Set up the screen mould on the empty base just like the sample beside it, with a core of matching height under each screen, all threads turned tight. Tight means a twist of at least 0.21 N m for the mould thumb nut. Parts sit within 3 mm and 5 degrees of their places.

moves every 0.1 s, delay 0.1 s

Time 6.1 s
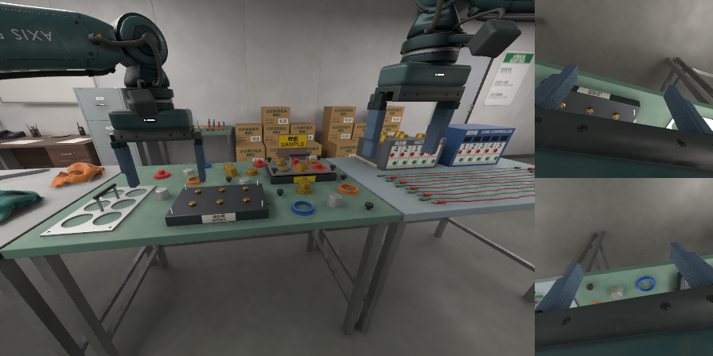C523 R557525326500600500402500480110e601494271 L453541331500600499402500481110e411498270 E488523

hold
R500498500 L500498500
R500493500e500493500 L500493500e500493500
R500486500e500486500 L500486500e500485500
R500480500e500480500 L500480500e500480500
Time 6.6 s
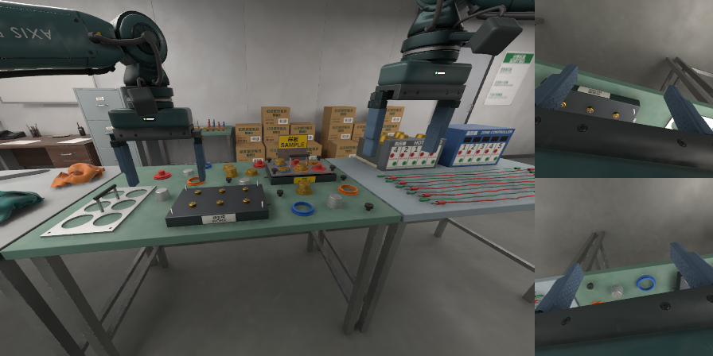C523 R557524326500600500402500480110e601495271 L453541331500600499402500481110e411499270 E488523

R500476500e499478500 L500476500e501479500
R500474500e498477500 L500474500e501478500
R500477500e499478500 L500477500e501478500
R500479500e500479500 L500479500e500479500
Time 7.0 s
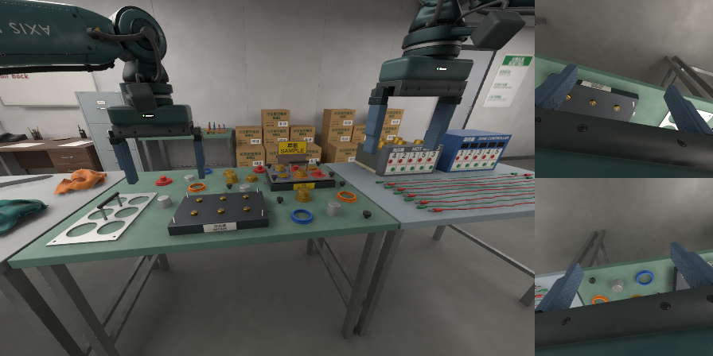C523 R557523326500600500402500480110e600495271 L453539331500600499402500481110e411499270 E488523

R500480500e500479500 L500480500e500479500
R500479500e500479500 L500479500e500479500
R500480500e500479500 L500479500e500479500
R500479500e500479500 L500479500e500479500
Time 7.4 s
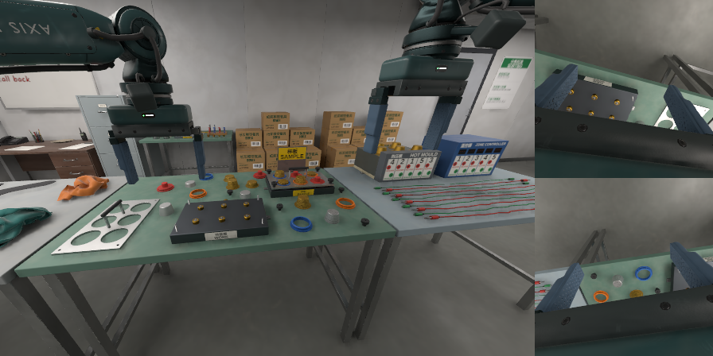C523 R557523326500600500402500480110e600495271 L453539331500600499402500481110e411499270 E488523

R500480500e501480500 L500481500e499480500
R500479500e500479500 L500480500e500479500
R500480500e500479500 L500479500e500480500
R500481500e501480500 L500480500e500480500
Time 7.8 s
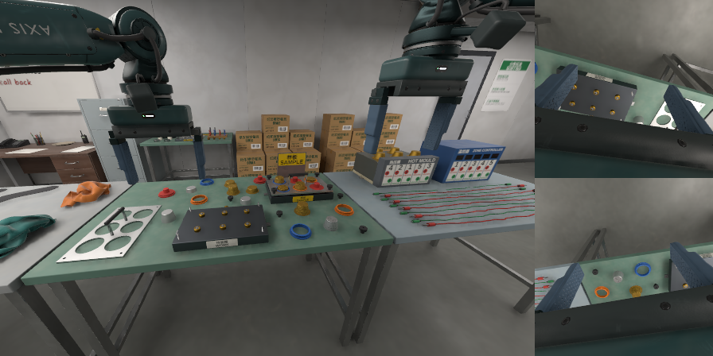C523 R557523326500600500402500480110e600495271 L453539331500600499402500481110e411499270 E488523

R500485500e502481500 L500485500e498481500
R500492500e503488500 L500492500e498487500
hold
hold
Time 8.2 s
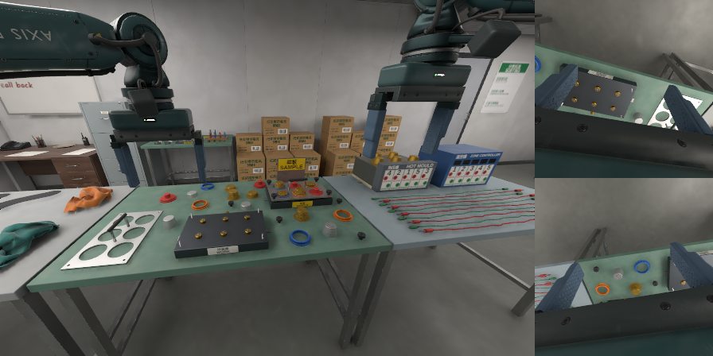C523 R557525326500600500402500480110e601494271 L453541331500600500402500481110e411498270 E488523

hold
hold
hold
R502500500500501500500
R506500500500504500500
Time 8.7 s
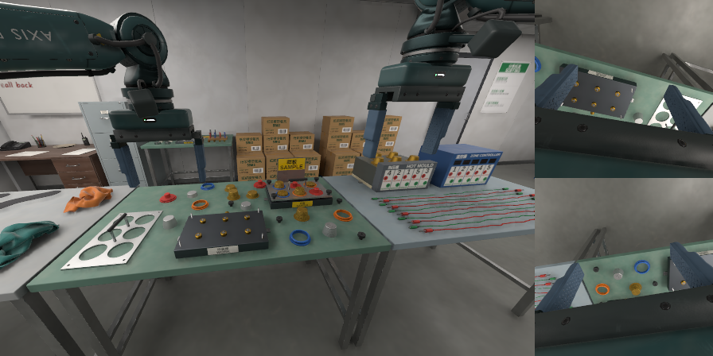C523 R557525326500600500402500481110e601494271 L453541331500600499402500481110e411498270 E488523

R513501500501507500500 L500500500
R521502500502511500500
R528504500502515500500e513506487
R532507499501517501500e515507484
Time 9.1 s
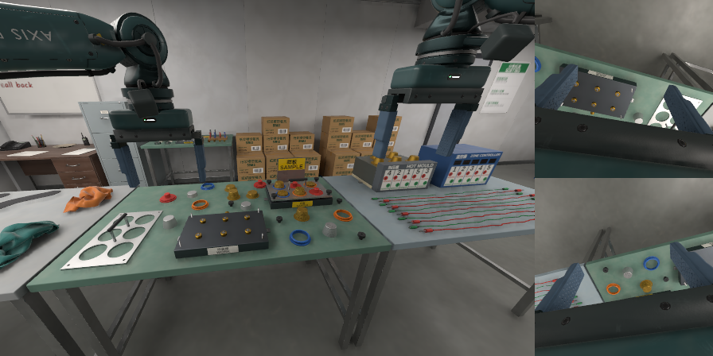C523 R563525326499600502400500493110e604496269 L453541331500600499402500481110e411498270 E488523

R537510497501520502500e519511482
R541513496501523502500e521516481
R543518494501526502500e523520481
R542523493500526503500e523524482
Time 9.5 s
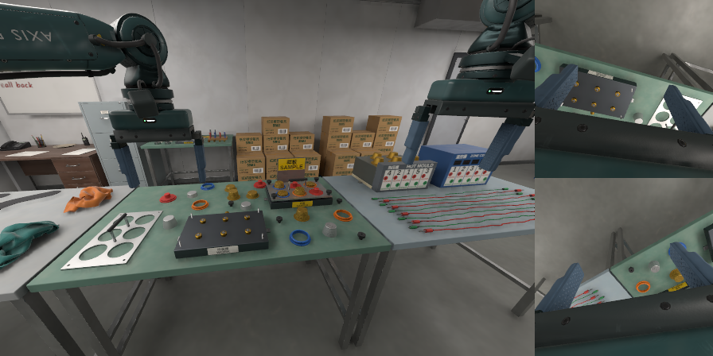C523 R580530325497600504403497524110e612501261 L453541331500600499402500481110e411498270 E488523

R540529493499527504500e523527483
R536535493497527504500e522531486
R530539493496526505500e520534489
R523544494495524505500e519539492
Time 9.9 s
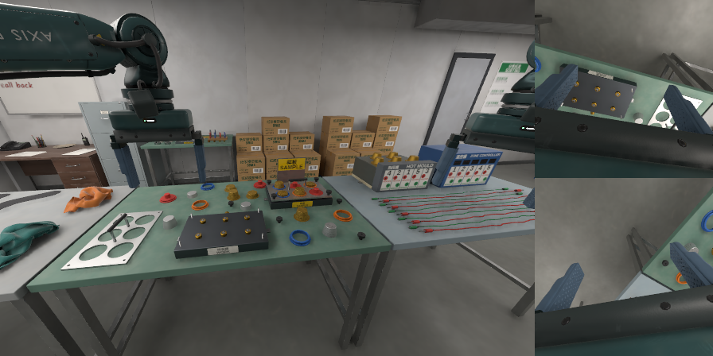C523 R596544322493600503421492561110e622513254 L453541331500600499402500481110e411498270 E488523

R514546496495522504500e516540498
R505548499494520504500e513540503
R496548502494518503500e509538508
R488547504494516502500e506538513
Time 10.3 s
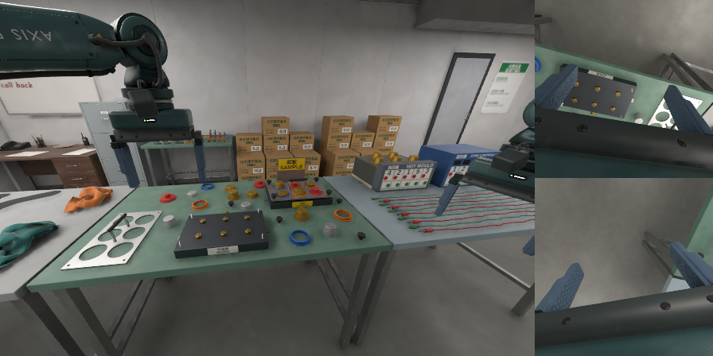C523 R601564321486599499445493583110e629530253 L453541331500600499402500481110e411498270 E488523

R480543506494513501500e503537518
R473539509495511500500e499532524
R469534510496509499500
R468528510498507497500e494523526 Le500500500
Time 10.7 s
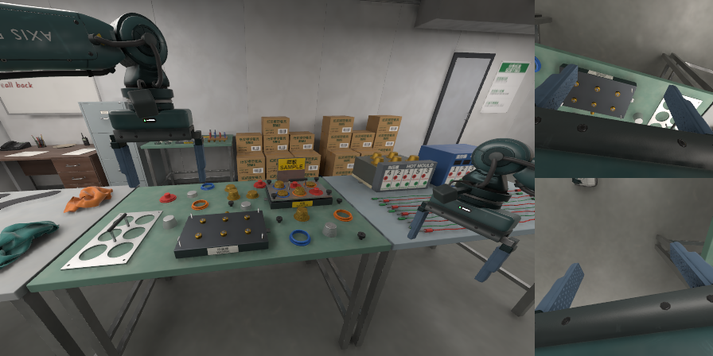C523 R591582324484599494461499592110e630545260 L453541331500600499402500481110e411498270 E488523

R467524509499505496500e492519527
R465519510500504495500e490514530
R467516508501503495500e489510527
R471510507502502495500e489507524
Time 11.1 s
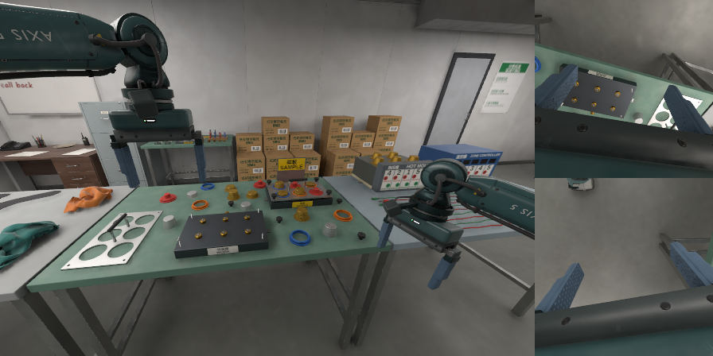C523 R577591328490599493468503595110e627554272 L453541331500600499402500481110e411498270 E488523

R473508505502502496500e489503522
R477506505503501496500e490499519
R482504504503501496500e492498515
R486502503502501497500e493499512
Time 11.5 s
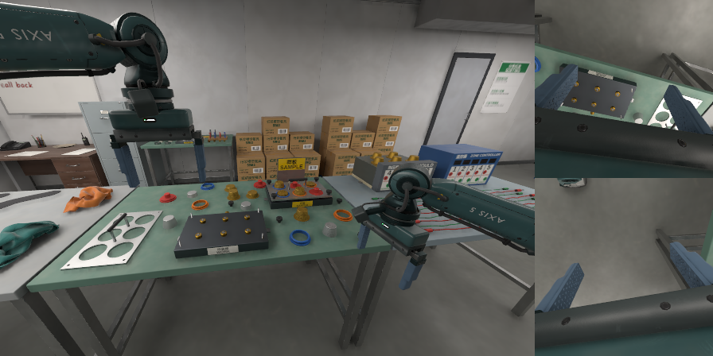C523 R566594331497600497471502596110e622555281 L453541331500600499402500481110e411498270 E488523

R490502502502500498500e494499509
R493502501
R497501501501500499500
hold
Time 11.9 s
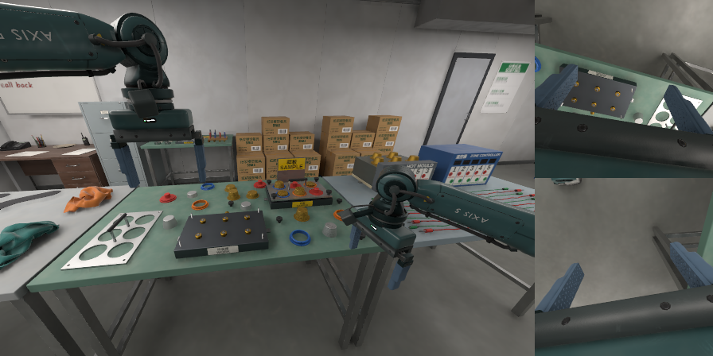C523 R562595332499600499471500596110e620555285 L453541331500600499402500481110e411498270 E488523

hold
hold
B502500500
B508501499
R500500500 B517502499
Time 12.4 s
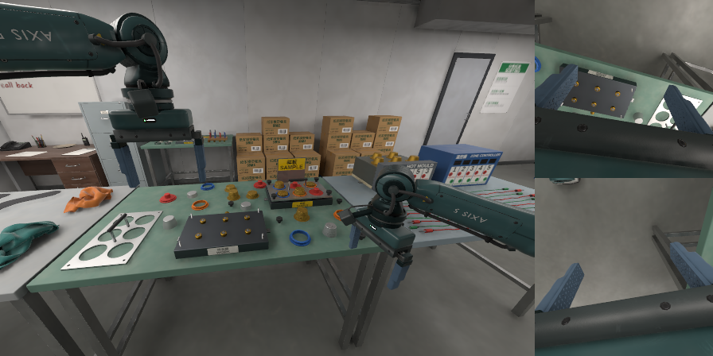C523 R562595332500600500471500596110e620555285 L453541331500600500402500481110e411498270 E488523

B527504498
B535505497
B543506496
B549506496
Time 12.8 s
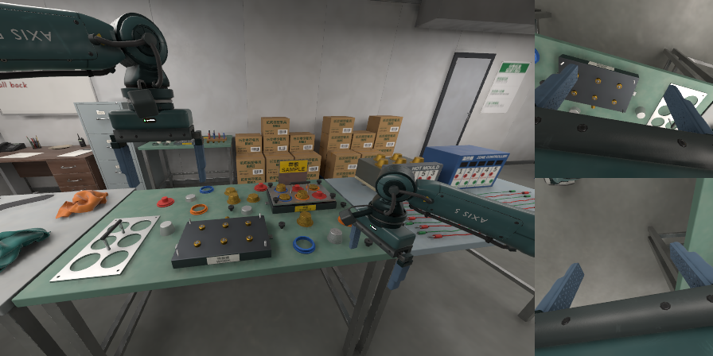C523 R562595332500600500471500596110e621555284 L453541331500600500402500481110e411498268 E488523

B555507496
B559507496
B563508495
B567509495
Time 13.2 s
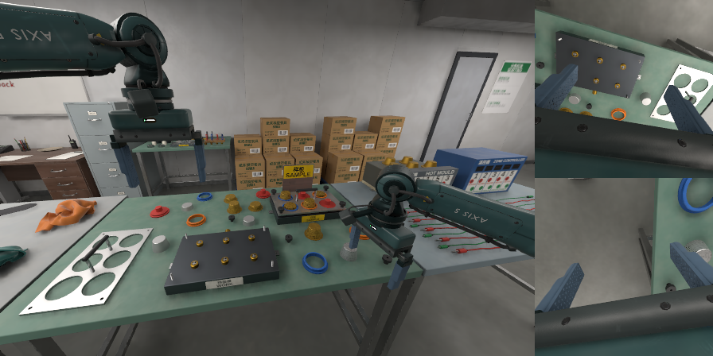C523 R562595332500600500471500596110e621555282 L453541331500600500402500481110e412498266 E488523

B569509495
B570509494
B572509494
B571509494
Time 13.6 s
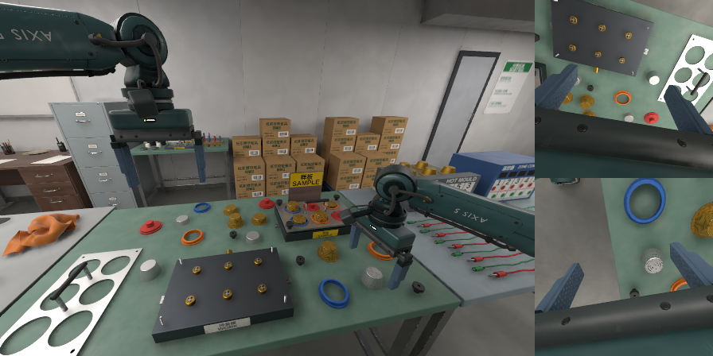C523 R562595332500600500471500596110e621555282 L453541331500600500402500481110e412498266 E488523

B566508495
B563508495
B559508496
B554507496
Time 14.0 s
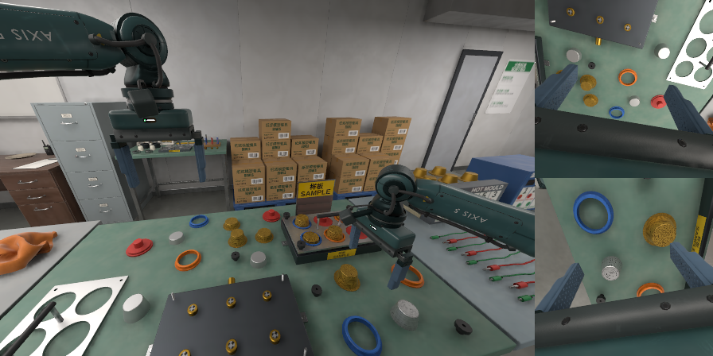C523 R562595332500600500471500596110e621555283 L453541331500600499402500481110e412498267 E488523

B547506496
B541505497
B533504498
B524503498
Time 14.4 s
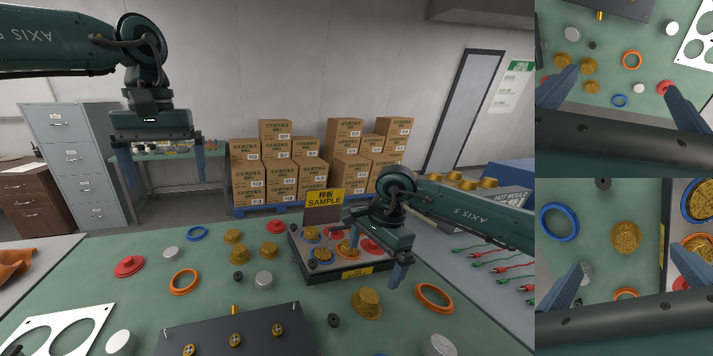C523 R562595332500600500471500596110e620555283 L453541331500600499402500481110e411498268 E488523

B515502498
B507501499
hold
hold
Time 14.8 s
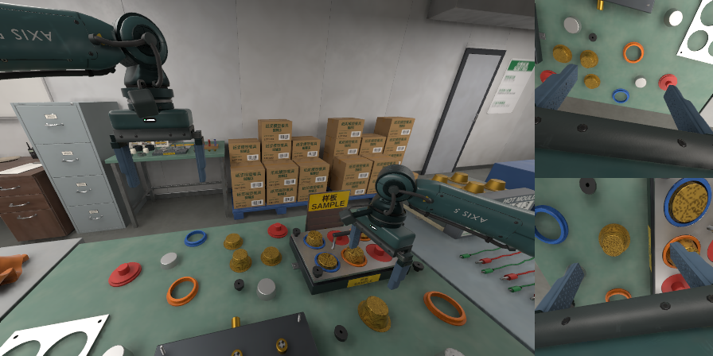C523 R562595332500600500471500596110e620555285 L453541331500600499402500481110e411498269 E488523

hold
hold
E501501
E509514
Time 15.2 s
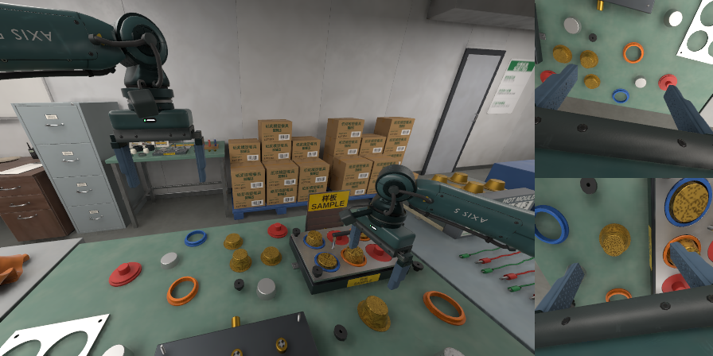C523 R562595332500600500471500596110e620555285 L453541331500600499402500481110e411498270 E488523

E526537
E541560
E546566
E534549
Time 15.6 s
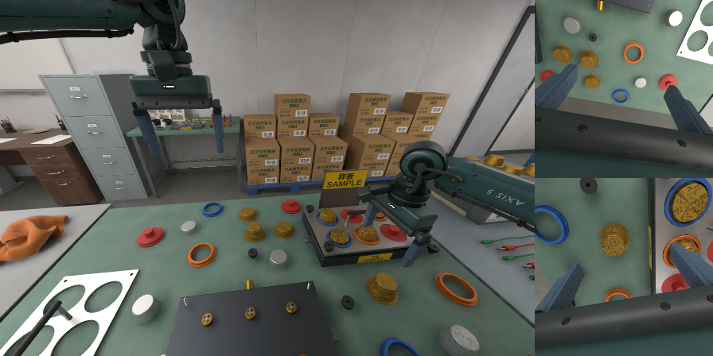C532 R573592325500600500482500598110e625551272 L465538335500600499400500491110e416495279 E495532

hold
hold
hold
hold
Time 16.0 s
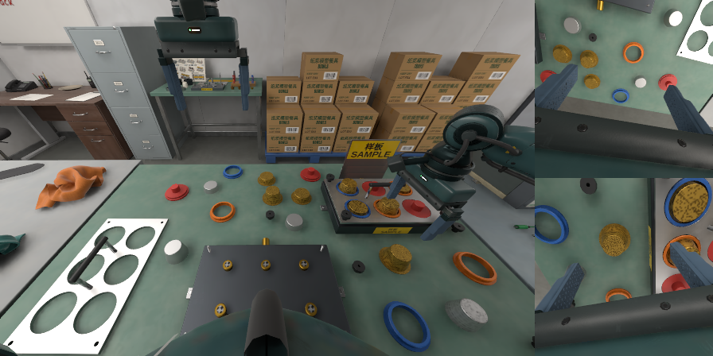C540 R582589318500600500491500600110e629549261 L475535339500600499400500500110e421492287 E500540

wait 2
R489505504500500500460 L495507503500496500460
R478510509500501500460 L489514507500491500460
R466516514500502500460 L482523512499486500460
R458519517500502500468 L479527514499483500460
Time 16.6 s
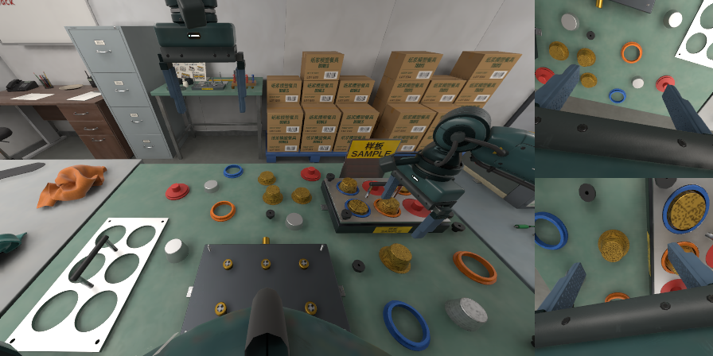C540 R577591320500600500491500600100e627550265 L473537340500600499400500494101e419493288 E500540

R454520518 L478529514499481500460
R454520519500502500500 L477529514499481500461
R454521519 L477529515500481500500e490509502
R454521518501502500500 L478530515500481500500e491509502
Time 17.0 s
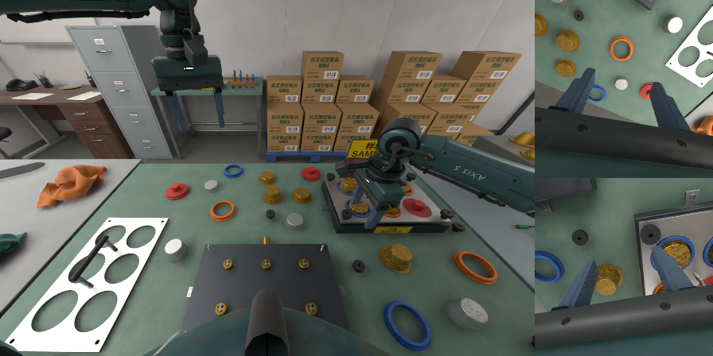C540 R559599328500600499494501600068e617556281 L463550346500600498405499468065e414498290 E500540

R453520518501502500500 L478529514499481500500e492510504
R455520518500502501500 L477529514499482499500
R454521519500502501500 L477529515500481499500e488519506
R456520518501502500500 L478529515500481500500e489521507
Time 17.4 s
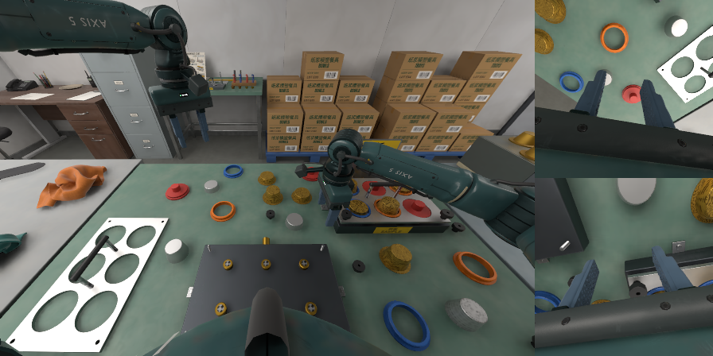C540 R539608336500600499497501600068e601562294 L454562352501600497418499443044e411502292 E500540

R463516515 L478529514500482500500
R472512511 L478529514500482500500e492519506
R486506506 L478529514500482500500e492522507
R495502502 L478529515500481499500
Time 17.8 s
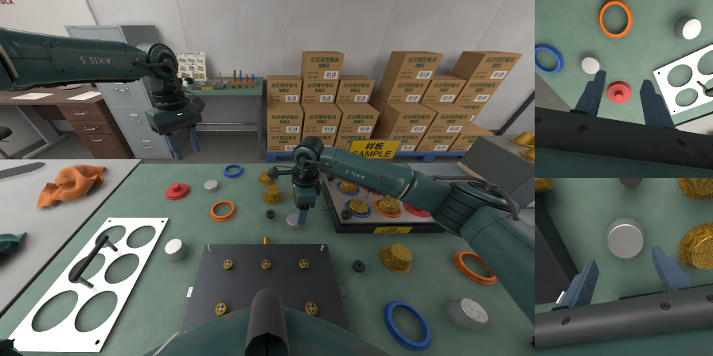C540 R523615342500600500499500600068e586565302 L444575358502600497437499423044e407511294 E500540

R500500500 L478530515500481499500
L478529515500481500500
R501500500500501500500 L478529515500481500500e498523508
L478529515500482499500e497525507
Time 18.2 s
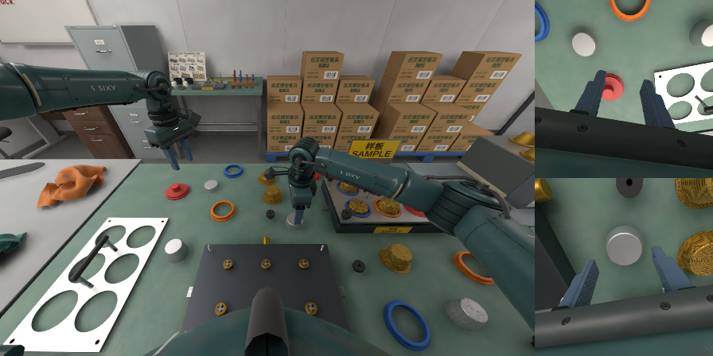C540 R522616342500600500499500600068e585565302 L435588365504600497461499408044e405519297 E500540

L477529514500482499500
L478529515500481499500
L479529515500481500500
L478530515500481500500
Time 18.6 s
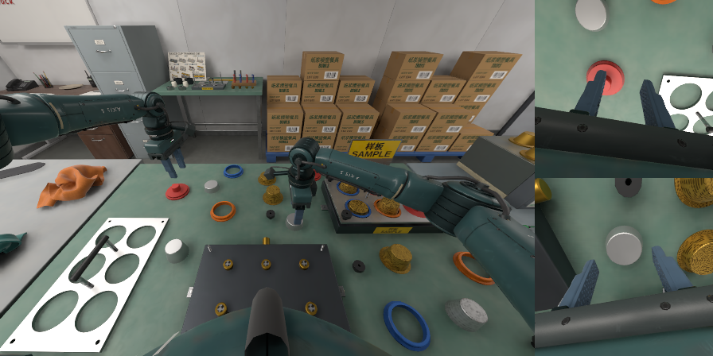C540 R522616343500600500500500600068e585565302 L425600371505600498487499401044e405530300 E500540

L477529515501482499500
L479528515501482499500
L482524513501484500500
L487517510500489500500
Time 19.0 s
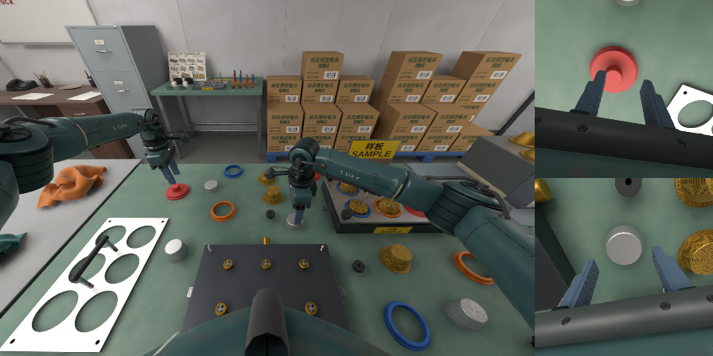C540 R522616343500600500500500600068e585565302 L416613377507600500515499401044e409540304 E500540

L493509505500494500500
L498503502
hold
hold
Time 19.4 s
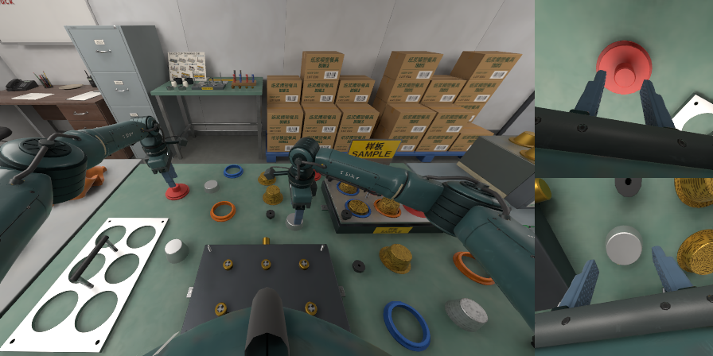C540 R522616343500600500500500600068e585565302 L412618380507600500526499403044e414547306 E500540

R500516500 L500500500
R500531500
R501528500
R501514500
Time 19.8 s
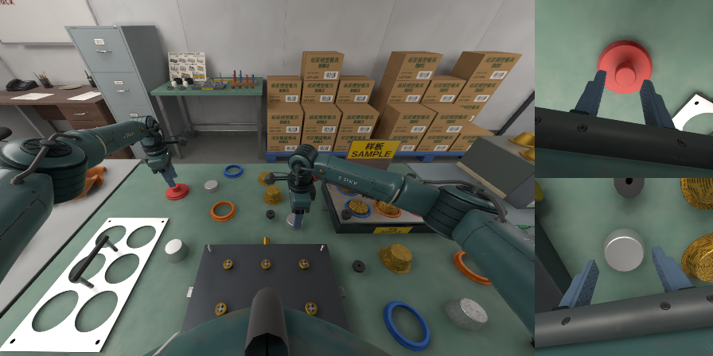C540 R522623343500600500500500600068e585568301 L412618380507600500526499403044e414547306 E500540

R500506500
hold
hold
R500500500500500500481
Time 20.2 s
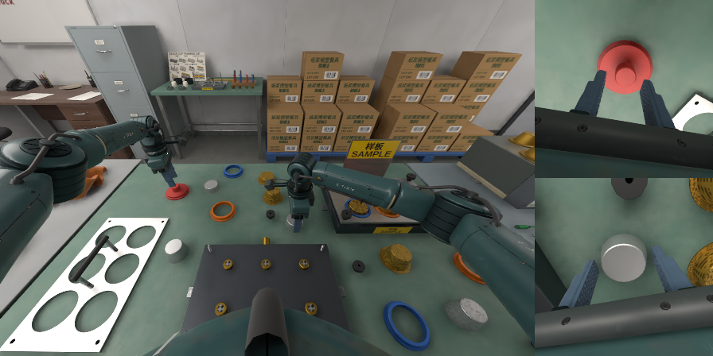C540 R522627343500600500500500600068e585570301 L412618380507600500526499403044e414547306 E500540

hold
hold
hold
hold
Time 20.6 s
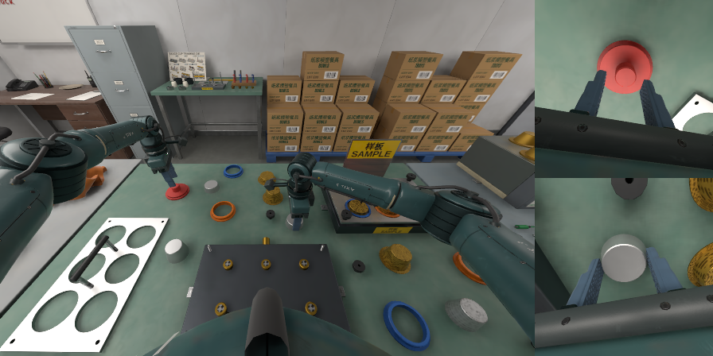C540 R522627343500600500500500600055e585570301 L412618380507600500526499403044e414547306 E500540

R500500500500500500492
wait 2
R500488496
R500476490
R500470476
R501470462
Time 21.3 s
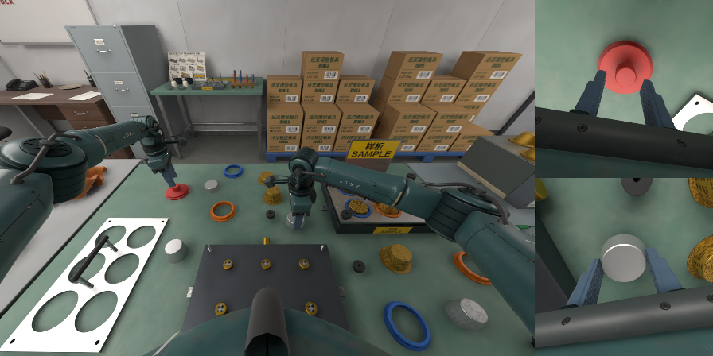C540 R522620340500600500500500600055e586568301 L412618380507600500526499403044e414547306 E500540

R501473454
R501478451499500500500
R501484447
R501488448
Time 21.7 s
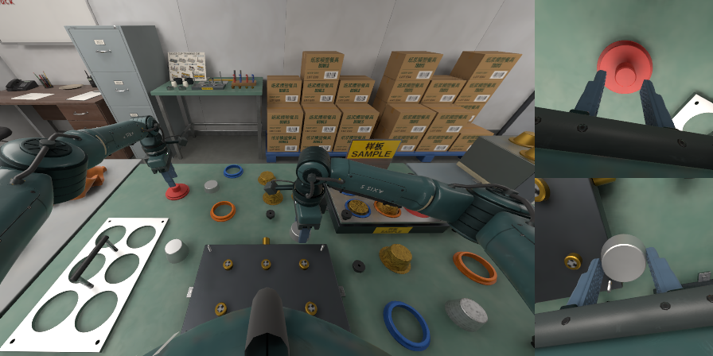C540 R522610320500600500500500600055e593565298 L412618380507600500526499403044e415547306 E500540

R501493455
R500496467499500500500
R500498481
hold
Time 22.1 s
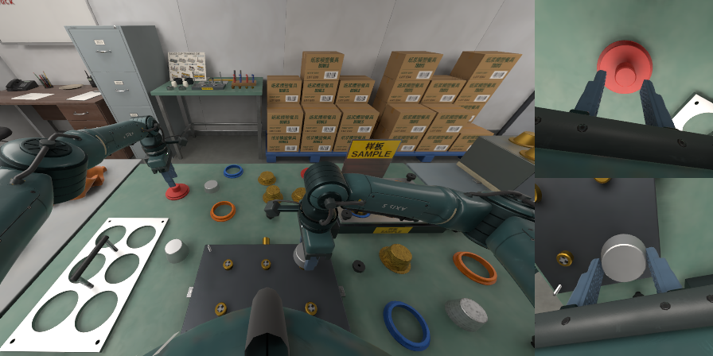C540 R523607303500600500500500600055e596566296 L412618380507600500526499403044e414547306 E500540

hold
hold
R499504501 L500513499
R499509502 L501524498
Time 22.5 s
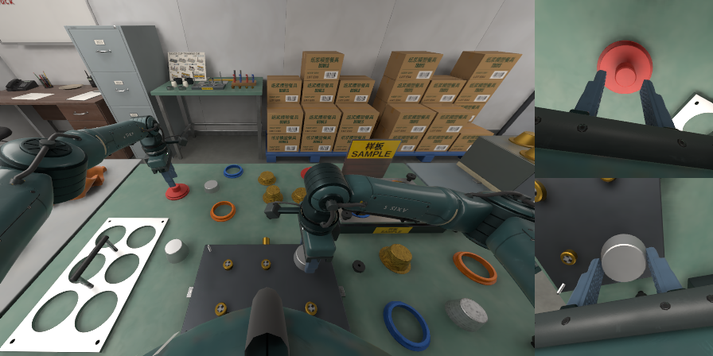C540 R523607303500600500500500600055e596566296 L412618380507600501526499403044e414547306 E500540

R499511502 L501524498
R500510501 L500513500501500500500
R500512500 L501506500
R500514500
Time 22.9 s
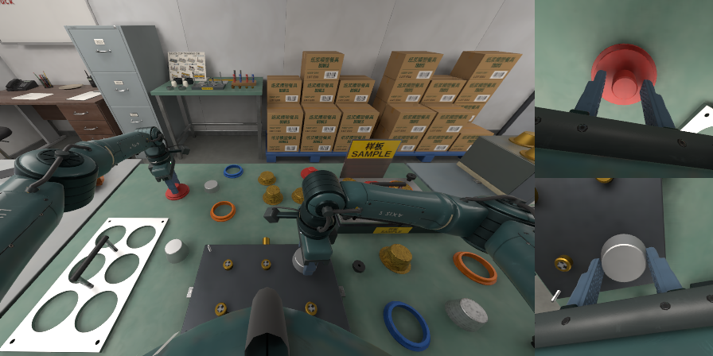C540 R522612303500600499500501600055e596568295 L412626379507600501526499403044e416551306 E500540

R500513500 L500500500
R500510500
R500505500
hold
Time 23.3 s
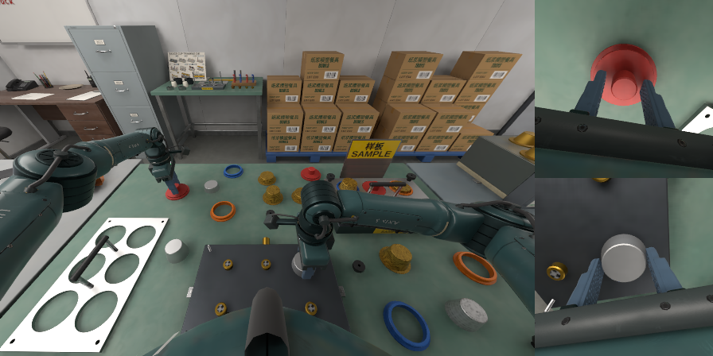C540 R522617303500600500500500600055e597570294 L412626379507600501526499403044e415551306 E500540

hold
R500501500500500500510 L500500500500500500480
R500501500500500500508
hold
hold
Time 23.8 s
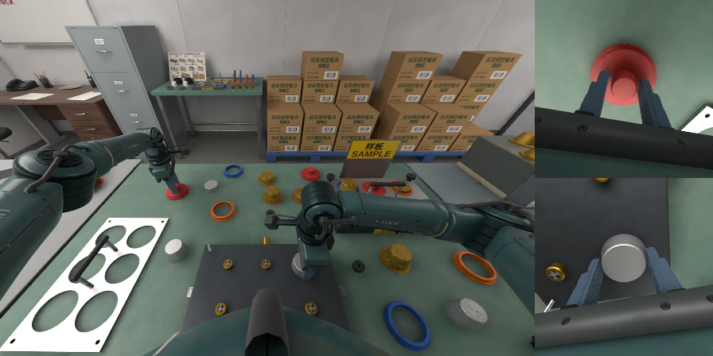C540 R522617303500600500500500600055e597571294 L412626379507600501526499403034e415551306 E500540

hold
hold
L500500500500500500493
hold
L500500500500500500504
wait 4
R503488499 L504489497
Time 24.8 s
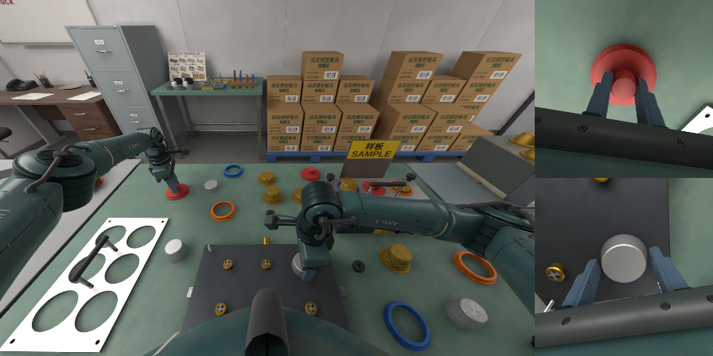C540 R522617303500600500500500600063e597571294 L412626379507600501526499403029e415551306 E500540

R508477498500500500503 L510479492
R521479494 L519478483
R534490490 L528487474
R544497488 L535491468
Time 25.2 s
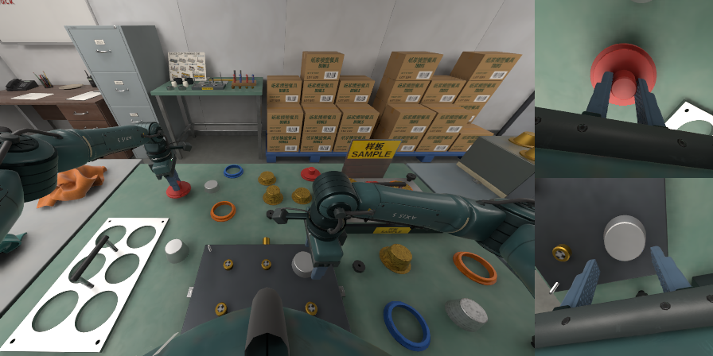C540 R529610302500600500500500600066e601567293 L418620374506600501526500403029e408543303 E500540

R549502487500500501500 L539491465
R553505486 L542492463
R554505486 L543493462
R554505485 L542494462e495488494
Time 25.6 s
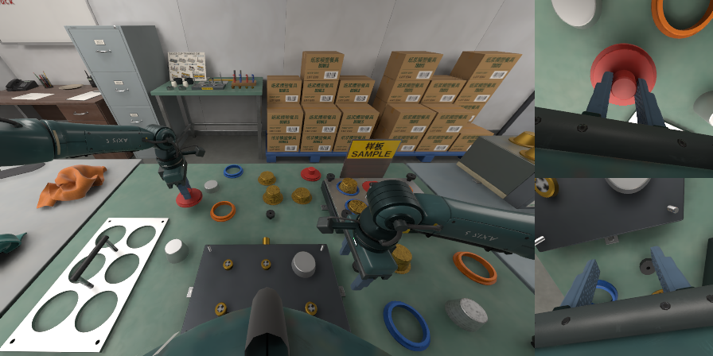C540 R550611296499600500500500600066e619562275 L435616359506600502526500403029e399532297 E500540

R553505485500500500500 L541493463e495498496
R554505486 L542492463
R555505485 L542493463
R554505485500500501500 L542493464
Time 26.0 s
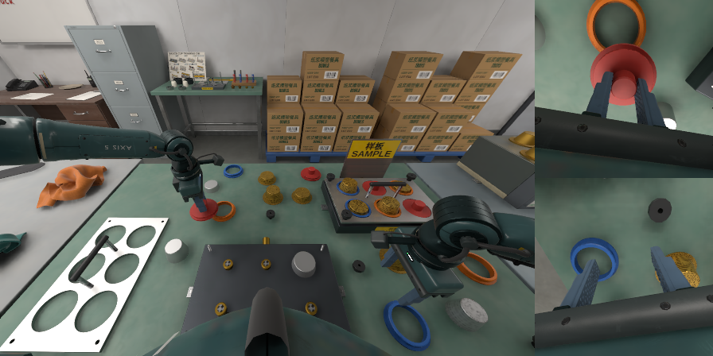C540 R573613290498600500499500600066e633551248 L452613344506600502526500403029e397529295 E500540

R554505486 L542493463
R554505486e495472453 L542493463
R553506485499500500500e493477460 L541493463
R549505486e492482468 L542493463
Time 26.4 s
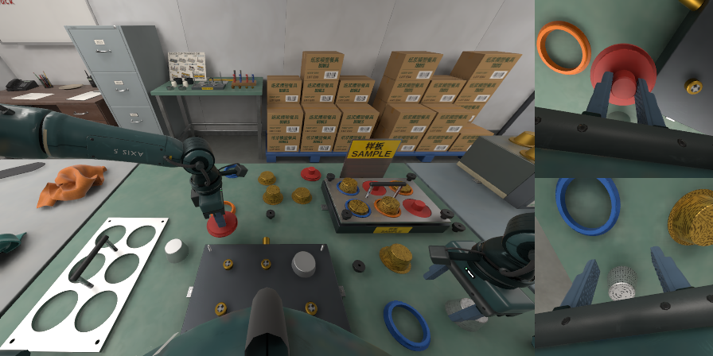C540 R596615283497600500499500600066e634536224 L470610328506600501526500403029e403524298 E500540

R539504489500500500500 L542492464
R525502493 L542494463e534488511
R511501497 L541495464e537487510
L537497467e536492509
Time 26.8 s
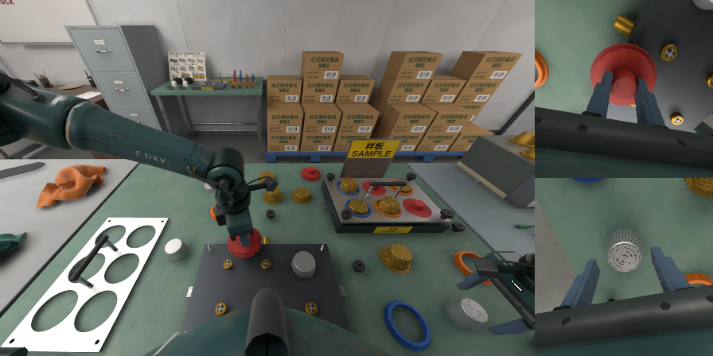C540 R610616279497600500499500600066e631530214 L488607312506600501526500403029e415519302 E500540

L529498474
L519499483
L509500492
hold
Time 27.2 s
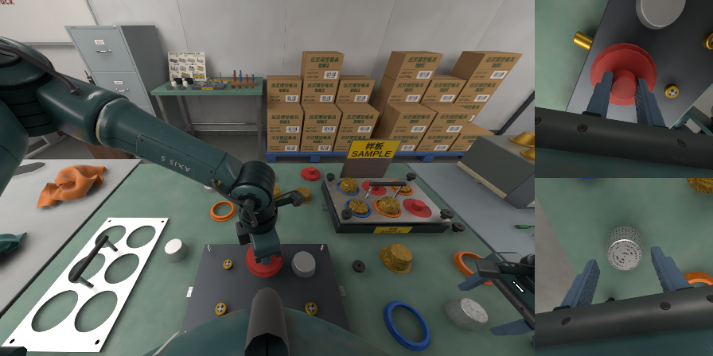C540 R610617279497600500499500600066e631530214 L499606302506600501526500403029e428517305 E500540

hold
hold
R500511501 L500507501
R500521501 L500515501
R500521501 L500518501
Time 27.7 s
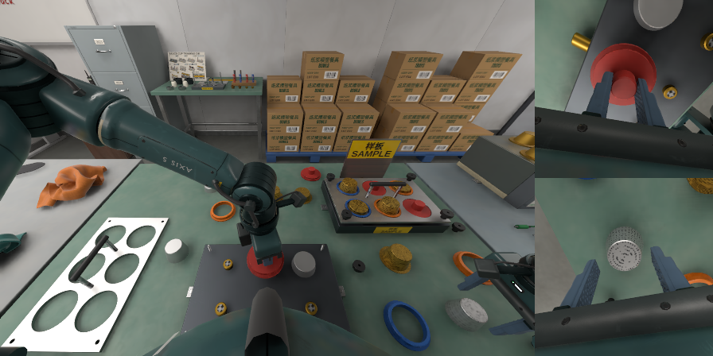C540 R610618279497600500499500600066e631530215 L499607302507600501526499403029e428518306 E500540

R500512500 L500516501
R500505500 L500513500
L501510500
L500506500
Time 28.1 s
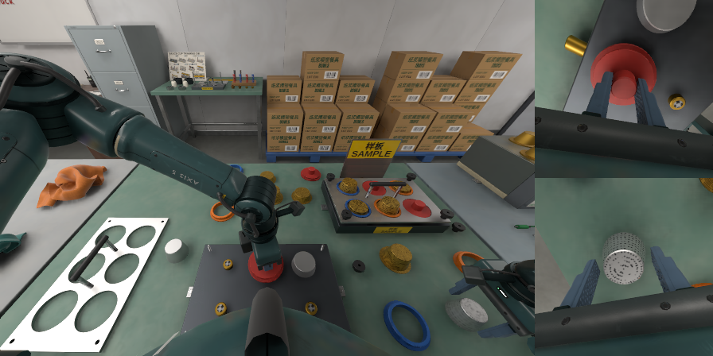C540 R610624280497600500499500600066e632532218 L499614302507600501526499403029e430522307 E500540

hold
R500500500500500501481 L500500500500500500510
L500500500500500500509
hold
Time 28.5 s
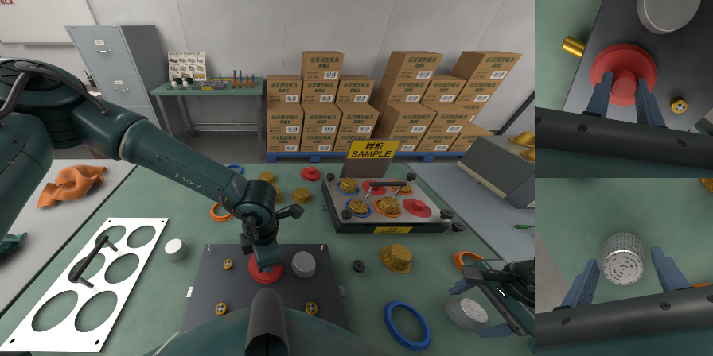C540 R610624280497600500499500600063e632532218 L499616302507600501526499403033e431523308 E500540

hold
hold
hold
R500500500500500499493
R500500500500500499504
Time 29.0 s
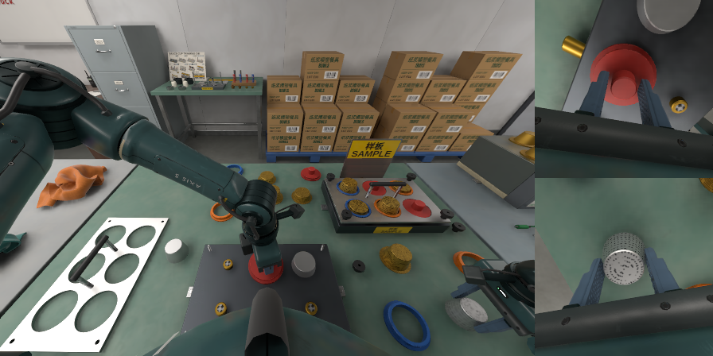C540 R610624280496600500500500600051e632532217 L499616302507600501526499403038e431523308 E500540

R500500500500500500500
hold
hold
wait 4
R495489502 L500489500
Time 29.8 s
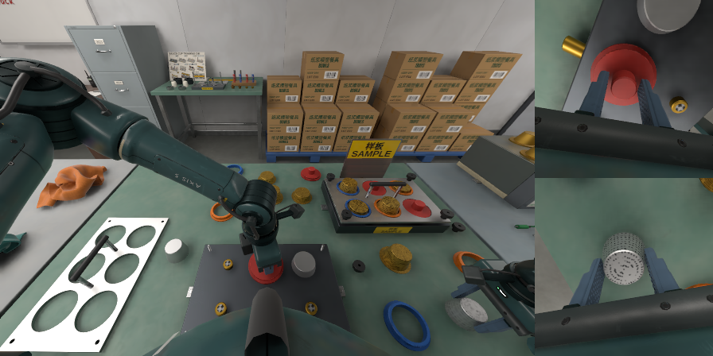C540 R610624280497600500499500600051e632532218 L499616302507600501526499403038e431522308 E500540

R488478506 L499476502500500500531
R473477513500498500500 L493468510500498499500
R459482519500497500500 L486468520501496498500
R450487522500496500500 L479481532501494497500e470493489
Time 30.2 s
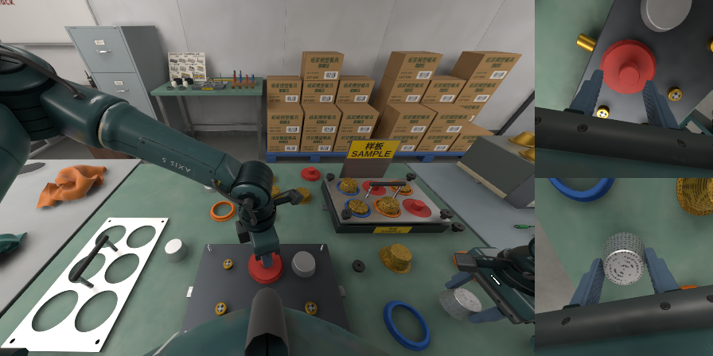C540 R602617284497600500498500600051e632533219 L497605305508600502528499404056e427518306 E500540

R448489520500496500500 L474496539501493496500e470503491
R446489517501497500500 L472505543501492496500
R446489514501497500500 L472509543502492496500
R446490510500496500500 L472510542502493496500
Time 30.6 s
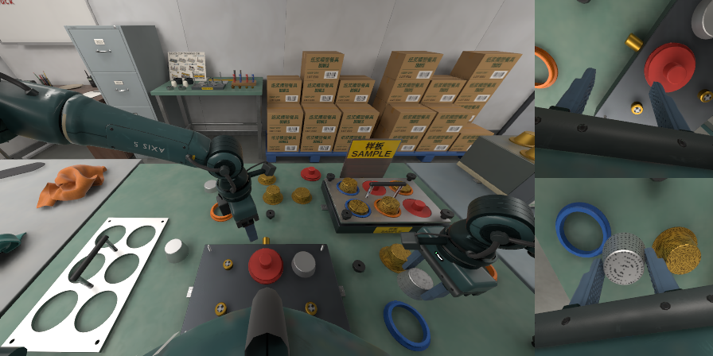C540 R580612291497600500493500600051e634544236 L487604322513599504538499407069e414519301 E500540

R445489508500496501500e485526558 L472509543502493496500
R444489505500496501500e477523561 L471509544502492496500
R445489502500497500500e473520560 L472509542503492496500
R446490499500497500500e465518559 L473509542503492496500
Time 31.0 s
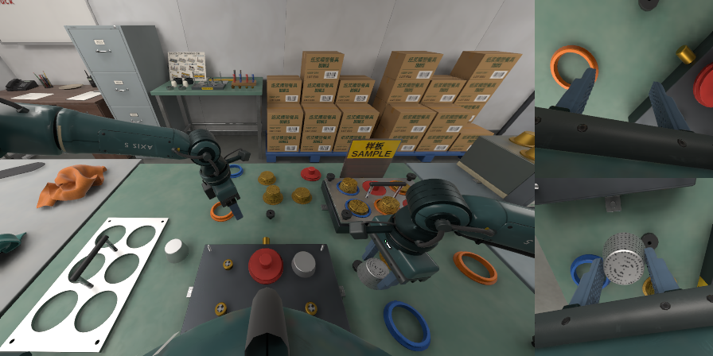C540 R556607294497600500487500599051e628555261 L475608340518598509548499412069e405525299 E500540

R445490496500496500500e459515557 L473508542503492496500
R444491492500496500500 L472508543503492496500
R445492489500496501500 L472508543503493496500
R445496486500496501500e446503543 L472509544503492497500
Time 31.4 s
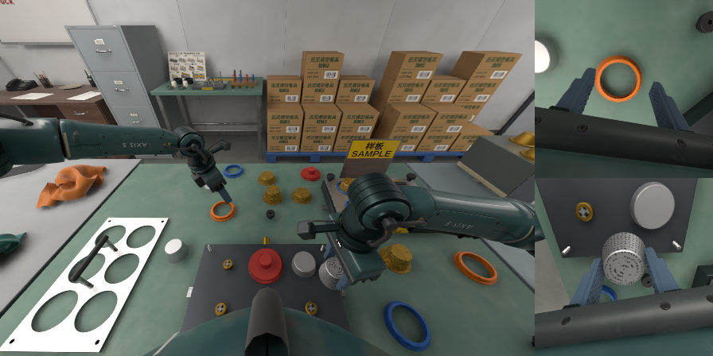C540 R533604292498600500482500598051e611562286 L463612358522596515557499418069e402532299 E500540

R446500483500496501500e443496538 L472509543503492497500
R447503481500496500500e440498532 L472508542504492496500
R450503479500497501500e442495525 L473508541504493497500
R458503481500497501500e451490518 L478507535503494498500
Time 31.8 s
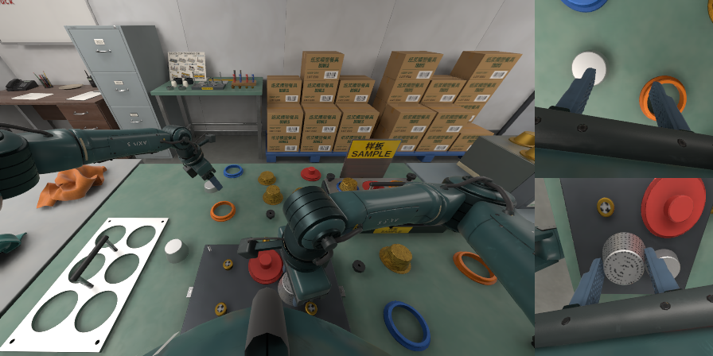C540 R510604285498600500476500597051e586563303 L451616377526594521566499425069e403539301 E500540

R469502485e462493511 L484505527503495498500
R484501492 L491502515
R495500497
hold
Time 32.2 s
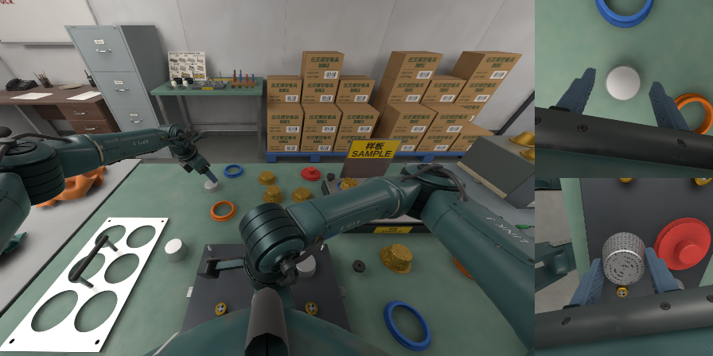C540 R499605280497600500475499597051e570560308 L445618386526593526570500429069e408545303 E500540

hold
R500507500 L501506498
R500514500500499500500 L501512497
R500517500 L501518497
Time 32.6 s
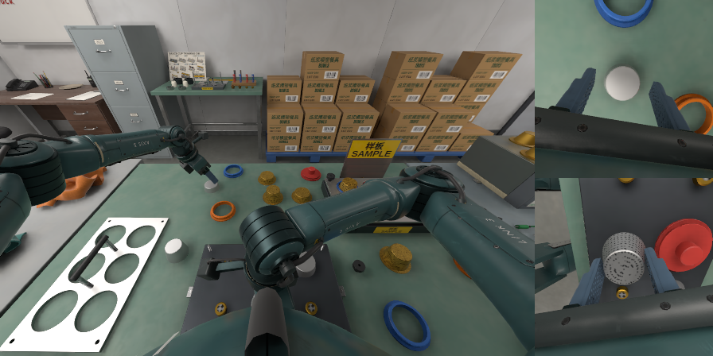C540 R499607280497600500474499597051e570561308 L445619386526593526570500429069e408545303 E500540

R500516500 L500520499
R500513499 L500518500
R500510499 L500512501
R500505500 L501505500
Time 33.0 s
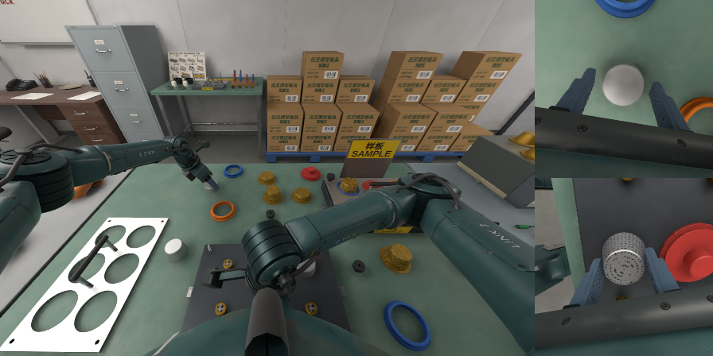C540 R499613280497600500474499596051e570565307 L445626385526593526570500429069e409549303 E500540

hold
hold
R500500500500500500510 L500500500500499500480
R500500500500500500509
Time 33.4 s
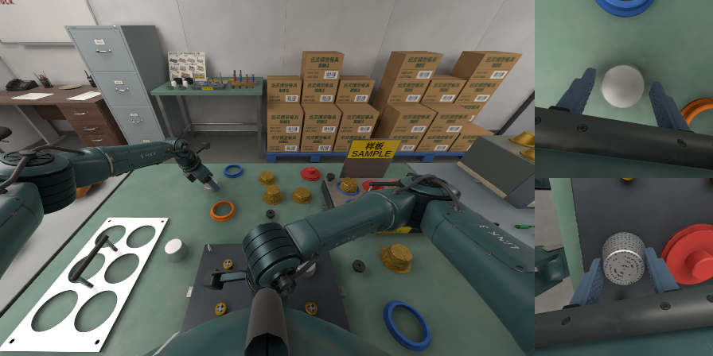C540 R499614280497600500474499597051e571565307 L445627385526593526570500429069e409550304 E500540

hold
hold
hold
hold
L500500500500500500494
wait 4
R500488500 L501489496500502500500
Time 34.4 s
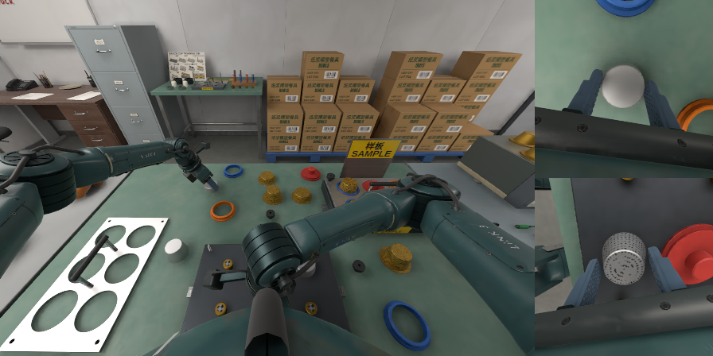C540 R499614280497600500474499597060e571565307 L445627385526593526571500430053e409550304 E500540

R501475502500501500514 L503479490500505500500
R503466510500503500500 L507476477500510500500
R507467521500505500500 L511482464499515500500
R512479534499508500500 L513486458499517500500e476482484
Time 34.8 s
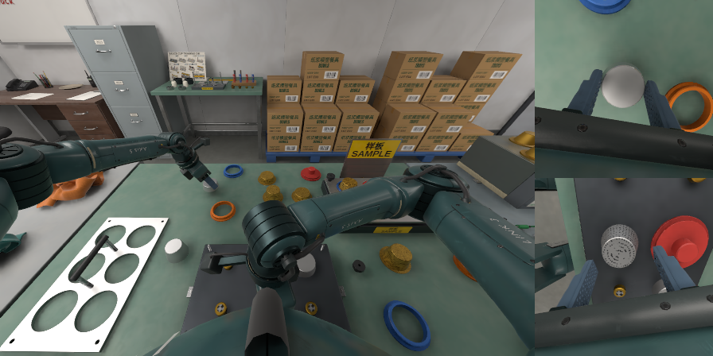C540 R500603283496600500477499597074e571561308 L448620378528593523563500422053e404545301 E500540

R516494544499510500500 L513488457500518500500
R518504549500512500500 L514489457500518500500
R517508549501512501500 L514490457499519500500
R517510550501512501500 L514490457499519499500
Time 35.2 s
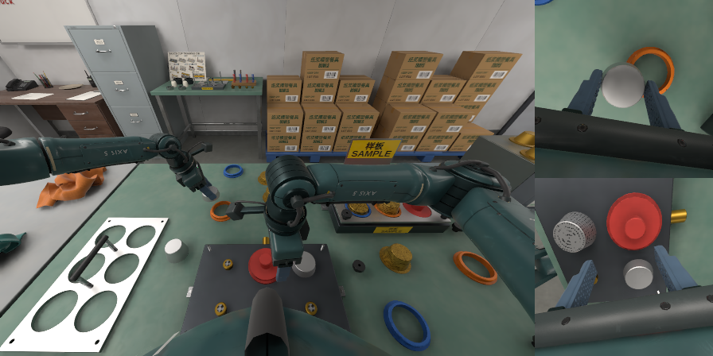C540 R506601301496600499492500600074e582557306 L453615360533593515541500409053e394539295 E500540

R517510549500511500500 L513489457499518499500
R517510549500511500500 L513489457499518500500
R517509548501512501500 L512490457500518500500
R518510549501512501500 L513489457500518500500e490493489
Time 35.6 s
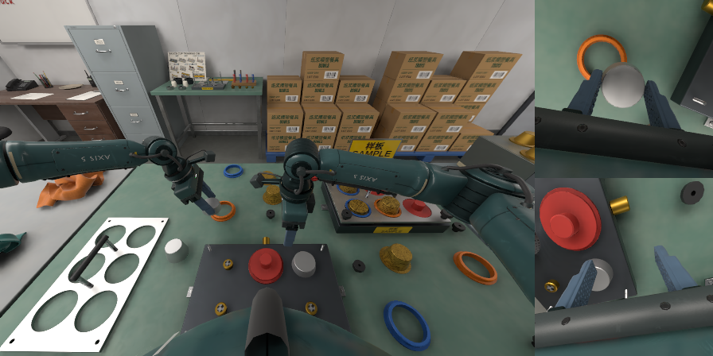C540 R514605322495600500509500600074e588558303 L459610342536593505515499401053e388537289 E500540

R517510548500512500500 L513489457499518500500e492493491
R516510548500511500500 L512491457499518500500e495494493
R517510548501511500500 L512492457499518500500
R517510549501512501500 L512494457499518500500
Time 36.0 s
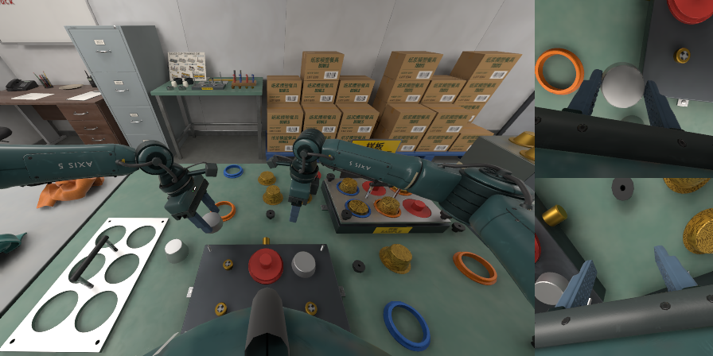C540 R521609343494600500526501597074e589558303 L464606323537593495488499401053e384535285 E500540

R516509548501512501500 L513497458500518500500
R516510549501512500500 L512501457500518500500
R515510547501511500500 L512502457499518500500
R512509539501509500500 L512503457499518499500e503499504
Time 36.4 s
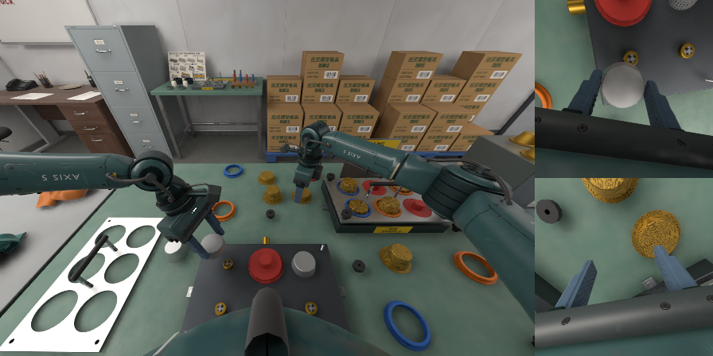C540 R529614363494600502543501590074e583558305 L469605305534593486463499407053e383534283 E500540

R509507529501507500500 L511504458500518499500e506498506
R504503516 L511504457500518500500
R500501505 L511504459500517500500
L510503465499515500500
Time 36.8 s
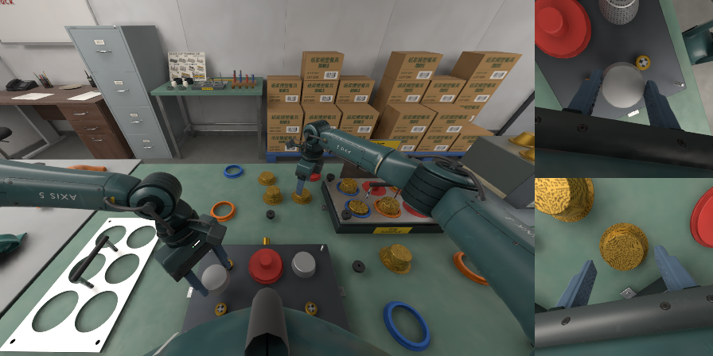C540 R532617374494600502550501587074e574558307 L474607287529593477439499420053e386535286 E500540

L507502474499511500500
L503501486500506500500
L501500496500502500500
hold
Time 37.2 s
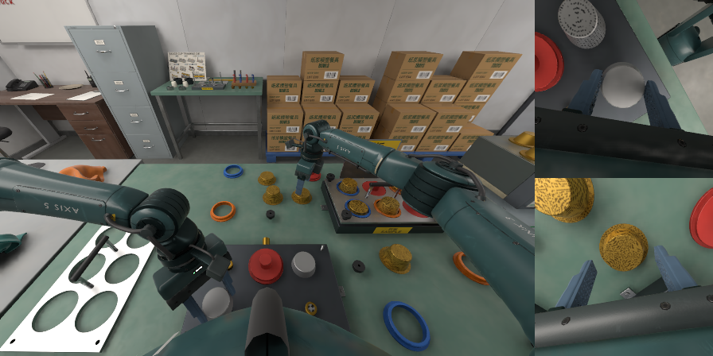C540 R532617374494600503550501587074e574558307 L476608278526593473429499430053e389535290 E500540

hold
R501514499 L500507500
R501527498 L500514500
R501526498 L500518500e504505504
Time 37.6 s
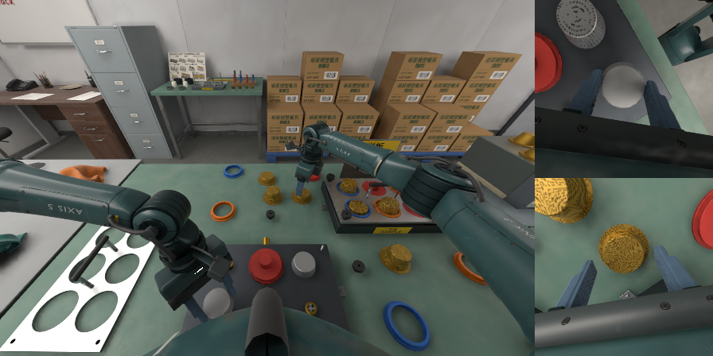C540 R533621373494600503550501587074e574559307 L476610278526593473429499430053e390536290 E500540

R501514499 L500516501e502505503
R500505500 L500512500e501507502
L500510500e502506502
L500506500
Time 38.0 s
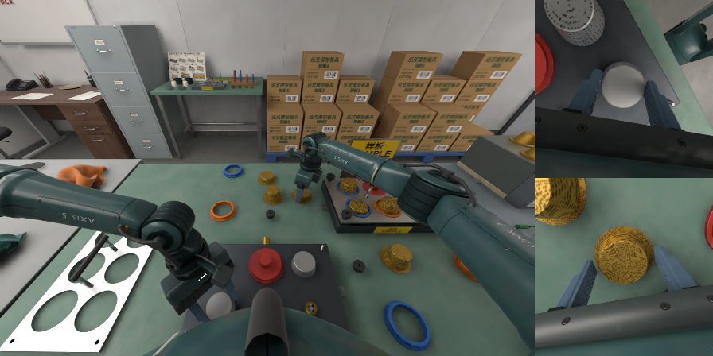C540 R533626373494600503550501587074e574563307 L476616278526593473429499429053e391539292 E500540

hold
hold
R500500500500500501483 L500500500500500500510
hold
hold
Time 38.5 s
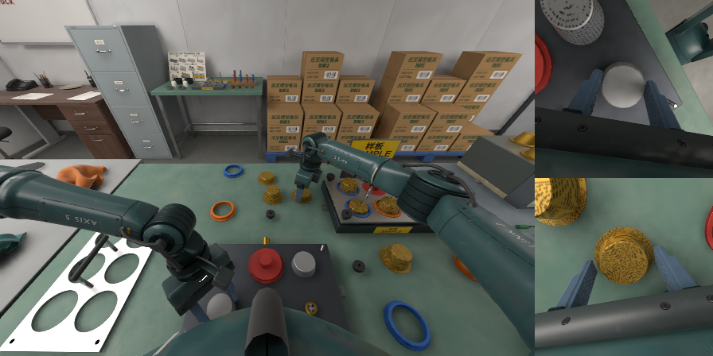C540 R533626373493600503550501587070e574563307 L476617278526593473429499429055e391539292 E500540

hold
hold
hold
R500489496500500500495 L499488503
R499479489 L498478509501500501528
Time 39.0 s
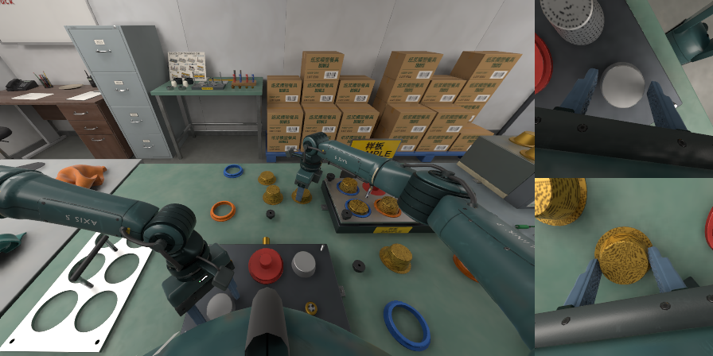C540 R533626373493600503550501587060e574563307 L476616278526593473429499429063e391539292 E500540

R497476475 L495479526503500503500
R494480461 L492486543504500505500
R493483454 L490493552505500505500e505489503
R493485452 L489497554506500505500
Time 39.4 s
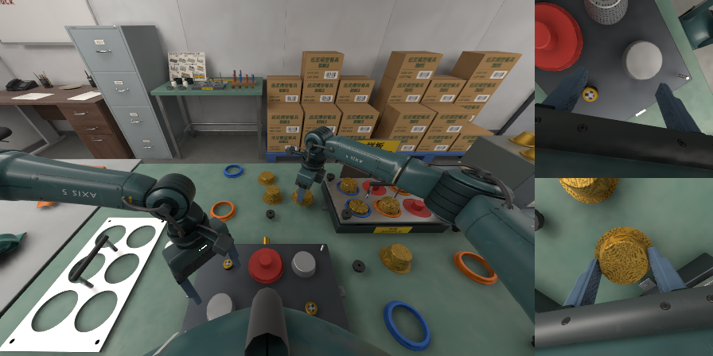C540 R531616361493600504550500587060e584560304 L474608291522595477429499429091e390535291 E500540

R493487451 L488499555506500506500
R493487451 L489500555506500506500
R493487451 L489503555506500506500
R493487451 L489506555506500506500e516499512
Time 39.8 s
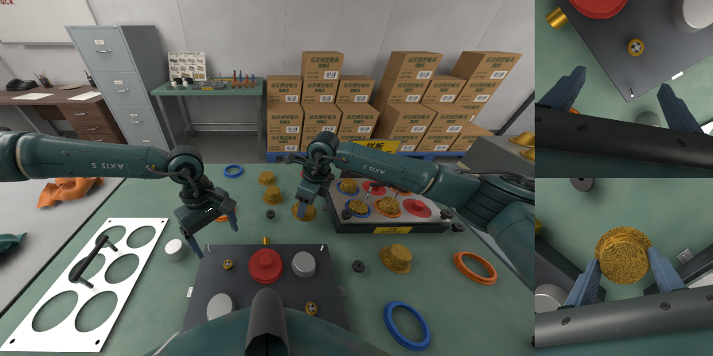C540 R528610340493600504550500587060e595559299 L469609315514598485429499429091e394533294 E500540

R492488451 L489510554506500505500e518502513
R492490451500500499500 L489513553506500505500e519504513
R492495450 L489515553506500506500
R493500451 L489515552506500506500
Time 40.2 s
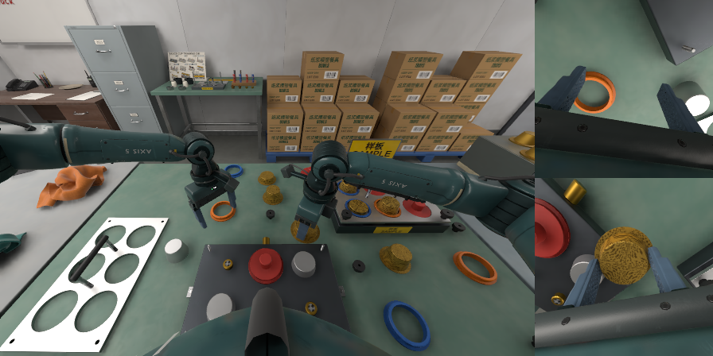C540 R525605319494600505550499587060e600558296 L464613338506600492429499429091e402533299 E500540

R494503459 L492512543505500505500
R495504469 L494509532504500503500
R497503484 L497505517
R499502494
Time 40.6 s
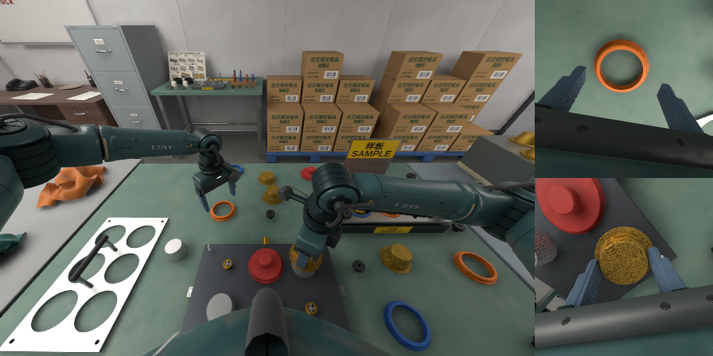C540 R522607304494600504550499587060e600560296 L461617354500600498429499429091e410537304 E500540

L500500501
R500500500 L500500500501500501500
hold
hold
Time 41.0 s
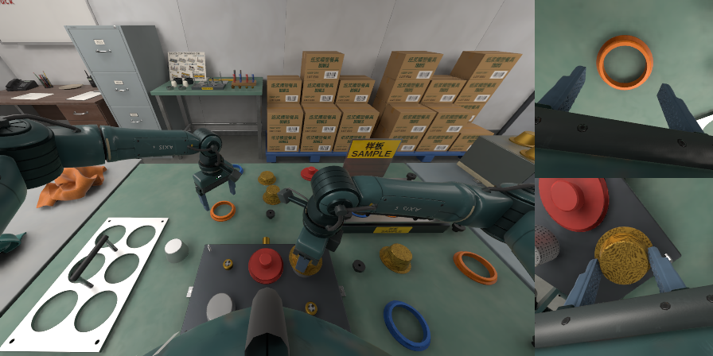C540 R522607303494600504550499587060e600561295 L461618355499600499429499429091e411538305 E500540

R500513500 L500509500
R500526500 L500518499
R500524501 L501523498
R500514500 L501522499
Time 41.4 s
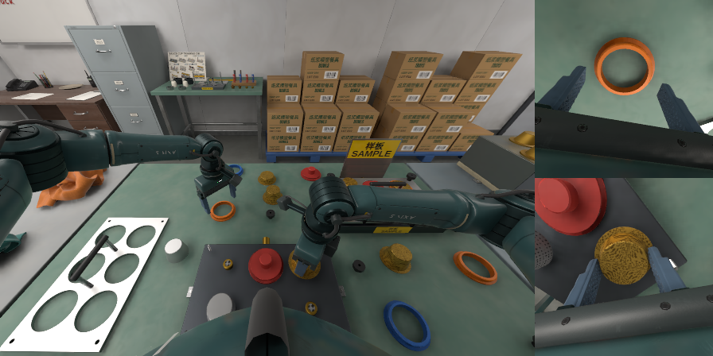C540 R522614303495600504550499587060e600564295 L461622354499600499429499429091e411539305 E500540

R500505500 L500517499
L500511499
L500506500
L500502500
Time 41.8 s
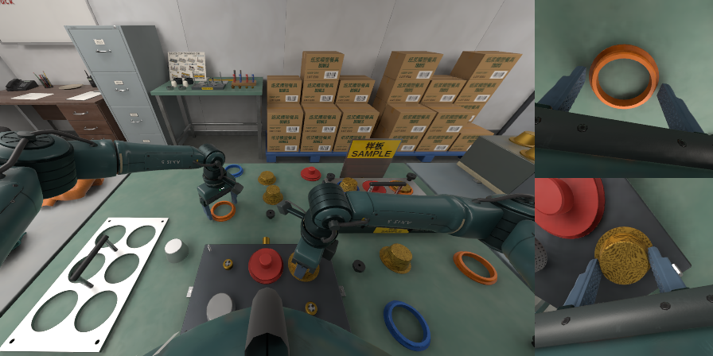C540 R522616303494600504550499587060e600565294 L461629354499600499429499429091e413543306 E500540

hold
R500500500500501500510 L500499500500500499481
R500500500500501500508
R500500500500500500500 L500500500
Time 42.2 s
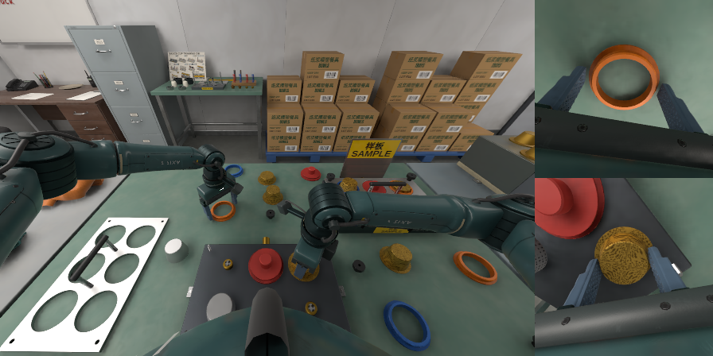C540 R522616303494600504550500586060e600565294 L461629354500600499429500429087e412544305 E500540

hold
hold
hold
L500500500500500500493
L500500500500500500504
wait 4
R500489502 L503490497
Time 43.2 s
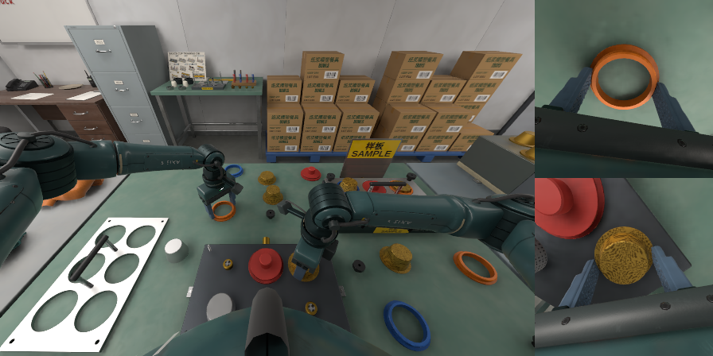C540 R522616303494600504550499586068e600565294 L461629354500600499429500429077e412544305 E500540

R501478507500502501476 L508479493
R505478522502507504500 L519475485e502481500
R509485539504512506500 L530479476
R511493548505514506500 L536482471
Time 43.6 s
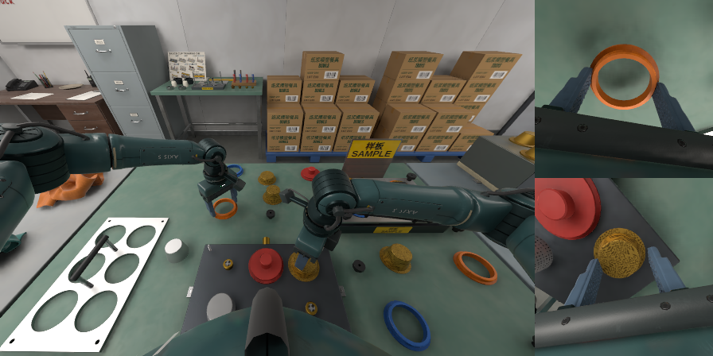C540 R523609308492600505554500584054e602562294 L465622351500600500429500429077e412539305 E500540

R510497552505514506500 L537484469
R511499553506515506500 L538485468
R512500552506515506500 L538486469
R512500552507515506500 L538486469
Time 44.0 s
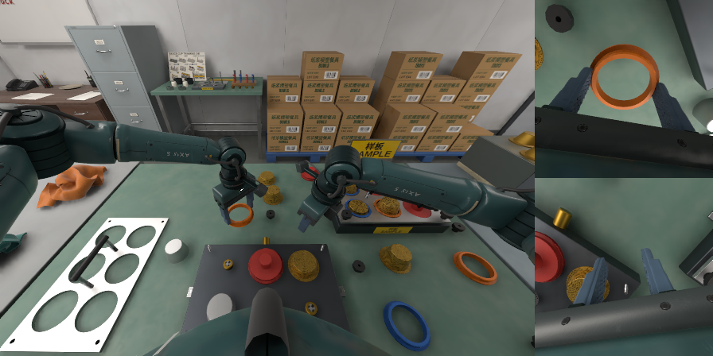C540 R528607329485598515571500571044e605561292 L481615338500600500429500429077e417534307 E500540

R511499553507515506500e499497502 L538485468
R511499553508515505500e495498505 L537485468
R512499553508515504500 L537486468e530487503
R512500552508515504500 L538488469500499500500
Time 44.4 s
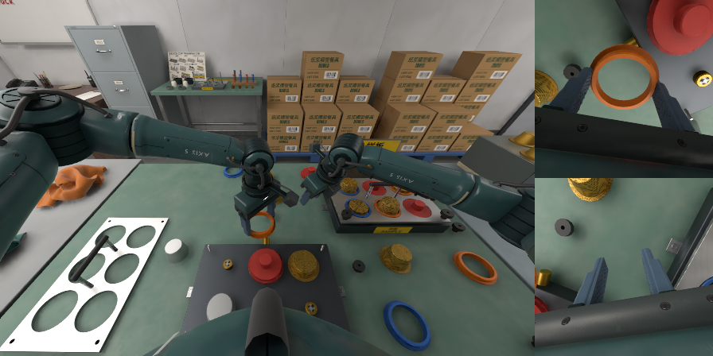C540 R533607351482594528584500554044e604561292 L497609324500600500429500429077e427529309 E500540

R512499553508515504500 L539492469
R512499553508515503500 L539500468
R512499553509515503500 L537506469
R512503552509515502500 L531508474
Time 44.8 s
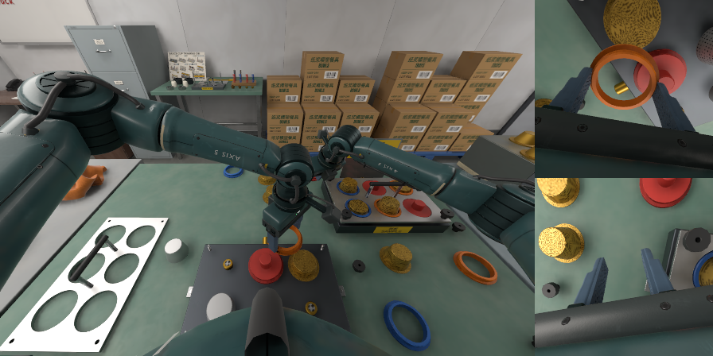C540 R538606374485590541594501534044e598562296 L513605311500600500430500429077e442526309 E500540

R513508551509515502500 L523507481
R512514549509515501500 L512505490
R511519547508514501500
R509518539507511500500 L500500500
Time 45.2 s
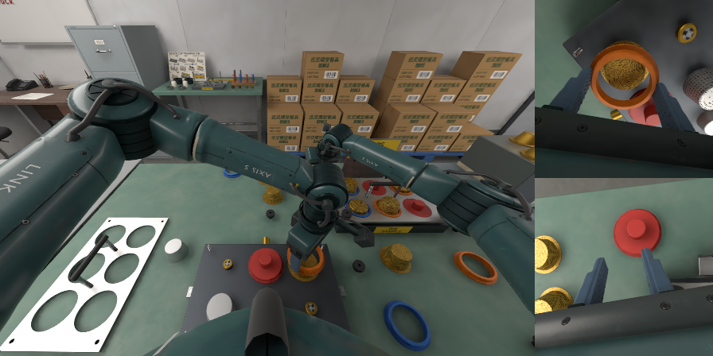C540 R544609395493584555599501512044e588564301 L523608302500600500430500429077e452528309 E500540

R507514528505508500500
R503508515504505500500
hold
R499500500
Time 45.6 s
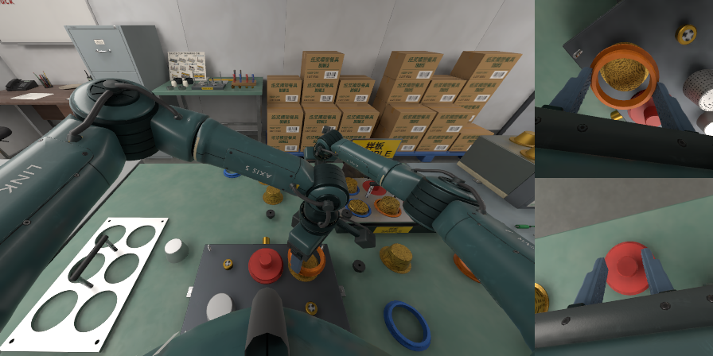C540 R548615408500579561600501499044e577565305 L523608302500600500430500429077e452528309 E500540

hold
R500502500 L500503500
R500512499 L500515500
R500522498 L500527500500501500500
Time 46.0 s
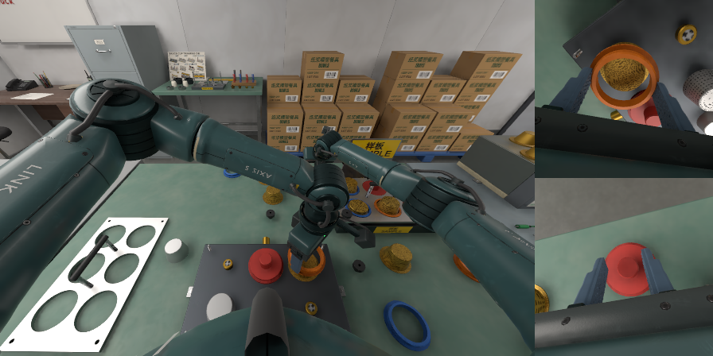C540 R548616408500579562600501499044e577565305 L523609302500600500430500429077e452528309 E500540

R501520498 L500524500
R501512499 L499514500
R500505499 L500505500
hold
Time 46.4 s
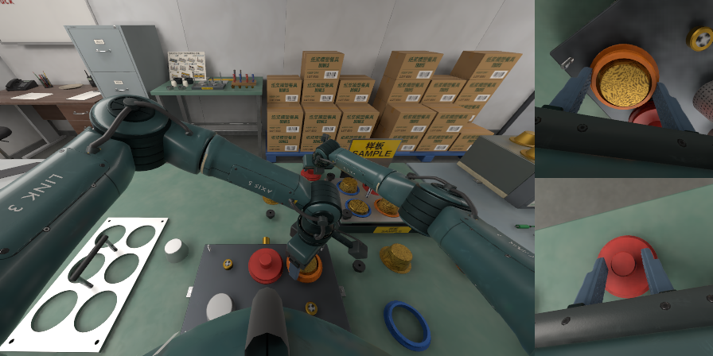C540 R548623407500579561600501499044e576568304 L523618302500600500429500429077e454533310 E500540

hold
R500500500499499500480 L500500500500500500510
L500500500500500500508
R500499501500500500500
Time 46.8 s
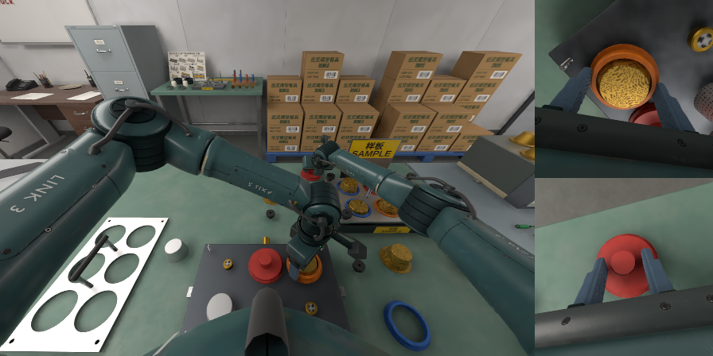C540 R548624407500579561600501500043e575569304 L523618302500600500429500429077e454533310 E500540

hold
R500500500
hold
R501500500500500500493
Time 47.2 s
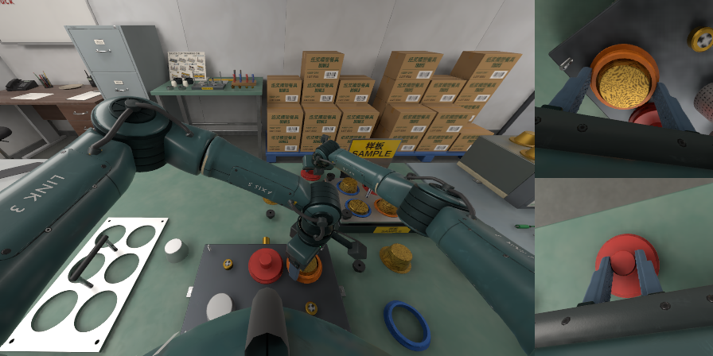C540 R548623407500579561600501500029e575569304 L523618302500600500429500429082e454533310 E500540

hold
R500500500
hold
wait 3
R497489496500498500500 L500488500
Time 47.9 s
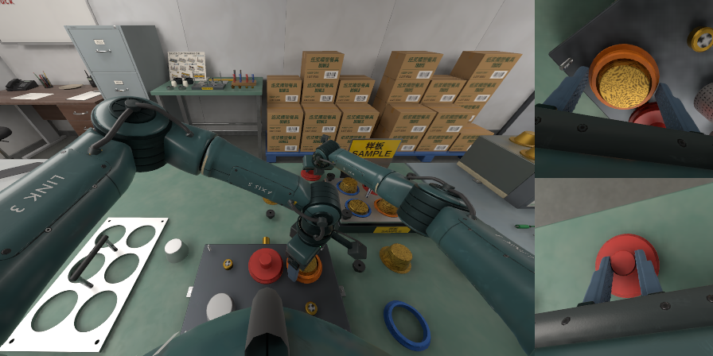C540 R548623407500579561600501500029e575569304 L523618302500600500429500429085e454533310 E500540

R492478490500495500500 L498475500500500500481
R484477477501490500500 L489466501
R475485465500484500500 L476465503
R472490458500481500500 L463474506e461479497
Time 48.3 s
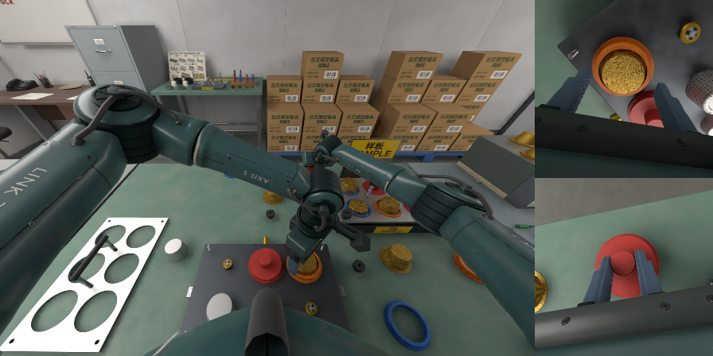C540 R544617403495579561600501507029e582567303 L521609303500600500429500429076e450528309 E500540

R473491457500480500500 L453487507
R474492456500480500500 L448498508
R476493456499480500500 L449504508
R478493455499480500500 L448508508
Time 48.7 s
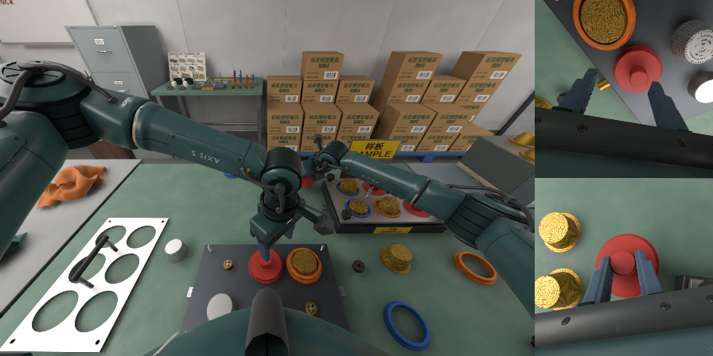C540 R533613385479579558594500535029e595568297 L503603306500600500429500429066e431523308 E500540

R480492455500480500500 L449508507500500501500
R481492454500480500500 L448509507e454502482
R483492454499480500500e517494489 L448509508e456503479
R485493454499480500500e516493489 L449509508e456506476
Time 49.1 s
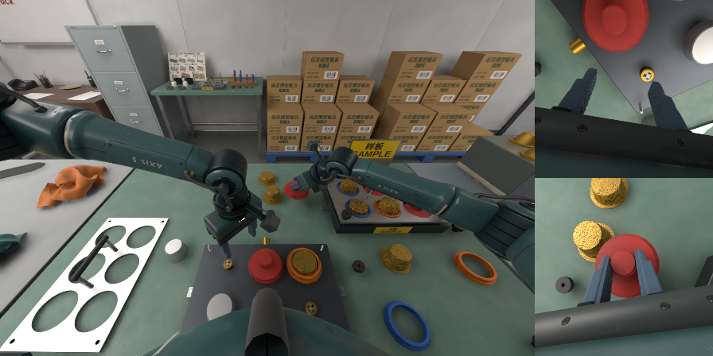C540 R524609366463579550580499560029e603567291 L481606309500600500429500429066e410524302 E500540

R487492453500480500500e516493489 L448509508e458507474
R489492453500481500500 L450509508e462508472
R491492453500481500500 L449510507e464509470
R492492453499480500500 L450512507
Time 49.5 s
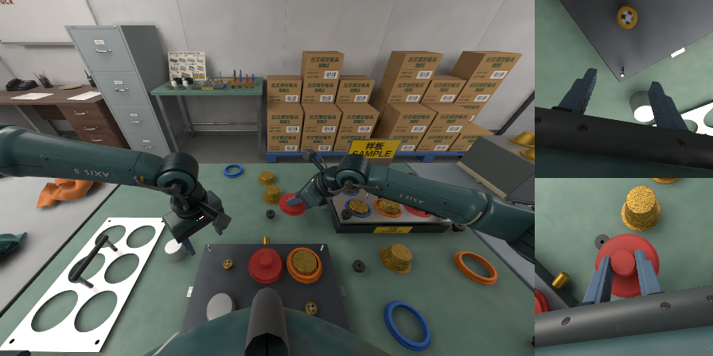C540 R519606346451579537560499580029e610564286 L459610312500600500429500429066e392527290 E500540

R494492452499480501500 L453515507
R497493452500480501500 L461515506
R499494451500480500500 L471513505
R500496451500481500500 L485507502
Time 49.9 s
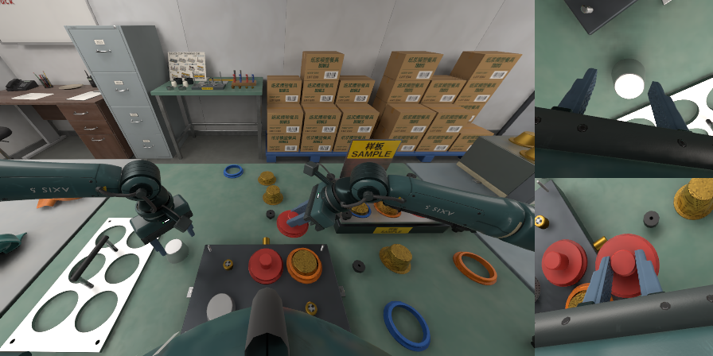C540 R516603325442579521534499594029e616562280 L439616315500600499429500429066e380532278 E500540

R502498451499481500500 L495503501
R505500451499481500500
R507501450500480500500
R508503449500480500500
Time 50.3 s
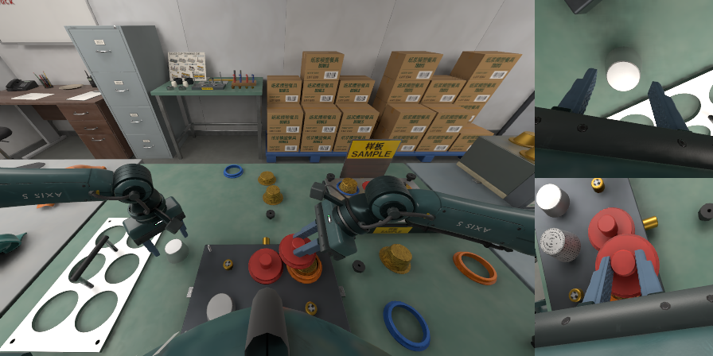C540 R517602304439579504506499600029e621561274 L435618316500600500429499429066e378534276 E500540

R509505451500481500500
R509506459499484500500
R508506469499488500500e507496489
R504504483
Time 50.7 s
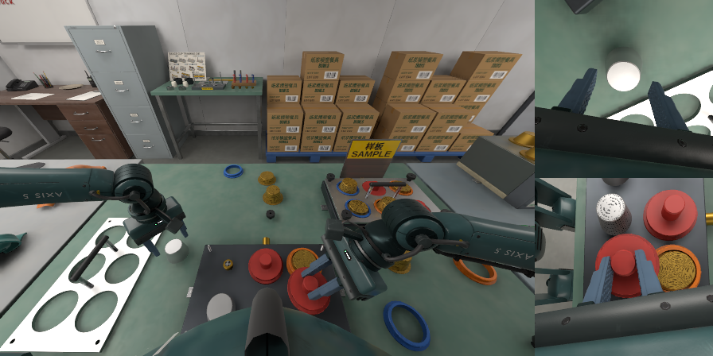C540 R521604284440579488480499598029e625560266 L435618316499600500429499429066e378534276 E500540

R501501494500498500500
hold
hold
R500507501 L499513501
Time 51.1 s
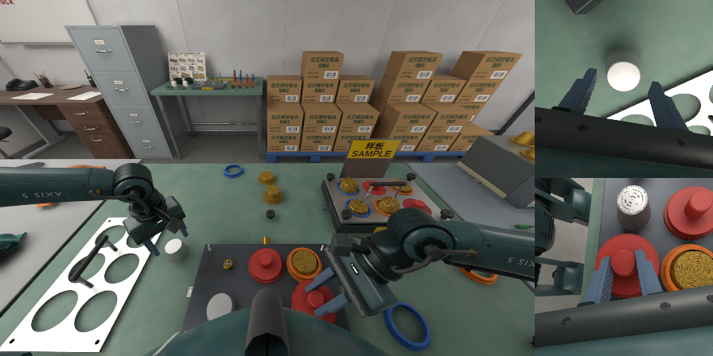C540 R522605279441579484474499597029e626559265 L435617316499600500429499429066e378534276 E500540

R500515501 L498525501
R500518501 L499524500
R500516500 L500514500e500510502
R501513500 L500506500
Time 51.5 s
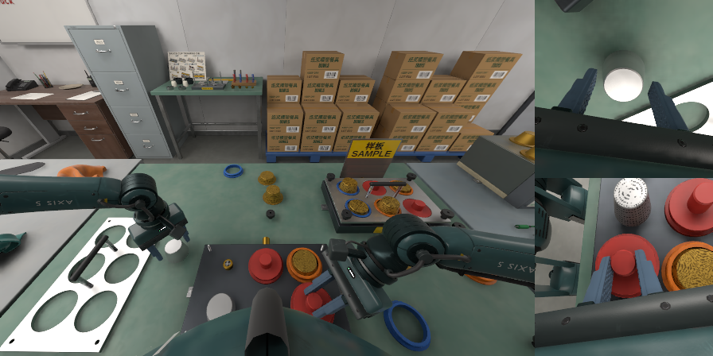C540 R522610280441579484474500597029e626561265 L435625316499600499429499429066e379536278 E500540

R501510500
hold
R500501500
R500501500
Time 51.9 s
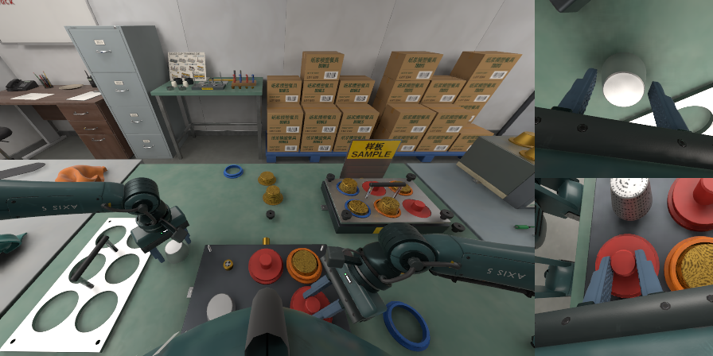C540 R522614280441579484474500597029e625563264 L435627316499600500429499429066e379539278 E500540

R500501500500500500510 L500500500500500500481
R500501500500500500509
hold
hold
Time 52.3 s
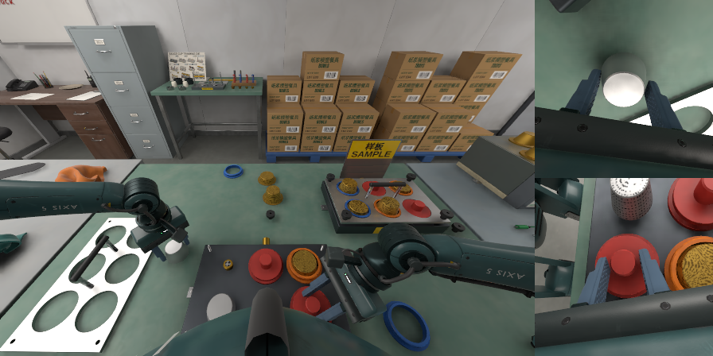C540 R522615280441579484474500597038e625563264 L435627316499600500429499429054e379539278 E500540

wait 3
L500500500499500500490
hold
L500500500500500500500
hold
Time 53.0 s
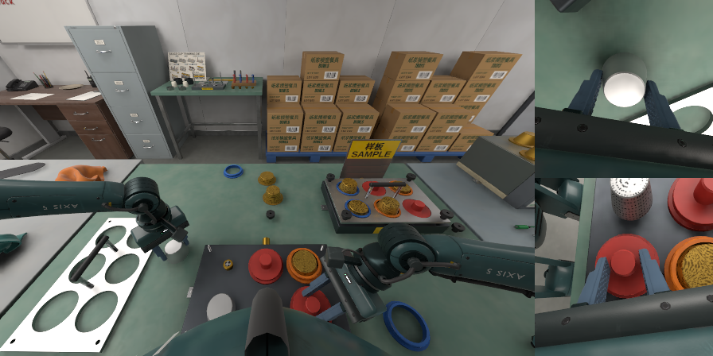C540 R522615280441579484474500597038e625563264 L435627316500600499429499429053e379539278 E500540

hold
hold
R501489500 L500487500
R504478502500500499500 L502474499
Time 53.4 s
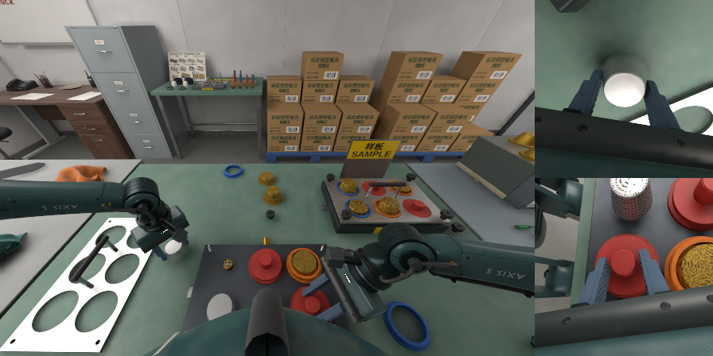C540 R522614280441579484474500597038e625563264 L435627316499600499429499429053e379539278 E500540

R517475508501500495500 L512462496
R532478514503500491500 L523457493
R542485518503500488500 L533458490
R546491520503500487500 L538464487e517479517
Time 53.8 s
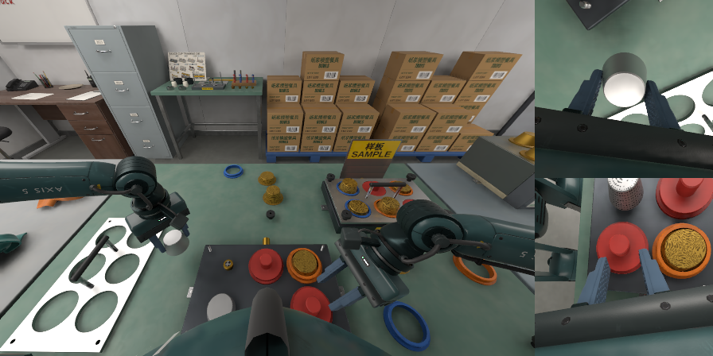C540 R531604284448585487474499597038e628557261 L441610314500600499429499429053e379534277 E500540

R547494522504500487500 L543473485e524480523
R548494523504500486500 L547481484e529483527
R547494521503500486500 L548497483e535491531
R548494522503500486500 L548510484e539497533
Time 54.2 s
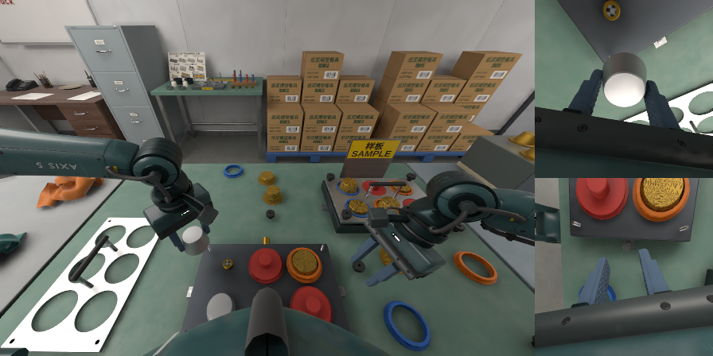C540 R551601293466594491474500597038e631550254 L460600308499600499429499429053e388526287 E500540

R548494521504500486500 L539515487
R547494521504500486500 L528514491
R547493521504500486500 L515508495
R546493522504500487500 L505503498
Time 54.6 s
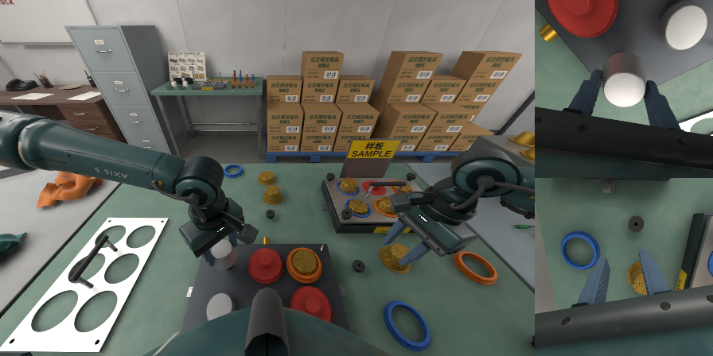C540 R572598302485599496474500597038e632547250 L475606302499600499429499429053e403526298 E500540

R539494518503500489500
R529496513502500491500
R516498507
hold
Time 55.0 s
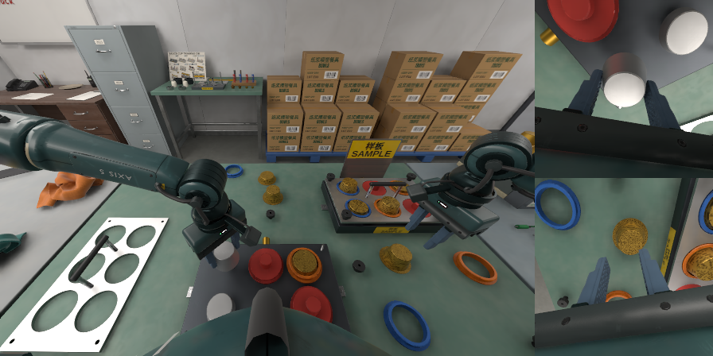C540 R587596308500600500474500597038e633546249 L475606302500600499429499429053e404526299 E500540

hold
hold
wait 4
L500508501502500502500
L499517501503500503500
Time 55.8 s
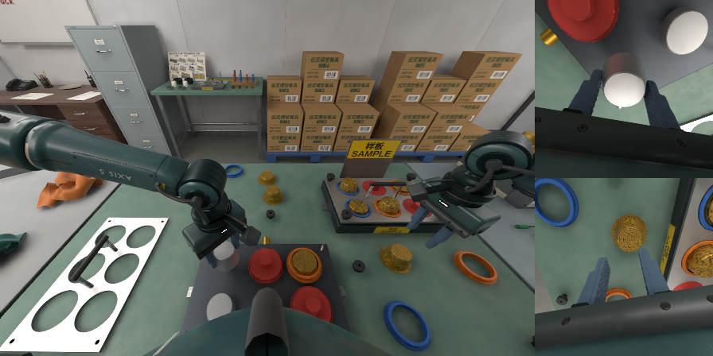C540 R587596308500600500474500597038e633546249 L475606302500600499429499429053e404526299 E500540

L499519501502500502500
L499516501
R499500500 L500513500
L500510499500500500510
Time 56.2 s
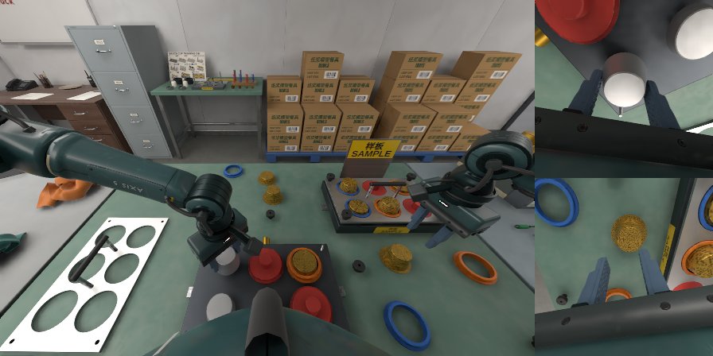C540 R587596308500600500474500597038e633546249 L475613303497600502429499429053e407530301 E500540

L500506500500500500507
L500502500
hold
hold
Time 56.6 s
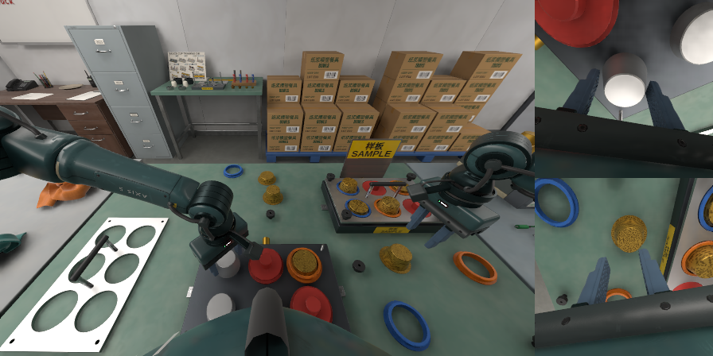C540 R587596309500600500474500597038e633546249 L475616303497600502429499429060e407531302 E500540

hold
L500487500
L498475500e496483494
L488467501
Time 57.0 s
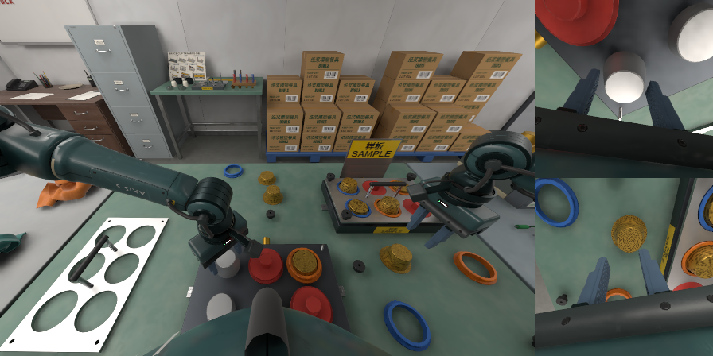C540 R587596308500600500474500597038e633546249 L475613303497600502429499429060e407530302 E500540

L477468502
L471481503500500500500
L473496502
L482502501
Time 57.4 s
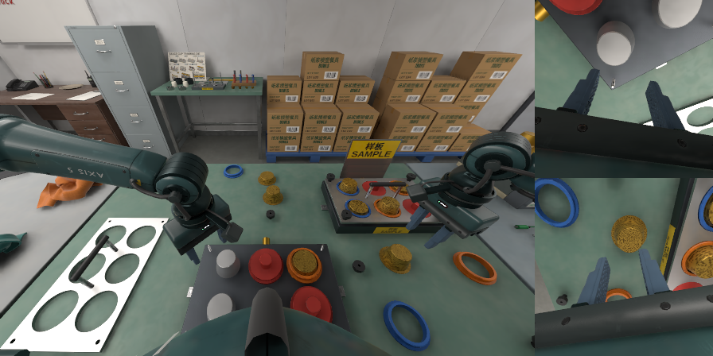C540 R587596309500600500474500597038e633546249 L466603304497600502429500429060e397524294 E500540

hold
hold
hold
B499499499
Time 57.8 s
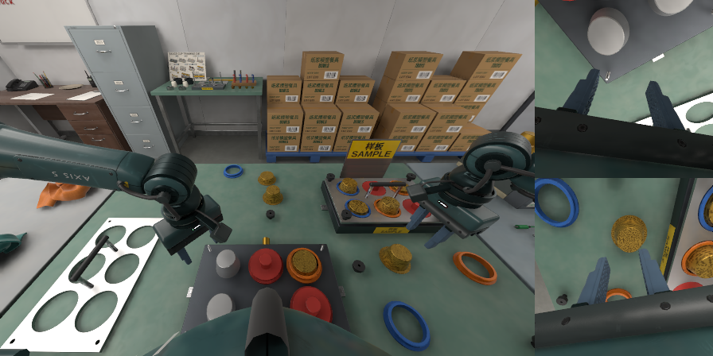C540 R587596308500600500474500597038e633546249 L462603304497600502429499429060e393525291 E500540

B497495489
B493488472
B489481455
B486477446
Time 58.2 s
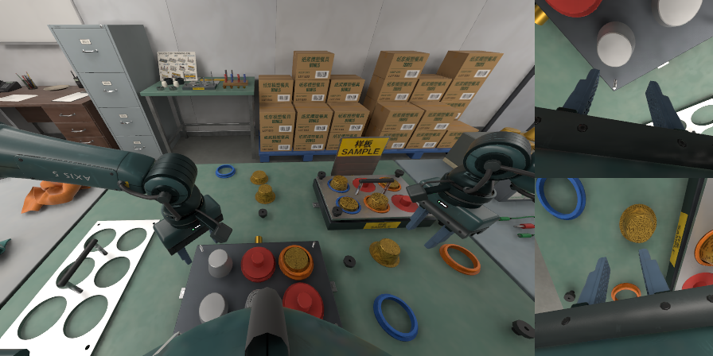C540 R587596308500600500474500597038e632546252 L463603304497600502429499429060e392525290 E500540

B486477446
B488480454
B493487471
R499500500
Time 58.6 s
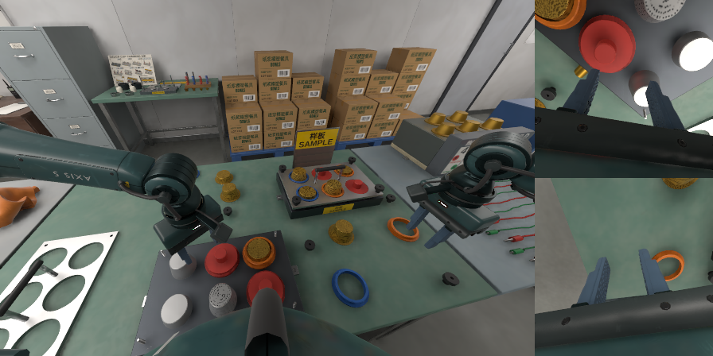C540 R587596309500600500474500597038e631546251 L462603304496600502429499429060e391525291 E500540

hold
R499500500500500499500
R500500500
L501500500
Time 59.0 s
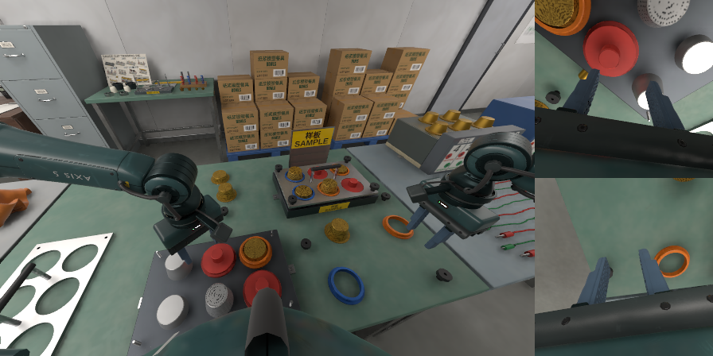C540 R587596308500600500474500597038e633546249 L463603304497600502429499429060e394525291 E500540

hold
hold
hold
R492505506500500501532 L500502512500500500510
R482511514500501501500 L499505527
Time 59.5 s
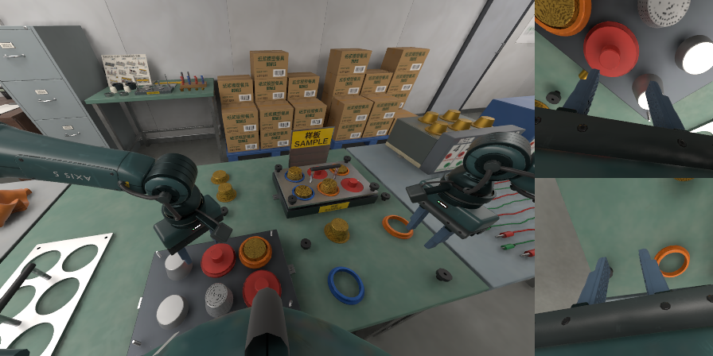C540 R587596308500600500474500597038e633546249 L463603304497600502429499429060e393525291 E500540

R472518522499501501500 L498508541499501499500
R466521527499502502500 L498510551
R464523528500502503500 L498510555500502499500e515508513
R464523528500502503500 L498510555e517508514
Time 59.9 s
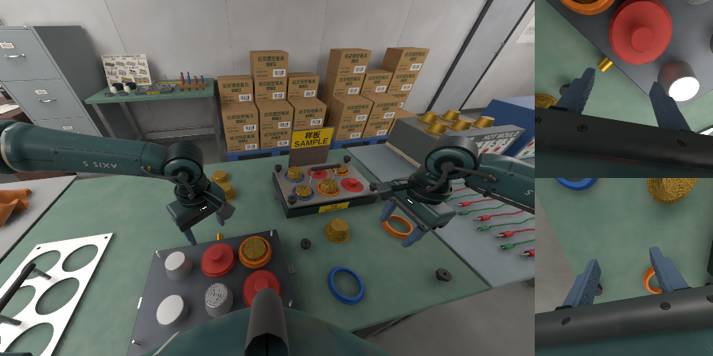C540 R576603317498600499476500597067e628552262 L462606320498600501429499430070e396528294 E500540

R463522529 L498510555500501500500e519511515
R464522528500501502500 L498511555499501499500e522513516
R470518523500501502500 L498511555e525513516
R477514517500501502500 L499510556500501499500
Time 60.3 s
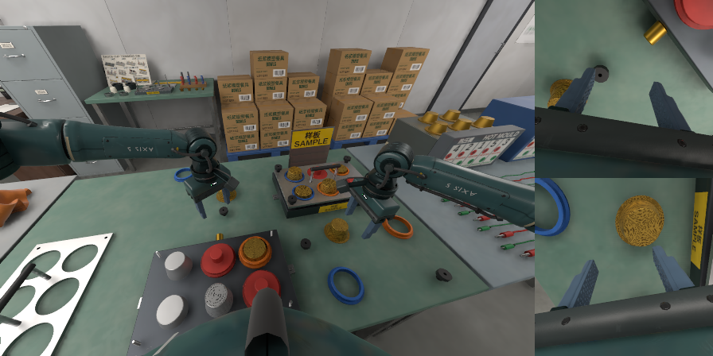C540 R561612329495600499478500598070e619559278 L461611343498600500427499431070e404533300 E500540

R488507509 L499510555500502500500
L499510553
L499510544501501500500
L499508533501501499500
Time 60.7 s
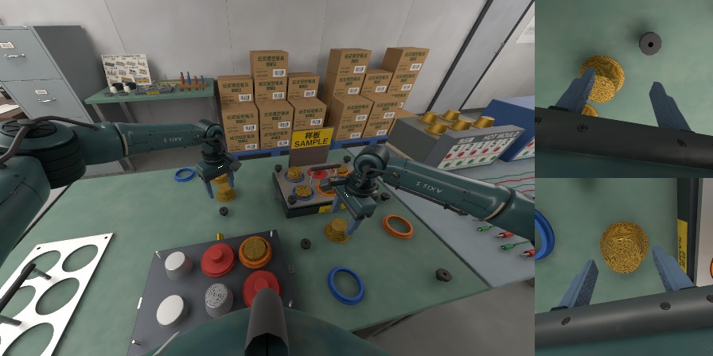C540 R555616334493600498479500598070e614561283 L461616366499600498426498433070e419541308 E500540

L499504518
L500501507
hold
hold
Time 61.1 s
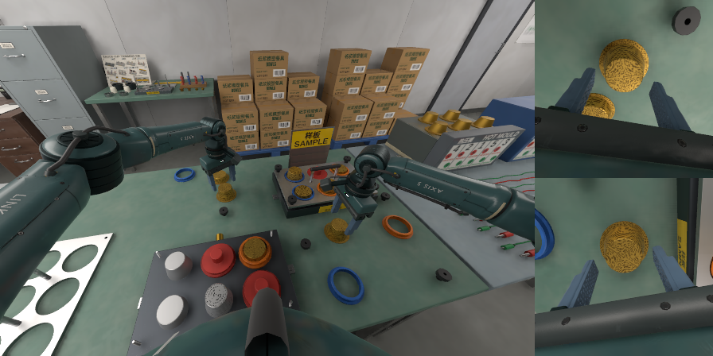C540 R555616334493600499479500598070e614561283 L460618375500600499425499433070e428545310 E500540

hold
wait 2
R500500501
hold
hold
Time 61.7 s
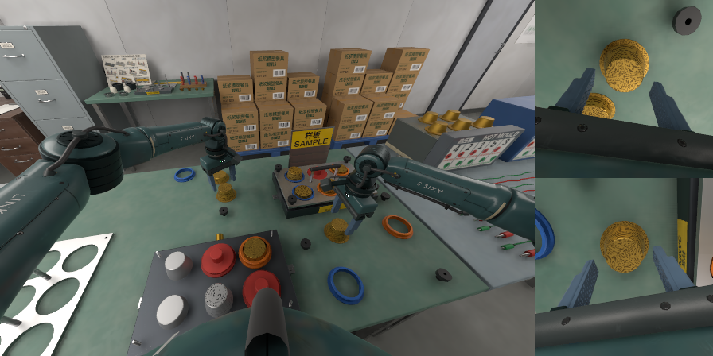C540 R555616334493600499479500598070e614561283 L460618375500600499426499433070e428545310 E500540

hold
L501511499
L501521499
L501520499
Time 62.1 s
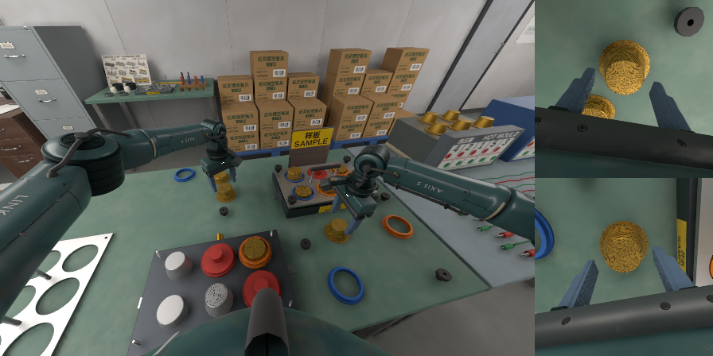C540 R555616334493600499479500598070e614561283 L460621375500600499425499433070e428546310 E500540

L500512499
L500505500
hold
L500501500
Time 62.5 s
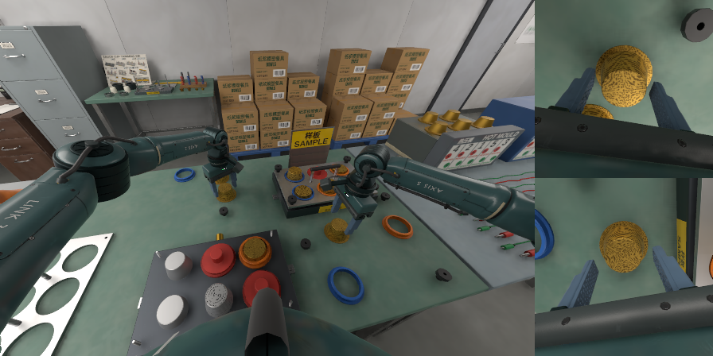C540 R555616334493600499479500598070e614561283 L461625375500600499426499433070e429549310 E500540

L500500499499500500483
hold
L500500500500500500500
hold
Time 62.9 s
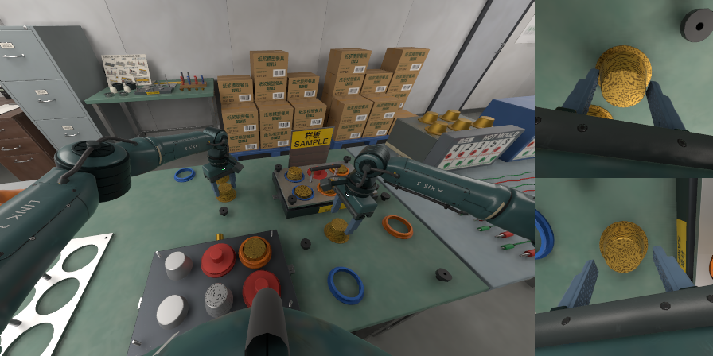C540 R555616334493600499479500598070e614561283 L461626375500600499426499433057e430550310 E500540

hold
hold
L500489496500500500496
L498477490500499500500
L495471477500497500500
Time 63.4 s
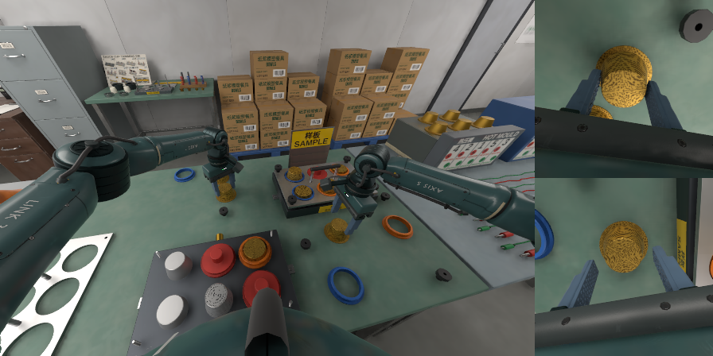C540 R555616334493600499479500598070e614561283 L461624374500600499426499433056e428548310 E500540

L492473463500496500500
L490477454500496500500e455472482
L490481449499495500500
L490484447499494500500
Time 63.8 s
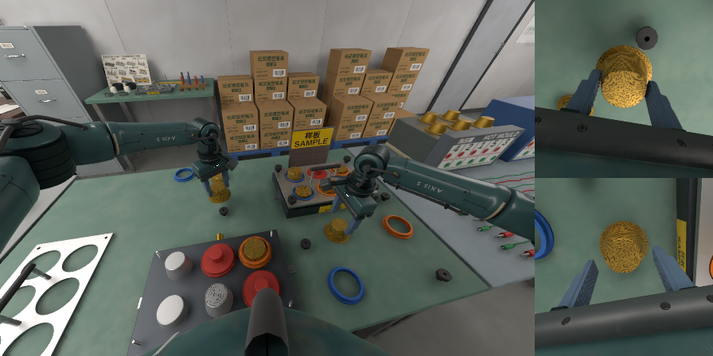C540 R555616334493600499479500598070e614561283 L458613361499600500429499430056e412537305 E500540

L489485447499494500500
L489485447499495500500
L489484446499495500500
L490485448500495500500e473488473
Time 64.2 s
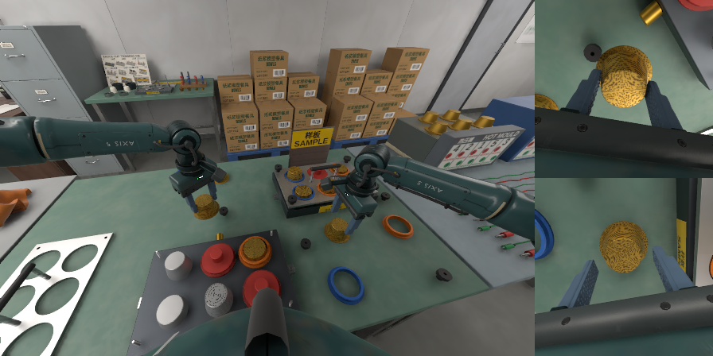C540 R555616334493600499479500598070e614561283 L453606338500600500435499424056e395530294 E500540

L490486447500494500500
L489491447499494500500
L489497447499495500500
L491502455499496500500
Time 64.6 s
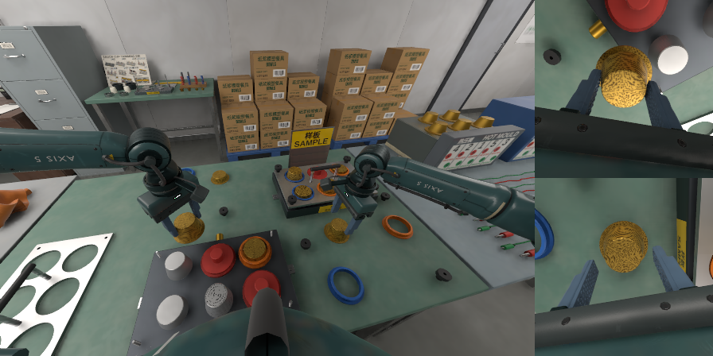C540 R555616334493600499479500598070e614561283 L449600316500600500441500419056e384527282 E500540

L493504466499496501500
L496504481
hold
hold
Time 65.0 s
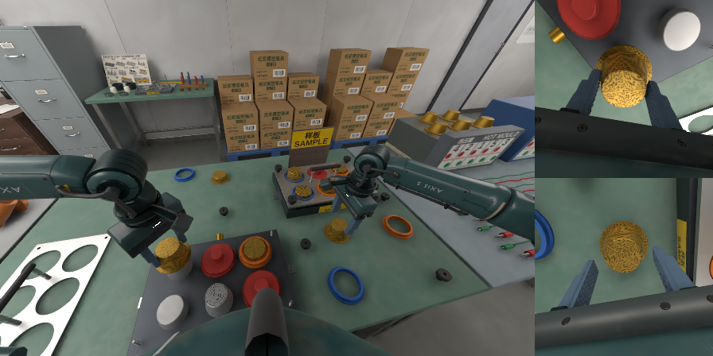C540 R555616334493600499479500598070e614561283 L446601301499600500445499416056e378530274 E500540

hold
R500510500500501500500 L500511500e501500502
R500520499 L499522500
R500521499 L499527501
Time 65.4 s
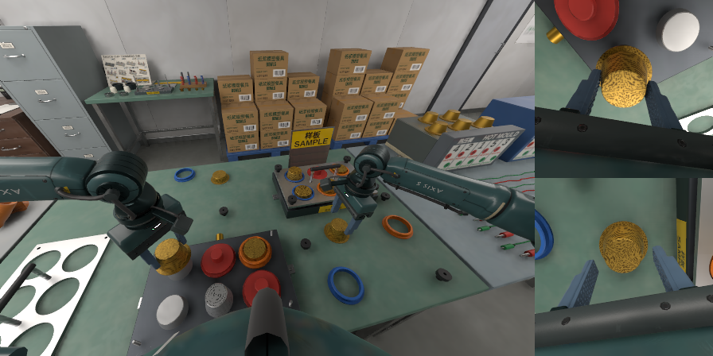C540 R555617334493600499479500598070e614562283 L446603301499600499445499416056e378530275 E500540

R500513500 L500526501500500499500
L500520500
L500512500
L500505500
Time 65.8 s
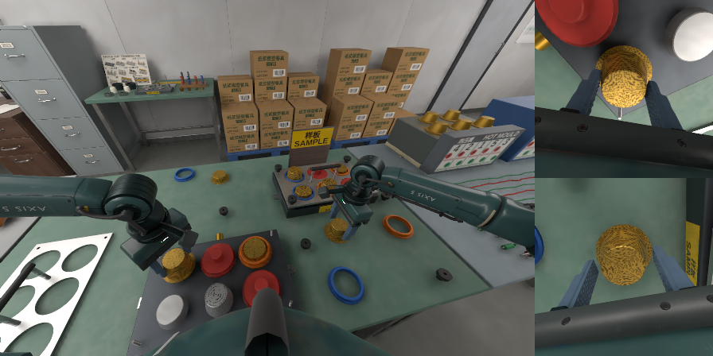C540 R555623334493600499480500598070e613564283 L445613301500600499445499416056e378534277 E500540

hold
hold
R500500500500500500483 L500500500500500500510
L500500500500500500508
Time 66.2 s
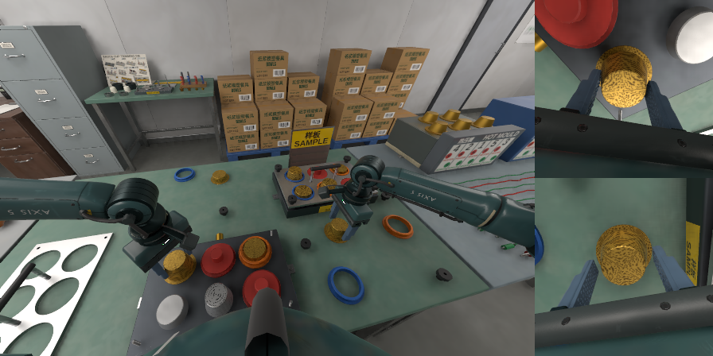C540 R555623334493600499480500598070e613564283 L445615301500600499445499416056e379534277 E500540

hold
hold
hold
hold
R497489497500500500496 L500487500
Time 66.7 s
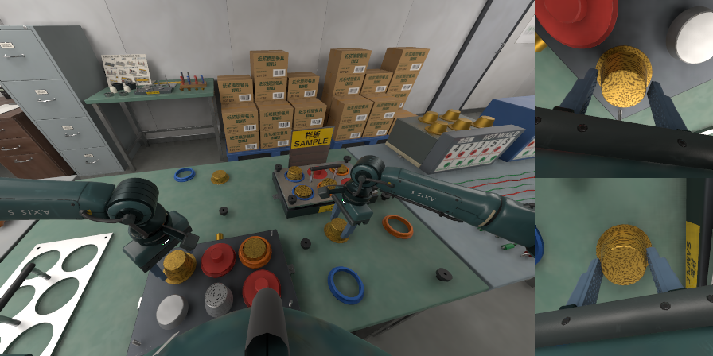C540 R555623334493600499480500598056e613564283 L445615301500600499445499416064e379534277 E500540

R491479494 L499475503500498500527
R478475487 L496474512499493498500
R466477480 L493480522498487496500
R459480475 L490489528498483495500e499497496
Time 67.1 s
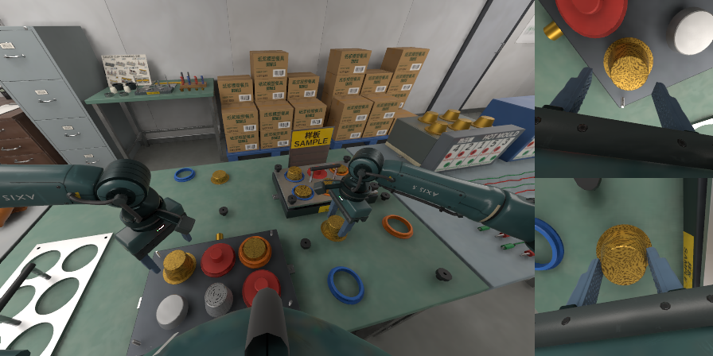C540 R548615330493600499480500598056e612562284 L444606305502600498451499413081e377532275 E500540

R457482473 L490497530498482495500e500497499
R457485473 L491502531498482495500e499503501
R457486474 L491503531498482494500e500505502
R457486474 L490504530499482494500e501503502
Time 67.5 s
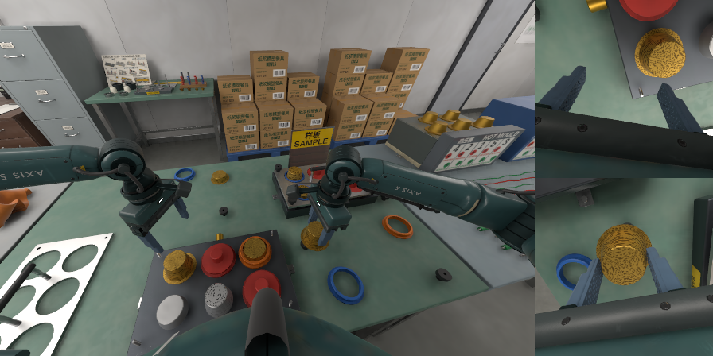C540 R530608319493600499480500598056e605562291 L440605317510599497476499403091e377532274 E500540

R456485473e466496523 L490504531500482495500
R456486473 L491504531500482495500
R456486473 L491504531501482494500
R456488473 L490505532501482494500
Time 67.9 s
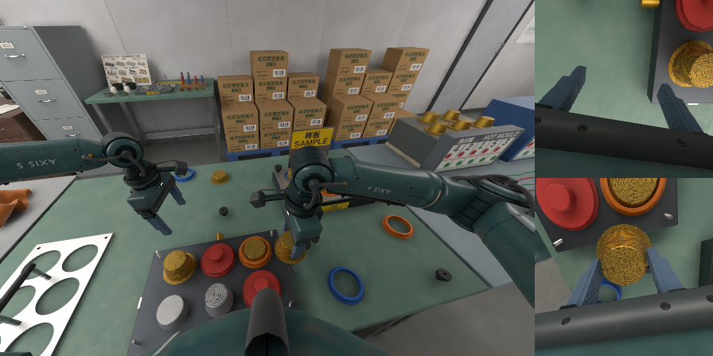C540 R511602307493600499480500598056e591561301 L436606331519598499503499400091e378533276 E500540

R456489473 L490504532501482494500
R455492472 L490504532502482495500
R456496473e452487511 L490504532502482495500
R456500473e453485508 L490505532502482495500
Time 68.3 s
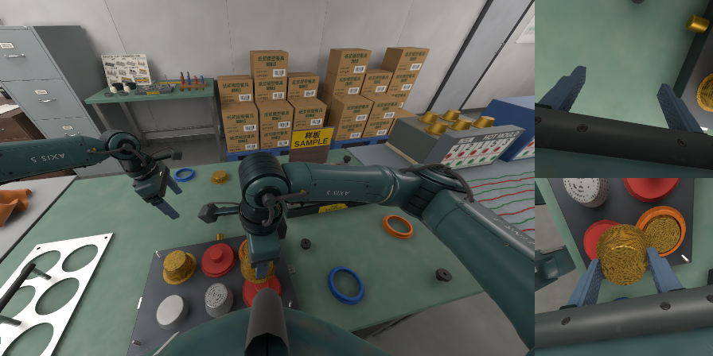C540 R492598295494600499480500598056e571560308 L432609344526596507529499404091e379536278 E500540

R457503473 L491504532503482495500
R463504477 L490504533504482495500
R472504483 L489504533504482495500
R486503492 L489504532503482495500
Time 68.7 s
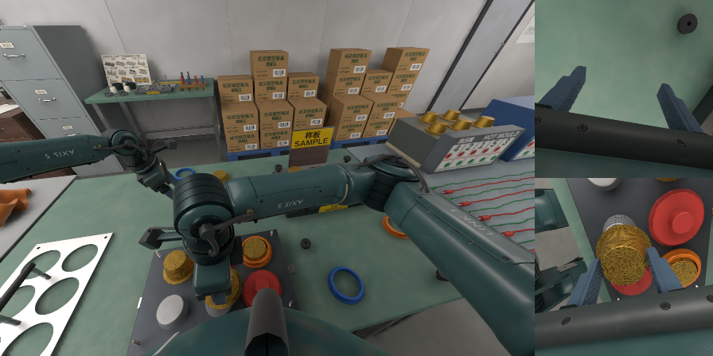C540 R475599285494600499480500598056e551556310 L428610359530594518554500416091e382538282 E500540

L490504533504482496500
R500500500 L490504533505482496500e509502511
L488504533505481496500
L487504533505481496500
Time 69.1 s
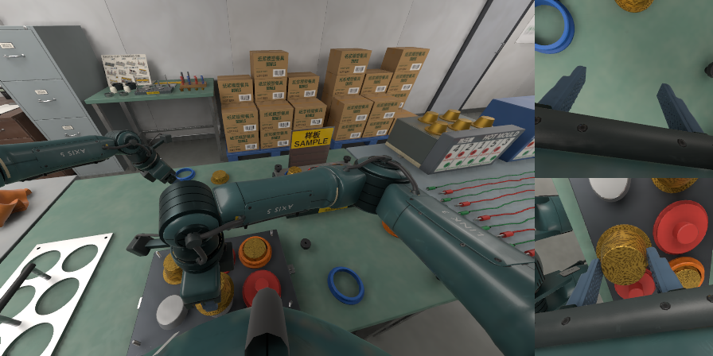C540 R473600284493600499480500598056e547557309 L423612372529590531574500433091e385540286 E500540

L488505533505482497500
L488504533505482498500
L488503533505482498500
L488503532506482498500
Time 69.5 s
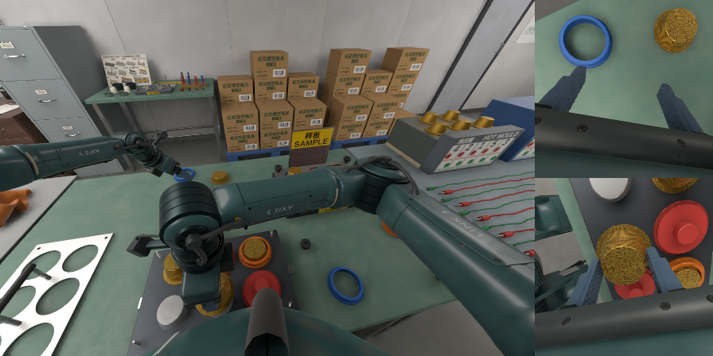C540 R473600284493600499480500598056e547557309 L418615387522587545590500456091e390543291 E500540

L487504532506482498500
L487504532506482499500
L487504532506482499500
L489503527505485500500
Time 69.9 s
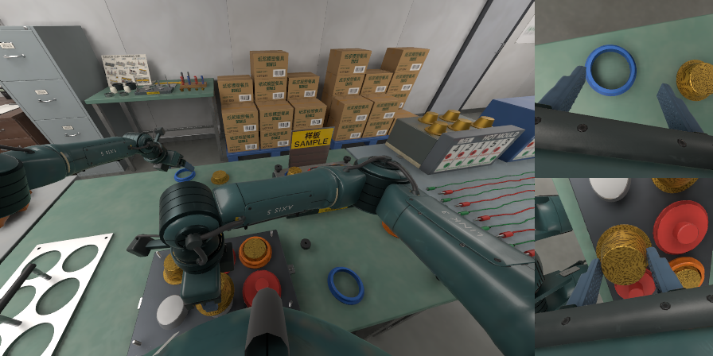C540 R473600284493600499480500598056e547557309 L413616400511582556598500481091e398546297 E500540

L491503519504489500500
L495501511502494500500
hold
hold
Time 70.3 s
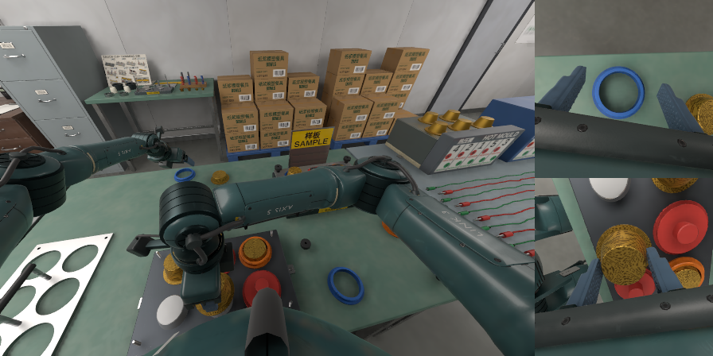C540 R473600284493600499480500598056e547557309 L410617407503579561600500494091e406550302 E500540

hold
R500511500 L501506498
R500522500 L502513496
R500527500 L501521496
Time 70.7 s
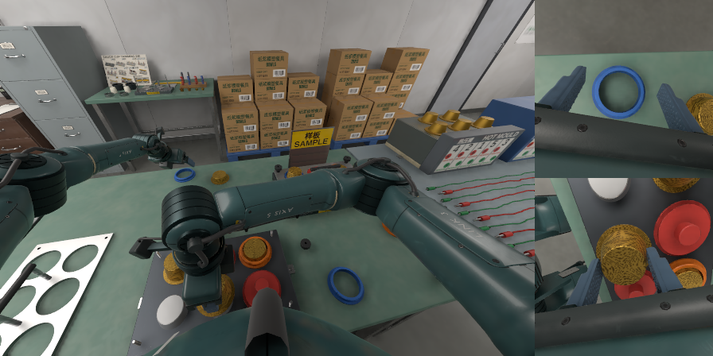C540 R473603284493600499480500598056e547558309 L410619407503580561600500494091e406550302 E500540

R500526501 L500525498
R500520501 L500522500
R500512500 L500514500
R500505500 L500505500
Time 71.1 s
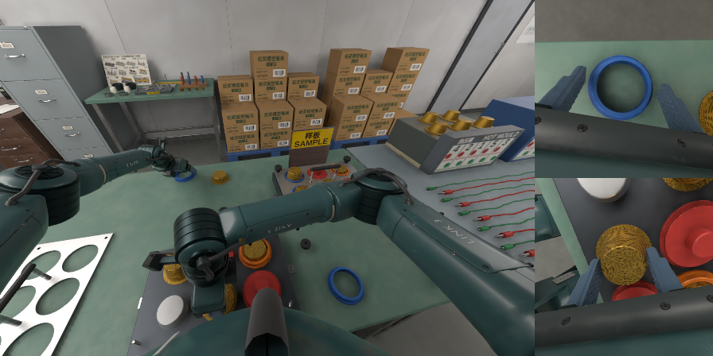C540 R473613284493600499480500598056e548563308 L410628406503580561600500494091e408556302 E500540

R500501500
hold
R500500500500500500510 L500500500500500500481
R500500500500500500508
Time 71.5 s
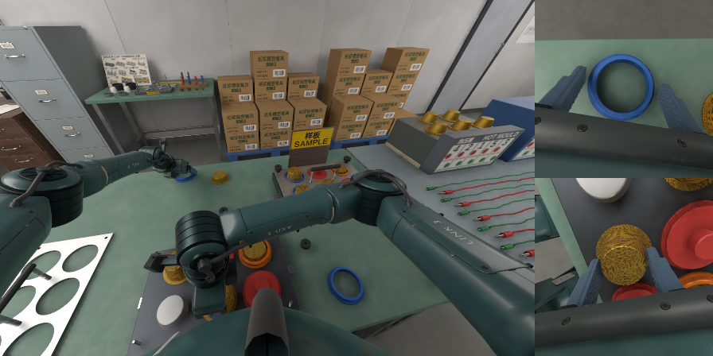C540 R473614284493600499480500598056e548563308 L410629406503579561600500494091e409557303 E500540

hold
hold
hold
hold
L500500500500500500494
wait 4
R501488500 L502489496500501500500
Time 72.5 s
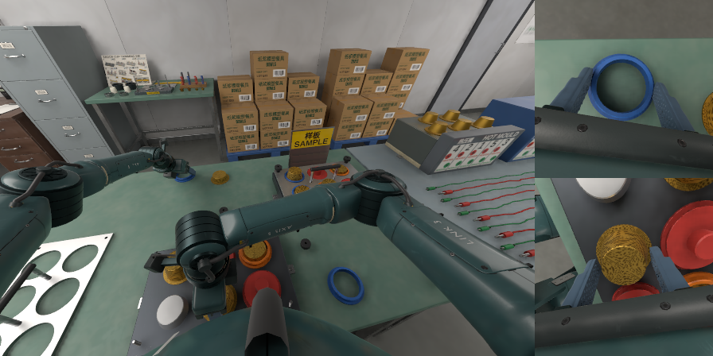C540 R473614284493600499480500598064e548563308 L410629406503579561600500494076e409557303 E500540

R505477502500500500528 L504479490500504500500
R518476507500502500500 L508476476500509500500
R532483513500504500500 L513483463500513500500e460469476
R542492518500505501500 L517486455500516500500e461473471
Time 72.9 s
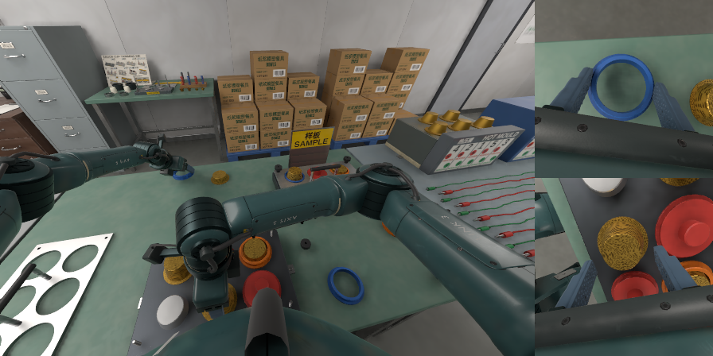C540 R476607285493600499481500598078e551560309 L412622401507579560599501488076e400549299 E500540

R547499520500505501500 L519488452500518500500e464482468
R550503521500505501500 L519488450500519500500e467486466
R549504520500505500500 L519489449499519499500
R550505521500506500500 L519489449499519500500
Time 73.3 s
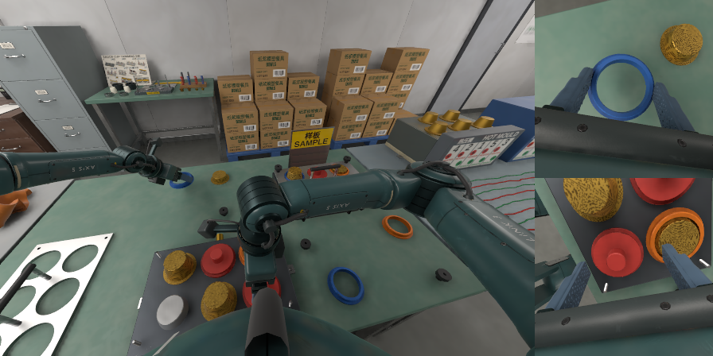C540 R496605293491600500488499599092e574559307 L419616382521579557593501464076e385540286 E500540

R548505521500506500500 L518488450500518500500
R550506521500506500500 L519488449500519500500
R549506520500505500500 L519488449500519500500
R549505521500505501500 L518489449499519500500
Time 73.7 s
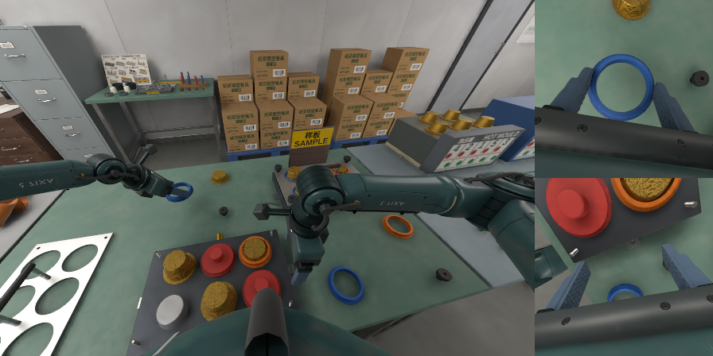C540 R517607302490600500497499600092e597558298 L427611360536579549580501441076e374539271 E500540

R548505521500506501500 L517489450499519500500e487502469
R550506521500506500500 L518489449500519500500e490502471
R549506520500505500500 L518489449500519500500
R549505521500505500500 L517490449499519500500
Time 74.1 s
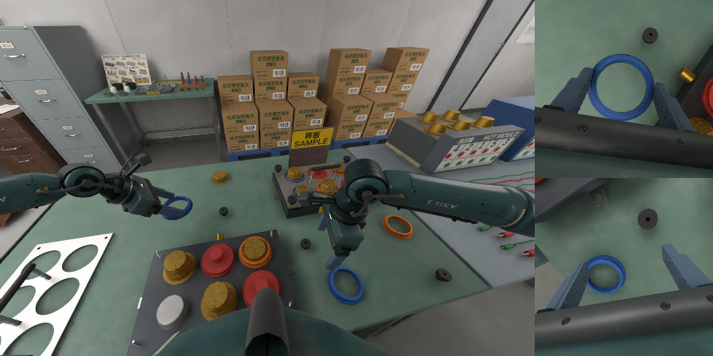C540 R538609311489599501505500600092e614557284 L434606338548579538562501421076e368540257 E500540

R549505521500506501500 L517490448499519500500
R550505521500506501500 L517494448499519500500
R549505521501506500500 L516499449500518500500
R549505521501506500500 L514503456500516499500
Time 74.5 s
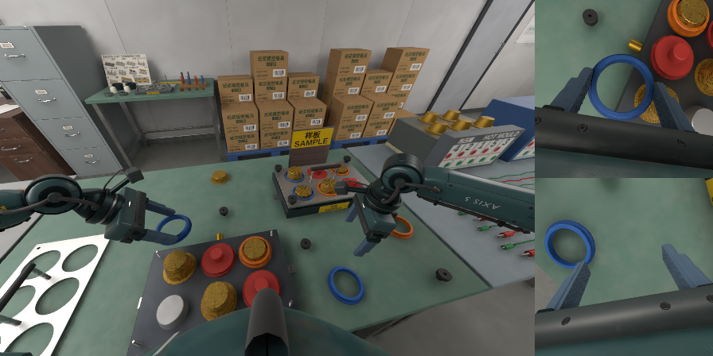C540 R559611320488599502513500599092e624554271 L442602316556580523538500408076e365543245 E500540

R549506521500506500500 L511504465499513499500
R549506521500505500500 L506503480499508500500
R549505521500505501500
R549505521500506501500
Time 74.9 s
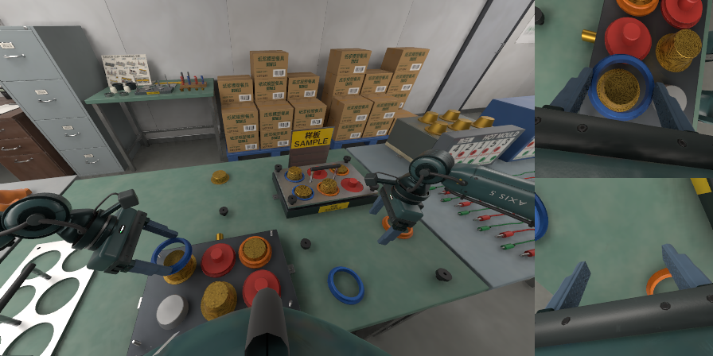C540 R580614329487599503521500598092e627553264 L446603301560579512521500402076e365545239 E500540

R549505521501506500500
R541505517501505500500
R532503513500504500500
R517502508
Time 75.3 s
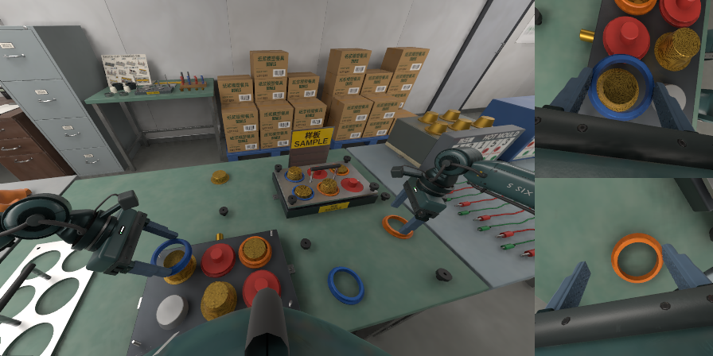C540 R601616337486599504529500596092e628553262 L446603301560579512520500402076e365545239 E500540

R506500504
R501500501
hold
L500501500
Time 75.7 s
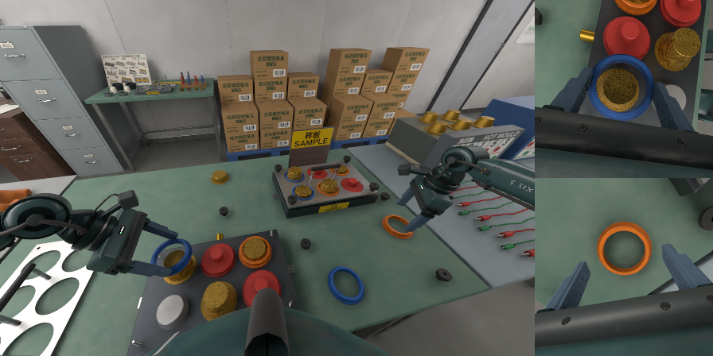C540 R605616339486599504531500595092e628553263 L446603301560579512520500402076e365545239 E500540

R500507499 L500510500
R500516499 L500521500
R500521499 L500527500
R500521500 L500528500
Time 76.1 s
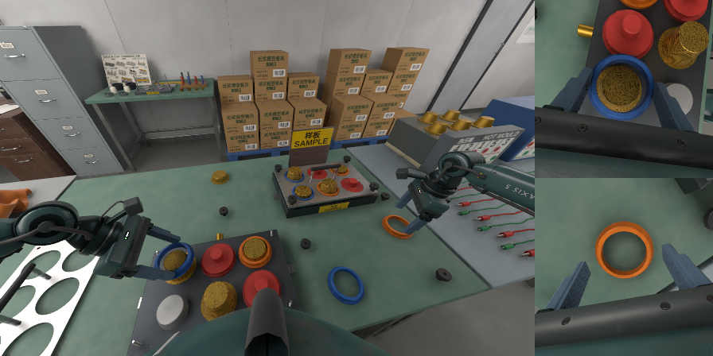C540 R605620339486599504531500595092e628554263 L446609301560579512520499402076e365545240 E500540

R500518500 L500522500
R500513499 L499514500
R500507499501500500500e500499501 L499507500
Re501496499
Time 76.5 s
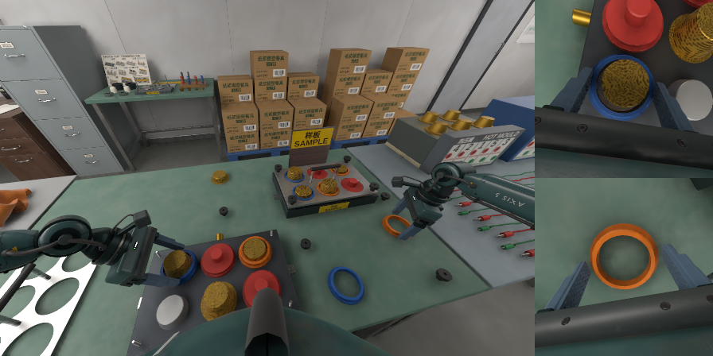C540 R605627339486599504531500595092e627557264 L446617301560579512520500402076e365545244 E500540

hold
R499499501500500500481 L500501500500500500510
L500501500500500500509
R500500500
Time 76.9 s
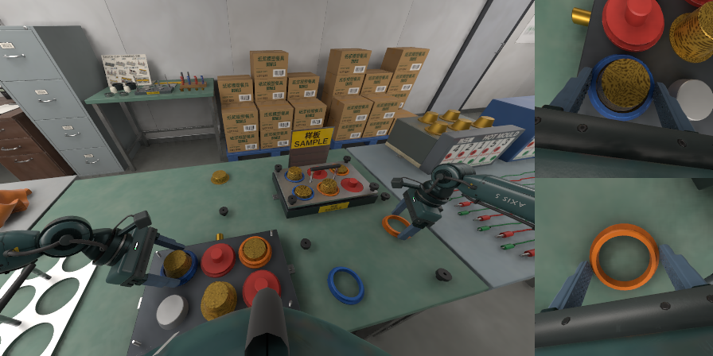C540 R605627339486599505531499595081e627556264 L446617301560579512520499402081e365545244 E500540

hold
R500500500500500500494
R500500500
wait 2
R496489498 L500488500
R489479495 L500475501
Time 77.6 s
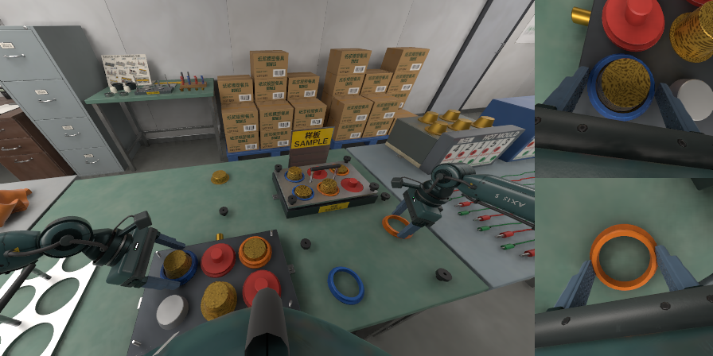C540 R605627339486599505531499595076e627556264 L446617301560579512520499402085e365545244 E500540

R474478489 L500462506500498500500
R461484484 L501459514500496500489
R453488481 L502469530500493500500
R451490480 L502485546500490500500
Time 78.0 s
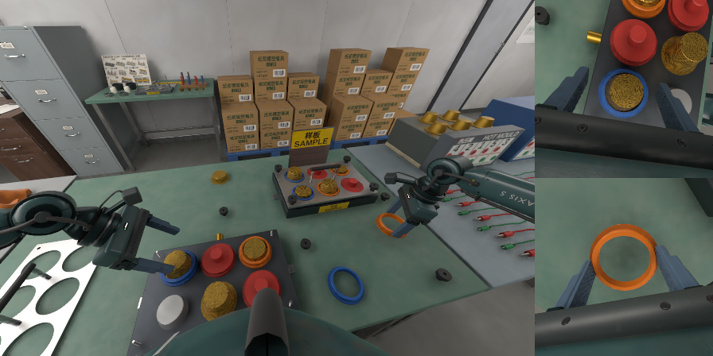C540 R593619334487599505531499595076e628554262 L446602306559579515524500403080e365544241 E500540

R451491480 L503498554500489500500e508488540
R451491480 L503505554500488500500
R451491479 L502509554501488500500
R452491480 L501512553501488500500
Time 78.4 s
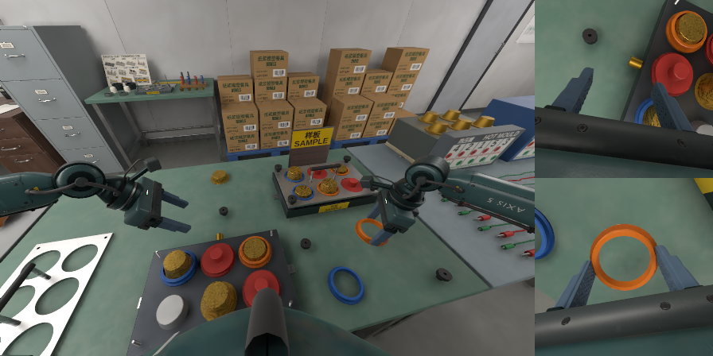C540 R572615325487599505531499595076e627554264 L448601328556579524540499408074e368540257 E500540

R452491481e490501520 L501512553500487500500
R452491480 L501512553500487500500
R452491480 L501512554501488500500
R452491480 L501512553501488500500e524500535
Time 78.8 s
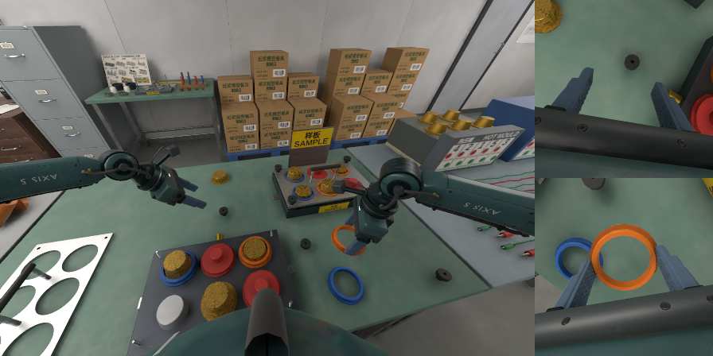C540 R551611316487599505531499595076e623555272 L449606350551579533556499417074e376539273 E500540

R452491480 L501512553501488500500
R451491479 L501513554501487501500
R451491479 L500513553500487501500
R452491480 L501512553500488500500
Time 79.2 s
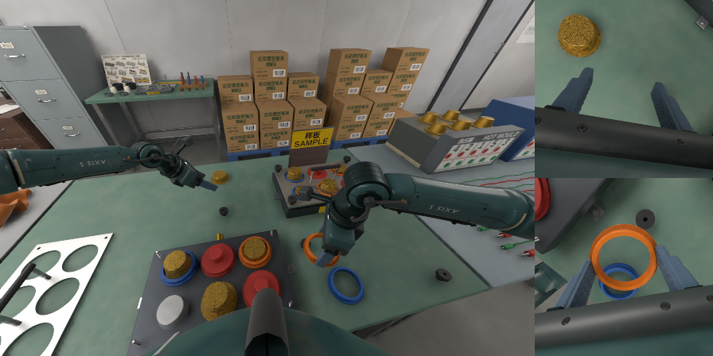C540 R530607308487599505531499595076e612558286 L450611373544579542569500428074e387540288 E500540

R451491480 L501512554501488500500
R452492480e453501530 L500513551501488501500
R452492480e449499527 L499510543501490501500
R451493479e446499524 L500508533501492500500
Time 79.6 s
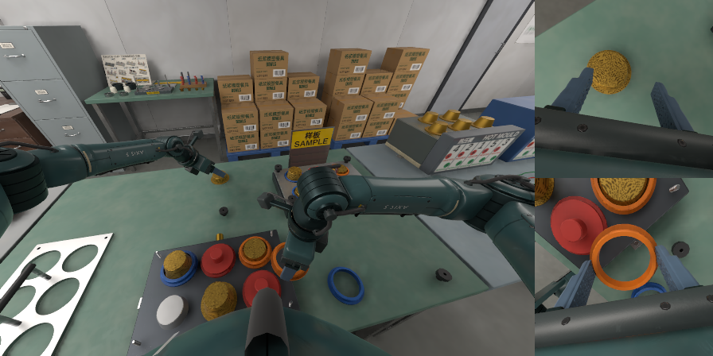C540 R509604299487599505531499595076e594560300 L450616394536580549580500441074e402547300 E500540

R451495480 L499505517
R451496480 L499503505500498501500
R451498479 L498500501
R453502480
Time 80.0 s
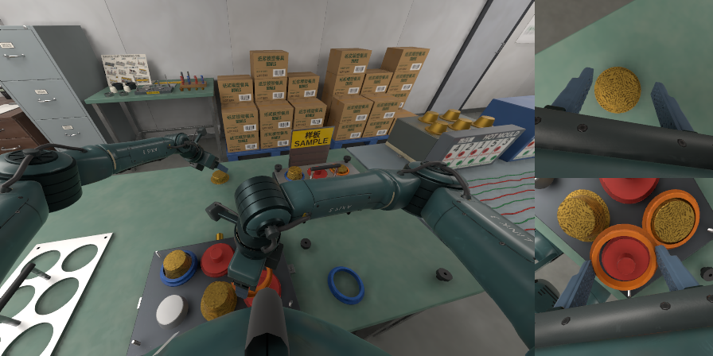C540 R488601291487599505531499595076e570559308 L450617401533580551584500445074e411550304 E500540

R460504483
R471504488
R484502493
hold
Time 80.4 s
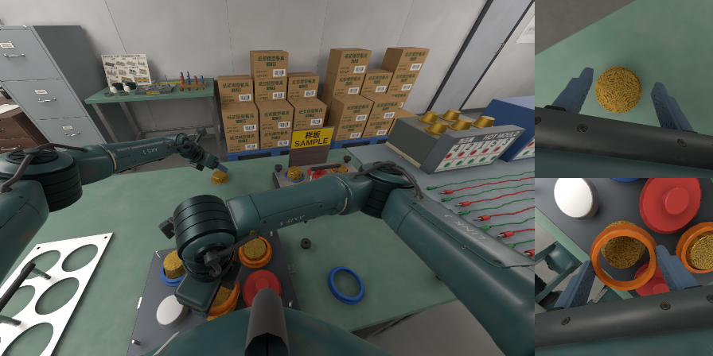C540 R473603284487599505531499595076e550560309 L450617401533580551584500445074e411550304 E500540

hold
hold
R500512500 L500514500
R500523500 L500527500
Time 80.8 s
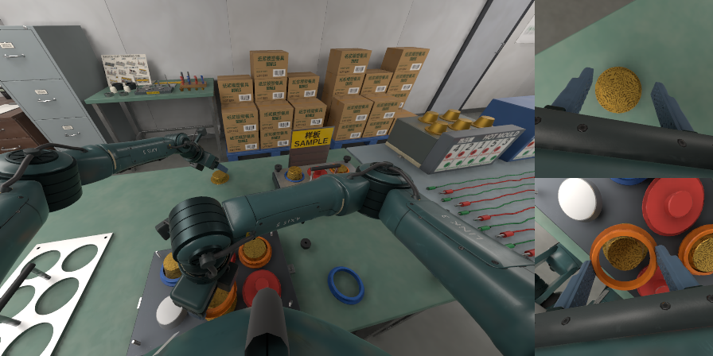C540 R473603284487599505531499595076e549560309 L450618401533579551584500445074e411550304 E500540

R500529501 L501526500
R500526501 L500514500
R500520500 L500505500
R500512500 L500502500
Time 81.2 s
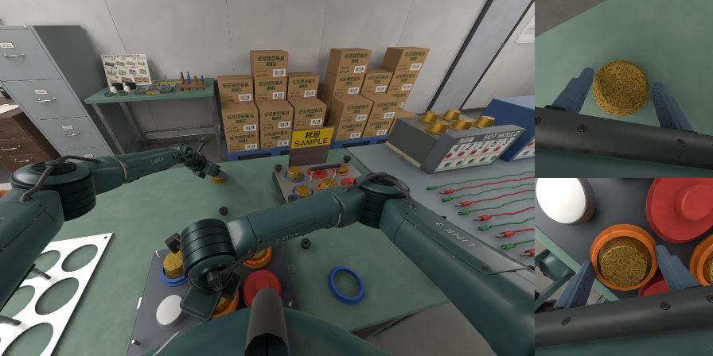C540 R473615284487599505531499595076e550565308 L450627401533580551584500445074e413556305 E500540

R500506500
hold
hold
R501500500500500500510 L500500500500500499483
R501500500500500500509
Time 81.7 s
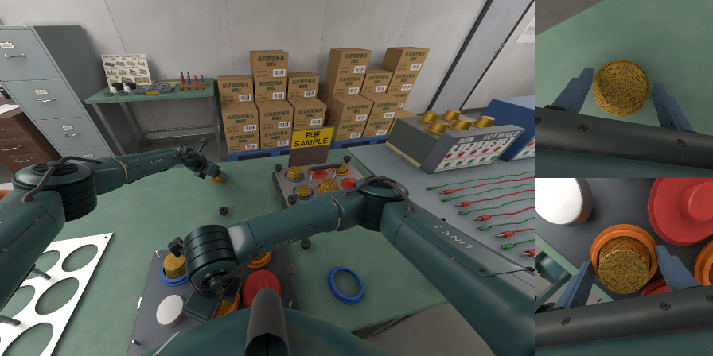C540 R473617284487599505531499595076e550567307 L450627401533580551584500445074e414556305 E500540

L499500500500500500500
hold
L500500500500500500495
hold
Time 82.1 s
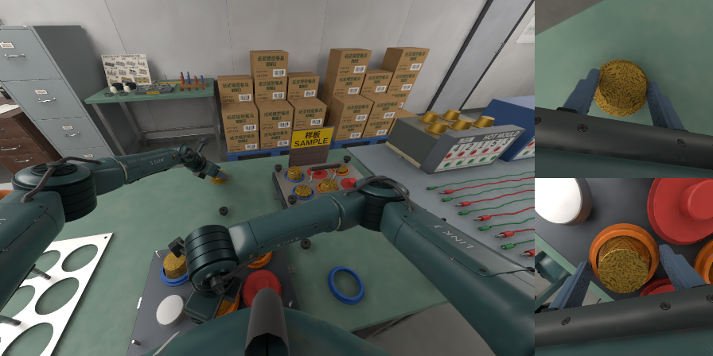C540 R473617284487599505531499595085e551567307 L450627401534579551584500445060e413557305 E500540

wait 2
R500489500 L501487499
R502477501500499500500 L503475495500502500500
R514472502500496501500 L509469481500507500500
R529476505500492502506 L517474465500513500500e471474488
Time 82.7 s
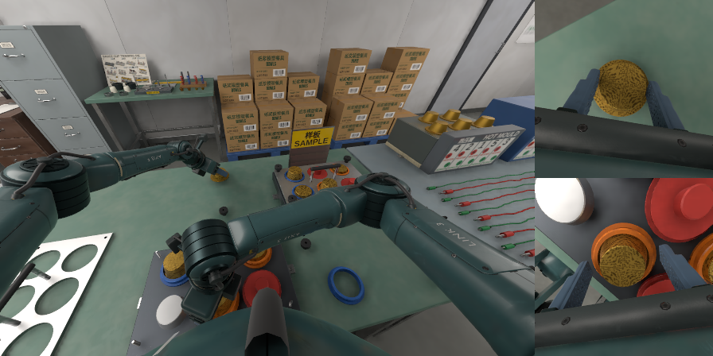C540 R473612284487599505530499595085e551564308 L451622400534579551583500444060e411553304 E500540

R540487507501488504500 L521480455500517500500e469476483
R546499507501486505500 L521485449500519500500
R548505507500485504500 L519488447500520500500
R548506507500485504500 L517489448499520500500
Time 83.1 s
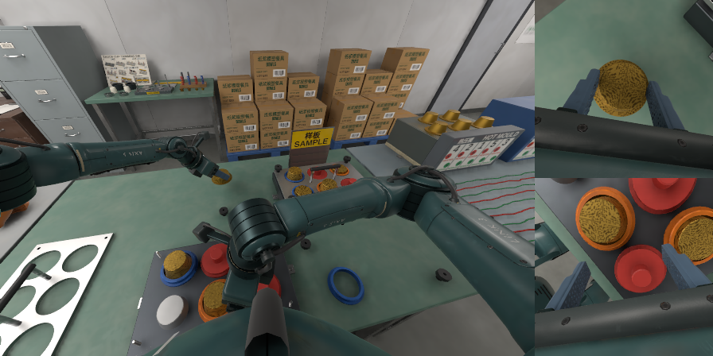C540 R489607287481598504515499599091e571561308 L458613383544579542569500428060e399544298 E500540

R548507508500486504500 L515489448499519500500
R549507508500486504500 L513488447500520500500
R548507507500486504500 L510488447500520500500
R548508507499485504500 L508489447499520500500
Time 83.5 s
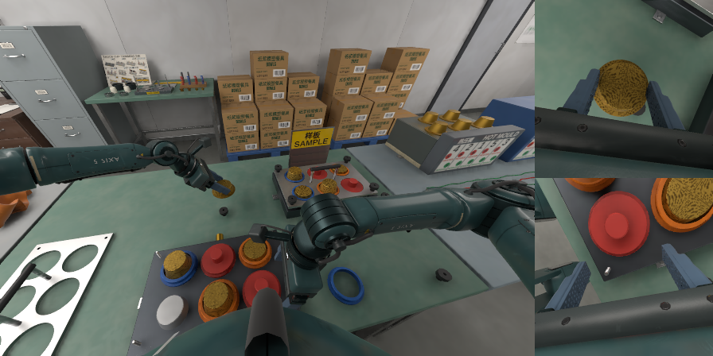C540 R509609290474597499494499600091e598561296 L465608361554579528546500411060e389541290 E500540

R548509507499485504500 L505488448499520500500e483498481
R549509507499485504500 L503488447500520500500e484496480
R549510506499485504500 L500489447500519499500e485496479
R547509506498486504500 L497489447499519500500e485499478
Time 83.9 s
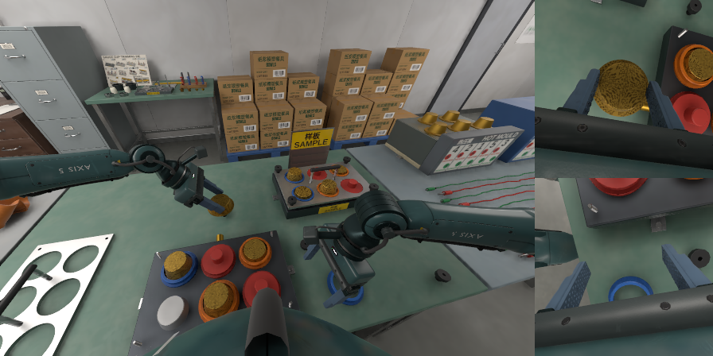C540 R530613293469595492472499596091e619558277 L467603338560579512519500402060e381541281 E500540

R540506506499488503500 L495488447499520500500
R529505504499491502500 L493490447500520500500
R516503502499495501500 L489493447499520500500
R506501501500498500500 L487495448499520500500
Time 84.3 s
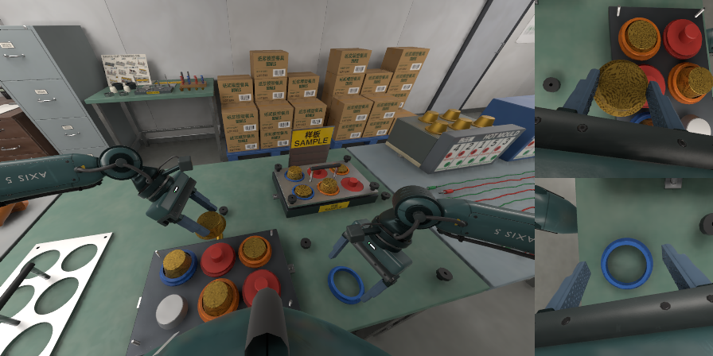C540 R547615295466593484456500590091e628554263 L465597316561579495492500400060e374539271 E500540

L485498447499520500500
L482503447499520500500e488504471
L481514451500518500500e491505472
L481524456500517500500e492506475
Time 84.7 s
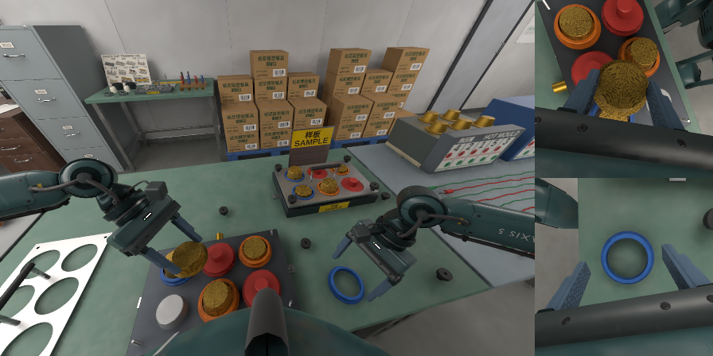C540 R548616295466593483455500589091e628554262 L458596294557579478464500407059e369542259 E500540

L484525465499513500500
L488521475499509500500
L494513487500505500500
hold
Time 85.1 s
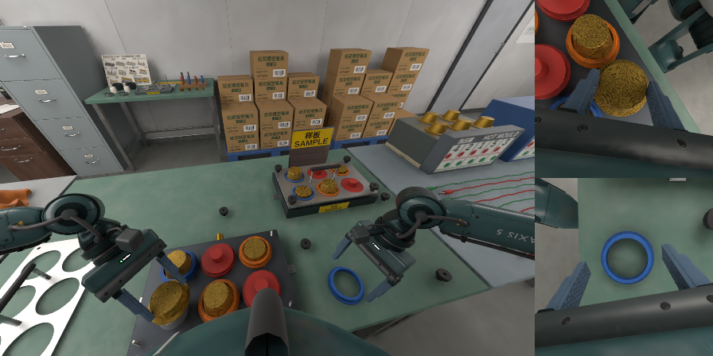C540 R548616295466593483455500589091e628554262 L452606278552579467447499416059e366545251 E500540

L500500500
hold
R500501500 L500502500
R500509500 L500513501
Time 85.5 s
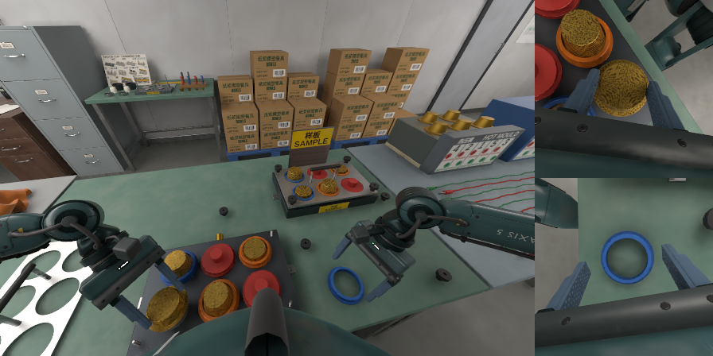C540 R548616295466593484455500589091e628554262 L451607277551579466445500416059e366545250 E500540

R500518500 L500524501
R499522500 L500523500
R500521500 L500514500
R500516500 L500506500500500500500
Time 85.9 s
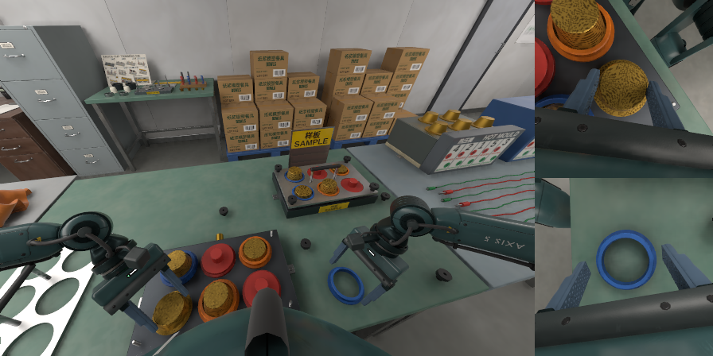C540 R548623295466593483455500589091e628556262 L451616277551579466445500416059e367546252 E500540

R500511500
R500506500
hold
hold
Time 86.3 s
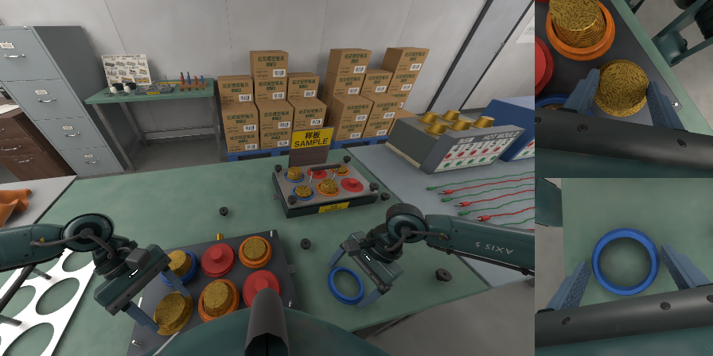C540 R548627295466593484455499589091e627558263 L451616278551579466445500416059e367547253 E500540

R500499500500500500481 L500501500500500500510
L500501500500500500508
hold
R500500500
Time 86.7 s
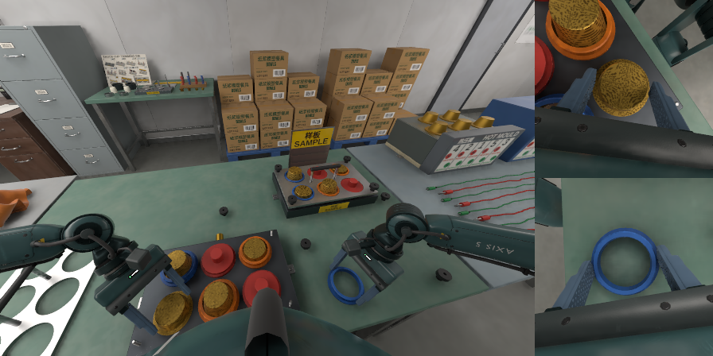C540 R548627295466593483455500589077e627558263 L451616278552579466445500416067e367547253 E500540

hold
hold
R500488500500500500493 L497488500500501501500
R499474500500500500504 L492477500500502502483
R495461499500499500500 L475478501502507505500
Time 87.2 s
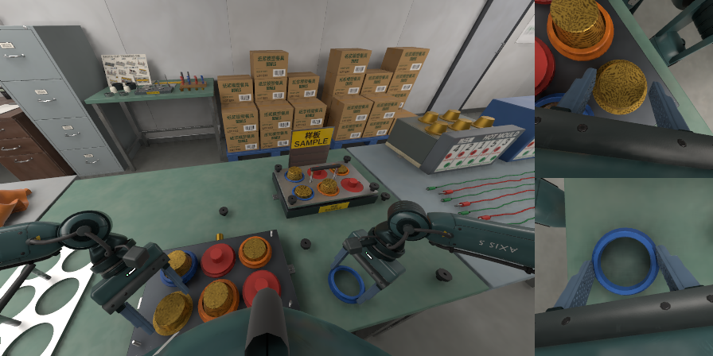C540 R548624295466593484455499589077e627558263 L450613277550579465444499417066e367546252 E500540

R488456498 L456486502504512509500
R473459496500498499500 L446493504505514511500
R460467493500497500500e482496536 L443498504505515511500
R455473492499496500500 L443501505505515511500
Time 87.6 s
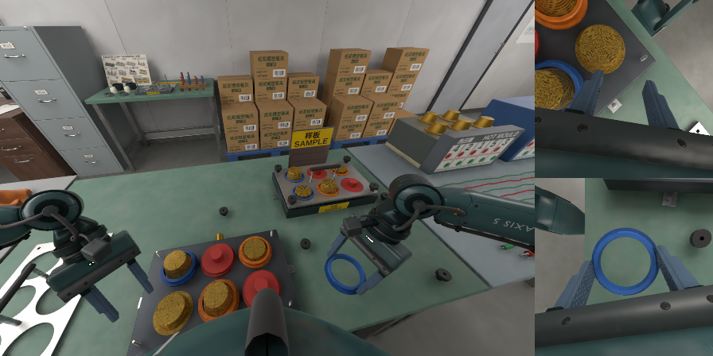C540 R540607294468593483453500588077e626554267 L432607279534587463432496427050e365545244 E500540

R454475492499496500500 L443500505506515511500
R452476492500496500500 L443500505507516510500
R451478491500497501500 L443500505508516510500
R450483491500497501500 L443500506508516510500
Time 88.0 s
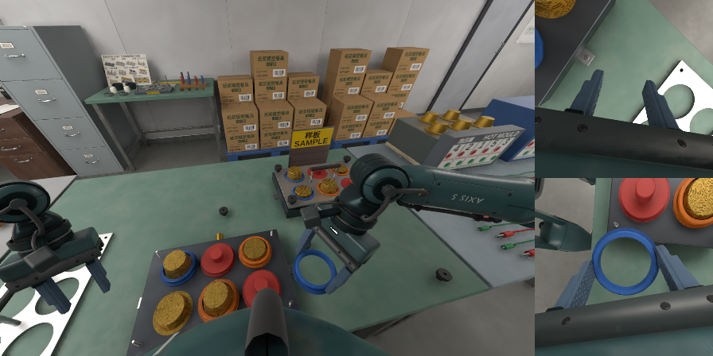C540 R520596290469593481448500585077e613553286 L408607281514593467418492443050e365545235 E500540

R449487492500496501500e449494537 L443500506508515510500e502505477
R448491492500496501500e447493533 L444500506509515509500e503507474
R447494491500496500500 L444499507510516508500e503505474
R447497490500496500500 L444499507510516508500e504503475
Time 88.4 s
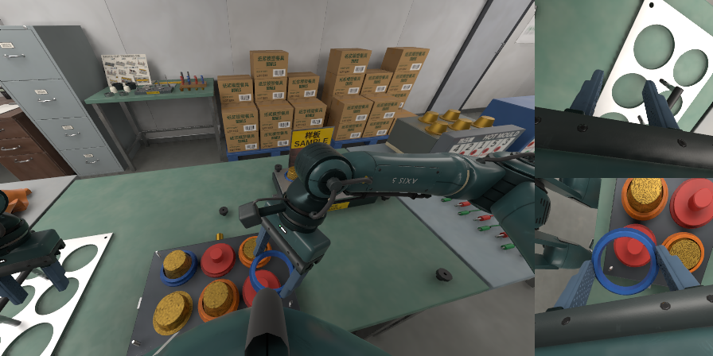C540 R498591287470593479443500582077e592550302 L385607283495597478409487461050e365546225 E500540

R447498490500496501500 L447499507510515507500e505505478
R447499491500496501500 L456499506508512506500
R448500491501496501500 L467499504506509504500
R448505491501496501500 L482499502504505502500
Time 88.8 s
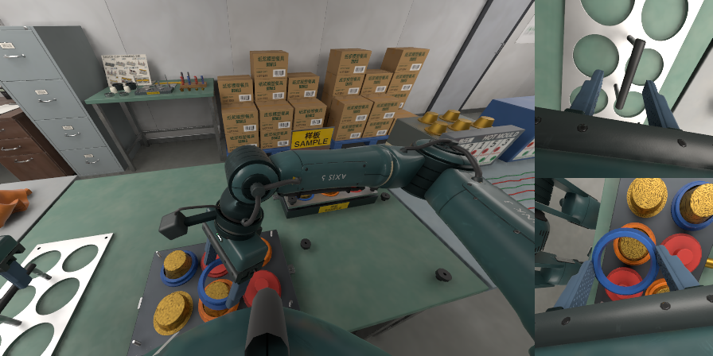C540 R476590283471593477438501579077e568549310 L364607286484598492404483478050e367548216 E500540

R450511492500496501500 L494500501502502501500
R457524493500497501500
R465534494500498501500 L500500500
R474534496500498500500
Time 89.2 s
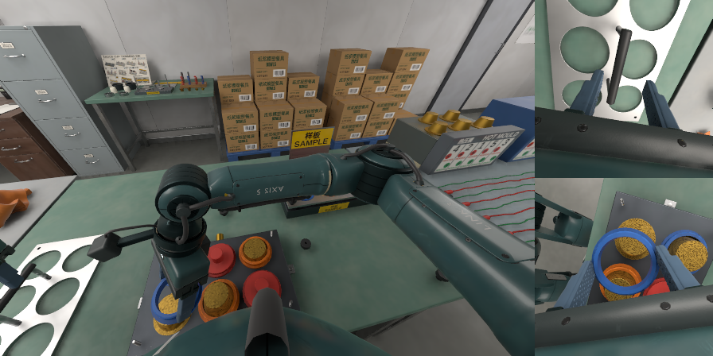C540 R456598279472593475434500575077e546551310 L361607286483598495404482481050e367548214 E500540

R482527498
R491515499
hold
hold
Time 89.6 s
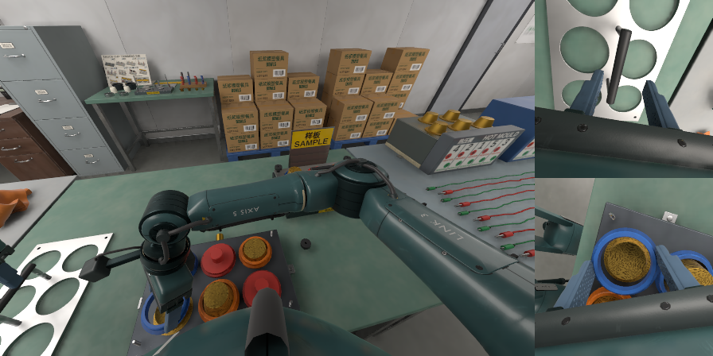C540 R449607278473593475433500574077e538557307 L361607286483598495404482481050e367548214 E500540

hold
R501515501 L504507501
R501528500 L506514502500501500500
R500526500500500501500 L503521501
R500514501 L498524500
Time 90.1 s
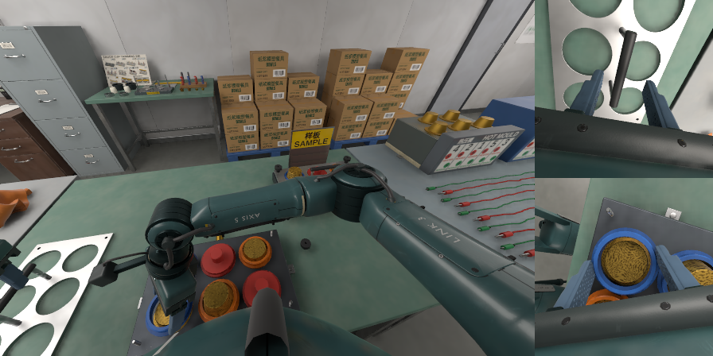C540 R449613278473593475433501575077e538560307 L362609287483598495403482481050e367548214 E500540

R500506500 L497520500
L498513500
hold
hold
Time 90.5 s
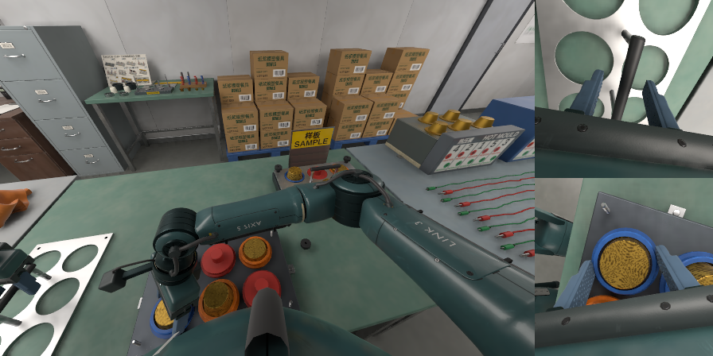C540 R449617278472593475433500575077e538562306 L362618287483598495403482482050e367547216 E500540

hold
R500500500500500500510 L500500500500500500460
R500500500500500500509 L500500500500500500460
L500500500500500500460
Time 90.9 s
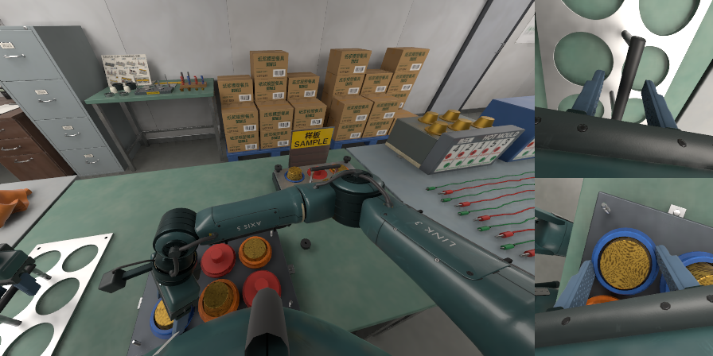C540 R449617278472593475433500575081e538562306 L362618287482598496403482482043e367547216 E500540

L500500500500500500468
hold
hold
hold
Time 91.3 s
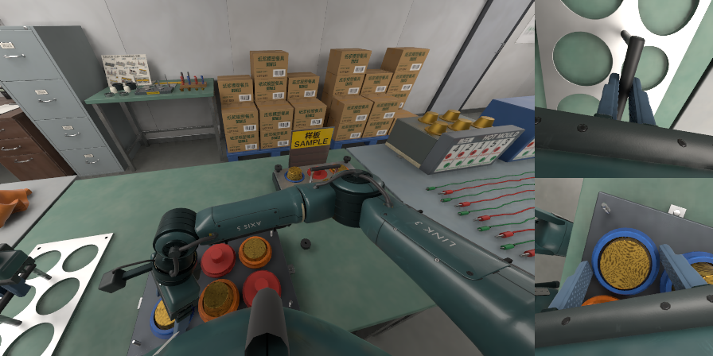C540 R449617278472593475433500575086e538562306 L361618287482598496403482481013e367547216 E500540

hold
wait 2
R500487500 L504489500500498500500e501505497
R502473501500499500460 L510478500500496500500
R509459501500499500460 L523470503501491500500
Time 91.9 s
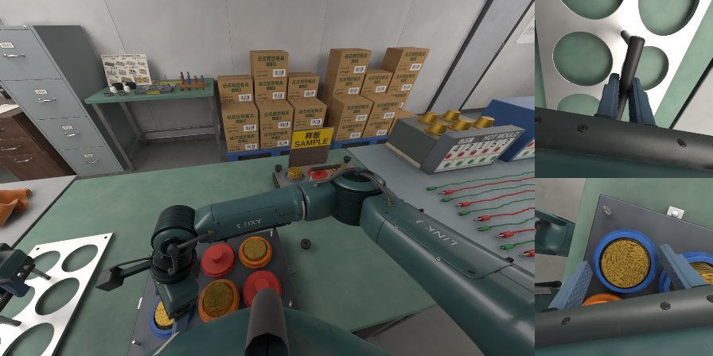C540 R449613278472593475433500574085e539561306 L363616286483598495404482480013e367548215 E500540

R518454502500498499460 L536469503501486500500
R529454504501497499500 L543471504500483500500
R538462505501497499500 L543476504500483500500
R547475505501496499500 L544478504501483500500
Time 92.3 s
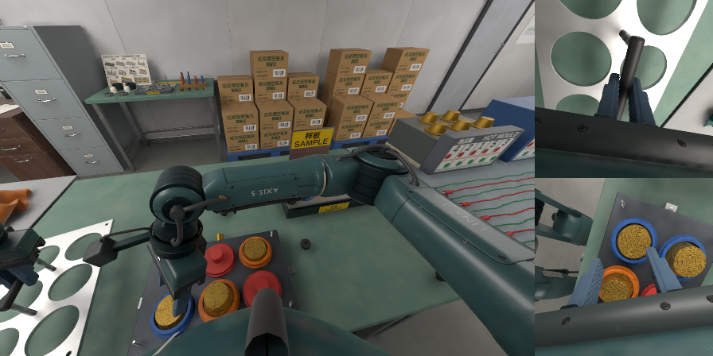C540 R458595279473593475431499572050e544552309 L377605287484598491410482459013e366548219 E500540

R554487506500495499500 L545478503501482500500
R556498507500494499500 L544478503500482500500
R557505507501494499500 L544479504500483500500
R556509507501495499500 L544481504500483500500
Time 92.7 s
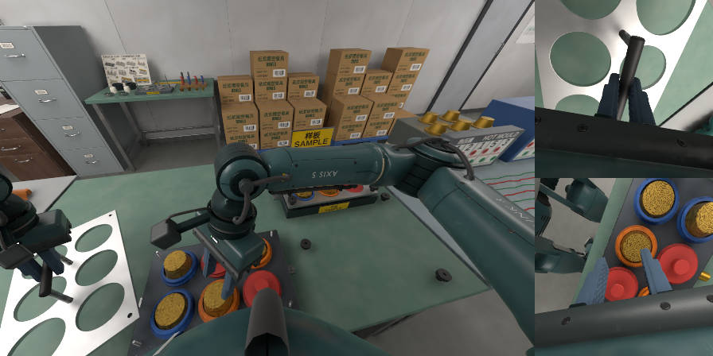C540 R480590282476594475426499567041e564549310 L396597289486598487425481436013e365545229 E500540

R557511507501495498500 L545484503500483500500
R556512507501495498500 L544489503501483500500
R557512507501494499500 L544493503501483500500
R556512507500494499500 L545496503500483500500e509490541
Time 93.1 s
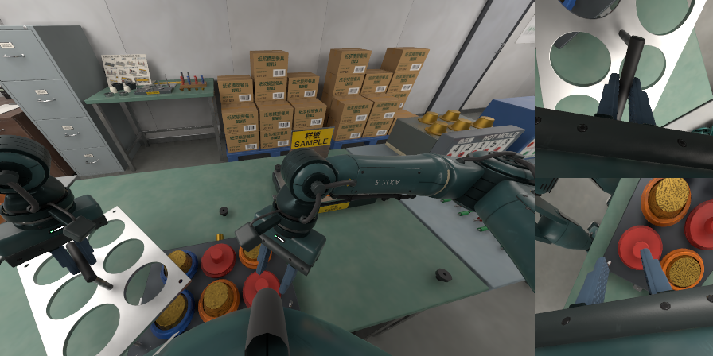C540 R505594285479595475421499561041e588551304 L414592290489598485445482419013e365542244 E500540

R556512507501495499500 L545497504500483499500e512487541
R556512507501495498500 L545498504500482499500e514487540
R555511507501495498500 L545497504500482500500e516489541
R555511507501495499500 L544498503500483500500e521490541
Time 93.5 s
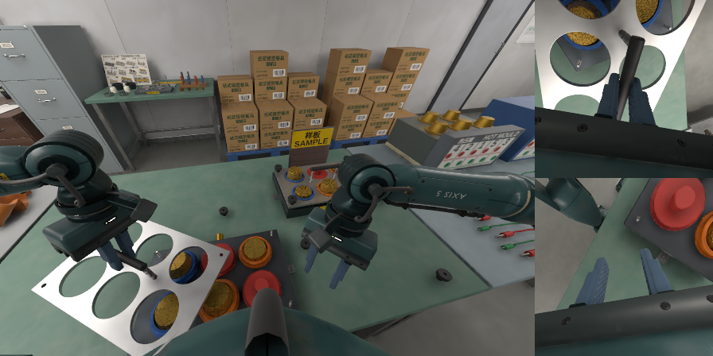C540 R528599288483595474416500555041e609553290 L433591291494598482468481407013e370537262 E500540

R557511507501495499500 L545498504501483499500e524490539
R556511507501494499500 L544497504501483499500e525491536
R556512508501494499500 L545497504500482500500e528491537
R556512507501495499500 L545500504500482500500e530492535
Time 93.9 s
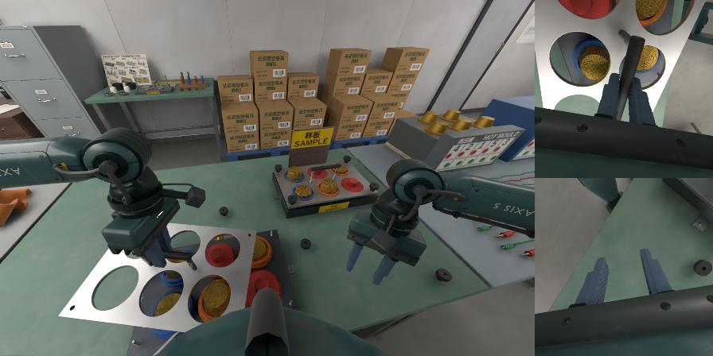C540 R552604291485596475412499548041e625551271 L452591293498598482494482402013e380533278 E500540

R556512507502495499500 L543502504500483500500e529494531
R555511507502494499500 L535502503500486499500e525495523
R555511507501494498500 L527501503500489499500
R555511508501495498500 L514499502
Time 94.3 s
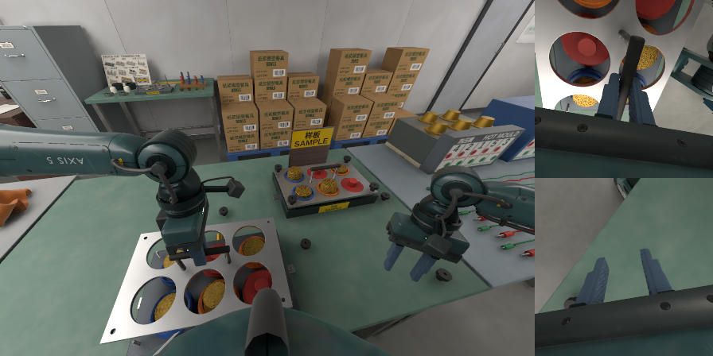C540 R576609294488596475409499541041e632548253 L469593294503598482517481403013e392531292 E500540

R556511508502495499500
R555511507502494499500 L500497500501500500500
R553511507502494499500
R545510506501496499500
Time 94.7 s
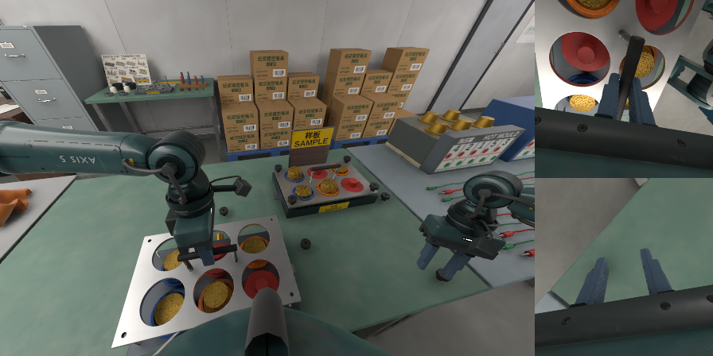C540 R600614297491597476406500534041e634546243 L471593294503598482520482404013e395531294 E500540

R534507505501497499500
R518503502
R505501501
R500500500
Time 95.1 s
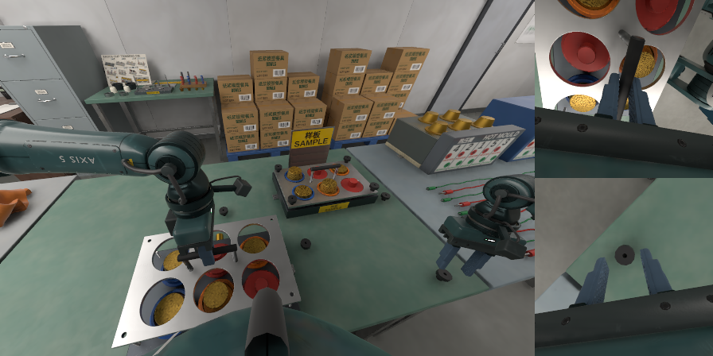C540 R612616299493597477405500531041e634546240 L471593294503598482520482404013e395531294 E500540

hold
L500499500499500500500
L500508500497500499500
L500515500495499498500
L500511499496499499500
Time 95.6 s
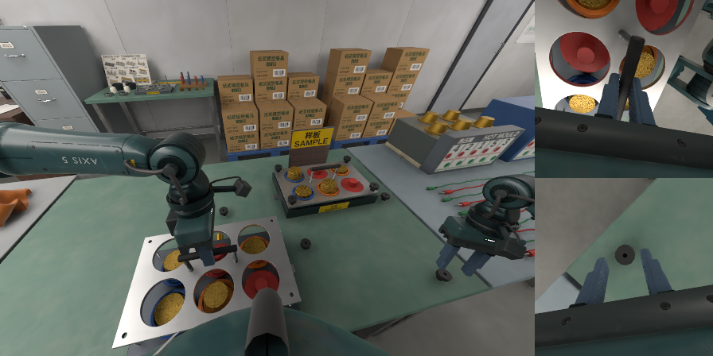C540 R612616299493597477405500531041e634546240 L471595294504598480520480404013e395532294 E500540

L500502499498500500500
hold
hold
L500498500
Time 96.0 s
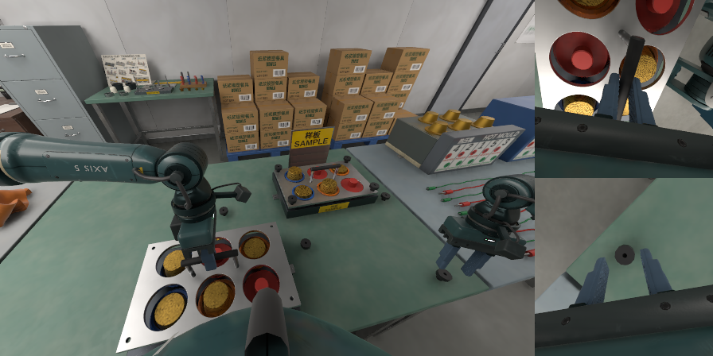C540 R612616299493597477405500531041e634546240 L471599294505597477520476405013e395535294 E500540

L500500500
L501502500
L501503500
L500503500
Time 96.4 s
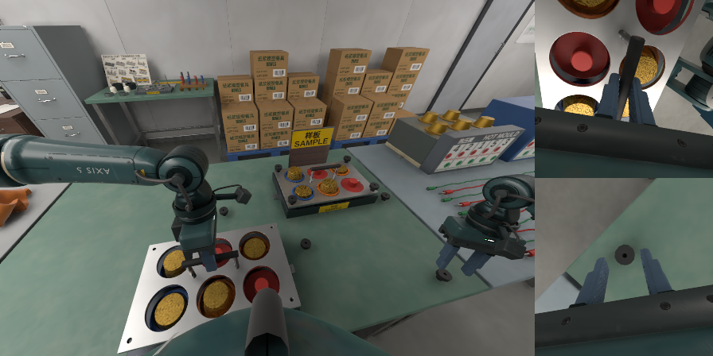C540 R612616299493597477405500531041e634546240 L471600294505597477520476405013e395535294 E500540

L500503500
L500503500
L500503500
L500503500
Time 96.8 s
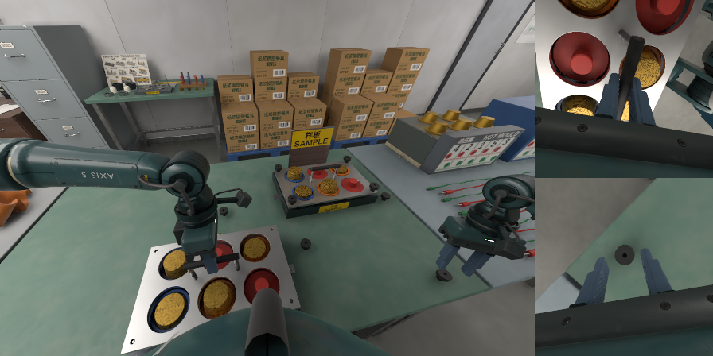C540 R612616299493597477405500531041e634546240 L471603294505597477520476405013e395536295 E500540

L500503500
L500503500
L500503500
L500502500
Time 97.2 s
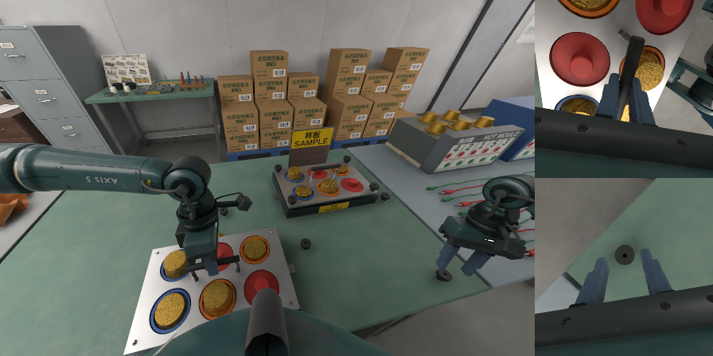C540 R612616299493597477405500531041e634546240 L471605294505597477520476405013e395538295 E500540

L500503500
hold
L500501500
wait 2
L500497500
hold
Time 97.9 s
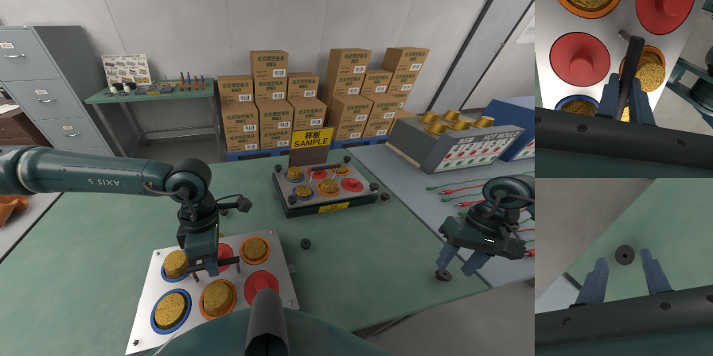C540 R612616299493597477405500531041e634546241 L471606294505597477520476405013e395539295 E500540

hold
hold
L500500500500500500521
hold
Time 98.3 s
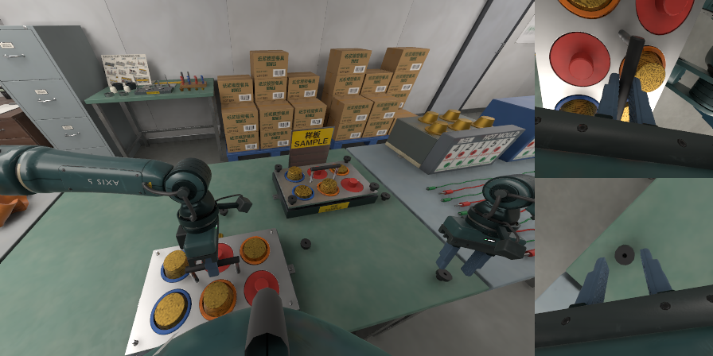C540 R612616299493597477405500531041e634546240 L471606294505597477520476405014e395538295 E500540

hold
hold
hold
hold
R500515500
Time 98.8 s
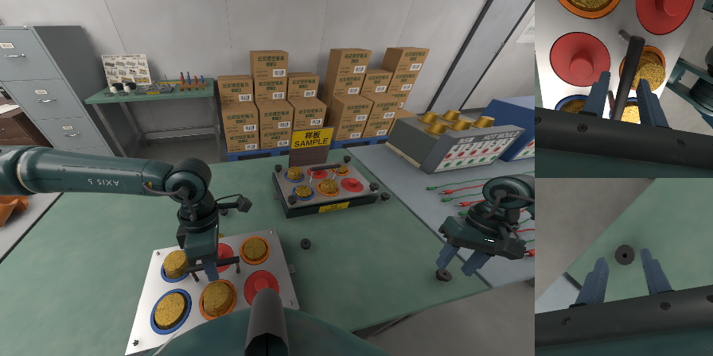C540 R612616299493597477405500531041e634546240 L471606294505597477520476405034e395539295 E500540

R500529499
R500527499
R500515500
R500505500
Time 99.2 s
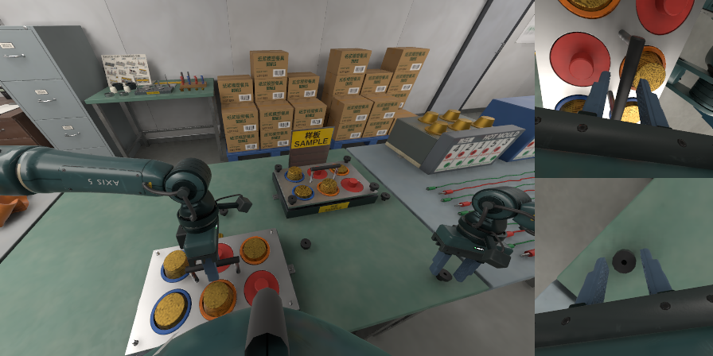C540 R612625299493597477405500531041e634547242 L471606294505597477520476405034e395539295 E500540

R500501500
hold
R500500500500500501482
hold
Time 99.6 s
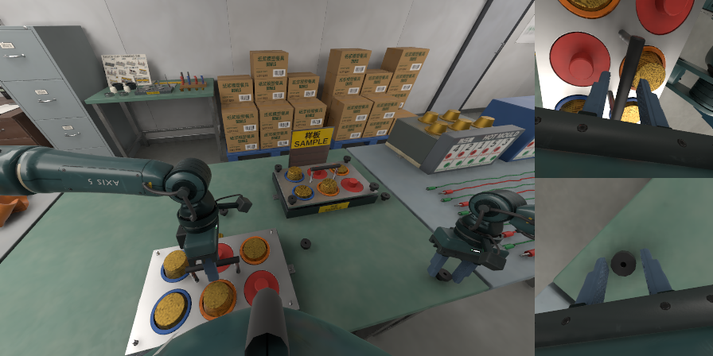C540 R612626299493597477405500531041e634548243 L471606294505597477520476405034e395539295 E500540

R500500500500500500500
hold
hold
hold
R500500500500500500494
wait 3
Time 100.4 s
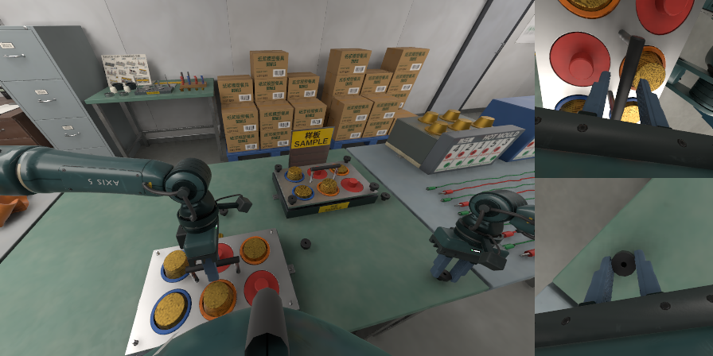C540 R612626299492597477405500531027e634548243 L471606294505597477520476405034e395539295 E500540

hold
R495489499 L500490500
R488479498500499500500 L498480501
R472478495500497500500 L484475504502500500500
R456483492500496500500 L469477507504500501500
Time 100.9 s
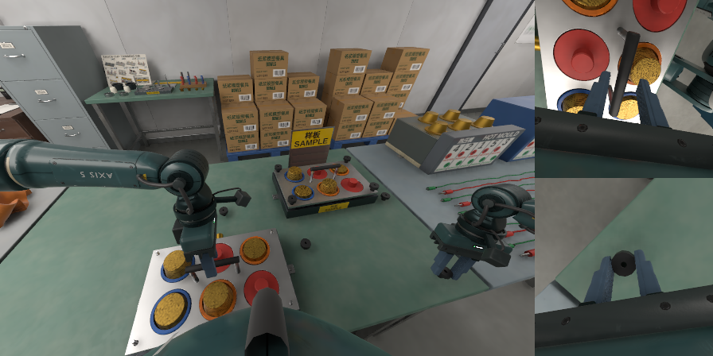C540 R608621298493597478405500530027e634547242 L470601294505597477520476405034e394537295 E500540

R447487490500496500500 L456486510505500502500
R447489490499496500500 L450497512505500502500
R447491491499496501500 L448502513505500502500
R446491491500496501500 L447503513506500502500e470504456
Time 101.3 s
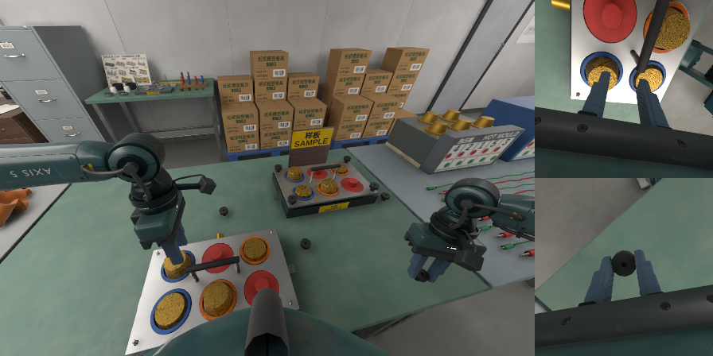C540 R586615294495597477403501524027e633548246 L451596299503599484520484403034e382535282 E500540

R447491490500496500500 L448503513506500502500
R448490490500496500500e487509537 L448502513506500502500
R447491490500496501500e483507541 L448502513506500502500
R446491490500497501500 L449502512506500502500
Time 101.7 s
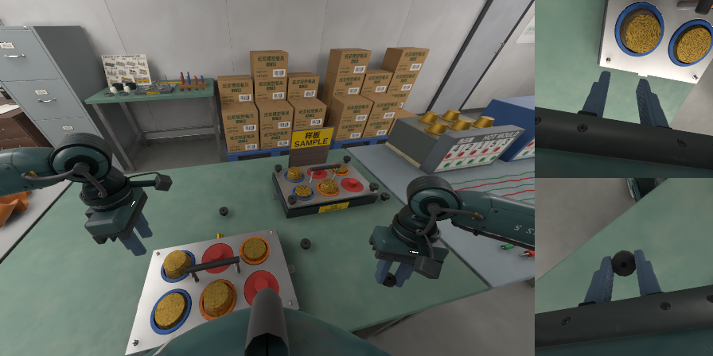C540 R563611290496597477402500518027e629553260 L429597304501600493521493402034e371538263 E500540

R447490490500497500500 L457502510505500501500
R448490490500496500500 L469502508503500501500
R446491491500496501500 L483501505
R447491491500496501500
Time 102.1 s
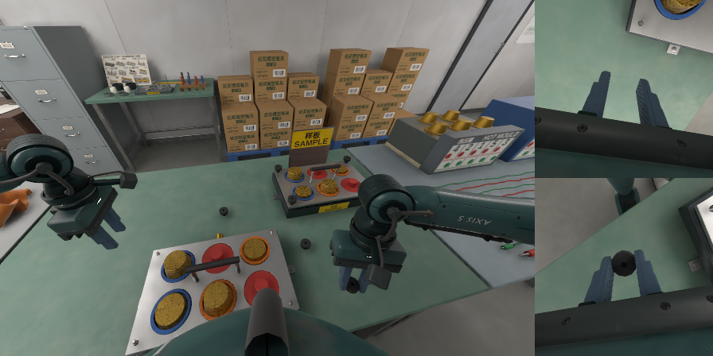C540 R541607286498597477401501512027e617557280 L413598308500600499521499402034e366541250 E500540

R447491491499496500500e451504543
R449491491499496500500e448500538 L500500500
R456492492500497501500
R467494493500498501500
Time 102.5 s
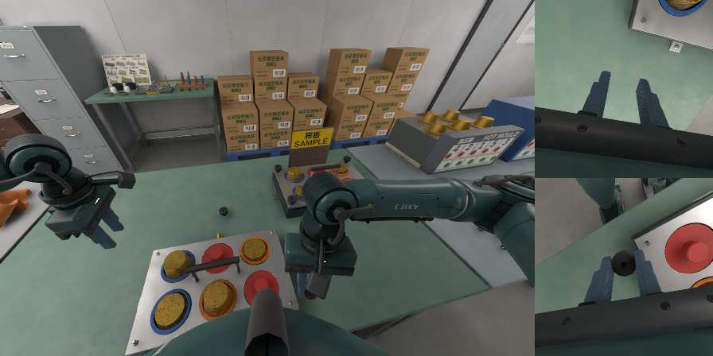C540 R519603282499597476400501506027e596559298 L412598308500600499521499402034e366541250 E500540

R482496496
hold
hold
hold
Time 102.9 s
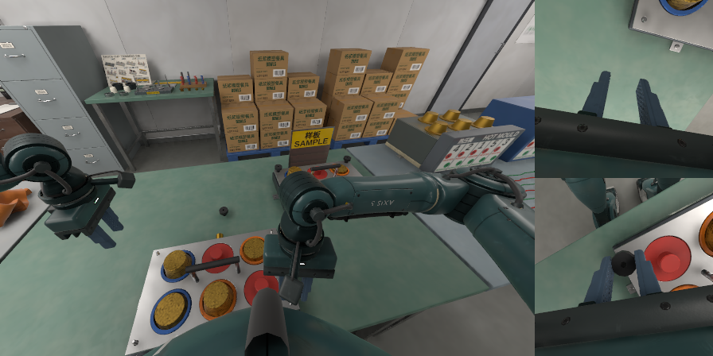C540 R512602281499597476400500505027e587559303 L412598309500600499521499402034e366541250 E500540

R500507501
R500513501
R501516501
R501515500
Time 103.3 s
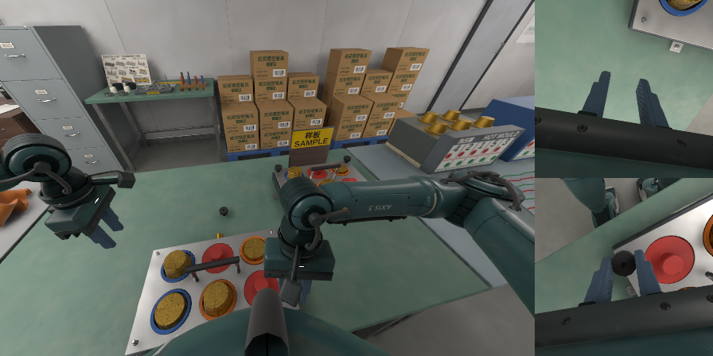C540 R512606281499597476400500505027e587560303 L412598309500600499521499402034e366541250 E500540

R500509500
hold
R500500500
R500500500
hold
R500502500
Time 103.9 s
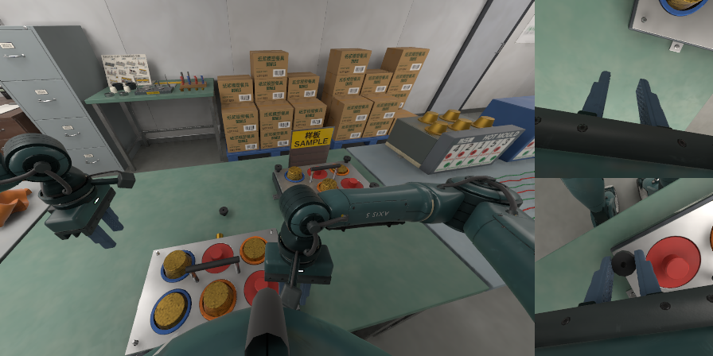C540 R512609281499597476400500505027e587562302 L412598309500600499521499402034e366541250 E500540

R500503500
R500504500
R500505500
R500506500
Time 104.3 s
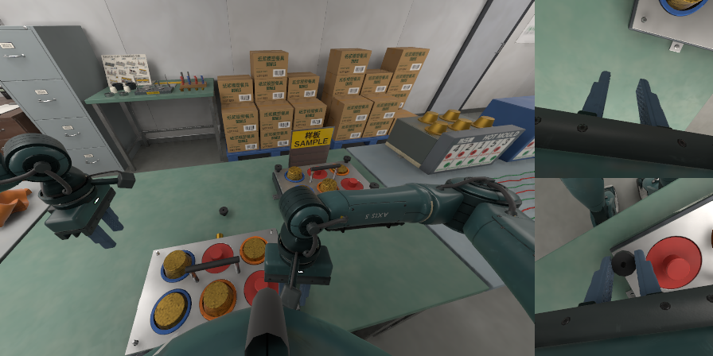C540 R512610281499597476400500505027e587563302 L412598309500600499521499402034e366541250 E500540

R500506500
hold
hold
R500501500500499500512
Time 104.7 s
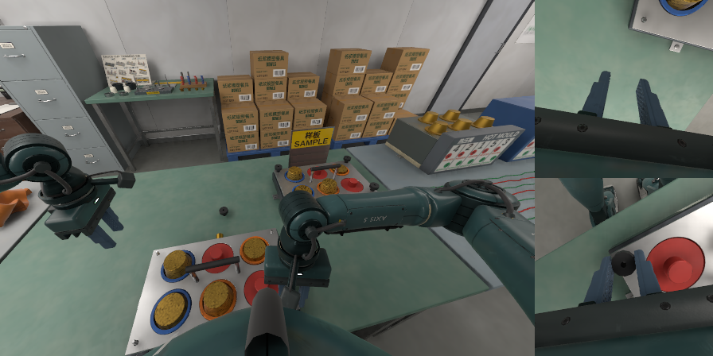C540 R512612281499597476400500506027e588564302 L412598309500600499521499402034e366541250 E500540

hold
hold
hold
hold
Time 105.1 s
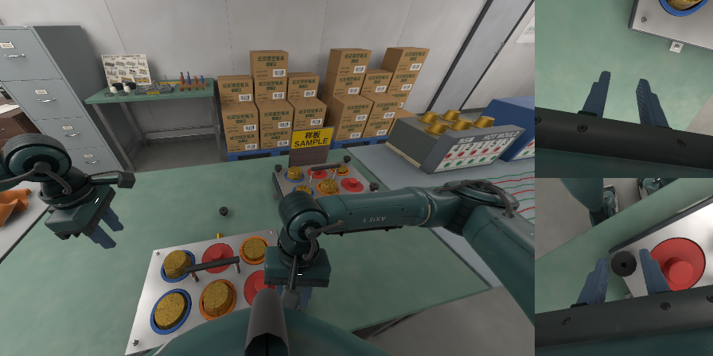C540 R512612281499597476400500505039e587564302 L412598309500600499521499402034e366541250 E500540

hold
R500490500
R500479500
R501469500
R504466501
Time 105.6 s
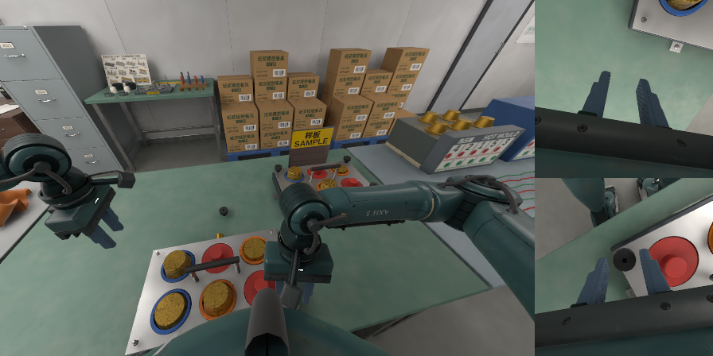C540 R512606281499597476400500505039e587562302 L412598309500600499521499402034e366541250 E500540

R516479505
R527496509
R528508510
R520511507
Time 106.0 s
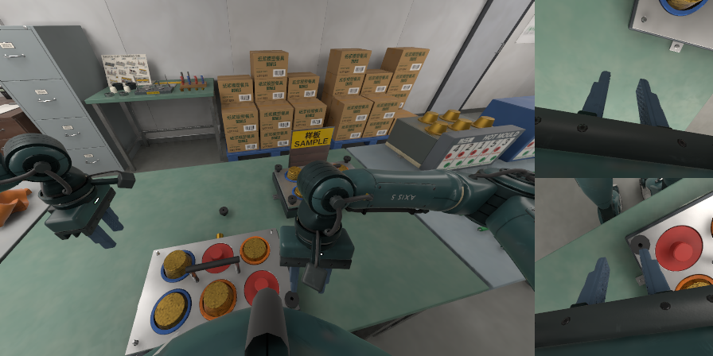C540 R520600284499597476400500505039e593557300 L412598309500600499521499402034e366541250 E500540

R511507504
hold
hold
hold
R500501500 B497500505
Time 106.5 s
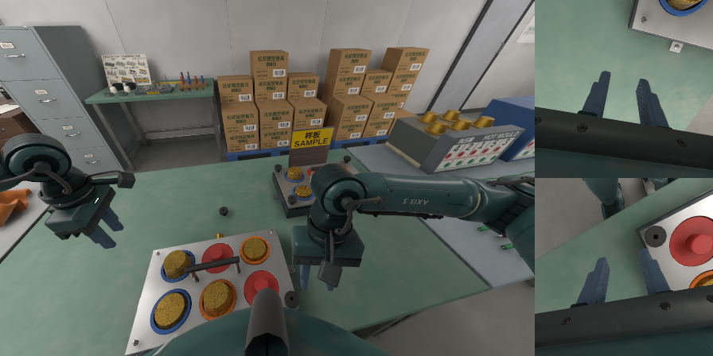C540 R524602285499597476400500505039e599558297 L412598309500600499521499402034e366541250 E500540

B489499519
B479497537
B471495551
B468494557
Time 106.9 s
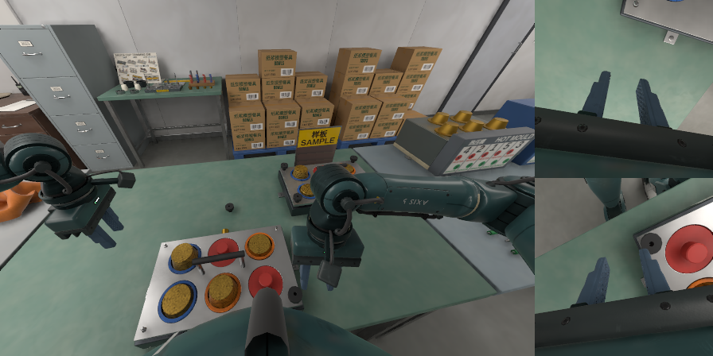C540 R524602285499597476400500505039e599558296 L412598308500600499521499402034e366541249 E500540

B469495554
B478497539
B488499521
hold
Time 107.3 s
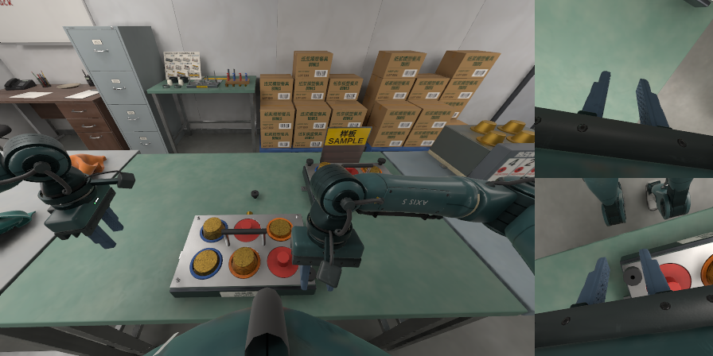C540 R524602285499597476400500505039e599558297 L412598309500600499521499402034e366541250 E500540

hold
hold
hold
hold
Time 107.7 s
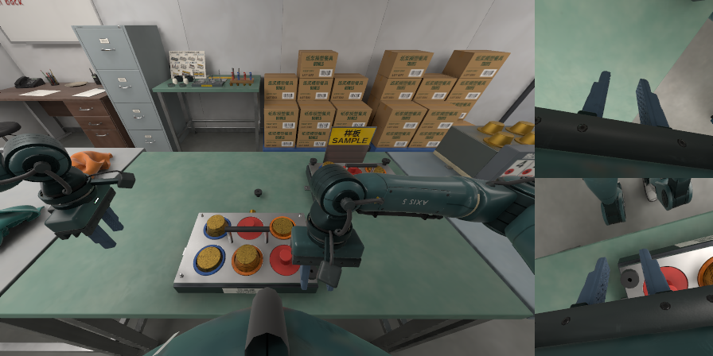C540 R524602285499597476400500505039e599558296 L412598309500600499521499402034e366541249 E500540

R505501510502500500503
R511503521503499500500
R517505532505499500500
R521508539506499500500
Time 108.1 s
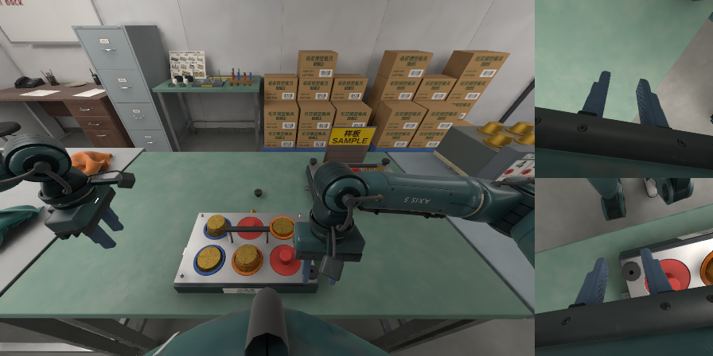C540 R526603289499598478400500504042e601558295 L412598309500600499521499402034e366541250 E500540

R523511541507499499500
R523514541507499499500
R522515540506499500500
R521516540506499500500
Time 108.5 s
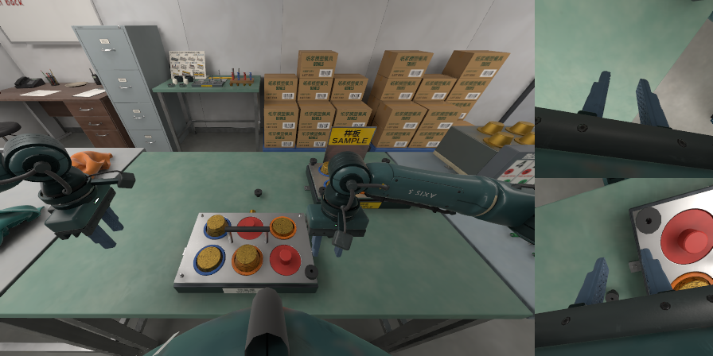C540 R535607306500599487400500503042e607557291 L412598309500600499521499402034e366541250 E500540

R521516541507499500500
R521516540507499500500
R518513533506499500500
R513510524505499500500
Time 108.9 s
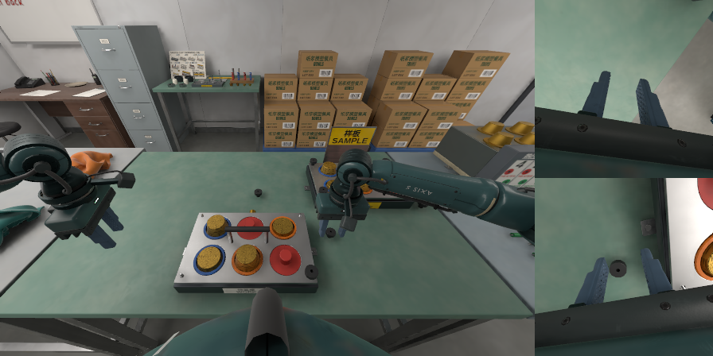C540 R545614324500600496400500501042e610558288 L412598309500600499521499402034e366541250 E500540

R507505513
hold
hold
hold
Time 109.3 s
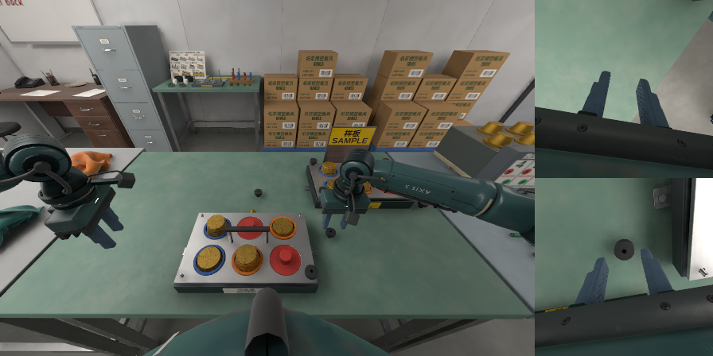C540 R548617330499600500400499500042e610559287 L412598309500600499521499402034e366541250 E500540

R499516500
R499529501500500499500
R500527500
R500514500
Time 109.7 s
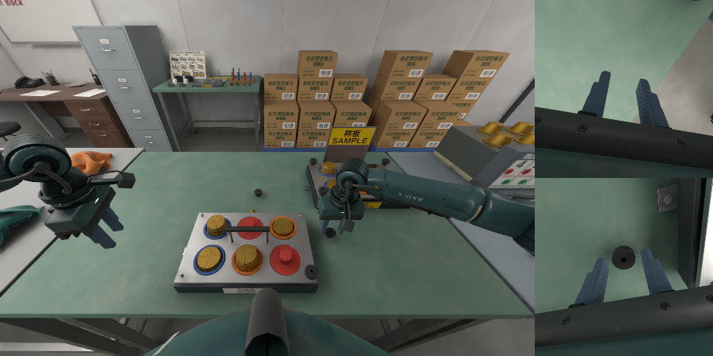C540 R548624330500600500400500500042e610561287 L412598309500600499521499402034e366541249 E500540

R500506500
hold
hold
R500500500500500500481
hold
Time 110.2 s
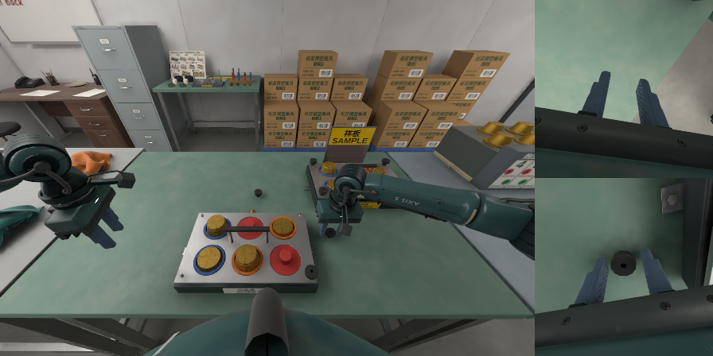C540 R548627330500600500400500500042e609563287 L412598309500600499521499402034e366541250 E500540

hold
hold
hold
hold
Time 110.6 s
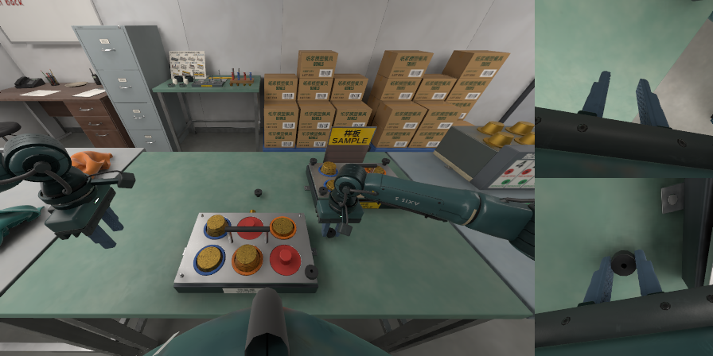C540 R548627330500600500400500500028e609563287 L412598309500600499521499402034e366541250 E500540

R500500500500500500493
R500500500500500500504
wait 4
R497488501
R491476503
R479468507
R468466512
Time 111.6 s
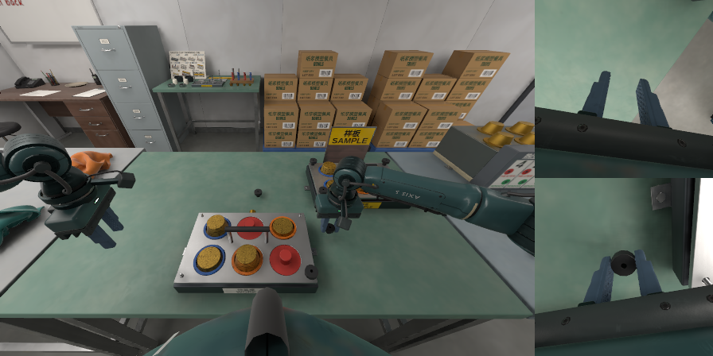C540 R546620331500600500400500501028e608561289 L412598309500600499521499402034e366541250 E500540

R462467515e470487526
R461469514e466485526
R466474512
R475481509
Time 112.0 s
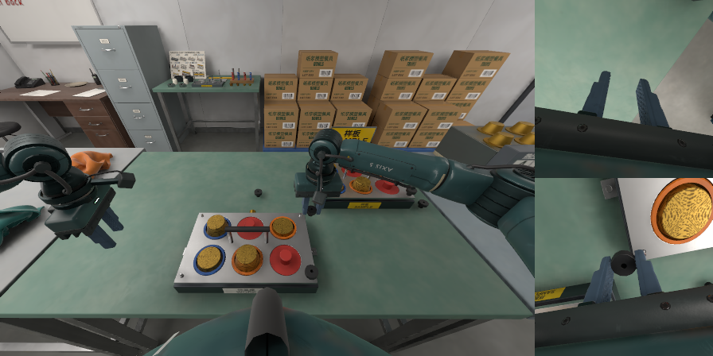C540 R530606337501600500400501500028e597556299 L412598309500600499521499402034e366541250 E500540

R487490505
hold
R500500500
hold
R500502500
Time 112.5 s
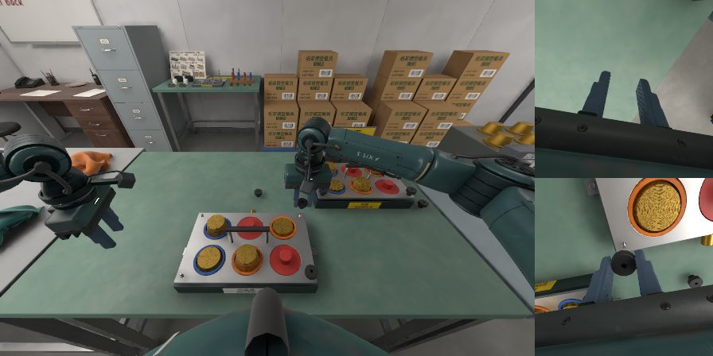C540 R525602339500600500400500500028e590554303 L412598309500600499521499402034e366541250 E500540

R500507500
R500512501
R500515501
R500515500
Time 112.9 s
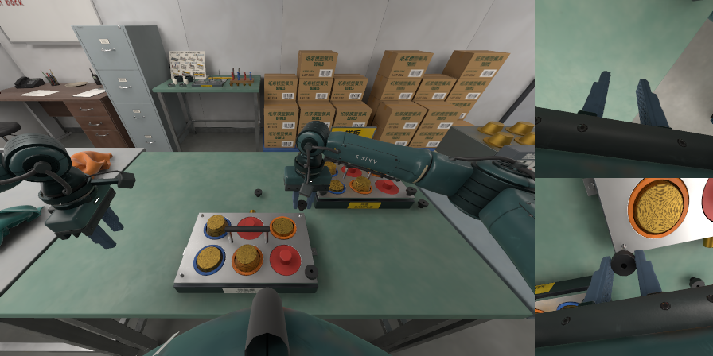C540 R525605339500600500400500500028e590555302 L412598309500600499521499402034e366541250 E500540

R500510500
hold
hold
hold
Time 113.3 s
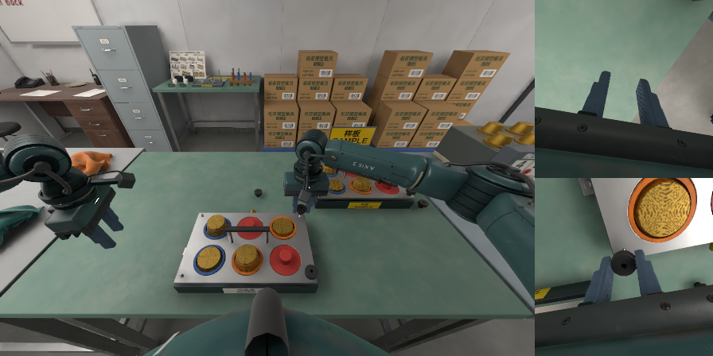C540 R525609339500600500400500500028e590557302 L412598309500600499521499402034e366541250 E500540

R500500499
R500501499
R500503500
R500505500
R500506500
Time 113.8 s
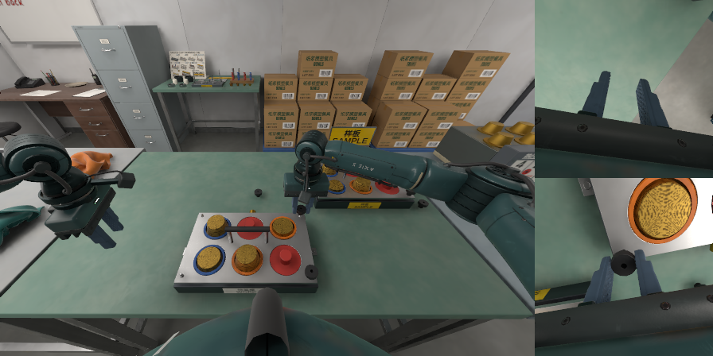C540 R525610339500600500400500500028e590557302 L412598309500600499521499402034e366541250 E500540

R500506500
R500505500
hold
hold
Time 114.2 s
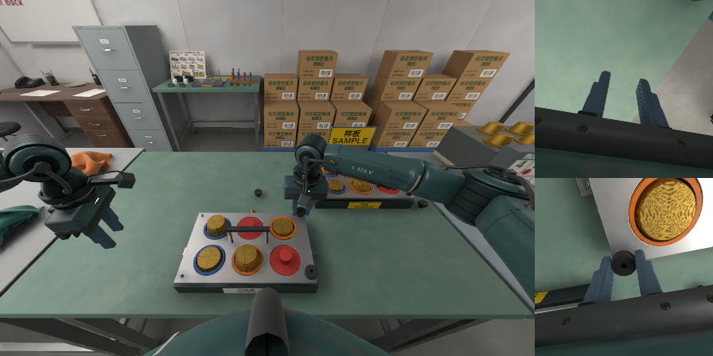C540 R525612339500600500400500500028e590558302 L412598309500600499521499402034e366541250 E500540

R500500499500500500511
hold
hold
hold
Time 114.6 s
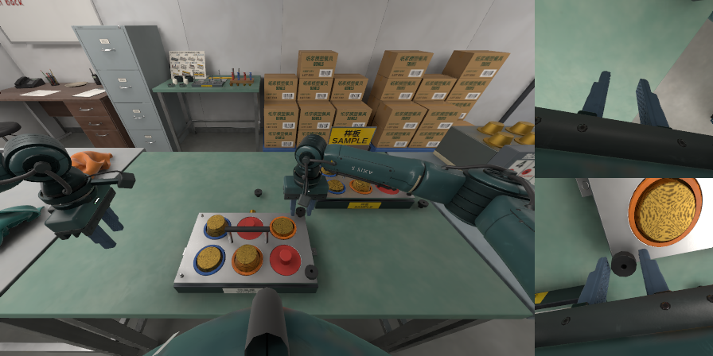C540 R525612339500600500400500500039e590558302 L412598309500600499521499402034e366541250 E500540

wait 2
R500487500 L509502508500498499507
R501475501500502500500 L520505516501496498500
R507470502499507500503 L531507525501494498500
R513473502499513500500 L538509531501492497500
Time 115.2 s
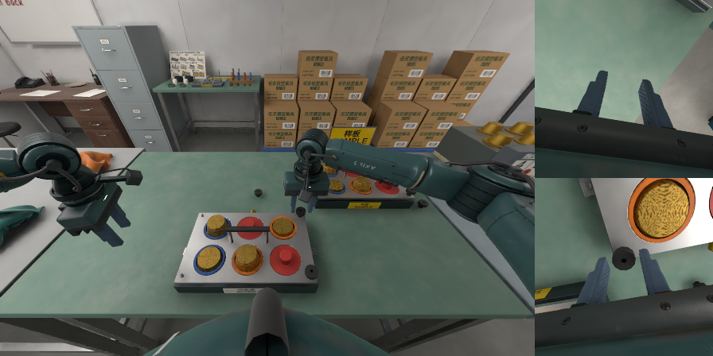C540 R525607339500600500400500502039e591556302 L416599312501600499523499403041e367541254 E500540

R516483503499517501500 L542509534501492496500
R517494503499518501500 L541509534501492496500
R518499503499519500500 L541510534502492496500
R518501503499519500500 L541510534502491497500e527500539
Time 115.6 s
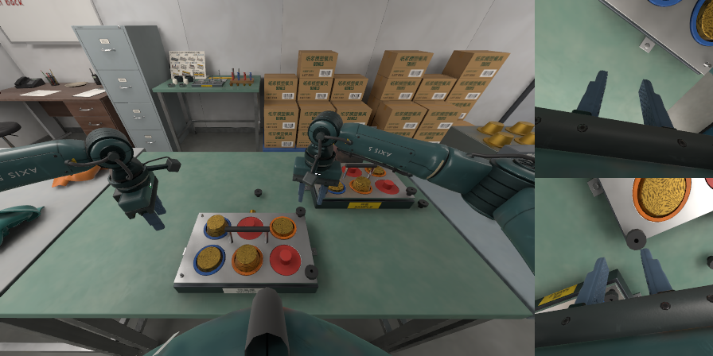C540 R531599340499600499403500524042e595553300 L433603325506600501535499406041e376540273 E500540

R518501503499519500500 L541509534502491497500e531499538
R518500503498519501500 L541509534502492497500
R518499503498519501500 L541510534503492496500
R517499504499520500500 L541510534503492496500
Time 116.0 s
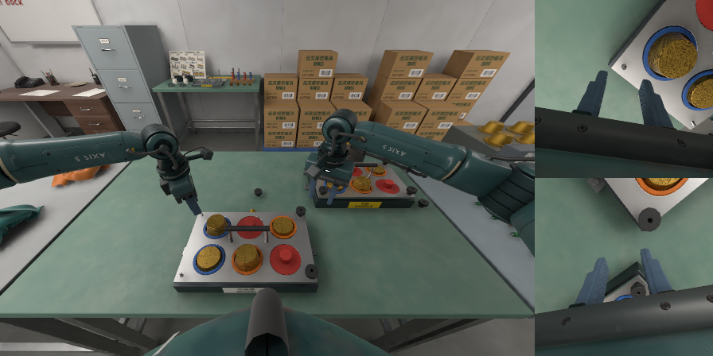C540 R539599341498600497413500550042e599553297 L450606340509599504546499411041e388539290 E500540

R517501503499519500500 L540510534503492497500
R518501503499519501500 L540510534503491497500
R518500503500519501500 L540511535502491497500
R517499503500519501500 L540510534503492497500
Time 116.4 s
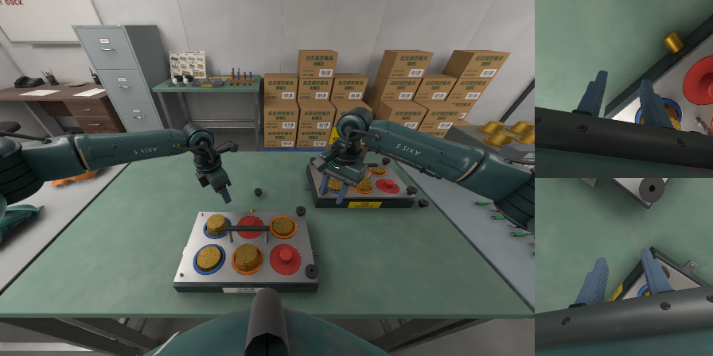C540 R546599343496600496431500573042e604553294 L468611354513599509557499418041e404543301 E500540

R517499504499519501500 L540510534503492497500
R518500504499519501500 L539510534503492497500
R518500504499519501500 L532509529503493498500
R518500503500519501500 L524506521502495499500
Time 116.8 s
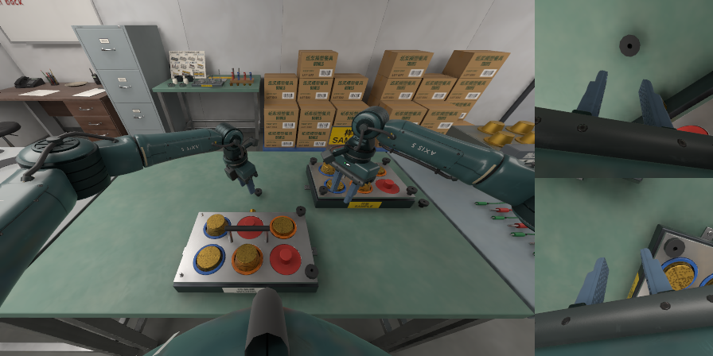C540 R554599344494600497454500589042e608553291 L485616368516598513567499425041e424548309 E500540

R517500503500519501500 L512503511502497499500
R517500503500519501500
R517500504500519501500 L499500501
R517500504500519501500
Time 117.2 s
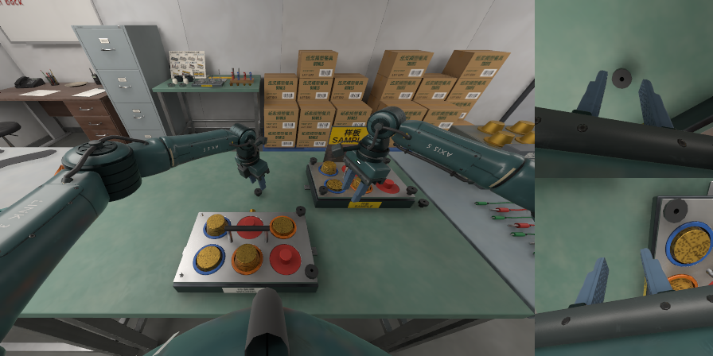C540 R561599345491600498482500598042e612553287 L492617374517597516570500429041e433550311 E500540

R518500504500519501500
R518500504500519501500e508496491
R518500504500519501500
R517499504500519501500
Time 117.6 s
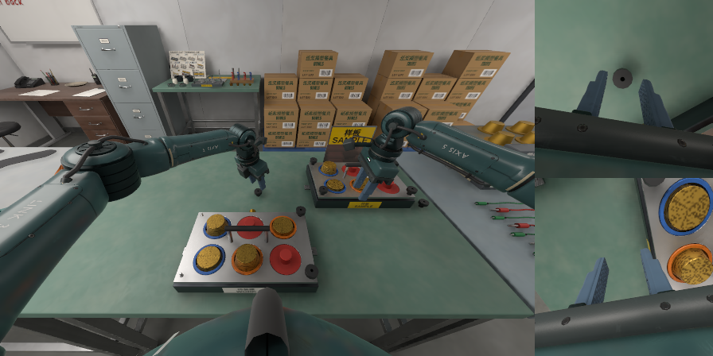C540 R569599347490599501510500599042e615553284 L492618374517597516570500429041e432550310 E500540

R518500504500519501500
R518500504500518501500
R518500503500519501500
R518500504501519501500
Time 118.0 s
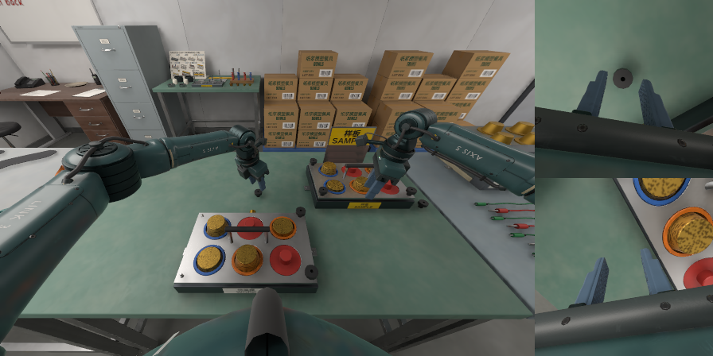C540 R577599349489599504537501593042e618553280 L492618374517597516570500429041e433550310 E500540

R518500504501519500500
R518500504500519500500
R518499504500519501500
R518500504501519501500
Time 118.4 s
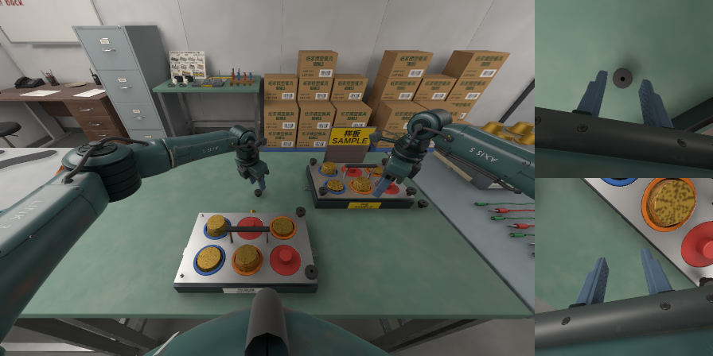C540 R584599350489599508562501579042e620553277 L492618374517597517570500429041e433550310 E500540

R518500504501519501500
R518500504501519500500
R518499504501519500500
R518500504501519501500
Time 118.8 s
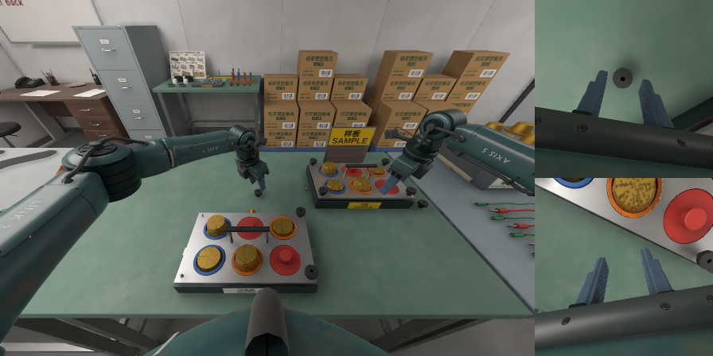C540 R592599352491599512582501558042e622552275 L492618374517597517570500429041e433550310 E500540

R519500504501519501500
R519500504501519500500
R518500504501519500500
R518500504501519500500
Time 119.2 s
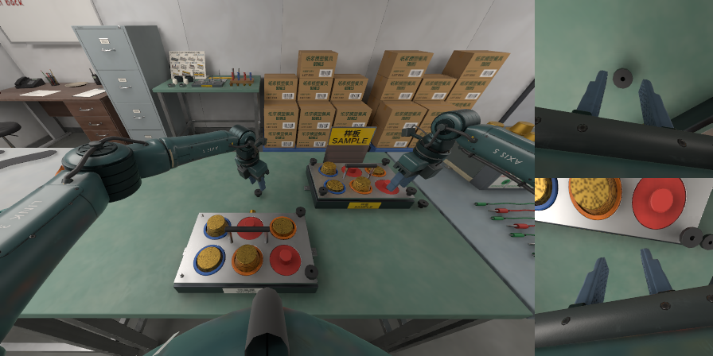C540 R600599354494599515595501532042e623552273 L492618374517597517570500429041e432550310 E500540

R519500503501519500500
R519499503501519500500
R519500504501519500500
R517500504501517499500
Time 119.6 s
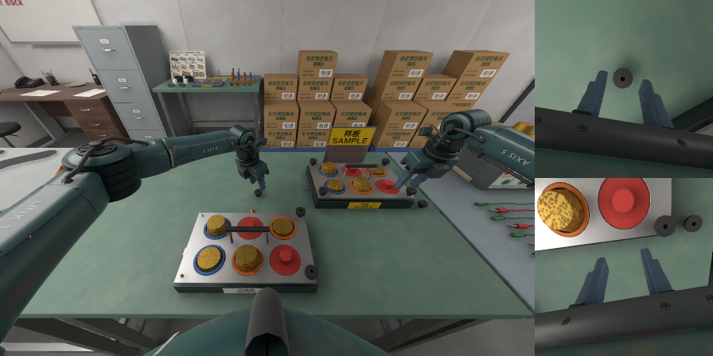C540 R608599355498598518600501504042e624552272 L492618374517597517570500429041e433550310 E500540

R511500502501511499500
hold
hold
hold
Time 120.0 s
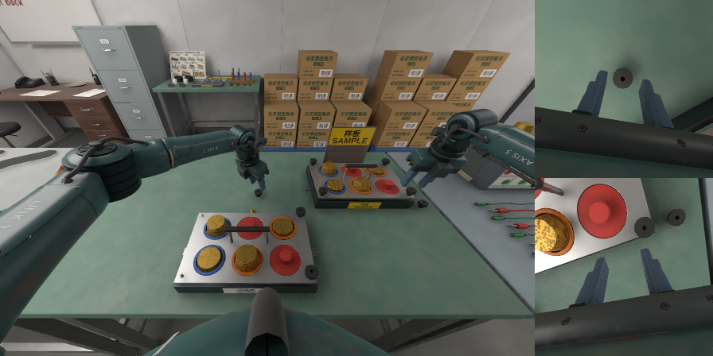C540 R613599356502598519599501487042e624552272 L492618374517597517570500429041e433550310 E500540

hold
hold
L500500501
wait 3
R508499502500508500500
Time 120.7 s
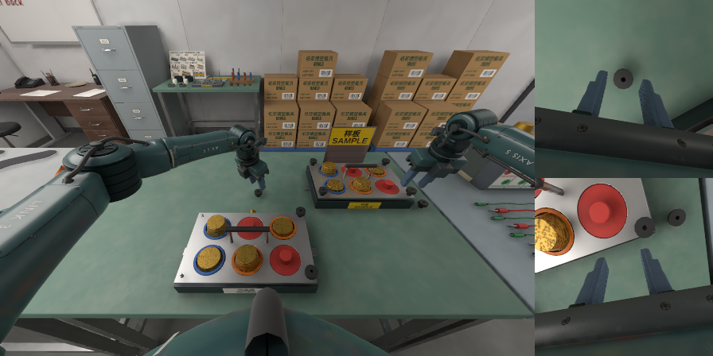C540 R613599356502598519599501488042e624552272 L492618374517597517570500429041e433550310 E500540

R516498504501516500500
R519499505501519500500
R519500504501519500500
R519500503501519499500
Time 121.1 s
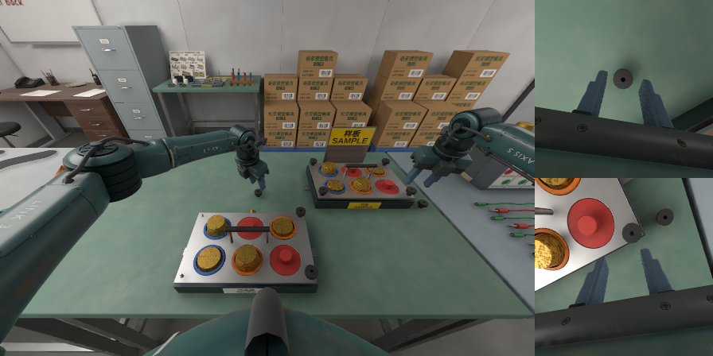C540 R618599357505598519595501470042e623552272 L492618374517597517570500429041e433550311 E500540

R519500503501520499500
R519503503501520499500
R519506503501519499500
R519510503501519499500
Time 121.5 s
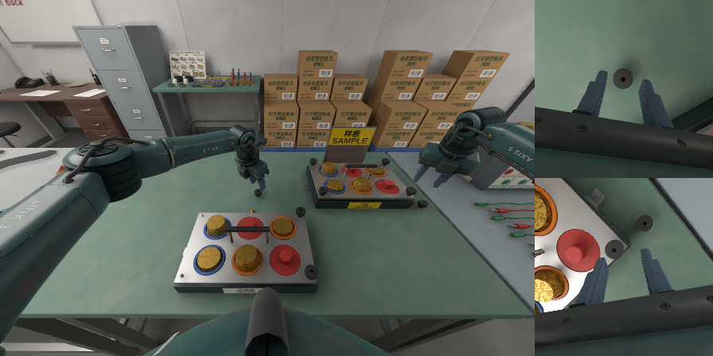C540 R626599359511598518583501444042e622552274 L492618374517597517570500429041e433550311 E500540

R519515503501519499500
R519524502501519499500
R518531502501518499500
R515531502501515499500
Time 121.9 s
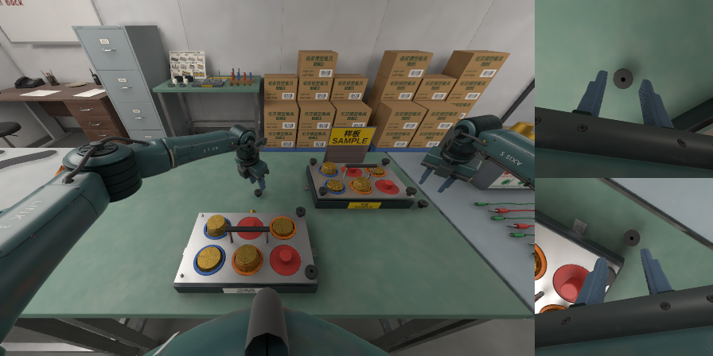C540 R634606360517597515564501423042e620554277 L492618374517597517570500429041e433550311 E500540

R511525502500511499500
R506514501500506499500
hold
hold
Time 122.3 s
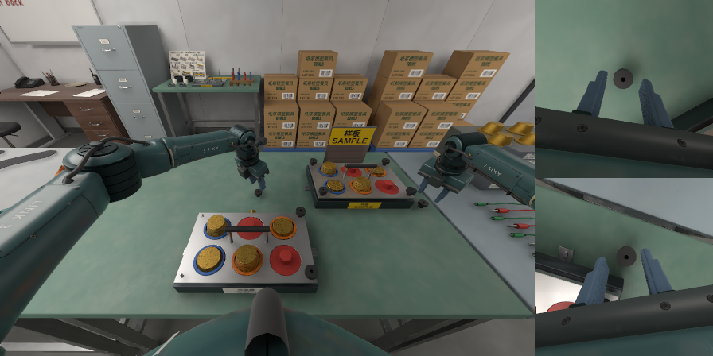C540 R639616360520597512549500413042e617558280 L492618374517597517570500429041e433550310 E500540

R500500499500500500500
R500500500 L500502500
L501515500
L501528499
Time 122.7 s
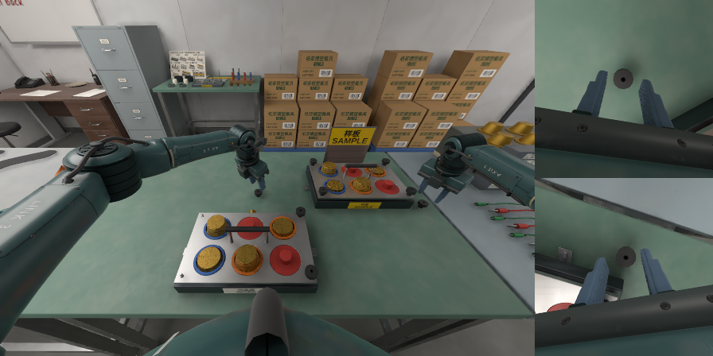C540 R639617360520597512549500413042e617558280 L492618374517597517570500429041e433550310 E500540

L500526498499500500500
L500515499
L500505500
hold
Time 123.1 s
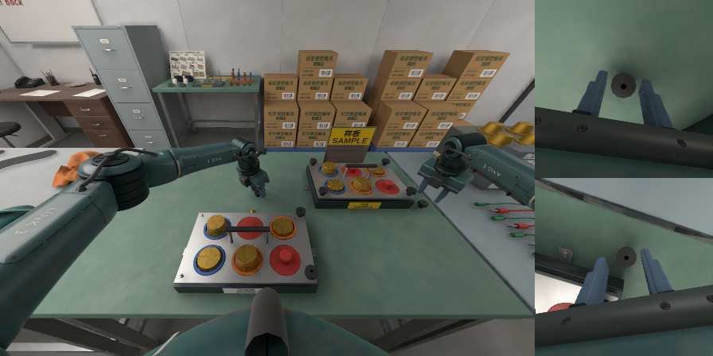C540 R639616360520597512549500413042e617558280 L492628374517597516570499429041e435556310 E500540

hold
L500500500500500500482
hold
hold
hold
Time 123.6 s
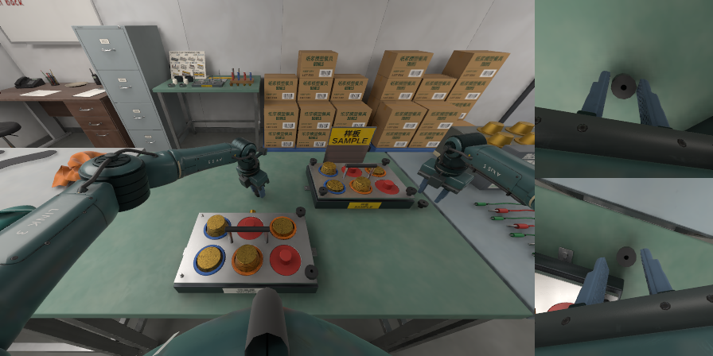C540 R639616360520597512549500413042e617558280 L492628374517597516570499429031e435556310 E500540

hold
hold
L500500500500500500493
L500500500500500500504
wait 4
L496488497
L491477492
L478473482
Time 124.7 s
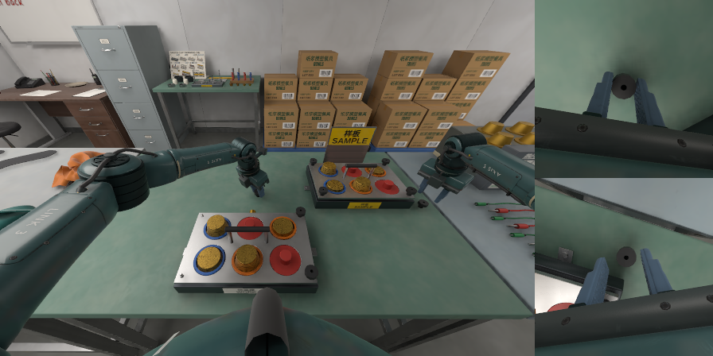C540 R639617360520597512549500413042e617558279 L492626373517597516570499429028e433555310 E500540

L467478472
L460480467
L459481465
L459482465
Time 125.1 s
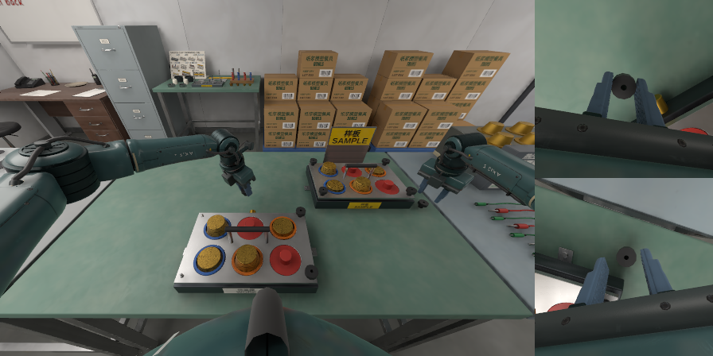C540 R639616360520597512549500413042e617558280 L479616363517597517570500429028e414547306 E500540

Re500500501 L459483466e454485472
L457483465
L460483466
L466486471
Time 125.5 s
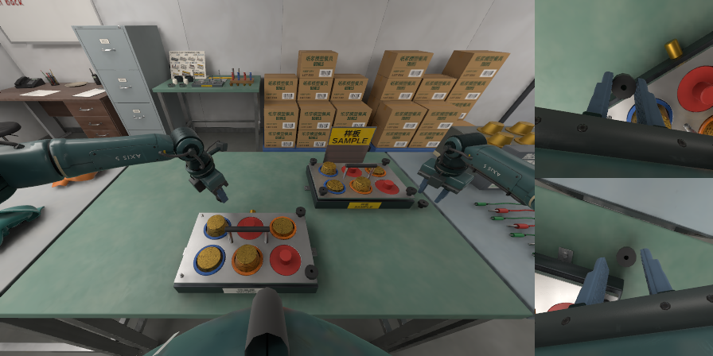C540 R639616360520597512549500413042e617558280 L462608349517597516570500429028e394541294 E500540

L474489479
L486495488
hold
L500500500
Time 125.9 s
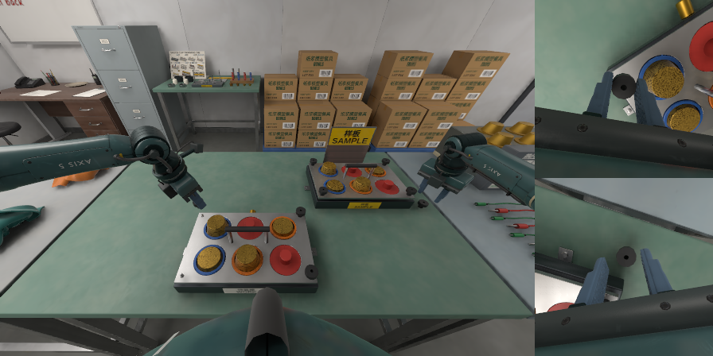C540 R639616361520597512549500413042e618558280 L451604339517597516570499429028e383540284 E500540

hold
L500501500
L499506501
L499512501
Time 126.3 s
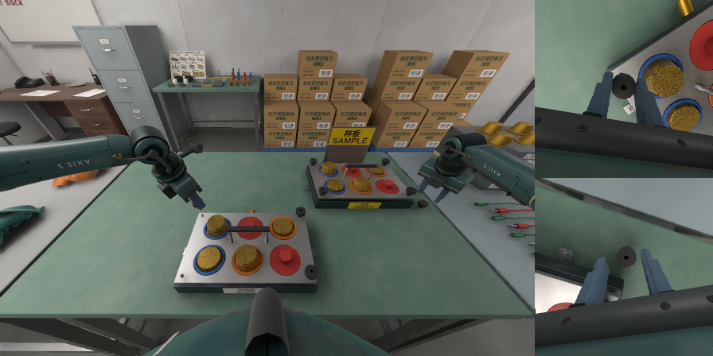C540 R639616360520597512549500413042e617558280 L451604339517597516570499429028e383540284 E500540

L500515501
L500515500
L500509500501500500500
hold
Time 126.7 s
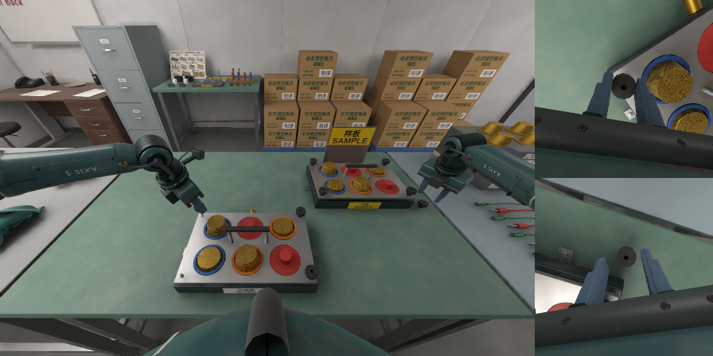C540 R639616360520597512549500413042e617558280 L451609340517597516570499429028e383542284 E500540

hold
hold
L500502500
L500504500
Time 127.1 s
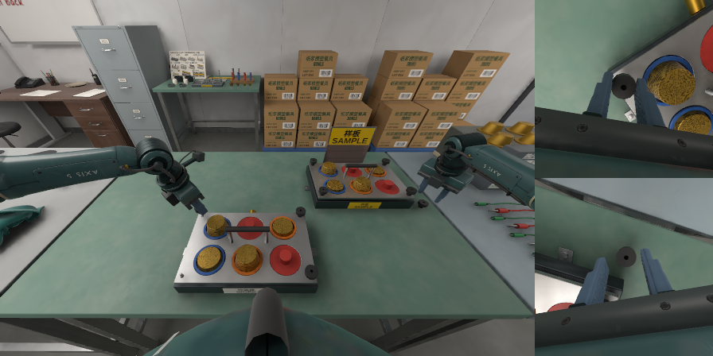C540 R639616360520597512549500413042e617558280 L451610340517597516570500429028e383543284 E500540

L500505500
L500505500
L500505500
L500506500
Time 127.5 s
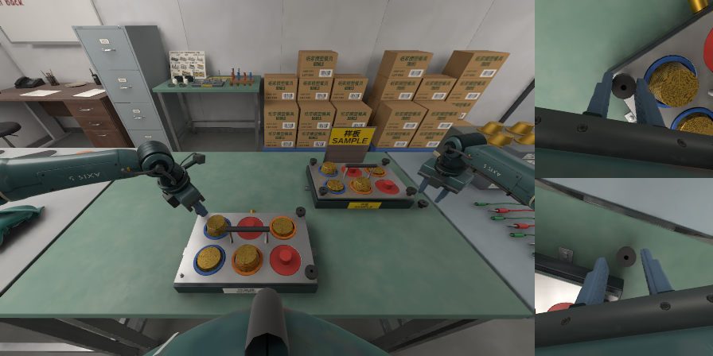C540 R639616360520597512549500413042e617558280 L450612340517597516570500429028e383543284 E500540

L500504500
hold
hold
R500515499
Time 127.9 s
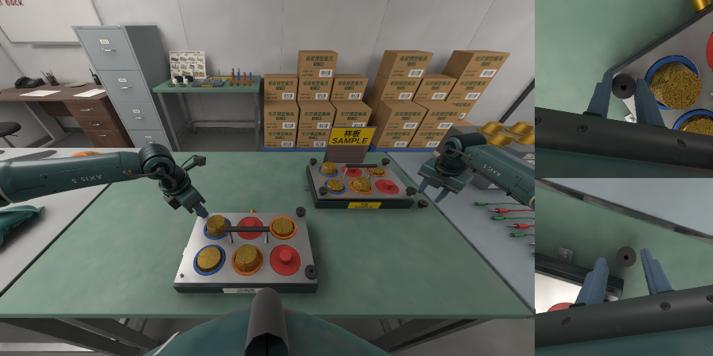C540 R639616360520597512549500413042e617558280 L451613339517597516570500429028e384544285 E500540

R500529499
R500527499
R499515499e499502501
R499505499
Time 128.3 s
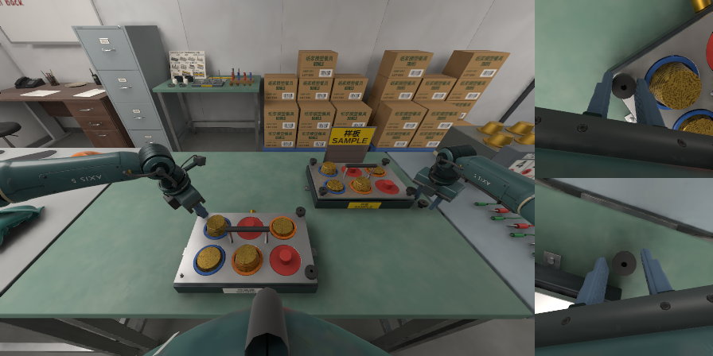C540 R639626360520597512549500413042e616561280 L451613339517597516570500429028e383544284 E500540

R500501500
hold
R500500500500500500481 L500500500500500500511
hold
hold
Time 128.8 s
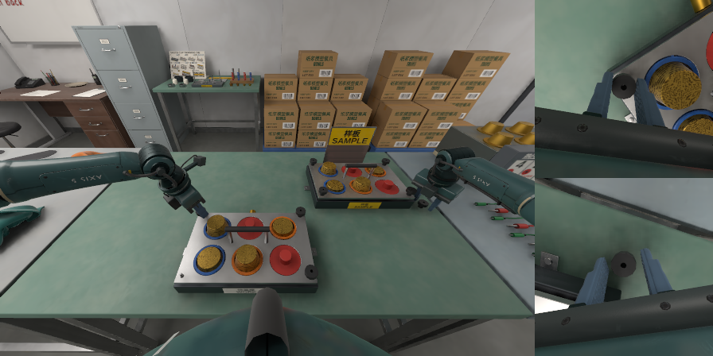C540 R639626360520597512549500413039e616560280 L451613339517597516570500429028e383544285 E500540

L500500500
hold
hold
R500488500500500500492 L498490498
R499474500 L494479495499500501500
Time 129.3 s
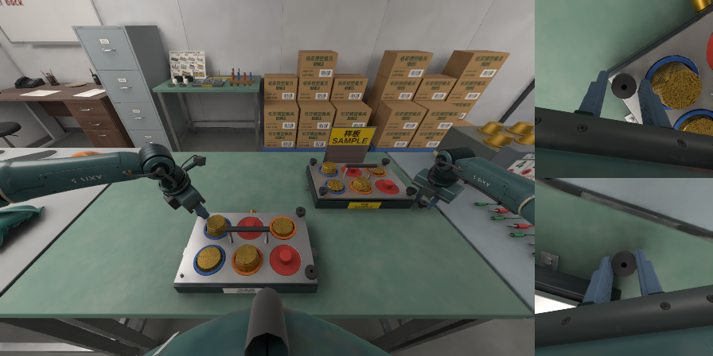C540 R639626360520597512549500413029e616560280 L451614339517597516570500429039e383544284 E500540

R495459498500498500500 L482476486498500503500
R490451496500497500500 L471480476496500504500
R483450494500494500500 L464486470495500504500e480490469
R476454493500491500500 L462490469495501505500e481494468
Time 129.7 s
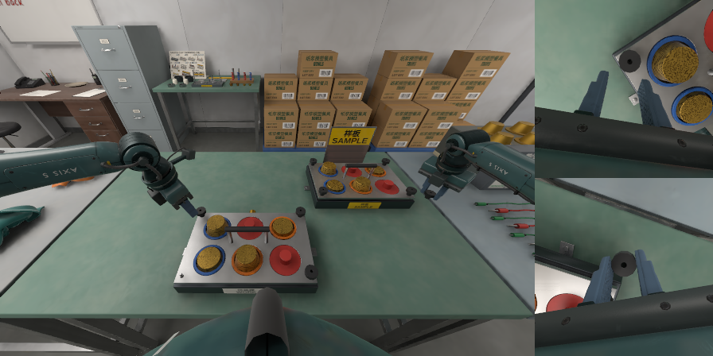C540 R637611359520597513551501414029e620555277 L443605334514598513570500429039e379541278 E500540

R465468489499488500500 L462491469494501506500
R455479486500484501500 L460491468494500506500
R449491484500482501500 L460492468494500505500
R448495483500482501500 L462492469495500505500
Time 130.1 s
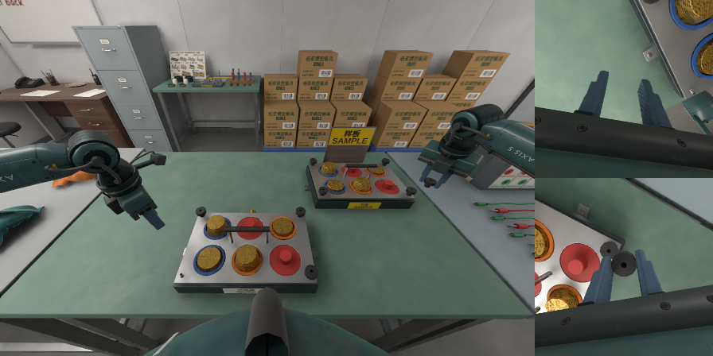C540 R623596355518597516566500425029e624550272 L427600320506600506570500428039e371539264 E500540

R447497483499481500500 L468493474496500505500
R448497483499481500500 L477495481497500503500
R448497484499481501500 L488497490498500502500
R448496483500482501500 L496499497
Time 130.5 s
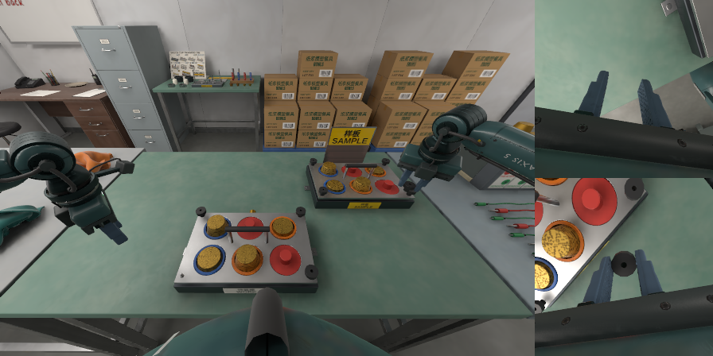C540 R601594348513597521584500445029e625550269 L413597309500600500570500428039e366541250 E500540

R448496483500482500500e496497508
R447497483500481500500
R447496483500481501500
R448496483499482501500
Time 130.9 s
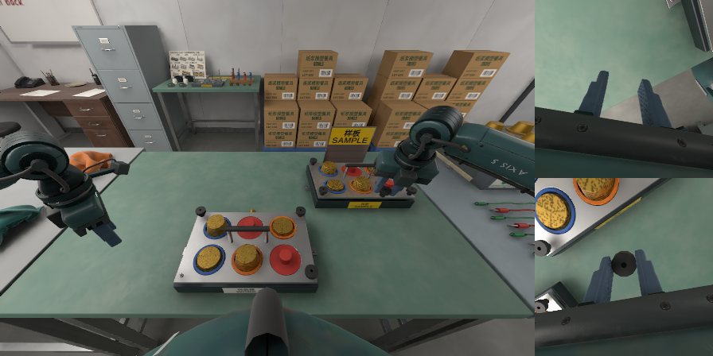C540 R578592340508597524596500470029e624550272 L412597309499600499570500428039e366541249 E500540

R448496483499482500500
R447496483500481500500
R448496483500481500500
R448495483500481501500
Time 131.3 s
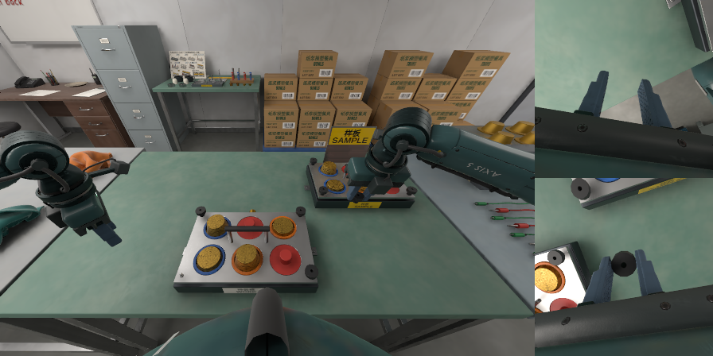C540 R556590333501597525600500497029e618551280 L412597309499600499570500428039e366541249 E500540

R448495483500482501500
R447496482500482500500
R447496482500481500500
R447496482500481500500e466497526
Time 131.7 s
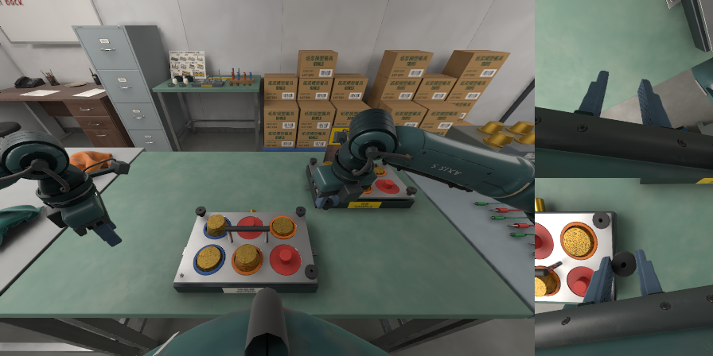C540 R533588326494597524597500525029e607552292 L412597309499600499570500428039e366541250 E500540

R448496482500482501500e463495524
R449496482500482501500
R449498482500482500500
R448500482500481500500
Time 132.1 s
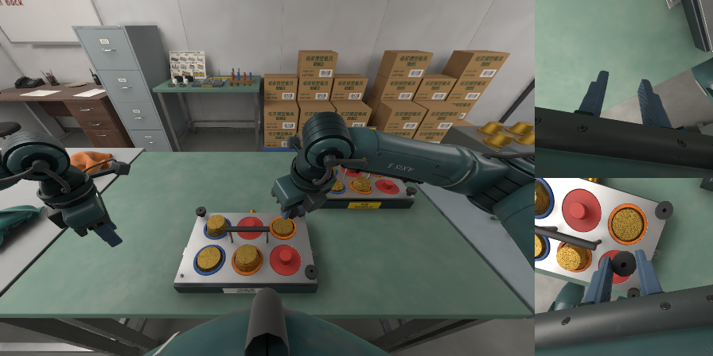C540 R511587318488597521586500550029e591550303 L412597309499600499570500428039e366541250 E500540

R448505482500481500500
R448510482500482501500
R450514482500483501500
R451516482500482500500
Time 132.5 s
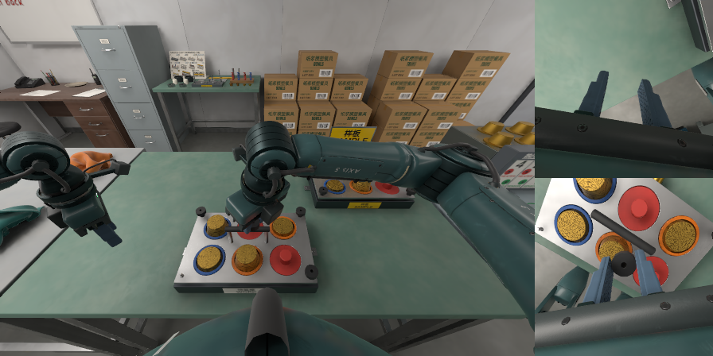C540 R489589310483597517570500572029e571551309 L412597309499600499570500428039e366541250 E500540

R450516482500482500500
R450516482500482501500
R451516483500483501500
R453515483500483501500
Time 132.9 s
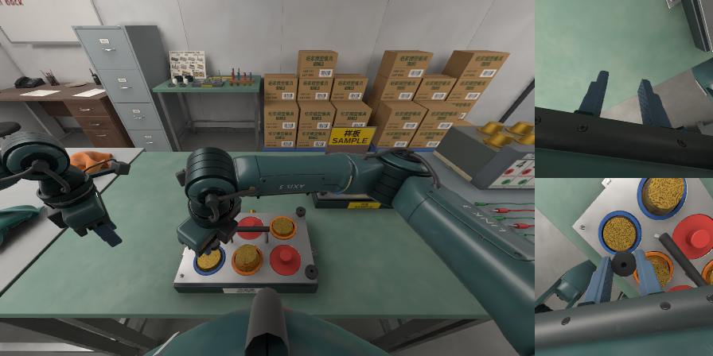C540 R467596303479597512548500588029e552554310 L412597309499600499570500428039e366541250 E500540

R460513486500486501500
R471510490500489500500
R484505494500494500500
hold
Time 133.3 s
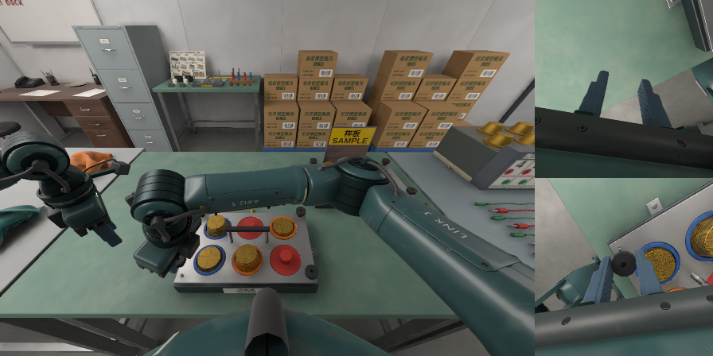C540 R450601297477597507529500596029e536556307 L412597309499600499570500428039e366541250 E500540

hold
hold
hold
R500507499
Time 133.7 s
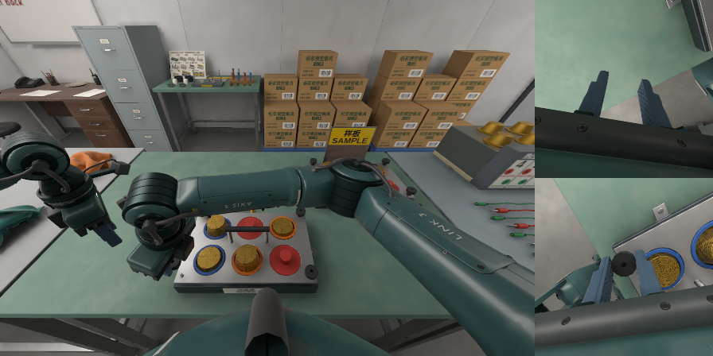C540 R449602296477597507527500596029e535556307 L412597309499600499570500428039e366541250 E500540

R500514499
R500517499
R500515500
R501510500
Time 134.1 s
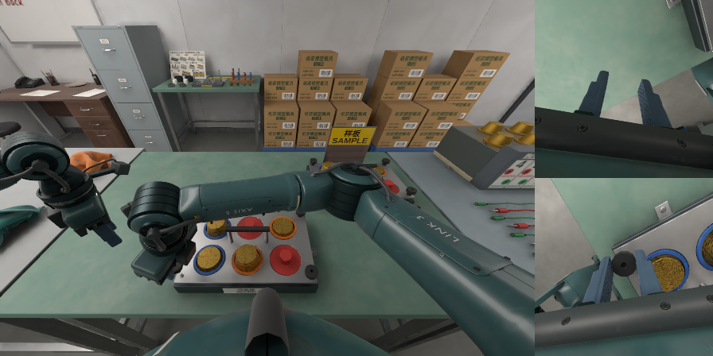C540 R449606296477597507527500596029e535558306 L412597309499600499570500428039e366541249 E500540

R500504500
hold
hold
hold
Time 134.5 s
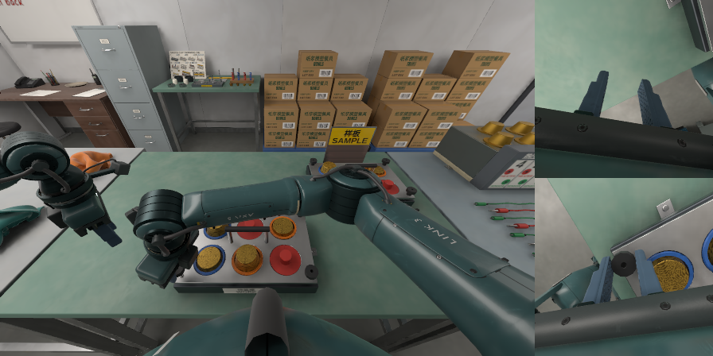C540 R449609296477597507527500596029e535560306 L412597309499600499570500428039e366541250 E500540

R500500500
R500502500
R500504500
R500505500
R500506500
R500506500
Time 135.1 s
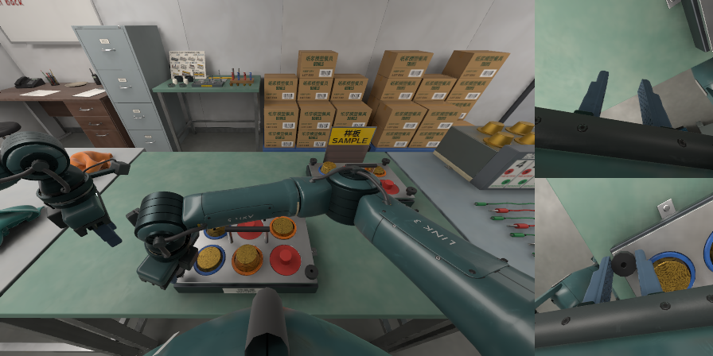C540 R449610296477597507527500596029e535560306 L412597309499600499570500428039e366541250 E500540

R500500500
hold
hold
hold
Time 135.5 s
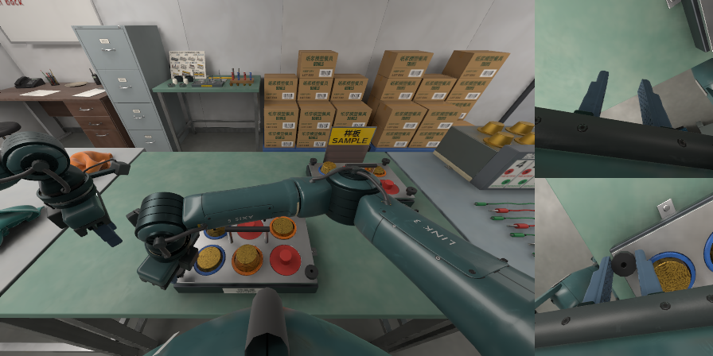C540 R449610296477597507527500596029e536560306 L412597309499600499570500428039e366541249 E500540

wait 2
R501500500
R502501500
R502502501
hold
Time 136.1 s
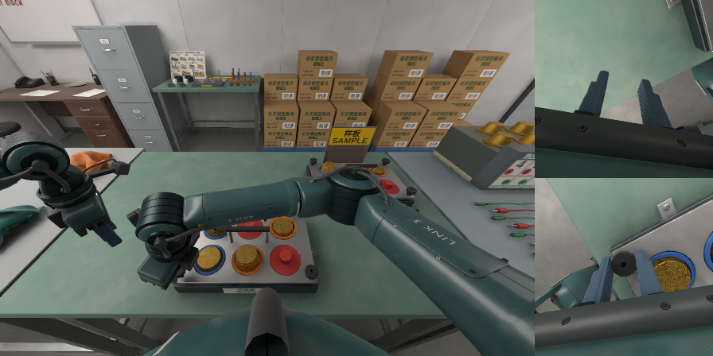C540 R449610296477597507527500596029e536560306 L412597309499600499570500428039e366541250 E500540

R500501502
R499500501
R498500500
R499500499
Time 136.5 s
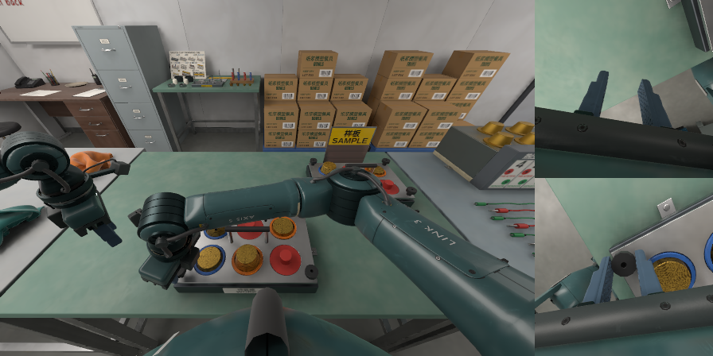C540 R449611296477597506527500596029e536560306 L412597309499600499570500428039e366541250 E500540

R500500498
R502500499
R502500501
R501501501
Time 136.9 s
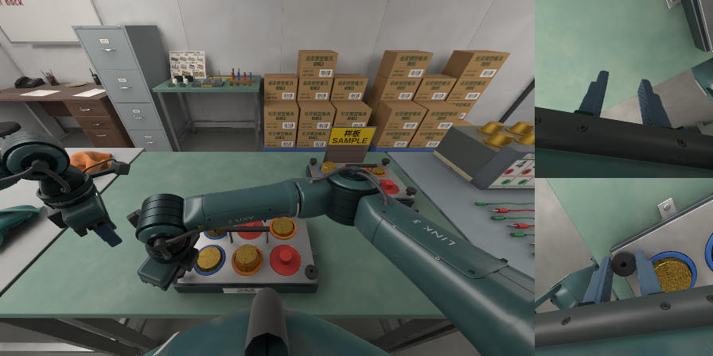C540 R449611296477597507527500596029e536560306 L412597309499600499570500428039e366541249 E500540

R500501500
R499503500
R499503500
R500502500
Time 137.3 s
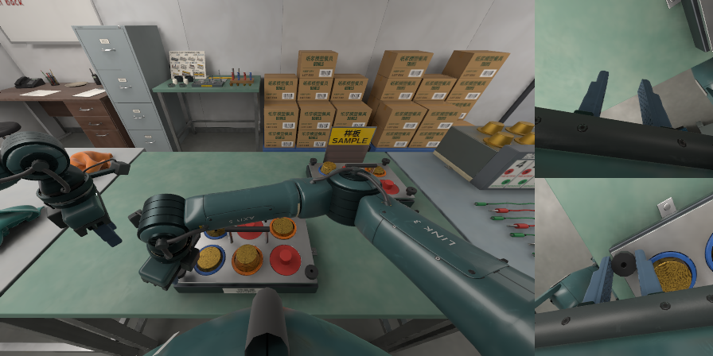C540 R449611296477597507527500596029e536561306 L412597309499600499570500428039e366541250 E500540

hold
hold
R500500500500500500510
hold
hold
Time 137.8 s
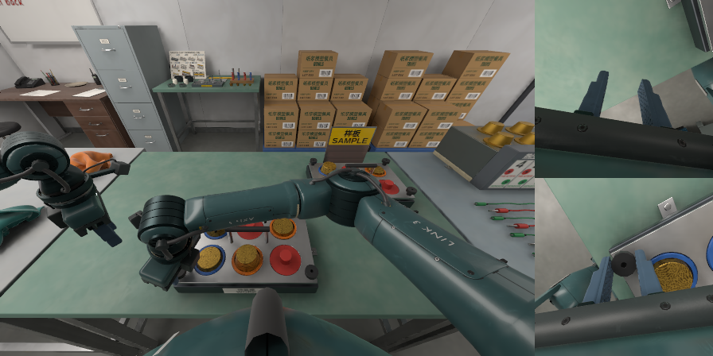C540 R449612296477597507527500596029e536561306 L412597309499600499570500428039e366541250 E500540

hold
hold
hold
R500488500 L510502496500496500500
R502476501 L521505492500492500500
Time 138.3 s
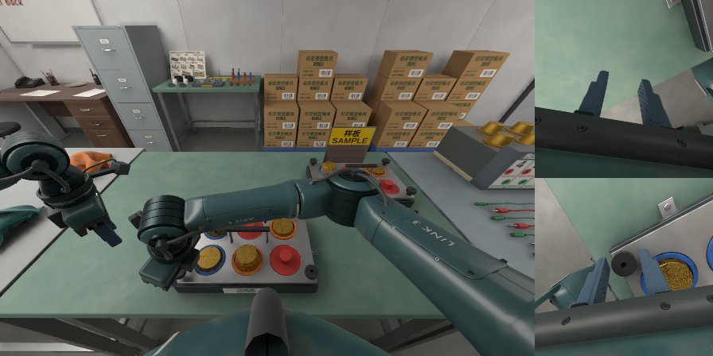C540 R449612296477597507527500596039e536561306 L412597309499600499570500429039e366541249 E500540

R512467507500497499500 L532507489500488500500
R523464513500495498500 L539508486500484500500
R533468519499494497500 L543509485500483500500
R539475522499492497500 L543509484500483500500
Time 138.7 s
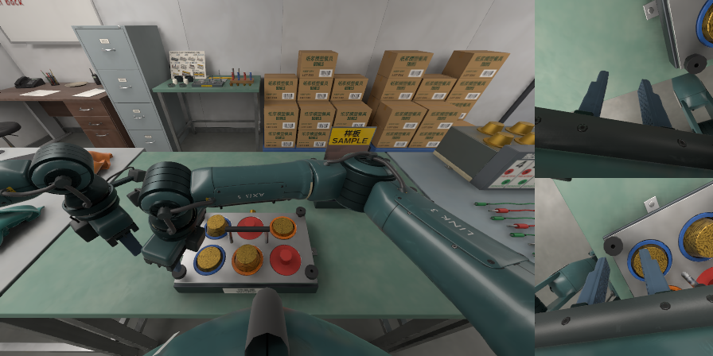C540 R456597299478597506523499597039e540554308 L426600303499600499583501444039e368541255 E500540

R543481525499491496500 L544510484500482499500e514496534
R544485525499491496500 L542509485500482499500
R545490526499491495500 L535507487500485499500
R546496526500491495500 L526506490500489500500
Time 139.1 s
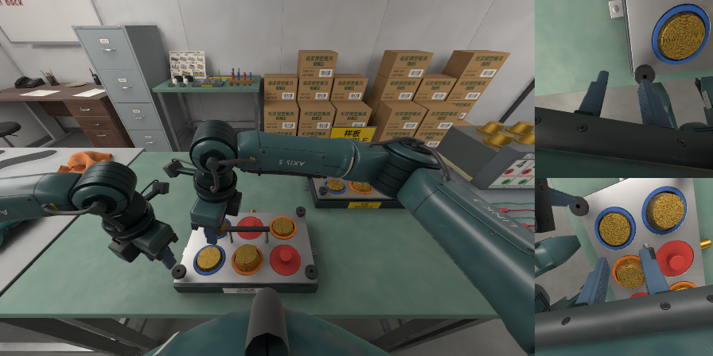C540 R474590310483598502510500600039e555549311 L444604297499600499594501466039e373540270 E500540

R546499527500491495500 L514504495
R546501527500491495500 L505501499500498499500
R546503527500491495500
R545506526500491496500
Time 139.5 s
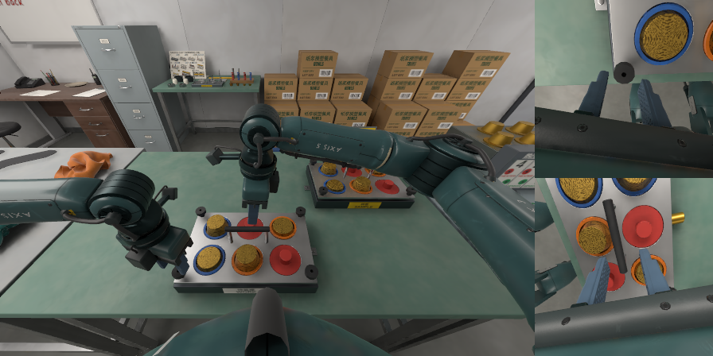C540 R494589321489599500496500600039e571548310 L450605295500600500596500473039e378540277 E500540

R544513526501492496500
R543520525501492496500
R540524523501492496500
R538525523501492496500
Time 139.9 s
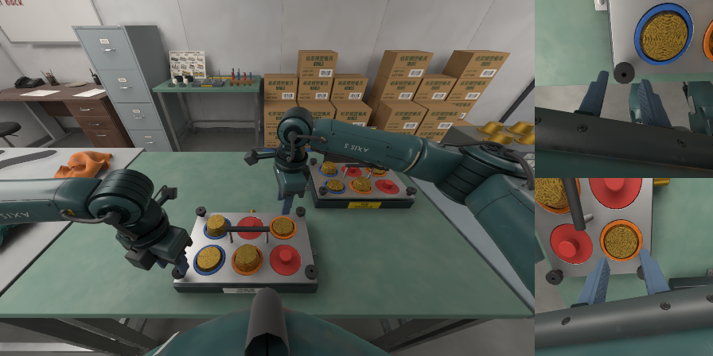C540 R512595332495600499484500599039e584549306 L450605295500600500596500473039e377540276 E500540

R532522519501493496500
R524515514501495497500
R513508507
R504503503
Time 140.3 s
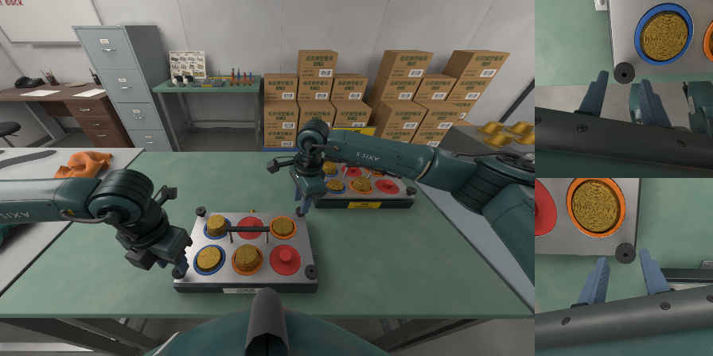C540 R525604339500600500475500597039e590552303 L450605295500600500596500473039e377540276 E500540

R500500501500500500500
hold
R499501500 L500502500
R499512500 L501513500
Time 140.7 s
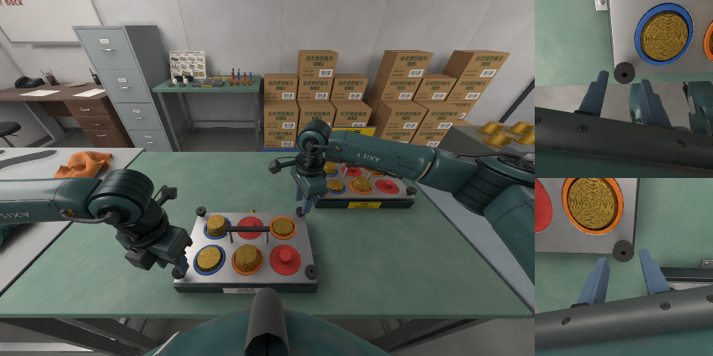C540 R525604339500600500475500597039e591553302 L450605295500600500596500473039e377540276 E500540

R499522499 L501523500
R500521499 L500521500
R500512500 L500513500
R500505500
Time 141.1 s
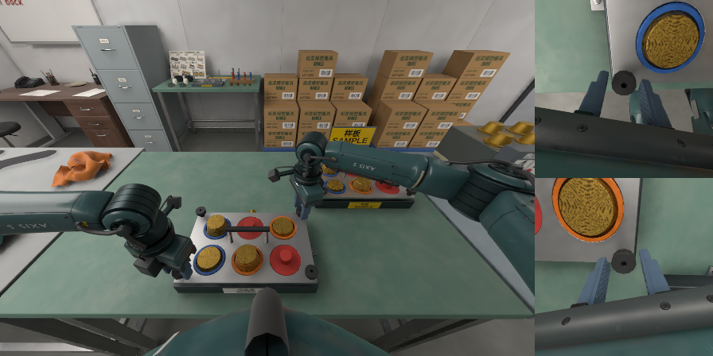C540 R525611339500600500475500597039e591556302 L450613295500600499596500473039e378543277 E500540

R500502500
L500500500
hold
R500500500500504500482 L500500500500504500482
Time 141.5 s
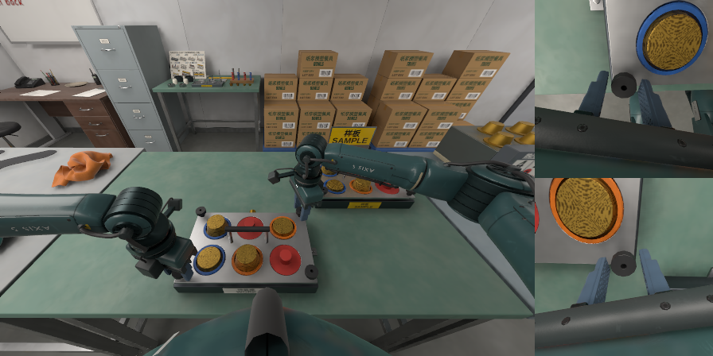C540 R525612339500600500475500597039e590556302 L450614295500600500596500473039e378544277 E500540

R500500500500523500500 L500500500500523501500
R500500500500544500500 L500500500500544501500e501495503
R500500500500555500500 L500500500500555500500
R500500500500557500500 L501500500500557500500
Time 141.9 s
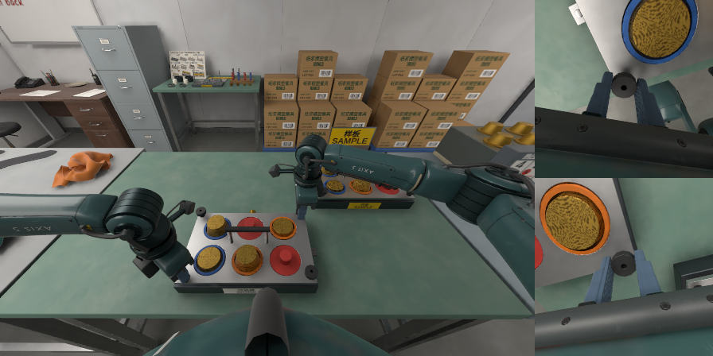C540 R525613339500600500518500598027e590558302 L450614295499600500576500435029e378544278 E500540

R500500500500557500500 L501500500500557500500
R499500500500557501500e500503500 L501500500499558500490e501495502
R499500500500556501490e499509499 L501500500499557500500
R499500500500557500500 L501500500500557500500
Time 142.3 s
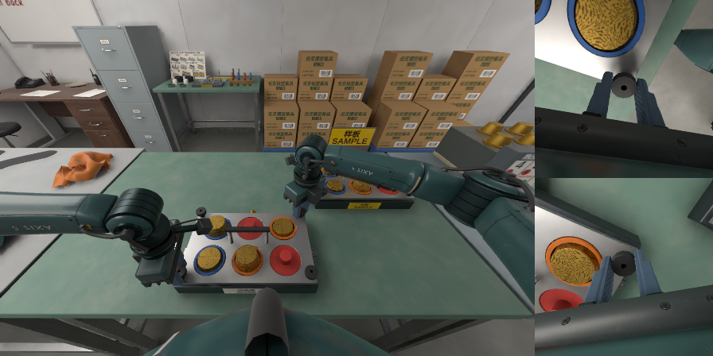C540 R525612339500600500585500552027e590559302 L450614295499600500502500400028e378542278 E500540

R499500500500557501500 L501500499500556500500
R499500500500556501500 L501500499499556500500e500496501
R499500500500557500500 L501500499499557500500
R499500500500557501500 L501500499500557500500
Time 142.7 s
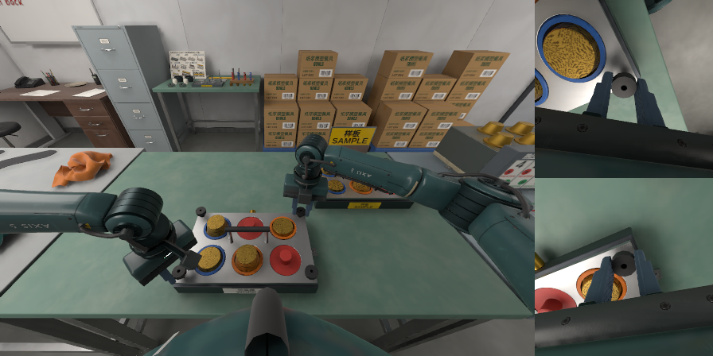C540 R525612339500600500596500472027e590562301 L450614295500600500427500431028e379541278 E500540

R499500500500557501500 L501500499499557501500e501495503
R499500500500557501500 L501500499499558501500
R499500500500556501500 L500500499499557500500
R499500500500555500500 L500500499499555500500e502497501
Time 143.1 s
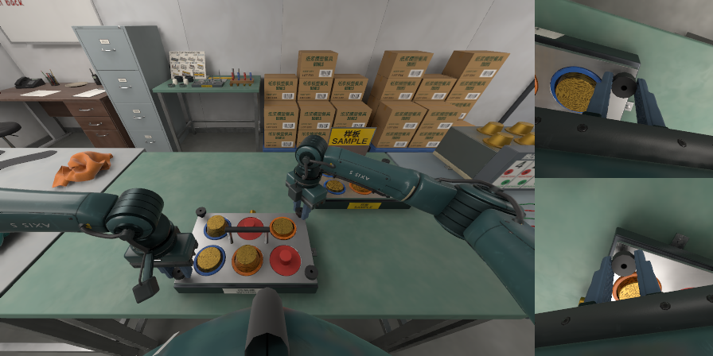C540 R525613339500600500543500410027e589566300 L450614295500600500400500508028e379540279 E500540

R499500500500545501500 L500500499500545501500
R499500500500529501512 L500500499500529501511
R499500500501496500500 L500500499500496500500
R499500500501464500500 L500500499500464500500e500500500
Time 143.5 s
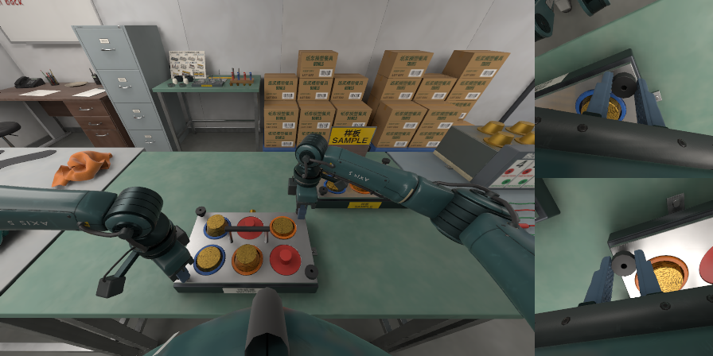C540 R525612339500600500491500400032e588568300 L450614295500600500419500558028e379538279 E500540

R500500500500448500500 L500500499500447500500
R500500500500445500500 L500500499500444500500
R500500500500444500500 L500500500500444500500
R501500500500445500500 L500500500500445500500e499501500
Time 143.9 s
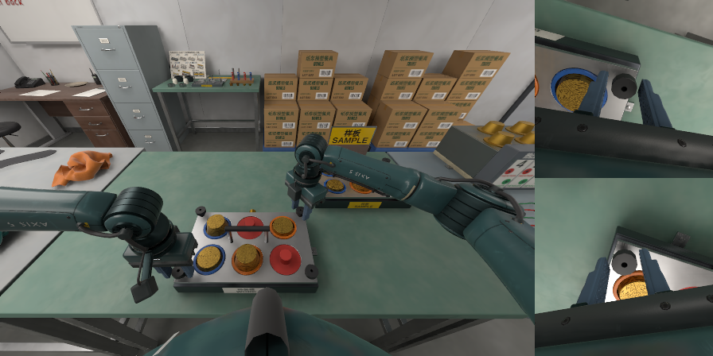C540 R525612339500600501561501421039e589565301 L450613295500600500401500488039e379539279 E500540

R501499501500446500500 L500500500500445500500
R500500500500445500500 L500500500500445500500
R500500500500445500500 L500500500500445500500
R500500500500444500500 L499500501500444500500e499501499
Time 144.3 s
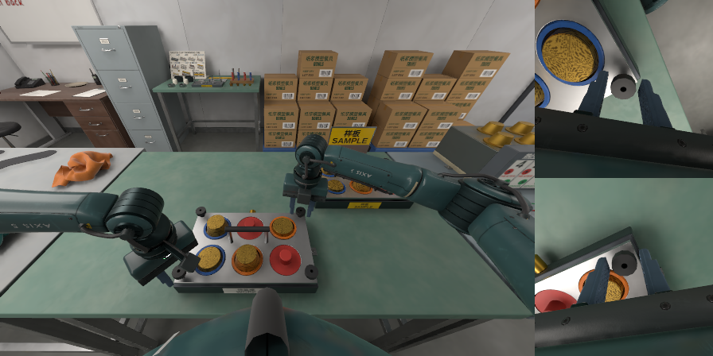C540 R525612339500600500599500489039e590563301 L450614295499600499440499420039e379541279 E500540

R500500500500445500500 L500500500501445500500
R500500500500446500500 L500500500501446500500
R500500500500445500500 L500500500500446499500
R500500500500445500500 L500500500500446499500e500500499
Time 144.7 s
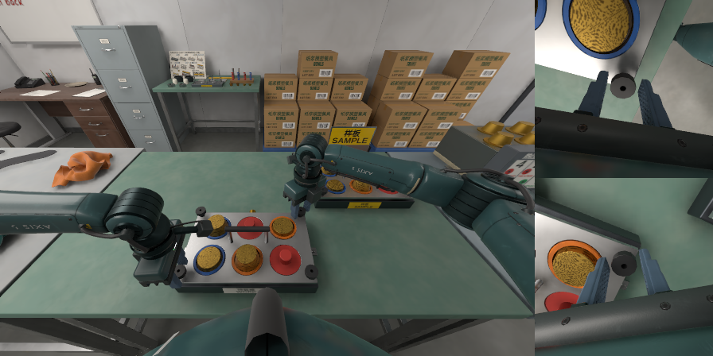C540 R525612339500600500577500564039e590560301 L450614295499600500516500401039e379542278 E500540

R500500500500445500500 L500500500500445500500
R500500500500444500500 L500500500500444500500
R500500500500445500500 L500500500500445500500
R500500500500445500500 L500500500500445500500
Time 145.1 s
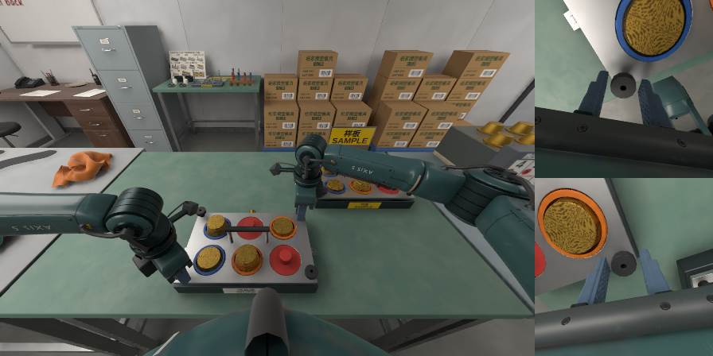C540 R525612339500600500506500600039e590558302 L450614295500600499582500443039e378543278 E500540

R500500500500445500500 L500500500500445500500e500502500
R500500500500446500500 L500500500501446500500
R500500500500446500500 L500500500501446500500
R500500500500445500500 L500500500500445500500e500503500
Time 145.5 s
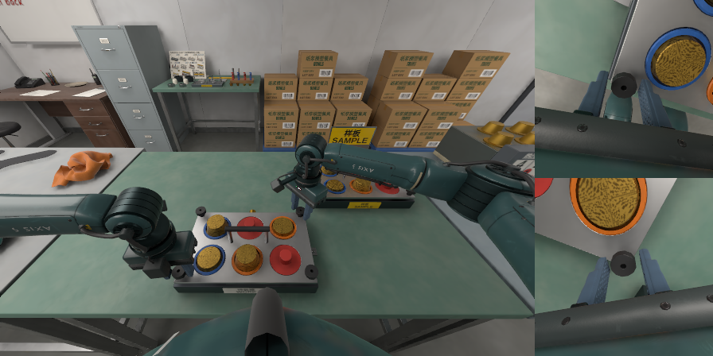C540 R525612339500600500432500574039e590556302 L450614295500600500598500521039e378544277 E500540

R500500500500445500500 L500500500500446500500
R500500500500445500500 L500500500500446500500
R500500500500445500500 L500500500500445500500e500502500
R500500500500445500500 L500500500500448500500
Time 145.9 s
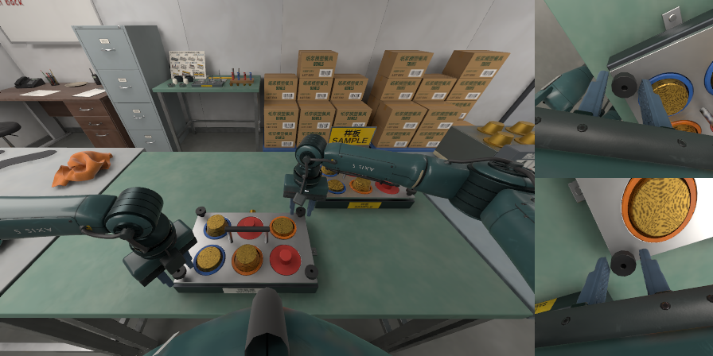C540 R525612339500600500400500502039e590555302 L450614295499600499554501584039e378546277 E500540

R500500500500445500500 L500500500500467500500
R500500500500449500500 L500500500500488500500
R500500500500467500500
hold
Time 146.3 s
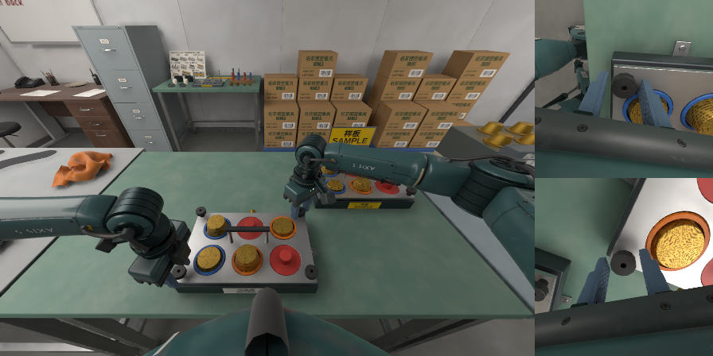C540 R525612339500600500425500433039e591553302 L450614295499600499517501599039e378547277 E500540

R500500500500498500500
hold
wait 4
L500500499
hold
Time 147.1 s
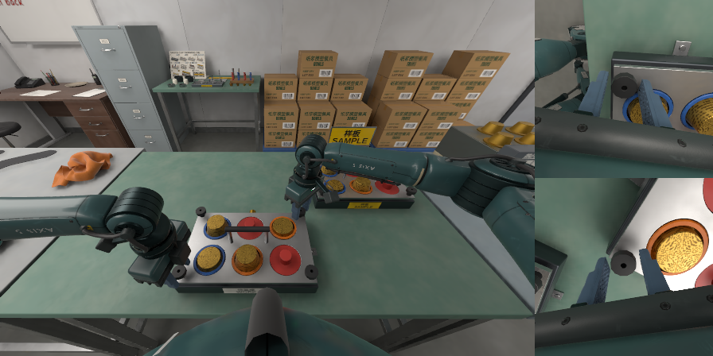C540 R525612339500600500429500430039e591553303 L450614295499600499517501599039e378547277 E500540

hold
hold
R500500500500523500482 L500500500500523500482
R500500500500547500500 L500500500500546500500e499496500
R500500500500557500500 L500500500500556500500
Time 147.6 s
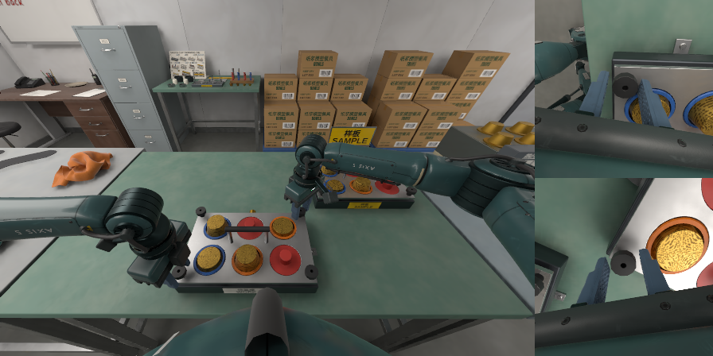C540 R525612339500600500421500439036e591554302 L450614295499600499529501596033e378547277 E500540

R500500499500556500500 L500500499500557500500
R500500499500557500500 L500500499499558500500e500495501
R499500499500557500500 L500501498499557500500
R499500499500557500490 L500501498500557500490
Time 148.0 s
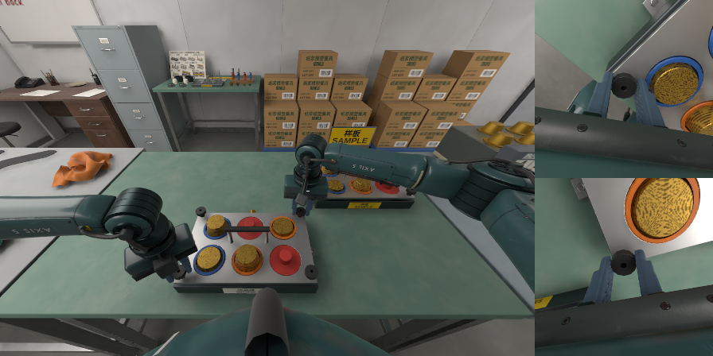C540 R525612339500600500402500518028e591555302 L450614295500600500590500543028e378545277 E500540

R499500499500557501500e500501500 L500501498500557501500e501496502
R499500499500556501500 L500500498499557501500
R499500500500557501500 L500500498499558501500
R499500500500557501500 L500500498499557501500
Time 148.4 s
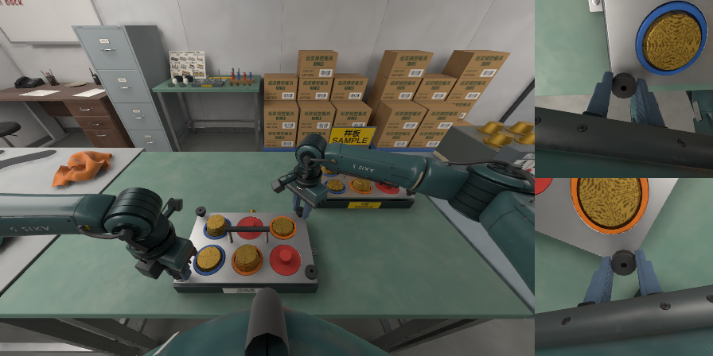C540 R525612339500600500448500585028e591556302 L450614295500600500592500462028e378543277 E500540

R498500500500557501500 L500500498499557501500e501494502
R498500500500558500500 L500500498499558501500
R498500500500558500500 L500500499500558501500
R498500500500557501500 L500500499500557500500
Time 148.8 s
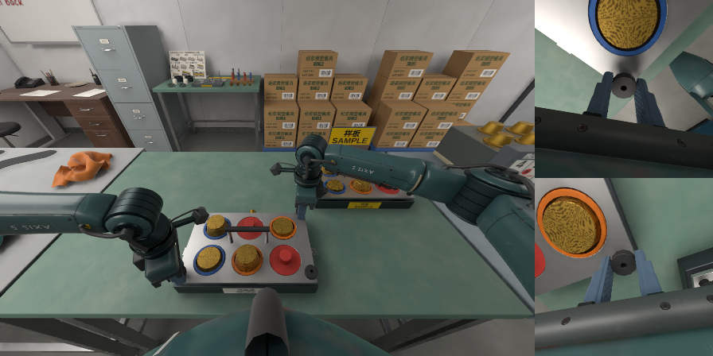C540 R525613339500600500528500596028e590558302 L450614295500600500534500406028e378542278 E500540

R498500501501557501500 L500500499500557500500e500496500
R499500501501558501500 L500500499500558500500
R499500501500557500500 L500500499500558500500
R499500501500557500500 L500500499500557501500e501494502
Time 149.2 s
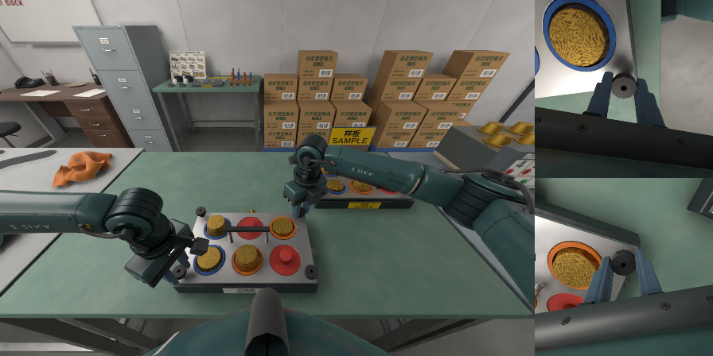C540 R525613339500600500590500543028e590560301 L450614295500600500452500412028e378541278 E500540

R499500501500557500500 L500500499500556501500
R499500501501557500500 L500500499499557501500
R499500501501557500500 L500500499499558500500
R499500501500557500500 L500500499499557501500e501495502
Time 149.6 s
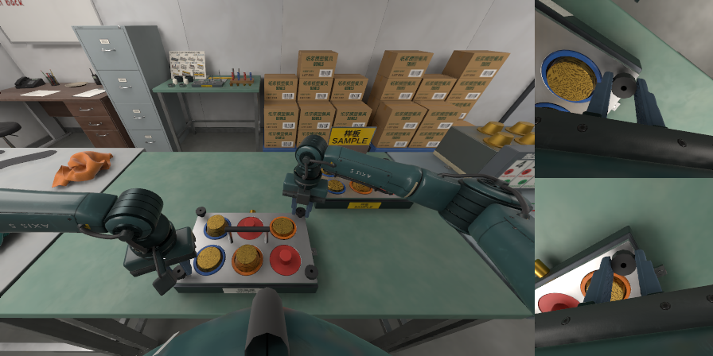C540 R525613339500600500592500462028e590563301 L450614295500600500403500476028e379540279 E500540

R499500501500558500500 L500500499499558501500
R500500501500557500500 L500500499499557501500
R500500501500556500500 L500500499500556501500
R500500501500546500500 L500500499500546501500e502496502
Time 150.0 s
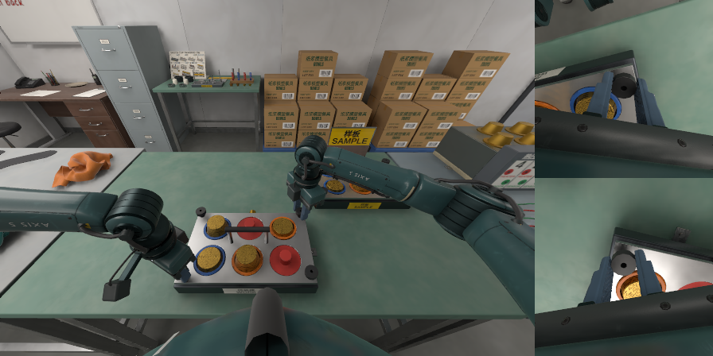C540 R525613339500600500534500406028e589566300 L450614295500600500417500556028e379539279 E500540

R500500500500529500511 L500500499500529501511
R500500500500495500500 L500500499500495500500
R500500500500462500500 L500500500500462500500
R500500500500446500500 L500500500500446500500e501500501
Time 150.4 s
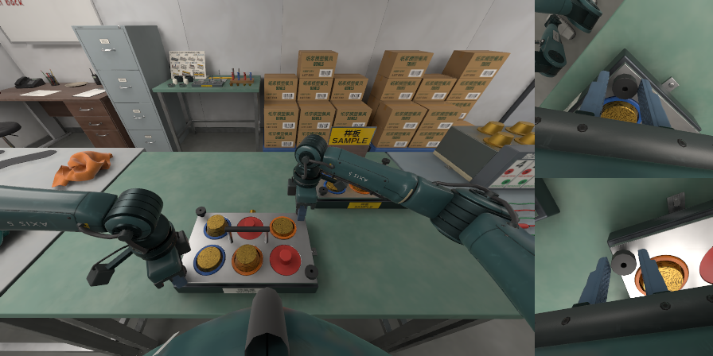C540 R525613339500600500498500400039e588568300 L450614294500600500443500583039e379538279 E500540

R500500500500443500500 L500500500500443500500
R501500500500444500500 L500500501500444500500
R500500500500443500500 L500501500500442500500
R500500500500442500500 L500500500500442500500
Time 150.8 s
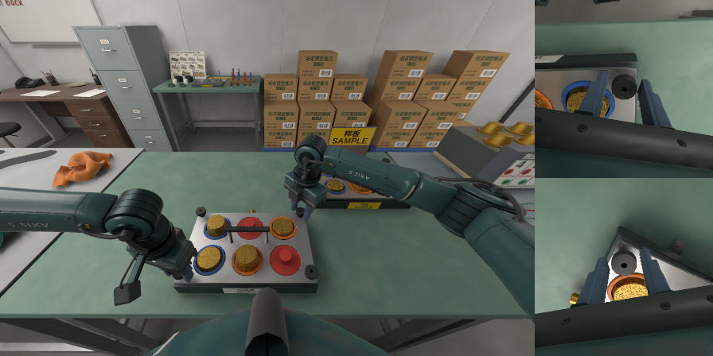C540 R525613339500600500570500429039e589565301 L450614294500600499401500517039e379539279 E500540

R500500500500442500500 L500500500500443500500e498501499
R500500500500442500500 L500500500500443500500
R500499500500443500500 L500500500501442500500
R500500500500444500500 L500500500501443500500
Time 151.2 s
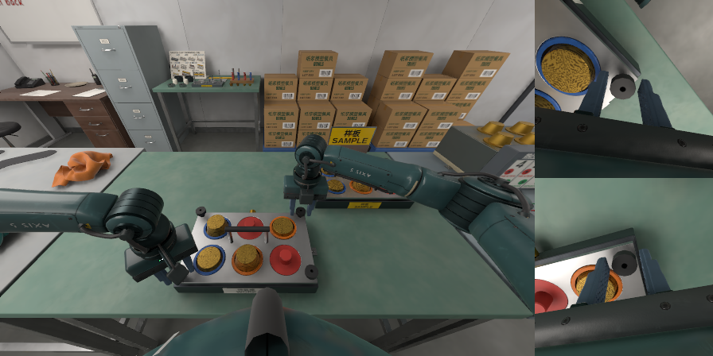C540 R525612339500600500600500506039e590562301 L450614294499600499422499437039e379540279 E500540

R500500500500443500500 L500500500500443500500e499500500
R500500500500443500500 L500500500500443499500
R500500500500444501500 L500500500500444499500
R500500500500443500500 L499500500500443500500
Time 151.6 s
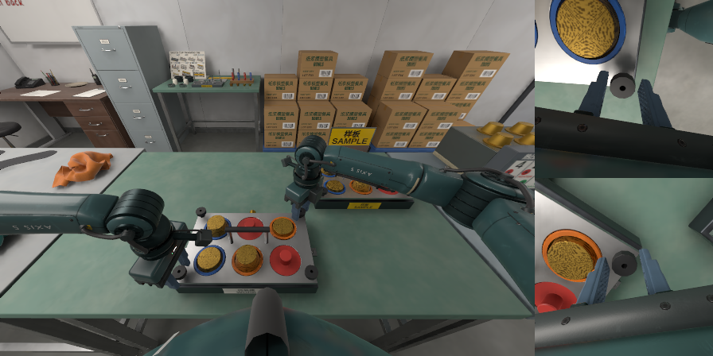C540 R525613339500600500563500578039e590560302 L450615295500600499495499400039e379542278 E500540

R500500500500443500500 L500500501500443500500e501503500
R500500500500443500500 L500500500500443500500
R500500500500443500500 L500500500500443500500
R500499500500442500500 L500500500500443500500e500502500
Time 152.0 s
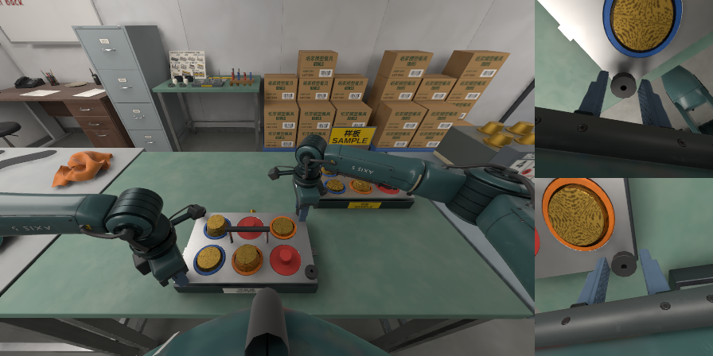C540 R525612339500600500485500599039e590557302 L450614295500600499570500429039e378543278 E500540

R500500500500447500500 L500500500500447500500
R500500500500467500500 L500500500501467500500
R500500500500488500500 L500500500500488500500
R500500500 L500500500500498500500
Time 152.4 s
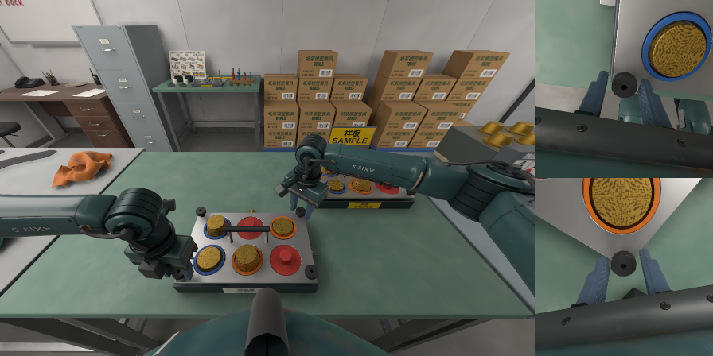C540 R525612339500600500424500565039e591556302 L450614295500600500600500492039e378544277 E500540

hold
hold
R500500500500523500482 L500500500500523500482
R500500500500547500500 L500500500500547500500e501496502
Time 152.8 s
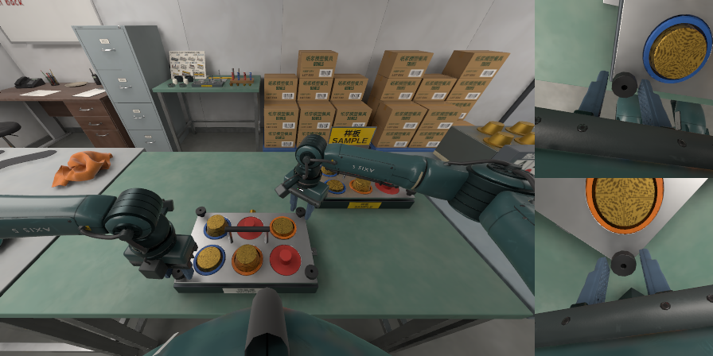C540 R525612339500600500423500564039e591556302 L450614295500600500600500494039e378544277 E500540

R500501500500556500500 L500500500500556500500
R499500500500557500500 L500500500500557500500
R499500500500557500500 L501500500500557501500
R499500500500558501500 L501500500500558501500e501494502
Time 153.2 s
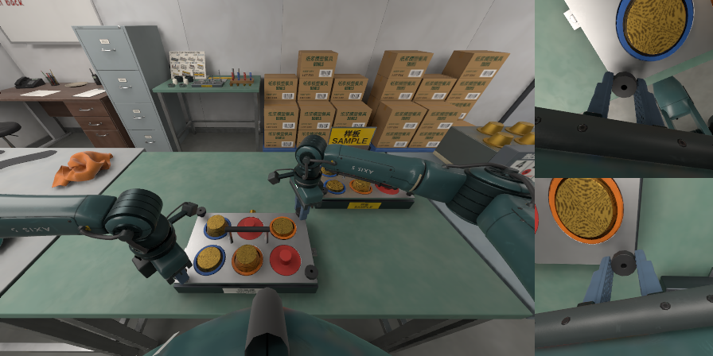C540 R525613339500600500486500599029e590558302 L450614295500600500569500428027e378544277 E500540

R499500500500557501490 L501500499500557500490
R499500500500556500500 L501500499500557500500
R499500500500557500500 L501500499500558500500
R499500500500557500500e500502500 L501500499500557500500e502495503
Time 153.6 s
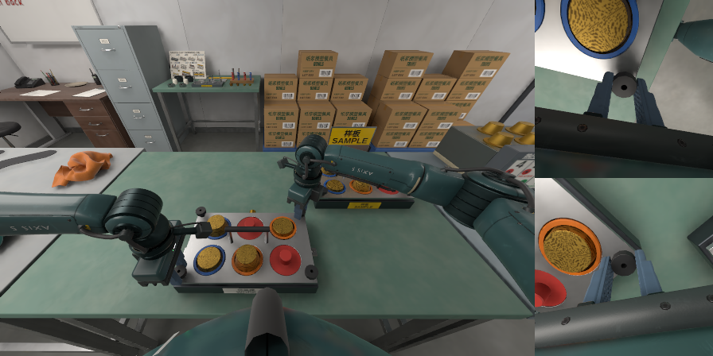C540 R525613339500600500565500576029e590560301 L449614295500600500492500400027e378542278 E500540

R499500500500558500500 L501500498500558501500
R499500500500558500500 L501500498500558501500
R499500500500557500500 L501500498499557501500
R499500500500557500500 L501500498499557500500e502495502
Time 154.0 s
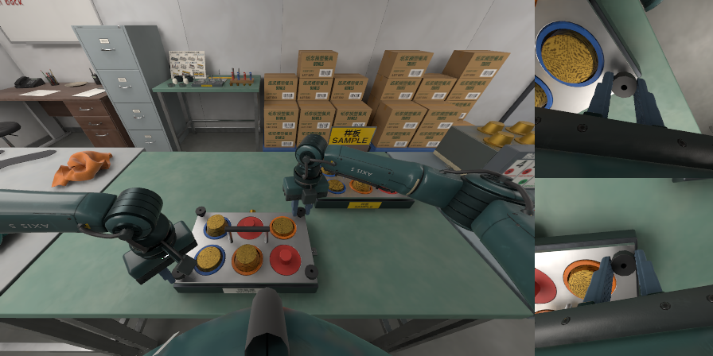C540 R525612339500600500600500503029e590561301 L450614295500600500421500439027e379540278 E500540

R499500500500557500500 L501500497499557501500
R499500500500557500500 L500500497499557501500
R499500500500556500500 L500500497499557501500e502497502
R499500500500557500500 L500500497499558501500
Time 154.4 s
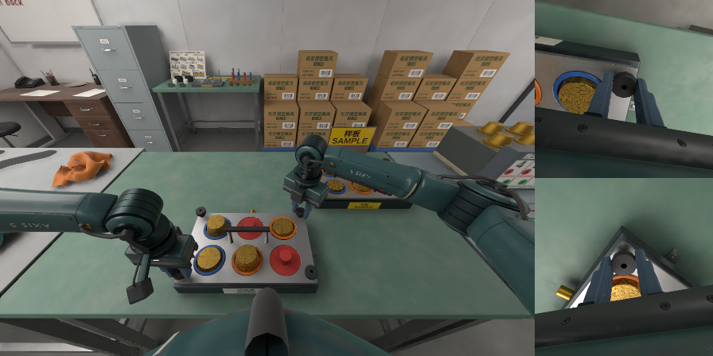C540 R525613339500600500569500428029e590564301 L450614295500600500401500517027e379539278 E500540

R499500500500557500500 L499500497500557501500e503493502
R499500500500550500510 L499500497500550501512
R499500500500511500500 L499500498500511501500
R499500500500470500500 L499500499500470501500
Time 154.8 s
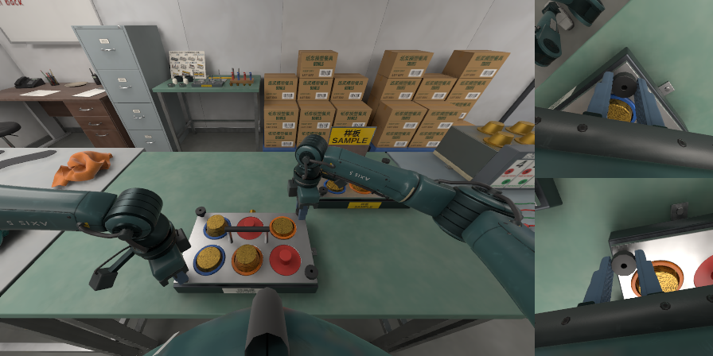C540 R525613339500600500496500400032e589567300 L450614295500600499444501583032e379537279 E500540

R500500501500449500500 L500500500500449501500
R501500500500445500500 L500500501500445500500
R501500500500445500500 L500500500500445500500e500502500
R500500500500445500500 L500500500500445500500
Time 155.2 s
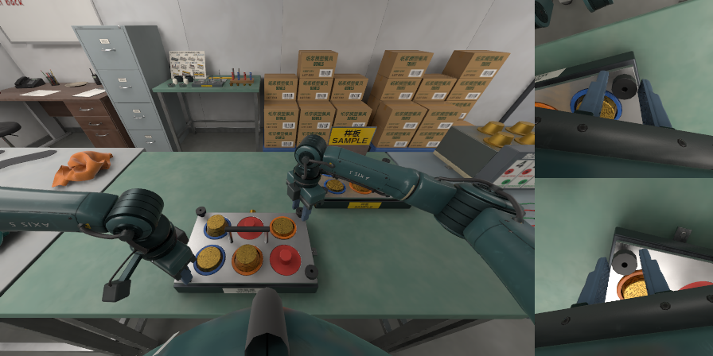C540 R525613339500600500553500415039e589565301 L450614294500600499408500538039e379539279 E500540

R500500500500444500500 L500500500500444500500
R500500500500445500500 L500500500500445500500
R500500500500445500500 L500500500501445500500e498501499
R500500500500445500500 L500500500501445500500
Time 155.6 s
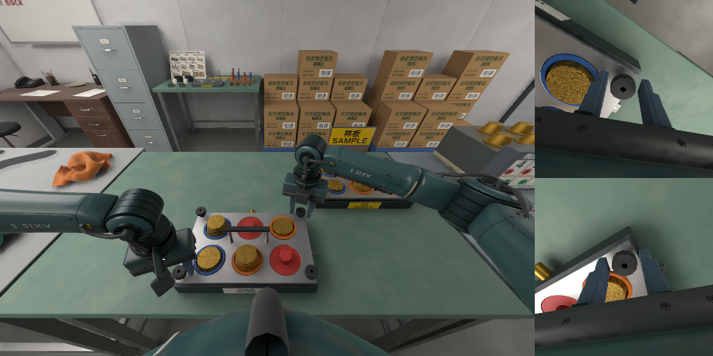C540 R525613339500600500598500479039e590562301 L450614294499600499408499460039e379541279 E500540

R500500500500445500500 L500500500500444500500
R500500500500445501500 L500500500500445499500
R500500500500445500500 L500500500500445500500e498502499
R500500500501445500500 L500500500500445500500
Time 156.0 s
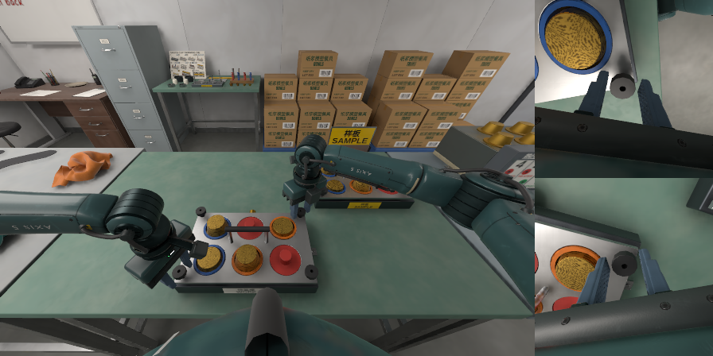C540 R525613339500600500583500556039e590560301 L450614295500600499466499406039e379542278 E500540

R500500500500445500500 L500500500500445500500
R500500500500445500500 L500500500500445500500e498501499
R500500500500445500500 L500500500501445500500
R500500500500445500500 L500500500501445500500
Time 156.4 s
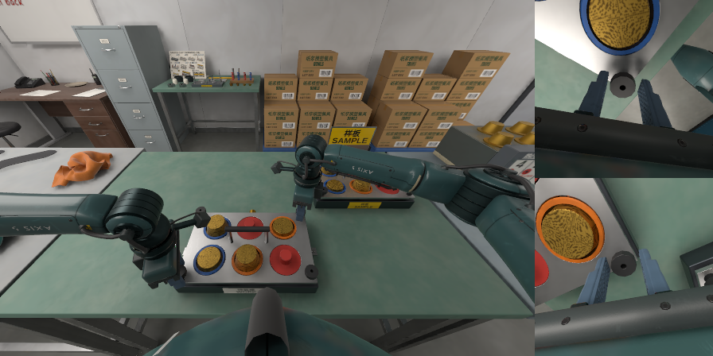C540 R525613339500600500517500599039e590558302 L450614294500600499544499410039e378543278 E500540

R500500500500445500500 L500500500500446500500
R500500500500445500500 L500500500500446500500e499501500
R500500500500446500500 L500500500500445500500
R500500500500445500500 L500500500501444500500
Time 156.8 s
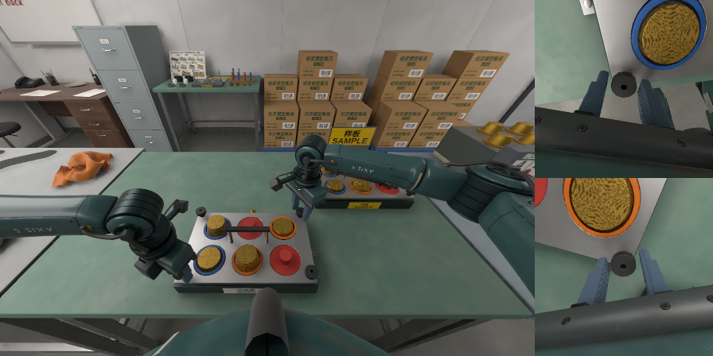C540 R525613339500600500440500580039e591556302 L450614294499600499595500469039e378544278 E500540

R500500500500446500500 L500500500500446500500
R500500500500445500500 L500500500500445500500e499500500
R500500500500444500500 L500500500500444500500
R501500500500445500500 L500500500501446500500
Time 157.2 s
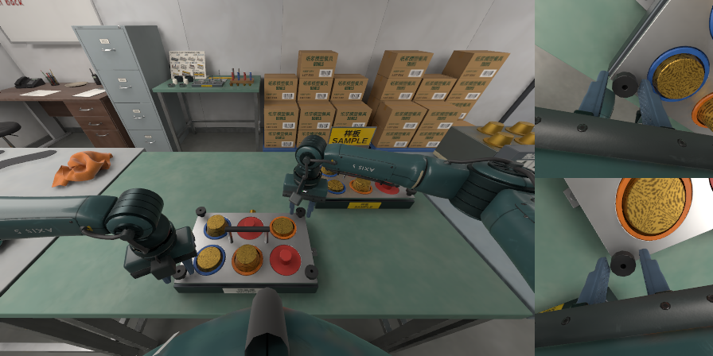C540 R525613339499600500401499512039e591555302 L450614294499600499587501549039e378545277 E500540

R500500500500446500500 L500500500501446500500
R500500500500448500500 L500500500500448500500e500502500
R500500500500467500500 L500500500500467499500
hold
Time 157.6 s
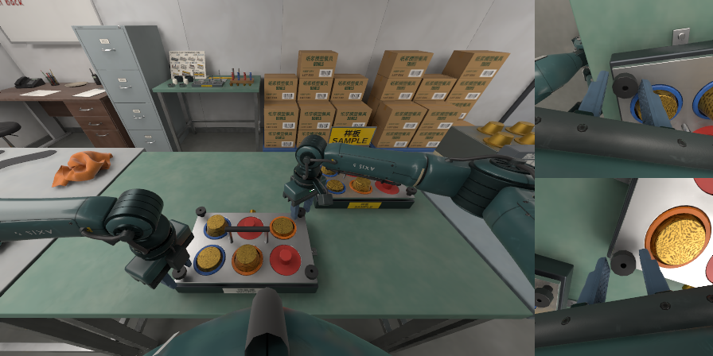C540 R525613339499600500421500438039e591553302 L450614295499600500528501596039e378547277 E500540

L500500500500498500500
hold
hold
R500500500500523500482 L500500500500524500482
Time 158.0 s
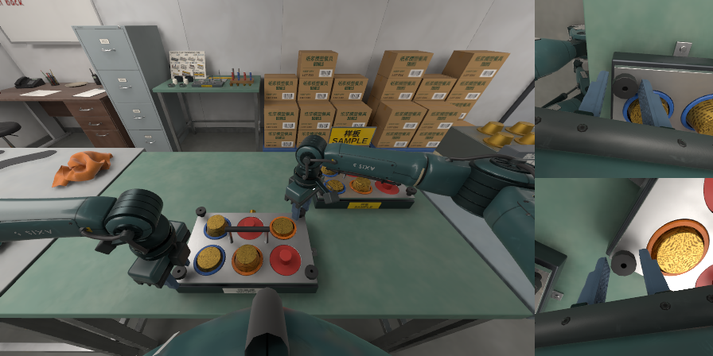C540 R525613339499600500428500430039e591553302 L450614295500600500516500599039e378547277 E500540

R500500500500546500500 L500500500500547500500
R500500500500556500500 L500500500500556500500e501495501
R500500500500557500500 L500500498499557501500
R500500500500557500500 L500500498499558501500
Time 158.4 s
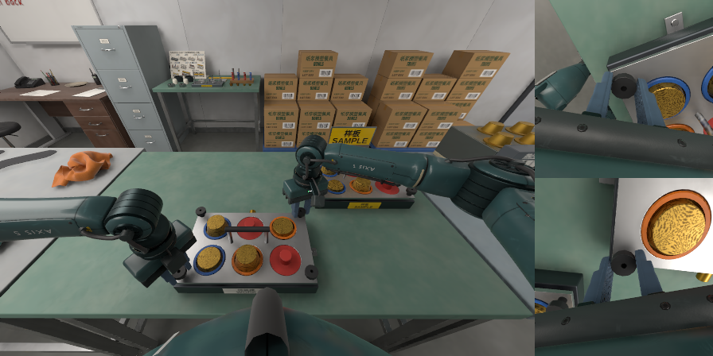C540 R525613339500600500403500476029e591554302 L450614295500600500565500576029e378546277 E500540

R499500500500557500500 L500500498499557500500
R499500500500558500490 L500500498499557500490e502495502
R499500500500558500500 L500500498499557501500
R499500500500557500500 L500500498500558501500
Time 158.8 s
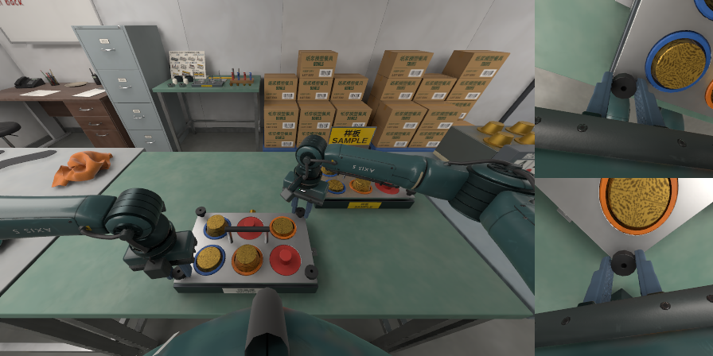C540 R525613339500600500417500556028e591556302 L450614295500600500600500503028e378545277 E500540

R499500500500557500500e499502500 L500500498500558501500
R499500500500557500500 L500500498500558501500
R499500500500558500500e499502500 L500500498500558501500e502495502
R499500500500557500500 L499500498500557501500
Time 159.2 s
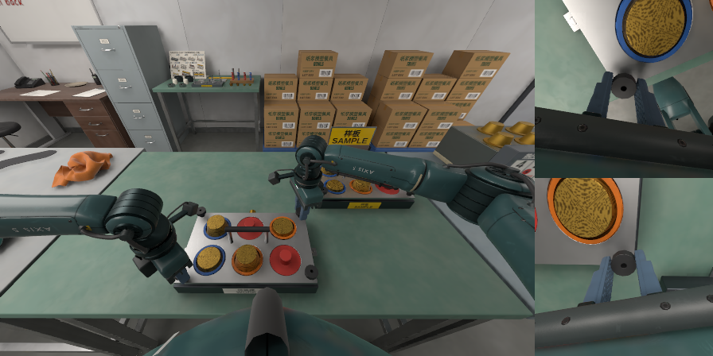C540 R525613339500600500487500599028e591557302 L450614295500600500569500427028e378544277 E500540

R499500500500557500500 L499500498500557501500
R499500500500557501500e499503500 L499500498500557501500e502495502
R499500500500557501500 L499500499500558501500
R499500500500556501500 L499500499500557501500
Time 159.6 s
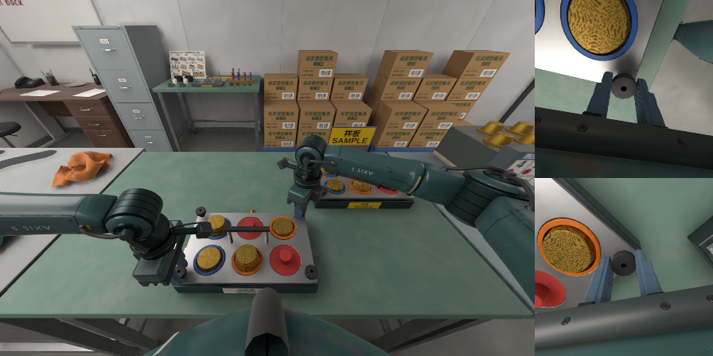C540 R525613339500600500565500576028e590559302 L450614295500600500492500400028e378542278 E500540

R499500501500557500500 L499500499500556501500
R499500501500557500500 L499500499500556501500e502494502
R499500501500557501500 L500500499500557501500
R499500501500558501500 L500500499499558501500
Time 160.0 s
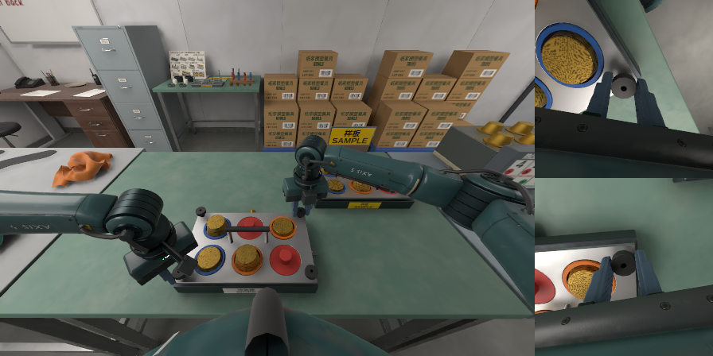C540 R525613339500600500600500503028e590561301 L450614295500600500421500438028e379541278 E500540

R499500501500557501500 L500500499499557501500
R499500501500557501500 L500500499499557501500e503495503
R499500501500558501500 L500500499500558501500
R499500501500557501500 L500500499500557501500
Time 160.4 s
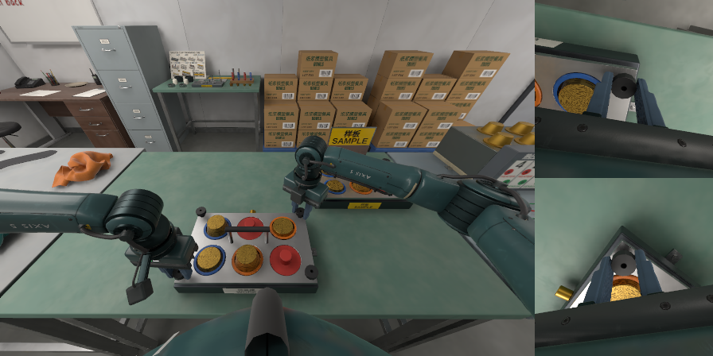C540 R525613339500600500569500427028e590564301 L450614295500600500402500518028e379539279 E500540

R499500501500555500500 L500500499500556501500
R499500500500545500500 L500500499500546501500e503494503
R499500500501531500511 L500500499500531501511
R499500500500511500500 L500500499500511501500
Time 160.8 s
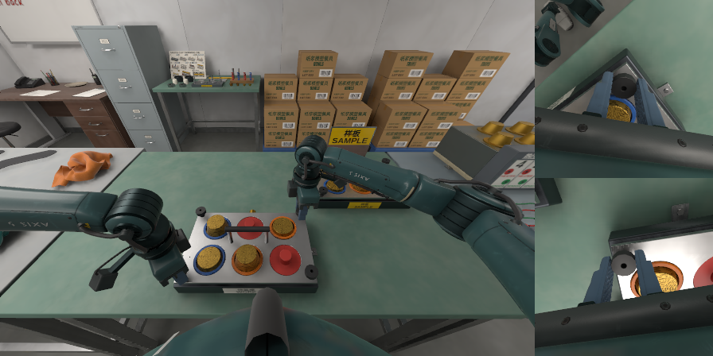C540 R525613339500600500499500400028e589566300 L450614295500600499442500582028e379538279 E500540

R500500500500493500500 L500500499500493500500
R501500500500484500500 L500500500500484500500
R500500500500483500500 L500500500500483500500
R500500500500483500500 L500500501501483500500
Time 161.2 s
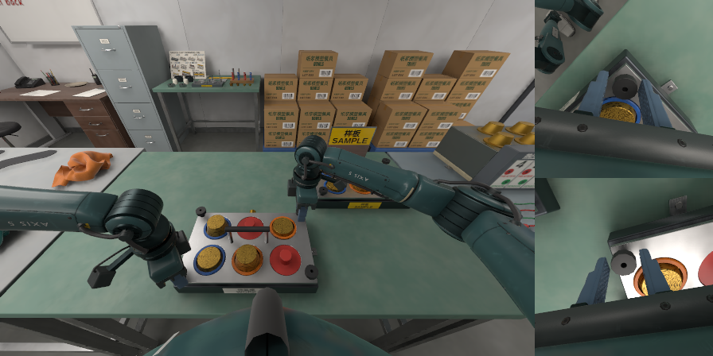C540 R525613339500600500499500400039e589566300 L450614294500600499442501581039e379537279 E500540

R500500500500480500500 L500500501501480500500
R500500500500468500500 L500500500500468500500
R500500500500456500500 L500500500500456500500e499500500
R500500500500450500500 L500500500500450500500
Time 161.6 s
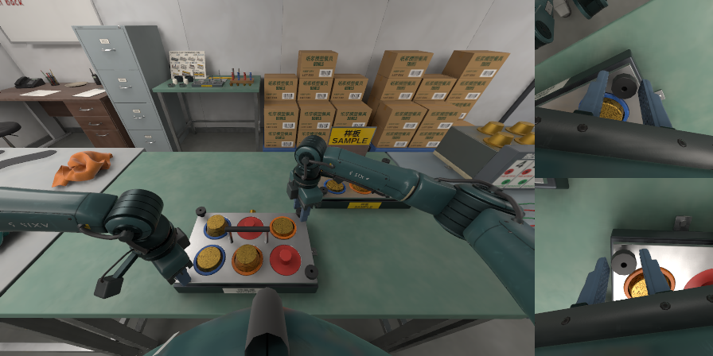C540 R525613339500600500533500405039e589565301 L450614295500600500418500558039e379539279 E500540

R500500500500449500500 L500500500500449500500
R501500500500449500500 L500501500500448500500
R500500500500448500500 L500500500500448500500e498503499
R500499500500448500500 L500500500500448499500
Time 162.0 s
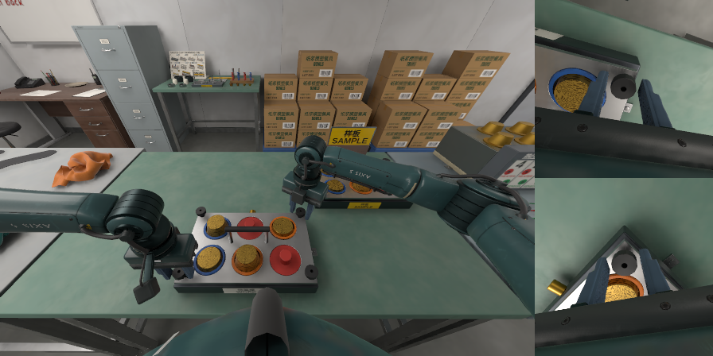C540 R525613339500600500588500453039e590563301 L450615295499600500401499486039e379540279 E500540

R500500500500448500500 L500500500501448499500
R500500500500448500500 L500500500500448500500e500501500
R500500500500448500500 L500500500500448500500
R500500500500448500500 L500500500500449500500
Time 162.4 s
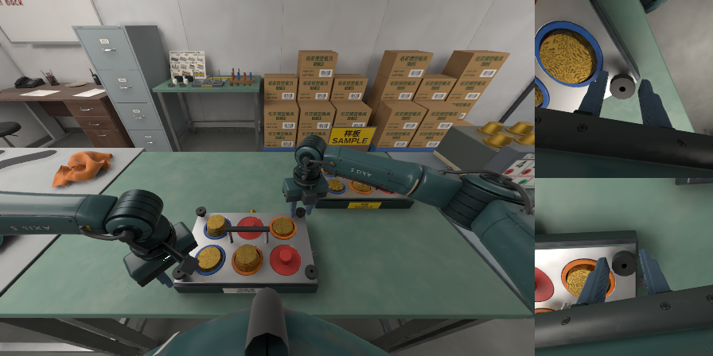C540 R525613339500600500596500527039e590560301 L450615294500600499438499422039e379541278 E500540

R500500500500448500500 L500500499500448500500
R500500500500448500500 L500500500500448500500e500501500
R500500500500448500500 L500500500501448500500
R500500500500449501500 L500500501501449500500
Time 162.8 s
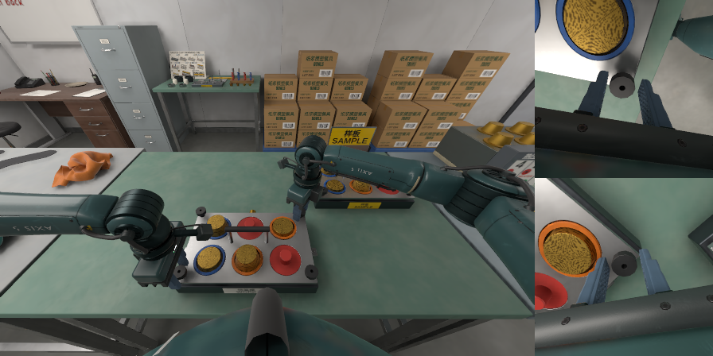C540 R525613339500600500551500586039e590558302 L450615294499600499509499400039e379542278 E500540

R500500500500449500500 L500500500500449499500
R500500500500448500500 L500500500500448500500e499502500
R500500500500451500500 L500500500500451500500
R500500500500470500500 L500500500500469500500
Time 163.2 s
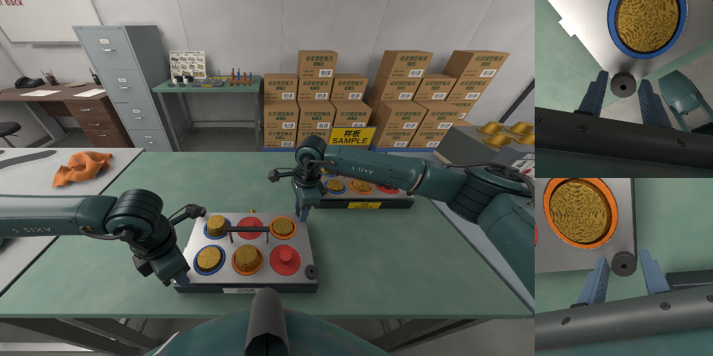C540 R525613339500600500478500598039e590557302 L450615294500600499575500434039e378544278 E500540

R500500500500489500500 L500500500
hold
hold
R500500500500513500482 L500500500500513500482
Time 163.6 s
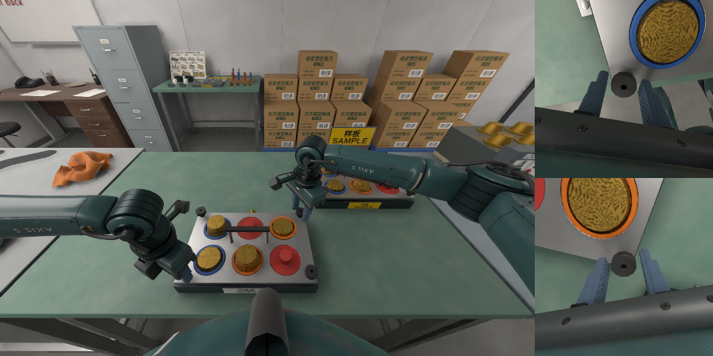C540 R525613339500600500452500588039e591556302 L450615295500600499590500457039e378544278 E500540

R500500500500525500500 L500500500500525500500
R500500500500531500500 L500500500500531500500e500496501
R500500500500531500500 L500500500500531500500
R500500500500531500500 L501500500500531500500
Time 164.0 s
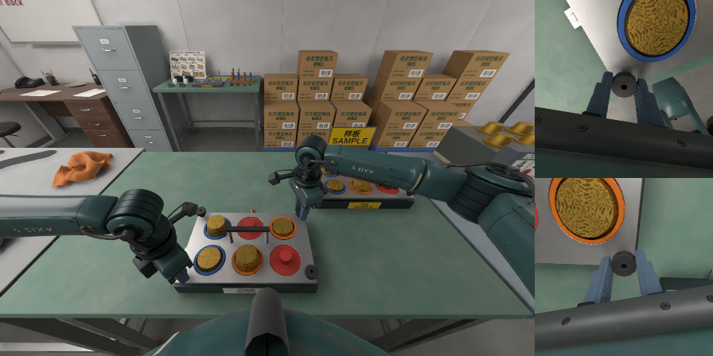C540 R525613339500600500480500598028e591557302 L450615295499600499574500433028e378544278 E500540

R500500500500530500500 L501500500500530500500
R500500500500531500490 L501500500500531500500
R500500500500530500500 L501500499500531500490
R500500500500530500500e500502500 L501500499500531500500e501496501
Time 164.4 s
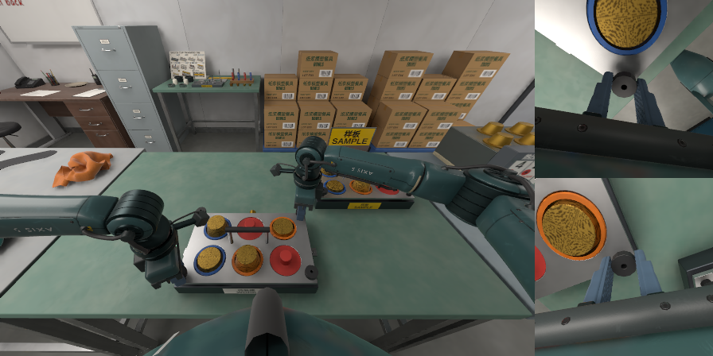C540 R525613339500600500525500597028e591558302 L449615295499600500537500407028e378544278 E500540

R500500500500531500500 L501500499500531500500
R500500500500531500500 L501500499500531500500
R500500500500529500500 L501500499500529500500
R500500500500523500500 L501500498499523500500
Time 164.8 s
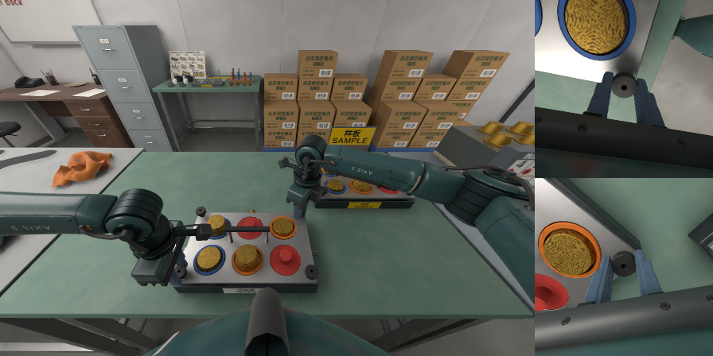C540 R525613339500600500564500577028e590559302 L450614295499600500493500400027e378542278 E500540

R500500500500495500500 L500500500500496500500
R500500500500487500500
hold
hold
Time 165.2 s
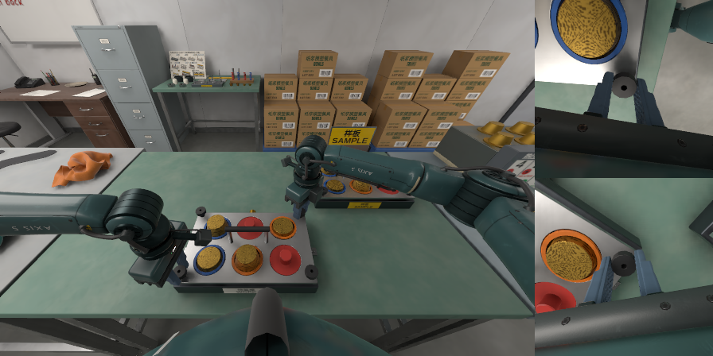C540 R525613339500600500569500572027e590559302 L450614295499600500485500401027e378542278 E500540

hold
R500500500500509500500 L500500500500507500500
R500500500500517500500 L500500500500516500500
R500500500500519500500 L500500500500519500500
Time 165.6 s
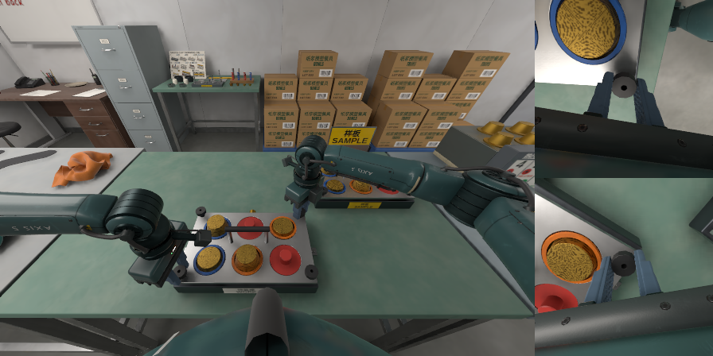C540 R525613339500600500574500567027e590559302 L449614295499600500480500402027e378542278 E500540

R500500500500516500500 L500500500500516500500
R500500500500510500500 L500500500500510500500
hold
hold
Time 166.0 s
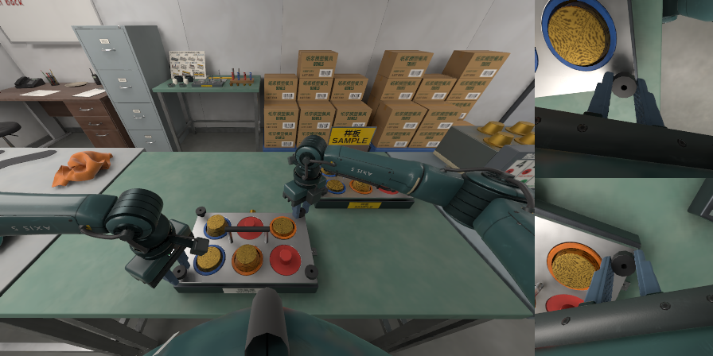C540 R525613339500600500585500553027e590560302 L449614295500600500463500407027e378542278 E500540

R500500500500502500513 L500500500500502500513
hold
hold
hold
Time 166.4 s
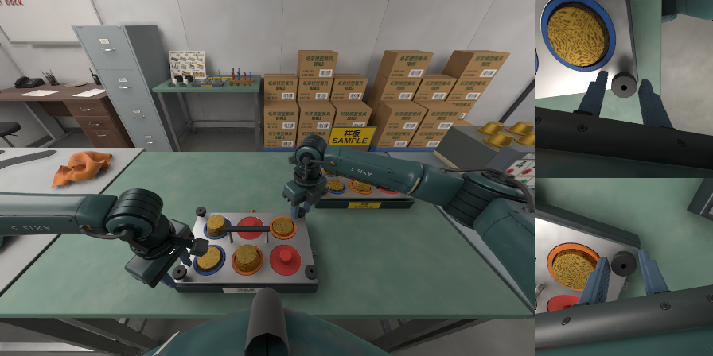C540 R525613339500600500585500552040e590560302 L450614295500600500461500408040e378542278 E500540

hold
hold
R500489500 L500488499
R500477497500499500500 L500477501500499500500e500486498
R500469487500495500500 L500469512500496500500
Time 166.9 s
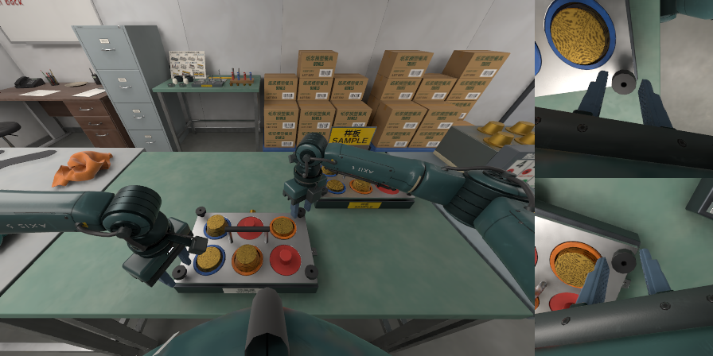C540 R525610339500600500585500552040e590559302 L450611295500600500461500408040e378542277 E500540

R500470474500491500500 L500469524500492500500
R500482463500487500500 L501480537500487500500
R500495455500485500500 L501494545500484500500
R500502450499483500500 L501502550499483500500
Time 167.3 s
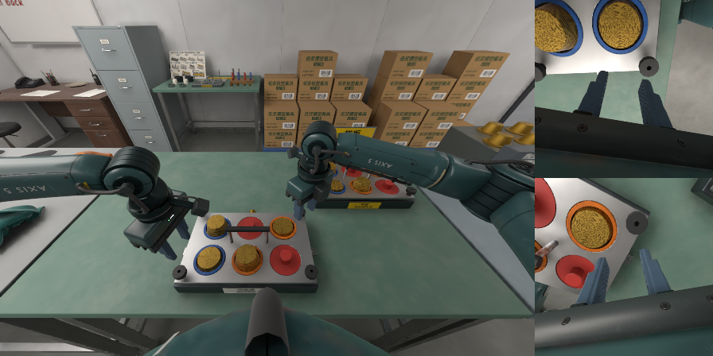C540 R525600327500600501577500564040e594555301 L450601307500600500475500403040e380536279 E500540

R500504449499483500500 L501503551500483500500
R499506450499483500500 L501505550501483500500e517499519
R500507452499484500500 L501507548501483500500
R500507460499486500500 L501508540500486500500
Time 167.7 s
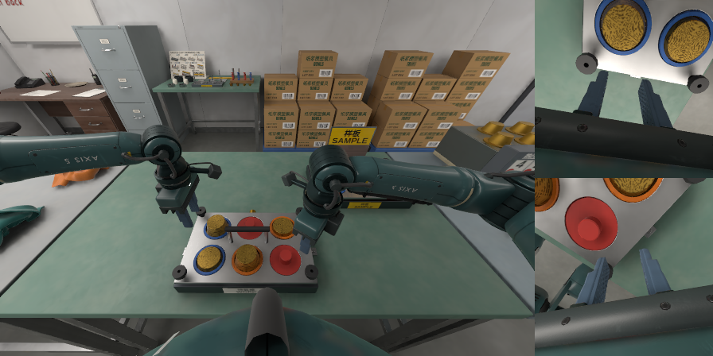C540 R524602306500600501558499581040e599556297 L450603328500600499500499400040e387536287 E500540

R500506469500489500500 L501507530500490500500
R499504483 L500504517501494500500
hold
R500500500499500500500
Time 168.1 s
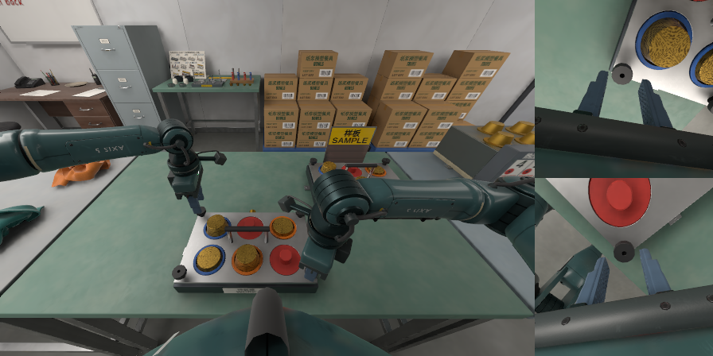C540 R524604295500600501548499588040e599558297 L451605339500600499513499401040e392537293 E500540

L500501500
R500500500
R500502500 L500503500
R500513500 L499513500
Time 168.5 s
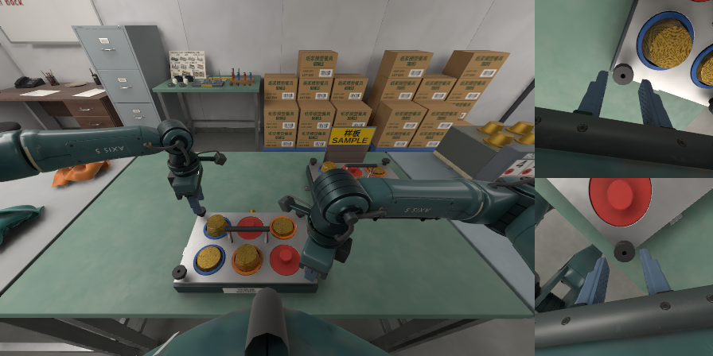C540 R524604295500600500548500588040e599558297 L451605339500600500513500401040e392537293 E500540

R501524501 L499523500
R501522501 L499522501
R500513500 L499514500
R500506500 L499506500
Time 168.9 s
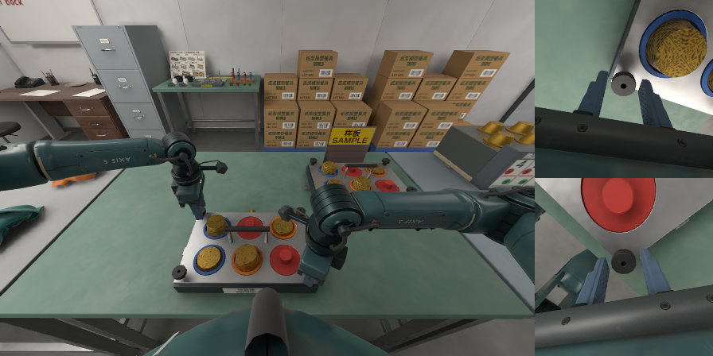C540 R525612295500600500548500588040e600562295 L450613339500600499513499401040e393540293 E500540

hold
hold
hold
R500499500500523500481 L500500500500524500481
R500500500500546500500e500504499 L500500500500547500500e500498502
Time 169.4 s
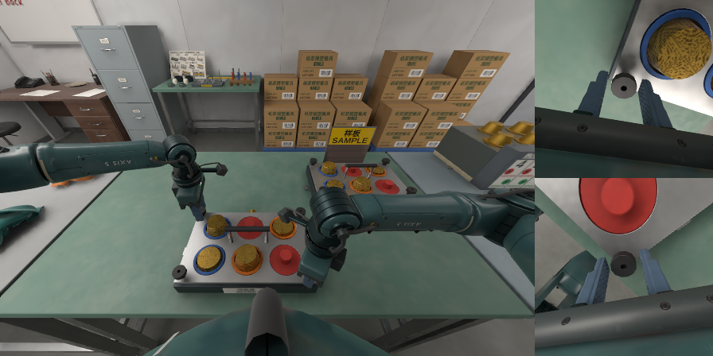C540 R525613295500600500548500588040e600563295 L450614339500600500513500401040e393541293 E500540

R500500500500556500500 L500500500500556500500
R500500500500557500500 L501499500500556500500
R500500500500557500500 L500499500500557500500
R500500500500557500500 L500499500500558500500
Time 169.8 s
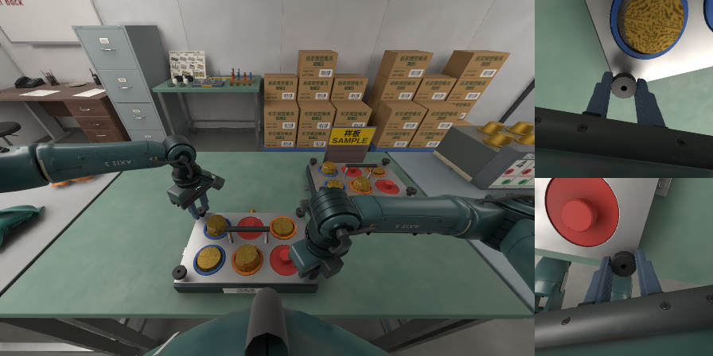C540 R525613295500600501595500532028e600566294 L450614339500600500443500418029e393541293 E500540

R500500500500557500500e499507498 L500499500500557501490e501498501
R500500500500557500490 L500500500500557501500
R500500500500557500500 L500499500500557500500
R500500500500555500500 L500499500500555501500
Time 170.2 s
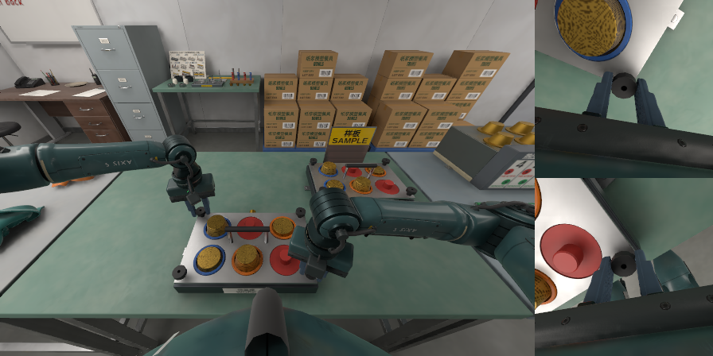C540 R525613295500600501587500451028e599570293 L450614339500600500401500489029e393541293 E500540

R500500500500545500500 L500499499500544501500
R500500500500530500511 L500499500500530500510e500497500
R500500500500496500500 L500499500500496500500
R500500500500463500500 L500500500500464501500
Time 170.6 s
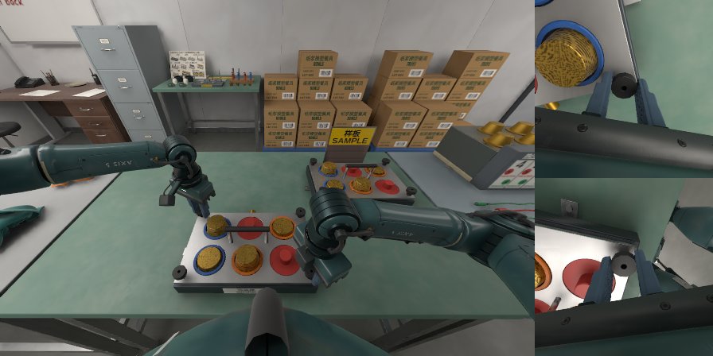C540 R525613295500600501540500408030e598574292 L450615339500600499414501551034e393542293 E500540

R500500500500447500500 L500502499500447501500
R500500500500446500500 L500501500500445500500e499498499
R500500499500445500500 L499500500500445500500
R500500500500445500500 L500499500500445500500
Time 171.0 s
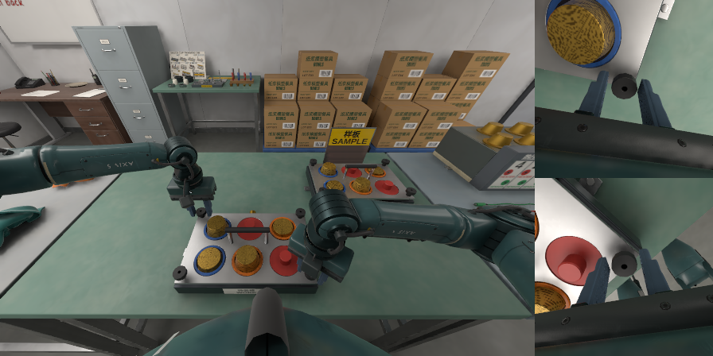C540 R525613295500600501587500451039e599570293 L450615339500600499401499488039e393542294 E500540

R500499500500445500500 L501499500500445500500
R500500500500445500500 L500500500500445500500
R500500500500445500500 L500500500501446500500e500499500
R500500500500445500500 L500500500501445500500
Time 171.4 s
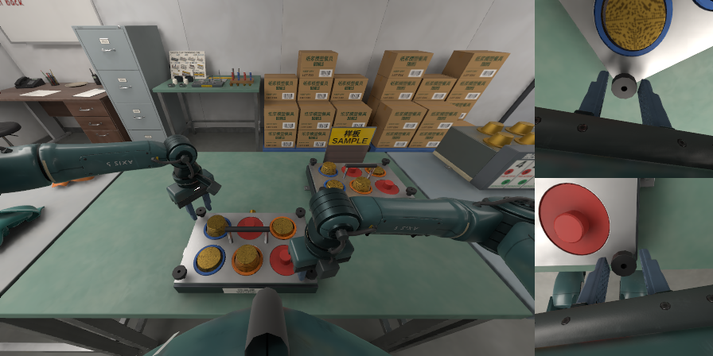C540 R525613295500600501596500529039e600566294 L450614339499600499439499420039e393542294 E500540

R500500500500446500500 L500500500500445500500
R500500500500445500500e499488504 L499500500500444499500e499498501
R500500500500445499500 L500500500500445499500
R500500500500445500500 L500500500500446500500
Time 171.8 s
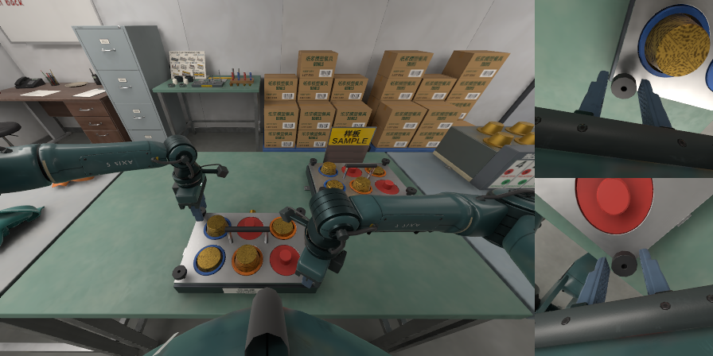C540 R525613295500600501545500589039e600562295 L450614339500600499516499401039e393541294 E500540

R500500500500445500500 L500500500500445500500
R500500500500445500500 L500500500500445500500
R500500500500445500500 L500500500500445500500e500498500
R500500500500445500500 L500500500500445500500
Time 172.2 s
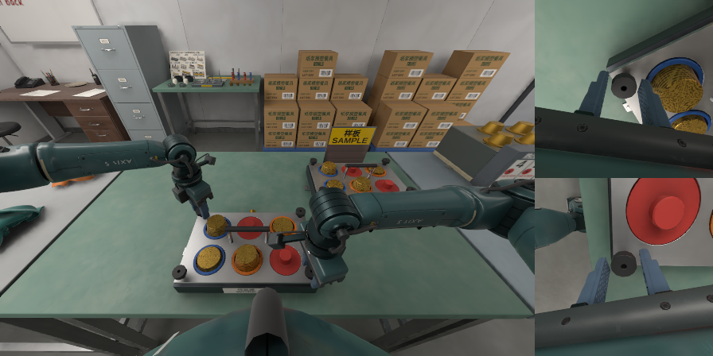C540 R525613295500600501466499594039e600559296 L450614339500600499582500443039e393541294 E500540

R500500500500445500500 L500500500500445500500
R500500500500446500500 L500501500500446500500
R500500500500445500500 L500500500500445500500
R500500500500445500500 L500499500500445500500e500497500
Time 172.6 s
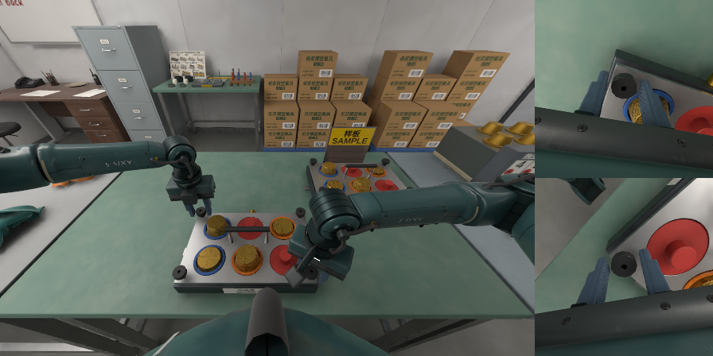C540 R525613295500600501409500541039e600556297 L450615339500600499598500520039e393541294 E500540

R500500500500445499500 L500500500500445500500
R500500500500446499500 L500500500500446500500
R500500500500446500500 L500501500500446500500
R500500500500445500500 L500500500500445500500e502497501
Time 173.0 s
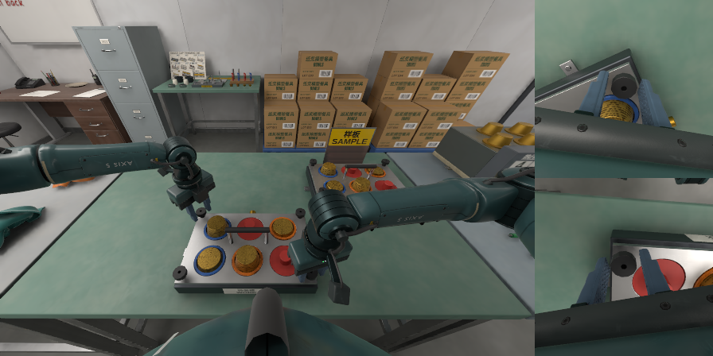C540 R525614295500600501407501462039e599554297 L450615339500600499553501585039e393542294 E500540

R501500500500444500500e500493501 L501500500500444500500
R500499500500449500500 L500499500500449500500
R500499500500468500500 L500499500500468500500
R500501500 L499501500500487500500
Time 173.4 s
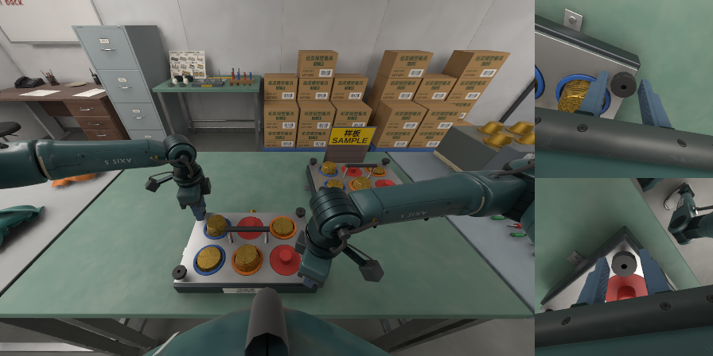C540 R525613295500600501461501408039e600550298 L450614339500600500478500597039e393539294 E500540

R500500501500498500500 L500500500
hold
hold
R500500500500523500482 L500500500500524500482
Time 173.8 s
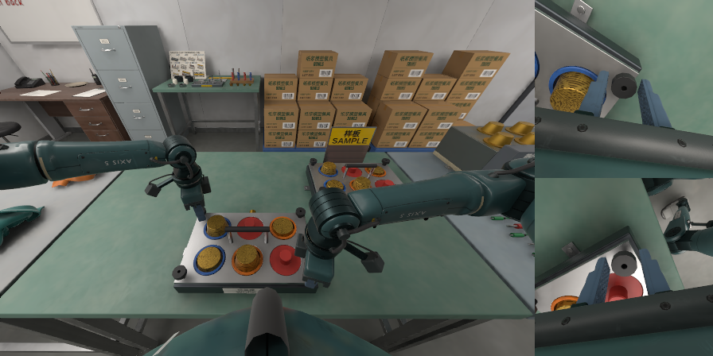C540 R525613295500600501472501404039e599550298 L450614339500600500466500594039e393540294 E500540

R500500500500546500500 L500500500500547500500
R500500500500556500500 L500500500500556501500
R500500500500557500500e501505499 L500500500500556501500
R500500500500558500500 L500500500500558500500
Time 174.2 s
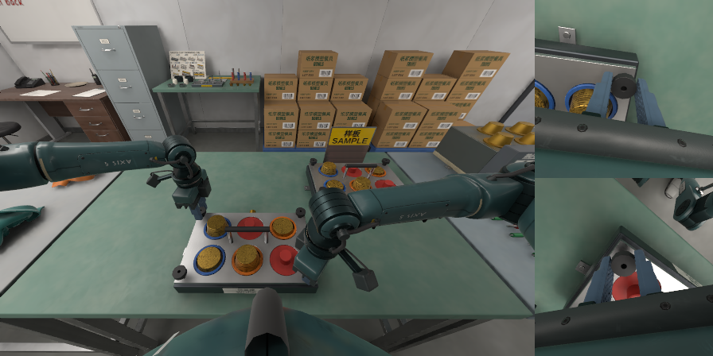C540 R525613295500600501427500432027e600552297 L450614339500600500519500598029e393540294 E500540

R500500500500556500500 L500500500499557500500
R500500500500557500490 L500500500500557500500
R500500500500558500500 L500500500500557500500
R500500500500556500500e502505499 L500500500500556501500
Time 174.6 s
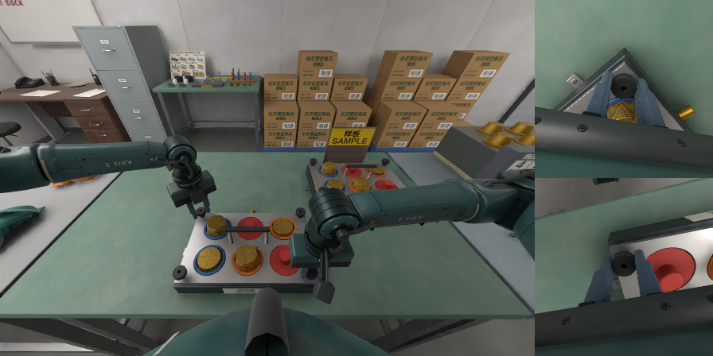C540 R525613295500600501400500510027e600555297 L450615339500600500586500550029e393541293 E500540

R500500500500557500500 L500500500500558500500e500498500
R500500500500557500500 L500500500500558500500
R500500500500558500500 L500500500500558501500
R500500500500557500500 L500500500500556501500
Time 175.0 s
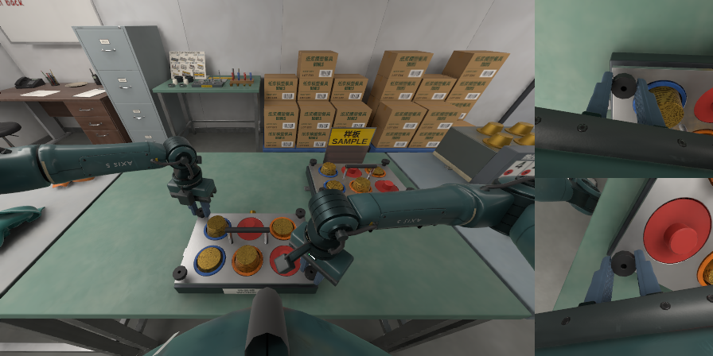C540 R525614295500600500440500580027e600558296 L450615339500600499595500470029e393542294 E500540

R500500500500557500500 L500500500500556501500
R500500500500557500500 L500500500500557501500
R500500500501557500500 L500500500500558500500e501497500
R500500500501557500500e500505500 L500500500500558500500
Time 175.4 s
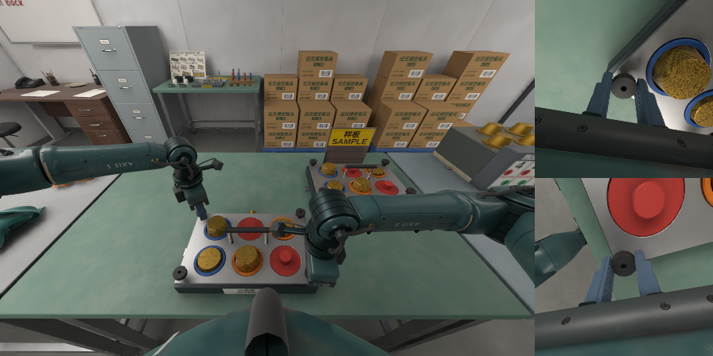C540 R525614295500600500519500598027e600562295 L450615339500600499542499409029e393543294 E500540

R500500500500557500500 L500500500500557500500
R500500500500557500500 L500500500500557500500
R500500500501556500500 L500500500500556500500
R500500500501557500500 L500500500500557500500
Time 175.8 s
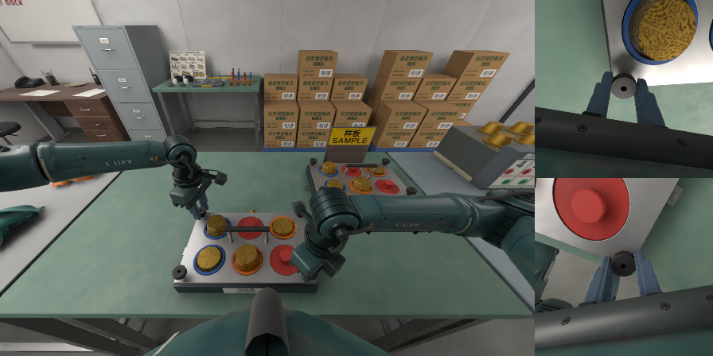C540 R525613295500600500586500551027e600564295 L450614339500600499460499408029e393541294 E500540

R500500500500557500500 L500500500500557500500
R500500500500558500500e500506498 L500500500500557500500e501498500
R500500500500558500500 L500500500500557500500
R500500500500558500500 L500500500500558500500
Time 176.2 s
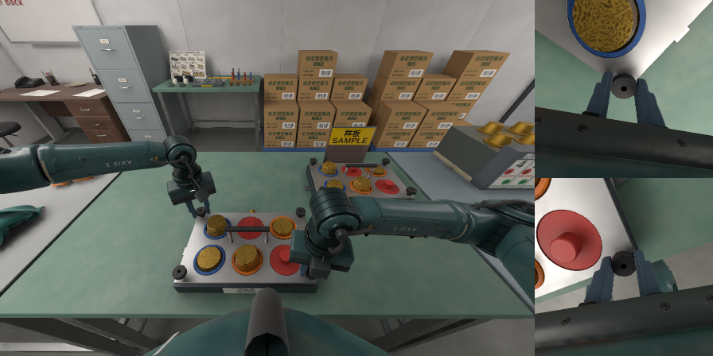C540 R525613295500600500596500471027e599568293 L450614339500600499405500467029e393541294 E500540

R500500500500556500500 L500500500500556500500
R500500500500546500500 L500500500500546500500
R500500500500529500512 L500500500500529500510
R500500500500494500500 L500500500500495500500e500497500
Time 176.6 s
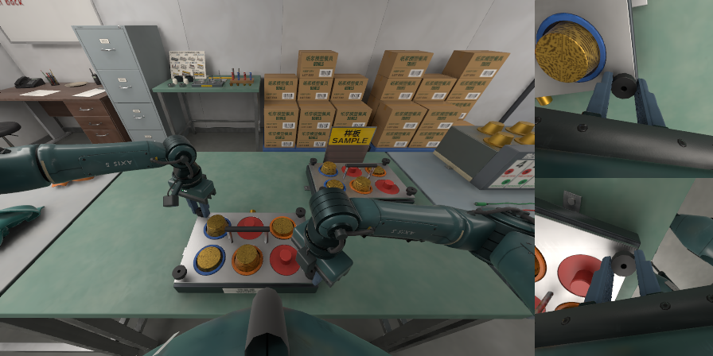C540 R525613295500600500547500412027e599572292 L450614339500600499410500543029e393542293 E500540

R500500500500462500500 L500500500500462500500e500496500
R500500500500446500500 L500500500500446500500
R500500500500442500500 L500500500500443500500
R500500500500443500500 L500500500500443500500
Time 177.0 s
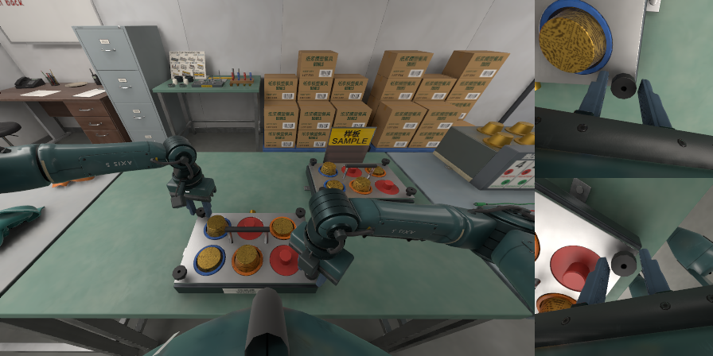C540 R525613295500600500577500436039e599570293 L450615339500600499400500507039e393541294 E500540

R500500500500442500500 L500500500500442500500
R500500500500443500500 L500500500500443500500e500499500
R500500500500444500500 L500500500500443500500
R500500500500443500500 L500500500500443500500
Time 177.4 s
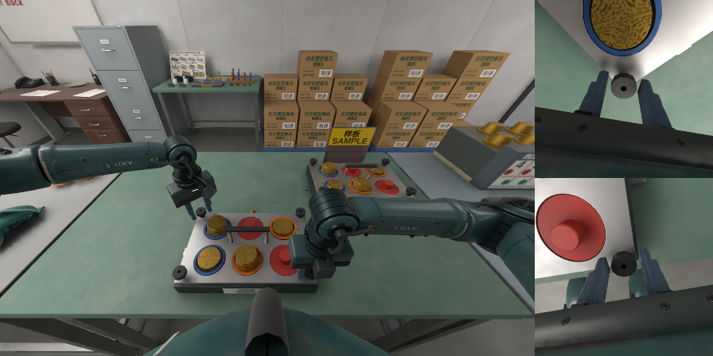C540 R525613295500600500599500515039e599567294 L450615339500600499428499431039e393542294 E500540

R500500500500443500500 L500500500500443500500e500499500
R500500500500443500500 L500500500500443500500
R500500500500443500500 L500500500501443500500
R500500500500443500500 L500500500501443500500e499498499
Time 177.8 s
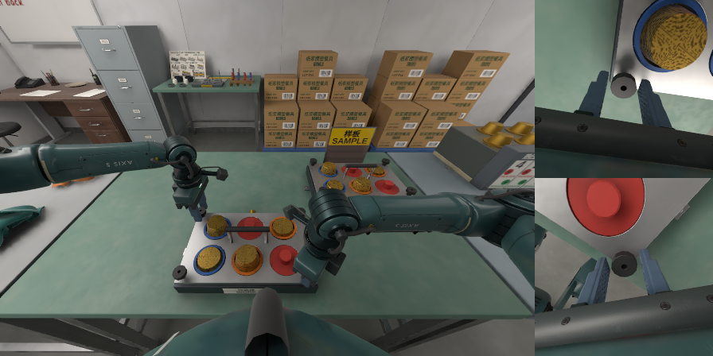C540 R525613295500600501556499583039e600563295 L450615339500600499503499400039e393542294 E500540

R500500500500443500500 L500500500500443500500
R500500500500444500500 L501499500500444500500
R500500500500444500500 L500500500500444500500
R500500500500443500500e500489502 L500500500500443500500
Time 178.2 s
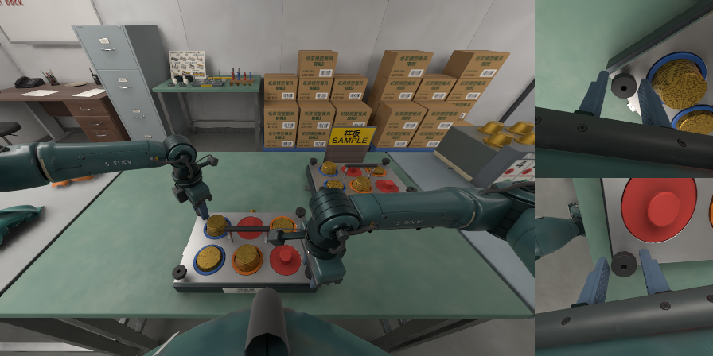C540 R525613295500600501476499597039e600560296 L450614339499600499576500436039e393541294 E500540

R500499500500443500500 L500500500500443500500
R500499500500443500500 L500500500500442500500e500498500
R501500500500447499500 L500501500500446500500
R500500500500466499500 L500500501500466500500
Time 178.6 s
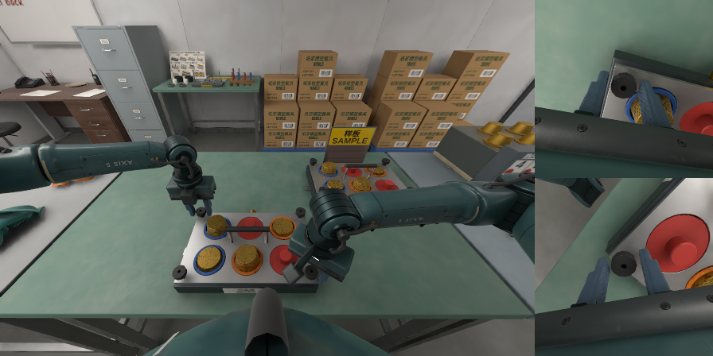C540 R525613295500600501412499547039e600556297 L450615339499600499599501514039e393541294 E500540

R500500500500487500500 L500500500
hold
hold
R500500500500523500482 L500500500500523500482
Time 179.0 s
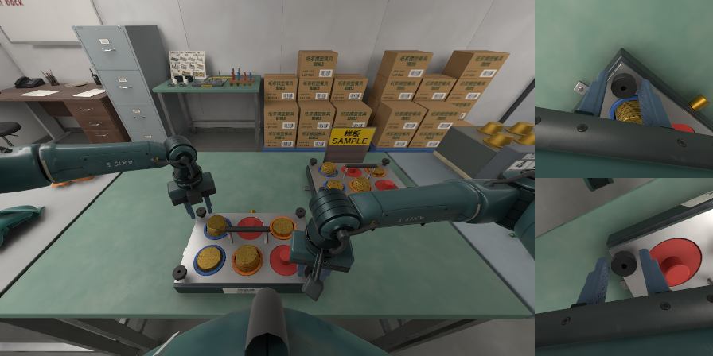C540 R525613295500600501402500518039e600555297 L450615339500600499590501543039e393541294 E500540

R500501500500547500500 L500500500500546500500
R500501500500556500500e500507499 L500500500500556500500e500498500
R500500500500556500500 L500500500500557500500
R500500500500557500500 L500500500500557500500
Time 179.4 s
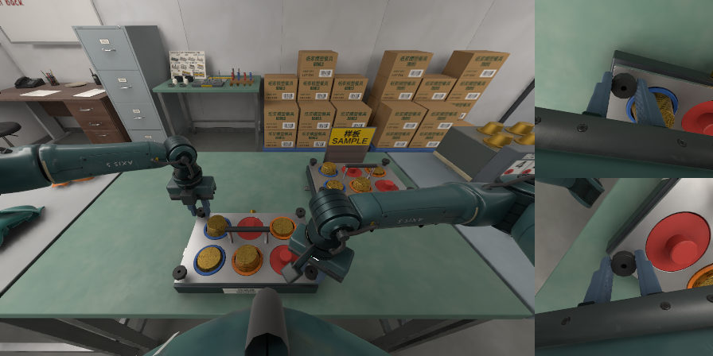C540 R525613295500600501425499566028e600557296 L450615339499600499600500491028e393541294 E500540

R500500500500558500500 L500500500500557500500
R500500500500557501490 L500500500500557500490
R500500500500557501500e502507497 L500500500500558500500e501498500
R500500500500557500500 L500500500500557500500
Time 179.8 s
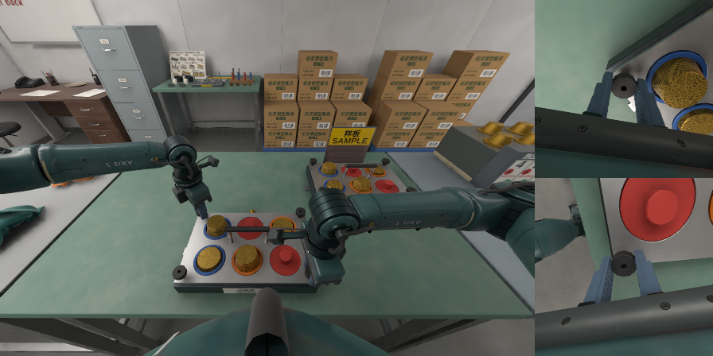C540 R525613295500600501499499600028e600561296 L450615339500600499559500420028e393542294 E500540

R500500500500558500500 L500500500500557500500
R500500500500557500500 L500500500500556500500
R500500500500557500500 L500500500500558500500
R500500500500557501500e499505498 L500500500500558500500e501498501
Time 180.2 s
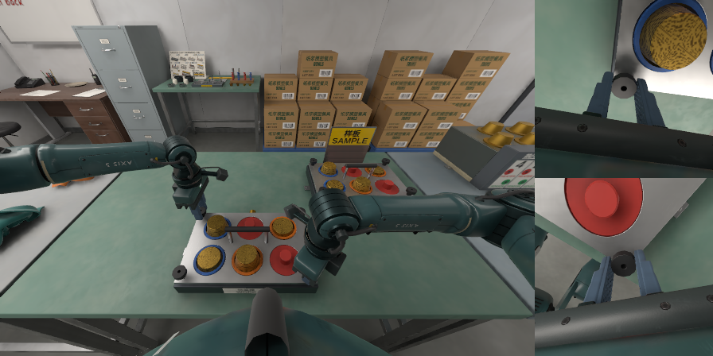C540 R525613295500600501573499568028e600564295 L450615339500600499481499402028e393542293 E500540

R500500500500557501500 L500500500500557500500
R500500500500557500500 L500500500500557501500
R500500500500557500500 L500500500500557501500
R500500500500558500500 L500500500500558500500
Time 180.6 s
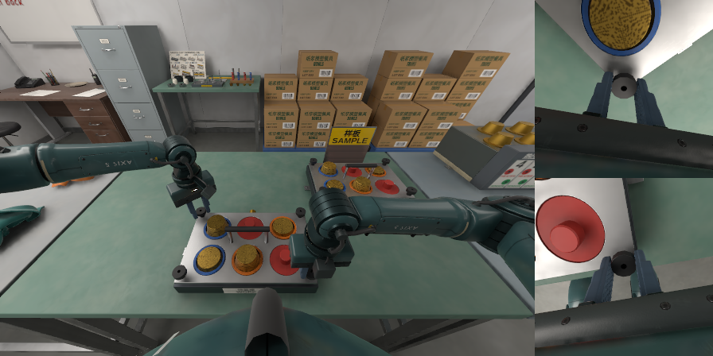C540 R525613295500600500600500491028e599567294 L450615339500600500414500449028e393541294 E500540

R500500500500556500500e500506498 L500500500499556500500e501498501
R500500500500558500500e498509497 L500500500500558501500
R500500500501549500511 L500500500500549501511
R500500500501512500500 L500500500500512500500
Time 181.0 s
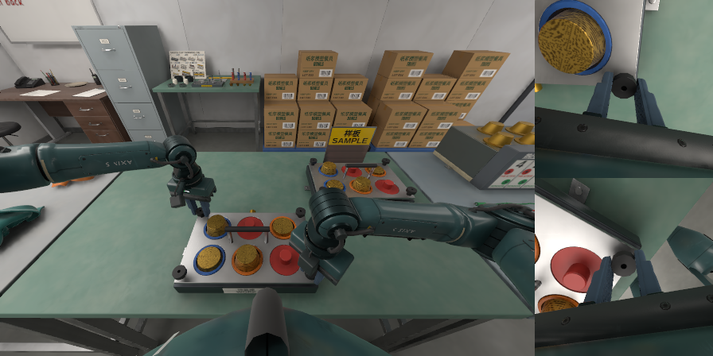C540 R525613295500600500560500420028e599571293 L450615339500600499404500530028e393541294 E500540

R500500500500470500500 L500500500500470500500
R500500500500449500500 L500500500500449500500
R500500500500445500500 L500500500500445500500
R500500500500445500500 L500500500500445500500e500497500
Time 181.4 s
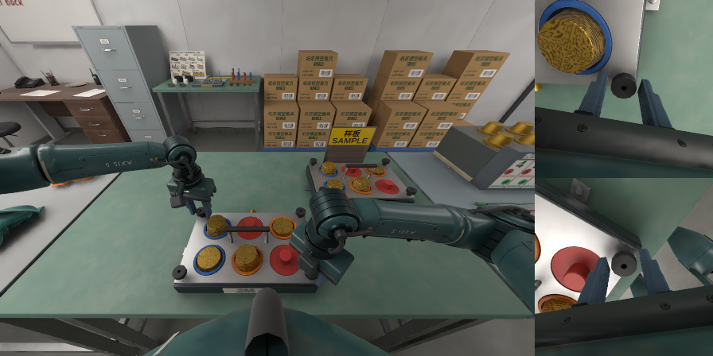C540 R525613295500600501575500434039e599571293 L450615339500600499400500509039e393542294 E500540

R500500500500445500500 L500500500500445500500
R500500500500446500500 L500500500500446500500
R500501500500445500500 L500500500500445500500
R500500500500445500500 L500500500500445500500
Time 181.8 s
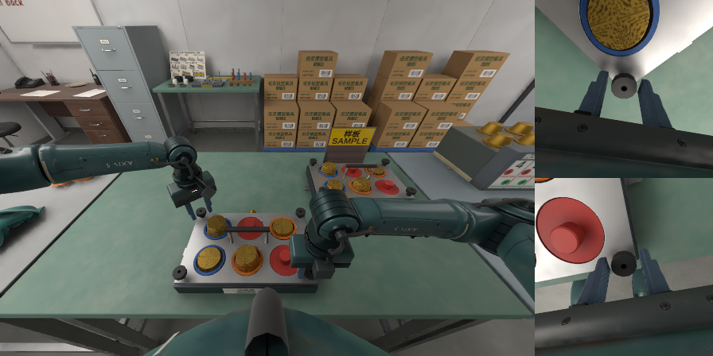C540 R525613295500600501600500509039e599567294 L450615339500600499425499434039e393542294 E500540

R500500500500445499500 L500500500500445500500e499498499
R500500500500445500500 L500500500500445500500
R500500500500444500500 L500500500500444500500
R500499500500444500500 L500500500500444500500
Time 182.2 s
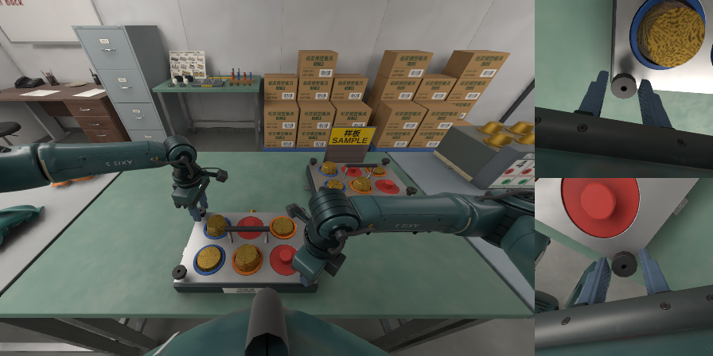C540 R525613295500600501563499578039e600563295 L450614339499600499495499400039e393541294 E500540

R500500500500446500500e499488503 L500500500500446500500e499498501
R500500500500445500500 L500500500501445500500
R500500500500445500500 L500500500501444500500
R500500500500445499500 L500500500500445500500
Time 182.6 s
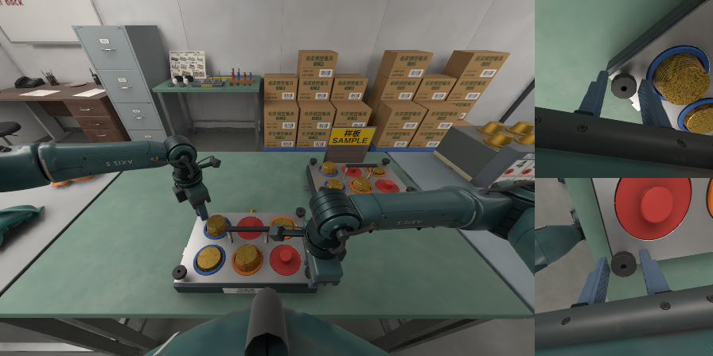C540 R525613295500600501487499599039e600559296 L450614339499600499569500427039e393541294 E500540

R500500500500445500500 L500500500500446500500e500499500
R500500500500444500500 L500500500500445500500
R501500500500445500500 L500500500500444500500
R500500500500445500500 L500500500500444500500e500499500
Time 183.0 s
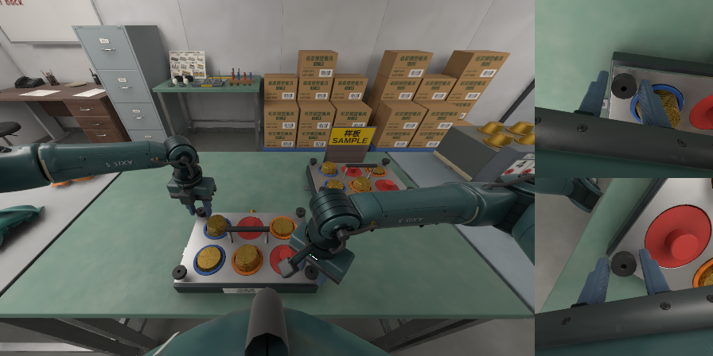C540 R525613295500600501419499559039e600556297 L450615339499600499600501499039e393541294 E500540

R500500500500446500500 L500500500500445500500
R500500500500444499500 L500499500501445500500
R500500500500444499500 L500500500500445500500e499498499
R500500500500445500500 L500500500500445500500
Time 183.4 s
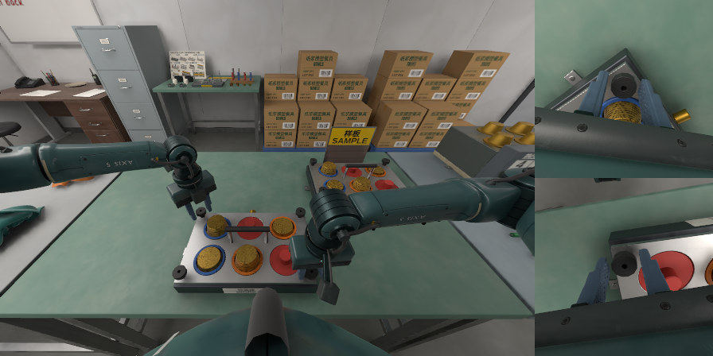C540 R525613295500600501402500482039e600554297 L450615339499600499569501572039e393541294 E500540

R500500500500446500500 L500500500500445500500
R500500500500445500500e498490502 L500500500500445500500
R500500500500448500500 L500501500500448500500
R500499500500467500500 L500500500500467500500
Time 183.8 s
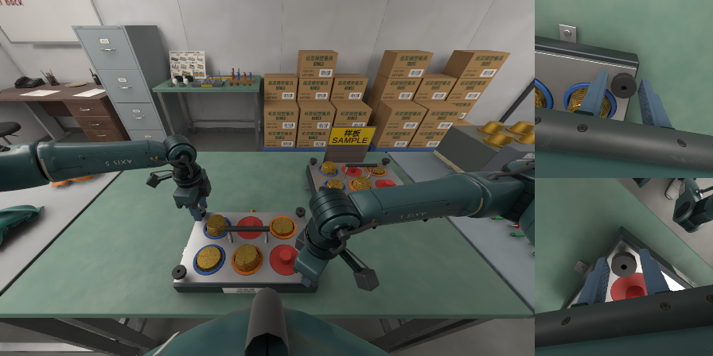C540 R525613295500600501445501417039e599550298 L450614339499600499496501600039e393541294 E500540

R500500500500488500500 L500500500500488500500
R500500500
hold
R500500500500504500482 L500500500500504500482
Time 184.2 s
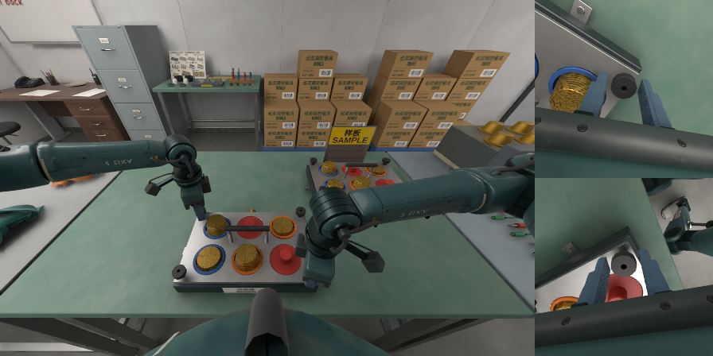C540 R525613295500600501472501404039e599549298 L450614339500600499467501594039e393541294 E500540

R500500500500523500500 L500500500500523500500e500497500
R500500500500544500500 L500500500500544500500
R500500500500555500500 L500500500500555500500
R500500500500557500500 L500500500500557500500
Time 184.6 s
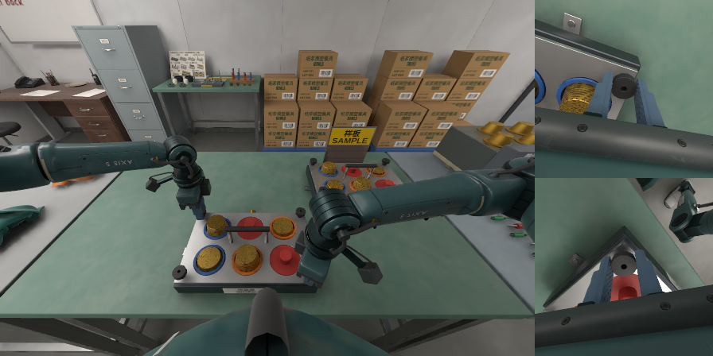C540 R525613295500600501442501419028e599550298 L450615339500600499499501600027e393541294 E500540

R500500500500556500500 L500500500500556500500e499498499
R500500500500555500490 L500500500500555500500
R500500500500542500500 L500500500500542500490
R500500500500528500500 L500500500500528500500
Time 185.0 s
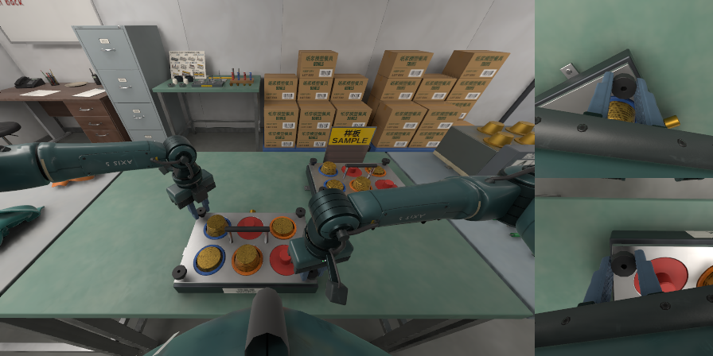C540 R525613295500600501401500487028e600554297 L450615339500600499572501569027e393541294 E500540

R500500500500521500500 L500500500500521500500
R500500500500519500500 L500500500500519500500
R500500500500518500500 L500500500500518500500
R500500500500521500500 L500500500500521500500
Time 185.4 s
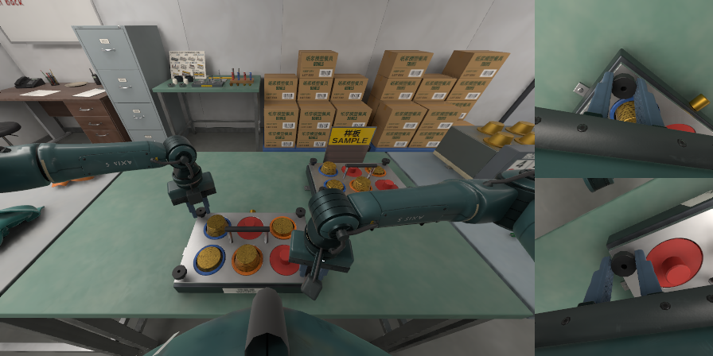C540 R525613295500600501403500523028e600555297 L450615339500600499592501538027e393541294 E500540

R500500500500534500500 L500500500500534500500
R500500500500548500500e501503499 L500500500500548500500e501498500
R500500500500556500500 L500500500500556500500
R500500500500556500500 L500500500500557500500
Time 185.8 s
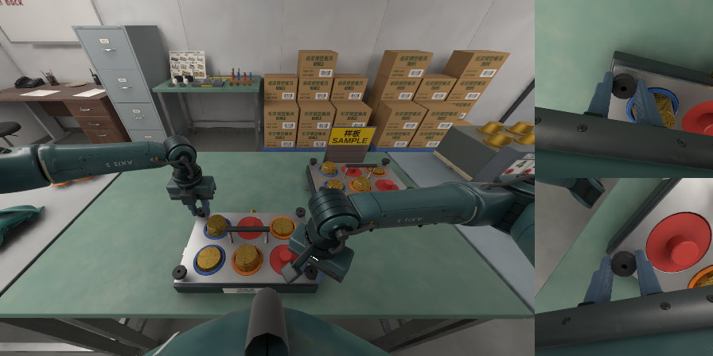C540 R525613295500600500425500566028e600557297 L450615339500600499600500490027e393541294 E500540

R500500500500556501500 L500500500500557500500
R500500500500557500500 L500500500500556500500
R500500500500558500500e498506499 L500500500500557501500e501497501
R500500500500557500500 L500500500500557501500
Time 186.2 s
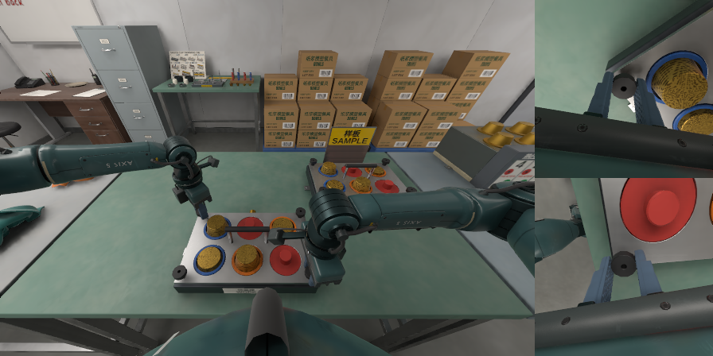C540 R525613295500600500499500600028e600560296 L450615339500600499560499420027e393542294 E500540

R500500500500557500500 L500500500500558501500
R500500500501558500500 L500500500500558501500
R500500500501558500500 L500500500500557501500
R500500500500557500500e499506498 L500500500500557500500e501498500
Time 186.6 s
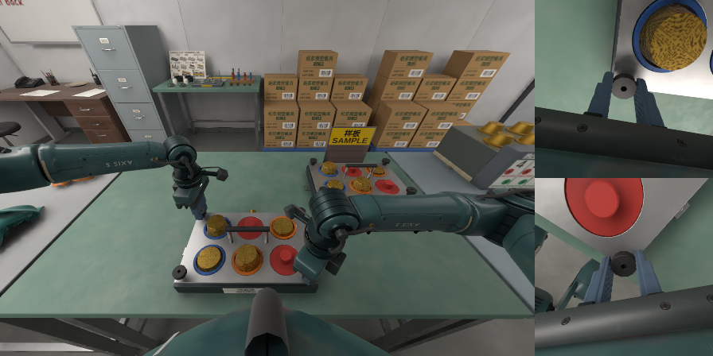C540 R525613295500600500573500568028e600563295 L450615339500600499481499402027e393542294 E500540

R500500500500557500500 L500500500500558500500
R500500500500558500500 L500500500500558501500
R500500500500557500500 L500500500500557500500
R500500500500557500500 L500500500500558500500
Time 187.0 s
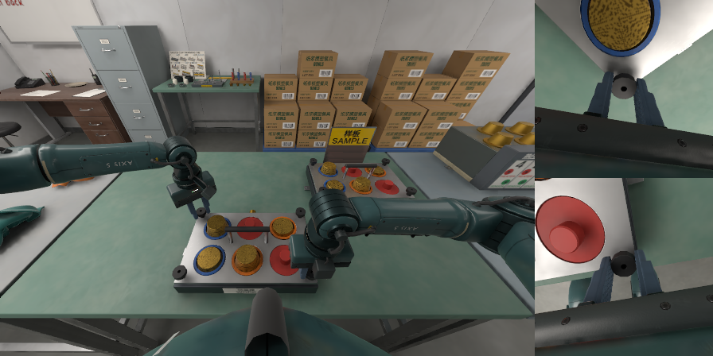C540 R525614295500600500600500491028e599567294 L450615339500600499414499449027e393542294 E500540

R500500500500557500500e499507498 L500500500500557500500e501498500
R500500500500555500500 L500500500500555500500
R500500500500546500500 L500500500500545500500
R500500500500530500511 L500500500500530500512
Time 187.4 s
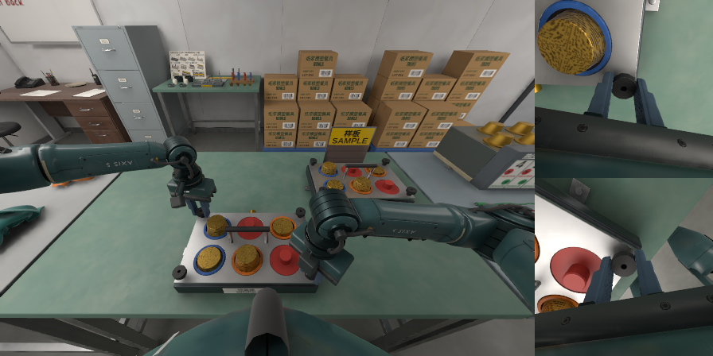C540 R525613295500600500561500421028e599571293 L450615339500600499404500529027e393541294 E500540

R500500500500495500500 L500500500500495500500
R500500500500462500500 L500500500500462500500
R500500500500446500500 L500500500500446500500e500498500
R500500500500443500500 L500500500500443500500
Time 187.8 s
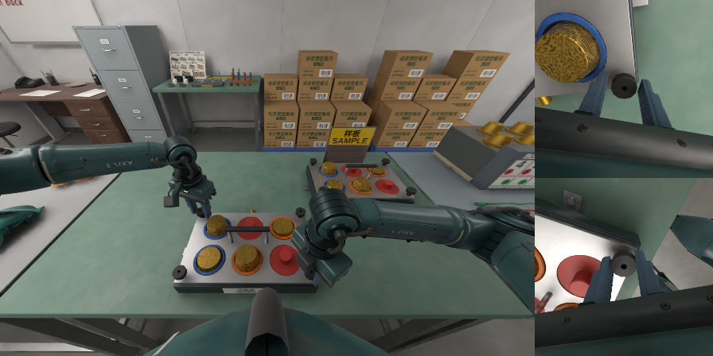C540 R525613295500600500562500421028e599571293 L450615339500600499404500527039e393542294 E500540

R500500500500443500500 L500500500500443500500
R500500500500444500500 L500500500500444500500
R500500500500443500500 L500500500500443500500e500499500
R500500500500443500500 L500500500500443500500
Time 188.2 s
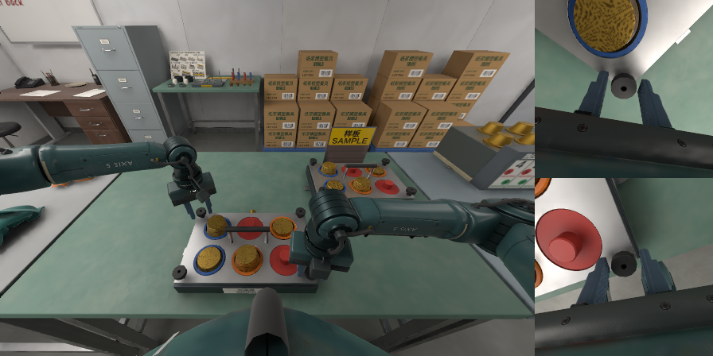C540 R525614295500600500600500493039e599567294 L450615339500600499415499447039e393542294 E500540

R500500500500443500500 L500500500500443500500
R500500500500443500500 L500500500500443500500
R500500500500442500500 L500500500500442500500e500498500
R500499500500443500500 L500500500500443500500
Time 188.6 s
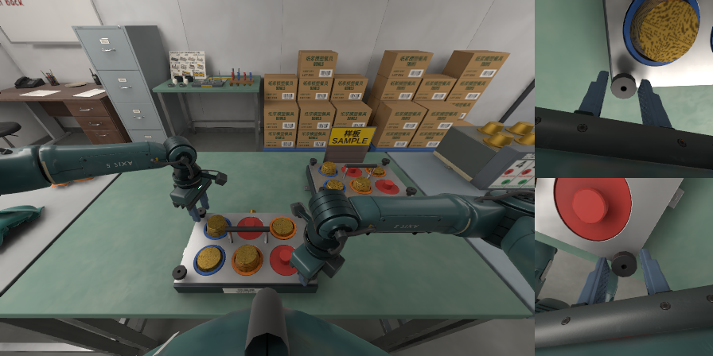C540 R525614295500600501572499570039e600564295 L450615339500600499483499402039e393542294 E500540

R500500500500444500500 L500500500500444500500
R500500500500444500500 L500500500500444500500
R500500500500443500500 L500500500500443500500e500498500
R500500500500442500500 L500500500500442500500
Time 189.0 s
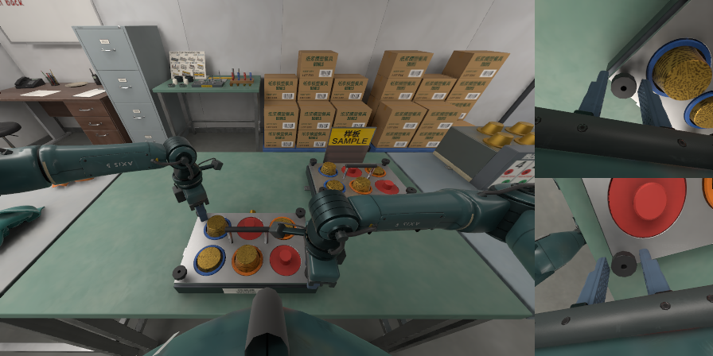C540 R525614295500600501497499600039e600560296 L450615339500600499561499421039e393542294 E500540

R500500500500443500500 L500500500500443500500
R500500500500443500500 L500500500500443500500
R500500500500444499500 L500500500500444501500e500498500
R500500500500446499500 L500500500500446501500
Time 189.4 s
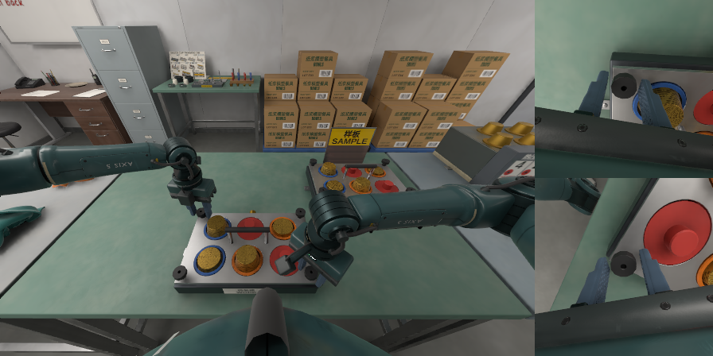C540 R525614295500600501424499565039e600557296 L450615339500600499600500492039e393542293 E500540

R500500500500466500500 L500500501500466500500
L500500500500487500500
hold
R500500501500500500500
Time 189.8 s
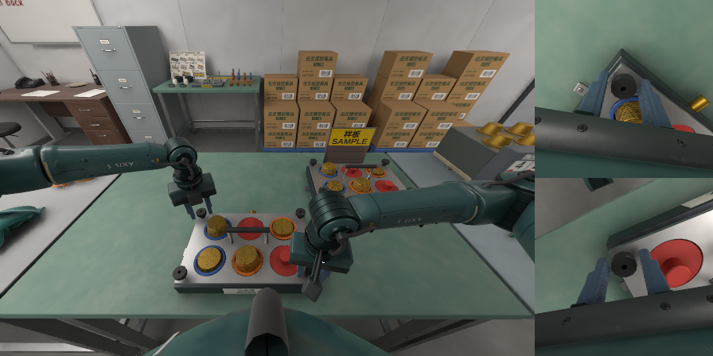C540 R525614295500600501402500518039e600556297 L450616339500600499590501543039e393542294 E500540

hold
hold
R500500500500523500482 L500500500500523500482
R500500499500547500500 L500500500500547500500
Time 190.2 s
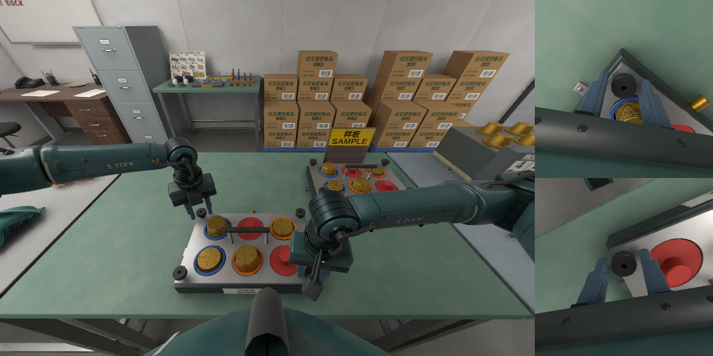C540 R525614295500600501402500518039e600556297 L450616339499600499590501543039e393542294 E500540

R500500499500557500500e501507499 L500500500500557500500e501498499
R500499500500557500500 L500500500500557500500
R500499500500556500500 L500500500500556500500
R500499500500555500500 L500500500500555500500
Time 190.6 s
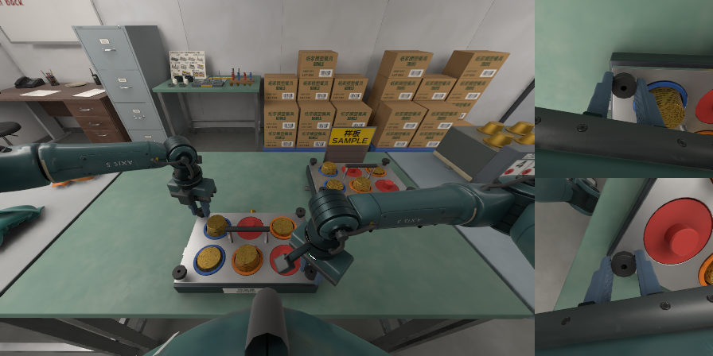C540 R525613295500600500440500580028e600558296 L450615339499600499595500470028e393541294 E500540

R500499500500546501490 L500500500500546500490
R500499500500537500500e501503499 L500500500500537500500
R500499500501532500500 L500500500500532500500
R500499500501531500500 L500500500500531500500e500497500
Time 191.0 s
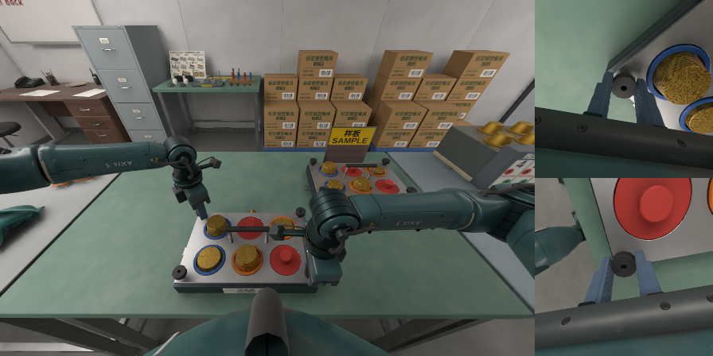C540 R525614295500600500505500600028e600561296 L450615339500600500554500416027e393542293 E500540

R500500500500531500500 L500500500500531500500
R500500500500530500500 L500500500500530500500
R500499500500530500500 L500500500500530500500
R500499500500531500500 L500500500500531500500
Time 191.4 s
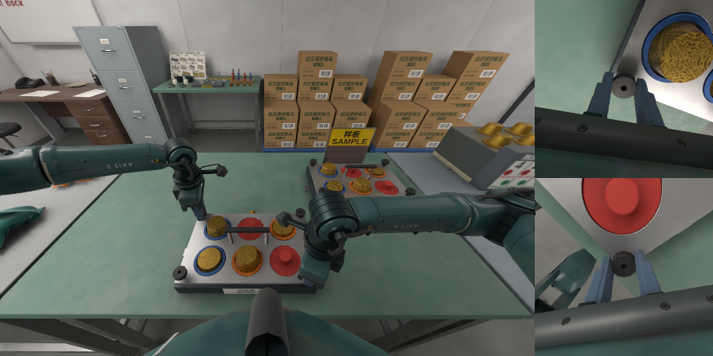C540 R525614295500600500548499588027e600563295 L450616339500600500513500401027e393542294 E500540

R500499500500531500500 L500500500500531500500
R500500500500530500500 L500500500500530500500
R500500500500530500500 L500500500500530501500
R500499500500529500500 L500500500500530501500
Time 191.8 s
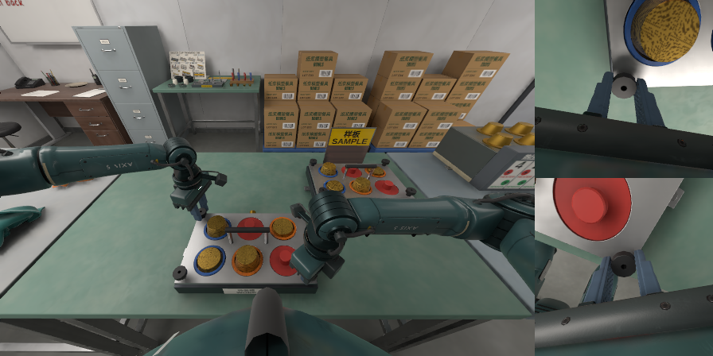C540 R525614295500600500582500558027e600565294 L450616339500600500468500405027e393543293 E500540

R500499500500522500500e500501501 L500500500500523500500
R500500500500489500500 L500500500500489500500
hold
hold
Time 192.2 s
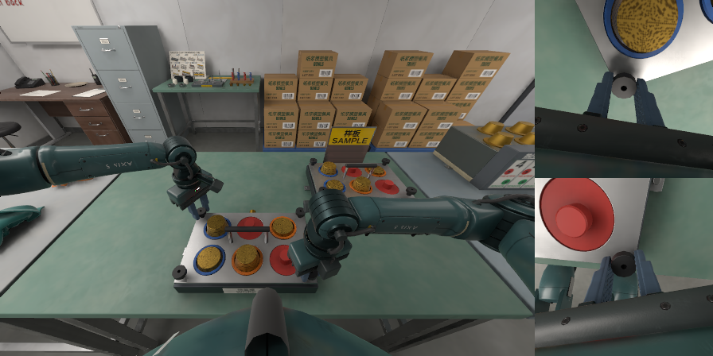C540 R525614295500600500592500540027e599565294 L450615339500600500450500414027e393542293 E500540

hold
hold
R500500500500509500500 L500500500500508500500
R500500500500517500500 L500500500500516500500
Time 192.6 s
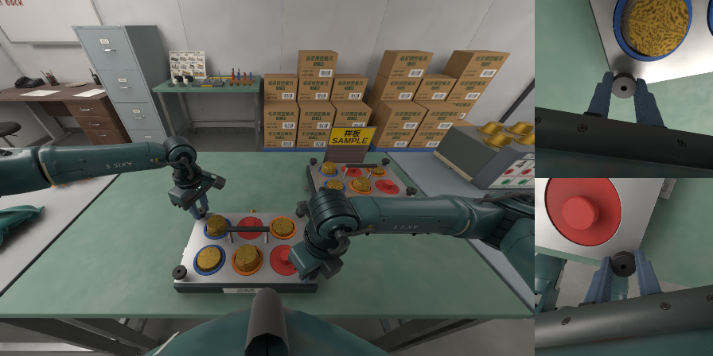C540 R525614295500600500589500546027e600565294 L450615339500600500455500411027e393543293 E500540

R500500500500518500500 L500500500500519500500e500497500
R500500500500515500500 L500500500500516500500
R500500500500509500500 L500500500500510500500
hold
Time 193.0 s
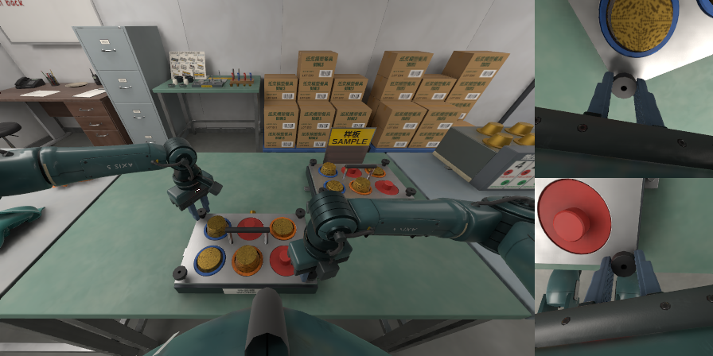C540 R525615295500600500597500523027e599567294 L450616339500600500437500423027e393543294 E500540

hold
R500500500500513500500 L500500500500502500500
R500500500500524500500
R500500500500526500500
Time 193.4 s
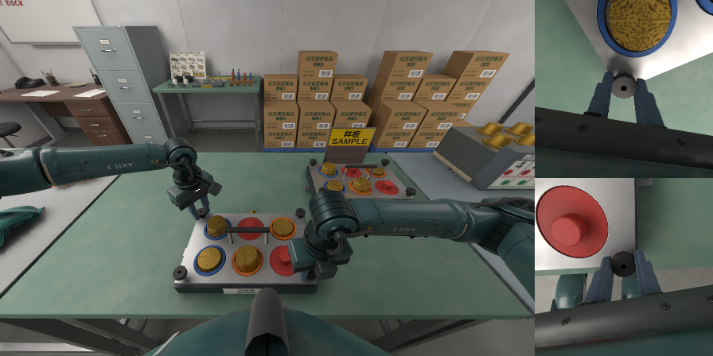C540 R525614295500600500599500510027e599567294 L450616339500600500436500423027e393543293 E500540

R500500500500521500500
R500500500500513500500
hold
R500500500500502500500
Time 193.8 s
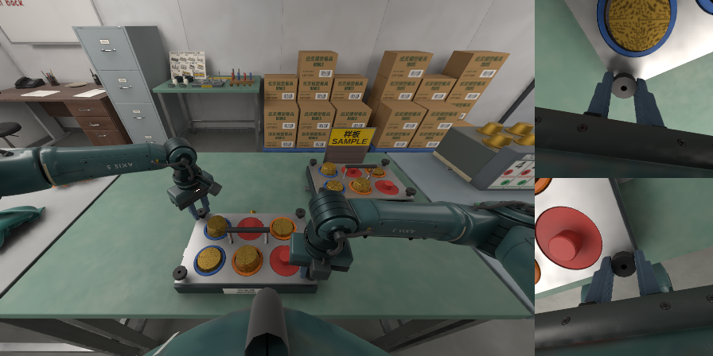C540 R525614295500600500599500486027e599569293 L450616339500600500436500424027e393543293 E500540

hold
hold
R500500500500505500500
R500500500500509500500
R500500500500509500500
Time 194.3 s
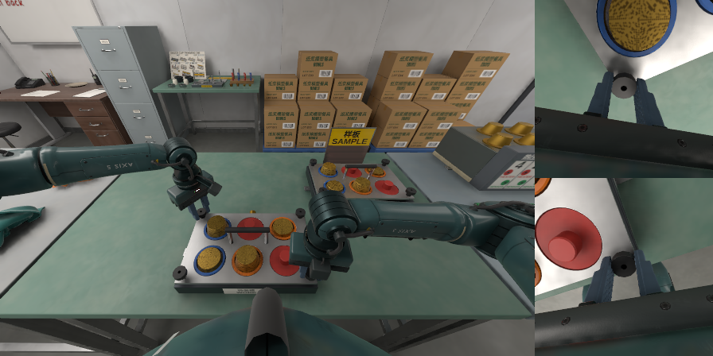C540 R525614295500600500599500483027e599569293 L450616339500600500435500424027e393543293 E500540

R500500500500508500500
hold
hold
hold
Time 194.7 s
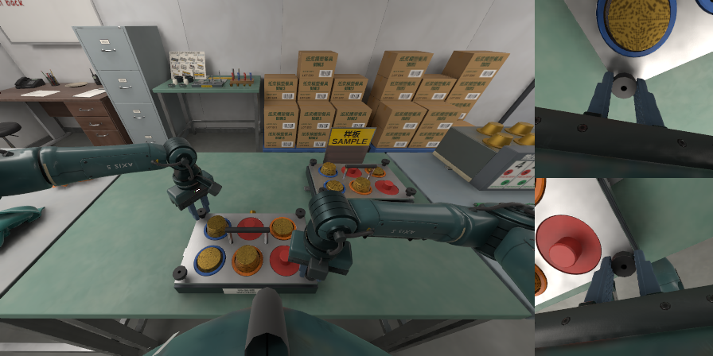C540 R525614295500600500597500474027e599569293 L450616339500600500435500424027e393543293 E500540

R500500500500501500513 L500500500500501500513
hold
hold
hold
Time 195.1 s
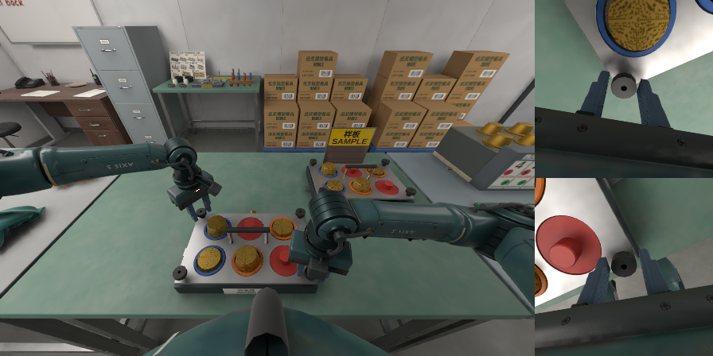C540 R525614295500600500596500474040e599570293 L450616339500600500435500424040e393543294 E500540

hold
hold
R500489500 L500488500
R502477500500500500540e501486505 L498476499500500500540
R510468502e509478502 L489466497
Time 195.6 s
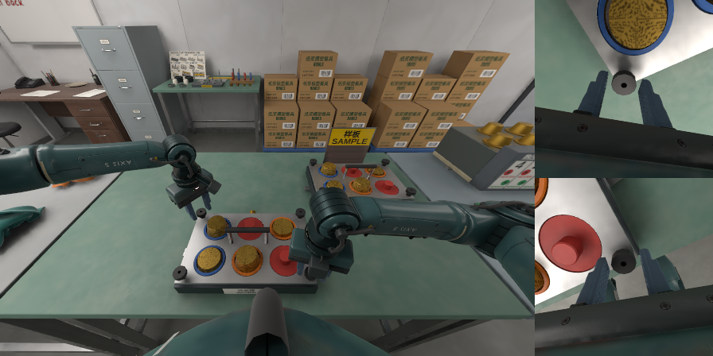C540 R525611295500600500596500473040e599569293 L450612339500600500435500424040e392542293 E500540

R522467505e522469494 L478463493
R534477507e535470481 L466469490
R543489509e539479469 L458479488
R547496510 L454484487
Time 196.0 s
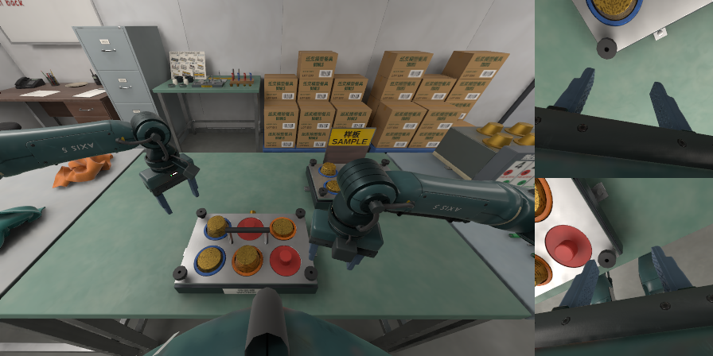C540 R536600298500600500596500473072e608558290 L439599336500600500435500424076e386537286 E500540

R548497510 L454485487
R549497510 L461486488
R549497510 L471490491
R548497510 L485495496
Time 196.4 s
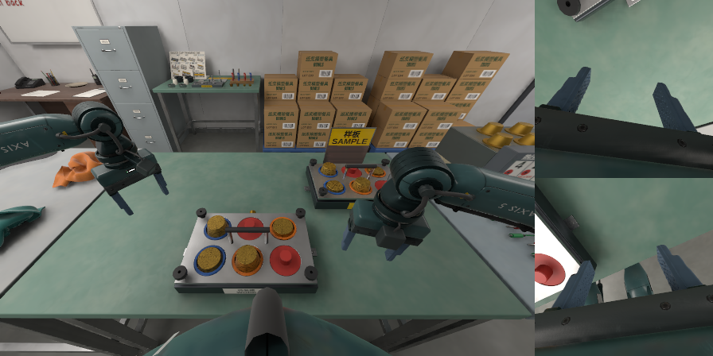C540 R557598302500600500596500473080e623553273 L421593331500600500435500424080e375536273 E500540

R547497511
R548497511 L500500500
R547497510
R539497508
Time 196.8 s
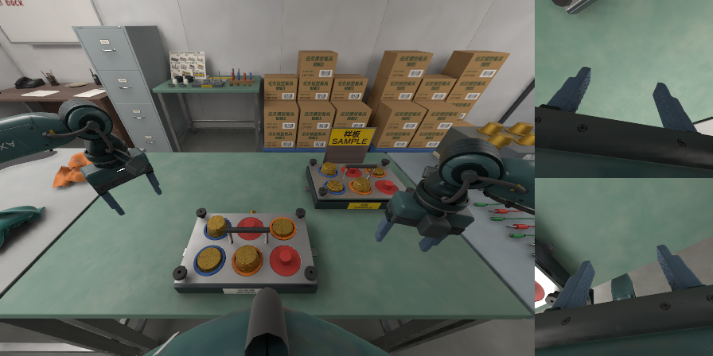C540 R577597306500600500596500473080e631549256 L419592330500600500434500424080e374537270 E500540

R529498506
R515499503
R505500501
hold
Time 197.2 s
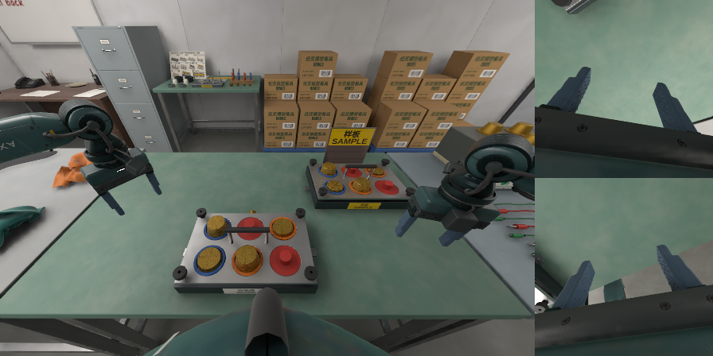C540 R587596308500600500596500473080e633546248 L419592330500600500435500424080e374537270 E500540

hold
hold
hold
hold
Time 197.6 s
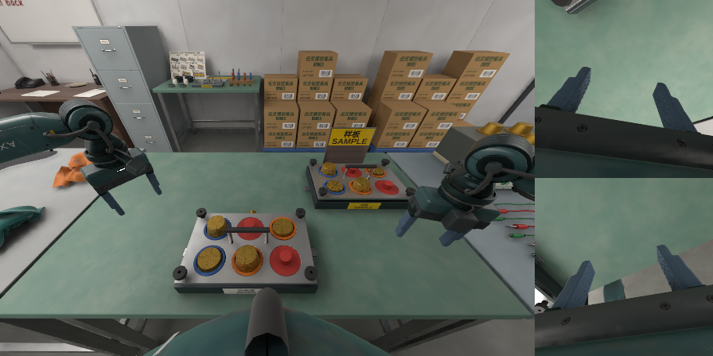C540 R587596308500600500596500473080e633546248 L419592330500600500435500424080e374537270 E500540

hold
hold
hold
hold
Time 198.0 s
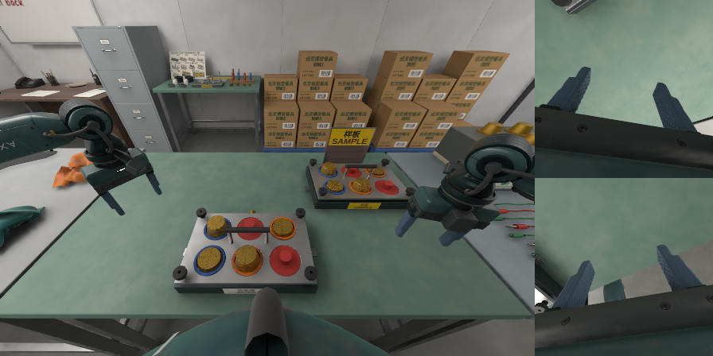C540 R587596308500600500596500473080e633547248 L419592330500600500435500424080e374537270 E500540

done
